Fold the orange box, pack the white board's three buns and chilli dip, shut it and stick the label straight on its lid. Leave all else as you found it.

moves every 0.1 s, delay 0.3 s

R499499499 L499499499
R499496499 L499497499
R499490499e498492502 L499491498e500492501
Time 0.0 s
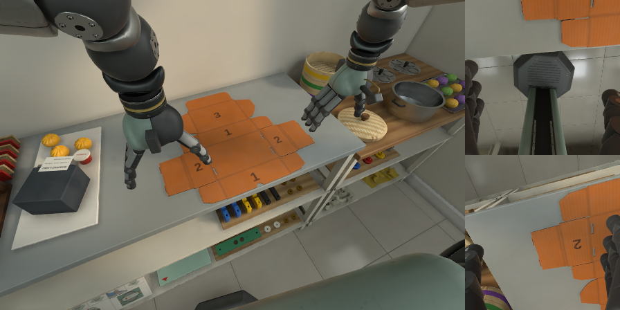C550 R570594363500600500403500474126t500425645i523574647m500574647r477574647e606498300 L470585314500600500597500524126t500576645i523426647m500426647r477426647e406497278 E486550

R500482498e499483502 L500483498e500484501
R500476498e498478501 L500476498e501479500
R499474498e497478501 L499474498e501479499
R499476499e498480502 L499477499e501480500
R499479499e498481502 L499480499e501481501
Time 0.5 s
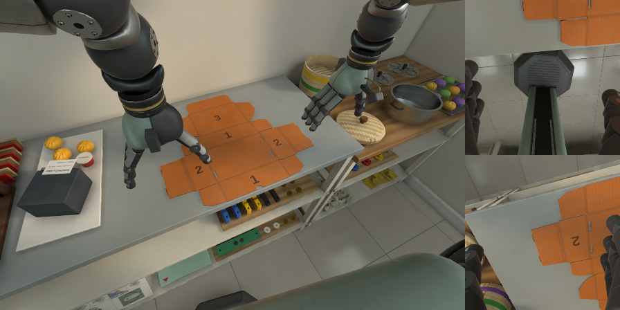C550 R570593363500600500403500474126t500425645i523574647m500574647r477574647e606498300 L470585314500600500597500524126t500576645i523426647m500426647r477426647e406497278 E486550

R499481499e498481502 L499481499e501482501
R499480499e498481502 L499481499e500481501
R499481498e499481503 L499482498e500482502
R499486498e500483504 L499486498e500484504
R500493498
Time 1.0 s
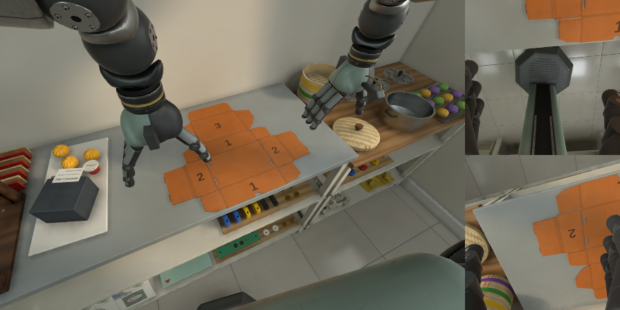C550 R570592363500600500403499474126t500425645i523574647m500574647r477574647e605498299 L470583314500600499597500524126t500576645i523426647m500426647r477426647e406497277 E486550

R500498499
hold
L500498499
R499498498
B500499501
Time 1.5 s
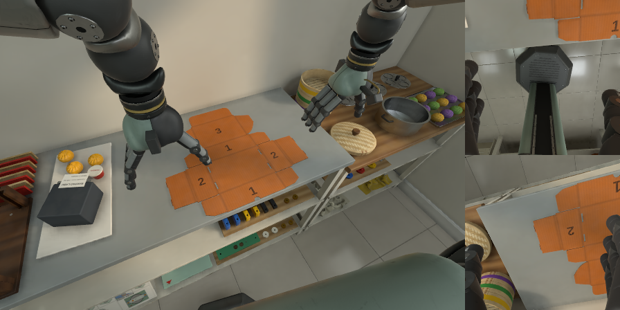C550 R570594363500600500403499474126t500425645i523574647m500574647r477574647e606498300 L470586314500600499597500524126t500576645i523426647m500426647r477426647e406497279 E486550

B503492505
B508479514
B514466524
B518455531
B521450534
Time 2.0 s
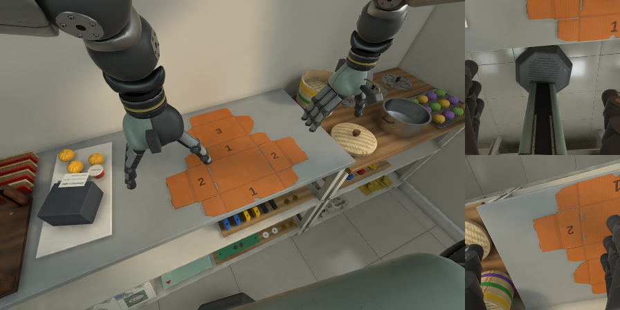C550 R570593363500600500403500474126t500425645i523574647m500574647r477574647e606498300 L471585315500600500597500524126t500576645i523426647m500426647r477426647e407497279 E486550

B521450534
B519455532
B514466525
B509478516
B503492506
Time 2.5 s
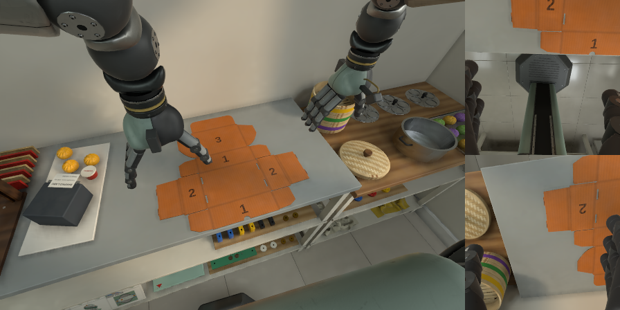C550 R569594363499600499403499474126t500425645i523574647m500574647r477574647e603498297 L470585314500600499597500524126t500576645i523426647m500426647r477426647e404497277 E486550

hold
hold
hold
hold
hold
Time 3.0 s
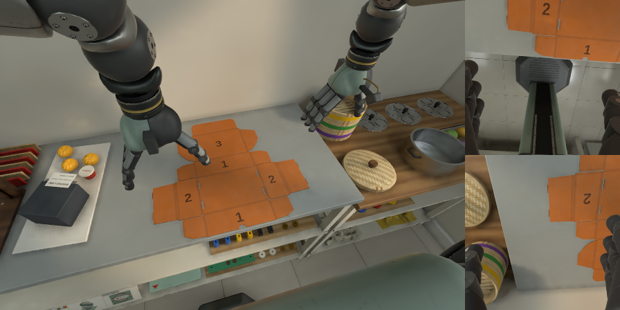C550 R569594362500600500403500474126t500425645i523574647m500574647r477574647e605497299 L469585314500600499597500524126t500576645i523426647m500426647r477426647e405497277 E486550

hold
hold
hold
hold
E503500
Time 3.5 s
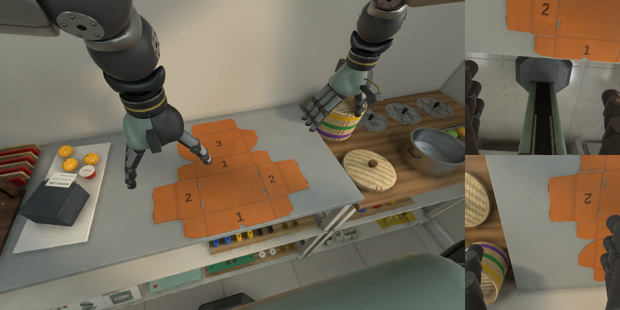C550 R569594363499600500403499474126t500425645i523574647m500574647r477574647e605498300 L470585314500600499597500524126t500576645i523426647m500426647r477426647e406497278 E486550

E521501
E548503
E570504
E574504
E554503
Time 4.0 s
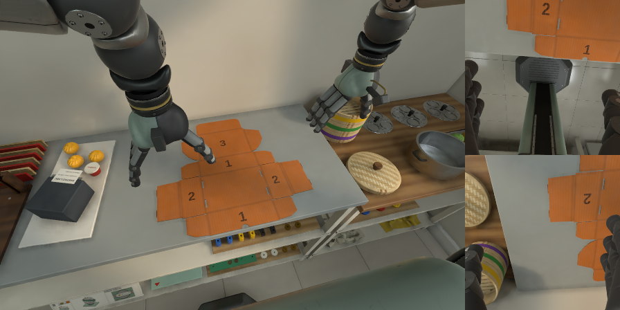C550 R575594360500600500402500479126t500425645i523574647m500574647r477574647e609498295 L474585316500600500598500520126t500576645i523426647m500426647r477426647e409497283 E488551

hold
hold
hold
hold
hold
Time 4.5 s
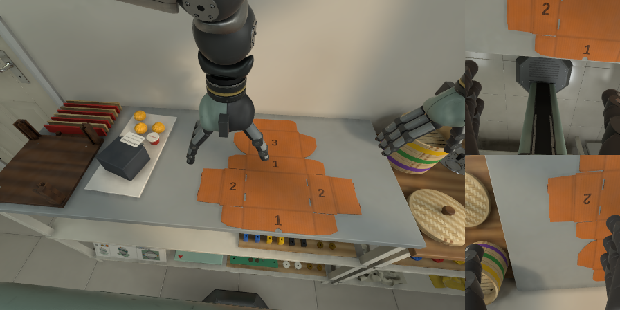C551 R609593333500600500400500507126t500425645i523574647m500574647r477574647e622497262 L499585320500600500600500491126t500576645i523426647m500426647r477426647e427497307 E505552

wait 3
R502498498500501500500
R505497497501502500500
R508496497502503500500
R511495496502504500500
R514495495502505500500e503499492
R516494493502505501500e504499489
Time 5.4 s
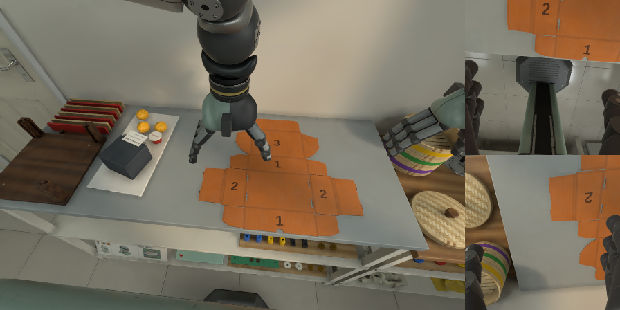C551 R612593332499600501401499511126t500425645i523574647m500574647r477574647e623498260 L500585320500600500599500490126t500576645i523426647m500426647r477426647e428497308 E506552

R519494492503506501500e506502486
R521494491503507501500e508504484
R523494489503508501500e509505483
R524495487503509502500e509505481
R523498487504509503500e510507480
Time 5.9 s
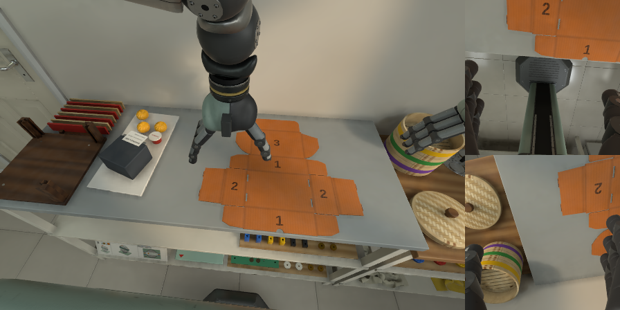C551 R622590329498600506402497521126t500425645i523574647m500574647r477574647e627498253 L500585320500600499599500490126t500576645i523426647m500426647r477426647e428496308 E506552

R524499486504510503500e511510479
R523501484504510503500e511512479
R522504484504510504500e511515478
R520507484504510505500e511518479
R518511484503510506500e512521480
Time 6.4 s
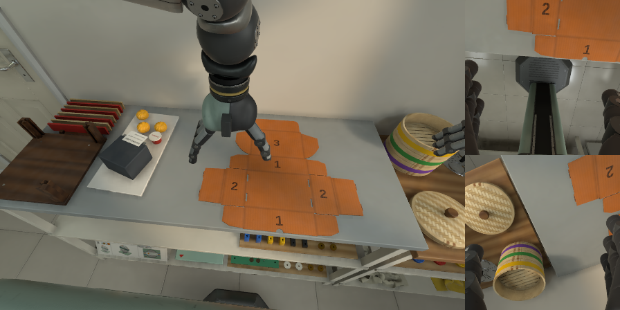C551 R635589323494599513408490537126t500425645i523574647m500574647r477574647e633502240 L500585321500600500599500490126t500576645i523426647m500426647r477426647e428497309 E506552

R514514485503509507500e512523482
R511517487503508507500
R507519489503508508500
R501522492503507508500e511532488
R496524495502505508500e510533492
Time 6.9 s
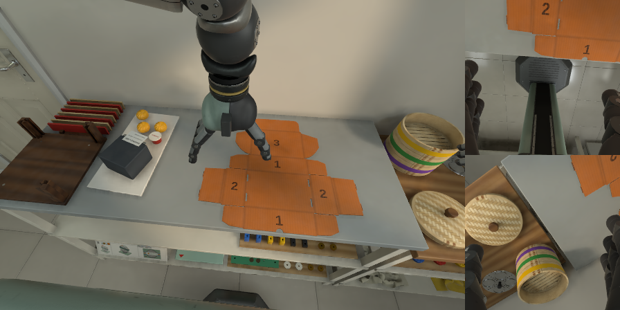C551 R645596315485596522418476552126t500425645i523574647m500574647r477574647e639513228 L500585321500600500599500490126t500576645i523426647m500426647r477426647e428497309 E506552

R491526499502504509500e509534497
R487526503502503509500e508534500
R482526507502502509500e507536505
R477525511501501509500e506537511
R472524515501499509500e505534515
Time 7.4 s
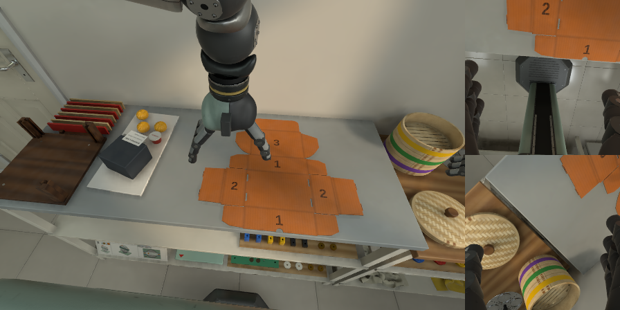C551 R644609314472592529429460559126t500425645i523574647m500574647r477574647e644529221 L500585321500600500599500490126t500576645i523426647m500426647r477426647e427497309 E506552

R469521518501497508500e503530520
R466519520500496506500
R464516521500495505500e501527526
R462513522500494504500e499521529
R462509523500493503500e497515532
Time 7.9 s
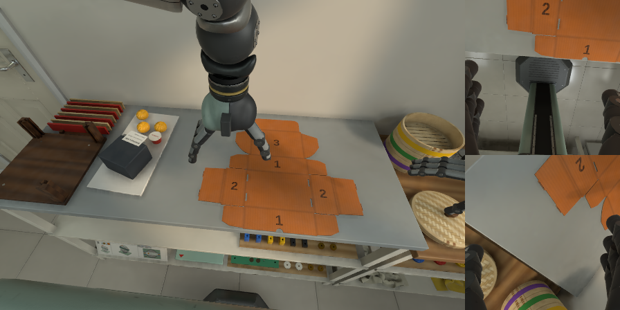C551 R631622322457585529436448557126t500425645i523574647m500574647r477574647e647547227 L500585321500600500599500490126t500576645i523426647m500426647r477426647e427497309 E506552

R462507523500492502500e495512534
R463505522500491500500e494507536
R464502521500490499500e492502536
R467499520500490497500e491498537
R471497519500491495500e490494536
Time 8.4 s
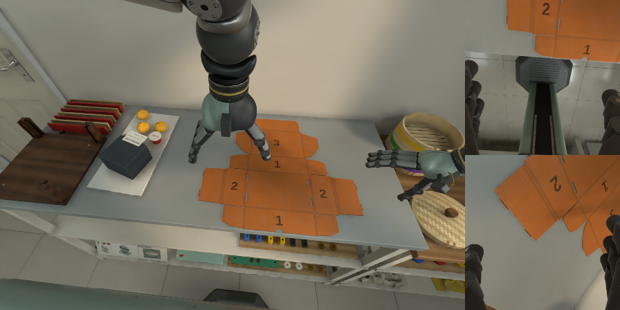C551 R610629334448582523433444549126t500425645i523574647m500574647r477574647e646558242 L500585321500600500599500490126t500576645i523426647m500426647r477426647e428497308 E506552

R475495517500491494500e489490535
R479493516500491493500e487486533
R483491515501492492500e488484530
R487491514501493491500e487481527
R491490512501493490500e487478525
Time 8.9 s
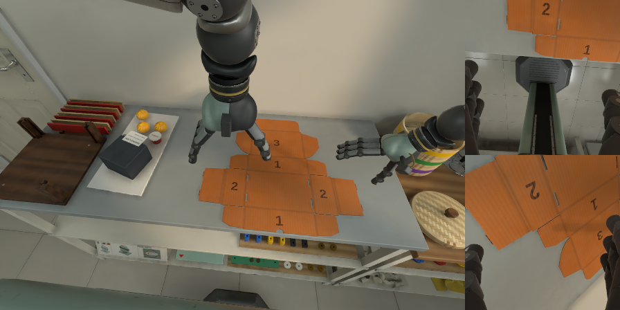C551 R596629344451586514422449537126t500425645i523574647m500574647r477574647e641555261 L500585320500600500599500490126t500576645i523426647m500426647r477426647e428497308 E506552

R496489511500493490500e486478524
R500490509500494489500e486477521
R504491507500494489500e485477519
R509491505499494489500e485476516
R512492502499495489500e485477514
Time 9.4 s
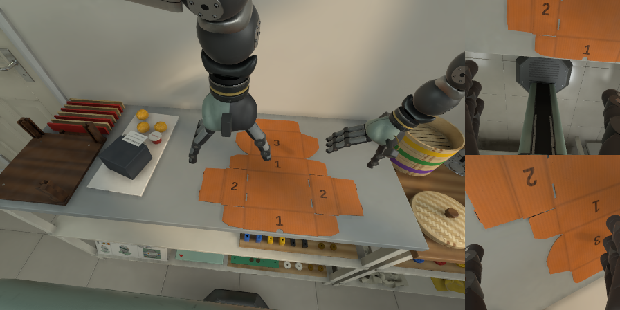C551 R591624352464593508410463524126t500425645i523574647m500574647r477574647e635544275 L500585320500600500599500490126t500576645i523426647m500426647r477426647e428497308 E506552

R514492501499496489500e487480511
R515493500499496489500e487483511
R516494498498496490500e488484509
R516494497498497492500e489485507
R514493498498498493500e490488506
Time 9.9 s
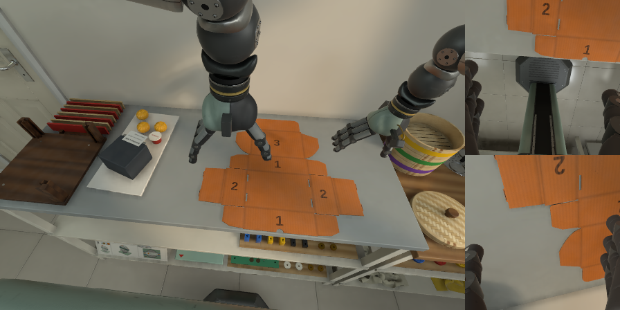C551 R598620354485599504402485515126t500425645i523574647m500574647r477574647e628532282 L500585320500600500599500490126t500576645i523426647m500426647r477426647e428497308 E506552

R513494498499498493500e491490506
R511494498499499494500e493492505
R508495498499499496500e494494504
R506496498499499497500e495496503
R504497498e496497503
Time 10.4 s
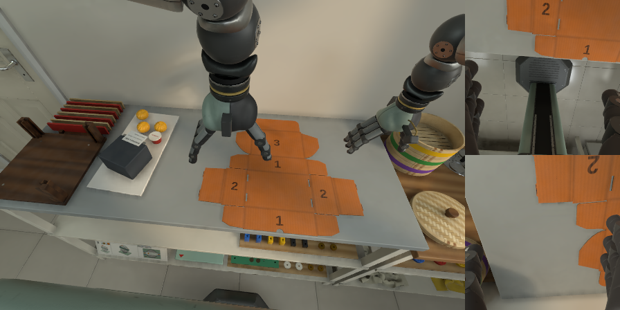C551 R607618354500600501401500510126t500425645i523574647m500574647r477574647e623524284 L500585320500600500599500490126t500576645i523426647m500426647r477426647e428497308 E506552

R501498498500500499500
R499499499
hold
hold
hold
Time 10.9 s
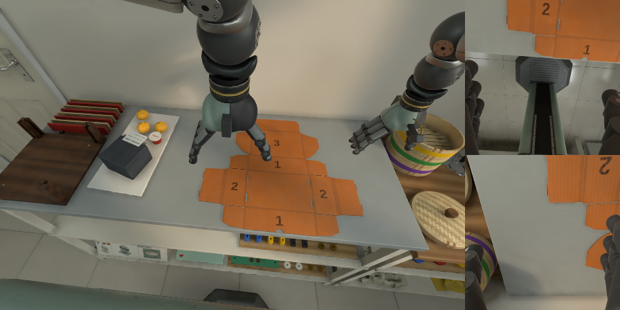C551 R610617353503600499400503509126t500425645i523574647m500574647r477574647e622522285 L500585320500600500599500490126t500576645i523426647m500426647r477426647e428497308 E506552

hold
hold
R498498498
hold
R498498498
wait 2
R496502499 L497508506500484500500e502499499
R493505499500500499500 L495517514500468500500e502504503
R492506499 L493520517500463500500
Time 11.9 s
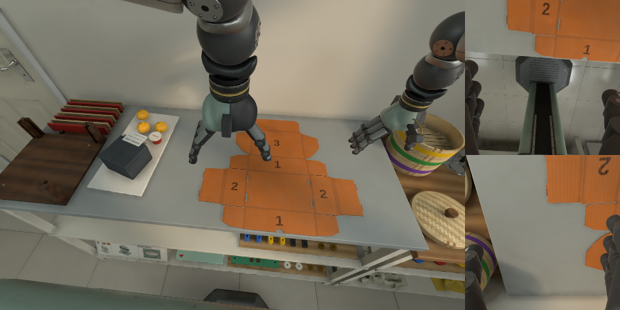C551 R609617353503600500400503509126t500425645i523574647m500574647r477574647e622522285 L500585320500600500599500490126t500576645i523426647m500426647r477426647e428497308 E506552

R492506499500500499500 L493520517500463500500
R492506499500500499500 L493520516501462500500
R492506499500500499500 L494519515501463500500
R492505498500500499500 L494519515500463500500
R492506498500500499500 L494519515500462500500e503510507
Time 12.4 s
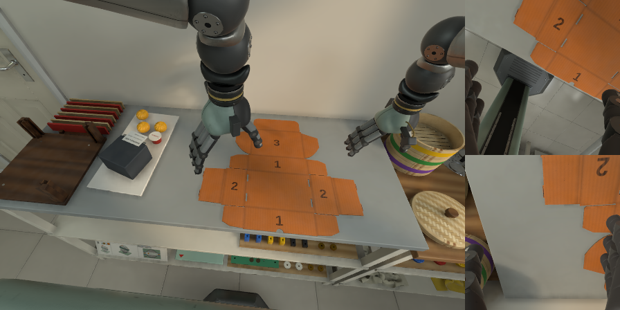C551 R607619353504600499401504509126t500425645i523574647m500574647r477574647e621523286 L498593328500600499591501541126t500576645i523426647m500426647r477426647e428501311 E506552

R492506498500500499500 L494519516501462500500e505505504
R492506498500500499500 L494519516501463500500e503510506
R492506499500500499500 L494519515501463500500
R492506499 L494519516501462501500
R492506499500500499500 L494519516502463501500
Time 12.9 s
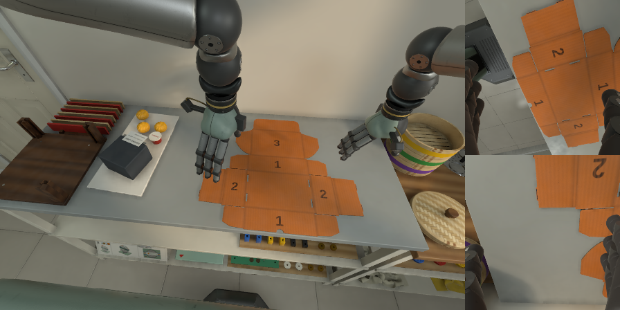C551 R603623353506600499401506509126t500425645i523574647m500574647r477574647e620524288 L496604337500600499541501591126t500576645i523426647m500426647r477426647e428508316 E506552

R492506499 L494520516503463502500
R492505499501500499500 L494520516503463502500
R492505498 L494519516503462502500e509518508
R492506498500500499500 L495519515503463502500e512512506
R493507498 L495519515503463502500e514507504
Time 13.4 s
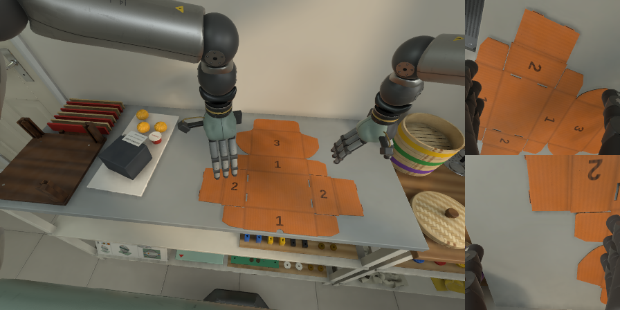C551 R599627352508600499401508509126t500425645i523574647m500574647r477574647e618526290 L493615346498600501472498596126t500576645i523426647m500426647r477426647e429518321 E506552

R493506499500500499500 L494519517503463502500e514512505
R492506499500500499500 L494519517503462502500e513520507
R492506499500500499500 L494519516503463502500e511522507
R492506498500500499500 L495518514503466501500e511521506
L496511508502479501500
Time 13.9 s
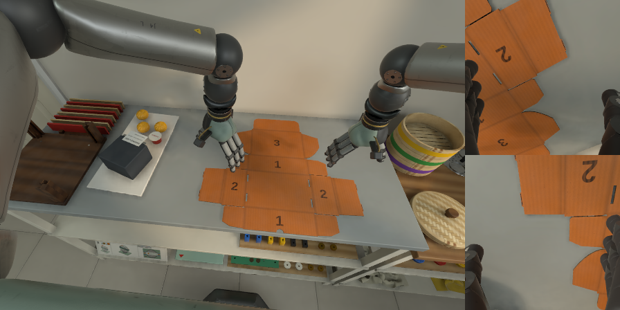C551 R596631352510600499401510510126t500425645i523574647m500574647r477574647e616528293 L490626356492600502416492554126t500576645i523426647m500426647r477426647e435525324 E506552

L498503502501493500500
L499499499501499500500
L499498498
hold
hold
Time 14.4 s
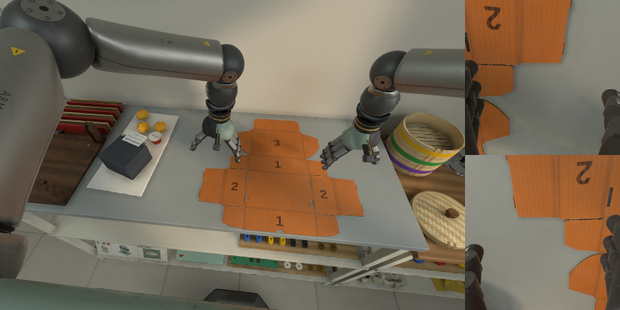C551 R593634352511599499401511510126t500425645i523574647m500574647r477574647e615529294 L489634362489599501401489509126t500576645i523426647m500426647r477426647e439533326 E506552

hold
hold
R499499499 L499499498
hold
hold
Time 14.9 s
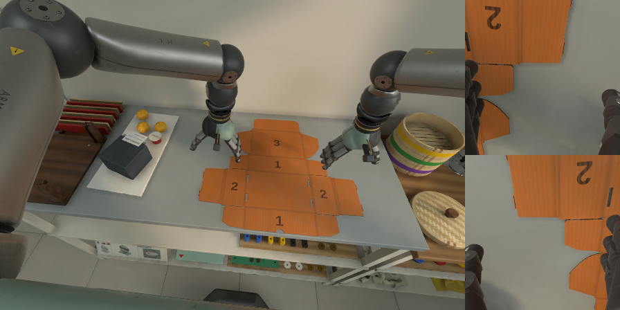C551 R593634352511599499401511510126t500425645i523574647m500574647r477574647e615529294 L488634362489599501401489509126t500576645i523426647m500426647r477426647e439532326 E506552

L499499499
hold
R507507503 L493508505
R521523510e499522507 L482523515
R532535516e499533509 L474535522
R535537517e498538509 L473538525
R528533514 L477534520
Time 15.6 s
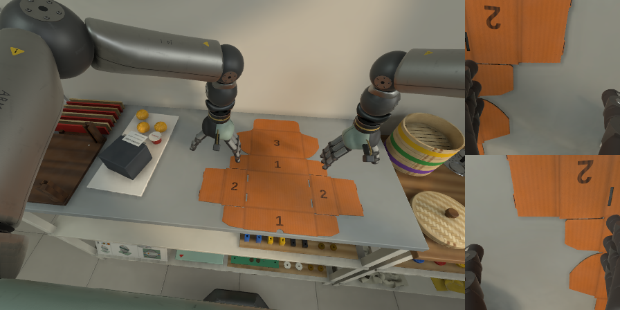C551 R593634353511599499401511509126t500425645i523574647m500574647r477574647e615530295 L488634362489599501401489509126t500576645i523426647m500426647r477426647e438533326 E506552

R516526507500500499500 L487525510
R506519503 L495519503
R499515500 L500515500
R497511499 L501511498
hold
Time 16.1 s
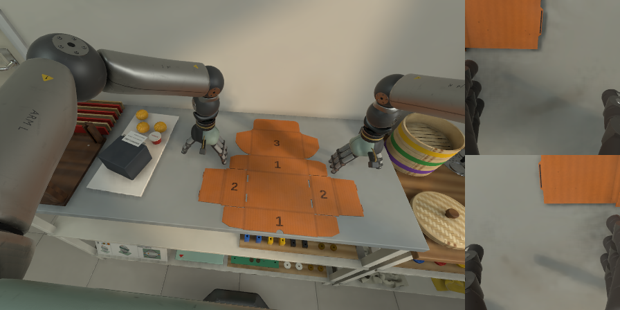C552 R609652360511599499401511510126t500425645i523574647m500574647r477574647e613545298 L476652373489599501401489509126t500576645i523426647m500426647r477426647e437545327 E506552

hold
L501507499
Ri500501500
R494505499 L504504498
R490499499m500501500 L508499498
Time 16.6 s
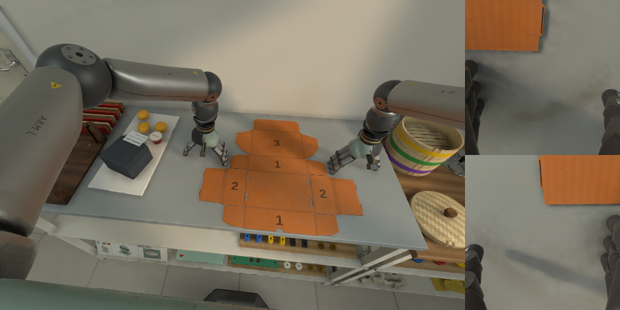C551 R610656363509600499401509510126t500425645i523573647m500574647r477574647e614548300 L477657375491600501401491509126t500576645i523426647m500426647r477426647e438548329 E506552

R488496499 L511497498
R488497499 L511497497
R491496498 L508496496r500499500
R494494498i500502499 L504494496
R495491498m500504498 L503491497i500496499m500496499
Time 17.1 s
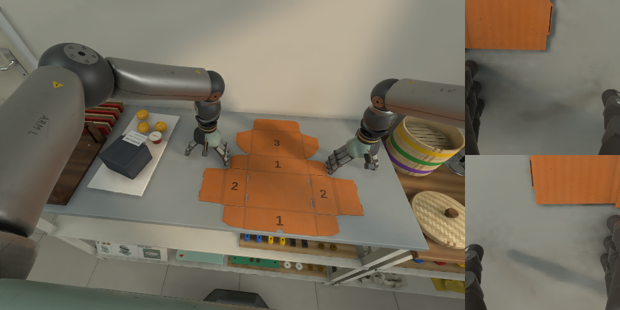C551 R607655362510600499401510509126t500425645i523574647m500574647r477574647e613547299 L479656374491600501401491509126t500576645i523426647m500426647r477426647e439548328 E506552

R494487499i500505498 L504487498i500495498m500495498
R493483499m500506497 L506484498i500494498m500494498r500501500
R491481500i500507497m500507497 L508482498i500493497m500493497
R488482500i500508497m500508497 L511482498i500492497e510488499
R484482501i500509496 L515482497i500491496m500492496e513489499
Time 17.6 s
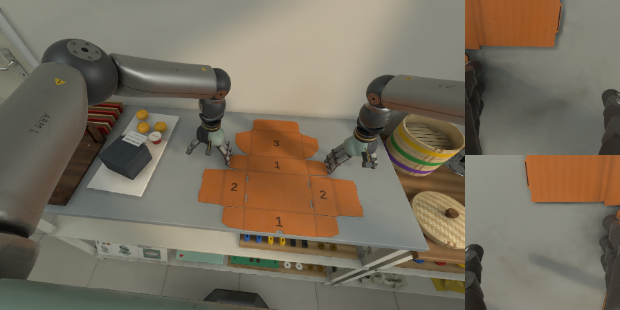C551 R606653362512599499401512510126t500425645i523570648m500570648r477574647e612545299 L481653373489599501401489509126t500576645i523430648m500430648r477425647e441546328 E506552

R480483501m500510496 L519483497i500490496m500490496
R476486502i500511495m500511496 L523486496i500489495
R472491502i500512495m500512495 L526492496i500487495m500488495
R470498502i500512495m500512495e484497510 L528499496i500487495m500488495
R471507502m500510496 L529507496
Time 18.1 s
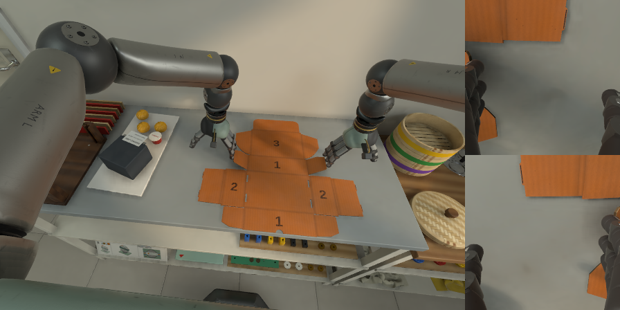C551 R601643363512599499401512510126t500424645i523569648m500569648r477574647e611540300 L486643374489599501401489509126t500576645i523431648m500431648r477426647e444540328 E506552

R474513501499500498500i500499501m500502499 L526512496m500500501
R478516500500500498500i500493504m500496502 L522515496i500505503m500506503
R483520499i500489505m500493504 L517518496i500507503m500507503
R488521498i500487506m500491505 L512519497i500507503
R492520498i500488505m500491504 L507518498i500506502m500503501
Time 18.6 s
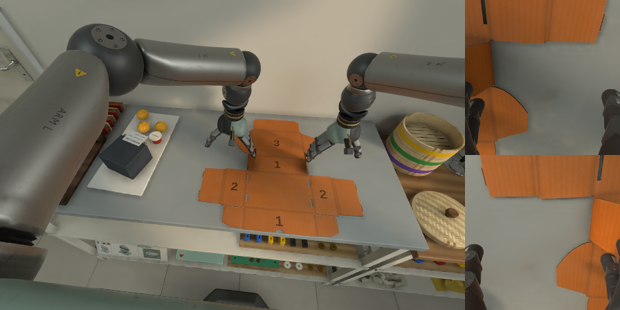C551 R586641364509600499401510509126t500424645i523586641m500586641r477574647e606539304 L500642372490600500401490509126t500576645i523415642m500418643r477426647e456541327 E506552

R496516499i500489505m500493503 L502515498i500505501
R498511499i500497501 L499512498i500504501
R499505499i500501499m500498500 L498507499i500503501
R499505498i500502499 L498503499i500500501
R501496498 L497493499i500499500
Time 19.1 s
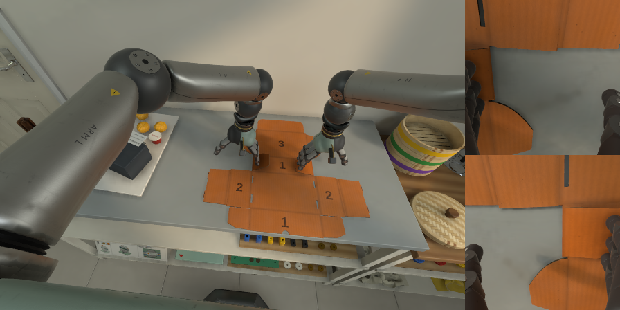C551 R580652364511599499401511509126t500424645i523572647m500575646r477574647e601546307 L506652371489599501401489509126t500576645i523425646m500426647r477426647e463549325 E506552

R504481498i500502499 L494478500
R512467498i500501500m500501500 L485467501
R525462496e512477490 L472463500e475471503
R533470488 L463470493e463473502
R535481476 L460482482
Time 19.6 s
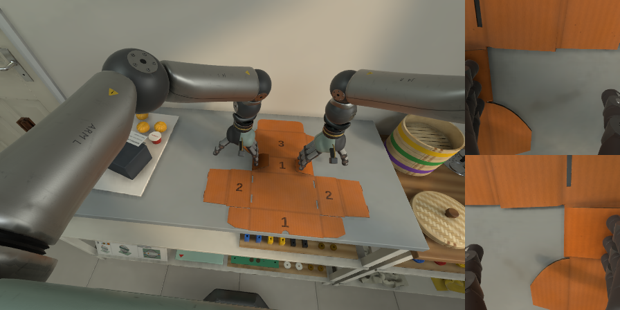C552 R581650364510599499401511509126t500424645i523574646m500573646r477574646e602545305 L505650371489599501401489509126t500576645i523426647m500426647r477426647e462547325 E506552

R531492467 L463493473
R527495464 L466497469
R521499460 L472500465
R512504457 L479505460
R506508455e522503474 L485508456
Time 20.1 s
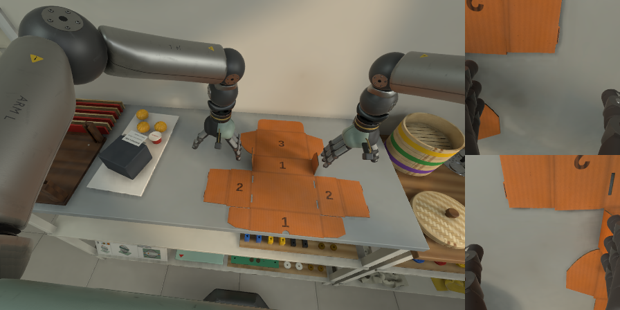C551 R598637355511599499401511509126t500424645i523574647m500574646r477574647e617536294 L487637365489599501401489509126t500576645i523426646m500426647r477426647e439535327 E506552

R503509454e520503474 L488510455
R502509453 L488510454
R502510453 L488511454e486505497
R503510453 L488511454e489505498
R503510453 L488510455e490508498
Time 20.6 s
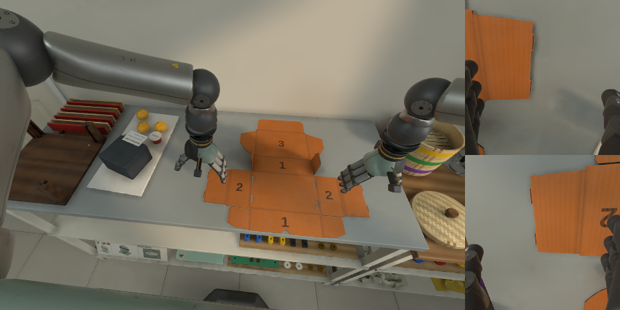C551 R604639334511599499401511509126t500424645i523574647m500574646r477574647e632536278 L477640346489599502401489509126t500576645i523426646m500426647r477426647e422535324 E506552

R501507464 L491507465e493507499
R500503483 L495504483e497504500
hold
hold
hold
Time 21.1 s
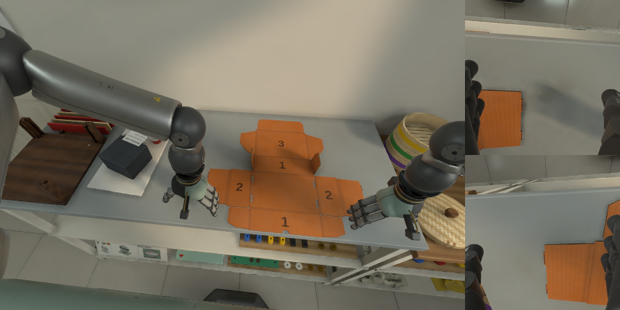C551 R606646309511599499401511509126t500424645i523574647m500574646r477574647e641542261 L471646322489599502401488509126t500576645i523426646m500426647r477426647e416539323 E506552

R499499498
hold
L500498498
hold
hold
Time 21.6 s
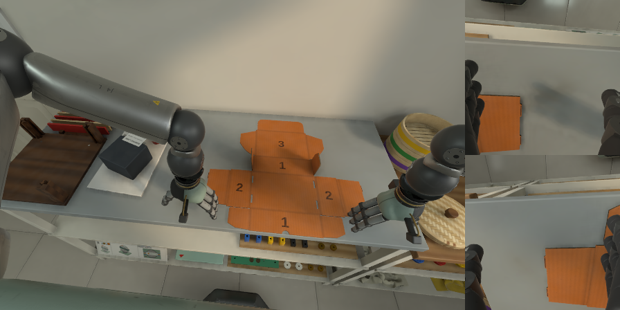C551 R606646307511599499401511509126t500424645i523574647m500574646r477574647e642542261 L470647320488599501401488509126t500576645i523426646m500426647r477426647e416539323 E506552

hold
hold
R506511497500500499500 L508513498
R511523495 L516525496500500499500
R507522496e502515498 L514523497
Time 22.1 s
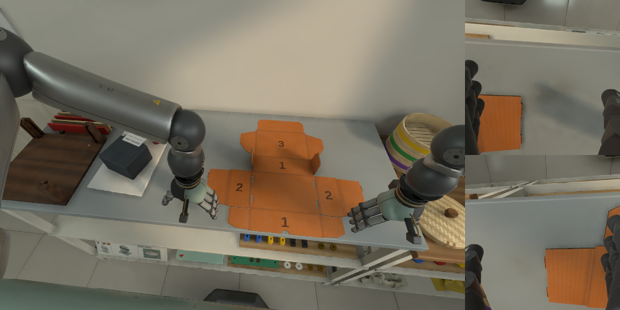C551 R606646307511599499401511509126t500424645i523574647m500574646r477574647e641542261 L471647320488599501401488509126t500576645i523426646m500426647r477426647e416539323 E506552

R499513498 L508513499
R493505499 L506506499
R489500500 L507501498
R488499500 L508500497
R491499500 L507499498
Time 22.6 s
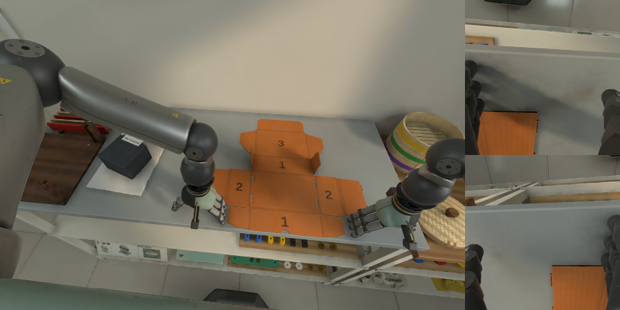C551 R608654306512599498401512510126t500424645i523574647m500574646r477574647e641546260 L476655319489599501401489509126t500576645i523426646m500426647r477426647e422545325 E506552

R495497500 L505496499
R496493500 L503493499m500497499r500498499
R496489500m500504499r500504499 L503490499r500496499e503491500
R495486499r500506498 L503487499i500497499m500495498
R493484499m500506498 L505484499i500496499r500495498
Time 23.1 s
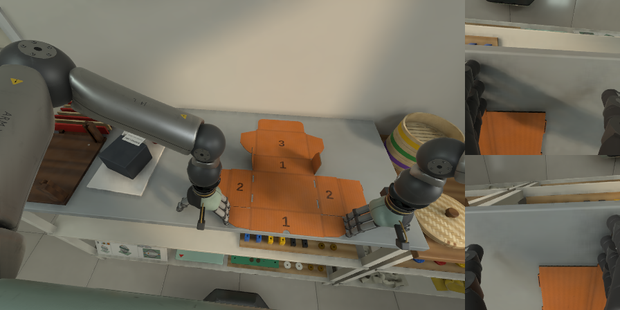C551 R605654307512599498401512510126t500424645i523574647m500570648r477570648e641546264 L480654319489599501401489509126t500576645i523428647m500429648r477429648e426546326 E506552

R490482500m500508497r500508497 L507482498m500494498r500494498
R486481501r500509496e496488508 L511482498i500495498m500493497r500494497
R483482501m500510496r500510496e494487510 L515483498m500492497r500493497e514482501
R479485502m500511495r500511495e493490514 L520485498i500499499m500491496r500492496e523479500
R475489502m500512495r500512495e490493518 L523488497i500501500m500489495r500490496e524485501
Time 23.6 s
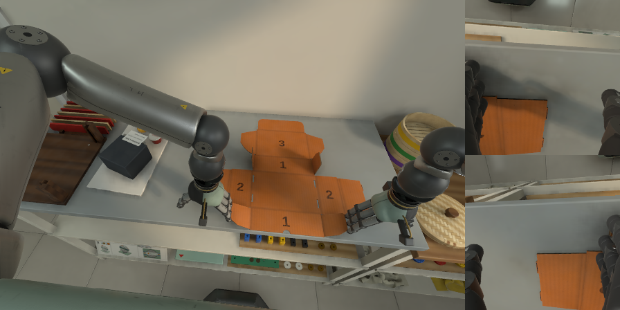C551 R602646307512599499401512510126t500424645i523574647m500569649r477569649e641544264 L482647319489599501401489509126t500576645i523427647m500430648r477429648e427541326 E506552

R473495502500500500500m500513494r500513494e488494523 L526494497i500502501r500489496e527495501
R472502503m500511495r500512495e485496528 L527501497m500487495r500489496
R473509503e482499532 L526510497r500493497
R475513502500499498500m500499501r500499500e481502531 L524514497m500499500r500500499
R479518501m500495503r500495502 L518519497m500504502r500505503
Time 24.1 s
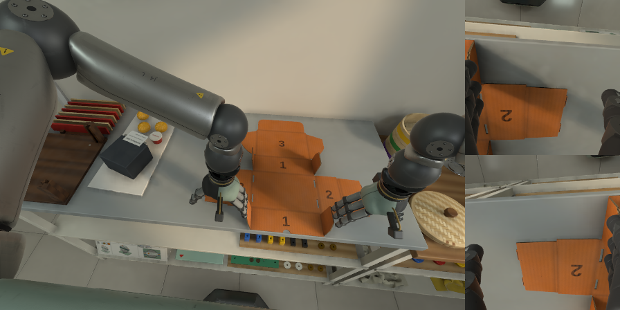C551 R591640309510600500401510510126t500424645i523574647m500580644r477580644e638539270 L494640319492600501401491509126t500576645i523425646m500423645r477422645e436533327 E506552

R484521499m500491505r500492504 L512522498m500508504r500509505
R491522499m500488506r500489506 L505522498m500511505r500512506
R497520498m500485507r500486507 L500521499m500515507r500516507
R501516498m500481509r500482509 L496518499500500503500m500519509r500519509
R501511499m500484506r500488505 L497512499m500514506
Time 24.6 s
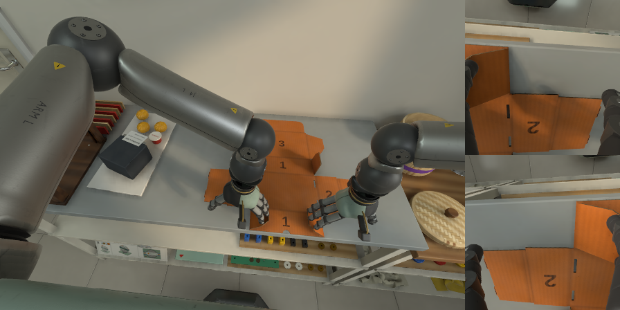C551 R579648309510600500401510509126t500424645i523574647m500587640r477587640e630541282 L505648317492600501401492510126t500576645i523426647m500412640r477412640e449539328 E506552

R500504499m500497501r500497501 Lm500503501r500502501
R500499498r500501499 L497499500m500499500
R503486498m500502500 L495486500
R507471498m500502500 L491472501m500499500
R519464497r500501500e514480477 L479465501r500499500e477473498
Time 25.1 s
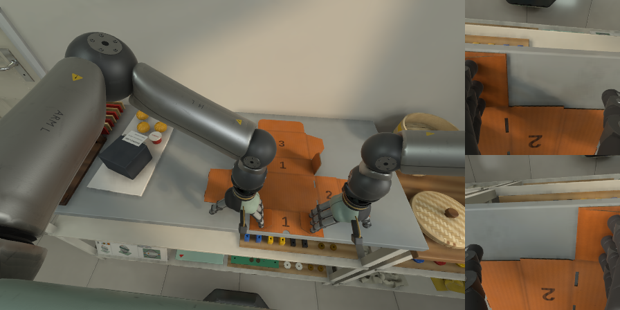C551 R579653309511599500401511509126t500424645i523575646m500572647r477572647e628545285 L505654316490600501401490510126t500576645i523426647m500428647r477427647e451544328 E506552

R530464496 L468464502e466471496
R533465501499502499500 L466466507500498501500e466467493
R531469508499505499500 L469470513500496501500e473465489
R534480513499510498500e505491486 L468481519499491502500e474478491
R538492514499514496500e502495494 L465493522499486503500e474493494
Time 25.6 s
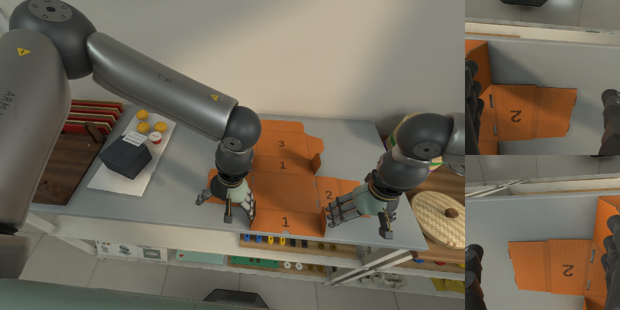C551 R588640308511599500401511509126t500424645i523574647m500574647r477574646e634538274 L497640317489599501401489510126t500576645i523426647m500426647r477426647e441533326 E506552

R539498515499516496500e501499498 L462499523500483504500
R538500514499517496500 L462500522500483504500
R536503512499517496500 L465503520500484503500
R534507511499516496500 L467508518499484504500
R530513512499516496500 L471514517499483504500
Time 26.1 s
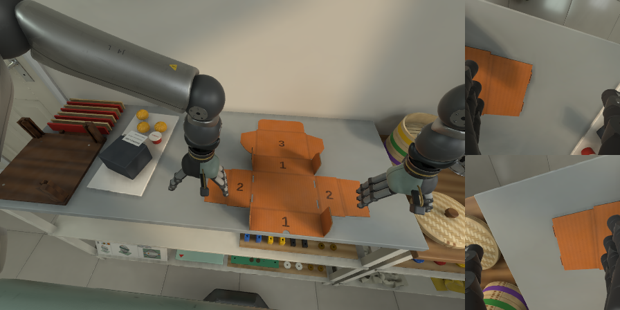C551 R610631316514599494406515531126t500424645i523574647m500574647r477574647e638535265 L476632329485599498402485487126t500576645i523426647m500426647r477426647e426523322 E506552

R526519512499516496500 L475520517499483503500
R524523511499516497500 L477524516499484503500
R521523509499515497500 L478524514499485503500
R512514505500509498500 L487515507500491502500
L495505501
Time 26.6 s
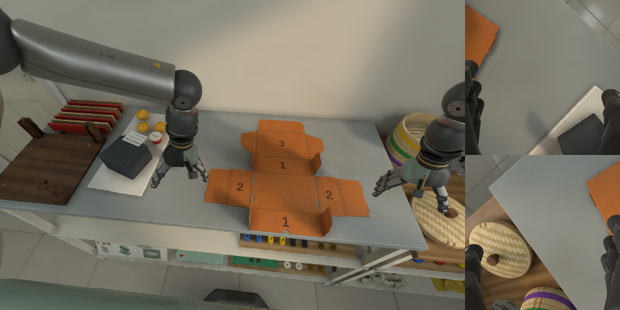C551 R626637322518598487420522556126t500424645i523574647m500574647r477574647e637538270 L462638338481598491411479460126t500576645i523426647m500426647r477426647e417529322 E506552

hold
R499498498
R499501500 L500501499
R498512501e494503510 L503512500
R498522500 L505521499
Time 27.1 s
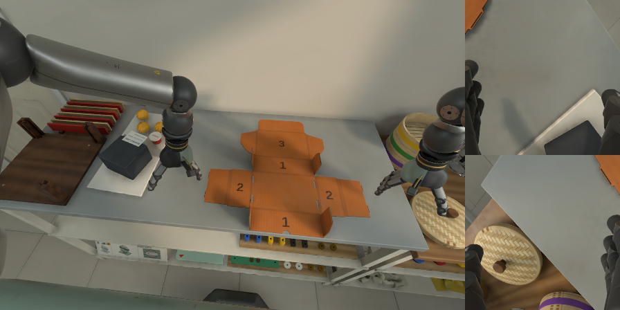C551 R632644325518597484429524566126t500424645i523574647m500574647r477574647e635541274 L456645342480597487418476448126t500576645i523426647m500426647r477426647e417534323 E506552

R498521499500501500500 L505520499501499499500e508511504
R497513499 L503513499
R494505499 L504505498
R491501499 L506501497500500500500
R490499500 L507500498
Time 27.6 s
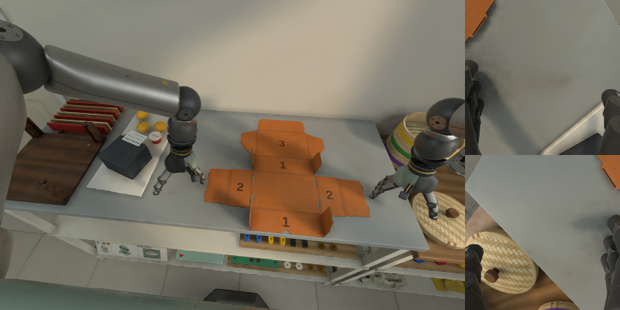C551 R632652325518597483430524567126t500424645i523574647m500574647r477574647e633543276 L458652342480597487418477447126t500576645i523426647m500426647r477426647e419538324 E506552

R492498500 L506499498
R495495499 L504495499
R496491499 L503491499
R495485500i500505498 L503486498i500494498
R494482500i500506497 L504483498i500493497
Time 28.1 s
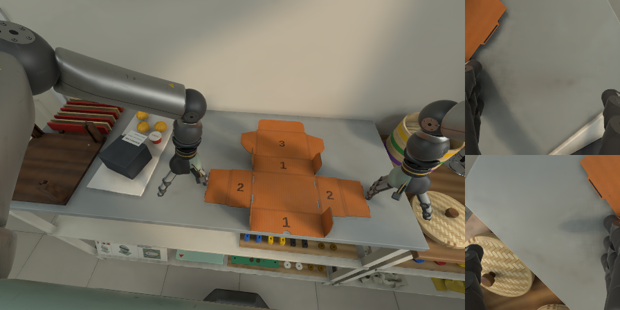C551 R629652325518597483430524567126t500424645i523570648m500574647r477574647e633544278 L461653341480597487419476447126t500576645i523430648m500426647r477426647e422539325 E506552

R491480500i500508497 L507481498i500491497
R488479500i500510496 L511480498i500490496
R483479501i500512496e495488505 L516480498i500488495
R479481502i500514495e493485507 L519481497i500486494
R476484502i500517494e490484510 L523484497i500484493e519490502
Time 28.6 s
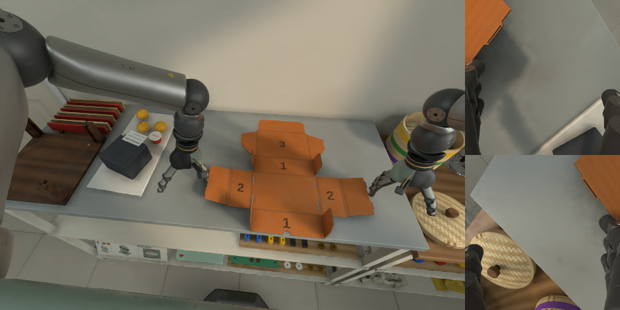C551 R626644326518597483430525567126t500424645i523567649m500574647r477574647e633541277 L463645341480597487419476447126t500576645i523433649m500426647r477426647e422535324 E506552

R474489501i500519492e489488512 L526488497i500482493e524488502
R471495502i500520491 L528494496i500480492e529490502
R471501502i500521491 L528501497i500479491e529498503
R473507504i500519491e485498518 L526507499i500481491e529505504
R476506504i500511494e483493518 L523506499i500489494
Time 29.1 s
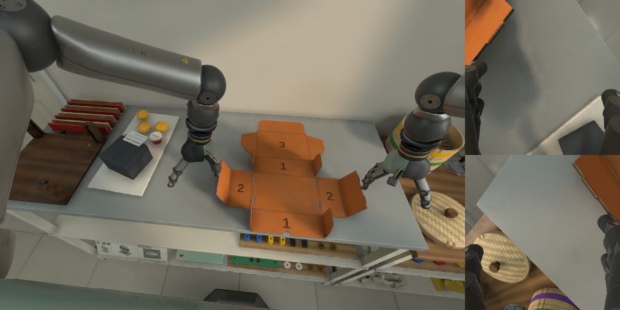C551 R617636327518597484430524568126t500424645i523566650m500574647r477574647e631534280 L473637341480597488419477447126t500576645i523434649m500426647r477426647e429529325 E506552

R483488502500500498500i500503498e489488509 L515488498i500497498
R491470499i500499501e495483500 L506471497i500501501
R496475497i500492505m500501499 L501476496i500509505
R498490497i500489506 L499490497i500511506
Ri500490505 Li500510505
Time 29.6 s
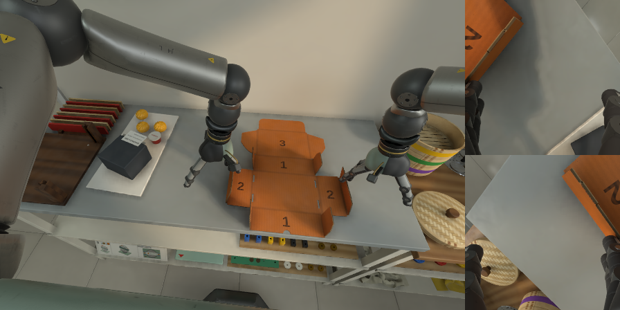C552 R604635327518597483430524567126t500424645i523587640m500573647r477574647e624530284 L485635339480597487418476447126t500576645i523413640m500427647r477426647e440527324 E506552

R500500501i500493503
hold
hold
L498499498
Li500501500
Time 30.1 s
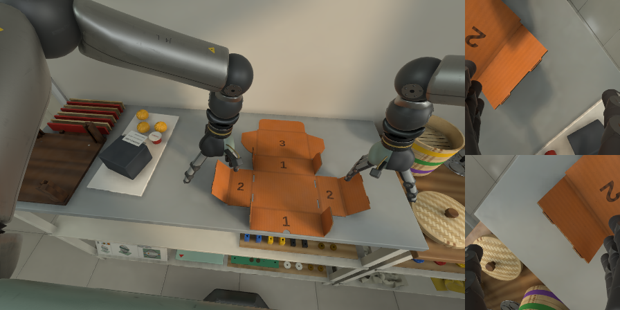C551 R604629328518597484430524567126t500424645i523576646m500574647r477574647e624527284 L486629339480597487418476447126t500576645i523424646m500426647r477426647e440524324 E506552

L498500499
hold
hold
hold
R485500501501494502500t500503500i500496500m500496500r500496500 L507501492501506498500t500497500i500504500m500503500r500504500
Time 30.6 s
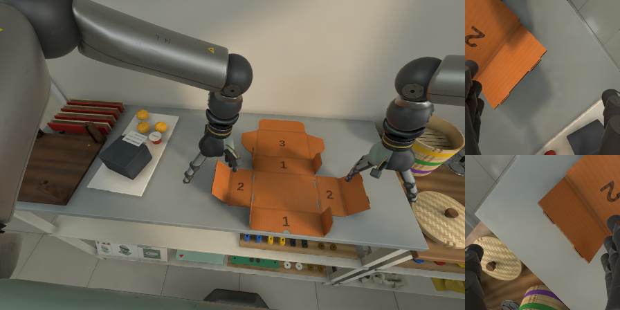C551 R604629328518597484430524567126t500424645i523574647m500574646r477574647e624527284 L486629339480597487418476447126t500576645i523426647m500426647r477426647e440524324 E506552

R472502504501487504500t500505500i500495500m500495500r500495500 L515503485501511496500t500493500i500507500m500507500r500507500
R467503505502485504500i500496500m500495500r500495500 L517503481501512495500t500490500i500510500m500509500r500510500
R467502506502485504500t500504500i500496500m500495500r500496500 L517503482501512495500t500489499i500510499m500510499r500510499
R468502506502485504500t500503500i500496500m500496500r500496500 L517504483501512496500t500491499i500510499m500510499r500510499
R467503506502485504500t500503500e487498512 L518504483501513496500t500492500i500510500m500510500r500510500
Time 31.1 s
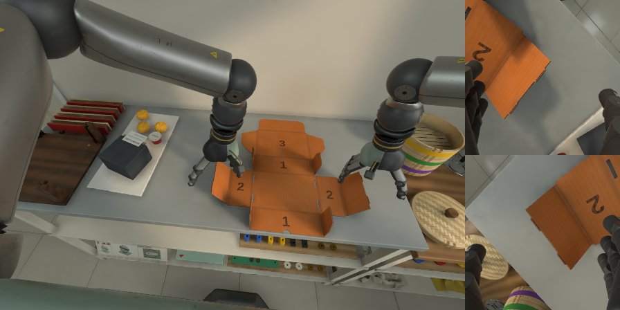C551 R598630329517598486423522560126t500427645i523570647m500571647r477571647e623527286 L489630336482598490414479454125t500572645i523430647m500430647r477430647e440524324 E506552

R468503505502485504500t500502501i500499500r500499500 L518503483501513495500t500494500i500511500m500510500r500510500
R468502505502485505500t500509502i500496501m500495501r500496501 L516503483501512495500t500494500i500511500m500511500r500511500e506500500
R468502505502486505500t500501500i500500499m500500499r500500499 L517503483501512495500t500493500i500512500m500511500r500511500e508500500
R467503506502486504500t500503500i500498500m500498500r500498500 L517503483501512495500t500492500i500512501m500511500r500511500e510501500
R467505506501487503500t500508501i500496501m500496501r500495501 L517503483501512495500t500491500i500512501m500512500r500511500
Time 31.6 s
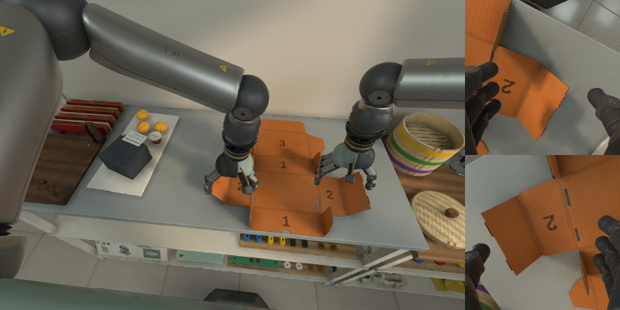C551 R579631333512599495407513533115t500432646i523565647m500565647r477565647e617526291 L500632327489599496403488478094t500559645i523448646m500447647r477447647e444525324 E506552

R465507506501490503500t500498499i500501500m500502500r500501500 L517503484501512495500t500491500i500512500m500512500r500512500
R462511507501494503500 L517504483501513495500t500490500i500512500m500512500r500512500
R462513507501497502500 L516503484501512496500t500490500i500512500m500512500r500512500
R475509504 L510502489501507498500t500490500i500512500m500512500r500512500
Lt500490500i500512500m500512500r500512500
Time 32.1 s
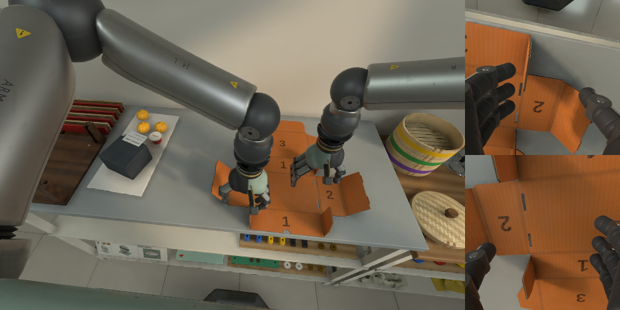C551 R563634336506600499401506513105t500439647i523562648m500562647r477561648e609528298 L510635319496600499400496499069t500549645i523464647m500462647r477462647e449525324 E506552

Lt500489500i500506500m500507500r500511500
Lt500489500i500506500m500505500r500506500
Lt500488500m500504500r500504500
Lt500488500
Lt500497499i500502499r500502499
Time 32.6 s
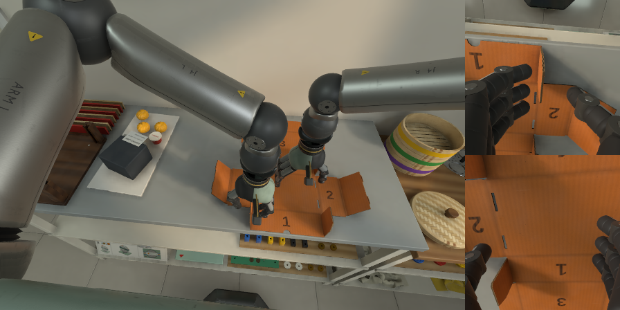C551 R553638339505600500401505510114t500434645i523564647m500565647r477564647e603531304 L515636314500600500400500510037t500534645i523480647m500479647r477481647e452526324 E506552

R500499500 L499499500t500491497i500505498m500506498r500505498
Lt500497500i500499500m500501500r500500499
Lt500495500i500499500r500499500
Lt500500501i500499500m500499500r500499500
Lt500493498i500503499m500503499r500503500
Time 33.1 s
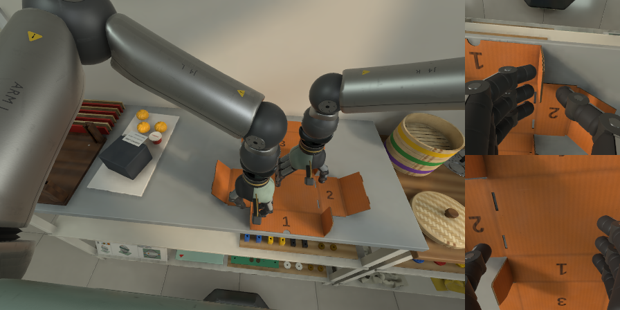C551 R553638339505600500401505510114t500434645i523564647m500565647r477564647e603531304 L515636315500600500400500510020t500522644i523485646m500485646r477485646e452526324 E506552

R499510499 L500505499t500498500i500499500m500499500r500499501
R499528498e493515507 L502514499t500496499i500501500m500501500r500501500
R499538498 L503520499t500501501i500498501m500498501r500498501
R500535499 L502520499
R500527499 L501519499500501499500
R499518499 L500518498m500499500r500499500
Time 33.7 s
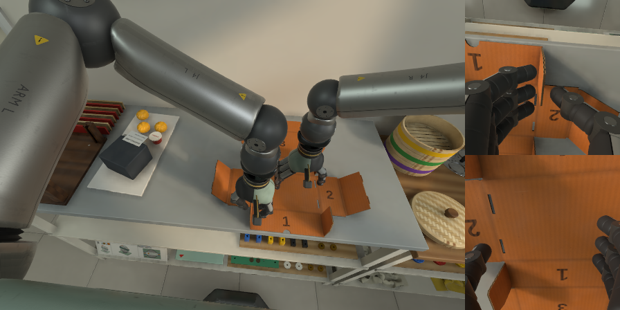C551 R553644339505600500401505510114t500434645i523564647m500565647r477564647e602534305 L515639315500600500400500510015t500517644i523485646m500485646r477485646e453528325 E506552

R499514498 L499514498e504509501
R499516498500500500500r500501500 L499506499
R500518498i500501500
R499517498
hold
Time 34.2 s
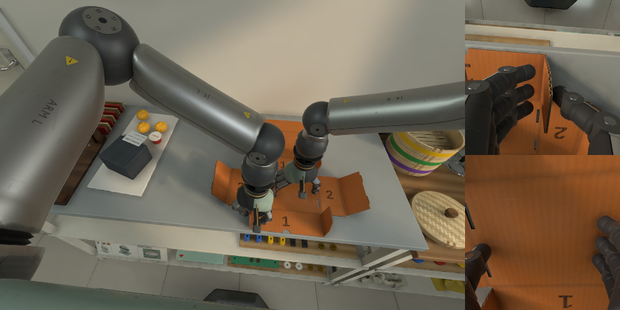C551 R553656339503600500401503510114t500434645i523564647m500565647r477564647e601542307 L516649315500600500401500511017t500518645i523484647m500483647r477483647e456535326 E506552

Ri500501501r500502500
Ri500502501
Rt500501500
Rr500503500
Ri500503501 L499499502
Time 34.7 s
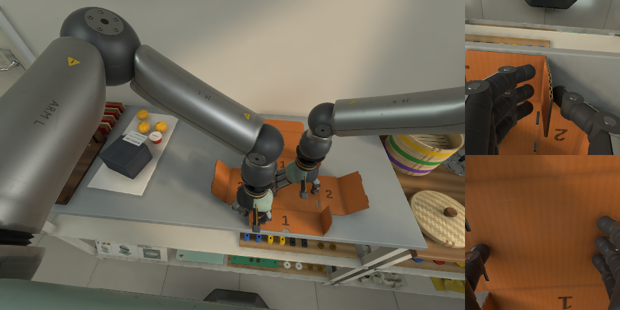C551 R553657341499600501400499509114t500433645i523564646m500564646r477564647e603543307 L516649316500600500401500511017t500518645i523484647m500483647r477483647e456536327 E506552

Rm500501500
hold
Ri500503500m500501500r500504499
Rt500502500
Ri500504500m500499500 Lt500498500i500502500m500502500r500502500
Rt500502501m500499500r500502500 Lt500495500i500505500m500505500r500505500
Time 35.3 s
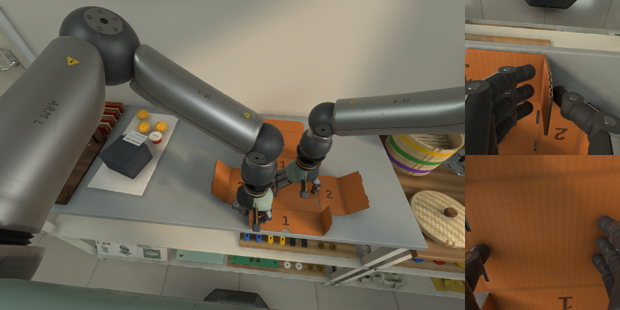C551 R553657341498600500400498509115t500433645i523564647m500565647r477564647e603543307 L516649316500600500401500511017t500518645i523484647m500483647r477483647e455535327 E506552

Rr500499500 Lm500505500
Lt500495500i500505500m500505500r500505500
Rt500503501i500505500r500498500 Lt500495500i500505500m500505500r500505500
Lt500495500i500505500m500505500r500505500
Lt500495500i500505500m500505500r500505500
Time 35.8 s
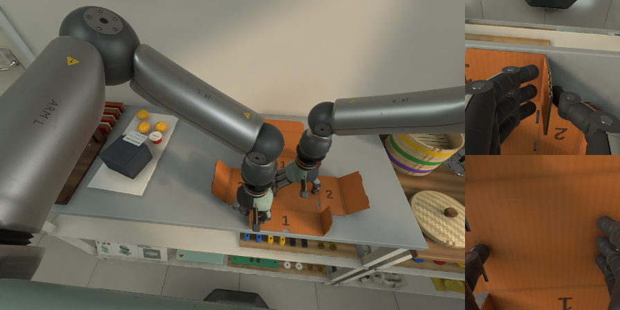C551 R553657340499600499400499509116t500432644i523564646m500565646r477567646e603543307 L516649316500600500401500511010t500515645i523488647m500487647r477487647e456535327 E506552

Rm500499501r500499501 Lt500495500i500505500m500505500r500505500
Rt500504502i500506501 Lt500497498i500502499m500502499r500502499
Rr500498501 Lt500490495i500505497m500505497r500505497
L499500501t500483491i500508496m500508496r500508496
Rr500499500 L500496505t500482490i500509496m500509496r500509496
Ri500506499 L501492510499499500500t500482491i500509496m500509496r500509496
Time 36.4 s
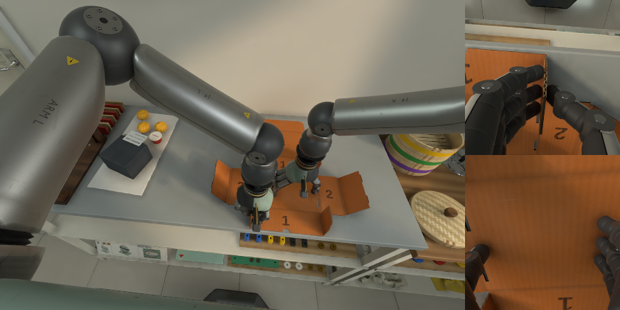C551 R553657340499600499400499509116t500432645i523564646m500566646r477566646e603543307 L516649316500600500401500511000t500511646i523493647m500493647r477493647e455535327 E506552

L501490515
Ri500507499 L501490519
Rt500504500 L501492524501500500500r500510496
Rm500499500 L502494526
Rt500503500 L502498528
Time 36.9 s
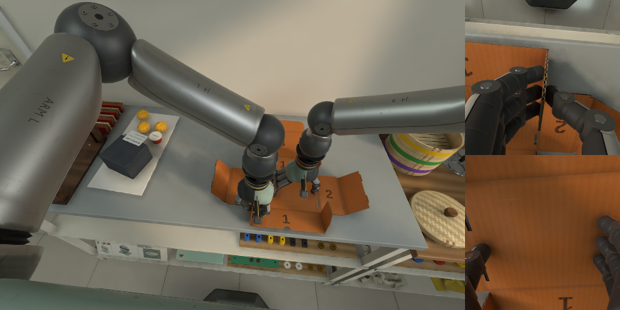C551 R553657341499600499400499510115t500433645i523565647m500565647r477565647e603543307 L516646320500600499400500510000t500509645i523494646m500493646r477493647e455534327 E506552

Ri500505499 L502503528i500507498r500512494e505499499
Rm500498500 L501508525
Ri500504499 L501511522
L501512518
Rm500497501r500498501 L500512514
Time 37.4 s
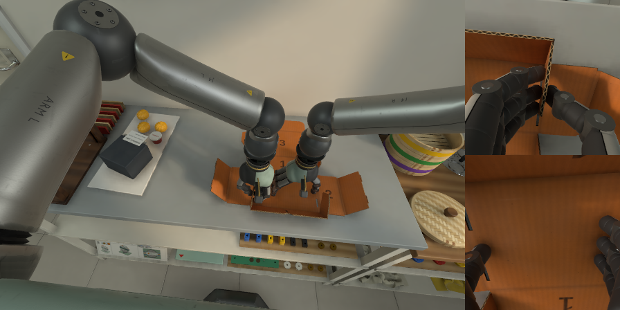C551 R553657341499600500401499510115t500434645i523566647m500566646r477566646e603543307 L518645332500600499401500510000t500509644i523495646m500493646r477492647e455533327 E506552

L500509509
Ri500503500
Rm500496501
Rr500498501
Lt500487493i500504498m500507497r500510495
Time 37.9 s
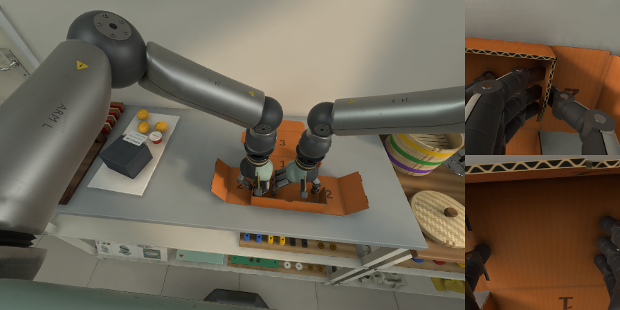C551 R553657341499600500401499510115t500433645i523566646m500566646r477566646e603543307 L518650338500600499401500510000t500509644i523495646m500493646r477492647e457536327 E506552

L499501501t500495498i500501499m500502499r500503498
Rt500503502i500502501 L499500501500500500500t500501500i500499500m500499500r500499500
Rm500496502r500497502 L499499501
L500499504t500501500i500499500m500499500r500499500
Rm500496501r500498501 L500500518t500501500
Rm500496501 L501500533t500503500i500497500m500497500r500497500
L502500540t500507500i500492500m500493500r500493500
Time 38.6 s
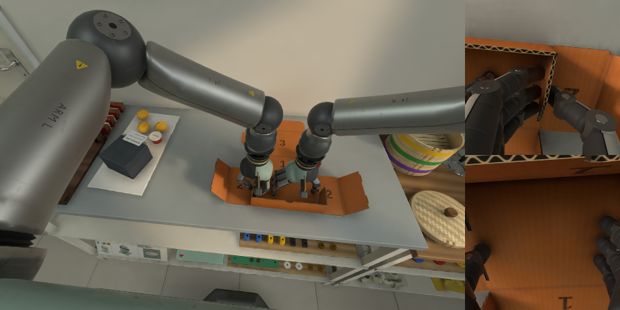C551 R553657341499600500401499510115t500433645i523565646m500565646r477565647e603543307 L518649338500600499401500510001t500510645i523494646m500492647r477491647e457536327 E506552

L503500541t500510500i500489500m500490500r500491499
L502500540501501500500t500508500e517506497
L503499541i500494501e518510497
Rt500504500 L503499541r500498500e520519497
L502500537e523525495
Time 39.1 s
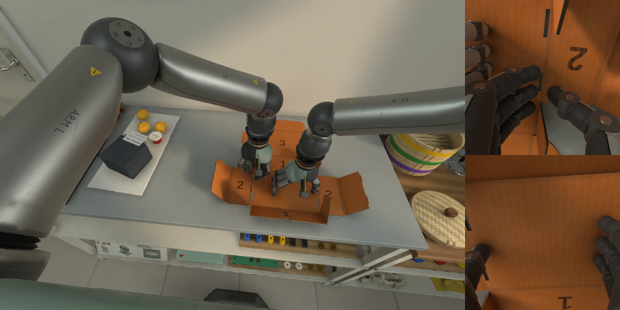C551 R553657341499600500401499510115t500433645i523565647m500565647r477565647e603543307 L520649354500600499401500510012t500516645i523487646m500486646r477485647e462539327 E506552

L500500523i500499500
L499500508
hold
Ri500502500
hold
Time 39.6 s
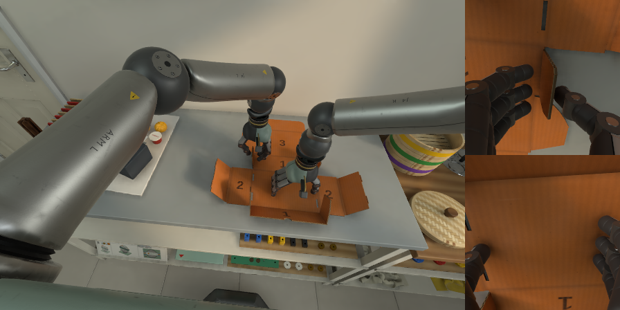C551 R553657340499600500401499510115t500433645i523565647m500565647r477565647e603543306 L521649373500600499401500511022t500521645i523481647m500481647r477481646e472547324 E506552

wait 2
Rt500504502r500498500 L499501500
hold
Rt500505502m500495501
Ri500502500
hold
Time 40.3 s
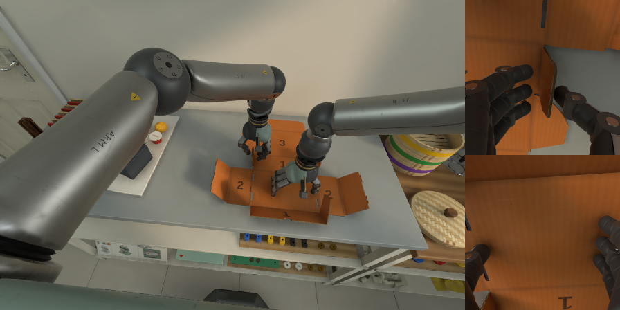C551 R553657341499600500401499510115t500433644i523565647m500565647r477565647e603543307 L521649373500600500401500511022t500521645i523481647m500481647r477481646e472547324 E506552

Lt500497500i500504500m500503500r500503500
Lt500495500i500505500m500505500r500504500
Li500505500r500505500
Lt500495500i500505500m500505500r500505500
Rr500499501 Lt500495500i500505500m500505500r500505500
Rt500506501 Li500505500m500505500r500505500
Lt500495500i500505500m500505500r500505500
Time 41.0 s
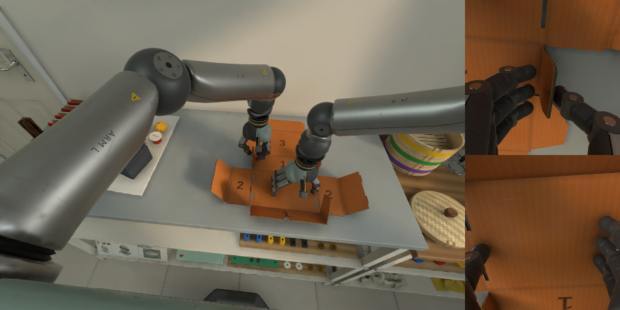C551 R553657340499600500401499510115t500433645i523565646m500565646r477565646e603543307 L521649373500600500401500511016t500518645i523484647m500484647r477484646e472547324 E506552

Lt500495500i500505500m500505500r500505500
Ri500501501m500495502 Lt500495500i500505500m500505500r500505500
Rr500498501 Lt500499500i500502500m500502500r500502500
Lt500494497i500503498m500503498r500503498
Lt500487493i500507496m500506496r500506497
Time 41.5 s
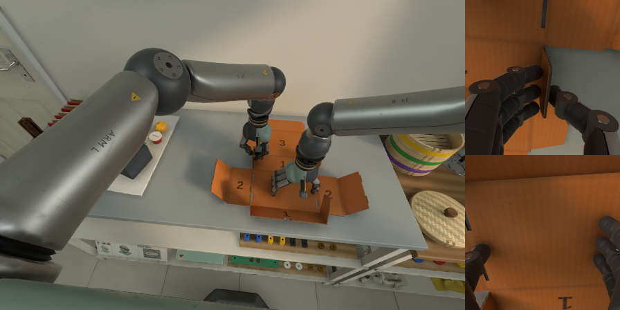C551 R553657341499600500401499510115t500433645i523566646m500565646r477565646e603543307 L521649373500600500401500511003t500512645i523491647m500491647r477490647e472547324 E506552

Rr500498501 L499499498t500481490i500509495m500509495r500508496
L499495493t500483491
Rt500506502m500494502 L498492488t500483491i500509496r500509496
Ri500500501 L497491483r500508497
L496491478
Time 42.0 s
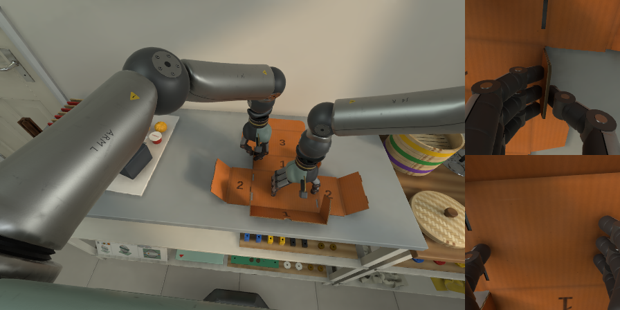C551 R553657340499600500401499510115t500433645i523566646m500566647r477565647e603543306 L521649373500600500401500511000t500509644i523494646m500493646r477493646e472547324 E506552

L496494475
L497498473
L497503473
L496507475
L496511477
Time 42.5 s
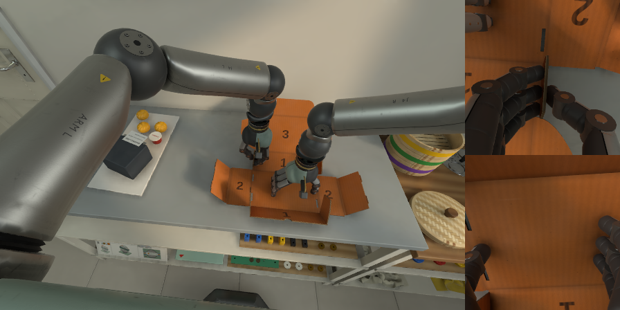C551 R553657340499600500400499509115t500433645i523566647m500565647r477565647e603543306 L520645365500600501401500511000t500509644i523494646m500493646r477493646e463542326 E506552

L497513480
L497514484
Ri500499501m500493502r500497501 L497514488t500484492i500511495
L498513493
L498510497
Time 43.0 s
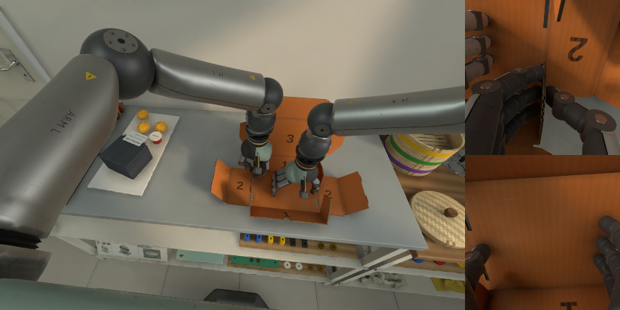C551 R553657340499600500400499509115t500433645i523566647m500566647r477565647e603543307 L519648353500600501401500511000t500509644i523493647m500493646r477493646e458542328 E506552

hold
hold
hold
R502492496499501495500t500505500i500497500m500495500r500496500
R503468495499501496500t500508500i500493500m500493500r500493500e500477497 L499505501
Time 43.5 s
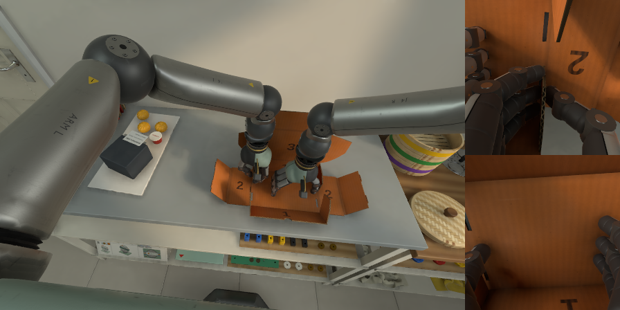C551 R553657341499600500400499509115t500433645i523565647m500565647r477565647e603544307 L519651351500600501401500511000t500508644i523493647m500493646r477493646e458544328 E506552

R501448498501501498500t500508499i500490499m500493499r500492499e504465492
R502445496501501501500t500508500i500490500m500492500r500491500e510468487
R506457495499506507500t500507500i500489500m500490500r500490500 L498503497
R510471494498513513500t500506500i500489500m500489500r500489500
R514485493497518518500t500506500i500488500m500489500r500488500
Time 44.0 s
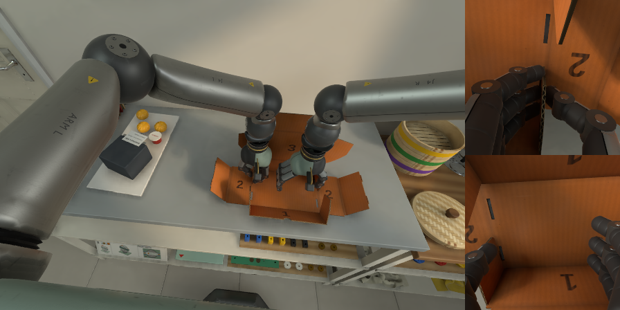C551 R554642338500600500401500511098t500442645i523557647m500557647r477557647e605535303 L519651350500600500401500511000t500508644i523493647m500493646r477493646e458544326 E506552

R515493491496521521500t500507500i500488500m500489500r500488500
R515497490496522523500t500508500i500488500m500489500r500489500
R514497490496522524500t500508500i500495500m500490500r500495500
R513498490495522524500t500509500i500495500m500495500r500495500
R512498490494520524500t500509500i500497500m500496500r500496500
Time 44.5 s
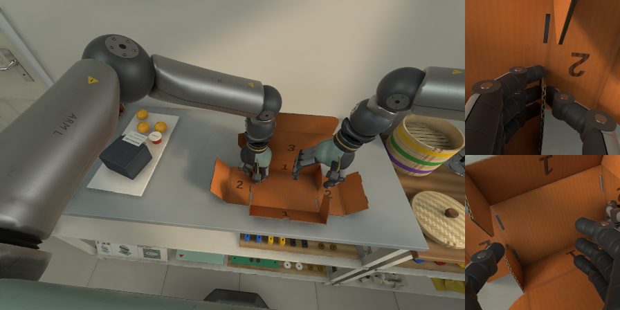C551 R559630335470595500412472539074t500450645i523540647m500541647r477541647e625534286 L519651350500600500401500511000t500508644i523493647m500493646r477494646e457544327 E506552

R511500490492518524500t500510500i500497500e517519461
R510502490491517525500t500504499i500497499m500496499r500497499e514516466 Li500512494m500509497
R509504489489515525500t500513498i500491499m500492499r500491499
R508506489487513526500t500502500i500499500m500501500r500499500
R506507490486511527500t500505499i500499500m500499500r500499500
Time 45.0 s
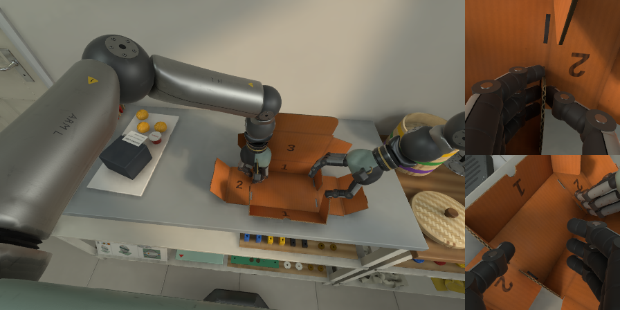C551 R565629330435576508448449569056t500460645i523534647m500534647r477534647e642547260 L519651351500600500401500511000t500508644i523493647m500493646r477494646e457544327 E506552

R505508489486511528500t500498501i500504501m500504501r500504501
R504509489485510528500m500502500
R504508489486509526500r500502500
R502505492492505516500t500499500i500501500
R500501496498502506500
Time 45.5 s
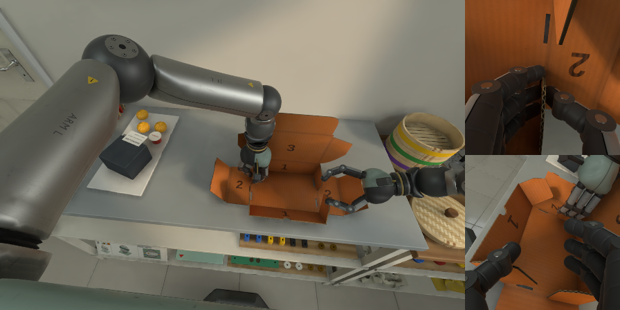C551 R569631324407534513497457590047t500467645i523532647m500532647r477532647e645557249 L519651351500600500401500511000t500508644i523493647m500493646r477494646e457544327 E506552

hold
hold
hold
hold
R497505499506500499500
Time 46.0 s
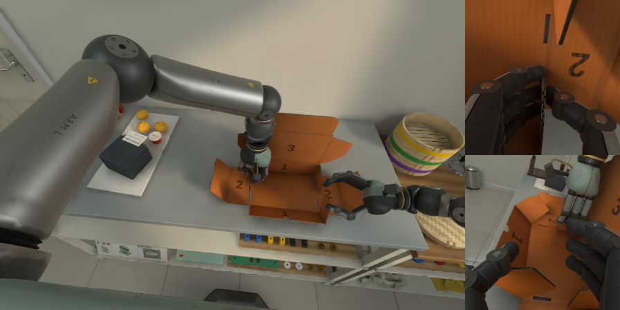C551 R571633322403516516510467594050t500465645i523533647m500533646r477533646e644564248 L519651351500600500401500511000t500508644i523493647m500493646r477494646e457544327 E506552

R494510499512500499500
R495510498512500499500
R498508499510501499500
R500505503 Lt500485493i500513493
R501503508500500499500
R501503513497500500500
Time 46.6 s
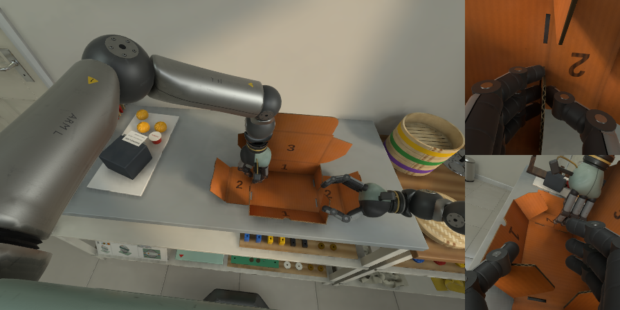C551 R569636322403515518509457590050t500465645i523533647m500533646r477533646e644566248 L519651351500600500401500511000t500508644i523493647m500493646r477494646e457544327 E506552

R501503516495500500500
R501504518495501500500
R501505519497501500500
R501506517t500497501
R501506515501500500500
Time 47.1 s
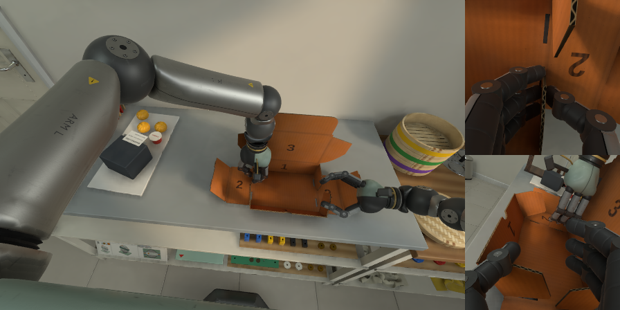C551 R570636327403515518509456589048t500467645i523533647m500533646r477533646e643567252 L519651351500600500401500511000t500509644i523494646m500493646r477494646e457544328 E506552

R501506513500500500500t500495501
R500508510498501500500
R500511507491501501500t500495500
R500513504486500502500t500494500
R500512502490501501500t500493500
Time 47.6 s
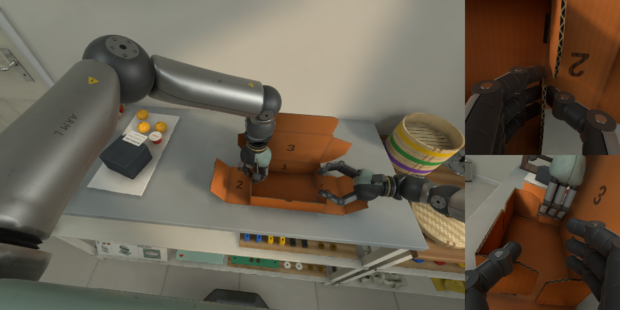C551 R571637335403516517509459591047t500468645i523533647m500533646r477533646e640570258 L519651351500600500401500511000t500509644i523494646m500493646r477494646e457544327 E506552

hold
R500510499499501499500
Rt500494501
R501510499 Lt500489495i500509496m500506498r500506498
L499501499t500496498i500503498m500502499r500502499
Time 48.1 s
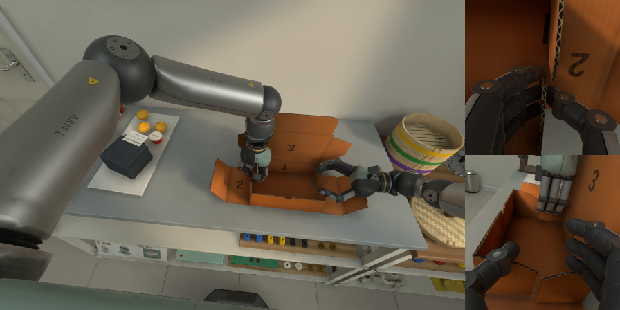C551 R571640339402516515510472596049t500466644i523533647m500533646r477533646e639573262 L519651351500600501401500511000t500509644i523494646m500493646r477494646e458545328 E506552

L499499499t500501500i500499500m500499500r500499500
Rr500500501 L500498499
L499493499t500501500i500499500m500499500r500499500
Rr500500501 L497478499i500499500e496483499
Rt500495501r500499500 L492464500t500503500i500497500m500497500r500497500e488474499
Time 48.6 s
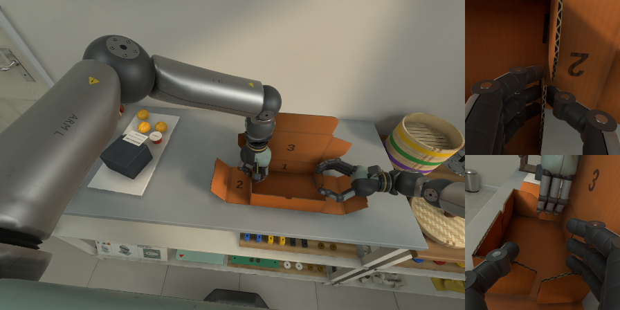C551 R571639339402516515510472596050t500465645i523533647m500533646r477533646e639573262 L519651351500600500401500511000t500510644i523493646m500492646r477492646e458544328 E506552

L482465502500500501500t500508500i500492500m500493500r500492500e482476499
Rr500498500 L471474505500500503500t500512500i500489500m500489500r500488499e479481499
Rr500497500 L458485508500499504500t500513500i500487500m500488500r500487500e475485499
L450493511500499505500t500513500i500487500m500487500r500488500
Rt500496501 L446497511501500506500t500513500i500487500m500487500r500489500
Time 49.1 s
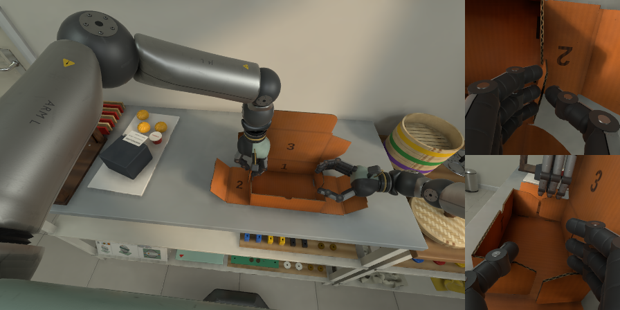C551 R571640339402516515510472595050t500465645i523533647m500533646r477535647e639573262 L515639351500600500401500511006t500513644i523490646m500489646r477489646e452536328 E506552

Rr500497499 L446498510501500507500t500513500i500487500m500487500r500489500
Rt500496500r500496499 L446499509500500508500t500513500i500488500m500488500r500488500e477492496
Re498503504 L447501508500500508500t500513500i500488500m500488500r500488500e480493496
Rt500497500 L452506506501500507500t500513500i500488500m500488500r500488500e482498497
L460514504501500506500t500513500i500488500m500488500r500488500
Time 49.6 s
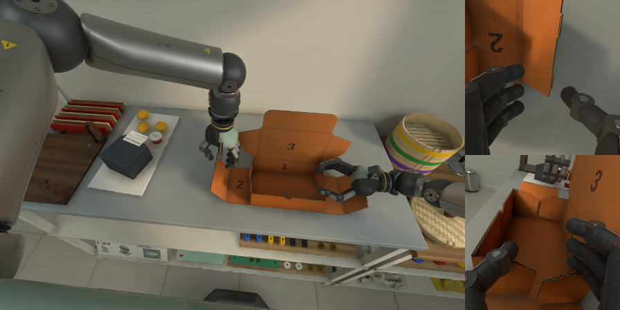C551 R572640339402516515510472596051t500464645i523533647m500533646r477534647e639573262 L492634355491600501401491510039t500529644i523473647m500473646r477473646e437530326 E506552

L478530502t500513500i500488500m500488500r500488500
L497543500499500499500t500513500i500488500m500488500r500488500
L515544499499500493500t500513500i500488500m500488500r500488500
L525537497499500488500t500512500i500488500m500488500r500488500
L525521497500500490500t500512500i500488500m500488500r500488500e501515502
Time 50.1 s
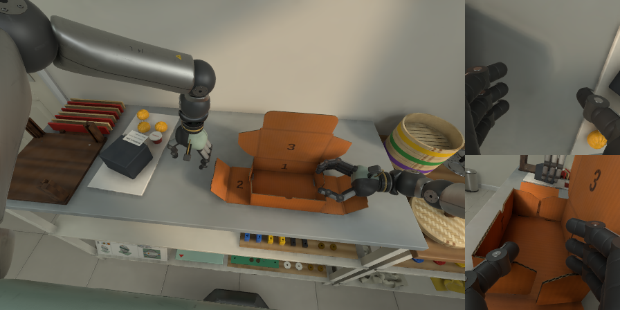C551 R572639339403516515510472596050t500465645i523533647m500533646r477533646e639572263 L466639359479598502403479510074t500547645i523455647m500455647r477455646e428531326 E506552

L520507498500500495500t500512500i500489500m500487500r500488500
Rr500497501 L514498498t500512500i500490500m500488499r500490500
L508491499t500507501i500488499m500493500r500490500
L506483500t500503501i500491499m500495500r500493500
L507478500t500503500m500496500r500496500
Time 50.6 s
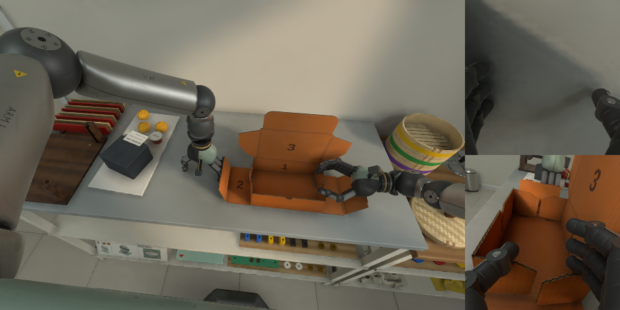C551 R572640339403517515510472596050t500465645i523533647m500533646r477533646e639572263 L477657358493600501401493510114t500566645i523436647m500434647r477435647e429542328 E506552

L512477499
Rr500496499 L517477498i500495498r500498499
L521479498i500494497m500497498
Rt500498500 L522483498i500493497m500496498r500497498
L515491498r500496498
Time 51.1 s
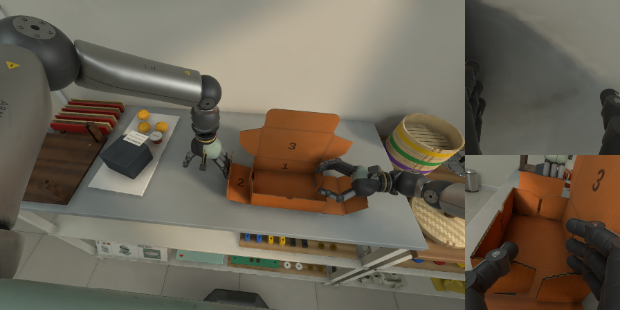C551 R572639339403516515510472596051t500464645i523533647m500533646r477535647e639572263 L481648357493600501401493510126t500575645i523428648m500428648r477428648e431537327 E506552

L508498499500500500500i500491497m500494498r500495498
Rt500497501 Li500492496m500495498r500496498
Li500492496
Lr500501500
hold
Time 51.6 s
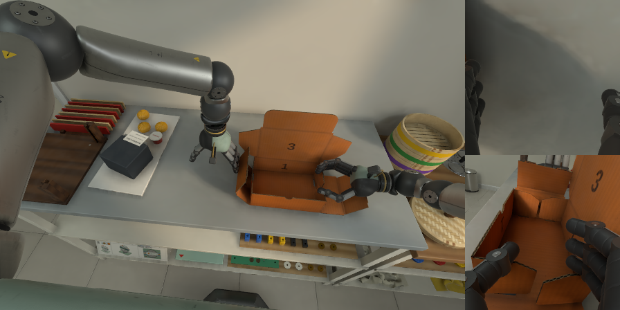C551 R572640339402516515510472596050t500465645i523533647m500533646r477533647e639572263 L487640357494600501401494510126t500576645i523428648m500427647r477427647e434534327 E506552

Rr500496499 Li500497498m500501500r500502501
Lm500502501
Lt500499500i500500499m500503501r500503501
R501510499r500497500 L508501500500500498500t500495500i500506501m500506501r500506501
R501510500t500497500 L517501499500500495500t500492500i500509501m500509500r500509500
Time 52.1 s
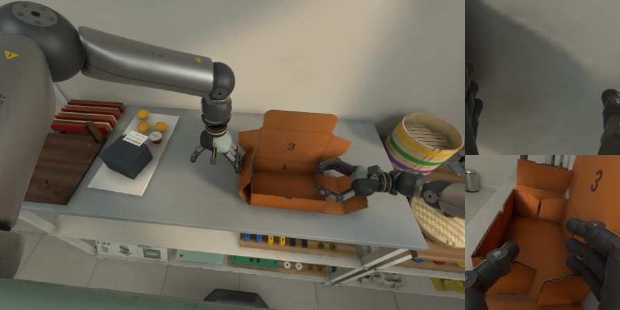C551 R571640339402516515510472596050t500465645i523533647m500533646r477533647e639572263 L488641357494600501401494511126t500576645i523423646m500423646r477425646e435534327 E506552

R501510501 L521501498499500493500t500490500i500510501m500510500r500510500e500502500
Rt500498500r500498501 L520502498499500492500t500490499i500510499m500510499r500510499
Rr500499501 L514498499499500492500t500492499i500509499m500509499r500510499
L506493500499500492500t500493500i500509500m500510500r500510500
Rr500499500 L502489500499500492500t500494500i500509500m500509500r500510500
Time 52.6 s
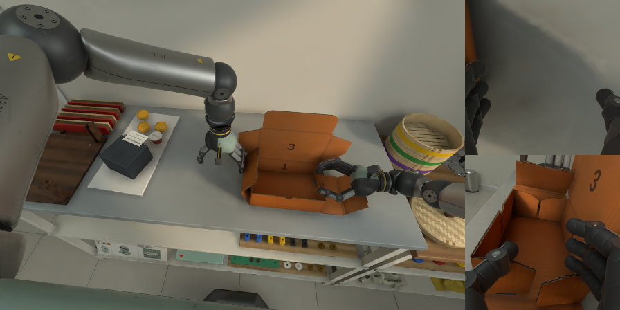C551 R571639339402516515510473596051t500464645i523533647m500533646r477531646e639572263 L494641356500600500401500511115t500568646i523435647m500435647r477435647e435535328 E506552

Rt500501500 L502488500499500493500t500493500i500510500m500510500r500511500
Rr500499500 L506489500499500493500t500492500i500510500m500511500r500512500
L509489499499500493500t500491499i500511500m500511500r500512500
L512492499499500494500t500491499i500511500m500511500r500512500
L516496499499500494500t500490500i500511500m500511500r500512500
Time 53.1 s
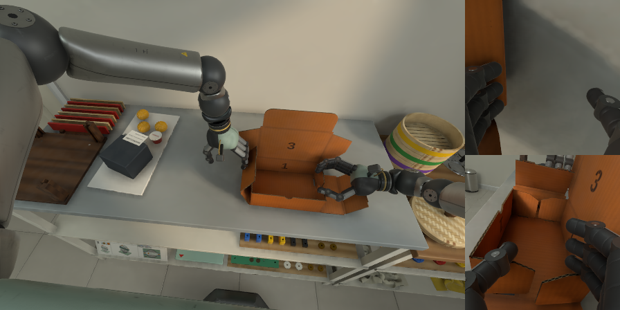C551 R571639340403516515510472596051t500464645i523533647m500533646r477532647e639572263 L499636356514599499402515511089t500558645i523451647m500451647r477451647e428535326 E506552

L518499499499500494500t500490500i500505500m500505500r500505500
Rr500499499 L518500498499500494500t500490500i500505500m500505500r500505500
L518502498500500495500t500490500i500503500m500503500
Rt500501500 L518504498500500495500t500489500e506505502
L518506498499500495500t500496500i500503500m500503500r500503500
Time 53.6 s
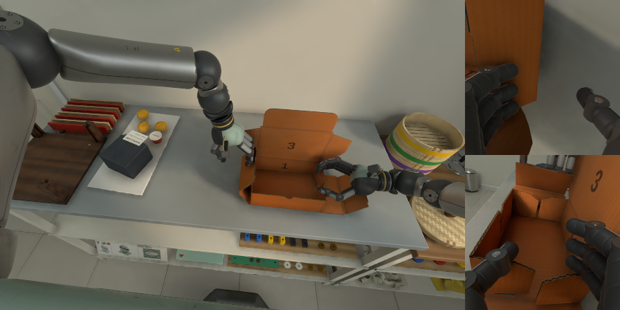C551 R571639340402516515510472596050t500465645i523533647m500533646r477533647e639572263 L505633355525597497404525511063t500547645i523466647m500466647r477466647e425536326 E506552

L517508498499500496500t500489498i500506499m500507499r500507499
L514511499500499496500t500482495i500510498m500510498r500510498
L512513500500499495500t500498500i500498500m500498500r500498500
Rr500498501 L508515499500500496500i500494501m500494501
L504516499500500497500t500508502i500492501
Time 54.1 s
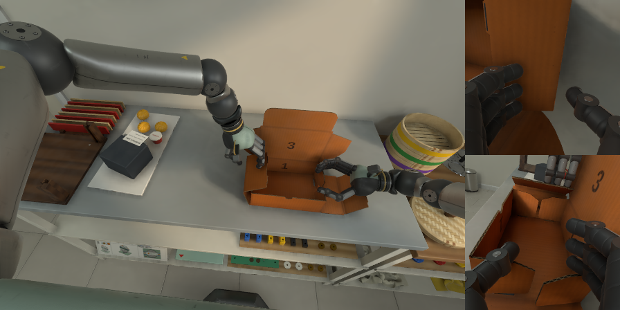C551 R571639340403516515510472595050t500465645i523533647m500533646r477534646e639572263 L516635354535594496407535510044t500534645i523472646m500472646r477472646e428540327 E506552

L502516500500500499500t500504501i500494501m500495501
Rr500497500 L500515501500500501500i500497501
L498516500500500502500i500500501
Rt500499501r500496500 L497516500500500503500i500502500
L497511500
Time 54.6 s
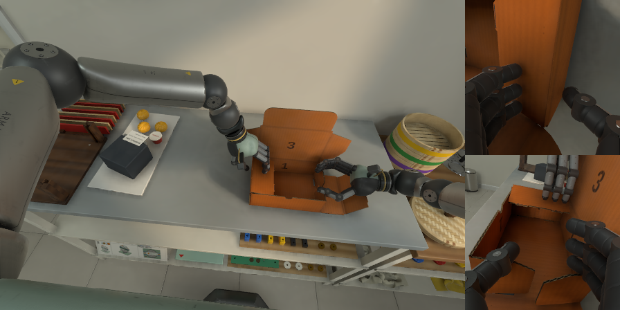C551 R571639340403516515510472595049t500466645i523533647m500533646r477534647e639572263 L520643354540591496409540510044t500531644i523469646m500470646r477470646e428547328 E506552

Lr500501501
Li500502499m500501500r500502501
Rr500496500 L498502500
Rt500499500r500496499 Lr500502500
L498503501t500497500i500501500r500501500
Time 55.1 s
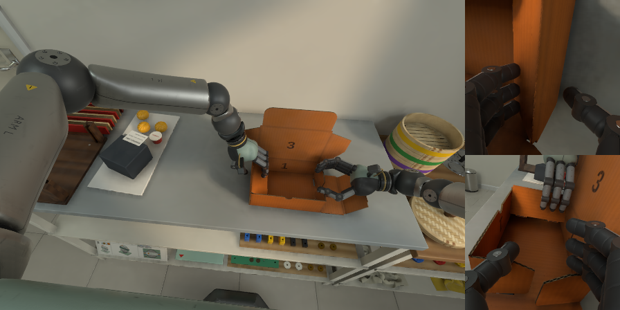C551 R571639340402516515510472595050t500465645i523533647m500533646r477534647e639572263 L520648354538592496408538510046t500532645i523469647m500468647r477469646e430550328 E506552

Rr500496499 Lt500495500i500500501
Rr500496500 L497503500500500502500
L497504500t500495500
Lt500496501i500501500
Rt500499500 L498504500t500496500
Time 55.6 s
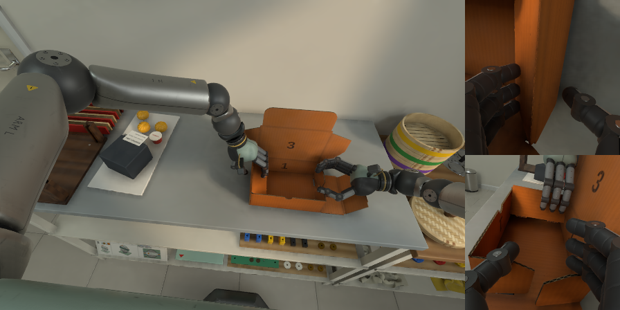C551 R571639340402516515510472595050t500465645i523533647m500533646r477533646e639572263 L520648354538592496408538510044t500530645i523469647m500468647r477468647e430550328 E506552

L498504500500500501500t500495500
L498503500500500502500t500495500
L498503500t500495500
L498503500t500495500
Rt500499500 L498504500t500495500
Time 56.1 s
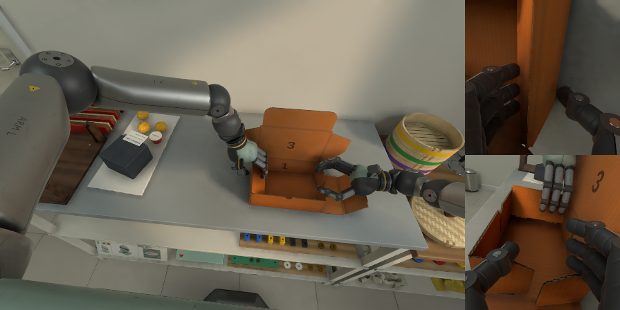C551 R571639340402516515510472595050t500465645i523533647m500533646r477533647e639572263 L519650354537593497408537510038t500524645i523468647m500468647r477468647e431550328 E506552

L498504500500500502500t500495500
Lt500495500
Lt500495500
Rr500496500 Lt500495500
Rt500499500 Lt500496498i500504499m500503499r500504499
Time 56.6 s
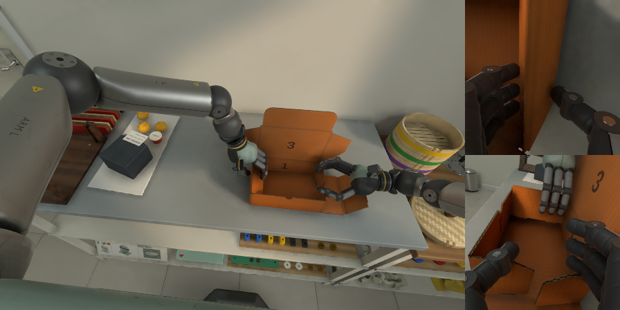C551 R571639340402516515510472595050t500465645i523533647m500533646r477533647e639572263 L519651354535594497407535510031t500517645i523468647m500468647r477468647e432551329 E506552

Lt500488494i500509498m500508498r500509498
Lt500481490i500513497m500513497r500514497
Lt500480489i500513497m500512497r500513497
L500500500t500481490i500511497m500511498r500512497
Lt500482491
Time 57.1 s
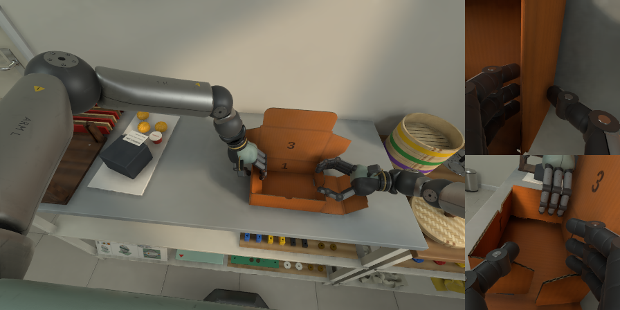C551 R571639340402516515510472595050t500465645i523533647m500533646r477533647e639572263 L518651354534594497407534510026t500513645i523469647m500469647r477469647e432551329 E506552

L501500500t500483492
Li500510498r500511497
hold
Rr500496499
hold
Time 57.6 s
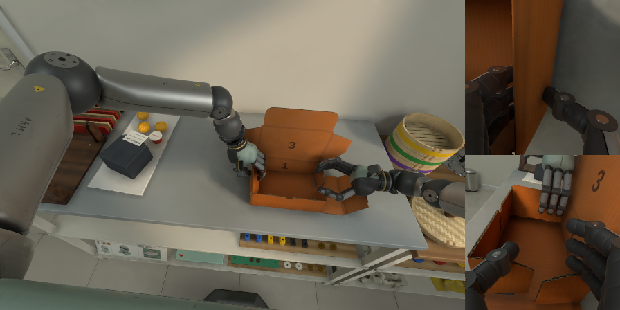C551 R571639340403516515510472595050t500465645i523533647m500533646r477533647e639572263 L518652354534594497406534510016t500508642i523475646m500475646r477474646e432551329 E506552

R501503498
R500486498 L501500500
R493473495496500501500r500497500 L501501500
R482472490493500502500r500500501 L499500499i500511497m500511497r500512497
R474480483490500503500t500501500r500503501 L497500498
R469486481487500504500 L497501498
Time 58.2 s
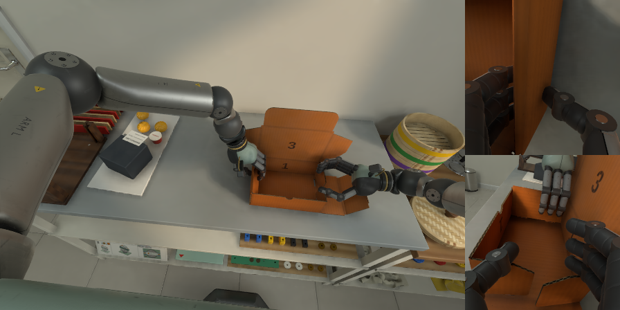C551 R571637338403517515511473596050t500465645i523533647m500533646r477531646e640570261 L518652353534594496406534510014t500507642i523476646m500475646r477475646e432551328 E506552

R466490481486500504500 L498502499
R466492481486500504500 L498502500
R466492481486500504500e499501502 L498503500
R465493482487500503500 L498503500
R464494484489500503500
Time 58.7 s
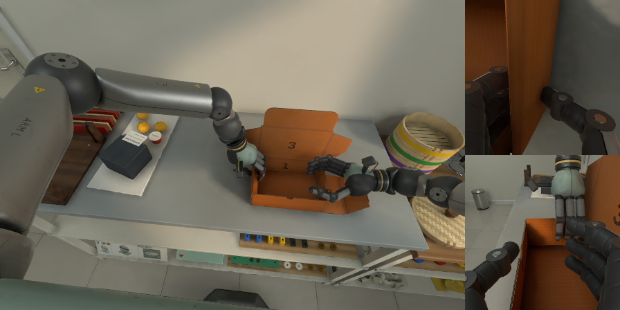C551 R559627332402515513512491599050t500465645i523533647m500533646r477532647e642567255 L518652353534594497407534510012t500506642i523476646m500476646r477476646e431551328 E506552

R463497487490500503500 Lt500487494i500511497m500510497r500511497
R461500493493500502500
R458504499
R465506501499500500500
R482503501
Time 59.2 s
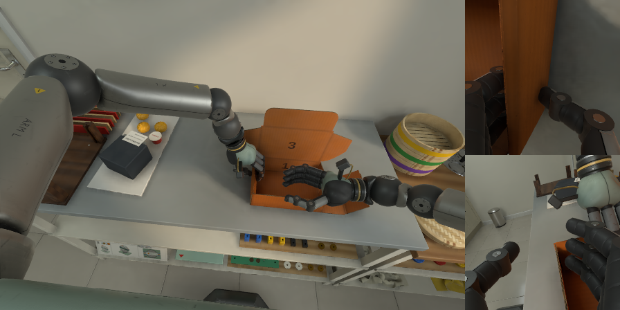C551 R541624323401511510511516598050t500465645i523533647m500533646r477532647e641569256 L517653353534594497407534510009t500504641i523477646m500477645r477477646e431552328 E506552

hold
L499502499t500489495m500511498r500511497
hold
hold
hold
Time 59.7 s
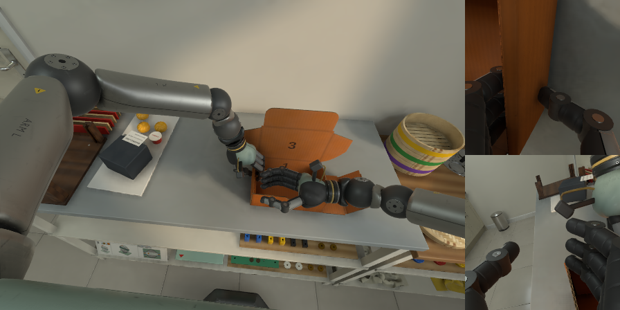C551 R525626322401510509511521597050t500465645i523533647m500533646r477532647e638574263 L518653353534594496407534510009t500503641i523477646m500477645r477477646e432552328 E506552

R499500500
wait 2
R488503501500499500500
R477507502e489509518
R479510502e489509517
R487512501
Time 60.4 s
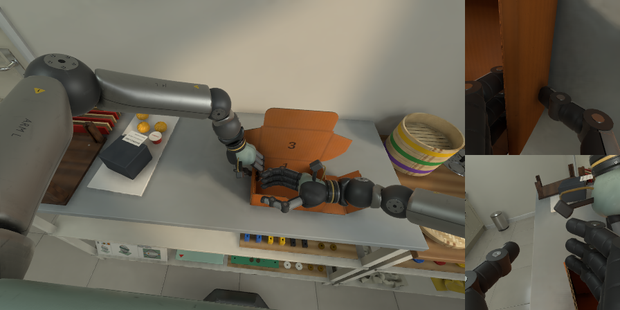C551 R525626322401510509511521597050t500465645i523533647m500533646r477532647e638574263 L517653353534594497407534510008t500504642i523478646m500478646r477477646e431552328 E506552

R494514499 L499504499e504500501
R497514498 L499506499t500490496m500510497
R499514499 L500508499
R499517498r500502500 L500510499
R499519497r500504501 L500511499t500491497i500510497m500510497r500510497
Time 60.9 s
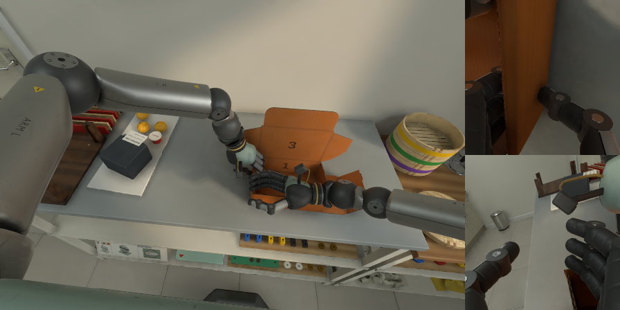C551 R517631323401510508510521597050t500465645i523533647m500533646r477532647e633578269 L517653353534594497407534510007t500503641i523478646m500478646r477478646e432551328 E506552

R499521497r500506501 L501513499t500486493i500508498m500508498r500509498
R500521496r500508502 L501514499
R501522496r500510502 L502514499
R502522496493499499500r500512503
R503522495r500513503 L503512499
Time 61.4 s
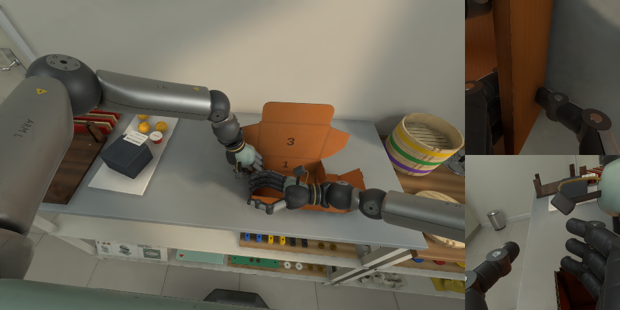C551 R517633326401509509510515598050t500465645i523533647m500533646r477527645e632581271 L517654355535594497407535510003t500500639i523480645m500479645r477479646e432552329 E506552

R503522495r500515503
R504522496r500516503
Rr500516503
Rr500517502
Rr500518502
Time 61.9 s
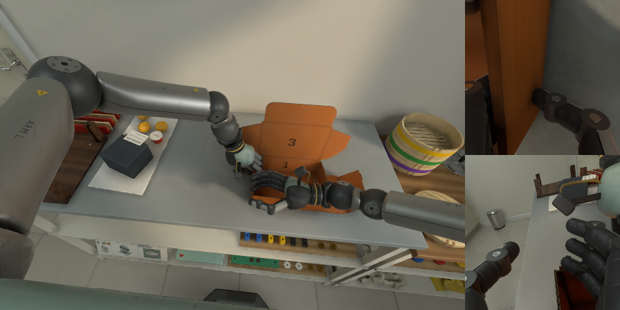C551 R518633326401508509510513599050t500465645i523533647m500533646r477527645e633581272 L517655355535594497407535510002t500497638i523478646m500478646r477477646e432553330 E506552

Rr500519502
R503520497
R502513497r500520501 L503508499
R502503498492501498500r500520501 L503505499
R502491499e505490497 L503502499
R502481501r500517500 L503499499
R500482500r500509499 L501499497
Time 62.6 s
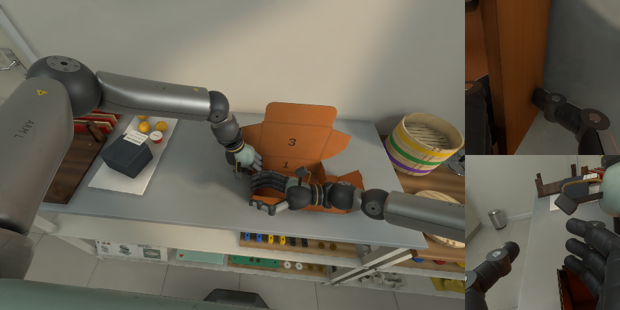C551 R519633324401509508510515598050t500465645i523533647m500533646r477532647e633580271 L517655355535594497407535510002t500497638i523478646m500477646r477477646e432552329 E506552

Rr500491499
Rr500485499
hold
Rr500492500
R499500499
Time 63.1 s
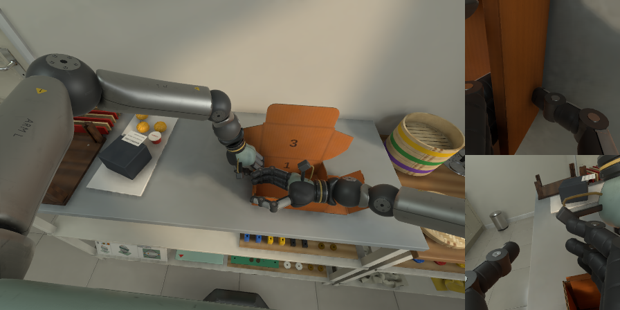C551 R519627323401510509511520597050t500466645i523533647m500533646r477544647e635576267 L517654353534594497407534510002t500497639i523477647m500477646r477477647e432552327 E506552

hold
L498500499
hold
hold
hold
R519494497
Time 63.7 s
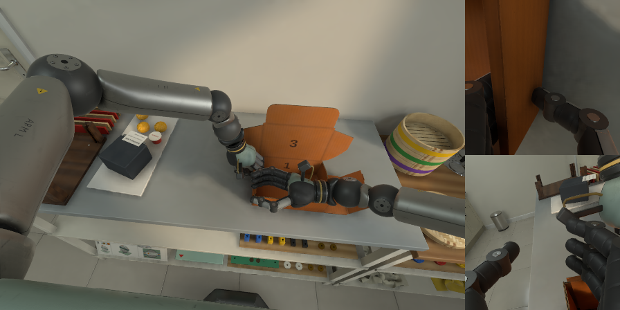C551 R519627323401510509511520597050t500466645i523533647m500533646r477533647e635576267 L517654353534594497407534510002t500497639i523477647m500477647r477477647e432552327 E506552

R540489495
R548491499503499499500
R546497504507499498500 L500500498
R544504512512500497500
R542509516515500497500e502493499
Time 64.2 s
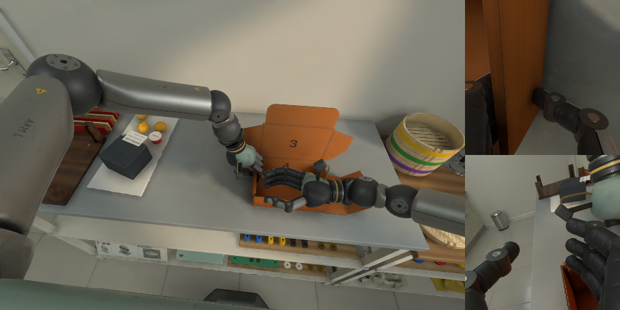C551 R527625322401510509511520597050t500466645i523533647m500533646r477533647e639573261 L517654353534594497407534510002t500497639i523477647m500477647r477477647e432552327 E506552

R542511518517499496500
R542511518517499496500
R542511517517500496500
R540511516516500496500
R534513514514500496500
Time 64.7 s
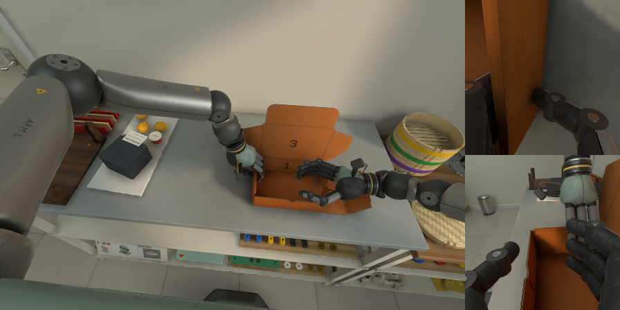C551 R552627328401513511510497599050t500466645i523533647m500533646r477533647e642567257 L517654353534594497407534510002t500497639i523477647m500477647r477477647e432552328 E506552

R526515511511501497500
R514516506
R503516502499500500500
R498515499496500500500
R499514499495500500500t500498500
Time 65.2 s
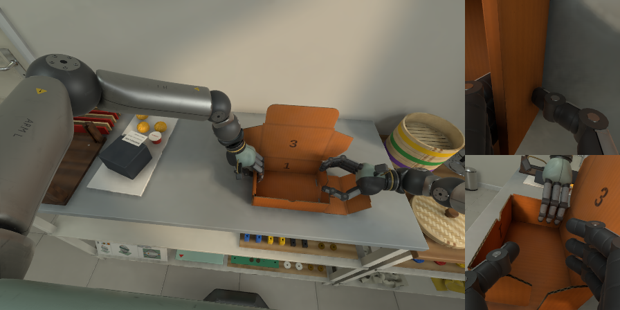C551 R573636338403516516510468594050t500466645i523533647m500533646r477533647e640569259 L517654353534594497407534510002t500497639i523477647m500477647r477477647e431552327 E506552

R499512497t500495501
Rt500493501
Rt500491501
Rt500490501
R499507497t500489501r500499499
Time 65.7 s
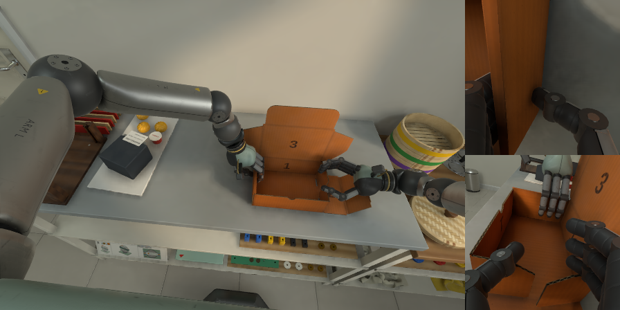C551 R574639339402516514509471595044t500471644i523533647m500533646r477533647e639573263 L518655353534594497407534510002t500497639i523477647m500477647r477477647e432552328 E506552

R500492497498501499500t500485501i500503500m500503500r500503499
R501476496499500498500t500480501i500507500m500507500r500508500
R504472497504496492500t500482500i500510500m500510500r500512500
R508481495508492485500t500490500i500511500m500512500r500511500e504463507
R511487495511490481500t500493500i500511500m500512500r500511500
R513491495511489480500t500493500i500512500m500512500r500511500
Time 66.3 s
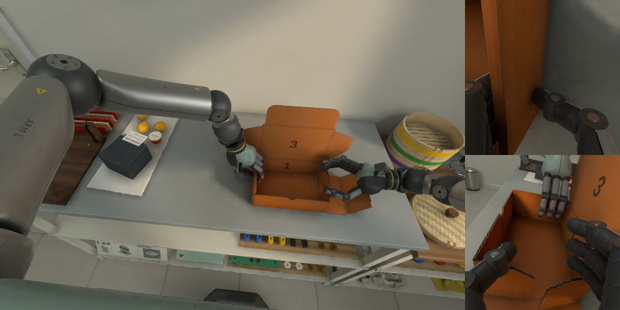C551 R574635338403518514509473596058t500460645i523535647m500535646r477536646e640568259 L517654353534594496407534510002t500497639i523477647m500477647r477477647e431552327 E506552

R514492494511489479500t500491500i500512500m500512500r500511500e499472505
R513492494511489478500t500489500i500512500m500512500r500511500e500479502
R512492493511488478500t500488500i500512500m500511500r500511500e500485501
R512492493510488479500t500488500i500512500m500511500r500511500e500488501
R513494495510488479500t500488500i500510500m500511500r500512500e498487503
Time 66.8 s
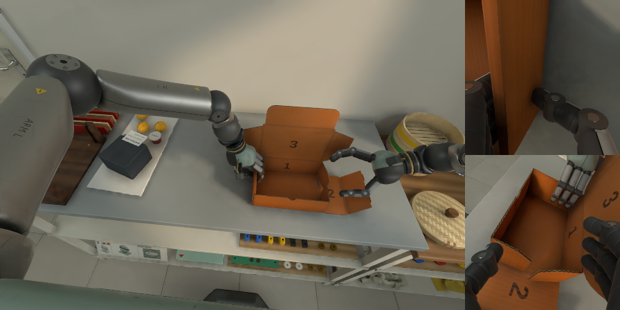C551 R581629336412547505482456588089t500446645i523553647m500553647r477553647e642550261 L517654353534594497407534510002t500497639i523477647m500477647r477477647e431552327 E506552

R513494497510488480500t500488500i500507500m500507501r500511500e496486505
R513496498508487481500t500492500i500507500m500507500r500506500e497490508
R514497500507486481500r500503500e496492511
R516498503506485482500e493488515
R517499505506485483500
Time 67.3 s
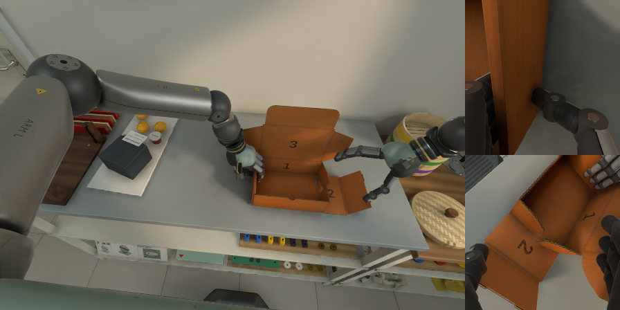C551 R589627333436577502446454571124t500428645i523570647m500570647r477571647e642542259 L517655353534594497407534510002t500497639i523477647m500477647r477477647e431552327 E506552

R517501507504485483500i500499500
R518502508503484483500
R518502508503484484500
R518502508503484484500
R519503508502484483500
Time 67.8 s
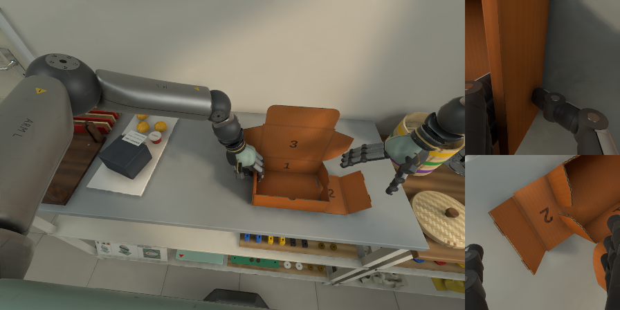C551 R599627335465594499417470547126t500424645i523574647m500574647r477574647e638536266 L517654353534594497407534510002t500497639i523477647m500477647r477477647e431551328 E506552

R520504507502485483500
R526505506501487483500
R534508503500491483500
R537514501500496485500e491499513
R534522499500499487500e494510513
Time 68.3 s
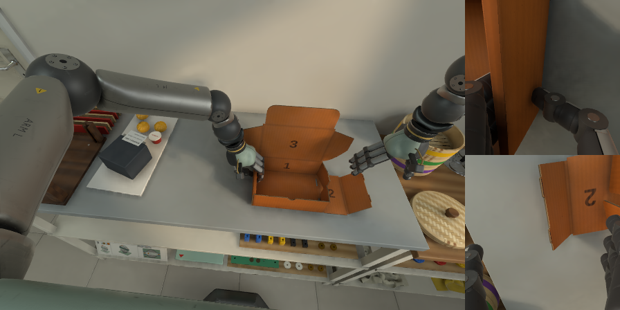C551 R611629340496600498402497518126t500424645i523574647m500574647r477574647e632530275 L517654353534594497407534510002t500497639i523477647m500477647r477477647e431551327 E506552

R518534499e498526512 Lt500490493i500512496
R501545499500500500500e501537509
R484543500501500507500e500534507
R473536500502500511500e502530501
R472521501502500509500e501521501
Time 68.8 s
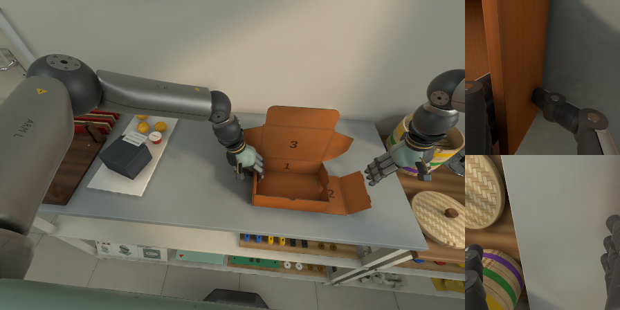C551 R628638341520598498403520510126t500424645i523574647m500574647r477574647e629535281 L517655353534594497407534510002t500497639i523477647m500477647r477477647e432552327 E506552

R478505501501500505500
R486497501
R492490500
R493482500500500500500m500500499
R492477500
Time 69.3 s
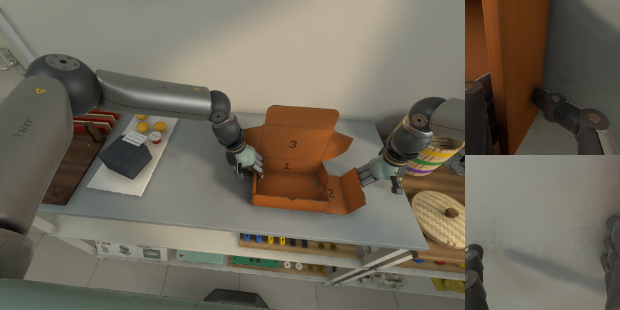C551 R617656342507600499401507510126t500424645i523574647m500574647r477574647e630548282 L517655353534594497407534510002t500497638i523477646m500477647r477477647e431552327 E506552

R488475501m500501499r500502499
R484476501i500502499m500503499e494485506
R479478502r500505498
R478482502i500504498m500505499
R486489501i500504498m500504498r500505498
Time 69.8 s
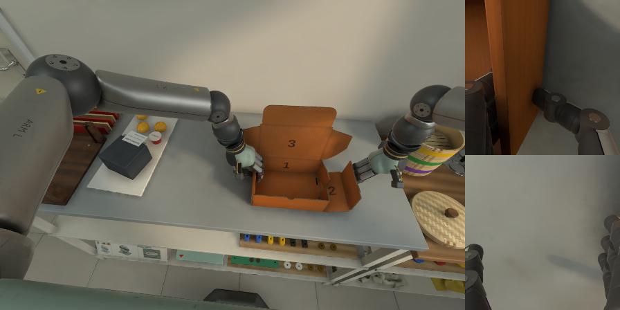C551 R613647342507600499401507510126t500424645i523571648m500571647r477571648e630544281 L517655353534594497407534510002t500497638i523478646m500477646r477477647e431552327 E506552

R494496500r500505498
Rm500503498
Rm500503499
Rt500501500i500499500m500499500r500502499
R492500500500500502500t500504500i500495501m500494501r500496500
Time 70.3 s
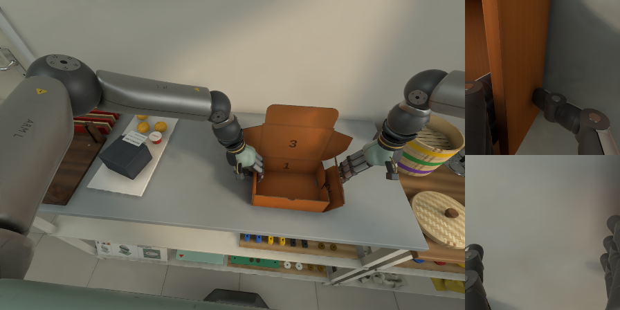C551 R606640343507600499401507510126t500424645i523574646m500574647r477574647e629539283 L517655353534594497407534510002t500497638i523478646m500477646r477477647e432552327 E506552

R482501501501500505500t500507499i500491500m500490500r500492500
R477502502501500507500t500510499i500490500m500489500r500491499
R477501501501500508500t500510499i500490499m500490500r500491499
R485497500501500508500t500509500i500490500m500490500r500491500
R493492500501500507500t500507500i500490500m500490500r500491500
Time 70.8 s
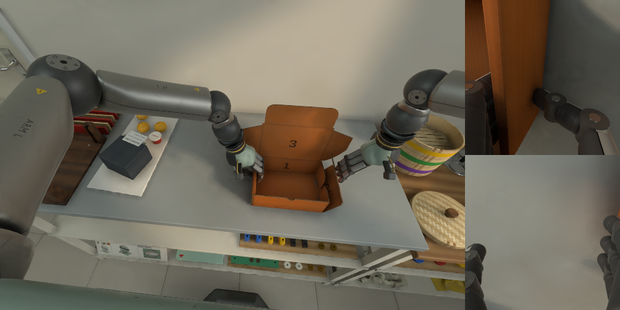C551 R603640344503600500401503510122t500428646i523569647m500568647r477568647e629540283 L517655353534594497407534510002t500497638i523478646m500477646r477477647e431552327 E506552

R497488500501500507500t500507500i500489500m500489500r500491500
R496487499501500507500t500507500i500489500m500489500r500490500
R494487499500500507500t500508500i500489500m500488500r500490500
R490488500500500507500t500508500i500489500m500488500r500490500
R487491501501500506500t500509500i500488500m500488500r500490500
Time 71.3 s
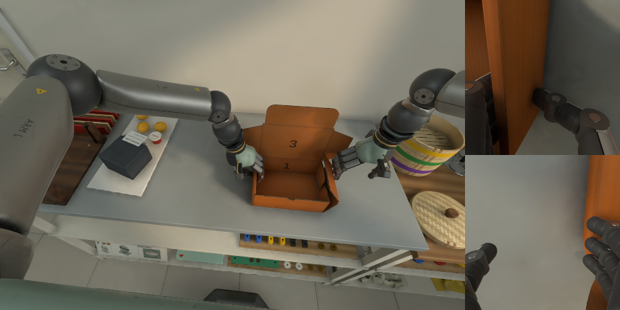C551 R596638344488599501401488510094t500441646i523552647m500552647r477552647e631541280 L517655353534594497407534510002t500497638i523478646m500477646r477477647e431552327 E506552

R484494501501500506500t500510499i500488500m500488500r500489500e499499501
R481497501500500506500t500510499i500495500m500495500r500495500e499501503
R480499500500500506500t500510500i500495500m500495500r500495500e498503504
R480501501501500505500t500510500i500497500e498503504
R481503500501500504500t500511500
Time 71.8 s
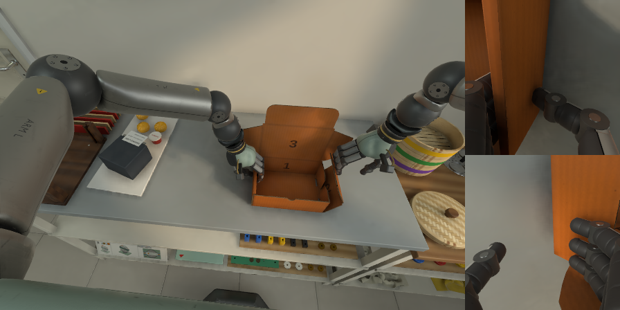C551 R590633345476597503403476510066t500452645i523536647m500535647r477535647e633541277 L517655353534594497407534510002t500497638i523478646m500477646r477477647e431552327 E506552

R481505501500500504500t500504500i500497500m500497500r500497500
R482507501500500505500t500511498i500493499m500494499r500494499
R484510501501500505500t500517496i500490498m500490498r500491498
R487512500501500505500t500501500i500502500m500502500r500503500
R490513499501500504500t500497501i500505501r500507501
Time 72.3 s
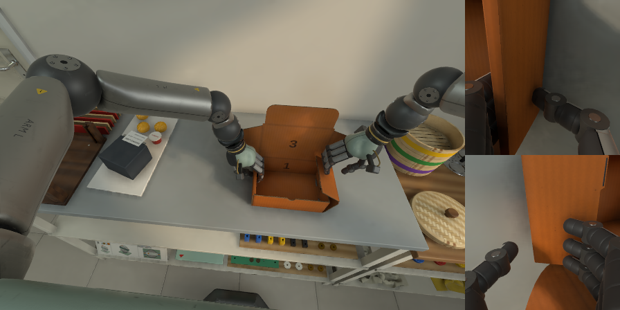C551 R581634346468595503406468509048t500464645i523530647m500530647r477530647e632543279 L517655353534594497407534510002t500497638i523478646m500477646r477477647e431552327 E506552

R493515499500500503500t500493502m500507501r500509501
R497515499500500501500t500497501m500505501r500506501
R499514499500500498500r500501501
R500513499r500499500
R502514499500500498500r500498500
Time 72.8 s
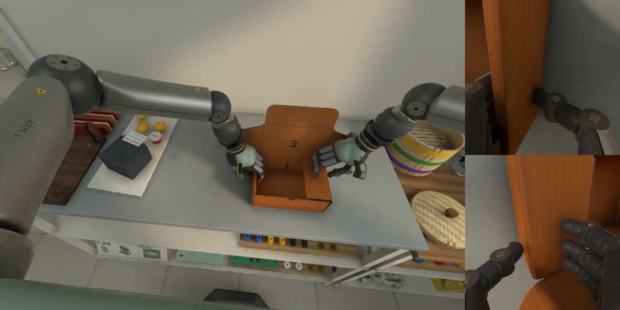C551 R574641347460591504409459509042t500469645i523529647m500529646r477530646e631548280 L517655353534594497407534510002t500497638i523478646m500477646r477477647e432552327 E506552

R503510498500500498500
R501504498
Rm500499500r500498500
hold
Rt500501500r500499500
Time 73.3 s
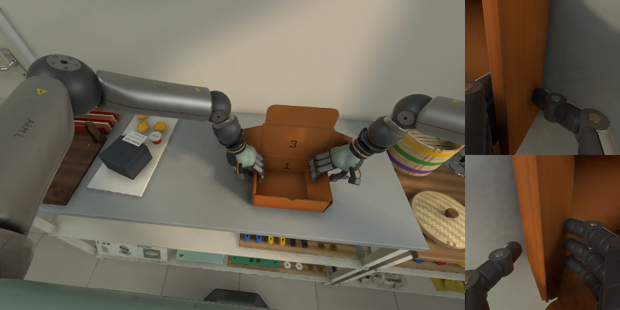C551 R575648347462592503408462509046t500468645i523531647m500532647r477531647e630551282 L517655353534594497407534510002t500497638i523478646m500477646r477477647e432552327 E506552

R500500499500500499500t500504500
R500501499t500505500
R500502499t500505500
R500502499500500499500t500505500
R500501499500500498500t500505500
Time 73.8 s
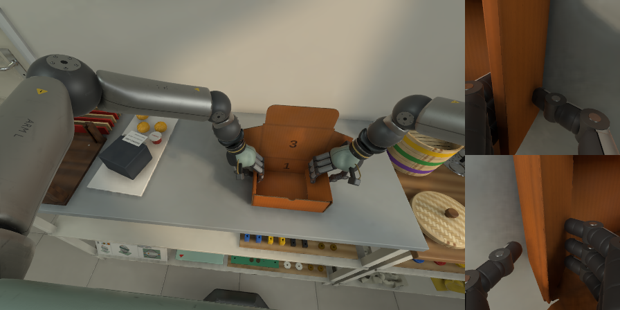C551 R575648347462593504408462509045t500469645i523531647m500532647r477531647e630551282 L517655353534594497407534510002t500497638i523478646m500477646r477477647e432552327 E506552

R499501498t500505500
R499502499t500505500
R500502499500500499500t500505500
R500502499t500505500
R500501499500500499500t500505500
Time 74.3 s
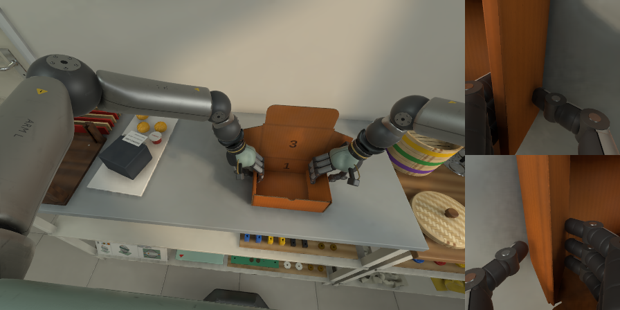C551 R575649347464593504407464509038t500476645i523531647m500532647r477531647e630551282 L517655353534594497407534510002t500497638i523478646m500477646r477477647e432552327 E506552

R500502499t500505500
R500502499500500499500t500505500
Rt500505500
R499500499500500499500t500501500
Rt500508497i500494499m500494499r500494499
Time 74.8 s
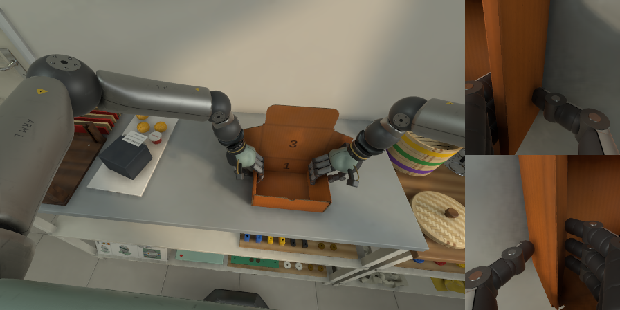C551 R575650347465594503407465509031t500483645i523531647m500532647r477531647e630551283 L517655353534594497407534510002t500497638i523478646m500477646r477477647e432552327 E506552

Rt500516492i500489498m500489498r500489498
Rt500521489i500486497m500487497r500486497
Ri500489497r500489497
Rt500518491i500488497m500489497r500489497
hold
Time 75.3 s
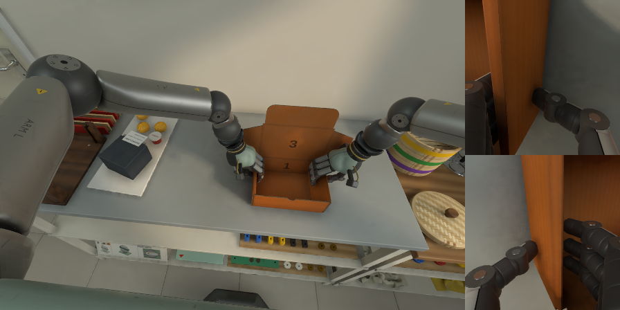C551 R576651346466594503406466509023t500488644i523528646m500528646r477528646e629551283 L517655353534594497407534510002t500497638i523478646m500477646r477477647e432552327 E506552

R497499500
hold
hold
hold
R498499499 L500501499t500494497i500506498m500505498r500505498
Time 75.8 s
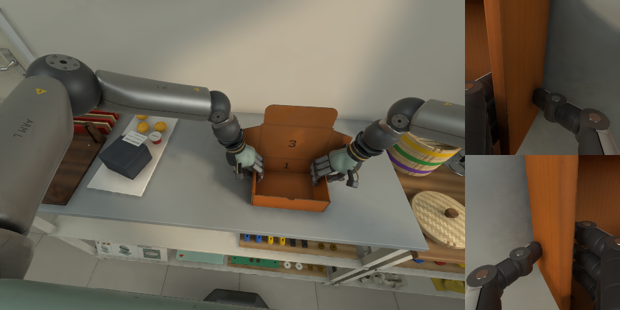C551 R576651346466594503406466509014t500492642i523524646m500524646r477524646e629551283 L517655353534594497407534510002t500497638i523478646m500477646r477477647e431552327 E506552

Lt500499500i500501500m500501500r500501500
R498500500 L501501499t500501500i500499500m500499500r500499500
R498500500 L503499499
R498500500t500515493 L504497499t500501500i500499500m500499500r500499500
R498500500 L504492499t500501500i500499500m500499500
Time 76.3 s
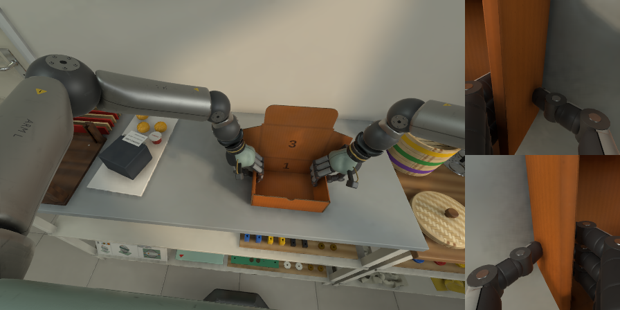C551 R576652346466594503406466509014t500492642i523524646m500524646r477523646e629552283 L517655353534594497407534510003t500498638i523477646m500477646r477476647e431552327 E506552

R498501500 L503478499t500505501i500495500m500495500r500496500
R497501499 L502463499t500518504i500492500m500492500r500492500
R497501499t500514494i500491497m500492498r500492498 L502457498499499499500t500528504i500489500m500489500r500490500e496476498
Ri500491497m500492498r500492498e498498505 L502459496498498498500t500536503i500488500m500488500r500489500e494479498
Rt500511495i500490497m500491498r500491498 L506473488493492495500t500524502e491495498
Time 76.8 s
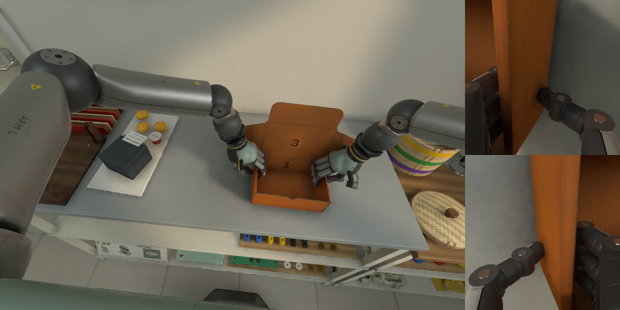C551 R576653346466594503406466509008t500495641i523521645m500521645r477521645e629552283 L518648353534594497406534510013t500504640i523474647m500473647r477474647e431549327 E506552

Rr500490497 L511485481487486492500t500511501i500496500m500496500
R499500499t500511495i500489497m500490497 L513494476484483490500t500501501m500500499r500499500
Rr500490497 L514494476483482489500i500502500m500502500r500501500
L514495474483482490500t500499500m500502500r500502500
L514495474483482490500i500503500m500503501r500503500
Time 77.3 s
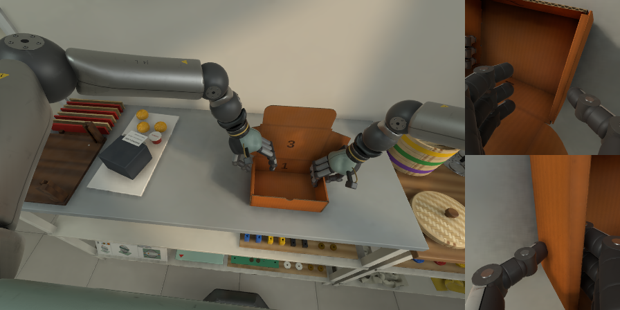C551 R576653347466594503406466509006t500497641i523521645m500521645r477521645e629551284 L522633347543590490410542491057t500536645i523461647m500461647r477462647e426544326 E506552

L514495474483482489500i500503500m500503500r500503500
L514495474483482489500i500503500m500503500r500504500
L515495476483482489500i500503500m500503500e485526491
L516496478483483489500
L517496481482485489500
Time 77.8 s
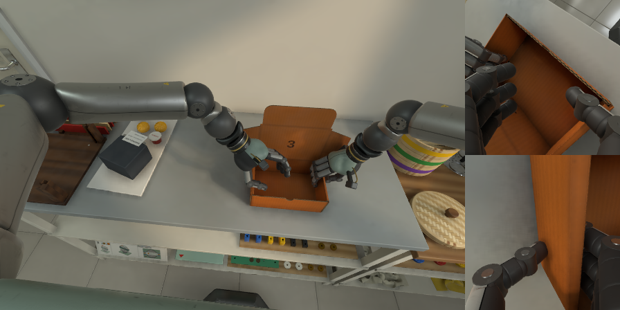C551 R576653346466594503406466509006t500497641i523520645m500520645r477520645e629551284 L531630333564574482430548447052t500535645i523464647m500465647r477465647e415558323 E506552

L518497485480486489500
L520498490479487489500
L521499493479489489500
Rt500510496r500490497 L522499494479490488500
L523498494478490488500
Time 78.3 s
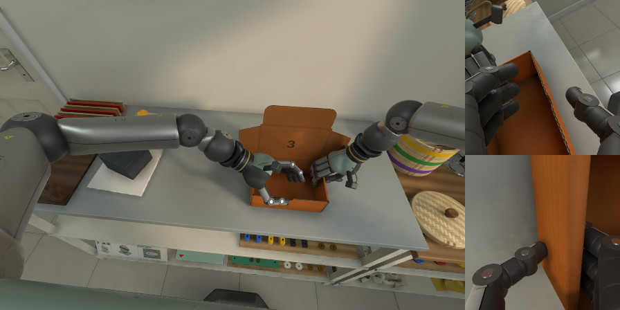C551 R576653347466594503406466509006t500497641i523520645m500520645r477520645e629551284 L540628324581555481456536418050t500535645i523466647m500467647r477467647e409574318 E506552

L523499494478489488500e510533487
L522499494478489488500
L522499494478489489500
L520498494480490490500
L512498496488494493500
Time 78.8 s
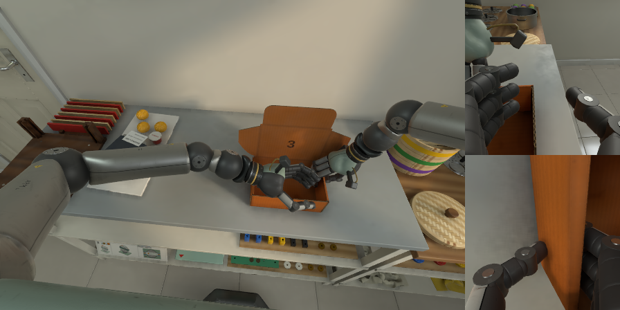C551 R576653347466594503406466509006t500497642i523520645m500520645r477520645e629551284 L553627321594528481479505402050t500535645i523466647m500467647r477467647e413591312 E506552

L504499498496498497500
hold
hold
hold
hold
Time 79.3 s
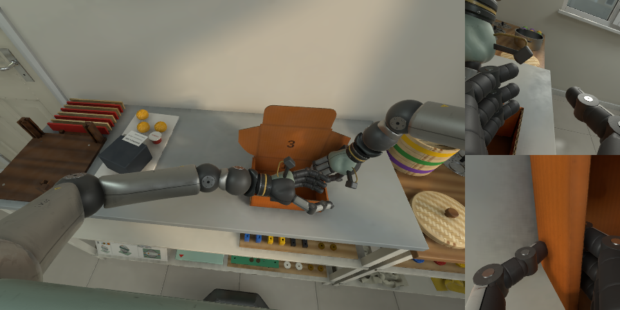C551 R576653347466594503406466509006t500497642i523520645m500521645r477520645e629551284 L562626319599510489491479403050t500535645i523466647m500467647r477467647e418604305 E506552

hold
L499499498
hold
Rt500509496i500489496m500490497r500489496 L499499499
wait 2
R499501499 L510503498
R499502499 L520507496
R499503499 L519509496
L511511498
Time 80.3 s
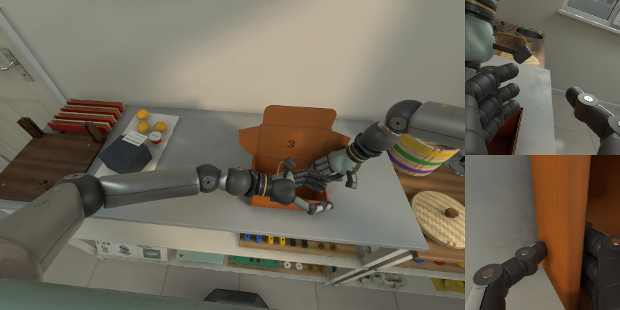C551 R576653347466594503406466509005t500497642i523520645m500520645r477520645e629551284 L562626319599510489491479403050t500535645i523466647m500467647r477467647e418604304 E506552

R499504499t500508497 L504513499
R499506499 L500513499e505502500
R498508499 L499513500
R498511499 L499516499r500498500
R498513499t500513492i500492498m500493498r500492498 L499519498
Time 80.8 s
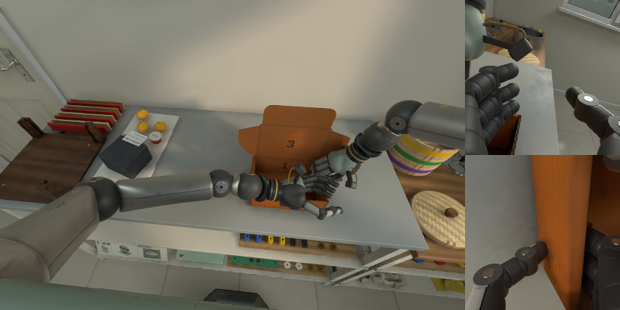C551 R576653347466594503407466509005t500498642i523520645m500520645r477520645e629552284 L569631318599510489491479403050t500535645i523466647m500467647r477467647e426608304 E506552

R498514499 L499521498r500495500
R497514499 L499520498r500493501
R497513499 L498520497
R496512499t500508497 L496520497496501503500r500490502
L495521497r500489502
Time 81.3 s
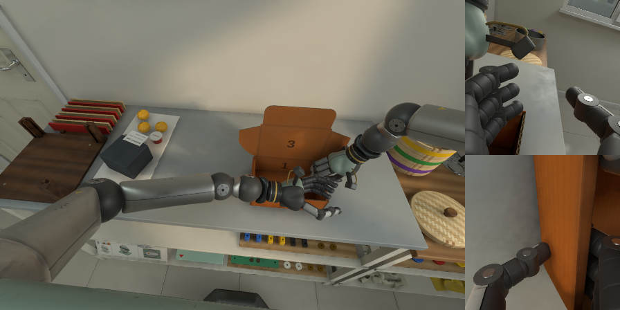C551 R577655348466594504407465509002t500501638i523521645m500521645r477521646e629553286 L570634320599508490491483402050t500535645i523466647m500467647r477472645e428609305 E506552

L495521498r500488502
L494521498r500487502
Lr500487502
Lr500486502
Lr500486502
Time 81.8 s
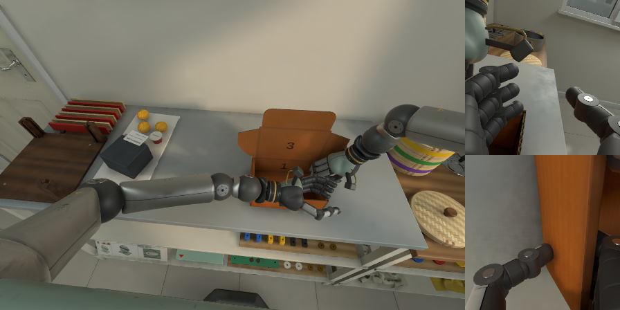C551 R577655349465594504407465509001t500503636i523522646m500522646r477523646e629553286 L570634320599507489490484402050t500535645i523466647m500467647r477472646e427609305 E506552

Lr500485502
R497510498t500505499i500492498m500492498r500492498 L496519499t500498500i500502500m500502500r500495501
R497506499499500499500t500502500i500497500m500497500r500497500 L496512500495498504500t500495500i500505500m500505500r500503500
R497503499500500500500t500499500i500501500m500501500r500501500 L496502500495497504500i500505500m500505500r500505500
R496501499 L492487499t500495500i500505500m500505500r500505500
R495499499t500498500 L484473499t500495500i500506500m500505500e481486505
R494495498i500500499m500500499r500500499 L470469501t500495500m500504500e470481504
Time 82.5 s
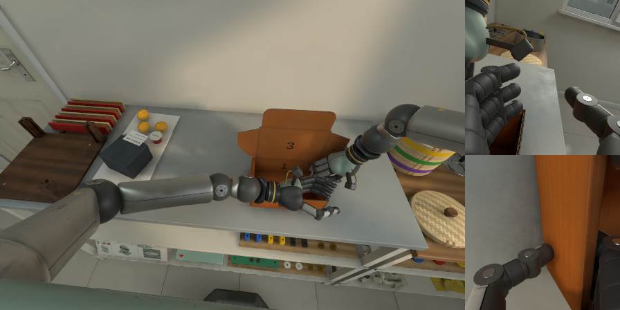C551 R577655348464593504407464509002t500503636i523523646m500523646r477524647e629553285 L569634320599508490492483402045t500533645i523469647m500470647r477472647e426609304 E506552

R495490498t500497501i500502500m500502500r500502500 L458478501501501501500t500494499i500503499m500503499r500503499
R497477499t500486504i500507500m500507500r500507500 L458487503508504505500t500499500i500502500m500501500r500501500
R499463500t500475507i500511500m500511500r500510500 L466494504514508508500t500499500i500501500m500501500
R500459499499501500500t500468507i500513500m500512500r500512500 L472499506518510511500r500499500
R499462498498502501500 L474502507521511513500
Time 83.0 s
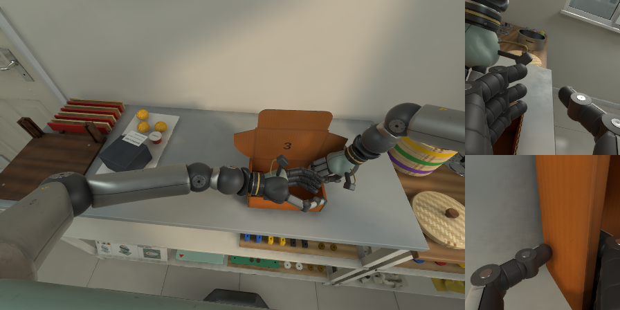C551 R575654346465593504407464509007t500501636i523525646m500525646r477526646e629552283 L557624319599511491493480402034t500527645i523475647m500475647r477476647e412602304 E506552

R495474493496505504500i500504501m500504501r500504501e501491496 L475503506523512513500
R491487488493508507500t500492501e502497496 L475503505523512513500
R490494485490511508500i500498500m500499500r500498500 L474503506523512514500
R490495485490512508500i500497500m500498500 L475503505522512514500e499464513
R490496484490511509500i500497500m500497500r500497500 L476502507522512513500
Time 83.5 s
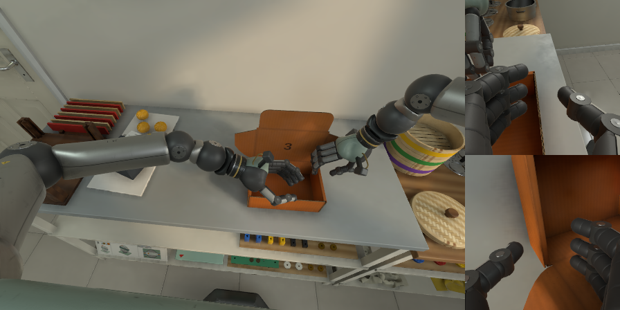C551 R573635345461592502409461516052t500469644i523538646m500538646r477538647e632545280 L540624322590539482474515405032t500526645i523476647m500476647r477476646e403585310 E506552

R489496484490511509500t500499500i500497500m500497500r500497500 L478502508522513513500
R489495485491512509500i500497500m500497500r500497500 L481503511520515513500
R490496485491511509500m500497500 L485504514518517513500
R490496485490511509500 L489503519517518513500
R490496485490511508500r500499500 L491503521516519513500
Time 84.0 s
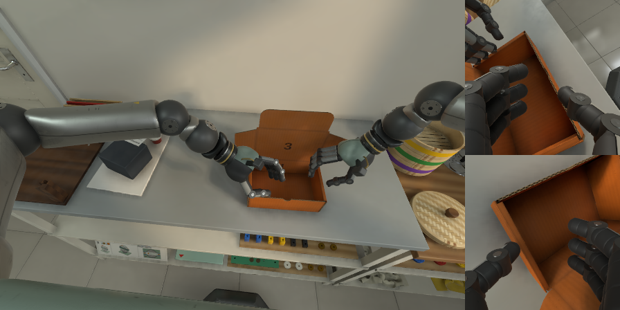C551 R568632337447584495422453542052t500466645i523535647m500535647r477535647e635548275 L527626327573566485447542426032t500526645i523476647m500476647r477476646e402567316 E506552

R489496484491511508500 L492503522516520512500
R490496484491512509500 L492504521516520512500e531471511
R490495484490512509500 L492504521516520513500
R489495484490511509500 L492504521515520513500
R489496484491511509500 L493508520514519511500
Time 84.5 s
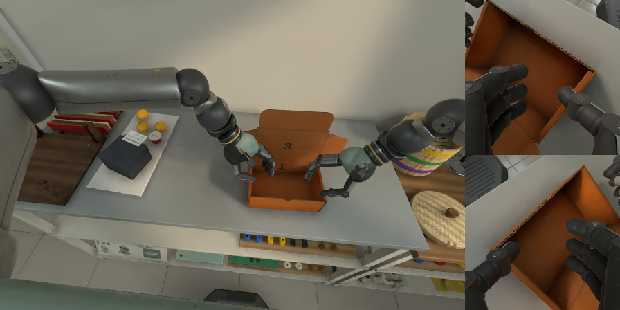C551 R562630328433574494441452565050t500466645i523533647m500533647r477534647e639552267 L520629338550585487417544465032t500526645i523476647m500476647r477476646e413553323 E506552

R490496485491511508500 L494514518513516507500
R493497491494507505500 L498528512508509501500
R496498497 L501540506503503497500
L501542502500500497500
L500534500500500498500e505521501
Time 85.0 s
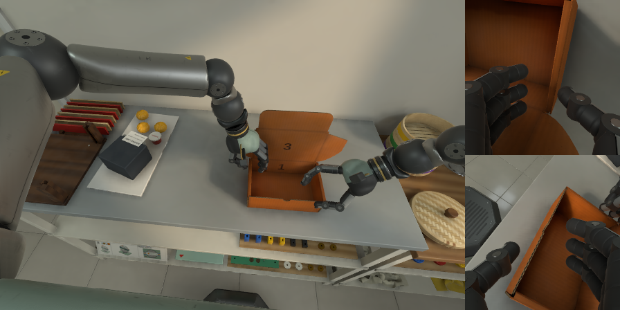C551 R557628321422562496463458582050t500466645i523533647m500533647r477533647e643556257 L517634349531595496405531503032t500526645i523476647m500476647r477476646e427542326 E506552

Re499499502 L500519498e503511500
Le502502500
hold
hold
R486500499492504506500 Lt500499500i500502500m500502500r500501500
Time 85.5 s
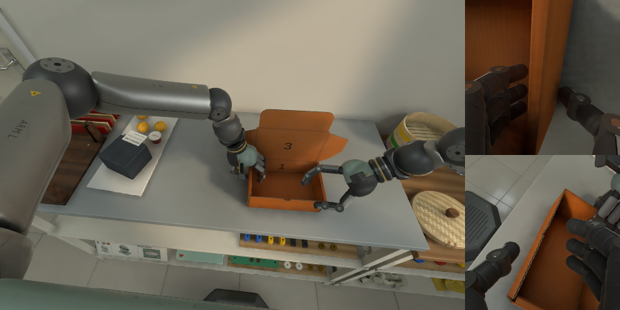C551 R556627321421561497465458584050t500466645i523533647m500533647r477533647e643556256 L518652350534594497406534507032t500526645i523476647m500476647r477476646e429553327 E506552

R474500500484508512500 Lt500495500i500505500m500505500r500504500
R470499500482510513500 Li500505500m500505500
R470498499482510513500 Li500505500m500505500r500504500
R470499498482510514500 Lt500495500i500505500m500505500r500504500
R470499499482511515500 Lt500495500i500505500m500505500r500504500
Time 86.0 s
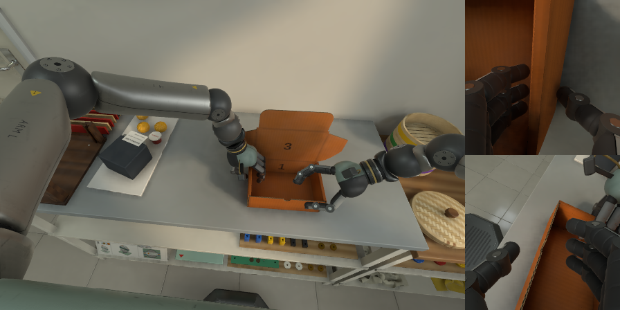C551 R551628321415553495473466590050t500466645i523533647m500533647r477533647e642558259 L518652351534594498406534507029t500525645i523478647m500478647r477477646e429553327 E506552

R470499499481511515500 Li500505500m500505500r500504500
R470499498481510514500 L498500499t500495500i500505500m500505500r500504500
R470499499482510514500e492524503 L495501499t500495500i500505500m500505500r500504500
R472499499483510513500e492522502 L493501499t500495500i500505500m500505500r500504500
R482500498489506508500 L494501499t500495500i500505500m500505500r500504500
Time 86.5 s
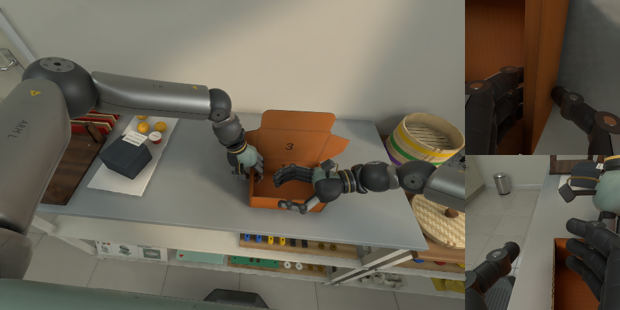C551 R535627321404527497496497600050t500466645i523533647m500533647r477533647e640569261 L518652350534594498406534507015t500518645i523485647m500485647r477483646e429553327 E506552

Lt500501500i500501499m500500499r500504500
R499499499500501500500 Lt500501500i500500499m500500499r500505500
Lt500495498i500504498m500505498r500501499
Lt500485494i500509497m500509497r500504498
R497500500 Lt500478490i500513496m500513496r500508496
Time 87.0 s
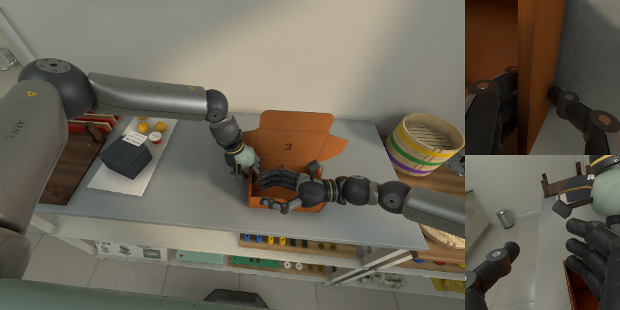C551 R524626321401510504506521598050t500466645i523533647m500533647r477533647e637578261 L516652351534594498406534507008t500515645i523489647m500489647r477488647e428553327 E506552

R487503501 Lt500477488i500513495m500513495r500511495
R478507501 L499501499
R480510500 Lm500514494
R487511500 L499501500t500479489
R494512500 L499503500
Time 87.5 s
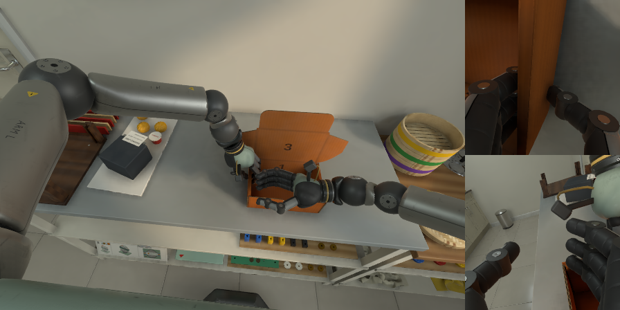C551 R522627321401510505507521598050t500466645i523533647m500533647r477533647e636579262 L516653350534594497406534507004t500512645i523491647m500490647r477489646e428553327 E506552

R498513499 L499504499
R500514499 L499506499
R500515499 L499508499
R500517498 L499510499
R500519497r500505501 L499512499
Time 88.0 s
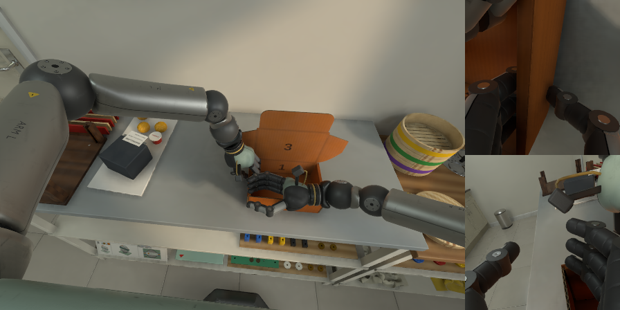C551 R516633322401510505507520598050t500466645i523533647m500533647r477531646e632584266 L516653351534594498406534507004t500512644i523491647m500490647r477489646e428554327 E506552

R500521496 L500512499
R501522496r500508502 L500513499
R502522496r500509502
R503523496r500511502
R504523495r500512502
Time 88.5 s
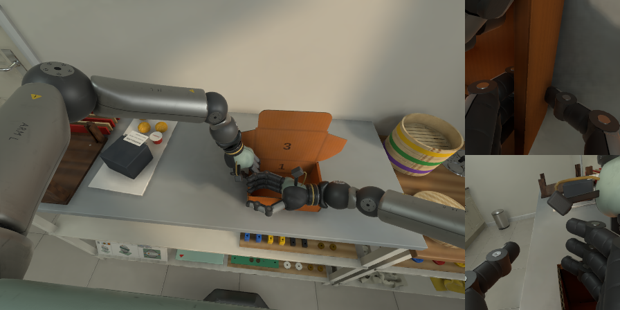C551 R516634324400508506507515599050t500466645i523533647m500533647r477528645e631586268 L516654352535594498406535507003t500510643i523490647m500489647r477488646e429555329 E506552

R500501502500500500500r500513503 L500501502500500500500
Rr500514503
Rr500514502
hold
Rr500512501
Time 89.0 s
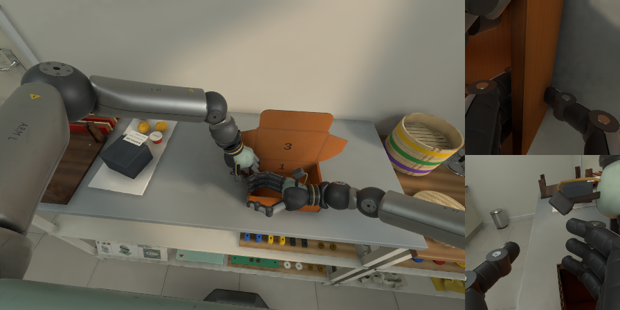C551 R516633324400507506507511599050t500466645i523533647m500533647r477531647e631586267 L516654352535594498406535507003t500509642i523489647m500488647r477487646e428554328 E506552

R500501499t500499500r500512500 Lt500484493i500513495m500514495r500511496
R506491498495501498500t500495500i500504500m500504500r500515500 L500503498t500493497i500506498m500506498r500505498
R515477496491502497500i500505500m500505500r500516499 Lt500501500i500499500m500500499r500500499
R528472494493501497500t500495500r500507499 L501503498m500499500r500499500
R540477494498500497500r500495499 L502502498t500501500
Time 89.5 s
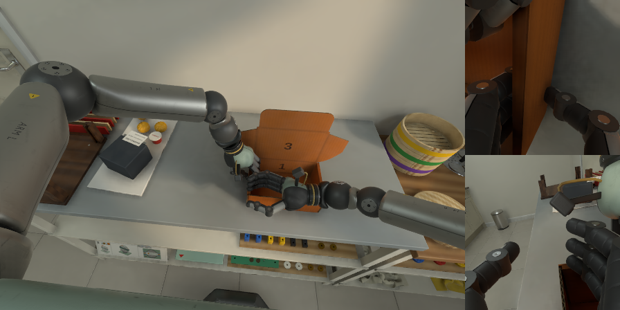C551 R516633323400507506507514599050t500466645i523533647m500533647r477535647e631586266 L516654352535594498406535507003t500509642i523489647m500488648r477487647e428554327 E506552

R541485496505496494500r500491500 L503500498t500501500i500499500m500499500r500499500
R535492498512492490500e509473496 L502498498t500502500i500498500m500499500r500499500
R529497499517489486500 L501495499t500507500i500494499m500494499r500495499
R526500500519488483500 L500490499t500514502i500490499m500491499r500492500
R524501499519488482500 L500481499t500517502i500488499m500489499r500489500
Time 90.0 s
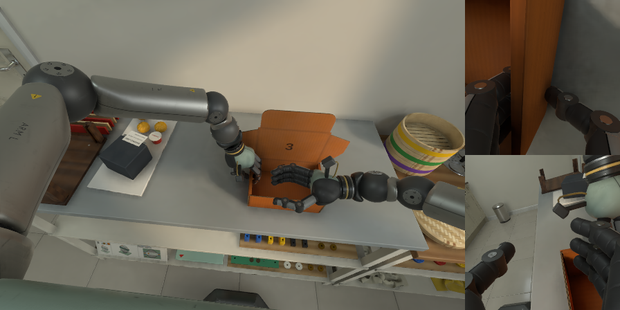C551 R534623321401517504507515599059t500461645i523538647m500538647r477541647e640574256 L516654351534594498406535507008t500511642i523487648m500486648r477485647e428555327 E506552

R525500498519488482500 L500472499t500516502i500488500m500488500r500488501
R525500498519488482500 L499468499t500514501i500488500m500488500r500488500
R524501499519487482500 L497469499t500513501i500488500m500488500r500488500e497480499
R524500500518487482500 L491473498500500503500t500513500i500488500m500488500r500488500
R526500501518486483500 L481479497500500506500t500513500i500488500m500488500r500488500
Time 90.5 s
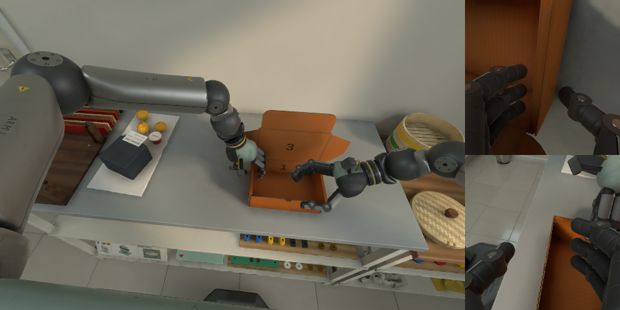C551 R549623320412547496485481597060t500460645i523538647m500538647r477539647e643561256 L517645351535594498406535507037t500528645i523474647m500473647r477472647e427550327 E506552

R528500503516484483500 L473485495500501509500r500492500
R531498507513482483500 L468487494501501511500t500505500
R533497510511480484500 L465490494501501512500
R533496511511479484500 L463491494500501513500
R534496511511479484500 L463491493500501513500e500482496
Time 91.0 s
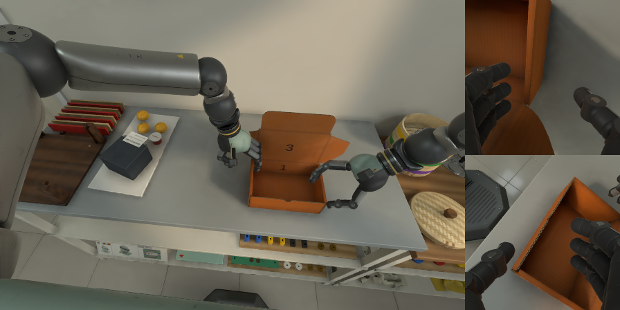C551 R565625322433574495452461578060t500460645i523538647m500538647r477539647e643554257 L508633350525597499403525508069t500544645i523458647m500458647r477457647e424541326 E506552

R534497511510479484500e491479519 L463491493501501513500
R534497511511478483500e490471517 L473493495501500509500
R534496511511479483500e491470512 L489496497500500504500
R535497510511479483500e493476507 L497500499
R534497511511479484500e495484504
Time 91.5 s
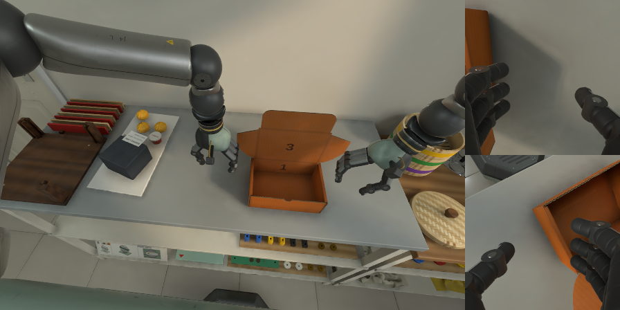C551 R583624327457590491419466548060t500460645i523538647m500538647r477539647e640545265 L490629347504600500401504509071t500545645i523457647m500457647r477456647e422530323 E506552

R524498507507486488500
R509499501503494495500
R500499499
hold
hold
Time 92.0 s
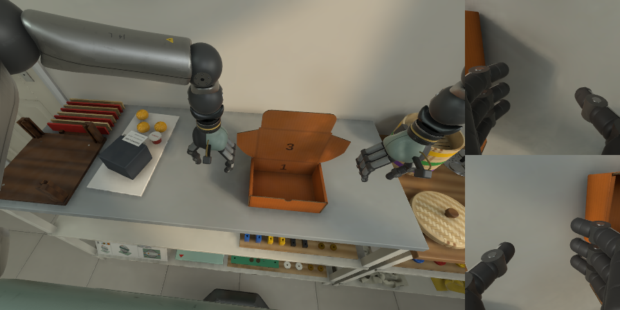C551 R601623333485599499402486511060t500460645i523538647m500538647r477539647e637534268 L487628346500600500400500509071t500545645i523457647m500457647r477456647e422529323 E506552

hold
hold
R498498499
hold
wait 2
L498499498
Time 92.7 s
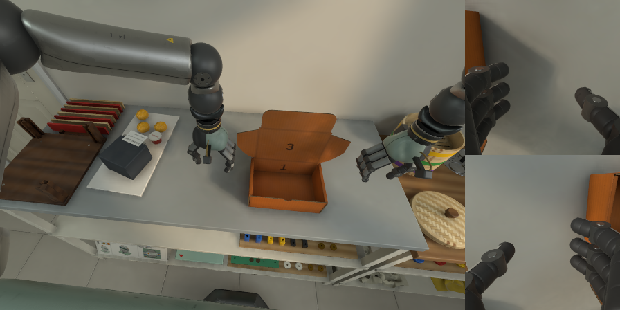C551 R602623333486599500401486509060t500460645i523538647m500538647r477539647e637534267 L487628346500600500400500509071t500545645i523457647m500457647r477456647e422529323 E506552

L497499498 B500500498
L495499499500499500500 B500500496
L493500498500498500500 B500500494
L492500498 B500500492
L491500497500498500500 B501500490
L489499497500498500500 B501501489
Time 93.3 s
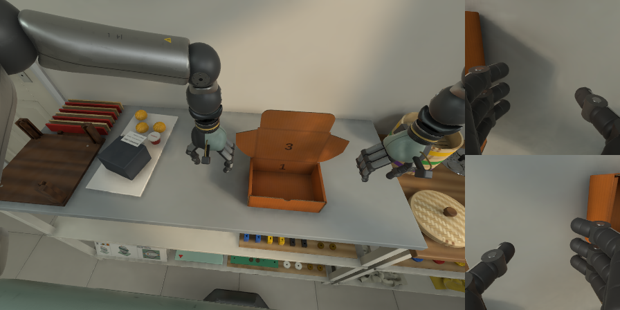C551 R601623333486599500401486509060t500460645i523538647m500538647r477539647e637534268 L486627346500600500400500508071t500545645i523457647m500457647r477456647e422529323 E506552

L487499497500497500500 B501501487
L486499497500497500500 B500500485
L485499496501497500500 B500500484
L485499495501496500500 B500501483
L483499495500496500500 B501501481
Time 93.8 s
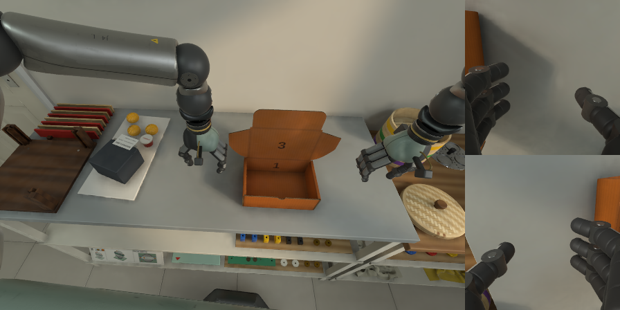C551 R601623333486599500401486509060t500460645i523538647m500538647r477539647e637534268 L481628345500600499400500504071t500545645i523457647m500457647r477456647e416529321 E506552

L482500495500496500500 B501500480
L481500495500496500500 B501500479
L481500494500496500500 B501501479
L481499493500496500500e484499492 B501501478
L480499492500495500500e483497491 B501500477
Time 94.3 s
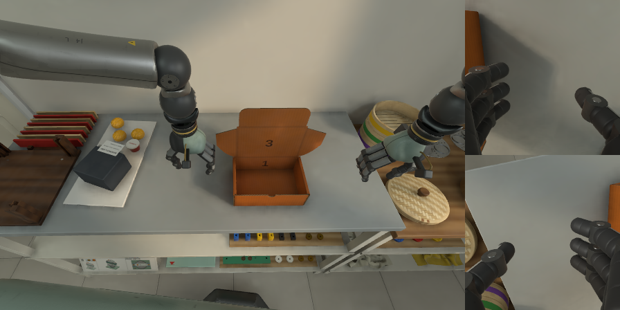C551 R602623333486599500401486509060t500460645i523538647m500538647r477539647e637534269 L472628343500600500400500497071t500545645i523457647m500457647r477456647e408530318 E506552

R499499499 L480499492500495500500 B501500476
L480500492500495500500 B501501476
L480500492500495500500 B501501476
L479499491500496500500 B501501476
L479499490500496500500 B501500476
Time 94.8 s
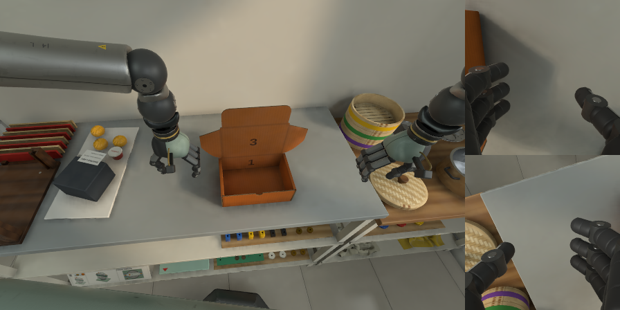C551 R602623333486599500401486509060t500460645i523538647m500538647r477539647e637534269 L462628340500600500401500488071t500545645i523457647m500457647r477456647e398530313 E506552

L481499490500495500500 B500500477
L482499491500495500500 B500500477
L483499491500496500500 B501501478
L483500490500496500500 B501501479
L483500491499496500500 B501501479
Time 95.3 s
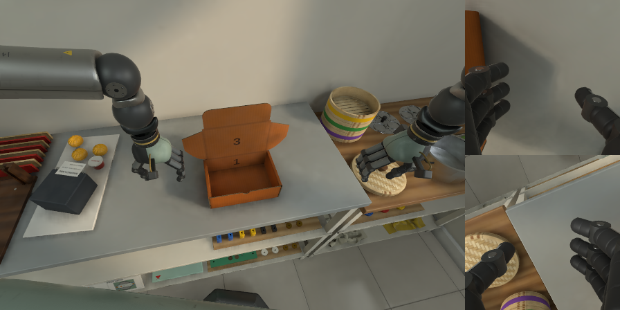C551 R602623333486599500401486509060t500460645i523538647m500538647r477539647e638534268 L452628336500600500402500480071t500545645i523457647m500457647r477456647e389532307 E506552

L484500491500496500500 B501500480
L486499491500496500500 B501500481
L488499491500497500500 B500500483
L488499492500497500500 B500501484
L489499492500497500500 B501501486
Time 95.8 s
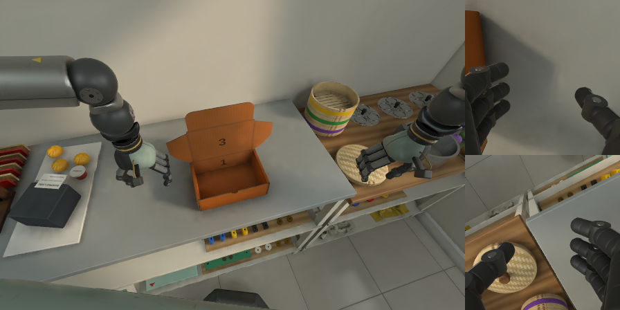C551 R602623334486599500401486509060t500460645i523538647m500538647r477539647e638534268 L443628331500600500404500472071t500545645i523457647m500457647r477456647e381534300 E506552

L490500493500497500500e495498493 B501500488
L491500495e496498494 B500500489
L494499495500499500500 B500500491
L495499494500499500500 B500500493
L496499496500499500500 B500500495
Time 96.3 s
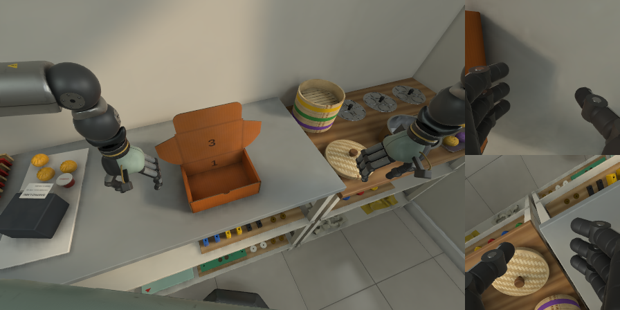C551 R602623334486599500401486509060t500460645i523538647m500538647r477539647e638534268 L437628327500600500406500466071t500545645i523457647m500457647r477456647e376535293 E506552

L497500498500499500500 B500501496
hold
L499500499
hold
hold
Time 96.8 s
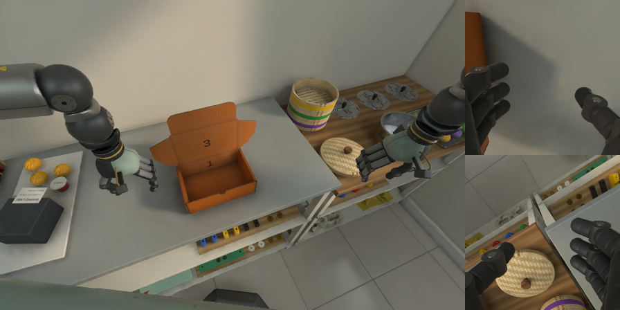C551 R602623334486599500401486509060t500460645i523538647m500538647r477539647e638534268 L434628326500600500406500465071t500545645i523457647m500457647r477456647e373535291 E506552

L485506505
L468512510
L455510511
L449503510
L447500509500500501500
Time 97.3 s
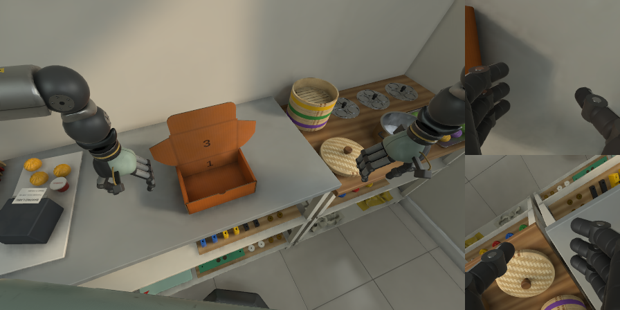C551 R601623334486599500401486509060t500460645i523538647m500538647r477539647e637534268 L430630327500600500406500465071t500545645i523457647m500456647r477456647e372536290 E506552

L448500508
L448500509e491504481
L449500509
L449500509
L448501509
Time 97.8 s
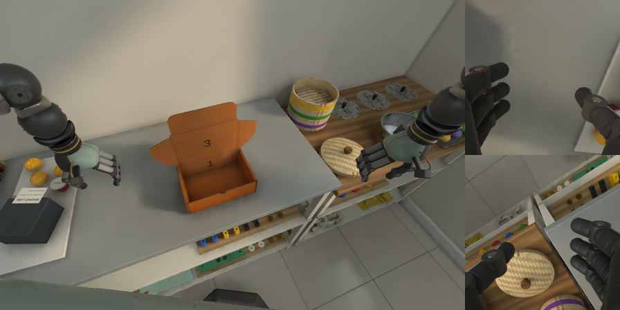C551 R602623334486599500401486509060t500460645i523538647m500538647r477539647e638534268 L402632333501600500406500465071t500545645i523457647m500456647r477456647e364543276 E506552

L449500509
L449501509
L452503508
L458508507
L473524504e506499513
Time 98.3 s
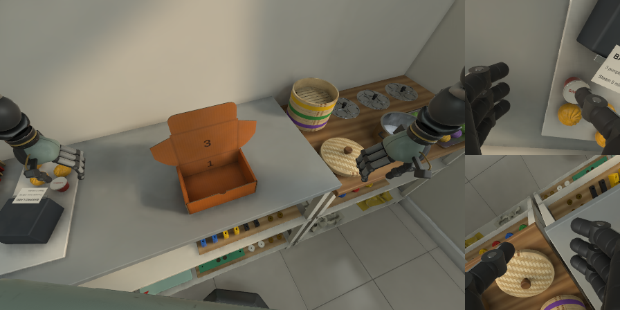C551 R602623334486599500401486509060t500460645i523538647m500538647r477539647e638534268 L377632338501600500406501465071t500545645i523457647m500456647r477456647e361545269 E506552

L488536501
L497524500
L500508498
hold
hold
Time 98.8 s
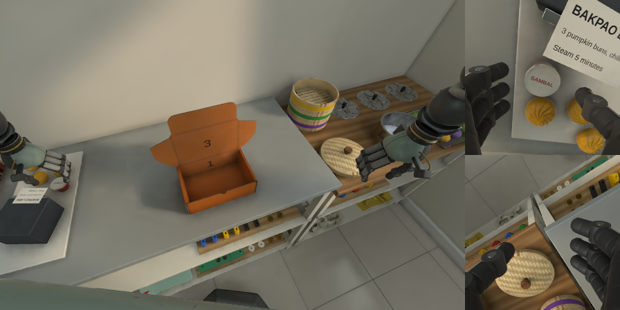C551 R602623334486599500401486509060t500460645i523538647m500538647r477539647e638534268 L358645342500600500406500465071t500545645i523457647m500456647r477456647e363546273 E506552

hold
hold
L502498500
L502498500
L502498500
L501499499
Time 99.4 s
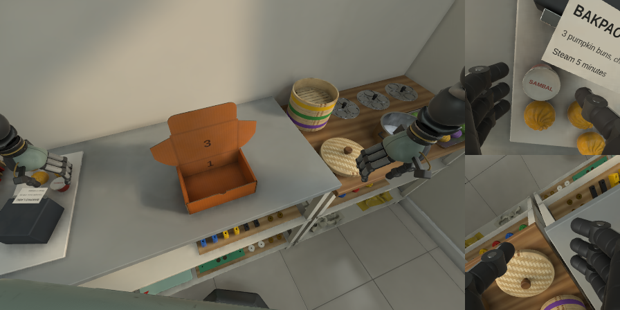C551 R602623334486599500401486509060t500460645i523538647m500538647r477539647e638534268 L358645342500600500406500465071t500545645i523457647m500456647r477456647e363547273 E506552

hold
hold
L500509499t500496500i500503500m500503500r500503500
L500518500t500493500i500507500m500507500r500507500
L499522500t500490500i500510500m500510500r500510500
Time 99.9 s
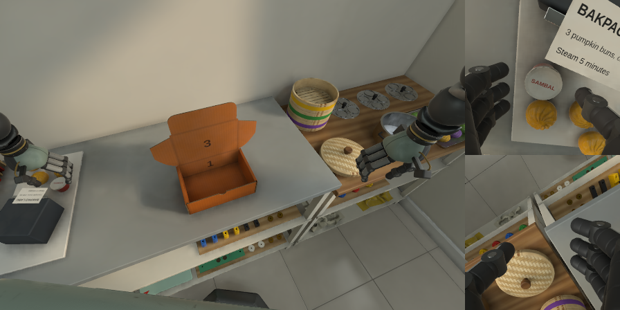C551 R602623334486599500401486509060t500460645i523538647m500538647r477539647e638534268 L358645342500600500406500465071t500545645i523457647m500456647r477456647e363547273 E506552

L499520500t500488500i500512500m500511500r500511500
L500512499t500489500i500511500m500511500r500511500
Lt500496499i500502499m500502499r500502499
Lt500499500i500501500m500501500r500501500
Lt500498500i500502500m500503500r500503500
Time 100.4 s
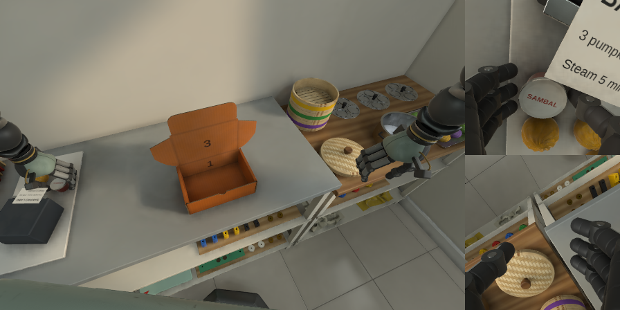C551 R602623334486599500401486509060t500460645i523538647m500538647r477539647e638534268 L358654343500600500406500465054t500537645i523466647m500465647r477465647e364549276 E506552

L500494499i500502500m500502500r500502500
L500487499t500494499i500503499m500503499r500503499
L501470499t500498500i500502500m500502500r500502500
L502455499t500498500
L506451498t500496499i500502500m500504499r500502500
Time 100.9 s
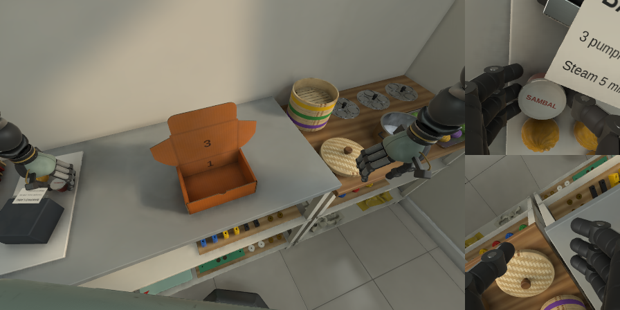C551 R602623334486599500401486509060t500460645i523538647m500538647r477539647e638534268 L358654343500600500406500465042t500531645i523471647m500471647r477471647e364549276 E506552

L513457496
L528473494t500495499i500502500m500505499r500503500
L543489491r500502500
L552497489
L554499488i500501500
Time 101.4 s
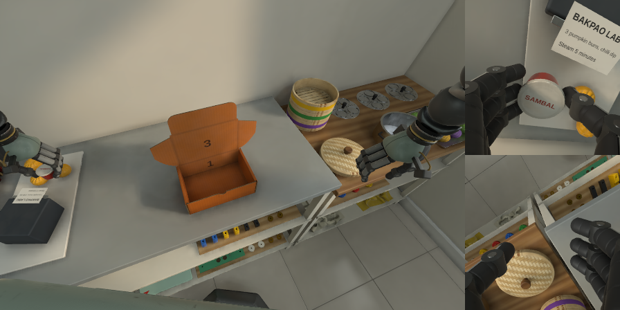C551 R602623334486599500401486509060t500460645i523538647m500538647r477539647e638534268 L361634342500600501406500465040t500529645i523474646m500471647r477473646e362545271 E506552

L555500488t500498500m500504500e504494509
L554500488t500499500i500499500r500499500
L554499489
L553499489t500499500
L554499488m500503499
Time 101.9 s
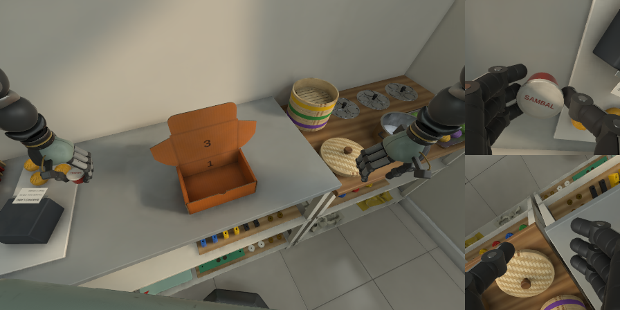C551 R602623334486599500401486509060t500460645i523538647m500538647r477539647e638534268 L390631336499600500406499465040t500528645i523475646m500471647r477475646e362545271 E506552

L554500489r500499500e515489528
L554500490t500499500e519488532
L553499493e523489535
L553500496e528490538
L552500500t500499500e531490538
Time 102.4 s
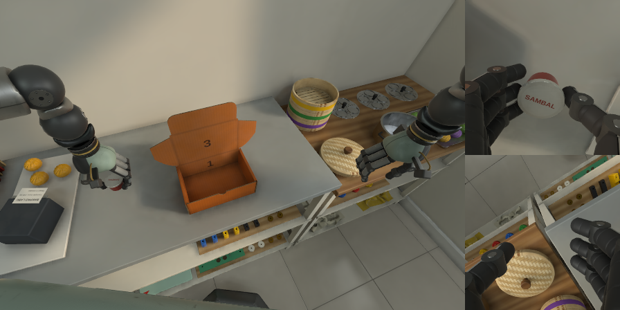C551 R602623334486599500401486509060t500460645i523538647m500538647r477539647e638534268 L419631331499600500406499465040t500529645i523474646m500471647r477474646e367540282 E506552

L554500503
L554500507
L552500510e545492535
L553501511e547491532
L551501510e546495527
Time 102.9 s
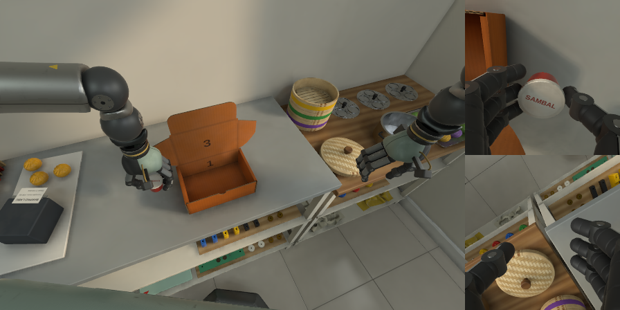C551 R602623334486599500401486509060t500460645i523538647m500538647r477539647e638534268 L449631331499600500406499465040t500530645i523474646m500471647r477473646e384535303 E506552

L552500510e550500525
L552500511i500499500e549502521
L552502511501500499500e549503517
L550507512
L545509512
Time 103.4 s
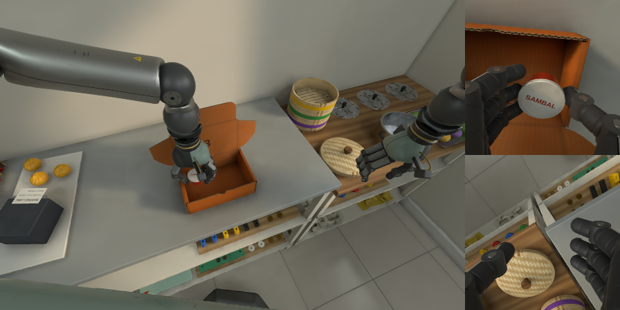C551 R601623333486599500401486509060t500460645i523538647m500538647r477539647e637535268 L478632337499600499406499465040t500530645i523474646m500471647r477473646e410532320 E506552

L527507507
L507502502
Li500501500
hold
hold
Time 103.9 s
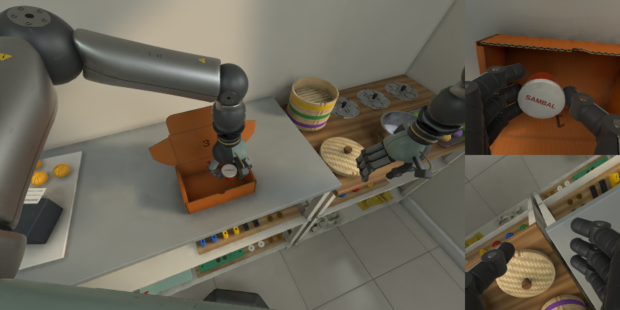C551 R601623333486599500401486509060t500460645i523538647m500538647r477539647e637534267 L499636342499600500406499465040t500530645i523473646m500471647r477473646e433535326 E506552

hold
L499499499
L497499499
hold
hold
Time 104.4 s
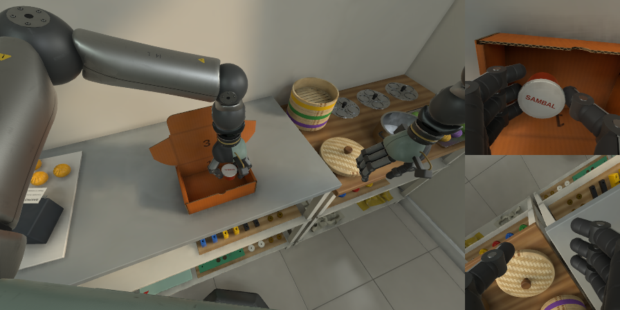C551 R601623333486599500401486509060t500460645i523538647m500538647r477539647e637534268 L499636343500600500406500465040t500530645i523474646m500471647r477473646e433535326 E506552

Li500499500
hold
L499509499
L499525499
L499535498
L499537499i500501500e508521503
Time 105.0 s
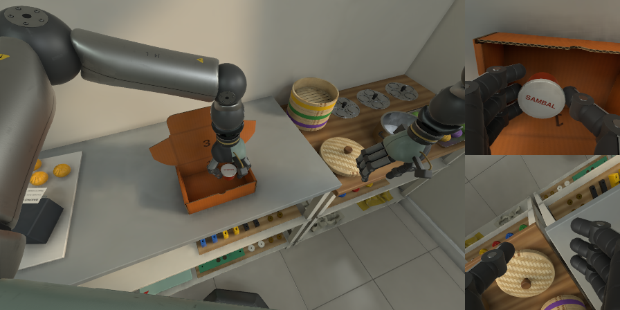C551 R601623333486599500401486509060t500460645i523538647m500538647r477539647e637534268 L499636343500600500406500465040t500530645i523474646m500471647r477473646e433535326 E506552

L499532499t500498499
L499522499
L499513498
hold
Lt500498500m500503500r500501500
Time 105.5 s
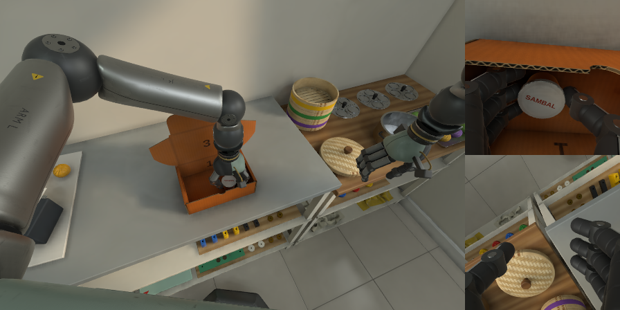C551 R601623333486599500401486509060t500460645i523538647m500538647r477539647e637534267 L499653342500600500406500465040t500530645i523474646m500471647r477473646e436545328 E506552

Lt500498500
hold
Lt500499500m500501500
Lt500500499m500500499r500499500
L499498499t500501500i500499500m500499500
L499496499m500499500r500498500
L499484500t500502500i500498500m500499500r500498500
L499464500t500502500i500498500m500498500r500497500
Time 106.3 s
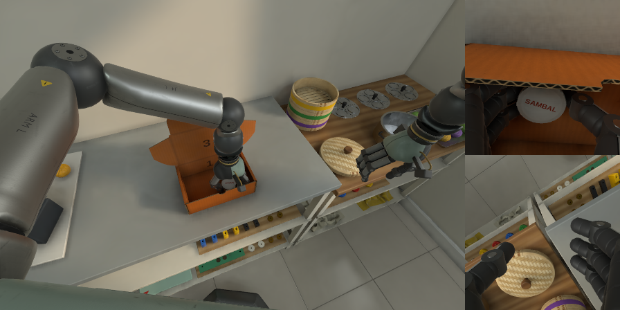C551 R601623333486599500401486509060t500460645i523538647m500538647r477539647e637534268 L499656342500600500406500465039t500529645i523474646m500472647r477474646e436548328 E506552

L496452499t500506500i500494500m500495500r500494500e490471497
L491453497t500509500i500490500m500492500r500491500e487470495
L479465494t500511500i500488500m500490500r500489500e478476493
L462482490t500512500i500488500m500489500r500488500
L450493488
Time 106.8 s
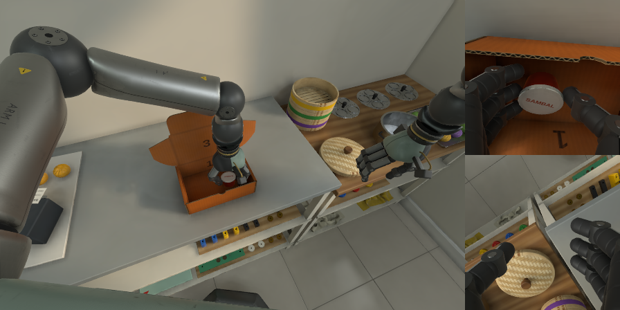C551 R601623333486599500401486509060t500460645i523538647m500538647r477539647e637534267 L498643342500600500406500465045t500532645i523471646m500469647r477470646e433540327 E506552

L447497487i500495500
L447497487
L448498487t500501500e453498478
L447498487e454498474
L447497487e456501471
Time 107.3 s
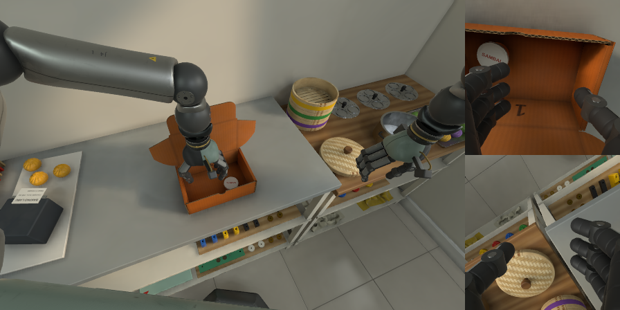C551 R601623333486599500401486509060t500460645i523538647m500538647r477539647e637534268 L478633338500600500406500465070t500545645i523457647m500457647r477457647e412533321 E506552

L447497488e458502468
L448498490500501500500
L448498495500503501500
L448499499500504501500
L449499504500505501500
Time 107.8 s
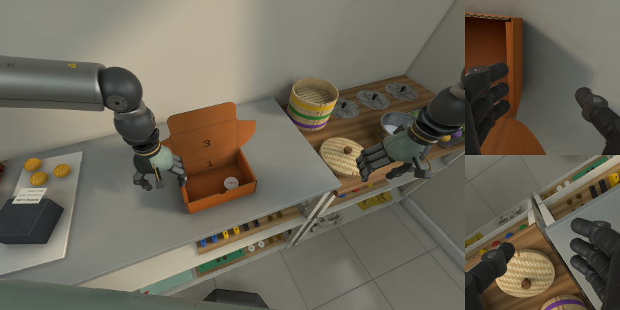C551 R602623334486599500401486509060t500460645i523538647m500538647r477539647e638534268 L450632331500600500406500465072t500545645i523456647m500456647r477456646e386533305 E506552

L449500509501507501500
L449500514501508502500e485504477
L450500516501508502500
L450499517501509501500
L450500517502509501500
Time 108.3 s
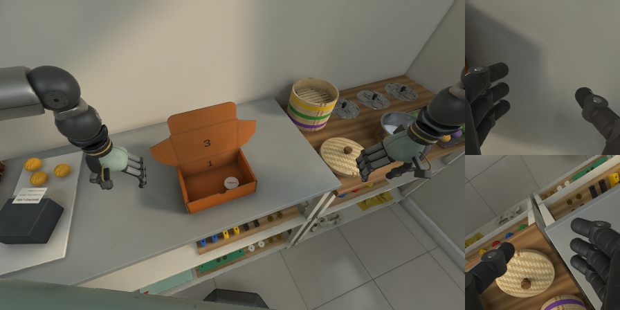C551 R602623334486599500401486509060t500460645i523538647m500538647r477539647e638534268 L421632332500600501404501473072t500545645i523456647m500456647r477456646e369539285 E506552

L450500518502509502500
L450500517501509502500
L450500517501509502500e500500500
L451500517502510502500e501498502
L450499518502510502500e502497504
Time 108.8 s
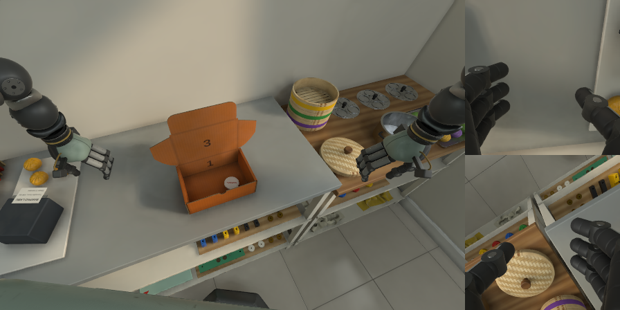C551 R602623334486599500401486509060t500460645i523538647m500538647r477539647e638534268 L394632342499600504401499489072t500545645i523456647m500456647r477456646e364542276 E506552

L451499517502509501500e505496510
L452501516502509501500e507499515
L454504515501508502500e508502517
L466516512501506502500e509508519
L482532506501504501500e506514514
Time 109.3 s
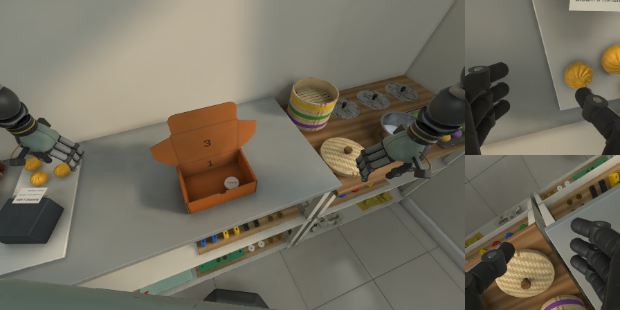C551 R602623334486599500401486509060t500460645i523538647m500538647r477539647e638534268 L369632351498600506400498505072t500545645i523456647m500456647r477456646e365541277 E506552

L494532501e505517510
L499516499
hold
hold
hold
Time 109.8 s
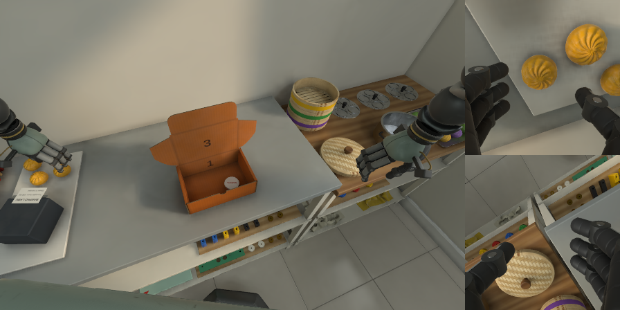C551 R602623333486599500401486509060t500460645i523538647m500538647r477539647e638534268 L351644358498600507401496517072t500545645i523456647m500456647r477456646e368546284 E506552

hold
hold
L502499499
hold
hold
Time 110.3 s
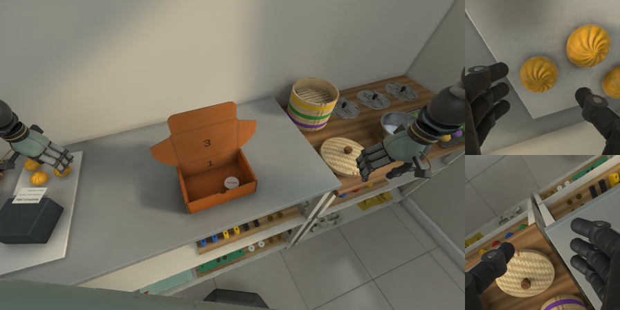C551 R602623334486599500401486509060t500460645i523538647m500538647r477539647e638534268 L351645358497600508401496516072t500545645i523456647m500456647r477456646e368547284 E506552

hold
L501507499t500496500i500504500m500503500r500504500
L501516500t500493500i500507500m500507500r500507500
L502520500t500490500i500510500m500510500r500510500
L502518500t500488500i500511500m500511500r500511500
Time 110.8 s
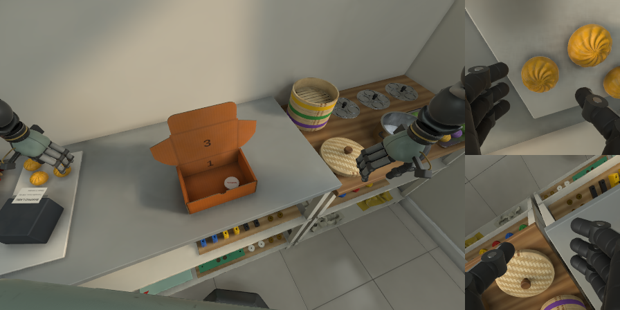C551 R602623334486599500401486509060t500460645i523538647m500538647r477539647e638534268 L351645358497600508401496516072t500545645i523456647m500456647r477456646e368547284 E506552

L501510499t500499500i500501500m500501500r500501500
Lt500495500i500502500m500502500r500502500
L501498499501500501500t500498500i500502500m500503500r500502500
Lt500495500i500505500m500505500r500505500
L500494499t500496500i500505500m500505500r500505500
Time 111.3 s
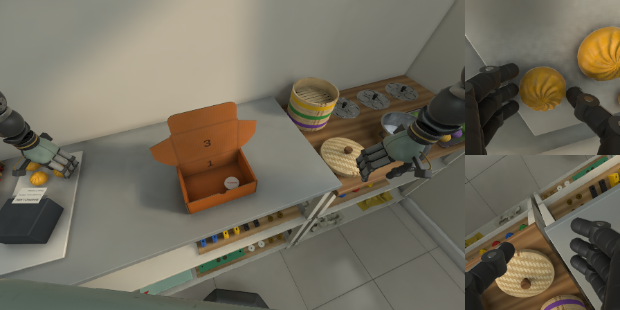C551 R602623333486599500401486509060t500460645i523538647m500538647r477539647e638534268 L352654358497600508401496516052t500536645i523466647m500466647r477466647e369550286 E506552

L500488499i500501500m500502500r500501500
L501471499t500495499i500502499m500503499r500502499
L502455498t500494499i500502500m500503499r500502500
L506451497500499500500
L513459493499498499500i500502500m500503500r500502500
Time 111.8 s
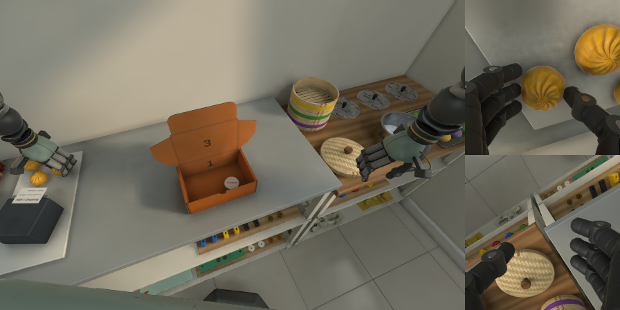C551 R602623334486599500401486509060t500460645i523538647m500538647r477539647e638534268 L351650358496600508401495517044t500532645i523470647m500469647r477470647e369549285 E506552

L527474489499495499500
L541490484499492500500e495497489
L549497482498491499500t500499500e496499492
L550499481498491499500e498500496
L551500480499491499500e500500499
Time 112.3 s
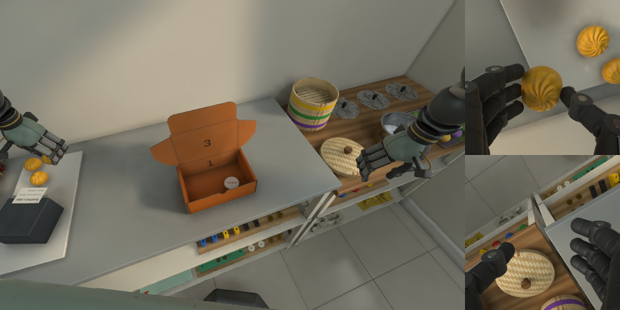C551 R602623334486599500401486509060t500460645i523538647m500538647r477539647e638534268 L358631356497600508401496513039t500528644i523472646m500471647r477472646e365544279 E506552

L551500480499491498500t500500501e500499500
L550500480499491498500
L550500480498491498500
L551500481498491498500
L550500481499491499500t500499499
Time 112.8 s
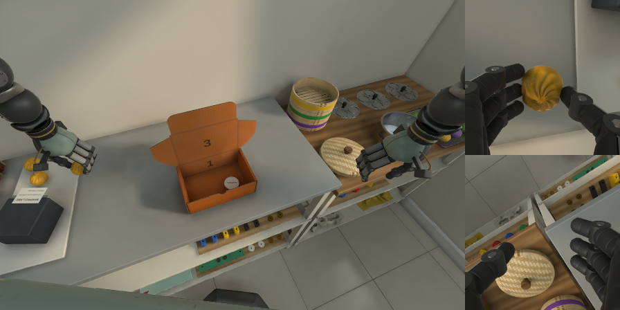C551 R602623334486599500401486509060t500460645i523538647m500538647r477539647e638534268 L387631345497600505400497494039t500528645i523473646m500472647r477472646e364544275 E506552

L550500481499491499500i500501500e510491519
L550500481499491498500e515485523
L550499484499491498500
L550499489499492499500
L549500496500494499500
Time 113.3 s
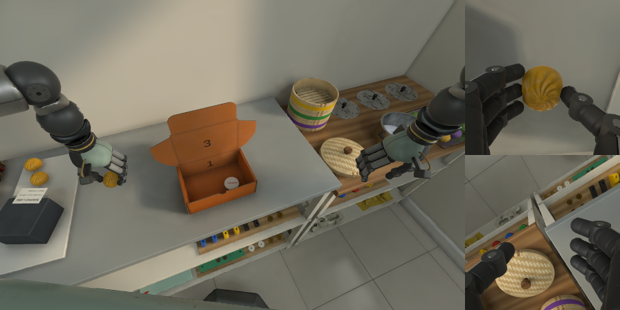C551 R602623334486599500401486509060t500460645i523538647m500538647r477539647e638535268 L415631335498600502403499477039t500528645i523473646m500472647r477472646e367542282 E506552

L549501503500495499500e532490537
L549501510500497499500e541483539
L548500516501499500500e544484537
L547499520502499500500e544492533
L548500521502500500500e546497531
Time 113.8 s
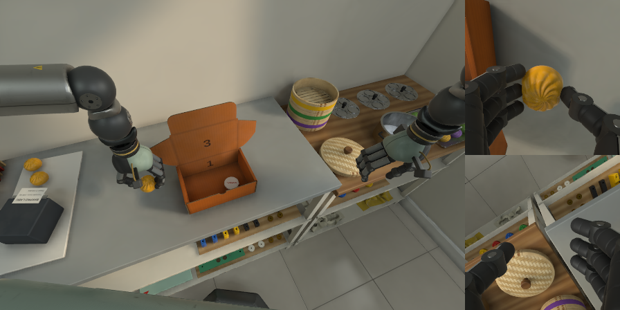C551 R602623334486599500401486509060t500460645i523538647m500538647r477539647e638534268 L443632332499600501406499466038t500528645i523474646m500472647r477472646e380536299 E506552

L548500522502500500500e547499528
L548500523502500500500e547500524
L547501523502500500500e547502520
L546502522502500500500e549504517
L546506521502500500500e548506514
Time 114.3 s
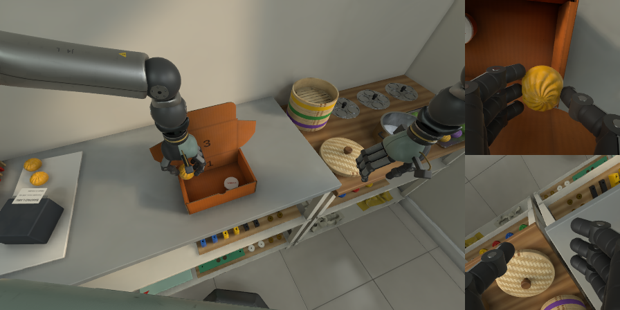C551 R602623333486599500401486509060t500460645i523538647m500538647r477539647e637534268 L469632344498600504406499465038t500528645i523474646m500472647r477472646e405531317 E506552

L542509518
L525507510
hold
hold
hold
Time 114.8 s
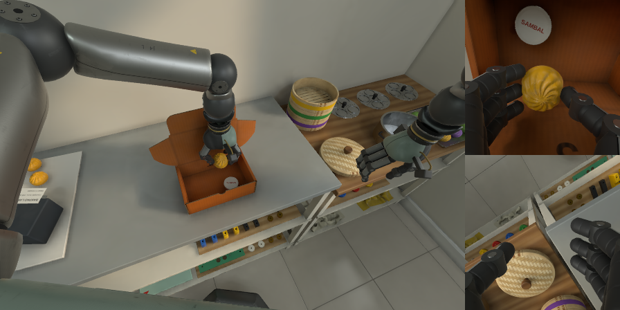C551 R601623333486599500401486509060t500460645i523538647m500538647r477539647e637534267 L493635355497600506406499465038t500528645i523474646m500472647r477472646e431533326 E506552

hold
L500499499501500500500
L500508499
L499522499
L497533499
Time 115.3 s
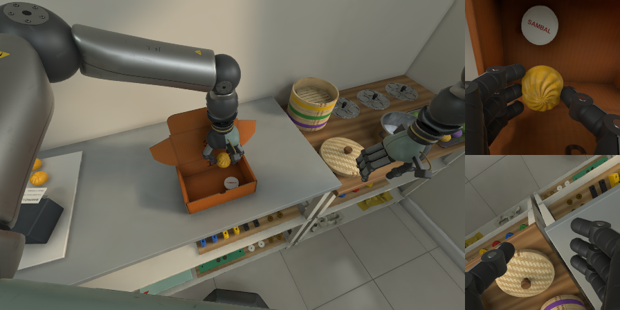C551 R601623333486599500401486509060t500460645i523538647m500538647r477539647e638534268 L494635356497600506406500465038t500528645i523474646m500472647r477472646e433534326 E506552

L497536500
L498531500
L499522499e507511501
L499513498e504506501
hold
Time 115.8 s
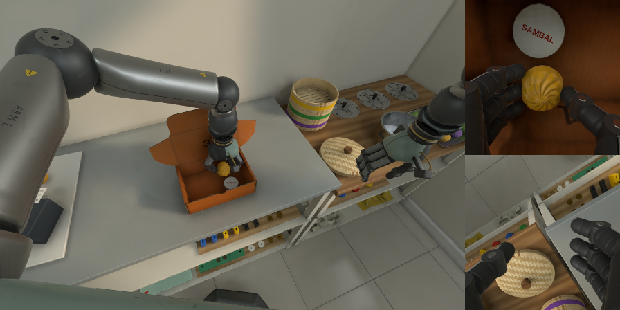C551 R601623333486599500401486509060t500460645i523538647m500538647r477539647e637534268 L494648356497600507406499465038t500528645i523474646m500472647r477472646e435542327 E506552

L499500499
hold
hold
hold
hold
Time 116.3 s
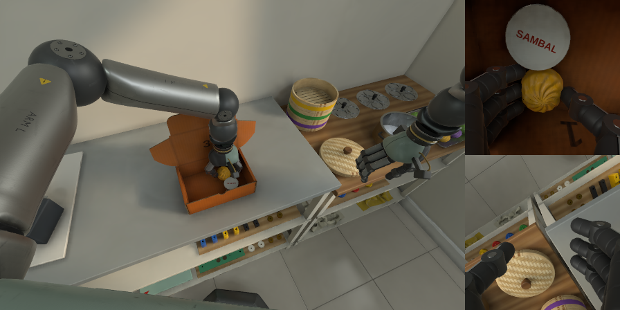C551 R601624333486599500401486509060t500460645i523538647m500538647r477539647e637534268 L494656356497600507406500465038t500528645i523474646m500472647r477472646e436546328 E506552

L497499499
hold
hold
hold
L499499499t500501500i500498500m500499500r500499500
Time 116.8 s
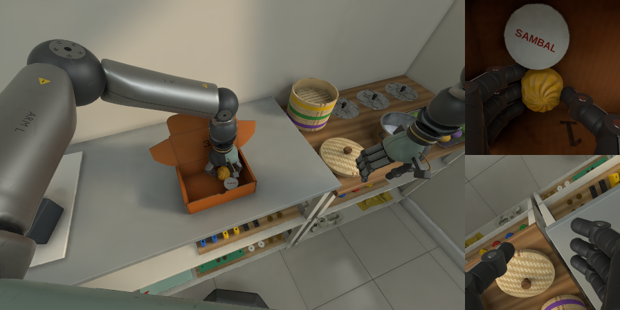C551 R601623333486599500401486509060t500460645i523538647m500538647r477539647e637534268 L493655356497600507406500465038t500528645i523474646m500472647r477472646e436546328 E506552

L499498499t500508501i500492501m500494501r500493501
L499497499t500515500i500485500m500487500r500486500
L499492499t500516500i500485500m500486499r500485500
L499474499m500489499
L498457499
L493454495
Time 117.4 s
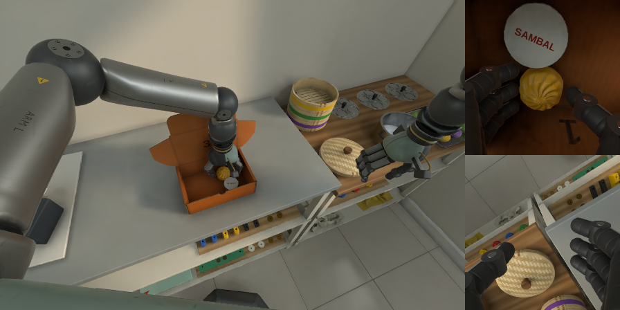C551 R601623333486599500401486509060t500460645i523538647m500538647r477539647e637534268 L493655356497600507406500465054t500536645i523464647m500464647r477464647e435546328 E506552

L485461491e481474493
L470476485498500500500i500499500
L457489480498500499500
L451497477498500499500
L450498476
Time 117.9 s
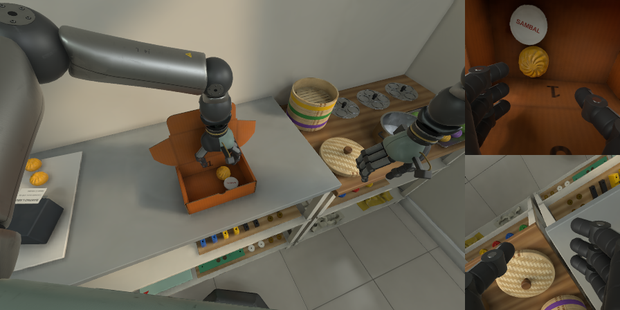C551 R601623333486599500401486509060t500460645i523538647m500538647r477539647e637534268 L490636354497600507406500465071t500545645i523457647m500456646r477456646e429534326 E506552

L451497476498500500500e454497479
L452497475e456498476
L453498475498500500500e456501473
L451498476498500499500e456503468
L450498480498500499500
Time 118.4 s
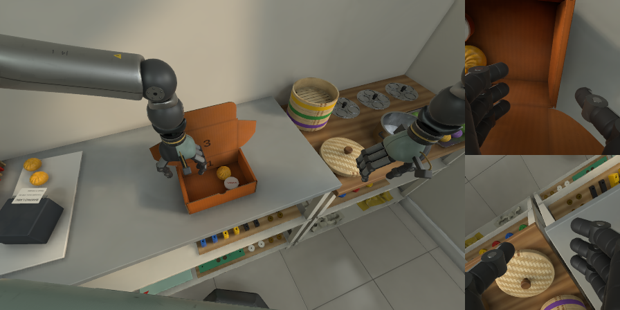C551 R602623333486599500401486509060t500460645i523538647m500538647r477539647e638534267 L465633342499600504406500465071t500545645i523456647m500456646r477456646e403532316 E506552

L450498483498500500500
L450498488
L449499494
L448500501499500500500
L449500505e483507472
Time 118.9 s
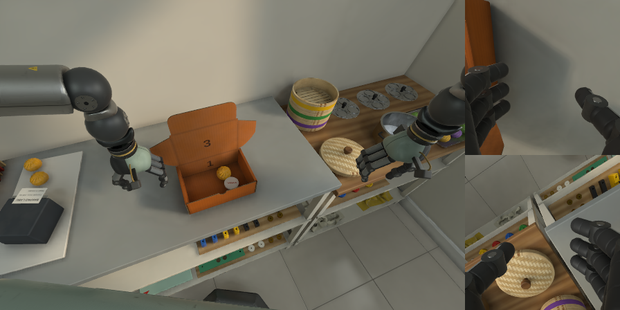C551 R602623334486599500401486509060t500460645i523538647m500538647r477539647e638534268 L436632331500600501406501465071t500545645i523456647m500456646r477456646e379534297 E506552

L448500508
L448500511500500501500
L448500511
L448500511
L448500510
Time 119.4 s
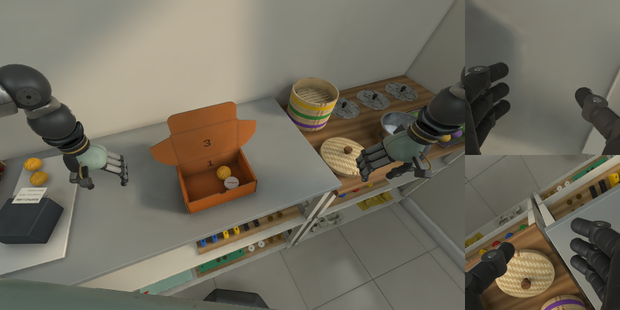C551 R602623334486599500401486509060t500460645i523538647m500538647r477539647e638534268 L408632333501600500406501465071t500545645i523456647m500456646r477456646e365540278 E506552

L448500510
L448500511e501498501
L449500511
L448499512
L449500510500500501500
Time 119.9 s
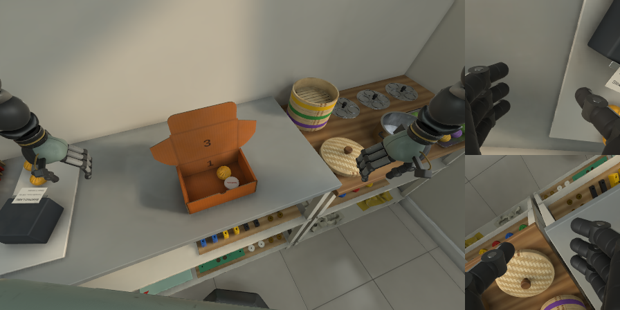C551 R602623334486599500401486509060t500460645i523538647m500538647r477539647e638534268 L382632339501600500406501465071t500545645i523456647m500456646r477456646e362544270 E506552

L449499511
L449500511
L452502510
L456507509
L471523506
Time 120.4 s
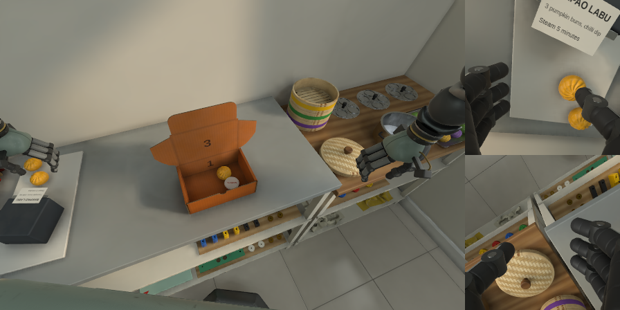C551 R602623334486599500401486509060t500460645i523538647m500538647r477539647e638534268 L353633345501600500406501465071t500545645i523456647m500456646r477456646e364543275 E506552

L487535502
L496526499
hold
L501499498
hold
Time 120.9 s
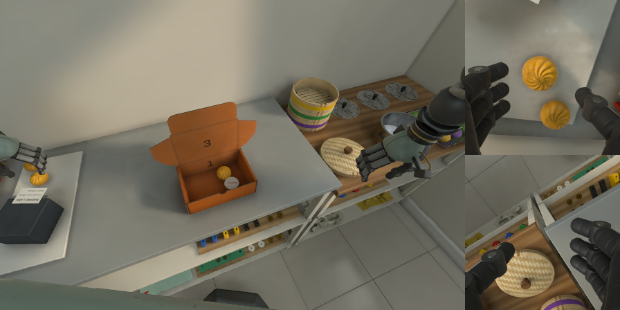C551 R602623333486599500401486509060t500460645i523538647m500538647r477539647e638534268 L334644349501600500406500465071t500545645i523456647m500456646r477456646e371547288 E506552

L502500499t500498500i500502500m500502500r500502500
L502508500t500495500i500505500m500505500r500505500
L503516500t500491500i500509500m500509500r500509500
L503520499500499501500t500489500i500511500m500511500r500511500e504516506
L503518499t500492500i500507500m500507500r500507500e504516506
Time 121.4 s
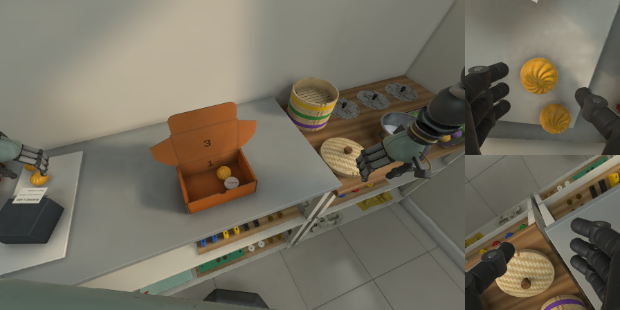C551 R602623334486599500401486509060t500460645i523538647m500538647r477539647e638534268 L334645350500600501406500465071t500545645i523457647m500456646r477456646e371548289 E506552

L502511498t500496500i500502500m500502500r500502500e503509505
L502503499500500500500t500499500i500501500m500501500r500501500e502503504
Lt500497500i500504500m500504500r500504500
L501497499t500495500i500505500m500505500r500505500
L501494499t500498500i500501500m500501500r500501500
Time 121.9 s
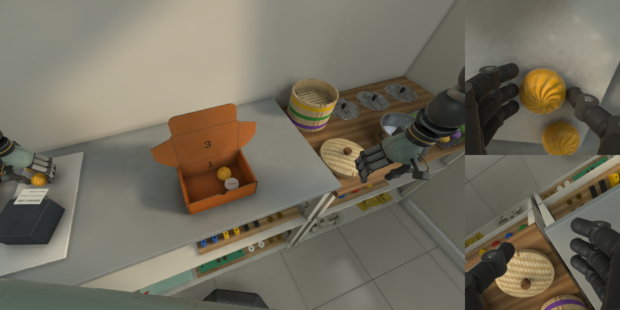C551 R602624334486599500401487509060t500460645i523538647m500538647r477539647e638535268 L336656350500600500407500464051t500535645i523467647m500466646r477467646e372555290 E506552

L501488498t500495499i500502500m500502500r500502500
L501472499t500495499i500502500m500502500r500502500
L501457499
L505452498t500496500i500502500m500503500r500502500
L512456496t500496500i500502500m500503500r500502500
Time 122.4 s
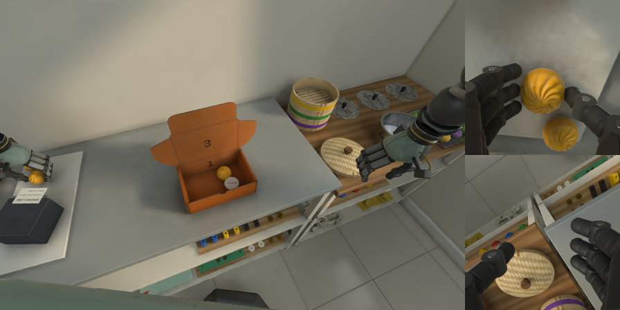C551 R602623333486599500401486509060t500460645i523538647m500538647r477539647e638534268 L336652350500600500407500464045t500532645i523470647m500469647r477470647e372553290 E506552

L527473493t500497500e491485482
L541488489m500503500e488495477
L548496487t500499500i500501500r500501500e490501479
L550499487
L553500488
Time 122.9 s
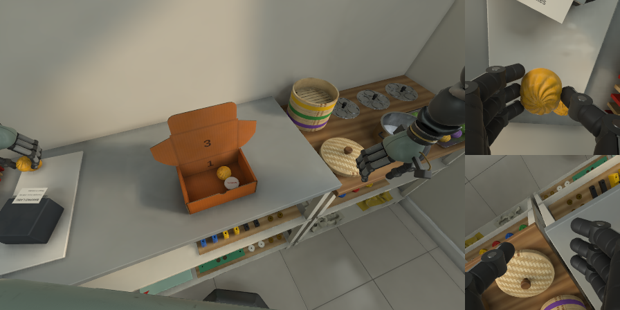C551 R602623334486599500401486509060t500460645i523538647m500538647r477539647e638534268 L344631348499600500407499464039t500527645i523473647m500471647r477473646e367543282 E506552

L553500488
L552500488500500499500
L551499487
L551499487
L551499488t500500501
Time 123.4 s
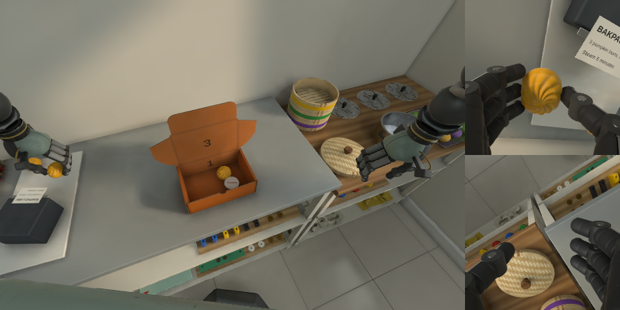C551 R602623334486599500401486509060t500460645i523538647m500538647r477539647e638534268 L372631342499600500407499464038t500528645i523474647m500472647r477474646e362545272 E506552

L552500488t500500501e505494513
L551500487t500499500e507493516
L551499488i500501500e508493519
L551500488500500499500m500502500e512492523
L552500489e515489527
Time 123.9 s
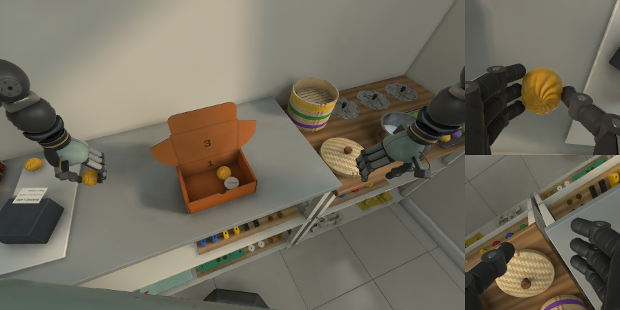C551 R602623334486599500401486509060t500460645i523538647m500538647r477539647e638534268 L397631336499600500407499464039t500528645i523474647m500472647r477474646e363545274 E506552

L551499490e520489531
L551499492r500501500e524488534
L551500495e531484537
L552501499e536485539
L551501502e538490537
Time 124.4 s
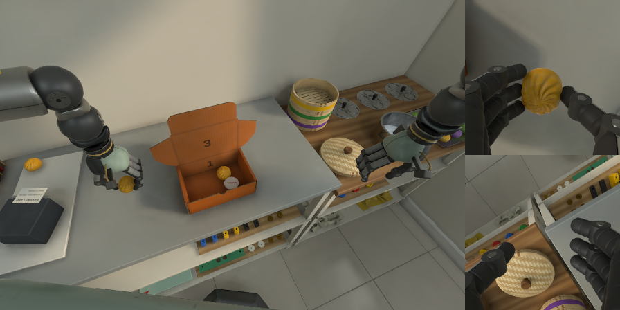C551 R602623334486599500401486509060t500460645i523538647m500538647r477539647e638534268 L428632330499600500407499464037t500528645i523475647m500472647r477474646e371539288 E506552

L552501505e541494536
L551501507e543496533
L551501508501500499500e546499530
L551502508e547502527
L549506510e546503523
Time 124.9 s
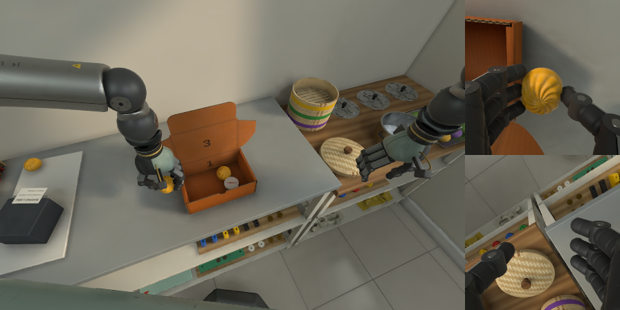C551 R602623334486599500401486509060t500460645i523538647m500538647r477539647e638534268 L453632331499600499407499464037t500528645i523475647m500472647r477475646e390533308 E506552

L543511511
L526507507
hold
L498499499
hold
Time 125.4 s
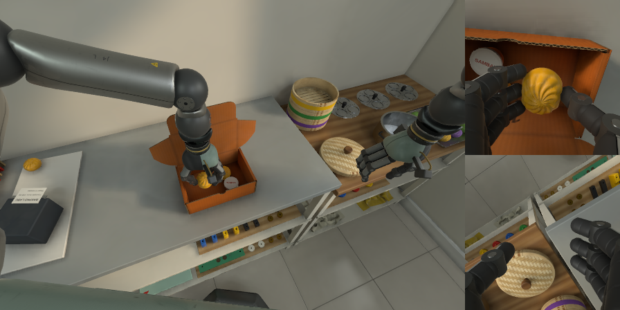C551 R601623333486599500401486509060t500460645i523538647m500538647r477539647e637534268 L482636337499600500407499464037t500528645i523475647m500472647r477475646e415533322 E506552

hold
hold
L500500500
L499500500
hold
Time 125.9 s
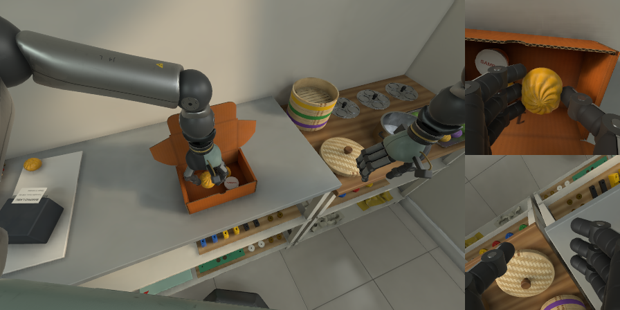C551 R602623333486599500401486509060t500460645i523538647m500538647r477539647e638534268 L483636337500600500407500464037t500528645i523475647m500472647r477475646e417534323 E506552

hold
hold
hold
L499514498
L498530497
L497536497
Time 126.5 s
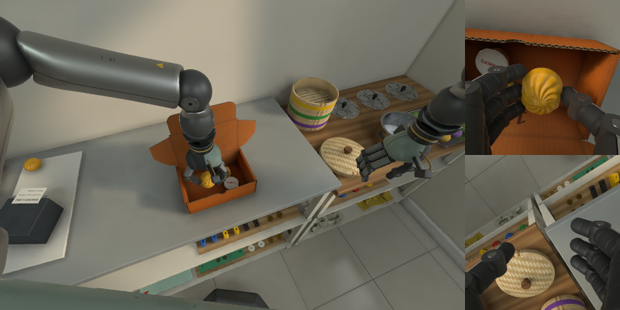C551 R601623333486599500401486509060t500460645i523538647m500538647r477539647e637534268 L482636337500600500407500464037t500528645i523475647m500472647r477475646e417534323 E506552

L498533498500501499500
L498526498
L499517498e506508502
L499508498e503504501
Le502503500
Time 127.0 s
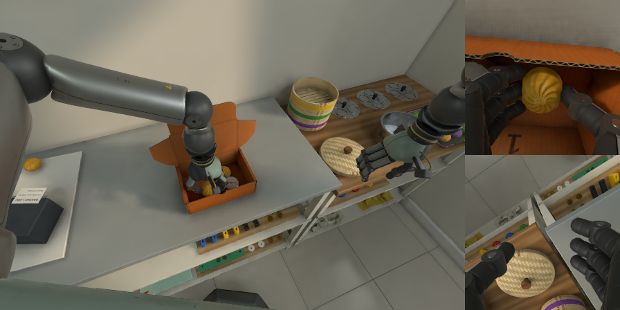C551 R601623333486599500401486509060t500460645i523538647m500538647r477539647e637534268 L482649336500600500407500464037t500528645i523475647m500472647r477475646e418544324 E506552

hold
hold
hold
hold
hold
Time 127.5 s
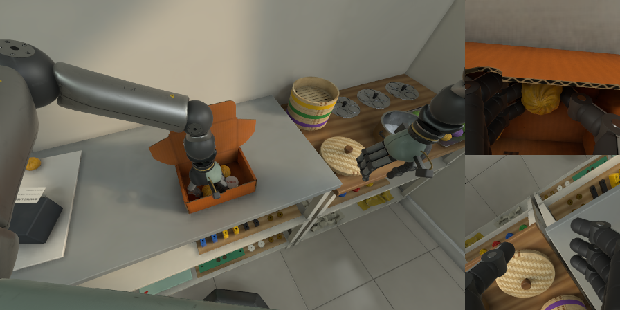C551 R601622333486599500401486509060t500460645i523538647m500538647r477539647e637534267 L482654336500600500406500465037t500527645i523475647m500472647r477475646e419545325 E506552

L498500499
hold
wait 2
L499498499t500501500i500499500m500500499r500498500
Lt500508501i500492501m500494500r500492501
L499497499t500515500i500484500m500486500r500484500
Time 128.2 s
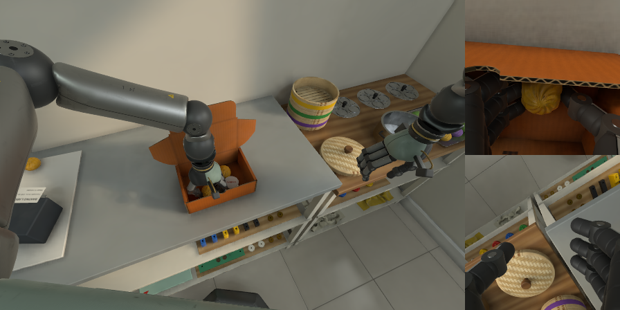C551 R602622333486599500401486509060t500460645i523538647m500538647r477539647e637534267 L482654336500600500406500465037t500527645i523475647m500472647r477475646e419545325 E506552

L499493499t500517500i500483500m500485500r500484500
L499474499
L498456499r500494500
L493452498
L485460496e484475490
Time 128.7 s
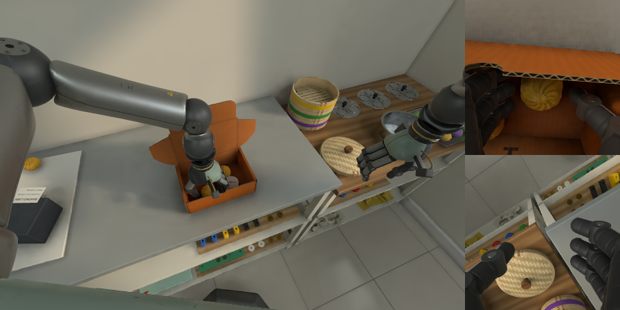C551 R601622333486599500401486509060t500460645i523538647m500538647r477539647e637534267 L482652336500600500406500465063t500541646i523460647m500460647r477460647e419544324 E506552

L469475493e472483485
L454489491e461493480
L448496490
L446496489
L446497489
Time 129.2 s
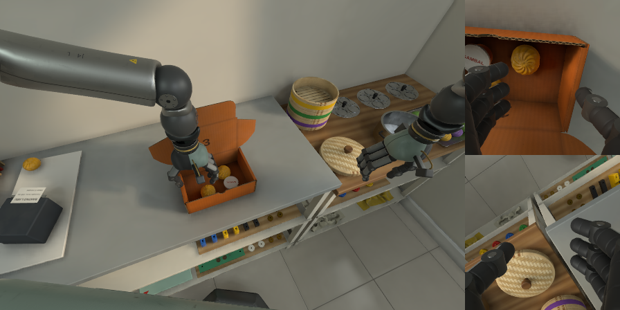C551 R601622333486599500401486509060t500460645i523538647m500538647r477539647e637534268 L474633335500600500406500465071t500546645i523456647m500456647r477456647e408532319 E506552

L447497490500500501500
L448497494e464503465
L448498499500501501500
L448499503501502501500
L448499507501502502500
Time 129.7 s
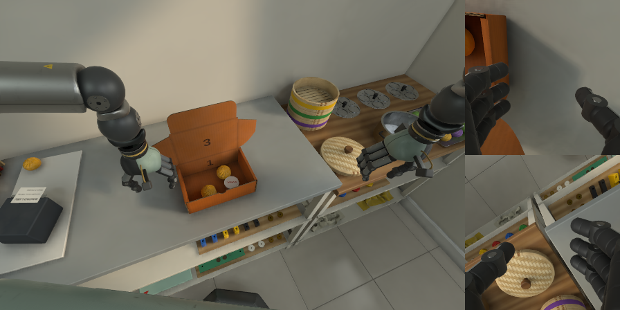C551 R602622334486599500401486509060t500460645i523538647m500538647r477539647e638534268 L443631329501600500406501465071t500546645i523456647m500456647r477456647e383534302 E506552

L448499511501503502500
L449499514502503501500
L449500515502503501500e489507480
L449500515502503502500e492503484
L449500516502504502500
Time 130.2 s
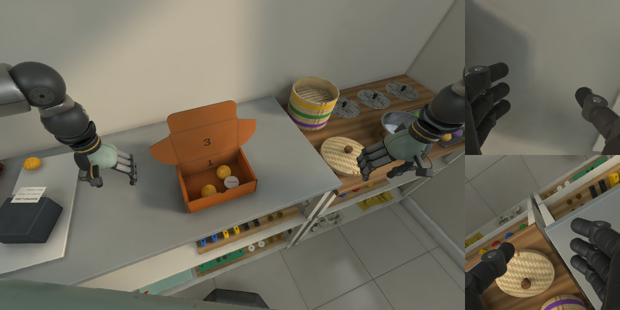C551 R602622334486599500401486509060t500460645i523538647m500538647r477539647e638534268 L415630333499600502405500469071t500546645i523456647m500456647r477456647e368538283 E506552

L450500516502504502500
L449499515502503502500
L449499515502503502500
L449499515502503502500
L449499516502504502500
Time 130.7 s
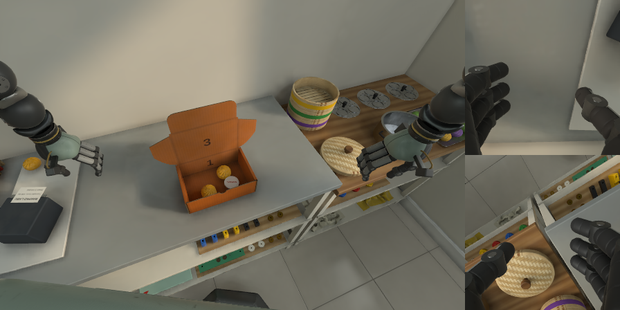C551 R602622334486599500401486509060t500460645i523538647m500538647r477539647e638534268 L387631343498600505403499475071t500546645i523456647m500456647r477456647e363542273 E506552

L450500516502504502500e504496509
L450500515502503501500e506493513
L451499515503503501500
L451498515503503502500
L450499515502503502500
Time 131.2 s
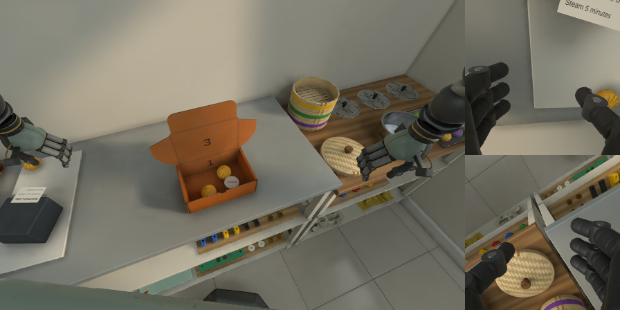C551 R602622334486599500401486509060t500460645i523538647m500538647r477539647e638534268 L358631352497600509402498481071t500546645i523456647m500456647r477456647e363543273 E506552

L451500515502503502500
L454503514502503502500
L458506512502502502500
L472518509501502501500
L487532504501501501500
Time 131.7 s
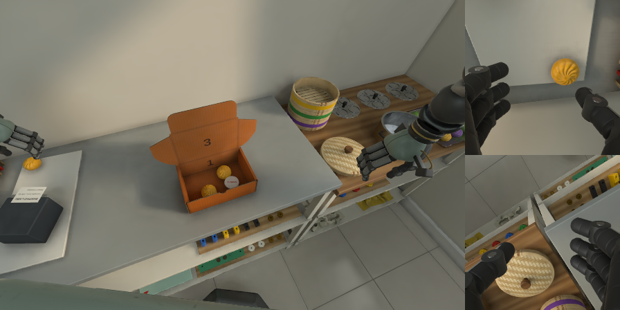C551 R602622334486599500401486509060t500460645i523538647m500538647r477539647e638534268 L334631360496599513401498487071t500546645i523456647m500456647r477456647e369542286 E506552

L495528500
L498510498501500501500
hold
hold
hold
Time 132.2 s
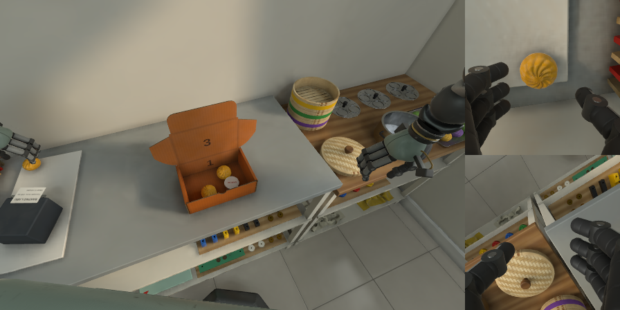C551 R602622333486599500401486509060t500460645i523538647m500538647r477539647e638534267 L320643364495599514401497490071t500546645i523456647m500456647r477456647e382557301 E506552

hold
hold
L503498498
hold
hold
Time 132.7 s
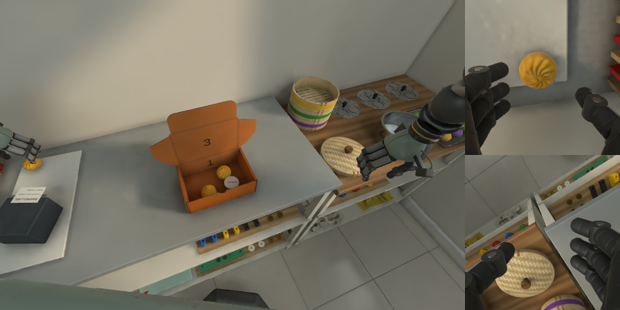C551 R602622333486599500401486509060t500460645i523538647m500538647r477539647e638534267 L320643364495599514401496490071t500546645i523456647m500456647r477456647e381557301 E506552

hold
L502500498
L502508499t500497500i500504500m500504500r500504500
L502517499t500493500i500507500m500507500r500507500
L502520499t500490500i500510500m500510500r500510500
L502519499t500489500i500511500m500511500r500511500
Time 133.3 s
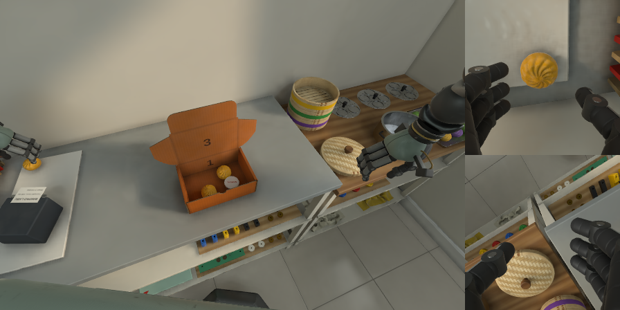C551 R602622333486599500401486509060t500460645i523538647m500538647r477539647e638534268 L321643364495599514401496490071t500546645i523456647m500456647r477456647e381556301 E506552

L503511499t500496500i500501500m500501500r500501500
Lt500496499i500503499m500503499r500503499
L501498498i500502500m500502500r500502500
Lt500495500i500505500m500505500r500505500
L501494498t500499500i500501500m500501500r500501500
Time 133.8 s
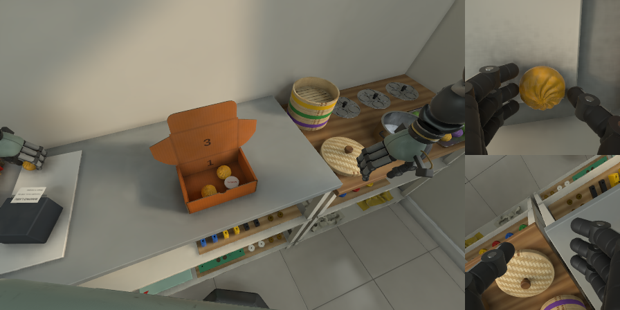C551 R602622333486599500401486509060t500460645i523538647m500538647r477539647e638534267 L322653364495599514401496490051t500536645i523467647m500467647r477467647e383563302 E506552

L501487498t500495500i500502500m500502500r500502500
L501470498t500495499m500502499r500502499
L503455498500499500500i500502500
L508450497t500496499i500502500m500503500r500502500
L514459493499499500500i500502500r500502500
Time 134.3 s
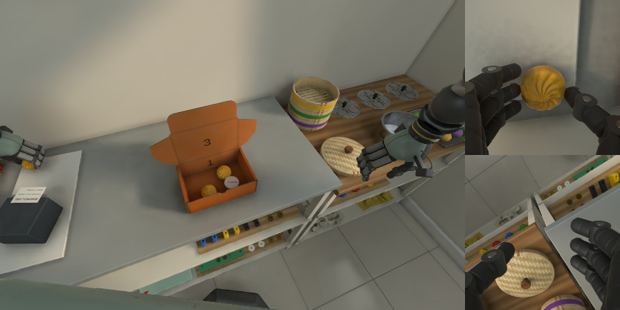C551 R602622333486599500401486509060t500460645i523538647m500538647r477539647e638534267 L321651365495599514401496490046t500533645i523469647m500469647r477469647e382562302 E506552

L524476489499498499500t500497500m500503500
L534490487498498499500t500497500i500502500r500502500
L541496485498498499500t500498500r500501500
L548498484499497499500t500499500
L551499483499497499500
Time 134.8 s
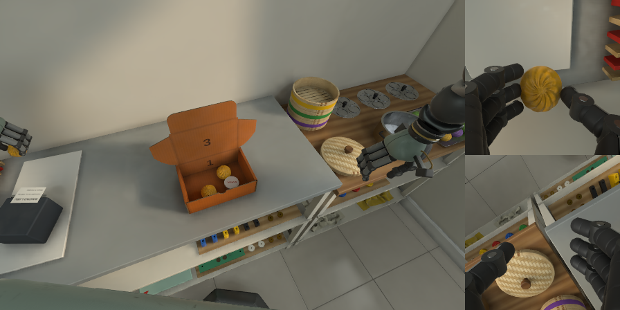C551 R602622333486599500401486509060t500460645i523538647m500538647r477539647e638534267 L327630363494599514401496488040t500528644i523472647m500471647r477472646e374545293 E506552

L553499483498497498500
L553499483498497498500t500501500
L552500483498497498500
L553500482498497498500
L552500482498497498500
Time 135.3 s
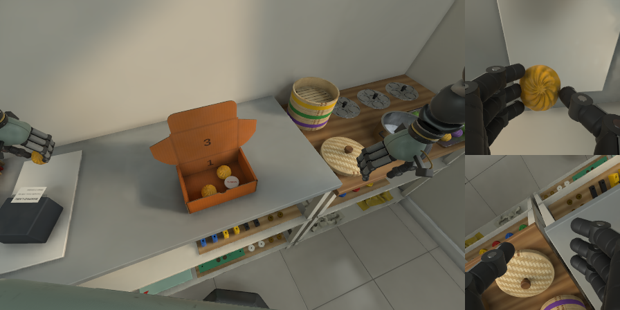C551 R602622334486599500401486509060t500460645i523538647m500538647r477539647e638534268 L349629355495599511401497483038t500527644i523473646m500471646r477473646e364545275 E506552

L552500482498497498500i500499500m500501500
L552500482498497498500
L553500482498496498500e505493510
L552500482498496498500e507493515
L552499483498497499500e508494518
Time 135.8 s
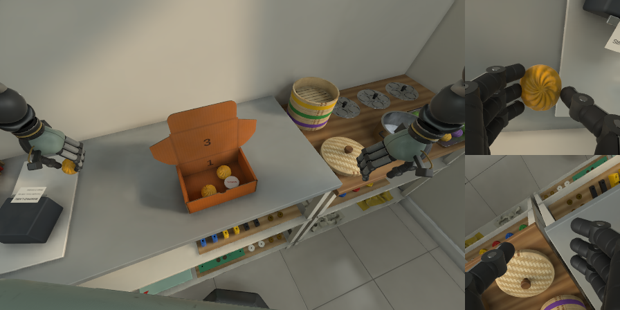C551 R602622334486599500401486509060t500460645i523538647m500538647r477539647e638534268 L380630345496600507403498477039t500529644i523473646m500472646r477473646e362546272 E506552

L551500482498497499500e510493521
L551500483498497498500e514487524
L552500484498496498500e515484526
L551499487e521487531
L550499493499498499500e524490534
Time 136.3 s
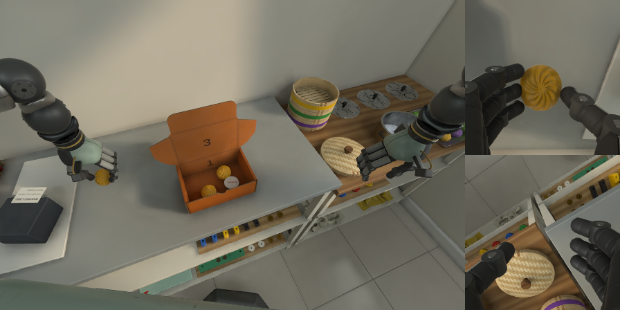C551 R602622334486599500401486509060t500460645i523538647m500538647r477539647e638534268 L408630336497600504404498470039t500529644i523472647m500472647r477473646e365543279 E506552

L550500500500498499500e530487537
L549501507501498499500e537482538
L548500514502499500500e541485538
L547500520502499500500e543492536
L546500523503500500500
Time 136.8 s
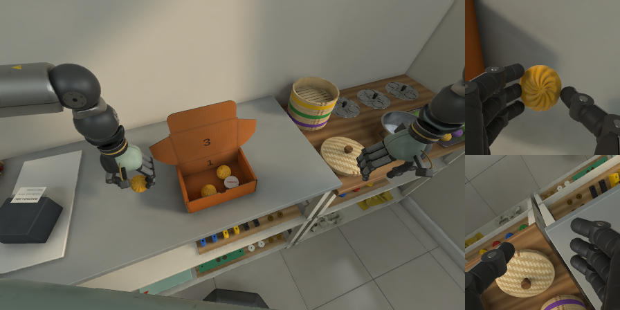C551 R602622334486599500401486509060t500460645i523538647m500538647r477539647e638534268 L436630331499600502406499466039t500529644i523472647m500472647r477473646e377535296 E506552

L547500525503500500500
L547503524503500500500
L546508522503500501500
L536509516e540504517
L517505507
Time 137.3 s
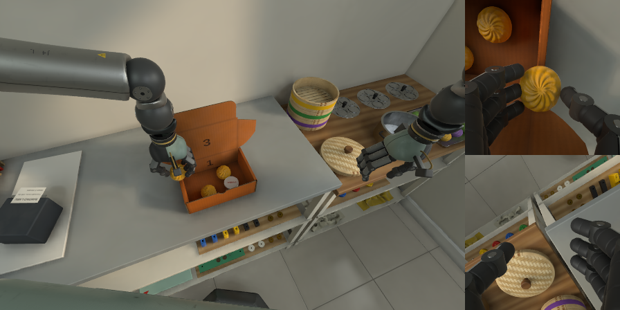C551 R602622333486599500401486509060t500460645i523538647m500538647r477539647e637534268 L462631342497600506407500464039t500529644i523472647m500472647r477473646e401531315 E506552

L502500501
hold
hold
hold
hold
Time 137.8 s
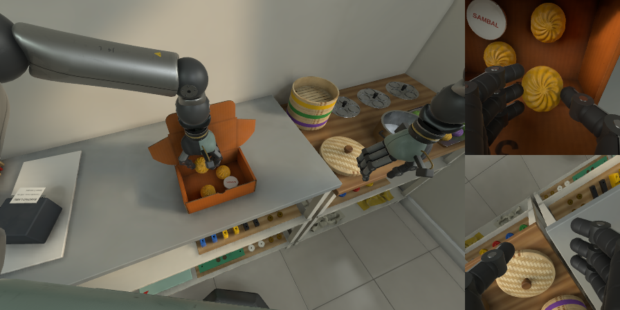C551 R601622333486599500401486509060t500460645i523538647m500538647r477539647e637534267 L477634350496600508407499464039t500529644i523472647m500472647r477473646e416532322 E506552

L499500500
L498500500
hold
hold
hold
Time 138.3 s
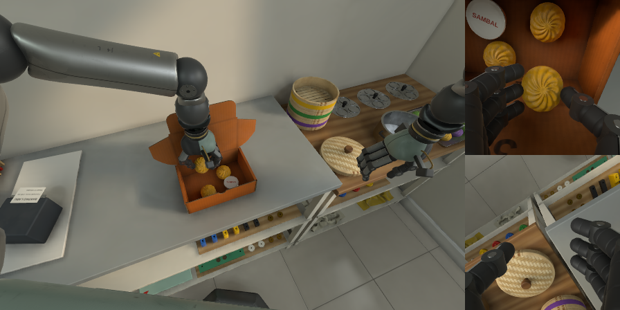C551 R601622333486599500401486509060t500460645i523538647m500538647r477539647e637534267 L477634350496600508407499464039t500529644i523472647m500472647r477473646e416532322 E506552

L499515499
L499530499
L498536498
L498534499
L498527498
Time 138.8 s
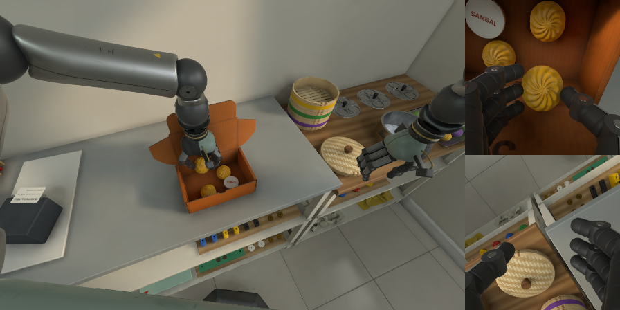C551 R602622333486599500401486509060t500460645i523538647m500538647r477539647e637534267 L477635350497600508407500464039t500529644i523472647m500472647r477473646e417534322 E506552

L499517498e504508502
L499509499
hold
hold
hold
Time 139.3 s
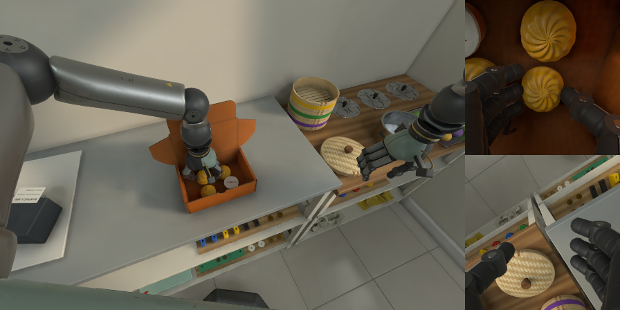C551 R602622333486599500401486509060t500460645i523538647m500538647r477539647e637534267 L477653350496600508407499464039t500529644i523472647m500472647r477473646e419543324 E506552

hold
hold
L499500498
hold
hold
hold
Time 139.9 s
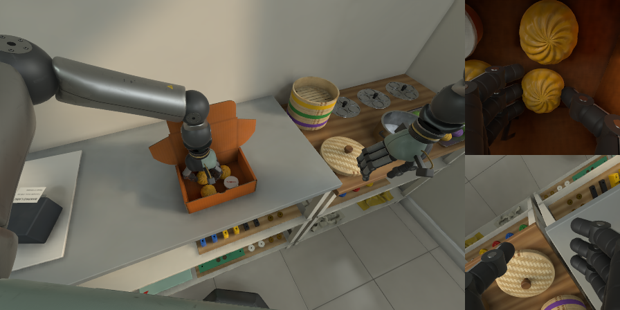C551 R602622333486599500401486509060t500460645i523538647m500538647r477539647e637534267 L477653350496600508407500464039t500529644i523472647m500472647r477473646e419543325 E506552

R478494507502496499500 L499499499t500501500i500499500m500500501r500499500
R457489514503493498500 L499498499t500505500i500495500m500496500r500495500
R449488517503492498500 L498497499t500509501i500491500m500492500r500491501
R449488517503491498500e475487533 L498493499t500510500i500491500m500491499r500490500
R449488517504491498500e472485532 L499475499m500494500r500493500
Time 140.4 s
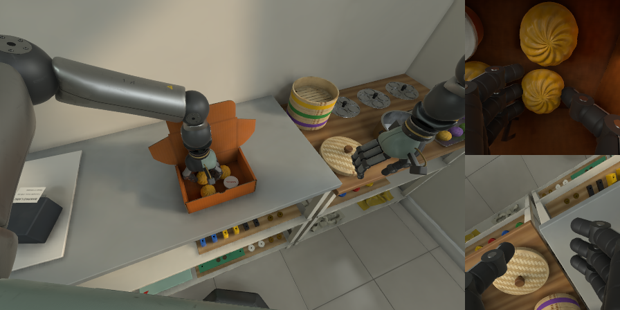C551 R598621335487599501401487506060t500460645i523538647m500538647r477539647e636533269 L477653350496600508407499464039t500529644i523472647m500472647r477473646e419543325 E506552

R450488517504492498500 L499457499
R451488515504492498500 L495451496t500502500
R451487516504491498500 L490453492
R451488516503491498500e463488528 L480459485501500500500e476474484
R450488516503492498500e457480524 L470465479502500500500e472468479
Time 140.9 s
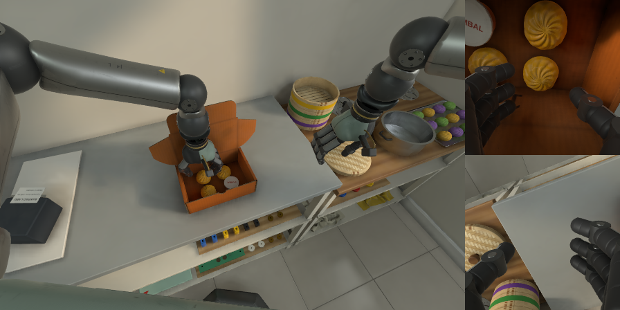C551 R568614345491599505401492488060t500460645i523538647m500538647r477539647e623526286 L476640349497600508407500464059t500539645i523463647m500463647r477463646e417537323 E506552

R450488516504492498500e456481521 L465468476e468471475
R451488516504491498500e457488520 L465468474501500501500
R458490514503490499500e463494516 L466469475501501501500e468480470
R468492512503488500500 L469470478501501501500e470478467
R479493510503486501500 L474474482501503501500
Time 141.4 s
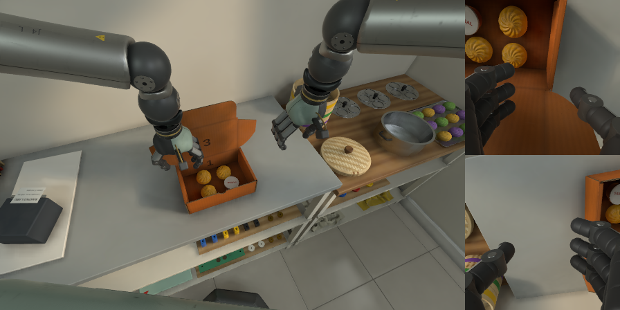C551 R542608355494599510404498472060t500460645i523538647m500538647r477539647e602518300 L463620340497599511407501464059t500539645i523463646m500462647r477462646e403522313 E506552

R488494508502484501500 L480479487501507501500
R494496507502483501500 L489486495501511501500
R496497506502483502500 L495492502502514501500
R497497505501483502500 L499495506502516500500
R498497505501483501500 L500496507502517500500
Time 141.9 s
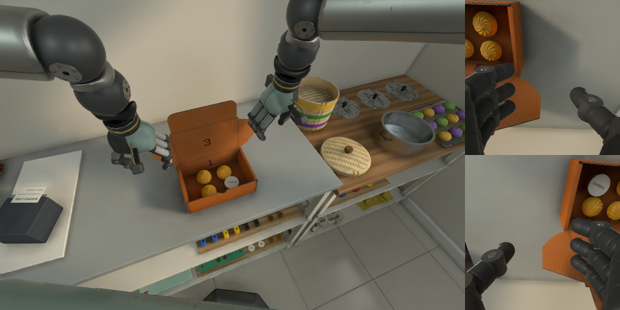C551 R528604362492599513415500448060t500460645i523538647m500538647r477539647e589516305 L448606331497599514404501472059t500540645i523463646m500462647r477462646e386514296 E506552

R496497505502482501500 L500497507502518500500
R496497505501482502500 L500497506502518500500e496501496
R496496506501482502500 L500496506502518500500
R497496505502482501500 L500496507502517500500
R496497505502483501500 L499497507502517500500
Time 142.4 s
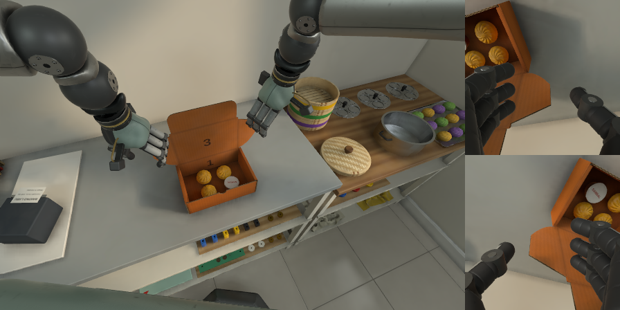C551 R526603365485598511437499422060t500460645i523538647m500538647r477539647e588515305 L447605334502598518400502504059t500539645i523463646m500462647r477462646e382516292 E506552

R496497505501483502500 L500497507502517500500
R496497505501482502500 L500497507502517500500
R496497505501482501500 L500497507502518500500
R496497506502483501500 L500496506502518500500
R496496506502483502500 L500496506502517500500
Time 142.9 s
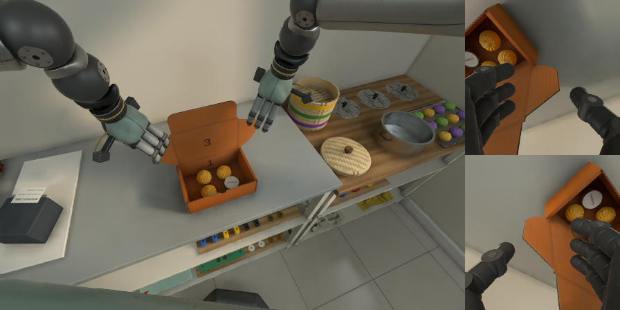C551 R523602368479598508463500407060t500460645i523538647m500538647r477539647e585515306 L447603339508598520406501533059t500539645i523463646m500462647r477462646e378518289 E506552

R497497505501483502500 L500497507502517500500
R496497505501482501500 L500497507502518500500
R496497505502482501500 L500496507502518500500
R496496505502484501500 L500496507502517500500
R498497502501490501500 L500497506502517500500
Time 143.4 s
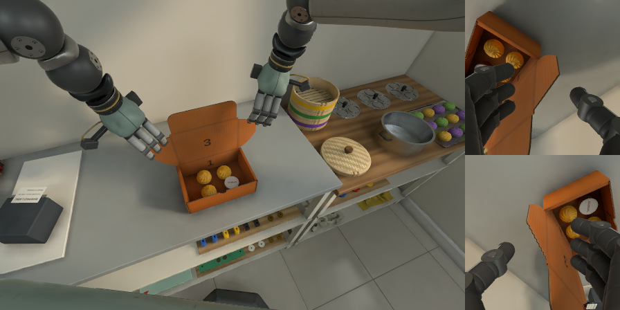C551 R520600372475597502499502400060t500460645i523538647m500538647r477539647e580514307 L446602343516597519424499565059t500539645i523463646m500462647r477462646e376521287 E506552

L501497506502516500500
L501497503502510500500
hold
hold
L501499499
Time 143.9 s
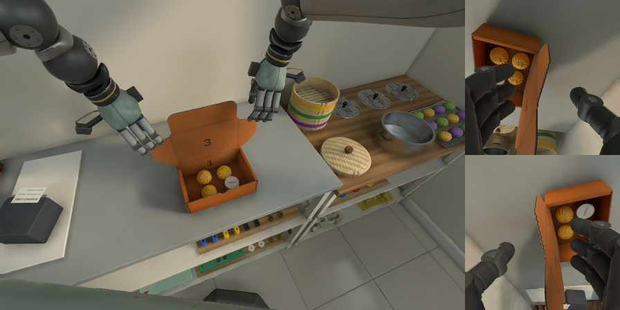C551 R519599374473596498519504402060t500460645i523538647m500538647r477539647e575513308 L446600347522596516448497585059t500539645i523463646m500462647r477462646e376522287 E506552

R501500499
hold
R502500499 L502499499
R504500498 L503499498
hold
hold
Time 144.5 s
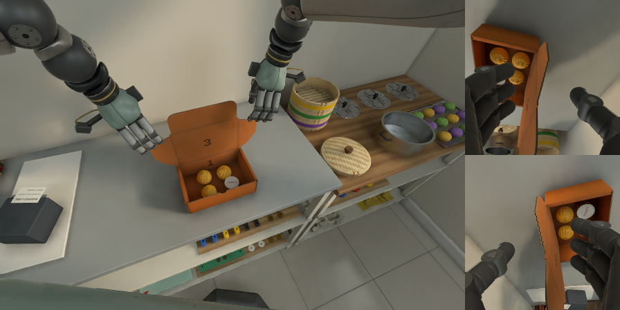C551 R519599374473596499519504402060t500460645i523538647m500538647r477539647e575514308 L446600348522596517449496586059t500539645i523463646m500462647r477462646e375522287 E506552

hold
L501499499
R503499499 L502499500 B500500501
R505499498500501500500 L504499500500501501500 B500500503
R508499498 L507499501 B500501505
R510499498500501500500 L509498502500502500500 B499501507
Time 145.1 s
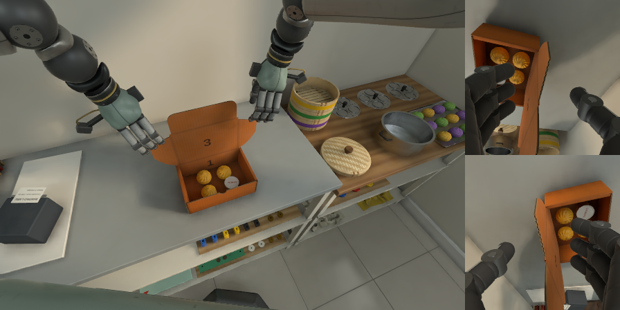C551 R519600374473596499519504402060t500460645i523538647m500538647r477539647e575514308 L447600348522596517449496586059t500539645i523463646m500462647r477462646e376522287 E506552

R512499497500502500500 L510499502 B499501509
R513499497500503500500 L511499503500502500500 B499501511
R516499497500503500500 L513498504500503500500e512493511 B499501513
R519500497500503500500 L516499505500503500500e513492511 B499501514
R521499496500503500500 L518499505500503500500 B499501516
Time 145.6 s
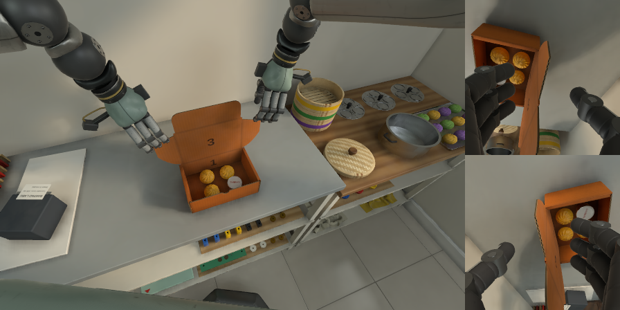C551 R523600374473596499517504402060t500460645i523538647m500538647r477539647e578513307 L450600349522596516451496587059t500539645i523463646m500462647r477462646e378521289 E506552

R522499496500503500500 L519499505500503500500 B499501517
R523499495500504500500 L520499505501504500500 B499502519
R525499494500504500500 L522499505501504500500 B499502520
R526499494500504500500 L523499506500504500500 B499502522
R526499494500504500500 L523499505500505500500 B499502522
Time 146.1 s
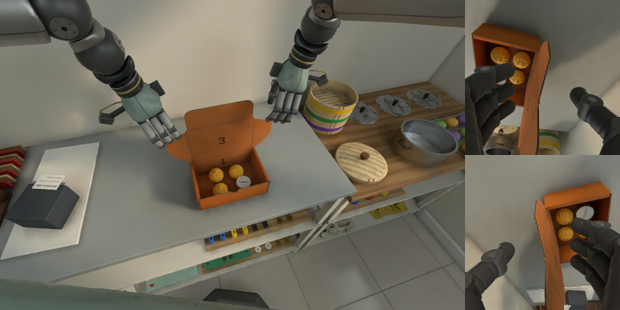C551 R533599373473596501511504401060t500460645i523538647m500538647r477539647e586512304 L458600352522596514456497590059t500539645i523463646m500462647r477462646e385517296 E506552

R528499493500505500500 L525499505500505500500 B498502523
R528499492500505500500 L525499505500504500500 B498502523
R528499491500505500500 L525499504500505500500e522494513 B498502524
R528499490500505500500 L526499504501505499500 B499502524
R527499491500504499500 L526499504501505499500 B499502524
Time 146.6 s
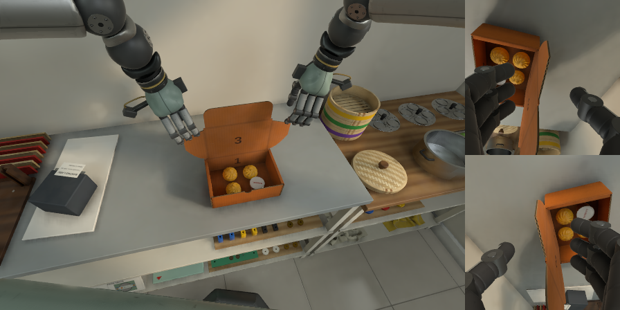C551 R546599371473596503503504400060t500460645i523538647m500538647r477539647e597512300 L469600355523596513463496593059t500539645i523463646m500462647r477462646e394515302 E506552

R526499491500504499500e513498489 L525499504500504500500 B498502523
R525500490500505500500e514498489 L524500503500504500500 B498502523
R525499489500505500500 L523499501500505500500 B499502522
R524498490500504500500 L522498501500505500500 B499502521
R523500490500504500500 L522500501500504500500 B498502520
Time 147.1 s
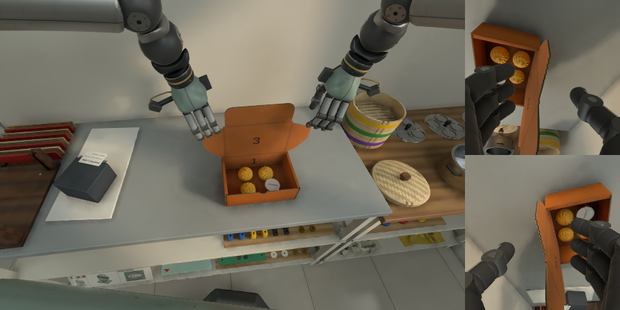C551 R562599366474596505493504400060t500460645i523538647m500538647r477539647e608512292 L485600359525596511472496596059t500539645i523463646m500462647r477462646e406513310 E506552

R520499490500504500500 L520500501500503500500 B499502519
R518498490500503500500 L518499500501503500500 B499501518
R517499491500503500500 L517499500501503499500 B499501517
R516500492500503499500 L515499499500503499500 B499501515
R513499492500503499500 L513499499500503500500 B499501512
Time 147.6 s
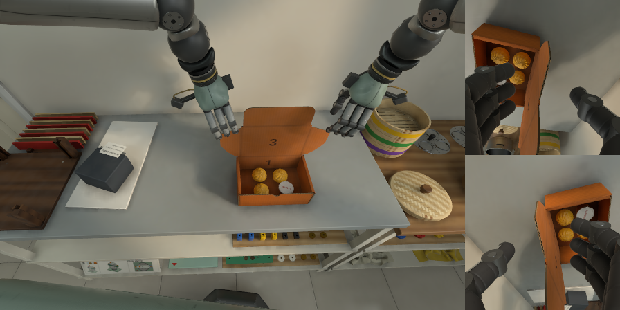C551 R575600361474596508485504401060t500460645i523538647m500538647r477539647e617512285 L497600360525596508480497598059t500539645i523463646m500462647r477462646e416513315 E506552

R511498493500502500500 L511500499500502500500 B499501510
R509499494500502500500 L509499499500502500500 B499501509
R506499495 L506499499 B500501508
R504499497 L504499499 B500500505
R501499498 L502499500 B500500503
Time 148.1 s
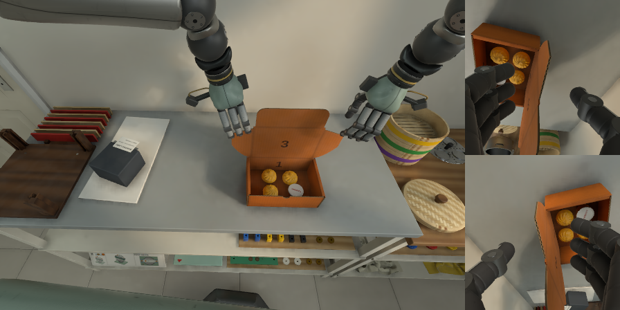C551 R583600357475596509480504402060t500460645i523538647m500538647r477539647e622513279 L505600360526596507485497599059t500539645i523463646m500462647r477462646e423513317 E506552

R500499498
L499499498500501500500
hold
hold
hold
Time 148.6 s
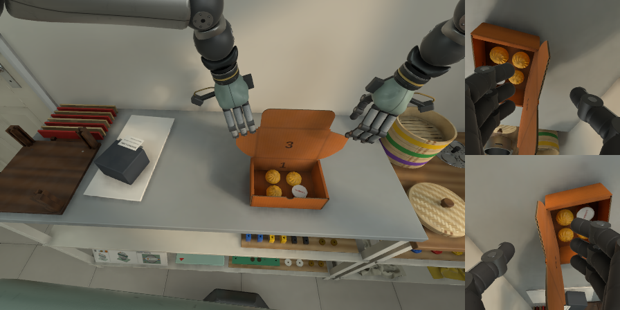C551 R585600356475596509479504402060t500460645i523538647m500538647r477539647e623514278 L508600360526596507486497599059t500539645i523463646m500462647r477462646e425513318 E506552

R496509500t500502500i500498500m500498500r500498500e500509507 L500509499t500498500i500502500m500503500r500502500
R493518500t500505500i500495500m500495500r500495500e501517510 L502518499t500495500i500505500m500505500r500505500
R492522501e502521511 L503522499m500505500
R491522501t500505500i500495500m500495500r500495500e501521511 L503523499500499500500t500495500i500505500m500505500r500505500
R491522500t500505500i500495500m500495500r500495500 L502522499t500495500i500505500m500505500r500505500
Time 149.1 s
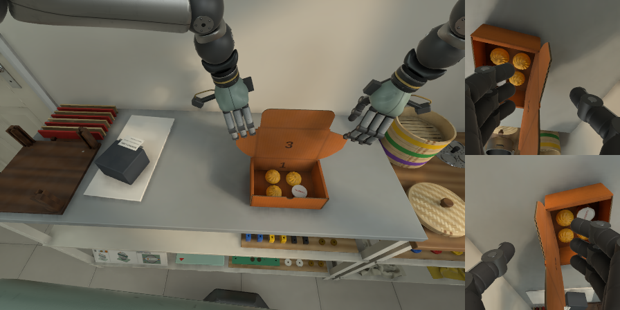C551 R584603357475596509479504402059t500461645i523537647m500537647r477538647e624515279 L508603360526596507487497599058t500539645i523463647m500463647r477463646e426514319 E506552

R492520499t500505500i500495500m500495500r500495500 L501520498t500495500i500505500m500505500r500505500
R494510498t500504500i500495500m500495500r500495500 L500511497t500495500i500505500m500506500r500505500
R497503496t500504500i500495500m500495500r500494500 L500503496t500495500i500505500m500506500r500505500
R499499496t500504500i500495500m500495500r500494500 L500499495501499499500t500495500i500505500m500506500r500505500
R499499495500502500500t500505500i500495500m500495500r500494500 L500499494501498499500t500495500i500505500m500506500r500505500
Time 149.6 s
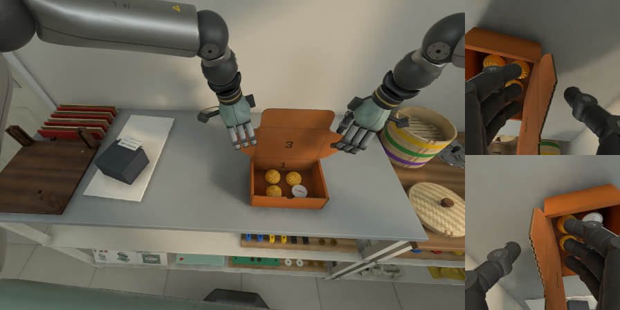C551 R581614357475596509479504402045t500467645i523530647m500530647r477531647e624524282 L510615360526596507487497599044t500532645i523470647m500471647r477470647e428520321 E506552

R497499494500507501500i500495500m500495500r500494500 L500500494500493499500t500495500i500505500m500506500r500505500
R496499493501513502500t500504500i500495500m500495500r500494500 L501500493500487498500t500495500i500505500m500506500r500505500
R496500492501516502500t500504500i500495500m500495500r500494500 L501500491500484498500t500495500i500505500m500506500r500505500
R496500491501516502500t500504500i500495500m500495500r500494500 L502500490500484498500t500501500i500505500m500506500r500505500
R496500491501516502500t500504500i500495500m500495500r500494500 L502500491501484498500t500501500i500505500m500506500r500505500
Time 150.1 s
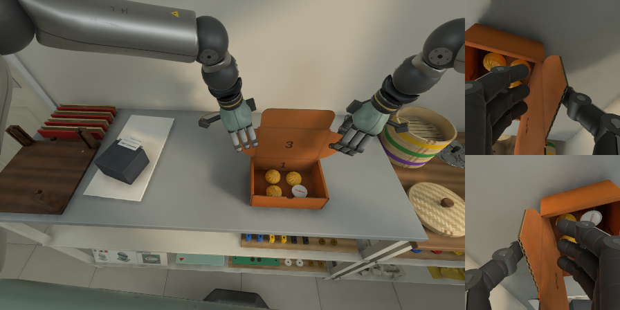C551 R580615355475596511471504404032t500473645i523523647m500523647r477522647e626525281 L511615358526596509479496598028t500526645i523478647m500480647r477477646e427521322 E506552

R495500492501517502500t500501500i500495500m500495500r500494500 L503500492501483498500t500502500i500505500m500506500r500505500
R495500492501517502500t500499500i500495500m500495500r500494500 L502500491500483498500i500505500m500506500r500505500e503500501
R495500492500516502500i500495500m500495500r500494500 L502500491500484497500i500505500m500506500r500505500e504500501
R495499492500516502500i500495500m500495500r500499499 L503500491501484497500i500505500m500506500r500505500
R495500492501516502500i500495500m500495500 L503500491501484498500i500505500m500506500r500505500
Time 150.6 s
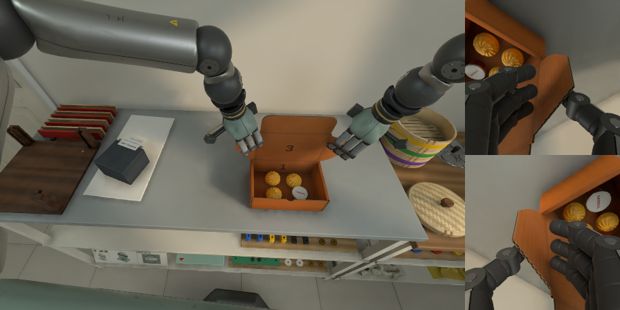C551 R578615351476595521443503418022t500476645i523516647m500516647r477514647e632529275 L512616354525595518449497586020t500525645i523485647m500488647r477485647e425523322 E506552

R495500493501516502500i500495500m500495500r500500499 L503500492500484498500i500505500r500499500
R494499494499516503500t500501500i500495500m500495500 L503500494499484497500i500505500r500499500
R493499496498515503500i500495500m500495500e498498503 L504500495498485497500i500500499m500502499r500501499
R493499497498515503500t500506499i500498499m500498499r500498500e496497505 L505500496497485497500t500493498i500501499m500503498r500505499
R492499498497514503500t500512497i500497498m500497498r500496499 L505499498496485497500t500488496i500503498m500505497r500507498
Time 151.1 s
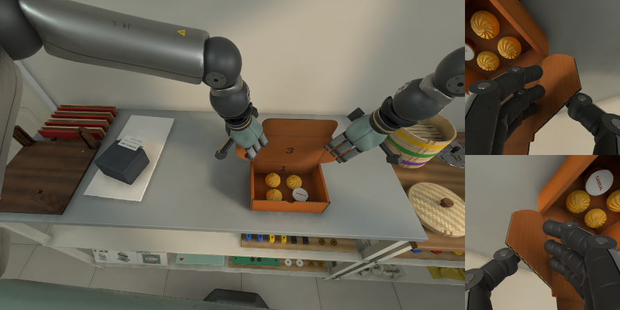C551 R576616348480594528421501439018t500473645i523509647m500509647r477513647e634531272 L514616350523594526425499566014t500528645i523492647m500496647r477488647e428524323 E506552

R491499499497514503500t500516495i500496497m500496497r500494498 L506499499496486497500t500484495i500505498m500506497r500507498
R491498500497514503500t500514496i500497498 L506498499496486497500t500486496r500506498
R492498500496514504500t500512496i500496499m500496499r500494498 L506498499496486496500i500503499m500503499r500505498
R492498500496514504500 L506498499496486496500t500491498i500503500m500503500r500504499
R491497500496514503500t500508498r500496499 L506498500496486497500i500502500m500504499r500503499e509500501
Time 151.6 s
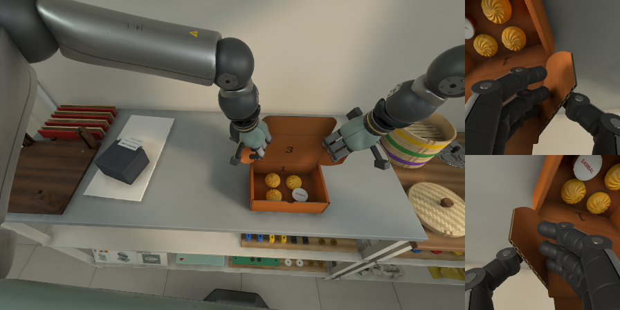C551 R573616347482594528407493464007t500479644i523503645m500503645r477509646e633530273 L517616349520594526410507543003t500522643i523496645m500501644r477493645e432525324 E506552

R491497500496514503500t500508498i500498500m500497500 L506497500496486497500i500502500m500505499
R492498500497513504500i500498500m500497499r500497500 L506498499496487496500t500492497i500502499m500506498r500503499
R493499499498512504500t500508498i500498500m500496499 L506499498497488496500
R493500497500510504500t500508497i500497499m500495498r500497499 L505500496500490496500i500502500r500503500
R494502493504506504500r500497499 L503503492503493495500t500491497m500506497r500501500
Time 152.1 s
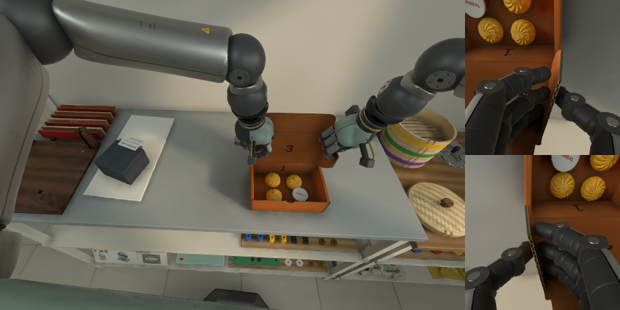C551 R570615347483595525402486488000t500484643i523500644m500501645r477505644e631530277 L519616350519595525403514519000t500519643i523499644m500502645r477497644e436526325 E506552

R496505489507503504500t500509497i500496499m500495498 L501506488506497495500r500500501
R498508487510500504500r500499500e516513478 L499509486509500495500m500507497
R499511486512498504500m500495498e518515472 L499511486511502495500i500502499
R499513486512497504500 L498512486512502495500t500492498m500508496
R499514486511497504500t500508497i500495497 L498513486512502494500r500501500
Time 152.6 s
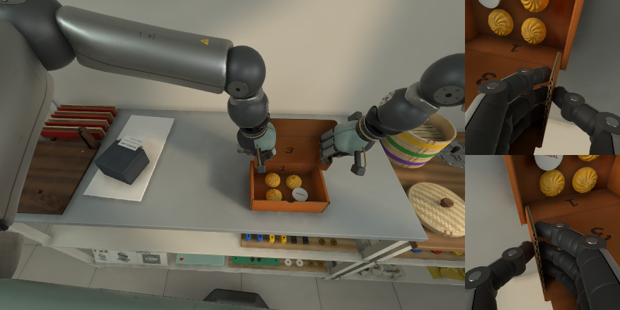C551 R568617345480592534403478503000t500484643i523500645m500500645r477502644e634533274 L522617347523592532403522504000t500518643i523500644m500502645r477499644e436529325 E506552

R499515488511497504500 L499515488512503495500
R499516489512497504500 L498516489511503495500
R500517489512497504500 L498516490511503495500
R500518490511496504500t500507498i500494497m500493497r500499500 L498516491512503496500e504517502
R499519490511496503500 L498517492512504496500t500493498m500510495e503518503
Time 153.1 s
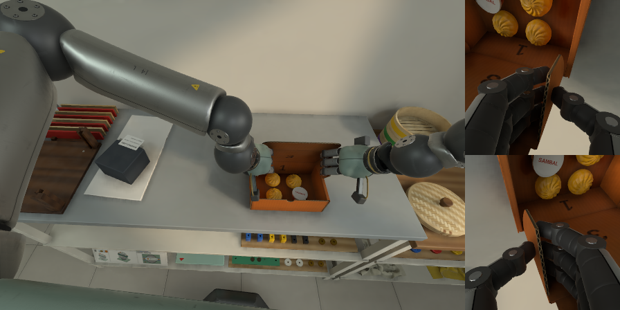C551 R568622339473582551404471494000t500485643i523501646m500501645r477502644e643543258 L521622341531581549405529513000t500517643i523500645m500501646r477499644e434534327 E506552

R500518491511496503500 L498517492511504495500
R499519491511496504500 L497518491511503495500e498518501
R500518491511496504500 L496517492510502496500e507505501
R501512494507498502500 L497510496506501498500e508496500
Re501506498 Le503494500
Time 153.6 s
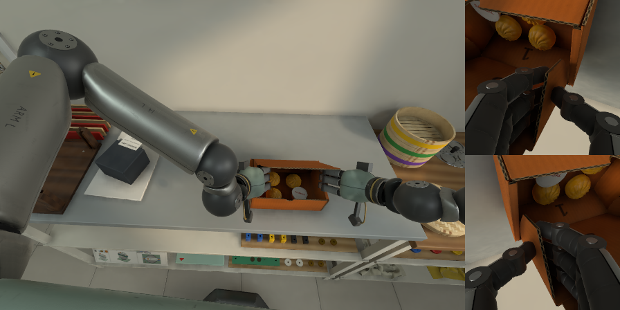C551 R568629335464566566407468482000t500485643i523501646m500501646r477503645e647553241 L521630336542565564409532526000t500517643i523499645m500501646r477499645e435543329 E506552

Le501494500
Le501495500
Lm500511494e501495500
Le501496500
Le501496500
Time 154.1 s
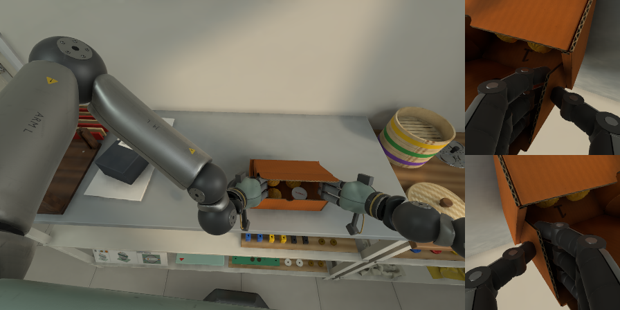C551 R568633333461556573408468476000t500485643i523500645m500501646r477504645e647557236 L520634334545556569411532531000t500517643i523500645m500501646r477498645e437545329 E506552

Rt500506498m500492496r500496499 Le501496500
Le501495500
Lt500494499i500502499m500512493r500503499e501495500
Le501496500
Le501496500
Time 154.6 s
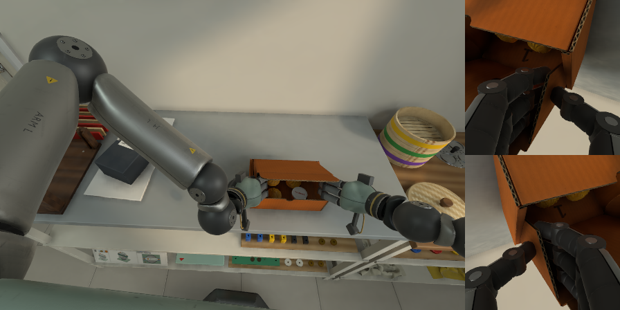C551 R568633333461556573409468476000t500485643i523500645m500501646r477504645e647556235 L520634334545557569411532531000t500517643i523500645m500501646r477498645e437545329 E506552

Le500496500
Le501495500
Le503494500
L499501499e511487499
Rt500506499i500494497m500491495 Le521479498
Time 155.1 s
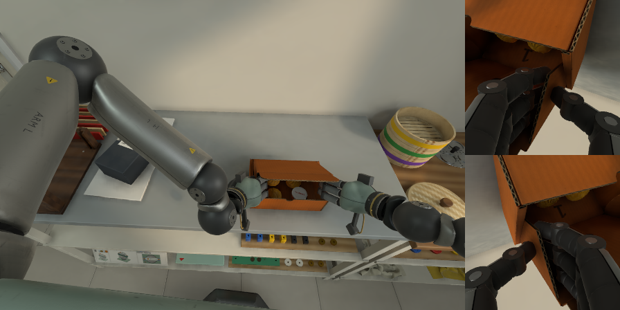C551 R568633333461556573409468476000t500485643i523500645m500501646r477504646e647556236 L520634334545557569411532531000t500517643i523500645m500501646r477498645e437545329 E506552

Le526475496
Lm500513492e528475495
Rt500503499i500497499m500496498r500498499 Lt500497499i500501499m500507496r500502499
Rt500500499i500501500m500500501r500499500 Lt500499500i500501500m500500501r500499500
Rt500499500m500501500r500501500 L499500499t500501500i500499500m500499500
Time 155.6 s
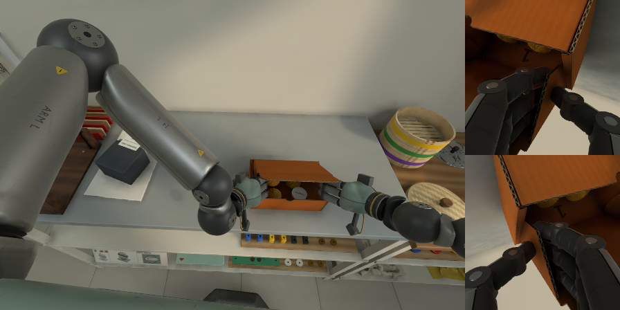C551 R568633332461556573409468476000t500485643i523500645m500501646r477504646e647556236 L520634334545556569411532531000t500517643i523500645m500501646r477498645e444539328 E506552

Ri500501500 Lr500499500
Rt500499500i500501500m500501499r500501500 Lt500501500i500499500m500499499r500499500
Rt500499500i500502500m500501500r500502500 Lt500501500i500498500r500498500
Rt500494500i500505500m500505500r500505500 Lt500505500i500494500m500495500r500494500
Rt500488501i500513501m500513501r500513501 Lt500511501i500486501m500488500r500486501
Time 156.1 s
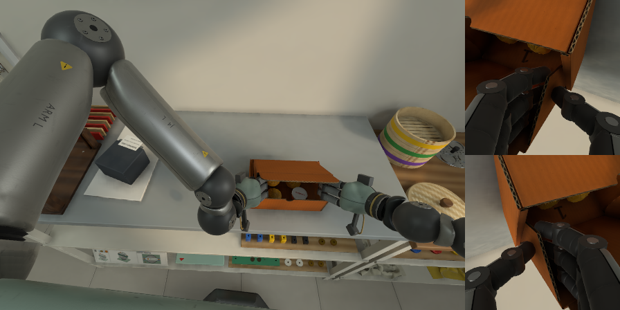C551 R568634332461557572409467476002t500483643i523501646m500502646r477505646e647556235 L520634334545557569411532531001t500518644i523499645m500499647r477497645e448537327 E506552

Rt500482501i500518501m500517501r500515501 Lt500517500i500485501m500483500r500482501
Rt500484501m500515500r500516500 Lt500520500i500484501m500479500r500483501
Rt500487501i500519500m500516500r500516500 Lt500516500i500482501r500484500
Rt500493500m500513500 Lt500512501i500482501m500482501r500486501
Rt500497500i500510500 Li500485500m500486500r500488500
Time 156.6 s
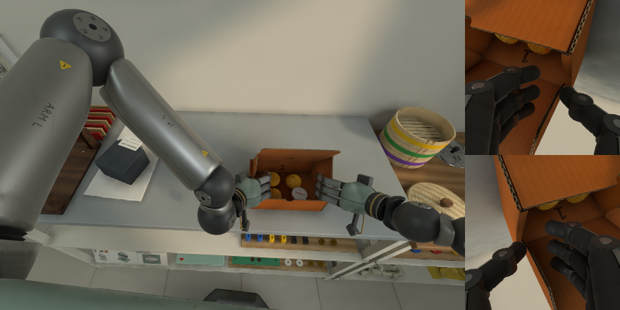C551 R568634332460557572409467476027t500471644i523515646m500515647r477517647e647556235 L520634334545557569411533531026t500530644i523486646m500487646r477482646e448536327 E506552

Rt500501500m500505500 Lt500503500i500491500m500490500
Lt500499500
Rt500503500
Rt500503500 Lt500497500
Rt500503500 Lt500497500
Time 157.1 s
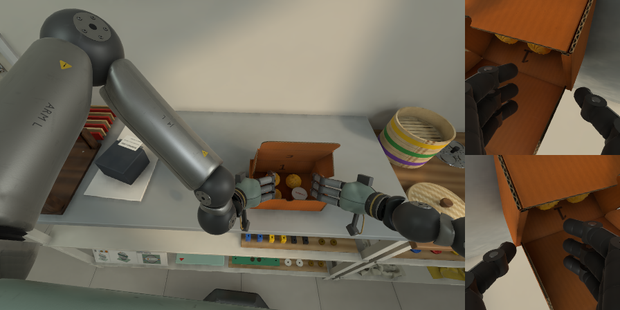C551 R568634332460557572409467475050t500463645i523531647m500530647r477531647e647556235 L520634334545557569411533531061t500544645i523465646m500465646r477464646e448536327 E506552

Rt500503500 Lt500497500
Lt500497500
Rt500502500 Lt500497500
Lt500497500
hold
R499499498
R499499497 L499498497e508493497
R499498496 L499497496e510493497
R500496492 L499496491e501505499
R501493487e502499485 L497494486500500500500e489523503
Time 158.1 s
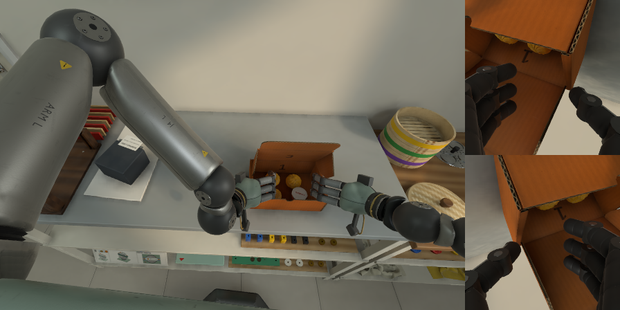C551 R568634332460557572409467475046t500467645i523531647m500531647r477531647e647556235 L520634334545557569411533531056t500538645i523465646m500464646r477464646e448536327 E506552

R501491484499500499500e500499479 L494492483499500500500e485538505
R501491482e500497478 L493492482499501501500e508529502
R510490485498500499500e499496474 L486491486499500502500e518501499
R531492489495499496500 L468492493496500504500e477477500
R543491496493498494500e496497469 L455494499493499506500e427471494
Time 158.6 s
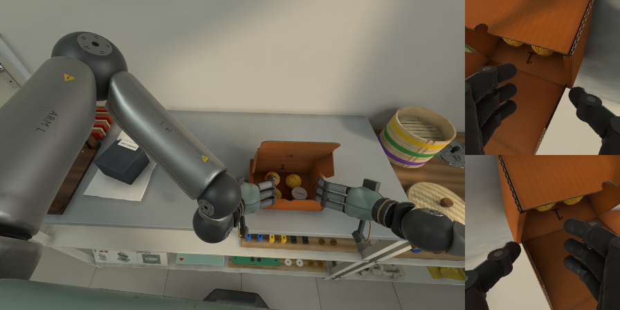C551 R569630326461558571408468476046t500467645i523531647m500531647r477531647e647555229 L518631328545558568411533531056t500538645i523465646m500464646r477464646e446543328 E506552

R532493503492496493500 L463493500490500502500e406481488
R521493511492494492500 L476492500488500498500e414490479
R516494519492491491500 L487492502485501495500e425496473
R512492530490486489500 L497490503479501490500e431500469
R507491539488481487500 L503488504474500485500
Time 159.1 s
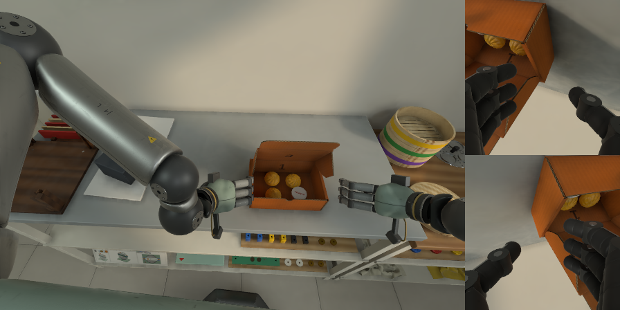C551 R584627324463568563407474474046t500467645i523531647m500531647r477531647e646553216 L502628326542568560409532527056t500538645i523465646m500464646r477464646e425537326 E506552

R503489544488479486500 L503487505473500483500
R500489545488479485500 L502487505472500483500
R498490542488480485500 L501488504472500484500
R493491538489479486500 L501488504472500484500e482509486
R482494533491478487500 L502488504472500483500e490512491
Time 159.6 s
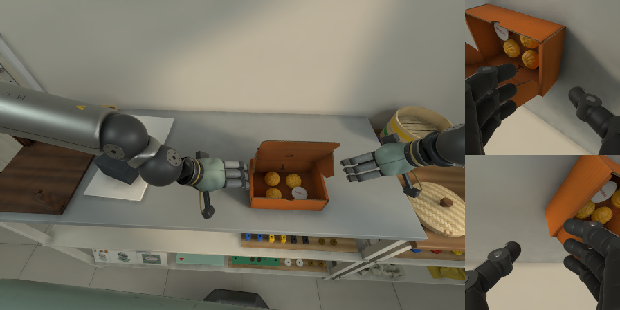C551 R589624340464585540413486452046t500467645i523531647m500531647r477531647e646549246 L501623326556576532418556510056t500538645i523465646m500464646r477464646e391537310 E506552

R470498526494477489500 L503489503472500484500e493514496
R457501519496476491500 L502490502473500484500e499517499
R450503515498475492500 L502490502473500484500
R446504513498474493500e447485543 L503490502472500484500
R446505512498475494500e442484539 L507491502475500485500
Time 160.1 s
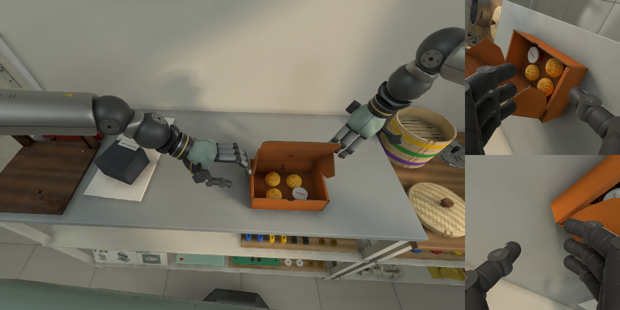C551 R581621360478597509440494420046t500467645i523531647m500531647r477531647e628539284 L504616328579560491440575470056t500538645i523465646m500464646r477464646e382543302 E506552

R446503514498475494500e436490536 L517493501480500488500
R453508511498478494500e439497529 L522495499487500492500
R466518507499484496500e452507521 L514497498494500496500
R479521503500490498500
R492512500
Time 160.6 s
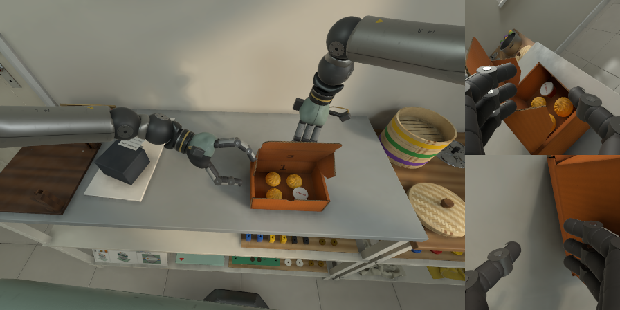C551 R553623368489599497484495401046t500467645i523531647m500531647r477531647e599533306 L510611329591529470459567438056t500538645i523465646m500464646r477464646e385555305 E506552

R499502499500499500500
hold
hold
R501500499
hold
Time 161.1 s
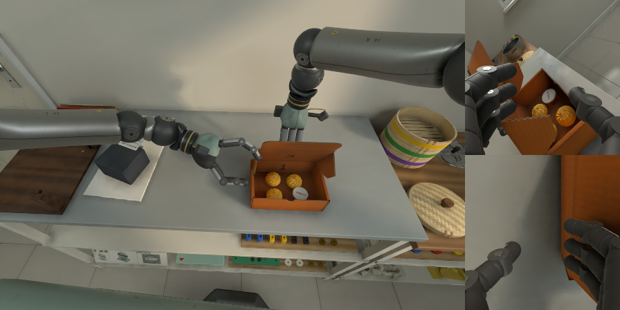C551 R545630370493600495496494400046t500467645i523531647m500531647r477531647e585535312 L512610329592526470460566436056t500538645i523465646m500464646r477464646e387557306 E506552

hold
hold
R501497503501500500500 L502492512491499501500
R502496507501499500500 L504484525482499501500
R501497505 L505481530478500501500
R500499501 L504483527479500501500
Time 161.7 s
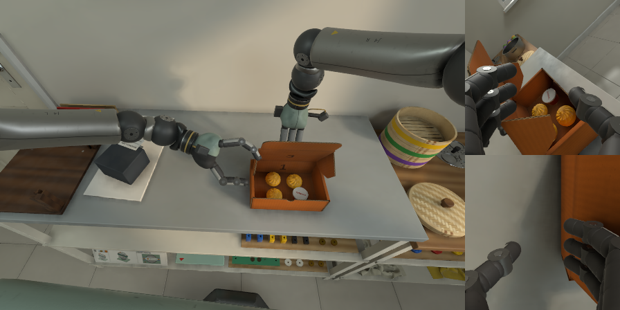C551 R545630370493600495496494400046t500467645i523531647m500531647r477531647e585535312 L512610329592526469460565435056t500538645i523465646m500464646r477464646e387557306 E506552

L503489515488500501500
L501495503
L500498498500499500500
hold
hold
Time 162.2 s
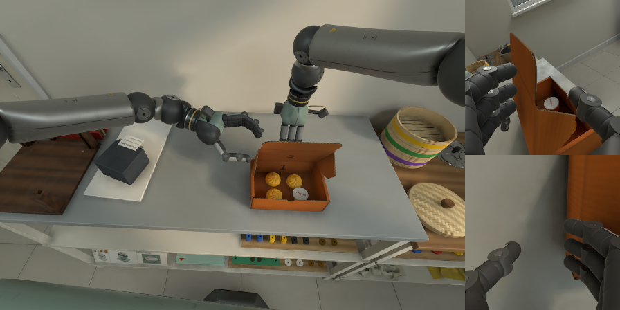C552 R545629372493600495497495400046t500467645i523531647m500531647r477531647e583535312 L513602342591517463459540418056t500538645i523465646m500464646r477464646e393560310 E506552

L501499500
hold
hold
L501499499
L501499499
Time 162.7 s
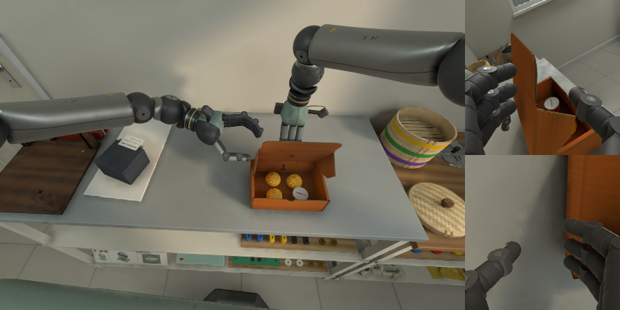C551 R545629372493600495497495400046t500467645i523531647m500531647r477531647e583535312 L513602342592517464460541418056t500538645i523465646m500464646r477464646e393561311 E506552

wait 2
Rt500497500i500504500m500504500r500504500 L511499498t500496500i500503500m500503500r500503500
Rt500493500i500507500m500507500r500507500 L522499497t500495500i500505500m500505500r500505500
Rt500490500i500510500m500510500r500510500 L526499497t500495500
Rt500488500i500511500m500511500r500512500 L523500498t500495500i500505500m500505500r500505500
R501501498t500488500i500512500m500512500r500512500 L514500498t500495500i500505500m500505500r500505500e512502507
R500502498t500487500i500512500m500512500r500512500 L505499498500500499500t500495500i500505500m500505500r500505500e506498504
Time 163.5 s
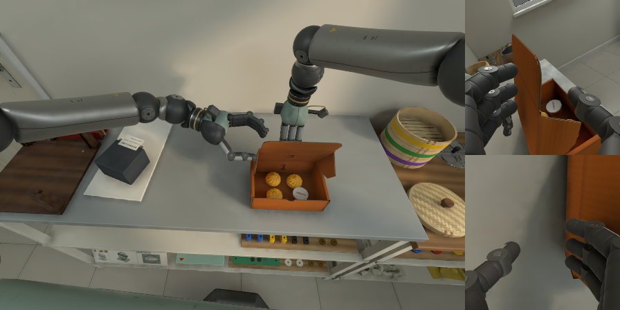C551 R545629372493600495497495400051t500465645i523534647m500534647r477534647e583535312 L518602342592517464460541418052t500536645i523467646m500466646r477466646e396561313 E506552

R500503498t500487500i500512500m500512500r500512500 Lt500495500i500505500m500505500r500505500e503499502
R500503499t500488500i500511500m500511500r500511500 Lt500495500i500505500m500505500r500505500
R500502499 Lt500494500i500505500m500505500r500505500
R500503498 Lt500495500i500505500m500505500r500505500
R501503498 Lt500495500i500505500m500505500r500505500
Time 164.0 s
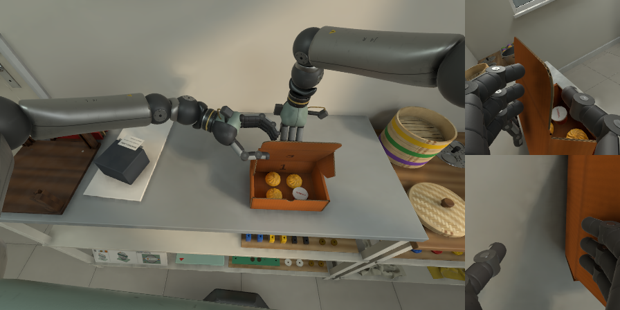C551 R545630372493600495497495400084t500449645i523551647m500551647r477551647e583535312 L524602341592516463460541418038t500530645i523474646m500473646r477473646e400562315 E506552

R501503499 Lt500495500i500505500m500505500r500505500
R501503499 Lt500495500i500505500m500505500r500505500
R500503498 Lt500495500i500505500m500505500r500505500
L500501496502500500500t500495500i500505500m500505500r500505500
R501500497 L500503491506500500500t500495500i500505500m500505500r500505500
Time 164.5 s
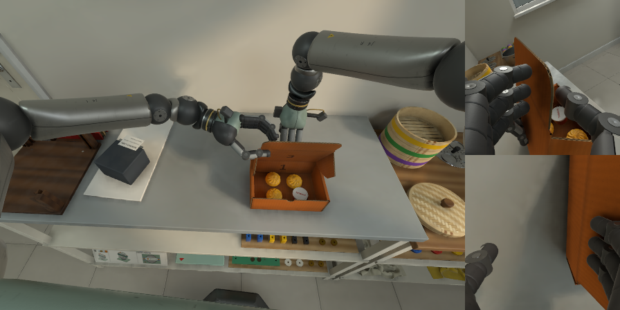C551 R545632372493600495497495400099t500441645i523558647m500558647r477558647e583537313 L524602341592516464460541418026t500523645i523480646m500480646r477479646e400562315 E506552

R501500496 L499506484511500500500t500495500i500505500m500505500r500505500
R500500495 L499511477517500500500t500495500i500499500m500505500r500505500
R500501494 L499519470522501500500t500495500i500499500m500499500r500505500
R500502494 L499524468525501500500t500495500m500498500r500505500
R500503494 L500529469527500499500t500500499r500505500
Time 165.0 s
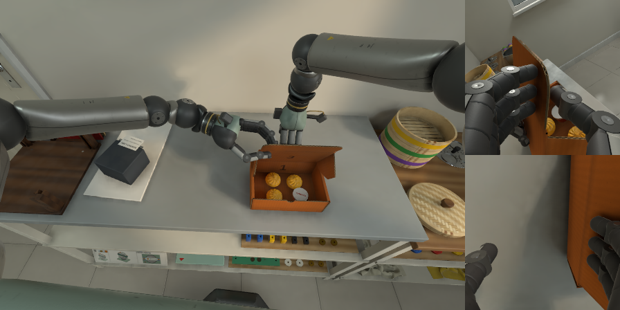C551 R545633372493600495497495400099t500441645i523557647m500558647r477558647e583537313 L524603339592518465460546421012t500516645i523486647m500486647r477486646e398561314 E506552

R500503495 L499535471528500500500t500502500i500504499r500502500e495504496
R501503496 L499531478526500500500t500495498i500505498m500504499r500502499e498504498
R501503496 L499528484521500500500
R500503497 L499522489516501500500
R500502498 L500514494510501500500i500503499m500503499
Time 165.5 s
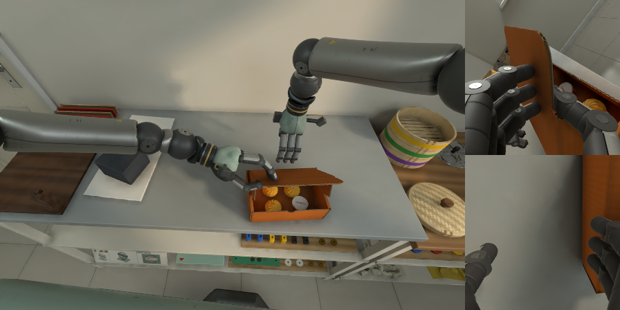C551 R545635369493600495497495400099t500441645i523558647m500558647r477558647e585538313 L524618323592532478461579453008t500512645i523484647m500486647r477492647e393560311 E506552

L500502499t500496499i500503499m500504499r500505498
R501500500 L500491503499500500500t500495498i500504499
R500499501 L501483506t500494498r500506498
R500498501 L501480508501500500500t500493497i500505499m500505498
R500497500 L501481508506500500500t500492496
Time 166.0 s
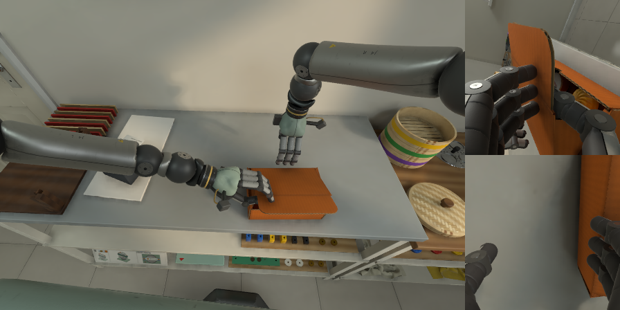C551 R545637368493600495497495400099t500441645i523558647m500558647r477558647e586539312 L523628318592536486462589475003t500508644i523485646m500488647r477491647e392563310 E506552

R501497500 L501486507510500500500t500490496i500506498m500505498e501488502
R501497501 L501489507515500500500t500489495i500507498
R501498501 L501493507520500500500r500503498
R500499500 L501497505523500499500t500487493m500505498
R500499500 L500500504525500499500t500486493i500508498r500503499
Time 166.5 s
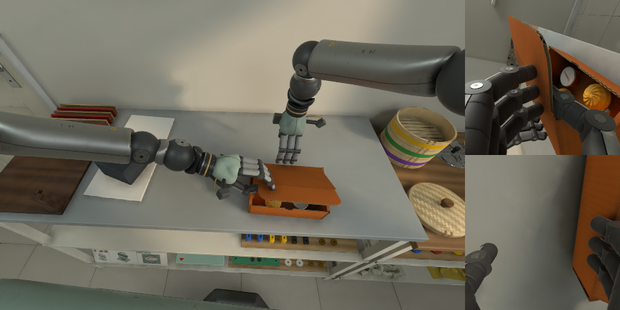C551 R545636369493600495497495400099t500441645i523558647m500558647r477558647e585539312 L523619323592536489462590480001t500509644i523486646m500490646r477496645e391558310 E506552

L500502504526500500500
R499499498r500505499 L500503504526500500500t500485492i500510497e501504500
Rr500507499 L501505503526500500500t500484491m500505498r500502499e503507501
Rm500503499r500510498 L502505503524500500500e503509501
Rm500504499r500512498 L502504501515501500500t500483491i500510497m500507498
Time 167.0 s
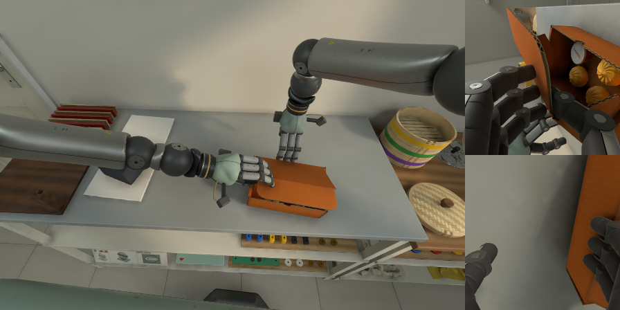C551 R546636371493600495497495400098t500441645i523558647m500556647r477553647e584539313 L523618326593537504463591518000t500509645i523485646m500491646r477499644e389558308 E506552

Rm500505499r500514498 L501501501
Rm500505499r500516498 L501500501503500501500t500482490i500511497m500508497r500502499
Rm500506499r500517497 Lt500481489m500509497
Rr500518497
R499500496m500506499r500519496 L502500502501501501500t500485492i500509498m500507498
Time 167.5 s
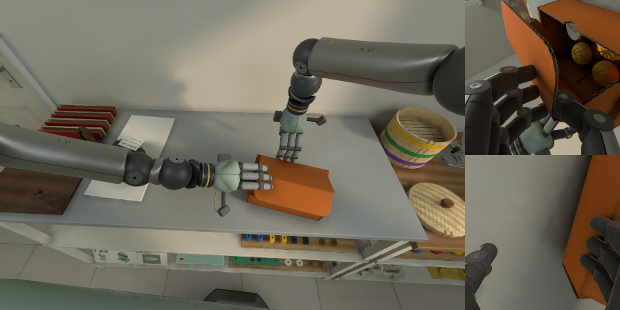C551 R546636371493600496497496400097t500440645i523558647m500555647r477550647e584538313 L523620327593533514464582544000t500508644i523486646m500490646r477501643e389561308 E506552

R499497500r500520496 L501500503496505501500t500495497i500503499m500503499
R501494503500501501500r500521495 L501500504490510502500t500501500i500499500m500499500r500499500
R504494505500502505500m500502499r500520495 L501501504487512503500r500498500
R511497505501504509500m500498501r500508498 L501501502486512503500t500500499i500499500m500498500
R518502504502508515500m500497501r500493502 L501500501485511503500m500498500r500497501
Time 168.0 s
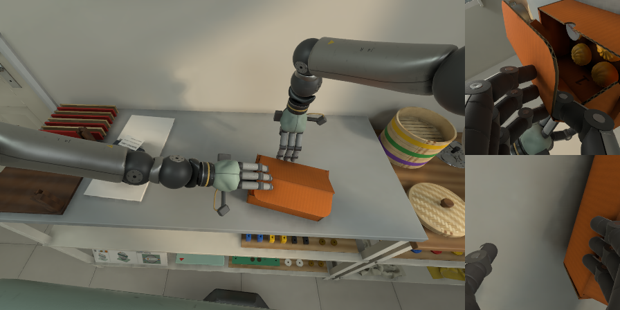C551 R546635372493600496497496400101t500441645i523558647m500559646r477554647e584538313 L523620327594533511465584542000t500508644i523486646m500490646r477503642e389560308 E506552

R523505502503511521500m500497501r500488503 L501498501485509503500t500501499i500498500m500496500r500496501
R525506501504512523500r500489503 L499495500484505504500t500508499i500494499m500493500r500489502e511493508
R523506501504512523500 L497492500483502505500t500513500i500489500m500490501r500483503
R517511499503510518500r500497501 L495491500482501505500t500518500i500485500m500488501r500480503
R511517498502506512500r500498500 L494491501482500505500i500487500m500488500r500482502
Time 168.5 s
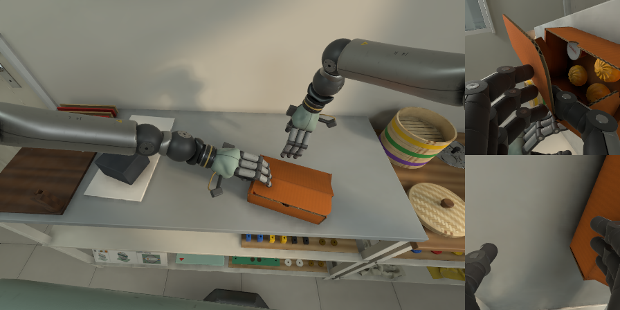C551 R552635375472596500486496401101t500441645i523558647m500559647r477565645e599543308 L523620328591537483468591525006t500511645i523482646m500487646r477500643e394556312 E506552

R504524497501503506500 L487493503483500505500t500512500i500489500m500487500r500483501
R500526496 L480493506486500504500t500510501i500490501m500488500r500485501
R498517496 L472492508491501503500t500511500i500489500m500488500r500486500
L469490509497503503500t500512500i500489500m500488500r500487500
L478489506509508504500t500513500i500488500m500488500r500488500e500476500
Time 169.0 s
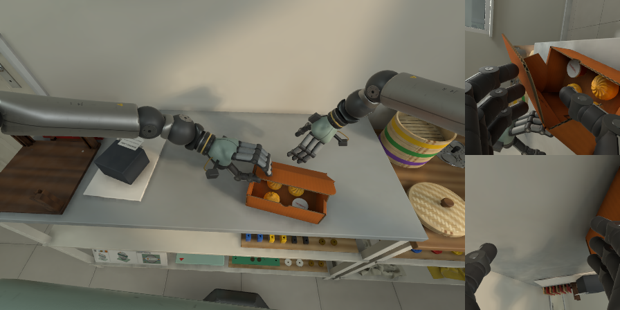C551 R559642375447584510473495404101t500440645i523558647m500559647r477558647e615555298 L519616329587537469459591495040t500529645i523466646m500472647r477475646e395553313 E506552

L488488503520512505500t500513500i500488500m500488500r500488500e508464504
L495487502525515506500t500513500i500488500m500488500r500488500
L496487502526515506500t500513500i500489500m500488500r500488500
L495487501526515506500t500513500i500489500m500488500r500488500
L494487500526514505500t500512500i500490500m500488500r500488500
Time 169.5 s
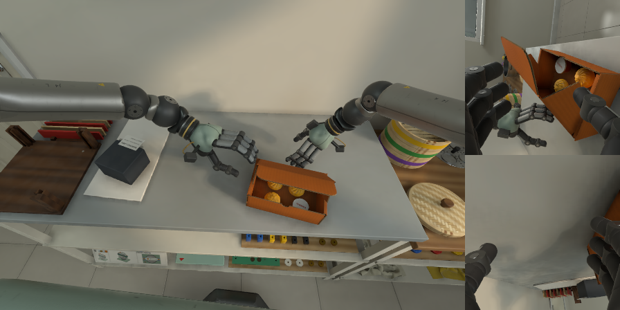C551 R559647375447584511473495404101t500440645i523558647m500559647r477558647e615558298 L507611333581546463453588505073t500545645i523449647m500454647r477456647e393543311 E506552

L495487500526514505500t500512500i500489500m500488500r500488500e505474496
L495488500526515505500t500510500i500493500m500490500r500489500
L498489499525516506500t500508500i500494500
L503490497523516507500t500506500i500498500m500499500
L512491494520518508500t500503500
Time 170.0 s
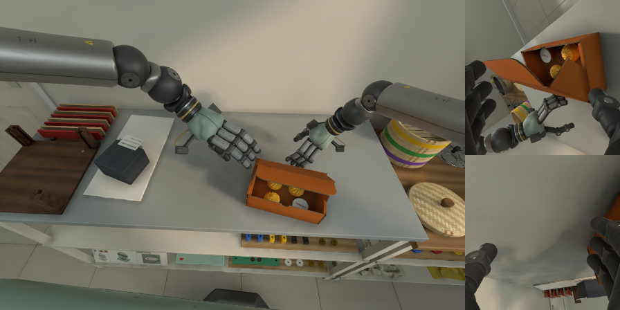C551 R559647375447584511473495404101t500440645i523558647m500559647r477558647e615558298 L504606334567568470452570553105t500560645i523434647m500438647r477440647e396525310 E506552

L520494492517521510500i500502500
L528496489515522512500i500503500
L534497487513523513500i500503500e568469505
L536498486512523514500i500502500
L536499485512523514500
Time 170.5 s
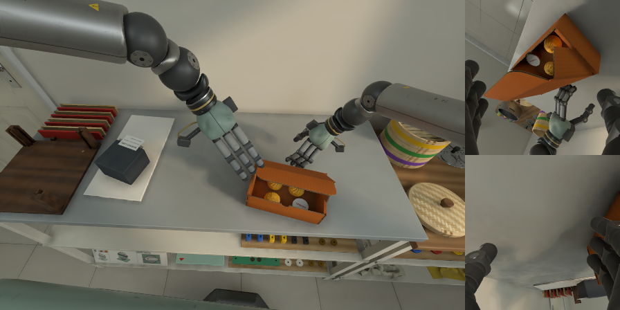C551 R559647375447584511473495404101t500440645i523558647m500559647r477558647e615558298 L507601333548587485473531591122t500570645i523427647m500431647r477430647e409509310 E506552

L536500485512523513500i500501500
L535502487511521512500
L536508489508515510500
L534513492504509506500e555507491
L520510496502504503500
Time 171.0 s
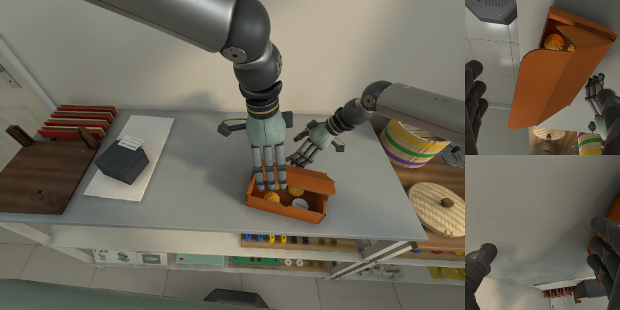C551 R559647375447584511473495404101t500440645i523558647m500559647r477558647e614558298 L524601327521597491507508599122t500571645i523431647m500431647r477430647e446495308 E506552

L506503498
L498499499
hold
hold
hold
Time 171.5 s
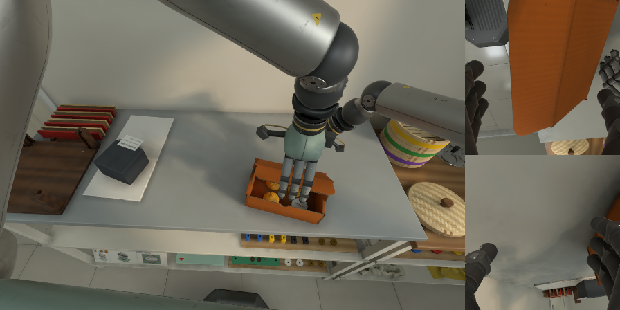C551 R558647375447584511473495404101t500440645i523558647m500559647r477558647e613558298 L539606323506600498527500596122t500571645i523431647m500431647r477431647e468495304 E506552

R499499499 L499500498
R498498499
L497499499
hold
hold
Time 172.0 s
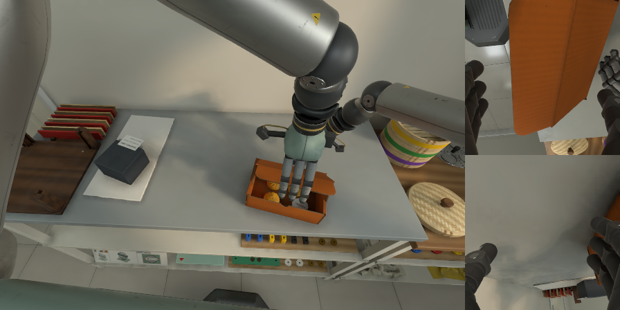C551 R559647375447584511473495404101t500440645i523558647m500559647r477558647e614558298 L539606323506600498527500596122t500571645i523431647m500431647r477431647e469495304 E506552

hold
R498499496 L499506500493500502500
R497500493 L498512502485500504500
R497501492 L498516504483500504500
R497500493 L499516504484500504500
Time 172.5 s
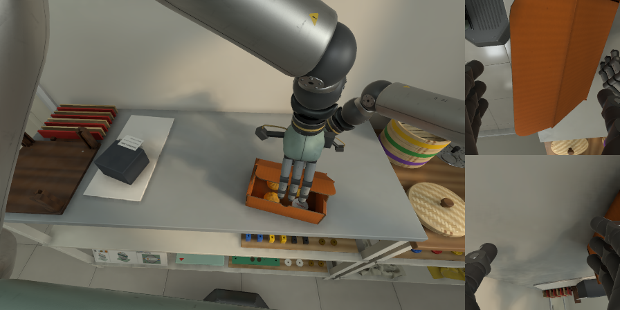C551 R558647375447584511473495404101t500440645i523558647m500559647r477558647e614558298 L539606323506600498527500596122t500571645i523431647m500431647r477431647e468495304 E506552

R497500493 L499515506489500503500
R497499492 L500513508495500502500
R496499491 L501511507e508517506
R496500492 L501510504502500499500e503515507
R498500495 L499512501504500498500e498511507
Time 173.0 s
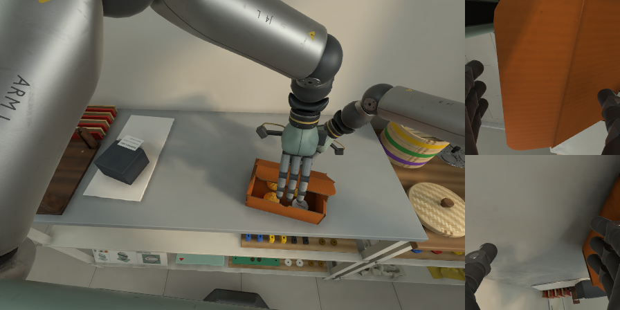C551 R557647372447584511473495404101t500440645i523558647m500559647r477558647e616558295 L539613324500596473526526593122t500571645i523431647m500431647r477431647e474508310 E506552

L498515498506500498500e495510507
L499516501509500498500r500502500e495509506
R498500498i500503499 L500517504511500497500m500503500e497506504
Rm500501499 L501516507510499497500i500503501e499506503
Rm500502499r500501500 L501515508508499498500i500504501m500504501r500504501e500511505
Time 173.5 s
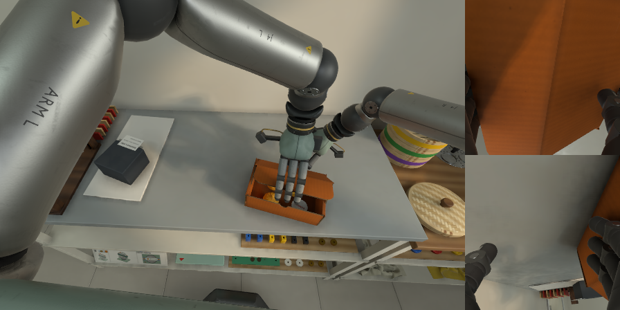C551 R556648369447584511473495404099t500440645i523556647m500557647r477558647e618558295 L539621327500597475526524593124t500571645i523429646m500429646r477429646e475514314 E506552

R498500498500500500500i500504499 L502515509506500498500m500504501e501516507
Ri500505499 L502514511505500499500i500504501e502516506
Rm500503499r500501500 L502514511503500499500i500504501r500504501e503517505
L502512511503500499500t500500499m500503501e501519506
Ri500505499 L501506508506500498500
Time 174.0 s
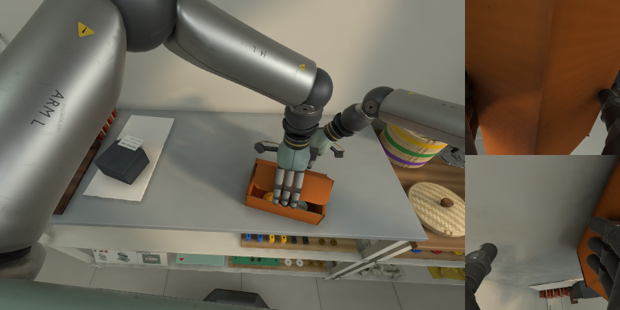C551 R556648369446584511473495404099t500440645i523556647m500556647r477557647e618558295 L540629330504599489527510596123t500571645i523429646m500430646r477430646e473518317 E506552

L500501506510499497500r500502502
Rm500502500 L500498504512500497500m500502501
L501497503512500497500m500501501
L501497504512500496500t500500501i500501501
L500497504512500496500
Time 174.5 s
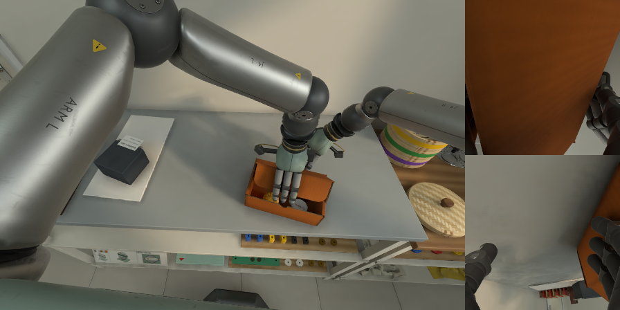C551 R556648369446584510473495404100t500440645i523558647m500558646r477558647e618558294 L541634336507600497527501596121t500571645i523432647m500432646r477432646e473524318 E506552

L500497504512500497500i500500501r500502500
Rm500501500 L500496503511500497500m500500501r500502500
Ri500502500 L499497501507500498500i500499500
L499499500
Li500500499m500501500
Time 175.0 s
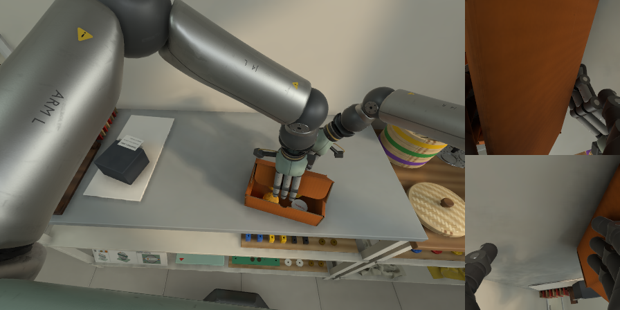C551 R556648369446584511473495404101t500441645i523559646m500559646r477558647e618558294 L543633339513597521526476593121t500571645i523432647m500432647r477431647e472520318 E506552

Lr500501500
Ri500502499 L499498499
Rm500500501 L497490495502499499500m500501500
Ri500501499m500500501 L495481489504499499500r500501500
Rm500499500 L494478484e496482493
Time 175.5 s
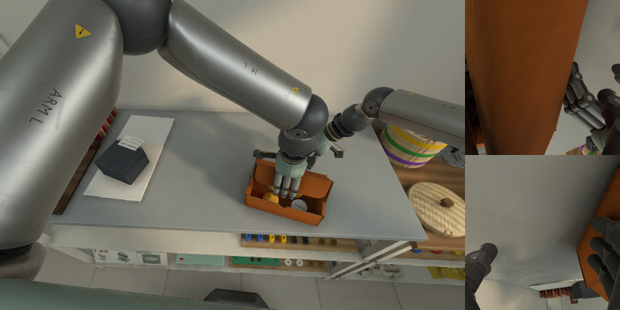C551 R556648369446584511473495404101t500441645i523559647m500559647r477558647e618558295 L543632340515595527526470592122t500571645i523431647m500431647r477432647e472519317 E506552

L494479480499500500500r500500501e495483494
L494478479r500499500
L494477481498500501500
R499499499i500500501 L496485488m500499499
L497495495499500500500m500499500
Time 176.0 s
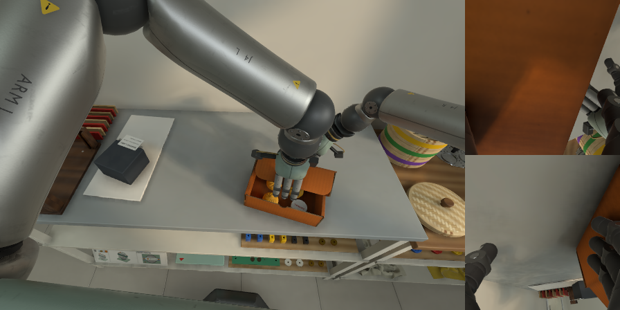C551 R556648369446584510473495404100t500441645i523558646m500558647r477558647e618558295 L541624334515594530525467591121t500571645i523432646m500432647r477432647e469512315 E506552

hold
Ri500499500
hold
hold
hold
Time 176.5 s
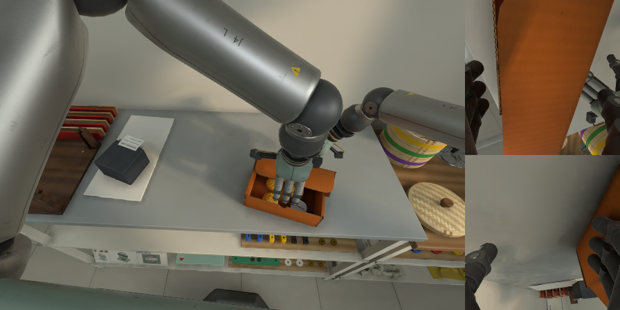C551 R556648369446584510473495404100t500440645i523559647m500558647r477558647e618559295 L539618328515595528525469592123t500571645i523432646m500431647r477432647e467508313 E506552

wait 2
L501488490499500500500t500497500i500504500m500503500r500503500
L503478483498500500500t500493500i500507500m500506500r500507500
L502475485t500490500i500510500m500509500r500510500
L500476493t500490500i500511500m500510500r500511500
L499480500499500501500t500492499i500511500m500510499r500511500
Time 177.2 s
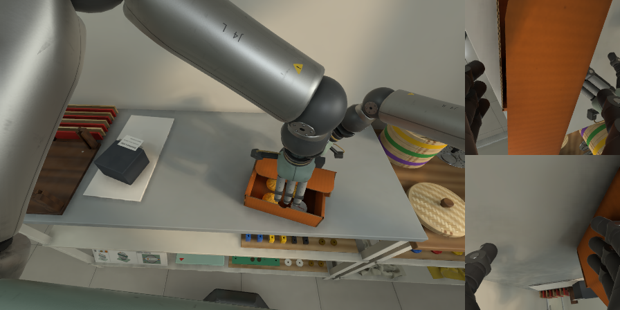C551 R556648369446584511473495404100t500440645i523558647m500558647r477558647e618559294 L540615326515595527525470592119t500569645i523434647m500432647r477433647e467507312 E506552

L499484503498500501500t500494499i500511500m500510499r500511500
L500489504t500494499i500511500m500511500r500511500e498495497
L501492504t500494500i500512500m500511500r500511500
L500495501t500492500i500510500m500512500r500511500
L498498498t500491500i500505500m500505500r500505500
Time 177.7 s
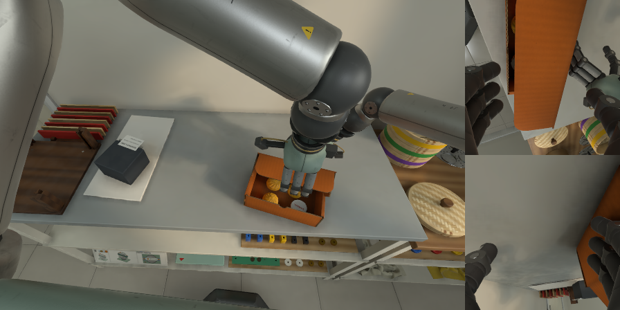C551 R556648369446584511473495404100t500440645i523558647m500558647r477558647e618559295 L540604324514596525525473593092t500557645i523450646m500448646r477450647e464501310 E506552

Lt500490500i500504500m500505500r500504500
L498500498t500490500i500502500m500504500
Lt500500499m500502500
Lt500492499i500506499m500507499r500506499
Lt500499500i500501500m500501500r500501500
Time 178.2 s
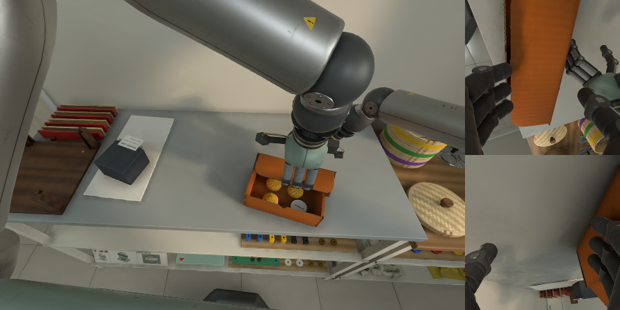C551 R556648369446584511473495404100t500440645i523558647m500558647r477558647e618559294 L541603325514596525526473593070t500547645i523461647m500459647r477460647e464499309 E506552

Lt500495500
hold
Lt500498500
R499499498 L499499500i500499500
R500499495500502500500 L501499510500502500500
R501499493500504500500 L503500518500504500500
R501499494 L502507514500503500500
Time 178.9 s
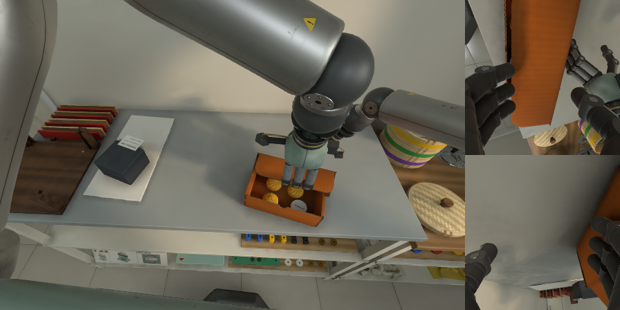C551 R556648369446584511473495404100t500440645i523558647m500558647r477558647e618559294 L541603325514596525526473593060t500540645i523463646m500462646r477463647e464499309 E506552

L500515503
L497518494
R498499499 L495517489
L495517486
L495518487i500498501
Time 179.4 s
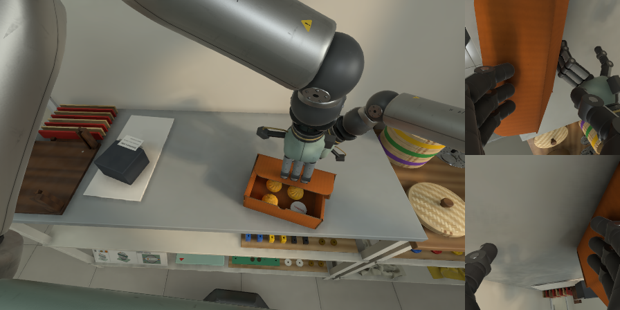C551 R557648367447584512470495405100t500440645i523558647m500558647r477558647e620559292 L542606330515596524529473592060t500540645i523463646m500462646r477463647e465502311 E506552

L496518490e505508503
L497517494
L499517498
L500517501
L500516504
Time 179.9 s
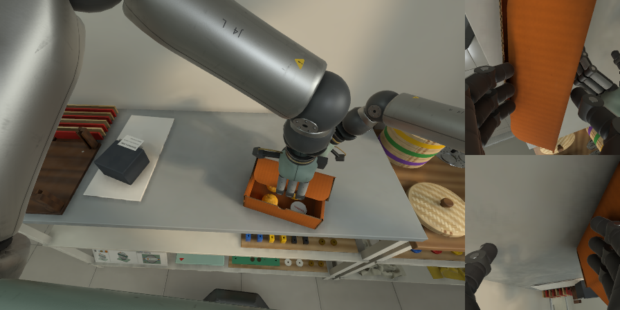C551 R557648367447584512470495405100t500440645i523558647m500558647r477558647e620559292 L540615325515596524529473592060t500540645i523462647m500462646r477463647e467507313 E506552

Ri500501500 L501515505
L501515506t500499500i500501499m500501500
L500515505
L500514503i500502499
Ri500501499 L499514500501500499500
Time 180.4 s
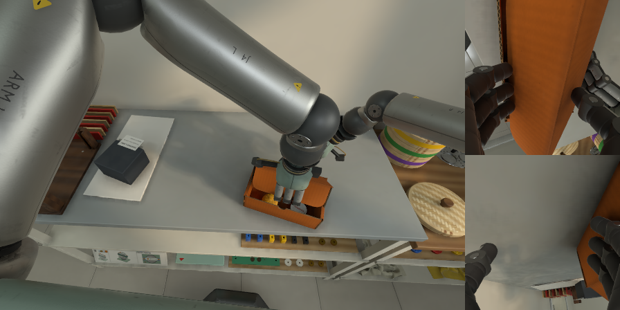C551 R557648367447584512470495405100t500440645i523557647m500558647r477558647e620559292 L540625326514596524529473592061t500540645i523460647m500461646r477462647e470513315 E506552

L498513496503500499500
Ri500502499 L497512492504500499500
L496508489i500502500m500502500e505502499
L495504487499500500500t500496500
Ri500502500 L495502488494500502500t500491500r500502500
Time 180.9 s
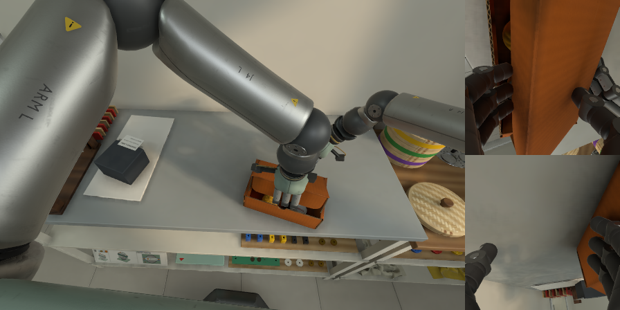C551 R557648367447584512470495405100t500440645i523557647m500558647r477558647e620559292 L541632327515596525529472591062t500541645i523461646m500461647r477461647e472518317 E506552

Ri500500501 L496503491491500503500
L497504494489501503500
L498505495489501503500
Ri500499500 L498506496488500504500
L498507496488500504500t500491499i500503500m500504499r500504499
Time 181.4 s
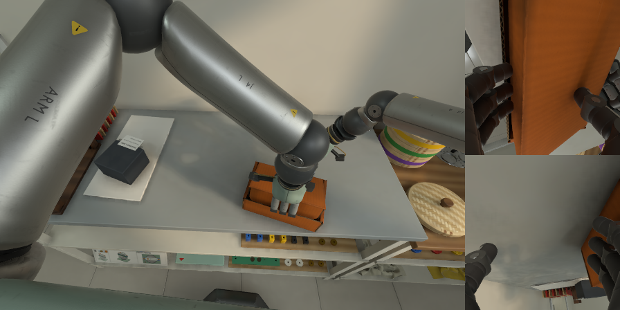C551 R557648367447584512470495405100t500440645i523559646m500558647r477558647e620559292 L539635322514597522529475592064t500543645i523461646m500461647r477461647e472519317 E506552

L498507497488500504500t500490499
L499507498488500504500t500489499i500504500
L499505498i500504500m500504500r500504500
L498503497496500501500t500491499r500503500
Lt500495500i500502500m500501500r500501500
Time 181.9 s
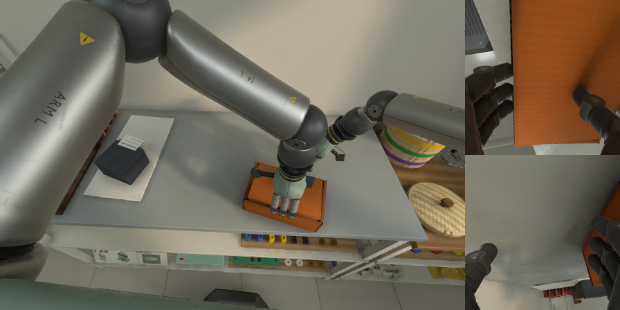C551 R557648367447584512470495405100t500440645i523558647m500558647r477558647e620559292 L539638321509599505530493595063t500542645i523462646m500462646r477461647e471523319 E506552

Lt500497500i500501500m500499500r500499500
Lt500499500r500498500
Lt500500501i500499500m500498500
L498503497r500498500
R498499500 Lt500501500m500498500
Lt500501500
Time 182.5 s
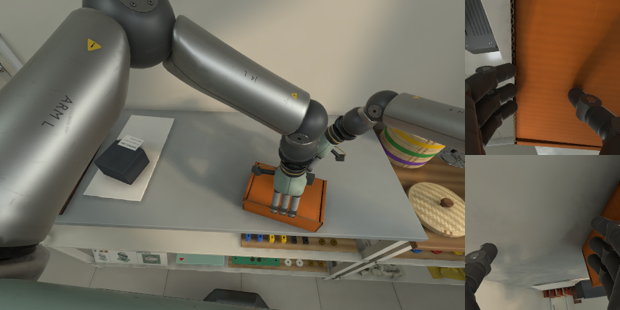C551 R557648367447584512470495405100t500440645i523558647m500558647r477558647e620559292 L539638321506600497530501595054t500537644i523464646m500465646r477465646e471525319 E506552

hold
Lt500501501m500499501
hold
R501487501t500503500i500497500m500497500r500497500 L500499494503501499500r500499500
R504466504500501500500t500507500i500493500m500493500r500493500 L503491489510501497500i500499500
R507453505500503501500t500510500i500490500m500490500r500490500 L509487485515501495500e508483491
R509454502498504502500t500510500i500489500m500489500r500489500 L513491482517501494500t500501500e517490489
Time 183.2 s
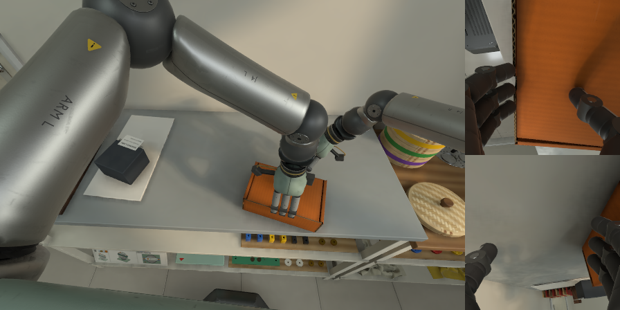C551 R557647367447584512470495405100t500440645i523558647m500558647r477558647e620559293 L539638321506600498530500595058t500538644i523463646m500462647r477463646e471525320 E506552

R512464499494508503500t500508500i500489500m500489500r500489500e504484496 L516499481518500494500e522506493
R515477497490513506500t500506500i500489500m500489500r500488500 L519503483518500494500e524522497
R518486494488516509500t500505500i500488500m500488500r500488500 L518508489515500494500e523527498
R520489492487518510500t500507500i500488500m500488500r500488500 L514513498512500496500e518529499
R520488492486518509500t500508500i500488500m500488500r500488500 L511511506508498498500e511528501
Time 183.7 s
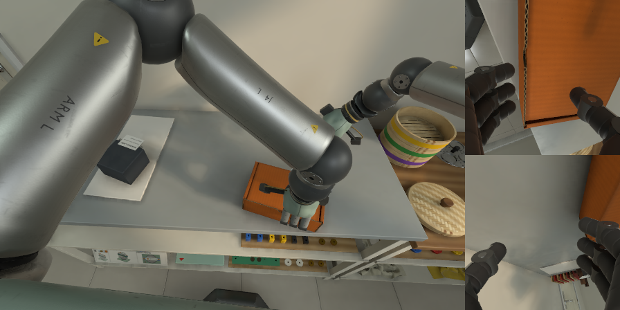C551 R562626369445582513460488409075t500451645i523544647m500544647r477544647e624550290 L546636314516595527530470590059t500539645i523463646m500462647r477463646e478521316 E506552

R518488491486518509500t500509500i500488500m500488500r500488500 L509505512503494499500e503526504
R518488491487518509500t500510500i500489500m500489500r500489500 L507501516501490499500e503519502
R519489491487518509500t500511500i500495500m500495500r500495500 L507500518500488500500
R520488491486518510500t500512500i500496500m500496500r500496500 L508500518500486500500m500499499
R520488491486518510500t500512500 L507500518500486500500
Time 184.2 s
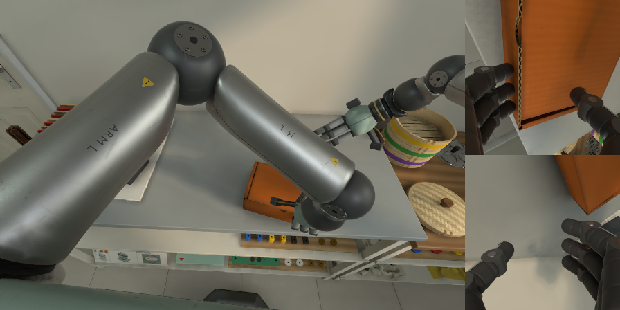C551 R573620365435575514438458434049t500460645i523527647m500527647r477527647e630551282 L553640316518589542523455586059t500540645i523462646m500462647r477463646e486536315 E506552

R519488491487518509500t500503499i500497499m500496499r500497499 L505499514501490500500r500499501
R518488491487518509500t500509497i500494498m500494498r500494498 L501499507501495500500r500500501
R518488491487518509500t500503500i500499500m500499500r500499500
R518488491487518509500t500504499i500499500m500499500r500499500
R514491492490514507500t500509498i500497500m500497500r500497500
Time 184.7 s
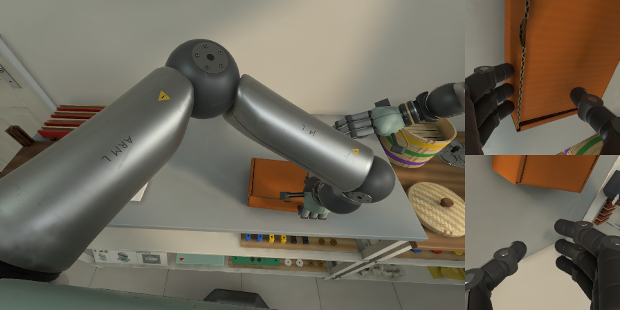C551 R584614361428566519431433471030t500473645i523521646m500520646r477521646e636553272 L557640325508589545504455589060t500540645i523462646m500462646r477461646e490540313 E506552

R506495496495507503500t500501501i500502501m500502501r500502501
R500498499t500499501 L499499499r500501500
Lm500501501
Rm500502500
hold
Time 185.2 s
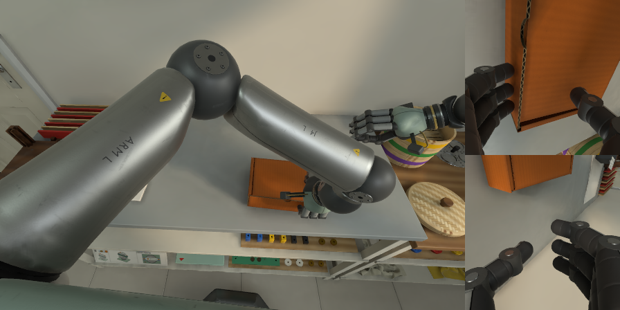C551 R591609358425561526436423500021t500480644i523519646m500518646r477519646e640555263 L557641326508589545504455589060t500540645i523462646m500461646r477461647e491540313 E506552

hold
R499499498
R498499498
hold
hold
hold
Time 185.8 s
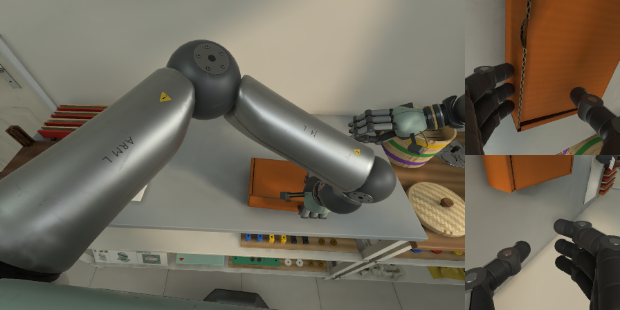C551 R591610358425562525436423499026t500478645i523521647m500521647r477521647e640555263 L557640325508589545504455589060t500540645i523462646m500462647r477461647e491540313 E506552

R476501501500500501500 L479495496497500500500t500504500i500496500m500496499r500497499
R453502504499500502500 L459490492493500501500t500507500i500493500m500493499r500494499
R442503505498500502500e494508513 L450487491492501501500t500510500i500490500m500490500r500490500e460485520
R443502505499500502500e492507515 L451488491492501502500t500512500i500489500m500489500r500489500e463475512
R446502504499500503500e491509516 L452488490492501502500t500512500i500488500m500488500r500488500e462476510
R447503503499500503500 L453488489492501502500t500512500i500489500m500489500r500489500e458484510
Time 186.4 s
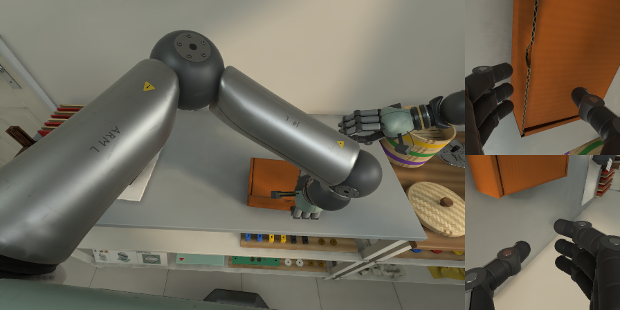C551 R581610359424561525437422500026t500478645i523521647m500521647r477521647e639557264 L548639324508591541504459591065t500542645i523459646m500459646r477459646e482538318 E506552

R447503504499500502500 L453489490492501502500t500508500e455489509
R446503505499501502500 L453489491492501502500
R445503505499501503500 L453488491492501502500
R445503504 L452488490492501502500
R446503504500500502500 L452489490492500502500
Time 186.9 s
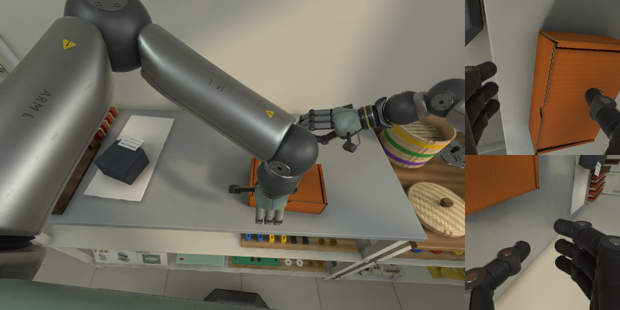C551 R555612361422558523440420502026t500478645i523521647m500521647r477521647e634562274 L525633319506596529507471595094t500556645i523445647m500444647r477444647e460527324 E506552

R446502504499500503500 L453489490492500502500
R447503504e473509527 L453489490492501502500
R446503504499500502500e471508526 L453489491492501503500
R445502504499500503500e468510526 L452488490492501503500
R446503504499500502500 L456489491493501502500
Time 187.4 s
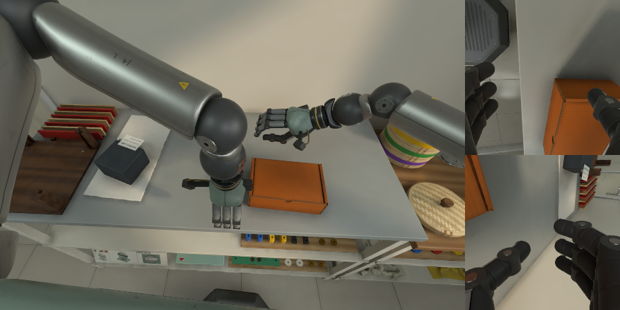C551 R523614365419555522445417504026t500478645i523521647m500521647r477521647e624569286 L497626313504599513509487599099t500559645i523443646m500442647r477442647e432524323 E506552

R446503504499500502500 L473493494
R446503504499500502500
R448503504499501503500 L501500499499500501500
R449503504499501503500 L502500499
R449503504499500502500e457504516
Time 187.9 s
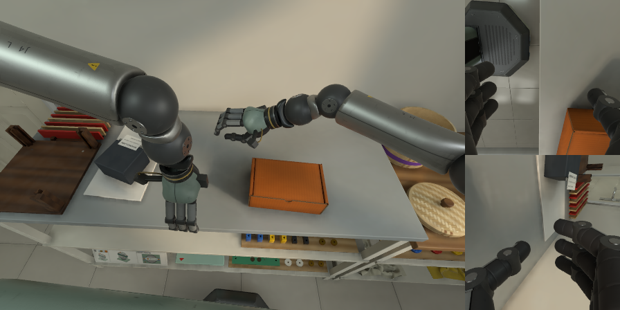C551 R496616367417553520447415506026t500478645i523521647m500521647r477521647e607574300 L476621309501600501511499599099t500559645i523442646m500442647r477442647e408522315 E506552

R446503503499500502500e455501515
R445503503
R448504503499501502500
R452509502
R456517500500500502500
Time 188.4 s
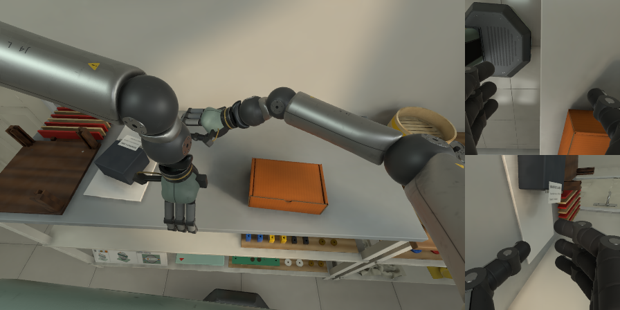C551 R463619370415549519452413508026t500478645i523521647m500521647r477521647e583578309 L475621309500600500511500599099t500559645i523442646m500442647r477442647e408522315 E506552

R460527498
R467532496
R482522496500501500500
R496507497
hold
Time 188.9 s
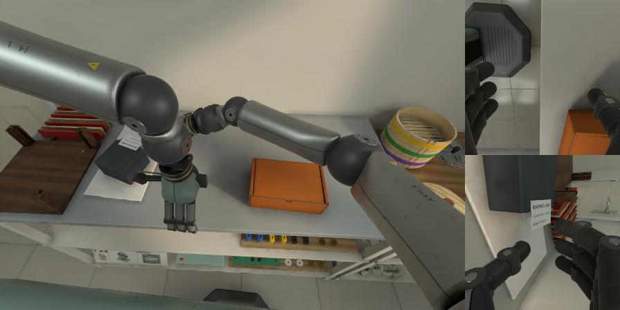C551 R437627372413547518454412509026t500478645i523521647m500521647r477521647e558582311 L476621309500600500511500599099t500559645i523442646m500442647r477442647e408522315 E506552

hold
hold
R500499499
hold
L501499499
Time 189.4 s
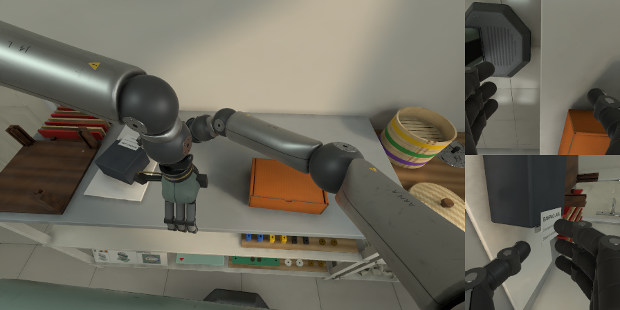C551 R433633371414547519454412510026t500478645i523521647m500521647r477521647e552584309 L476621309500600500511500599099t500559645i523442646m500442647r477442647e408522316 E506552

L502499499
hold
hold
hold
Re498494502
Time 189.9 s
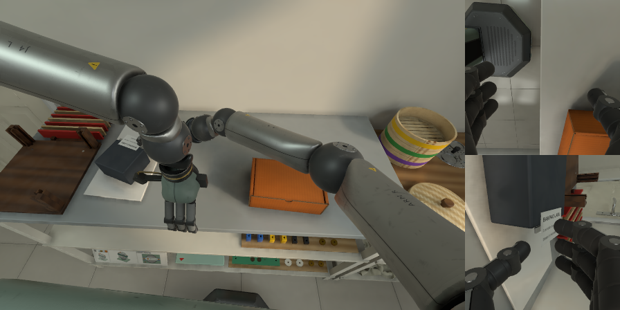C551 R433633371414547519454412510026t500478645i523521647m500521647r477521647e552584309 L476621309500600500511500599099t500559645i523442646m500442647r477442647e409522315 E506552

Re500489504
R501498499e499487505
Re498487505
R500500501e495488504
R496506508e482495500
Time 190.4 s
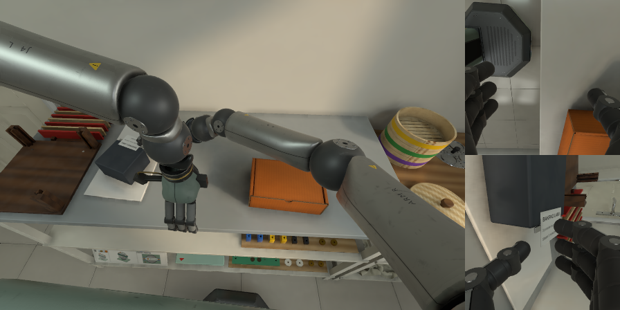C551 R433633371414547519454412510026t500478645i523521647m500521647r477521647e552582310 L476621309500600500511500599099t500559645i523442646m500442647r477442647e409522316 E506552

R491511516
R486510513
R483506507500500500500
R484503503
R487500501
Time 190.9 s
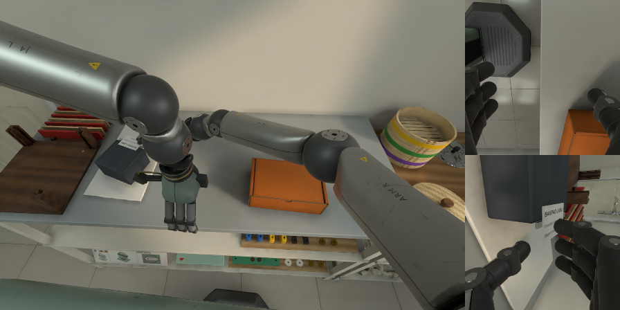C551 R430636375414547518454412510026t500478645i523521647m500521647r477521647e545578311 L476621309500600500511500599099t500559645i523442646m500442647r477442647e408522316 E506552

hold
R500498498
hold
hold
hold
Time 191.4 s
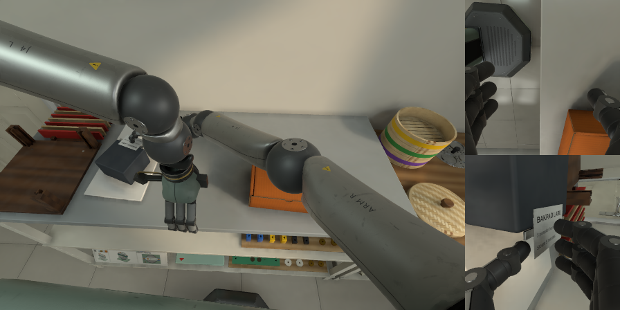C551 R423638378414547518454412510026t500478645i523521647m500521647r477521647e530578306 L476621309500600500511500599099t500559645i523442646m500442647r477442647e409522316 E506552

hold
hold
R503498497
hold
R503498498
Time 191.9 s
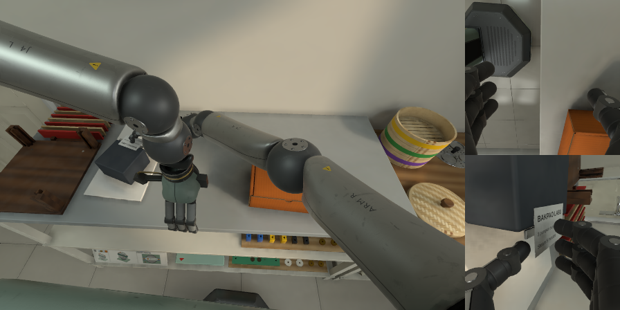C551 R423638378414547518454412510026t500478645i523521647m500521647r477521647e530578306 L476621309500600500511500599099t500559645i523442646m500442647r477442647e409522316 E506552

hold
hold
Rt500508501i500494500m500495501r500494500
Rt500514497m500490497
Rt500514496m500490497
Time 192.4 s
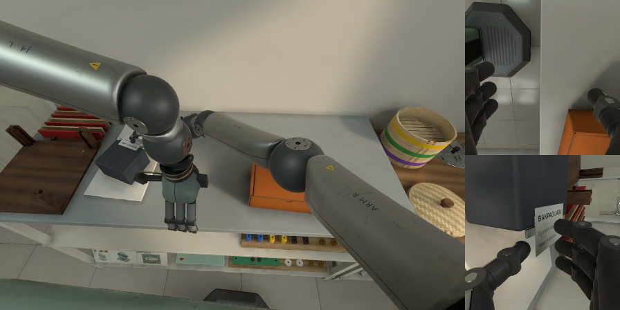C551 R423638378414547518454412510026t500478645i523521647m500521647r477521647e531578306 L476621309500600500511500599099t500559645i523442646m500442647r477442647e409522316 E506552

Rt500515495m500490497
Rt500513495m500491496
Rt500512495m500491496
Rt500512495m500491496
Rt500512495m500491496
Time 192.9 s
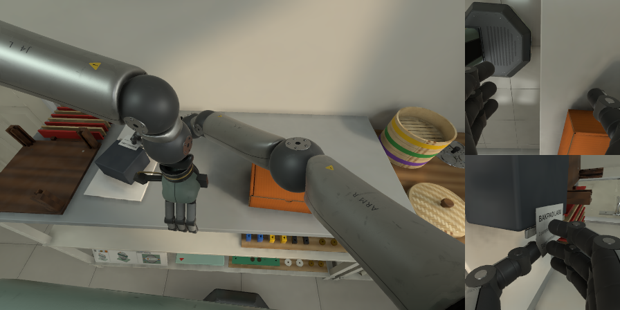C551 R423638378414547518454412510000t500492642i523515647m500510644r477515647e531578306 L476621309500600500511500599099t500559645i523442646m500442647r477442647e409522316 E506552

hold
Rt500512495
Rt500512494
Rt500513493
R501497498
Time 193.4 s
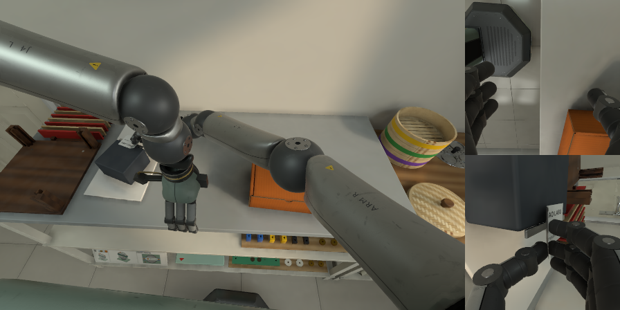C551 R423638378414547518454412510000t500499641i523515647m500512644r477515647e531578306 L476621309500600500511500599099t500559645i523442646m500442647r477442647e409522315 E506552

R500493498
R499488498
R498483499
R497479500
R497475500
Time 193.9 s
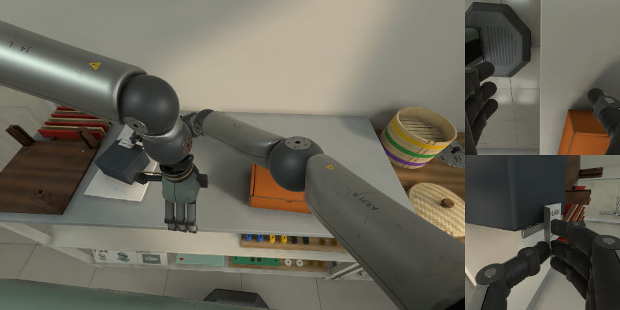C551 R423637378414547518454412510000t500500641i523515647m500513645r477515647e531578306 L476621309500600499511500599099t500559645i523442646m500442647r477442647e409522315 E506552

R495478501t500502497
R494475502t500502496
R497474501t500502495
R513478496500499499500t500504494e524486512
R532486491499498498500t500507493e545489517
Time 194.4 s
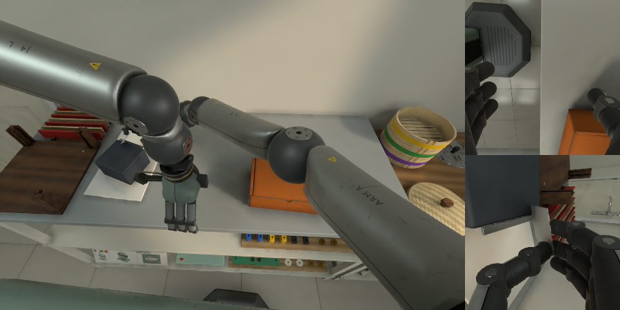C551 R419626380414547518454412510000t500501640i523515647m500513645r477515647e530573308 L476621309500600500511500599099t500559645i523442646m500442647r477442647e409522316 E506552

R546492488499497498500t500510494e556493514
R551496486499497498500e557493510
R552497485498497497500e554493505
R551498485498497497500e550494501
R551498485498497497500
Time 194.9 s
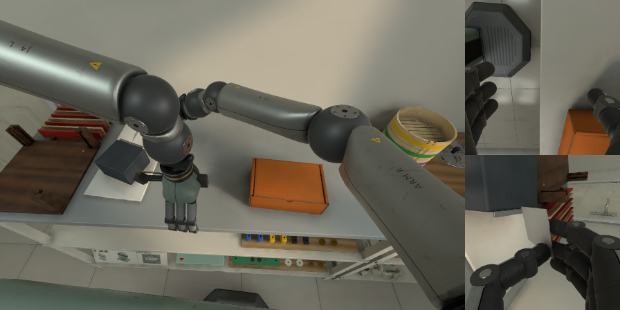C551 R433618376415550515451413510000t500500637i523515647m500511644r477515647e548566314 L476621309500600500511500599099t500559645i523442646m500442647r477442647e409522316 E506552

R551498485498496497500
R552498486498496497500
R552498486498497497500
R553499485498497497500e541489488
R551500486498497497500
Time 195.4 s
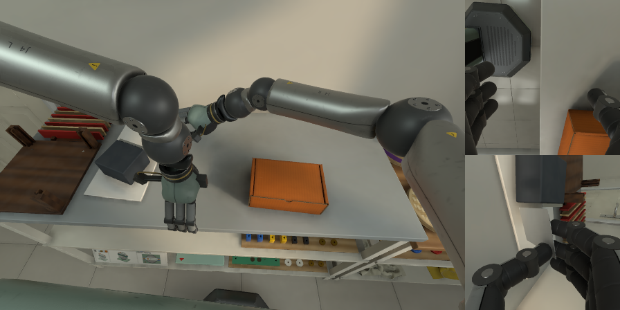C551 R461618368417555510446417510000t500501637i523515647m500512645r477515647e577563314 L476621309500600500511500599099t500559645i523442646m500442647r477442647e408522315 E506552

R551500486498497497500
R551500485498497497500 L502500502
R551500486498497497500 L512500515e511498504
R551500486498496497500e528486484 L523500530
R552500486498496496500 L528500537
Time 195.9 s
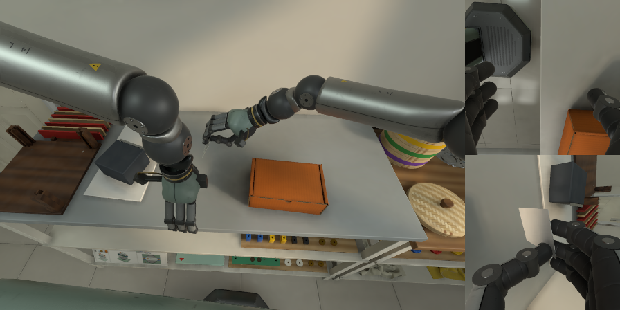C551 R490618361420560504441420510000t500501637i523515647m500512645r477515647e600558307 L476622309500600500511500599099t500559645i523442646m500442647r477442647e408522316 E506552

R552500486498497496500 L528501538
R550503485498497497500 L527501537
R550503485498497497500 L527501536
R551504485498497496500 L527501536
R551505486498497496500 L528501535
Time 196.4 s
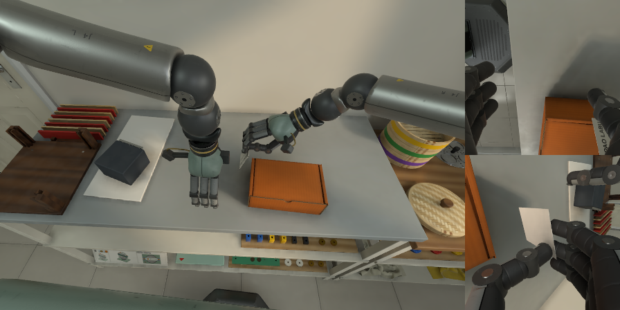C551 R518619353424565498435424509000t500501637i523515647m500512645r477515647e617552296 L488622326500600499511501599099t500559645i523442646m500442647r477442647e419522320 E506552

R549505486498497497500e514489484 L531502531e539503505
R546505486498497497500 L535503528
R529501491 L538504524
L537505518
R498500499 L522503510
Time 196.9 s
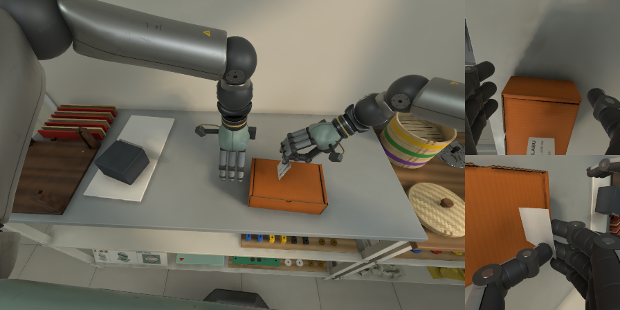C551 R546622345428569492431428508000t500501637i523515647m500512645r477515647e628547285 L505623346500600499511501599099t500559645i523442646m500442647r477442647e437524324 E506552

L506501503
L498499499
R498498499 L498499498501500500500
hold
R500499499
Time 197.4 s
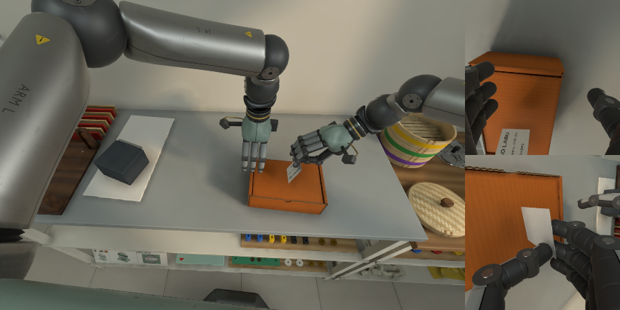C551 R550622344428569490430429508000t500501637i523515647m500512645r477515647e629546282 L517625353500600499511501599099t500559645i523442646m500442647r477442647e453527324 E506552

L499499499
R498499500
R497500501 L497498499
R497500500
hold
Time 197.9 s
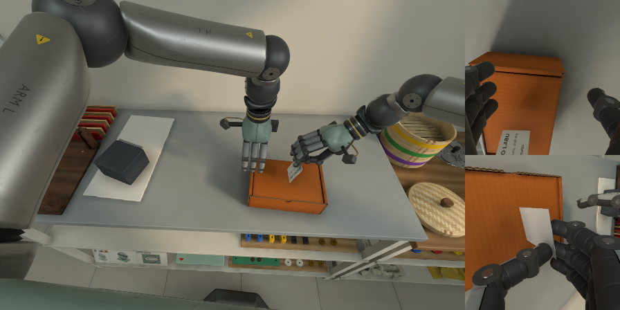C551 R550622344429569490430429508000t500501637i523515647m500512645r477515647e630546282 L517625353500600500511500599099t500559645i523442646m500442647r477442647e453527324 E506552

hold
R491501499499502500500
R481503499497505500500
R479505499497505500500
R483506500498504500500
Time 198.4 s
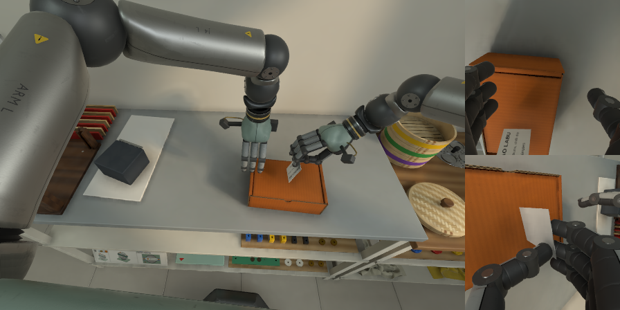C551 R550622345429569491430429508000t500501637i523515647m500512645r477515647e629546283 L517625353500600500511500599099t500559645i523442646m500442647r477442647e453527324 E506552

R493506499
R502507498
R507506498
R509506498
R509506498
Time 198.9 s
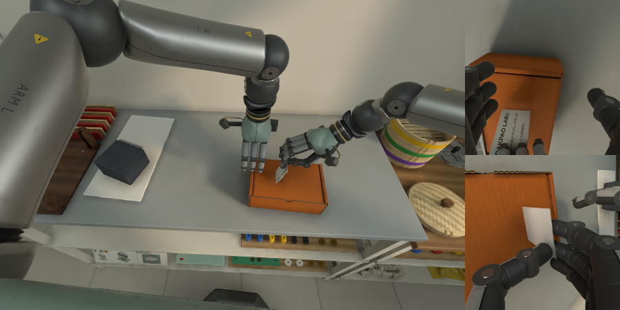C551 R543626345428569492431429515000t500501637i523515647m500512645r477515647e628550285 L517625353500600500511500599099t500559645i523442646m500442647r477442647e453527324 E506552

R508507497
R507507497
R507508498
R505508499
R504508499
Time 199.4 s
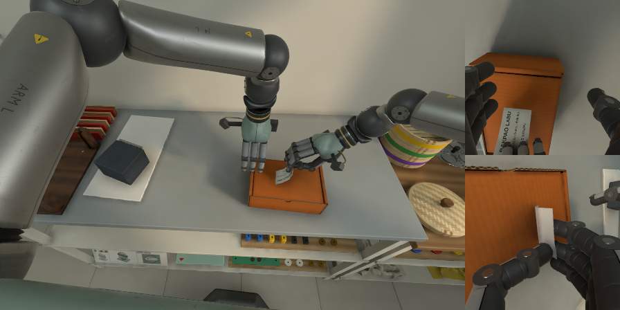C551 R548630344428569492431429516000t500501637i523515647m500513645r477515647e629551283 L517625353500600500511500599099t500559645i523442646m500442647r477442647e453527324 E506552

R501505498
hold
R499499499
hold
L501500500501500500500
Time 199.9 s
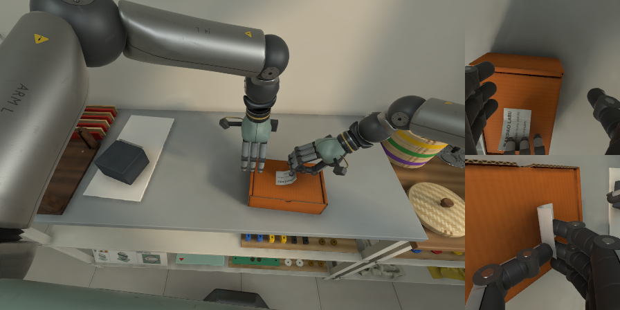C551 R550634344428569492431429515000t500501637i523515647m500513645r477515647e629553283 L517625353500600500511500599099t500559645i523442646m500442647r477442647e453527324 E506552

L514502503506500502500
L527504505512499505500
L534506505514499506500
L533507505513499506500
L524510503509500504500
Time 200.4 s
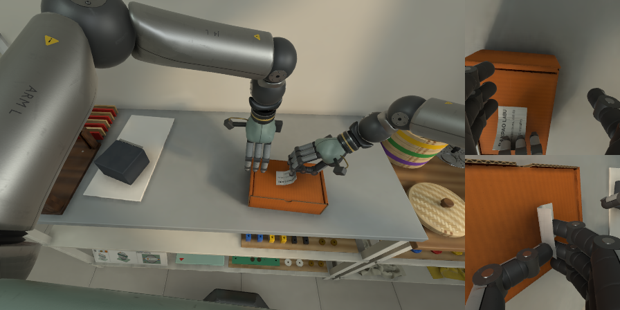C551 R550634344428569492431429515000t500501637i523515647m500513645r477515647e630553283 L520625354499600503511497599099t500559645i523442646m500442647r477442647e457527324 E506552

L515514500504500501500
L506514500
L501511499
L499510498
L500510498
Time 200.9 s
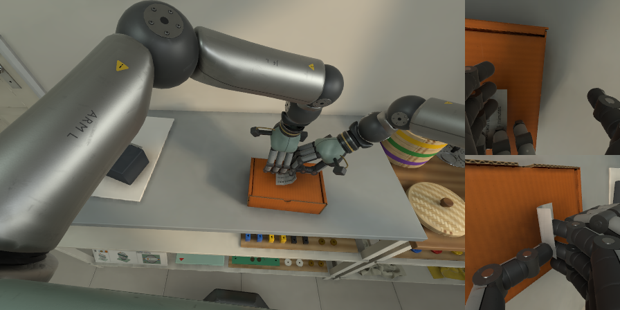C551 R550634344428569493431429515000t500501637i523515647m500513645r477515647e629553283 L535632357490597521511480597099t500559645i523442646m500442647r477442647e477532319 E506552

L500508499501500500500
hold
hold
Rt500488505i500504500m500504499r500505500
Rt500485507 L499506498
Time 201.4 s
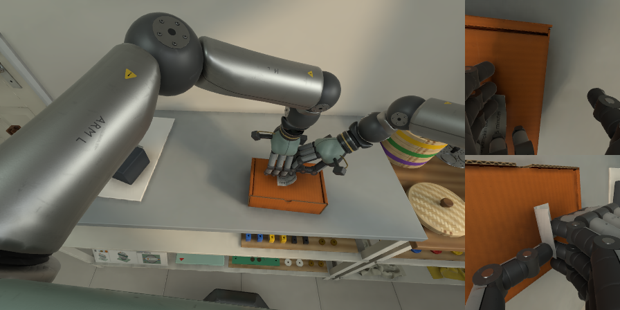C551 R550634344428569493431429515000t500501637i523515647m500513645r477515647e629553283 L536635357491597521510480598099t500559645i523442646m500442647r477442646e479535320 E506552

Rt500483508m500504499 Lr500500502
Rt500483507m500505500
Rt500489504m500506501
Rt500498500m500504501
Rt500507496
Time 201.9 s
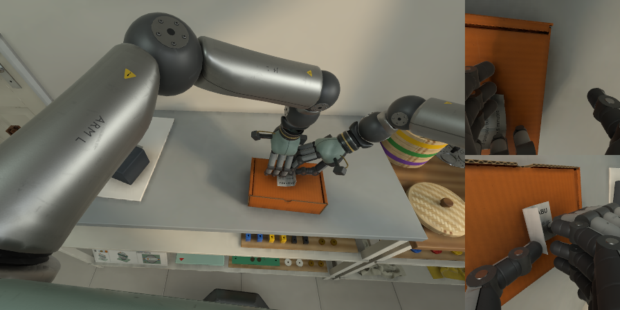C551 R550634344428569493431429515010t500489643i523518647m500516644r477519647e629553283 L536635357491598520511481598099t500559645i523442646m500442647r477441646e478535320 E506552

Rt500513494 Lr500501502
Rt500516493i500501500
Rt500516493
Rt500516492
Rt500511494
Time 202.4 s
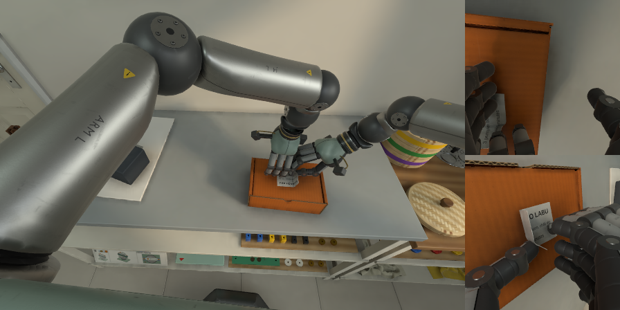C551 R550634344428569492431429516016t500487644i523519647m500520645r477520647e629553283 L536635357492598519511482598099t500559645i523442646m500442647r477441646e478535320 E506552

Rt500499500 Lr500502501
Rt500494503
R499500500t500493504
Rt500493504
R499500500t500496502
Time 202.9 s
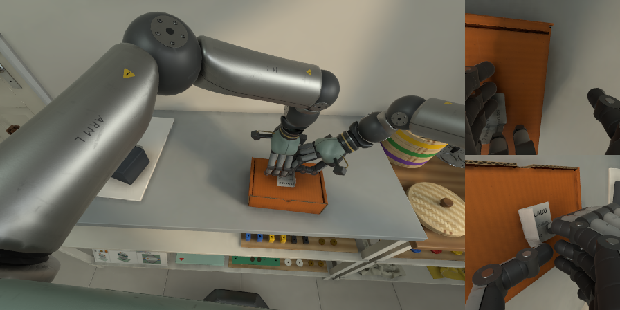C551 R550634344428569493431429515001t500502637i523518647m500520645r477520647e629553283 L536635357492598519510482598099t500559645i523442646m500442647r477442647e478535320 E506552

hold
hold
R503499500
R508498500500501499500
R512497500
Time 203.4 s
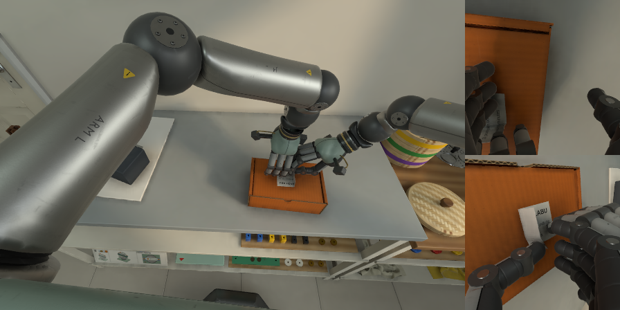C551 R550634344428569493431429515009t500494641i523518647m500520645r477520647e629553284 L536635357492598519510482598099t500559645i523442646m500442647r477442647e478535320 E506552

R514496499t500498502m500500501
R519493500t500496503e502490496
R526489501m500499502e504489495
R535485502500500502500t500497502m500499501e505492492
R544484502500500503500e504490492
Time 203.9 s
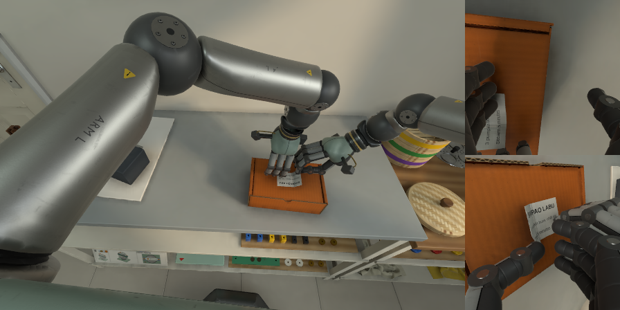C551 R555633345428569493431430516010t500493641i523519647m500521645r477520647e631552282 L536635357492598519510482598099t500559645i523442646m500442647r477442646e478535320 E506552

R549483503500500503500
R550482503500500503500
R550482503500500504500 Lr500502502
R546483503500500503500
R528489502500500502500
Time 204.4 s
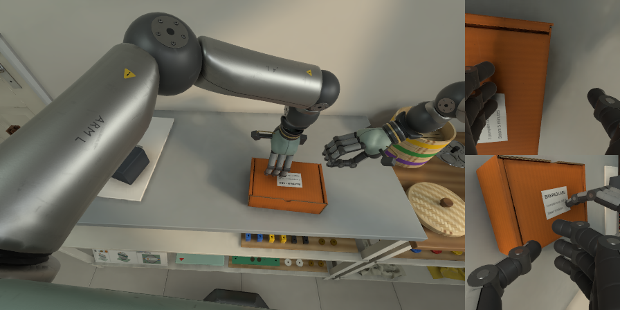C551 R579625346425566494434427516013t500489644i523519647m500520646r477520647e634546277 L535635357491598519510482598099t500559645i523442646m500442647r477442646e478535320 E506552

R508496501
R499500499
hold
hold
Lr500503501
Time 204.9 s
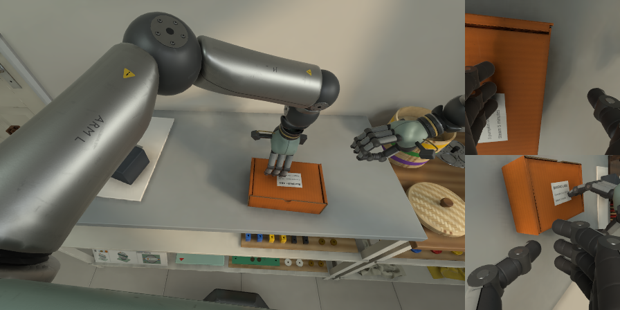C551 R595619347422562494438423516013t500489644i523519647m500520646r477520647e632542279 L535635357491598519511482598099t500559645i523442646m500442647r477442647e478535320 E506552

L498503499
L499495499
L510492500503501498500
L529494499501503491500r500500499
L531501498500503489500r500498499e505506499
L516509498
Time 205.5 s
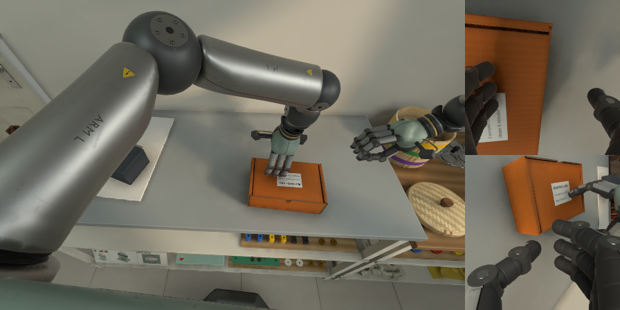C551 R595619347422563494437424516013t500489644i523519647m500520646r477520647e632541278 L535635357491598520510481598099t500559645i523442646m500442647r477442647e478534319 E506552

L503513499
L499514499
L498509499
L498497500
L502491500r500497501
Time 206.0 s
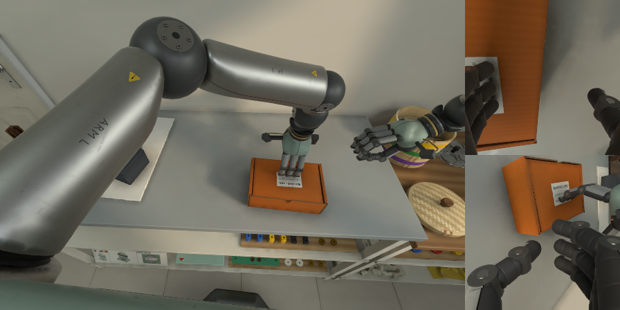C551 R595619347422563494437424516013t500489644i523519647m500520646r477520647e632541278 L546635357502598520511479597100t500560645i523442646m500442646r477443647e479536319 E506552

L509491499r500498500
L509498496
L504507496r500501500
L499512499
L498514500
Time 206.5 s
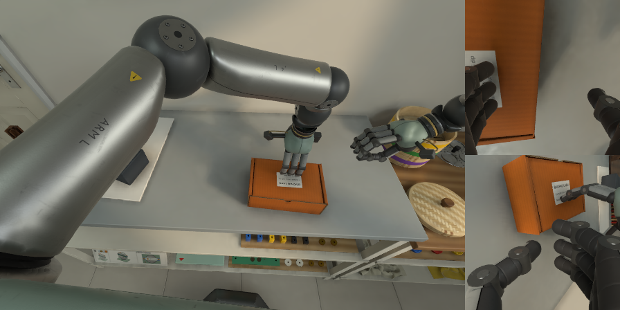C551 R595619347422563494437424516013t500489644i523519647m500520646r477520647e632541278 L548633356502598520511480597100t500560645i523442646m500442647r477441647e481535317 E506552

L498509500
L499497500
L498491493
L496491479
L495498476
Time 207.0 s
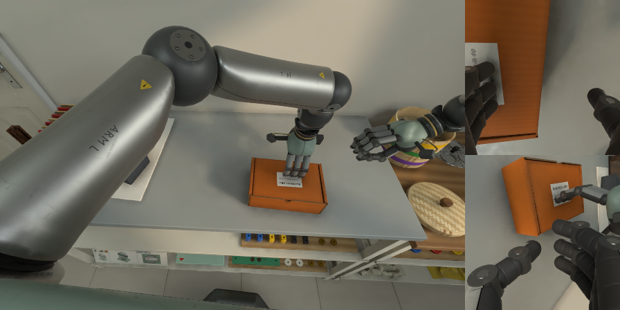C551 R595619347422563494437424516013t500489644i523519647m500520646r477520647e632542279 L550636357503598518511481598099t500559645i523443646m500443646r477442646e484538318 E506552

L497506486
L499512496
L499514500
L499508500
L499496501
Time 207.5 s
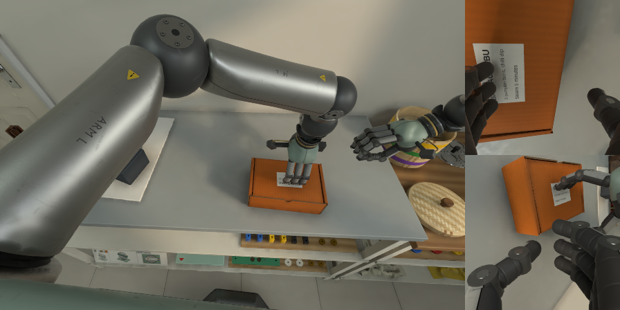C551 R595619347422563494437424516013t500489644i523519647m500520646r477520647e632541278 L549635349502598521511479597100t500559645i523442646m500442647r477442647e481535319 E506552

L495490501
L489490501e492490502
L487498499
L492507499
L497513499
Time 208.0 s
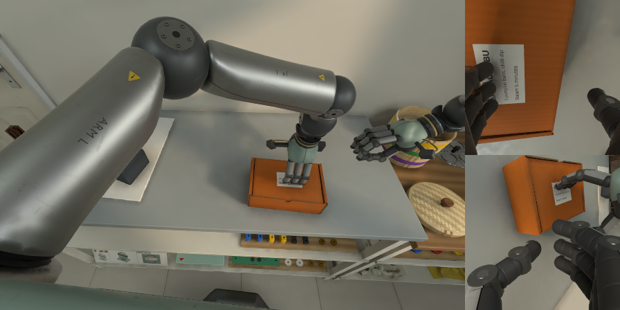C551 R595619347422563494437424516013t500489644i523519647m500520646r477520647e632541278 L549635349502598519512481597100t500559645i523442646m500442647r477442647e480535318 E506552

L500514499
L500514499
L500514499
hold
Li500498501r500498501
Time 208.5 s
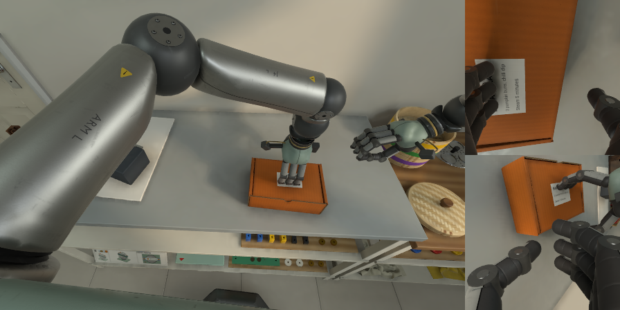C551 R595619347422563494437424516013t500489644i523519647m500520646r477520647e632541278 L545636350503598520511480597099t500559645i523442646m500442646r477442646e478535320 E506552

Lm500498501
Rt500491501i500499500m500498501r500498500 L500505499
Rt500487501i500503500m500502501r500502500 L500491499i500498501
Rt500485500i500506500m500505500r500506500 L494478500m500498500r500497500
Rt500486500i500510500m500509500r500509500 L484470502502499500500r500499500
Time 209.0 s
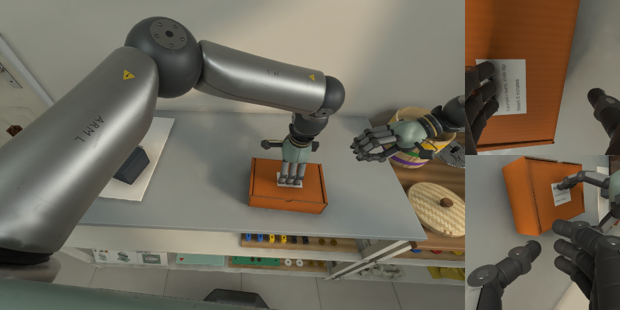C551 R595619347422563494437424516013t500489644i523519647m500520646r477520647e632542279 L546636350502599517512483598099t500560645i523443646m500443646r477443646e478536320 E506552

Rt500487500i500511500m500511500r500511500 L472471504498500500500i500501500m500501500r500501500
Rt500487500i500512500m500512500r500512500 L460476507496500500500
Rt500488500i500511500m500511500r500511500 L454480510495500500500e462484506
L452481511494500501500
L452480510493500501500
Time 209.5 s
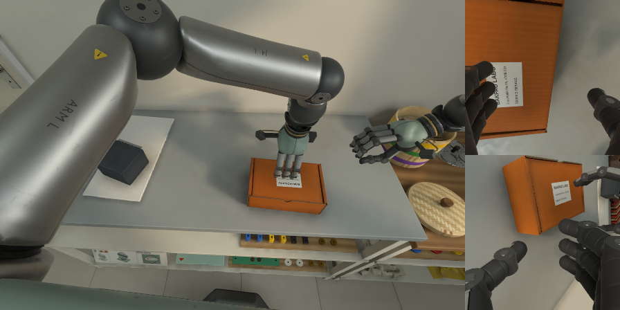C551 R594619347422563494437424516037t500472645i523527647m500527647r477527647e632541278 L539626351502598518512482598100t500559645i523441647m500441647r477441647e470528321 E506552

L453479509493500501500
L453480509494499501500
L453481509494499501500e471488496
L463485507495500501500e481488495
L482492503e495493497
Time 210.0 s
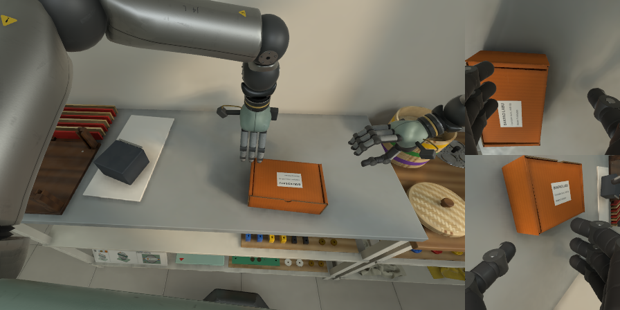C551 R595619347422563494437424516059t500461645i523538647m500538647r477538647e632541278 L514615356501600507512493599100t500559645i523442647m500442647r477442647e448520323 E506552

hold
hold
hold
hold
hold
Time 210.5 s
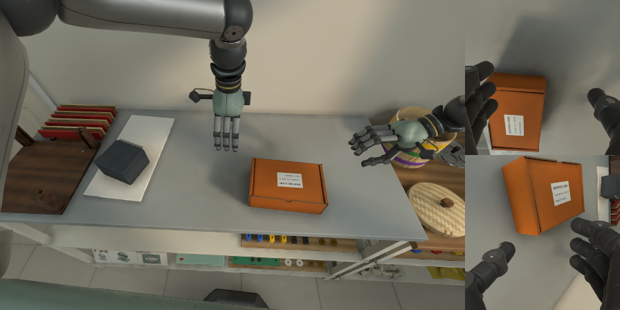C551 R595619347422563494437424516060t500461645i523538647m500538647r477538647e633541278 L499609360500600500511500599100t500559645i523442647m500442647r477442647e439515321 E506552

R497497498 L497500498
hold
hold
hold
L499500499
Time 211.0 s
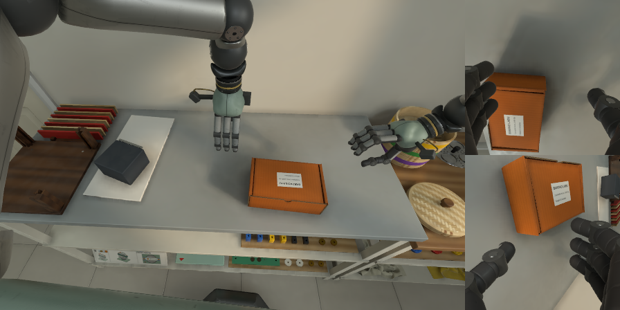C551 R595619347422563494437424516060t500461645i523538647m500538647r477538647e633541278 L499609359500600500511500599100t500559645i523442647m500442647r477442647e438515321 E506552

hold
hold
hold
hold
hold
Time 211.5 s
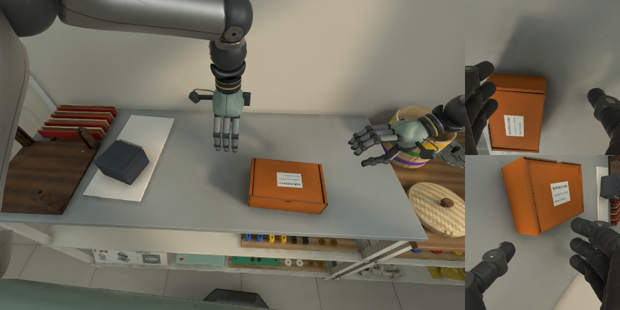C551 R595619346422563494437424516060t500461645i523538647m500538647r477538647e633541277 L499609359500600500511500599100t500559645i523442647m500442647r477442647e438516321 E506552

hold
hold
hold
hold
hold
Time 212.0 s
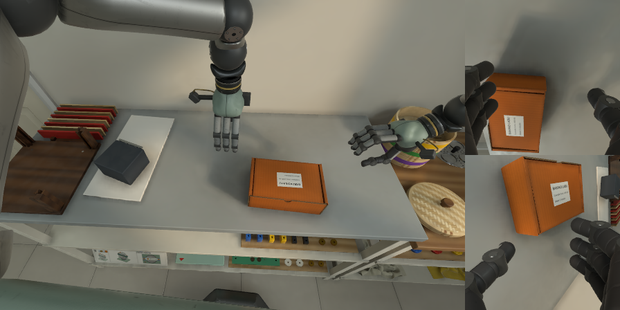C551 R595619346422563494437424516060t500461645i523538647m500538647r477538647e633541278 L499609359500600500511500599100t500559645i523442647m500442647r477442647e438516321 E506552

done
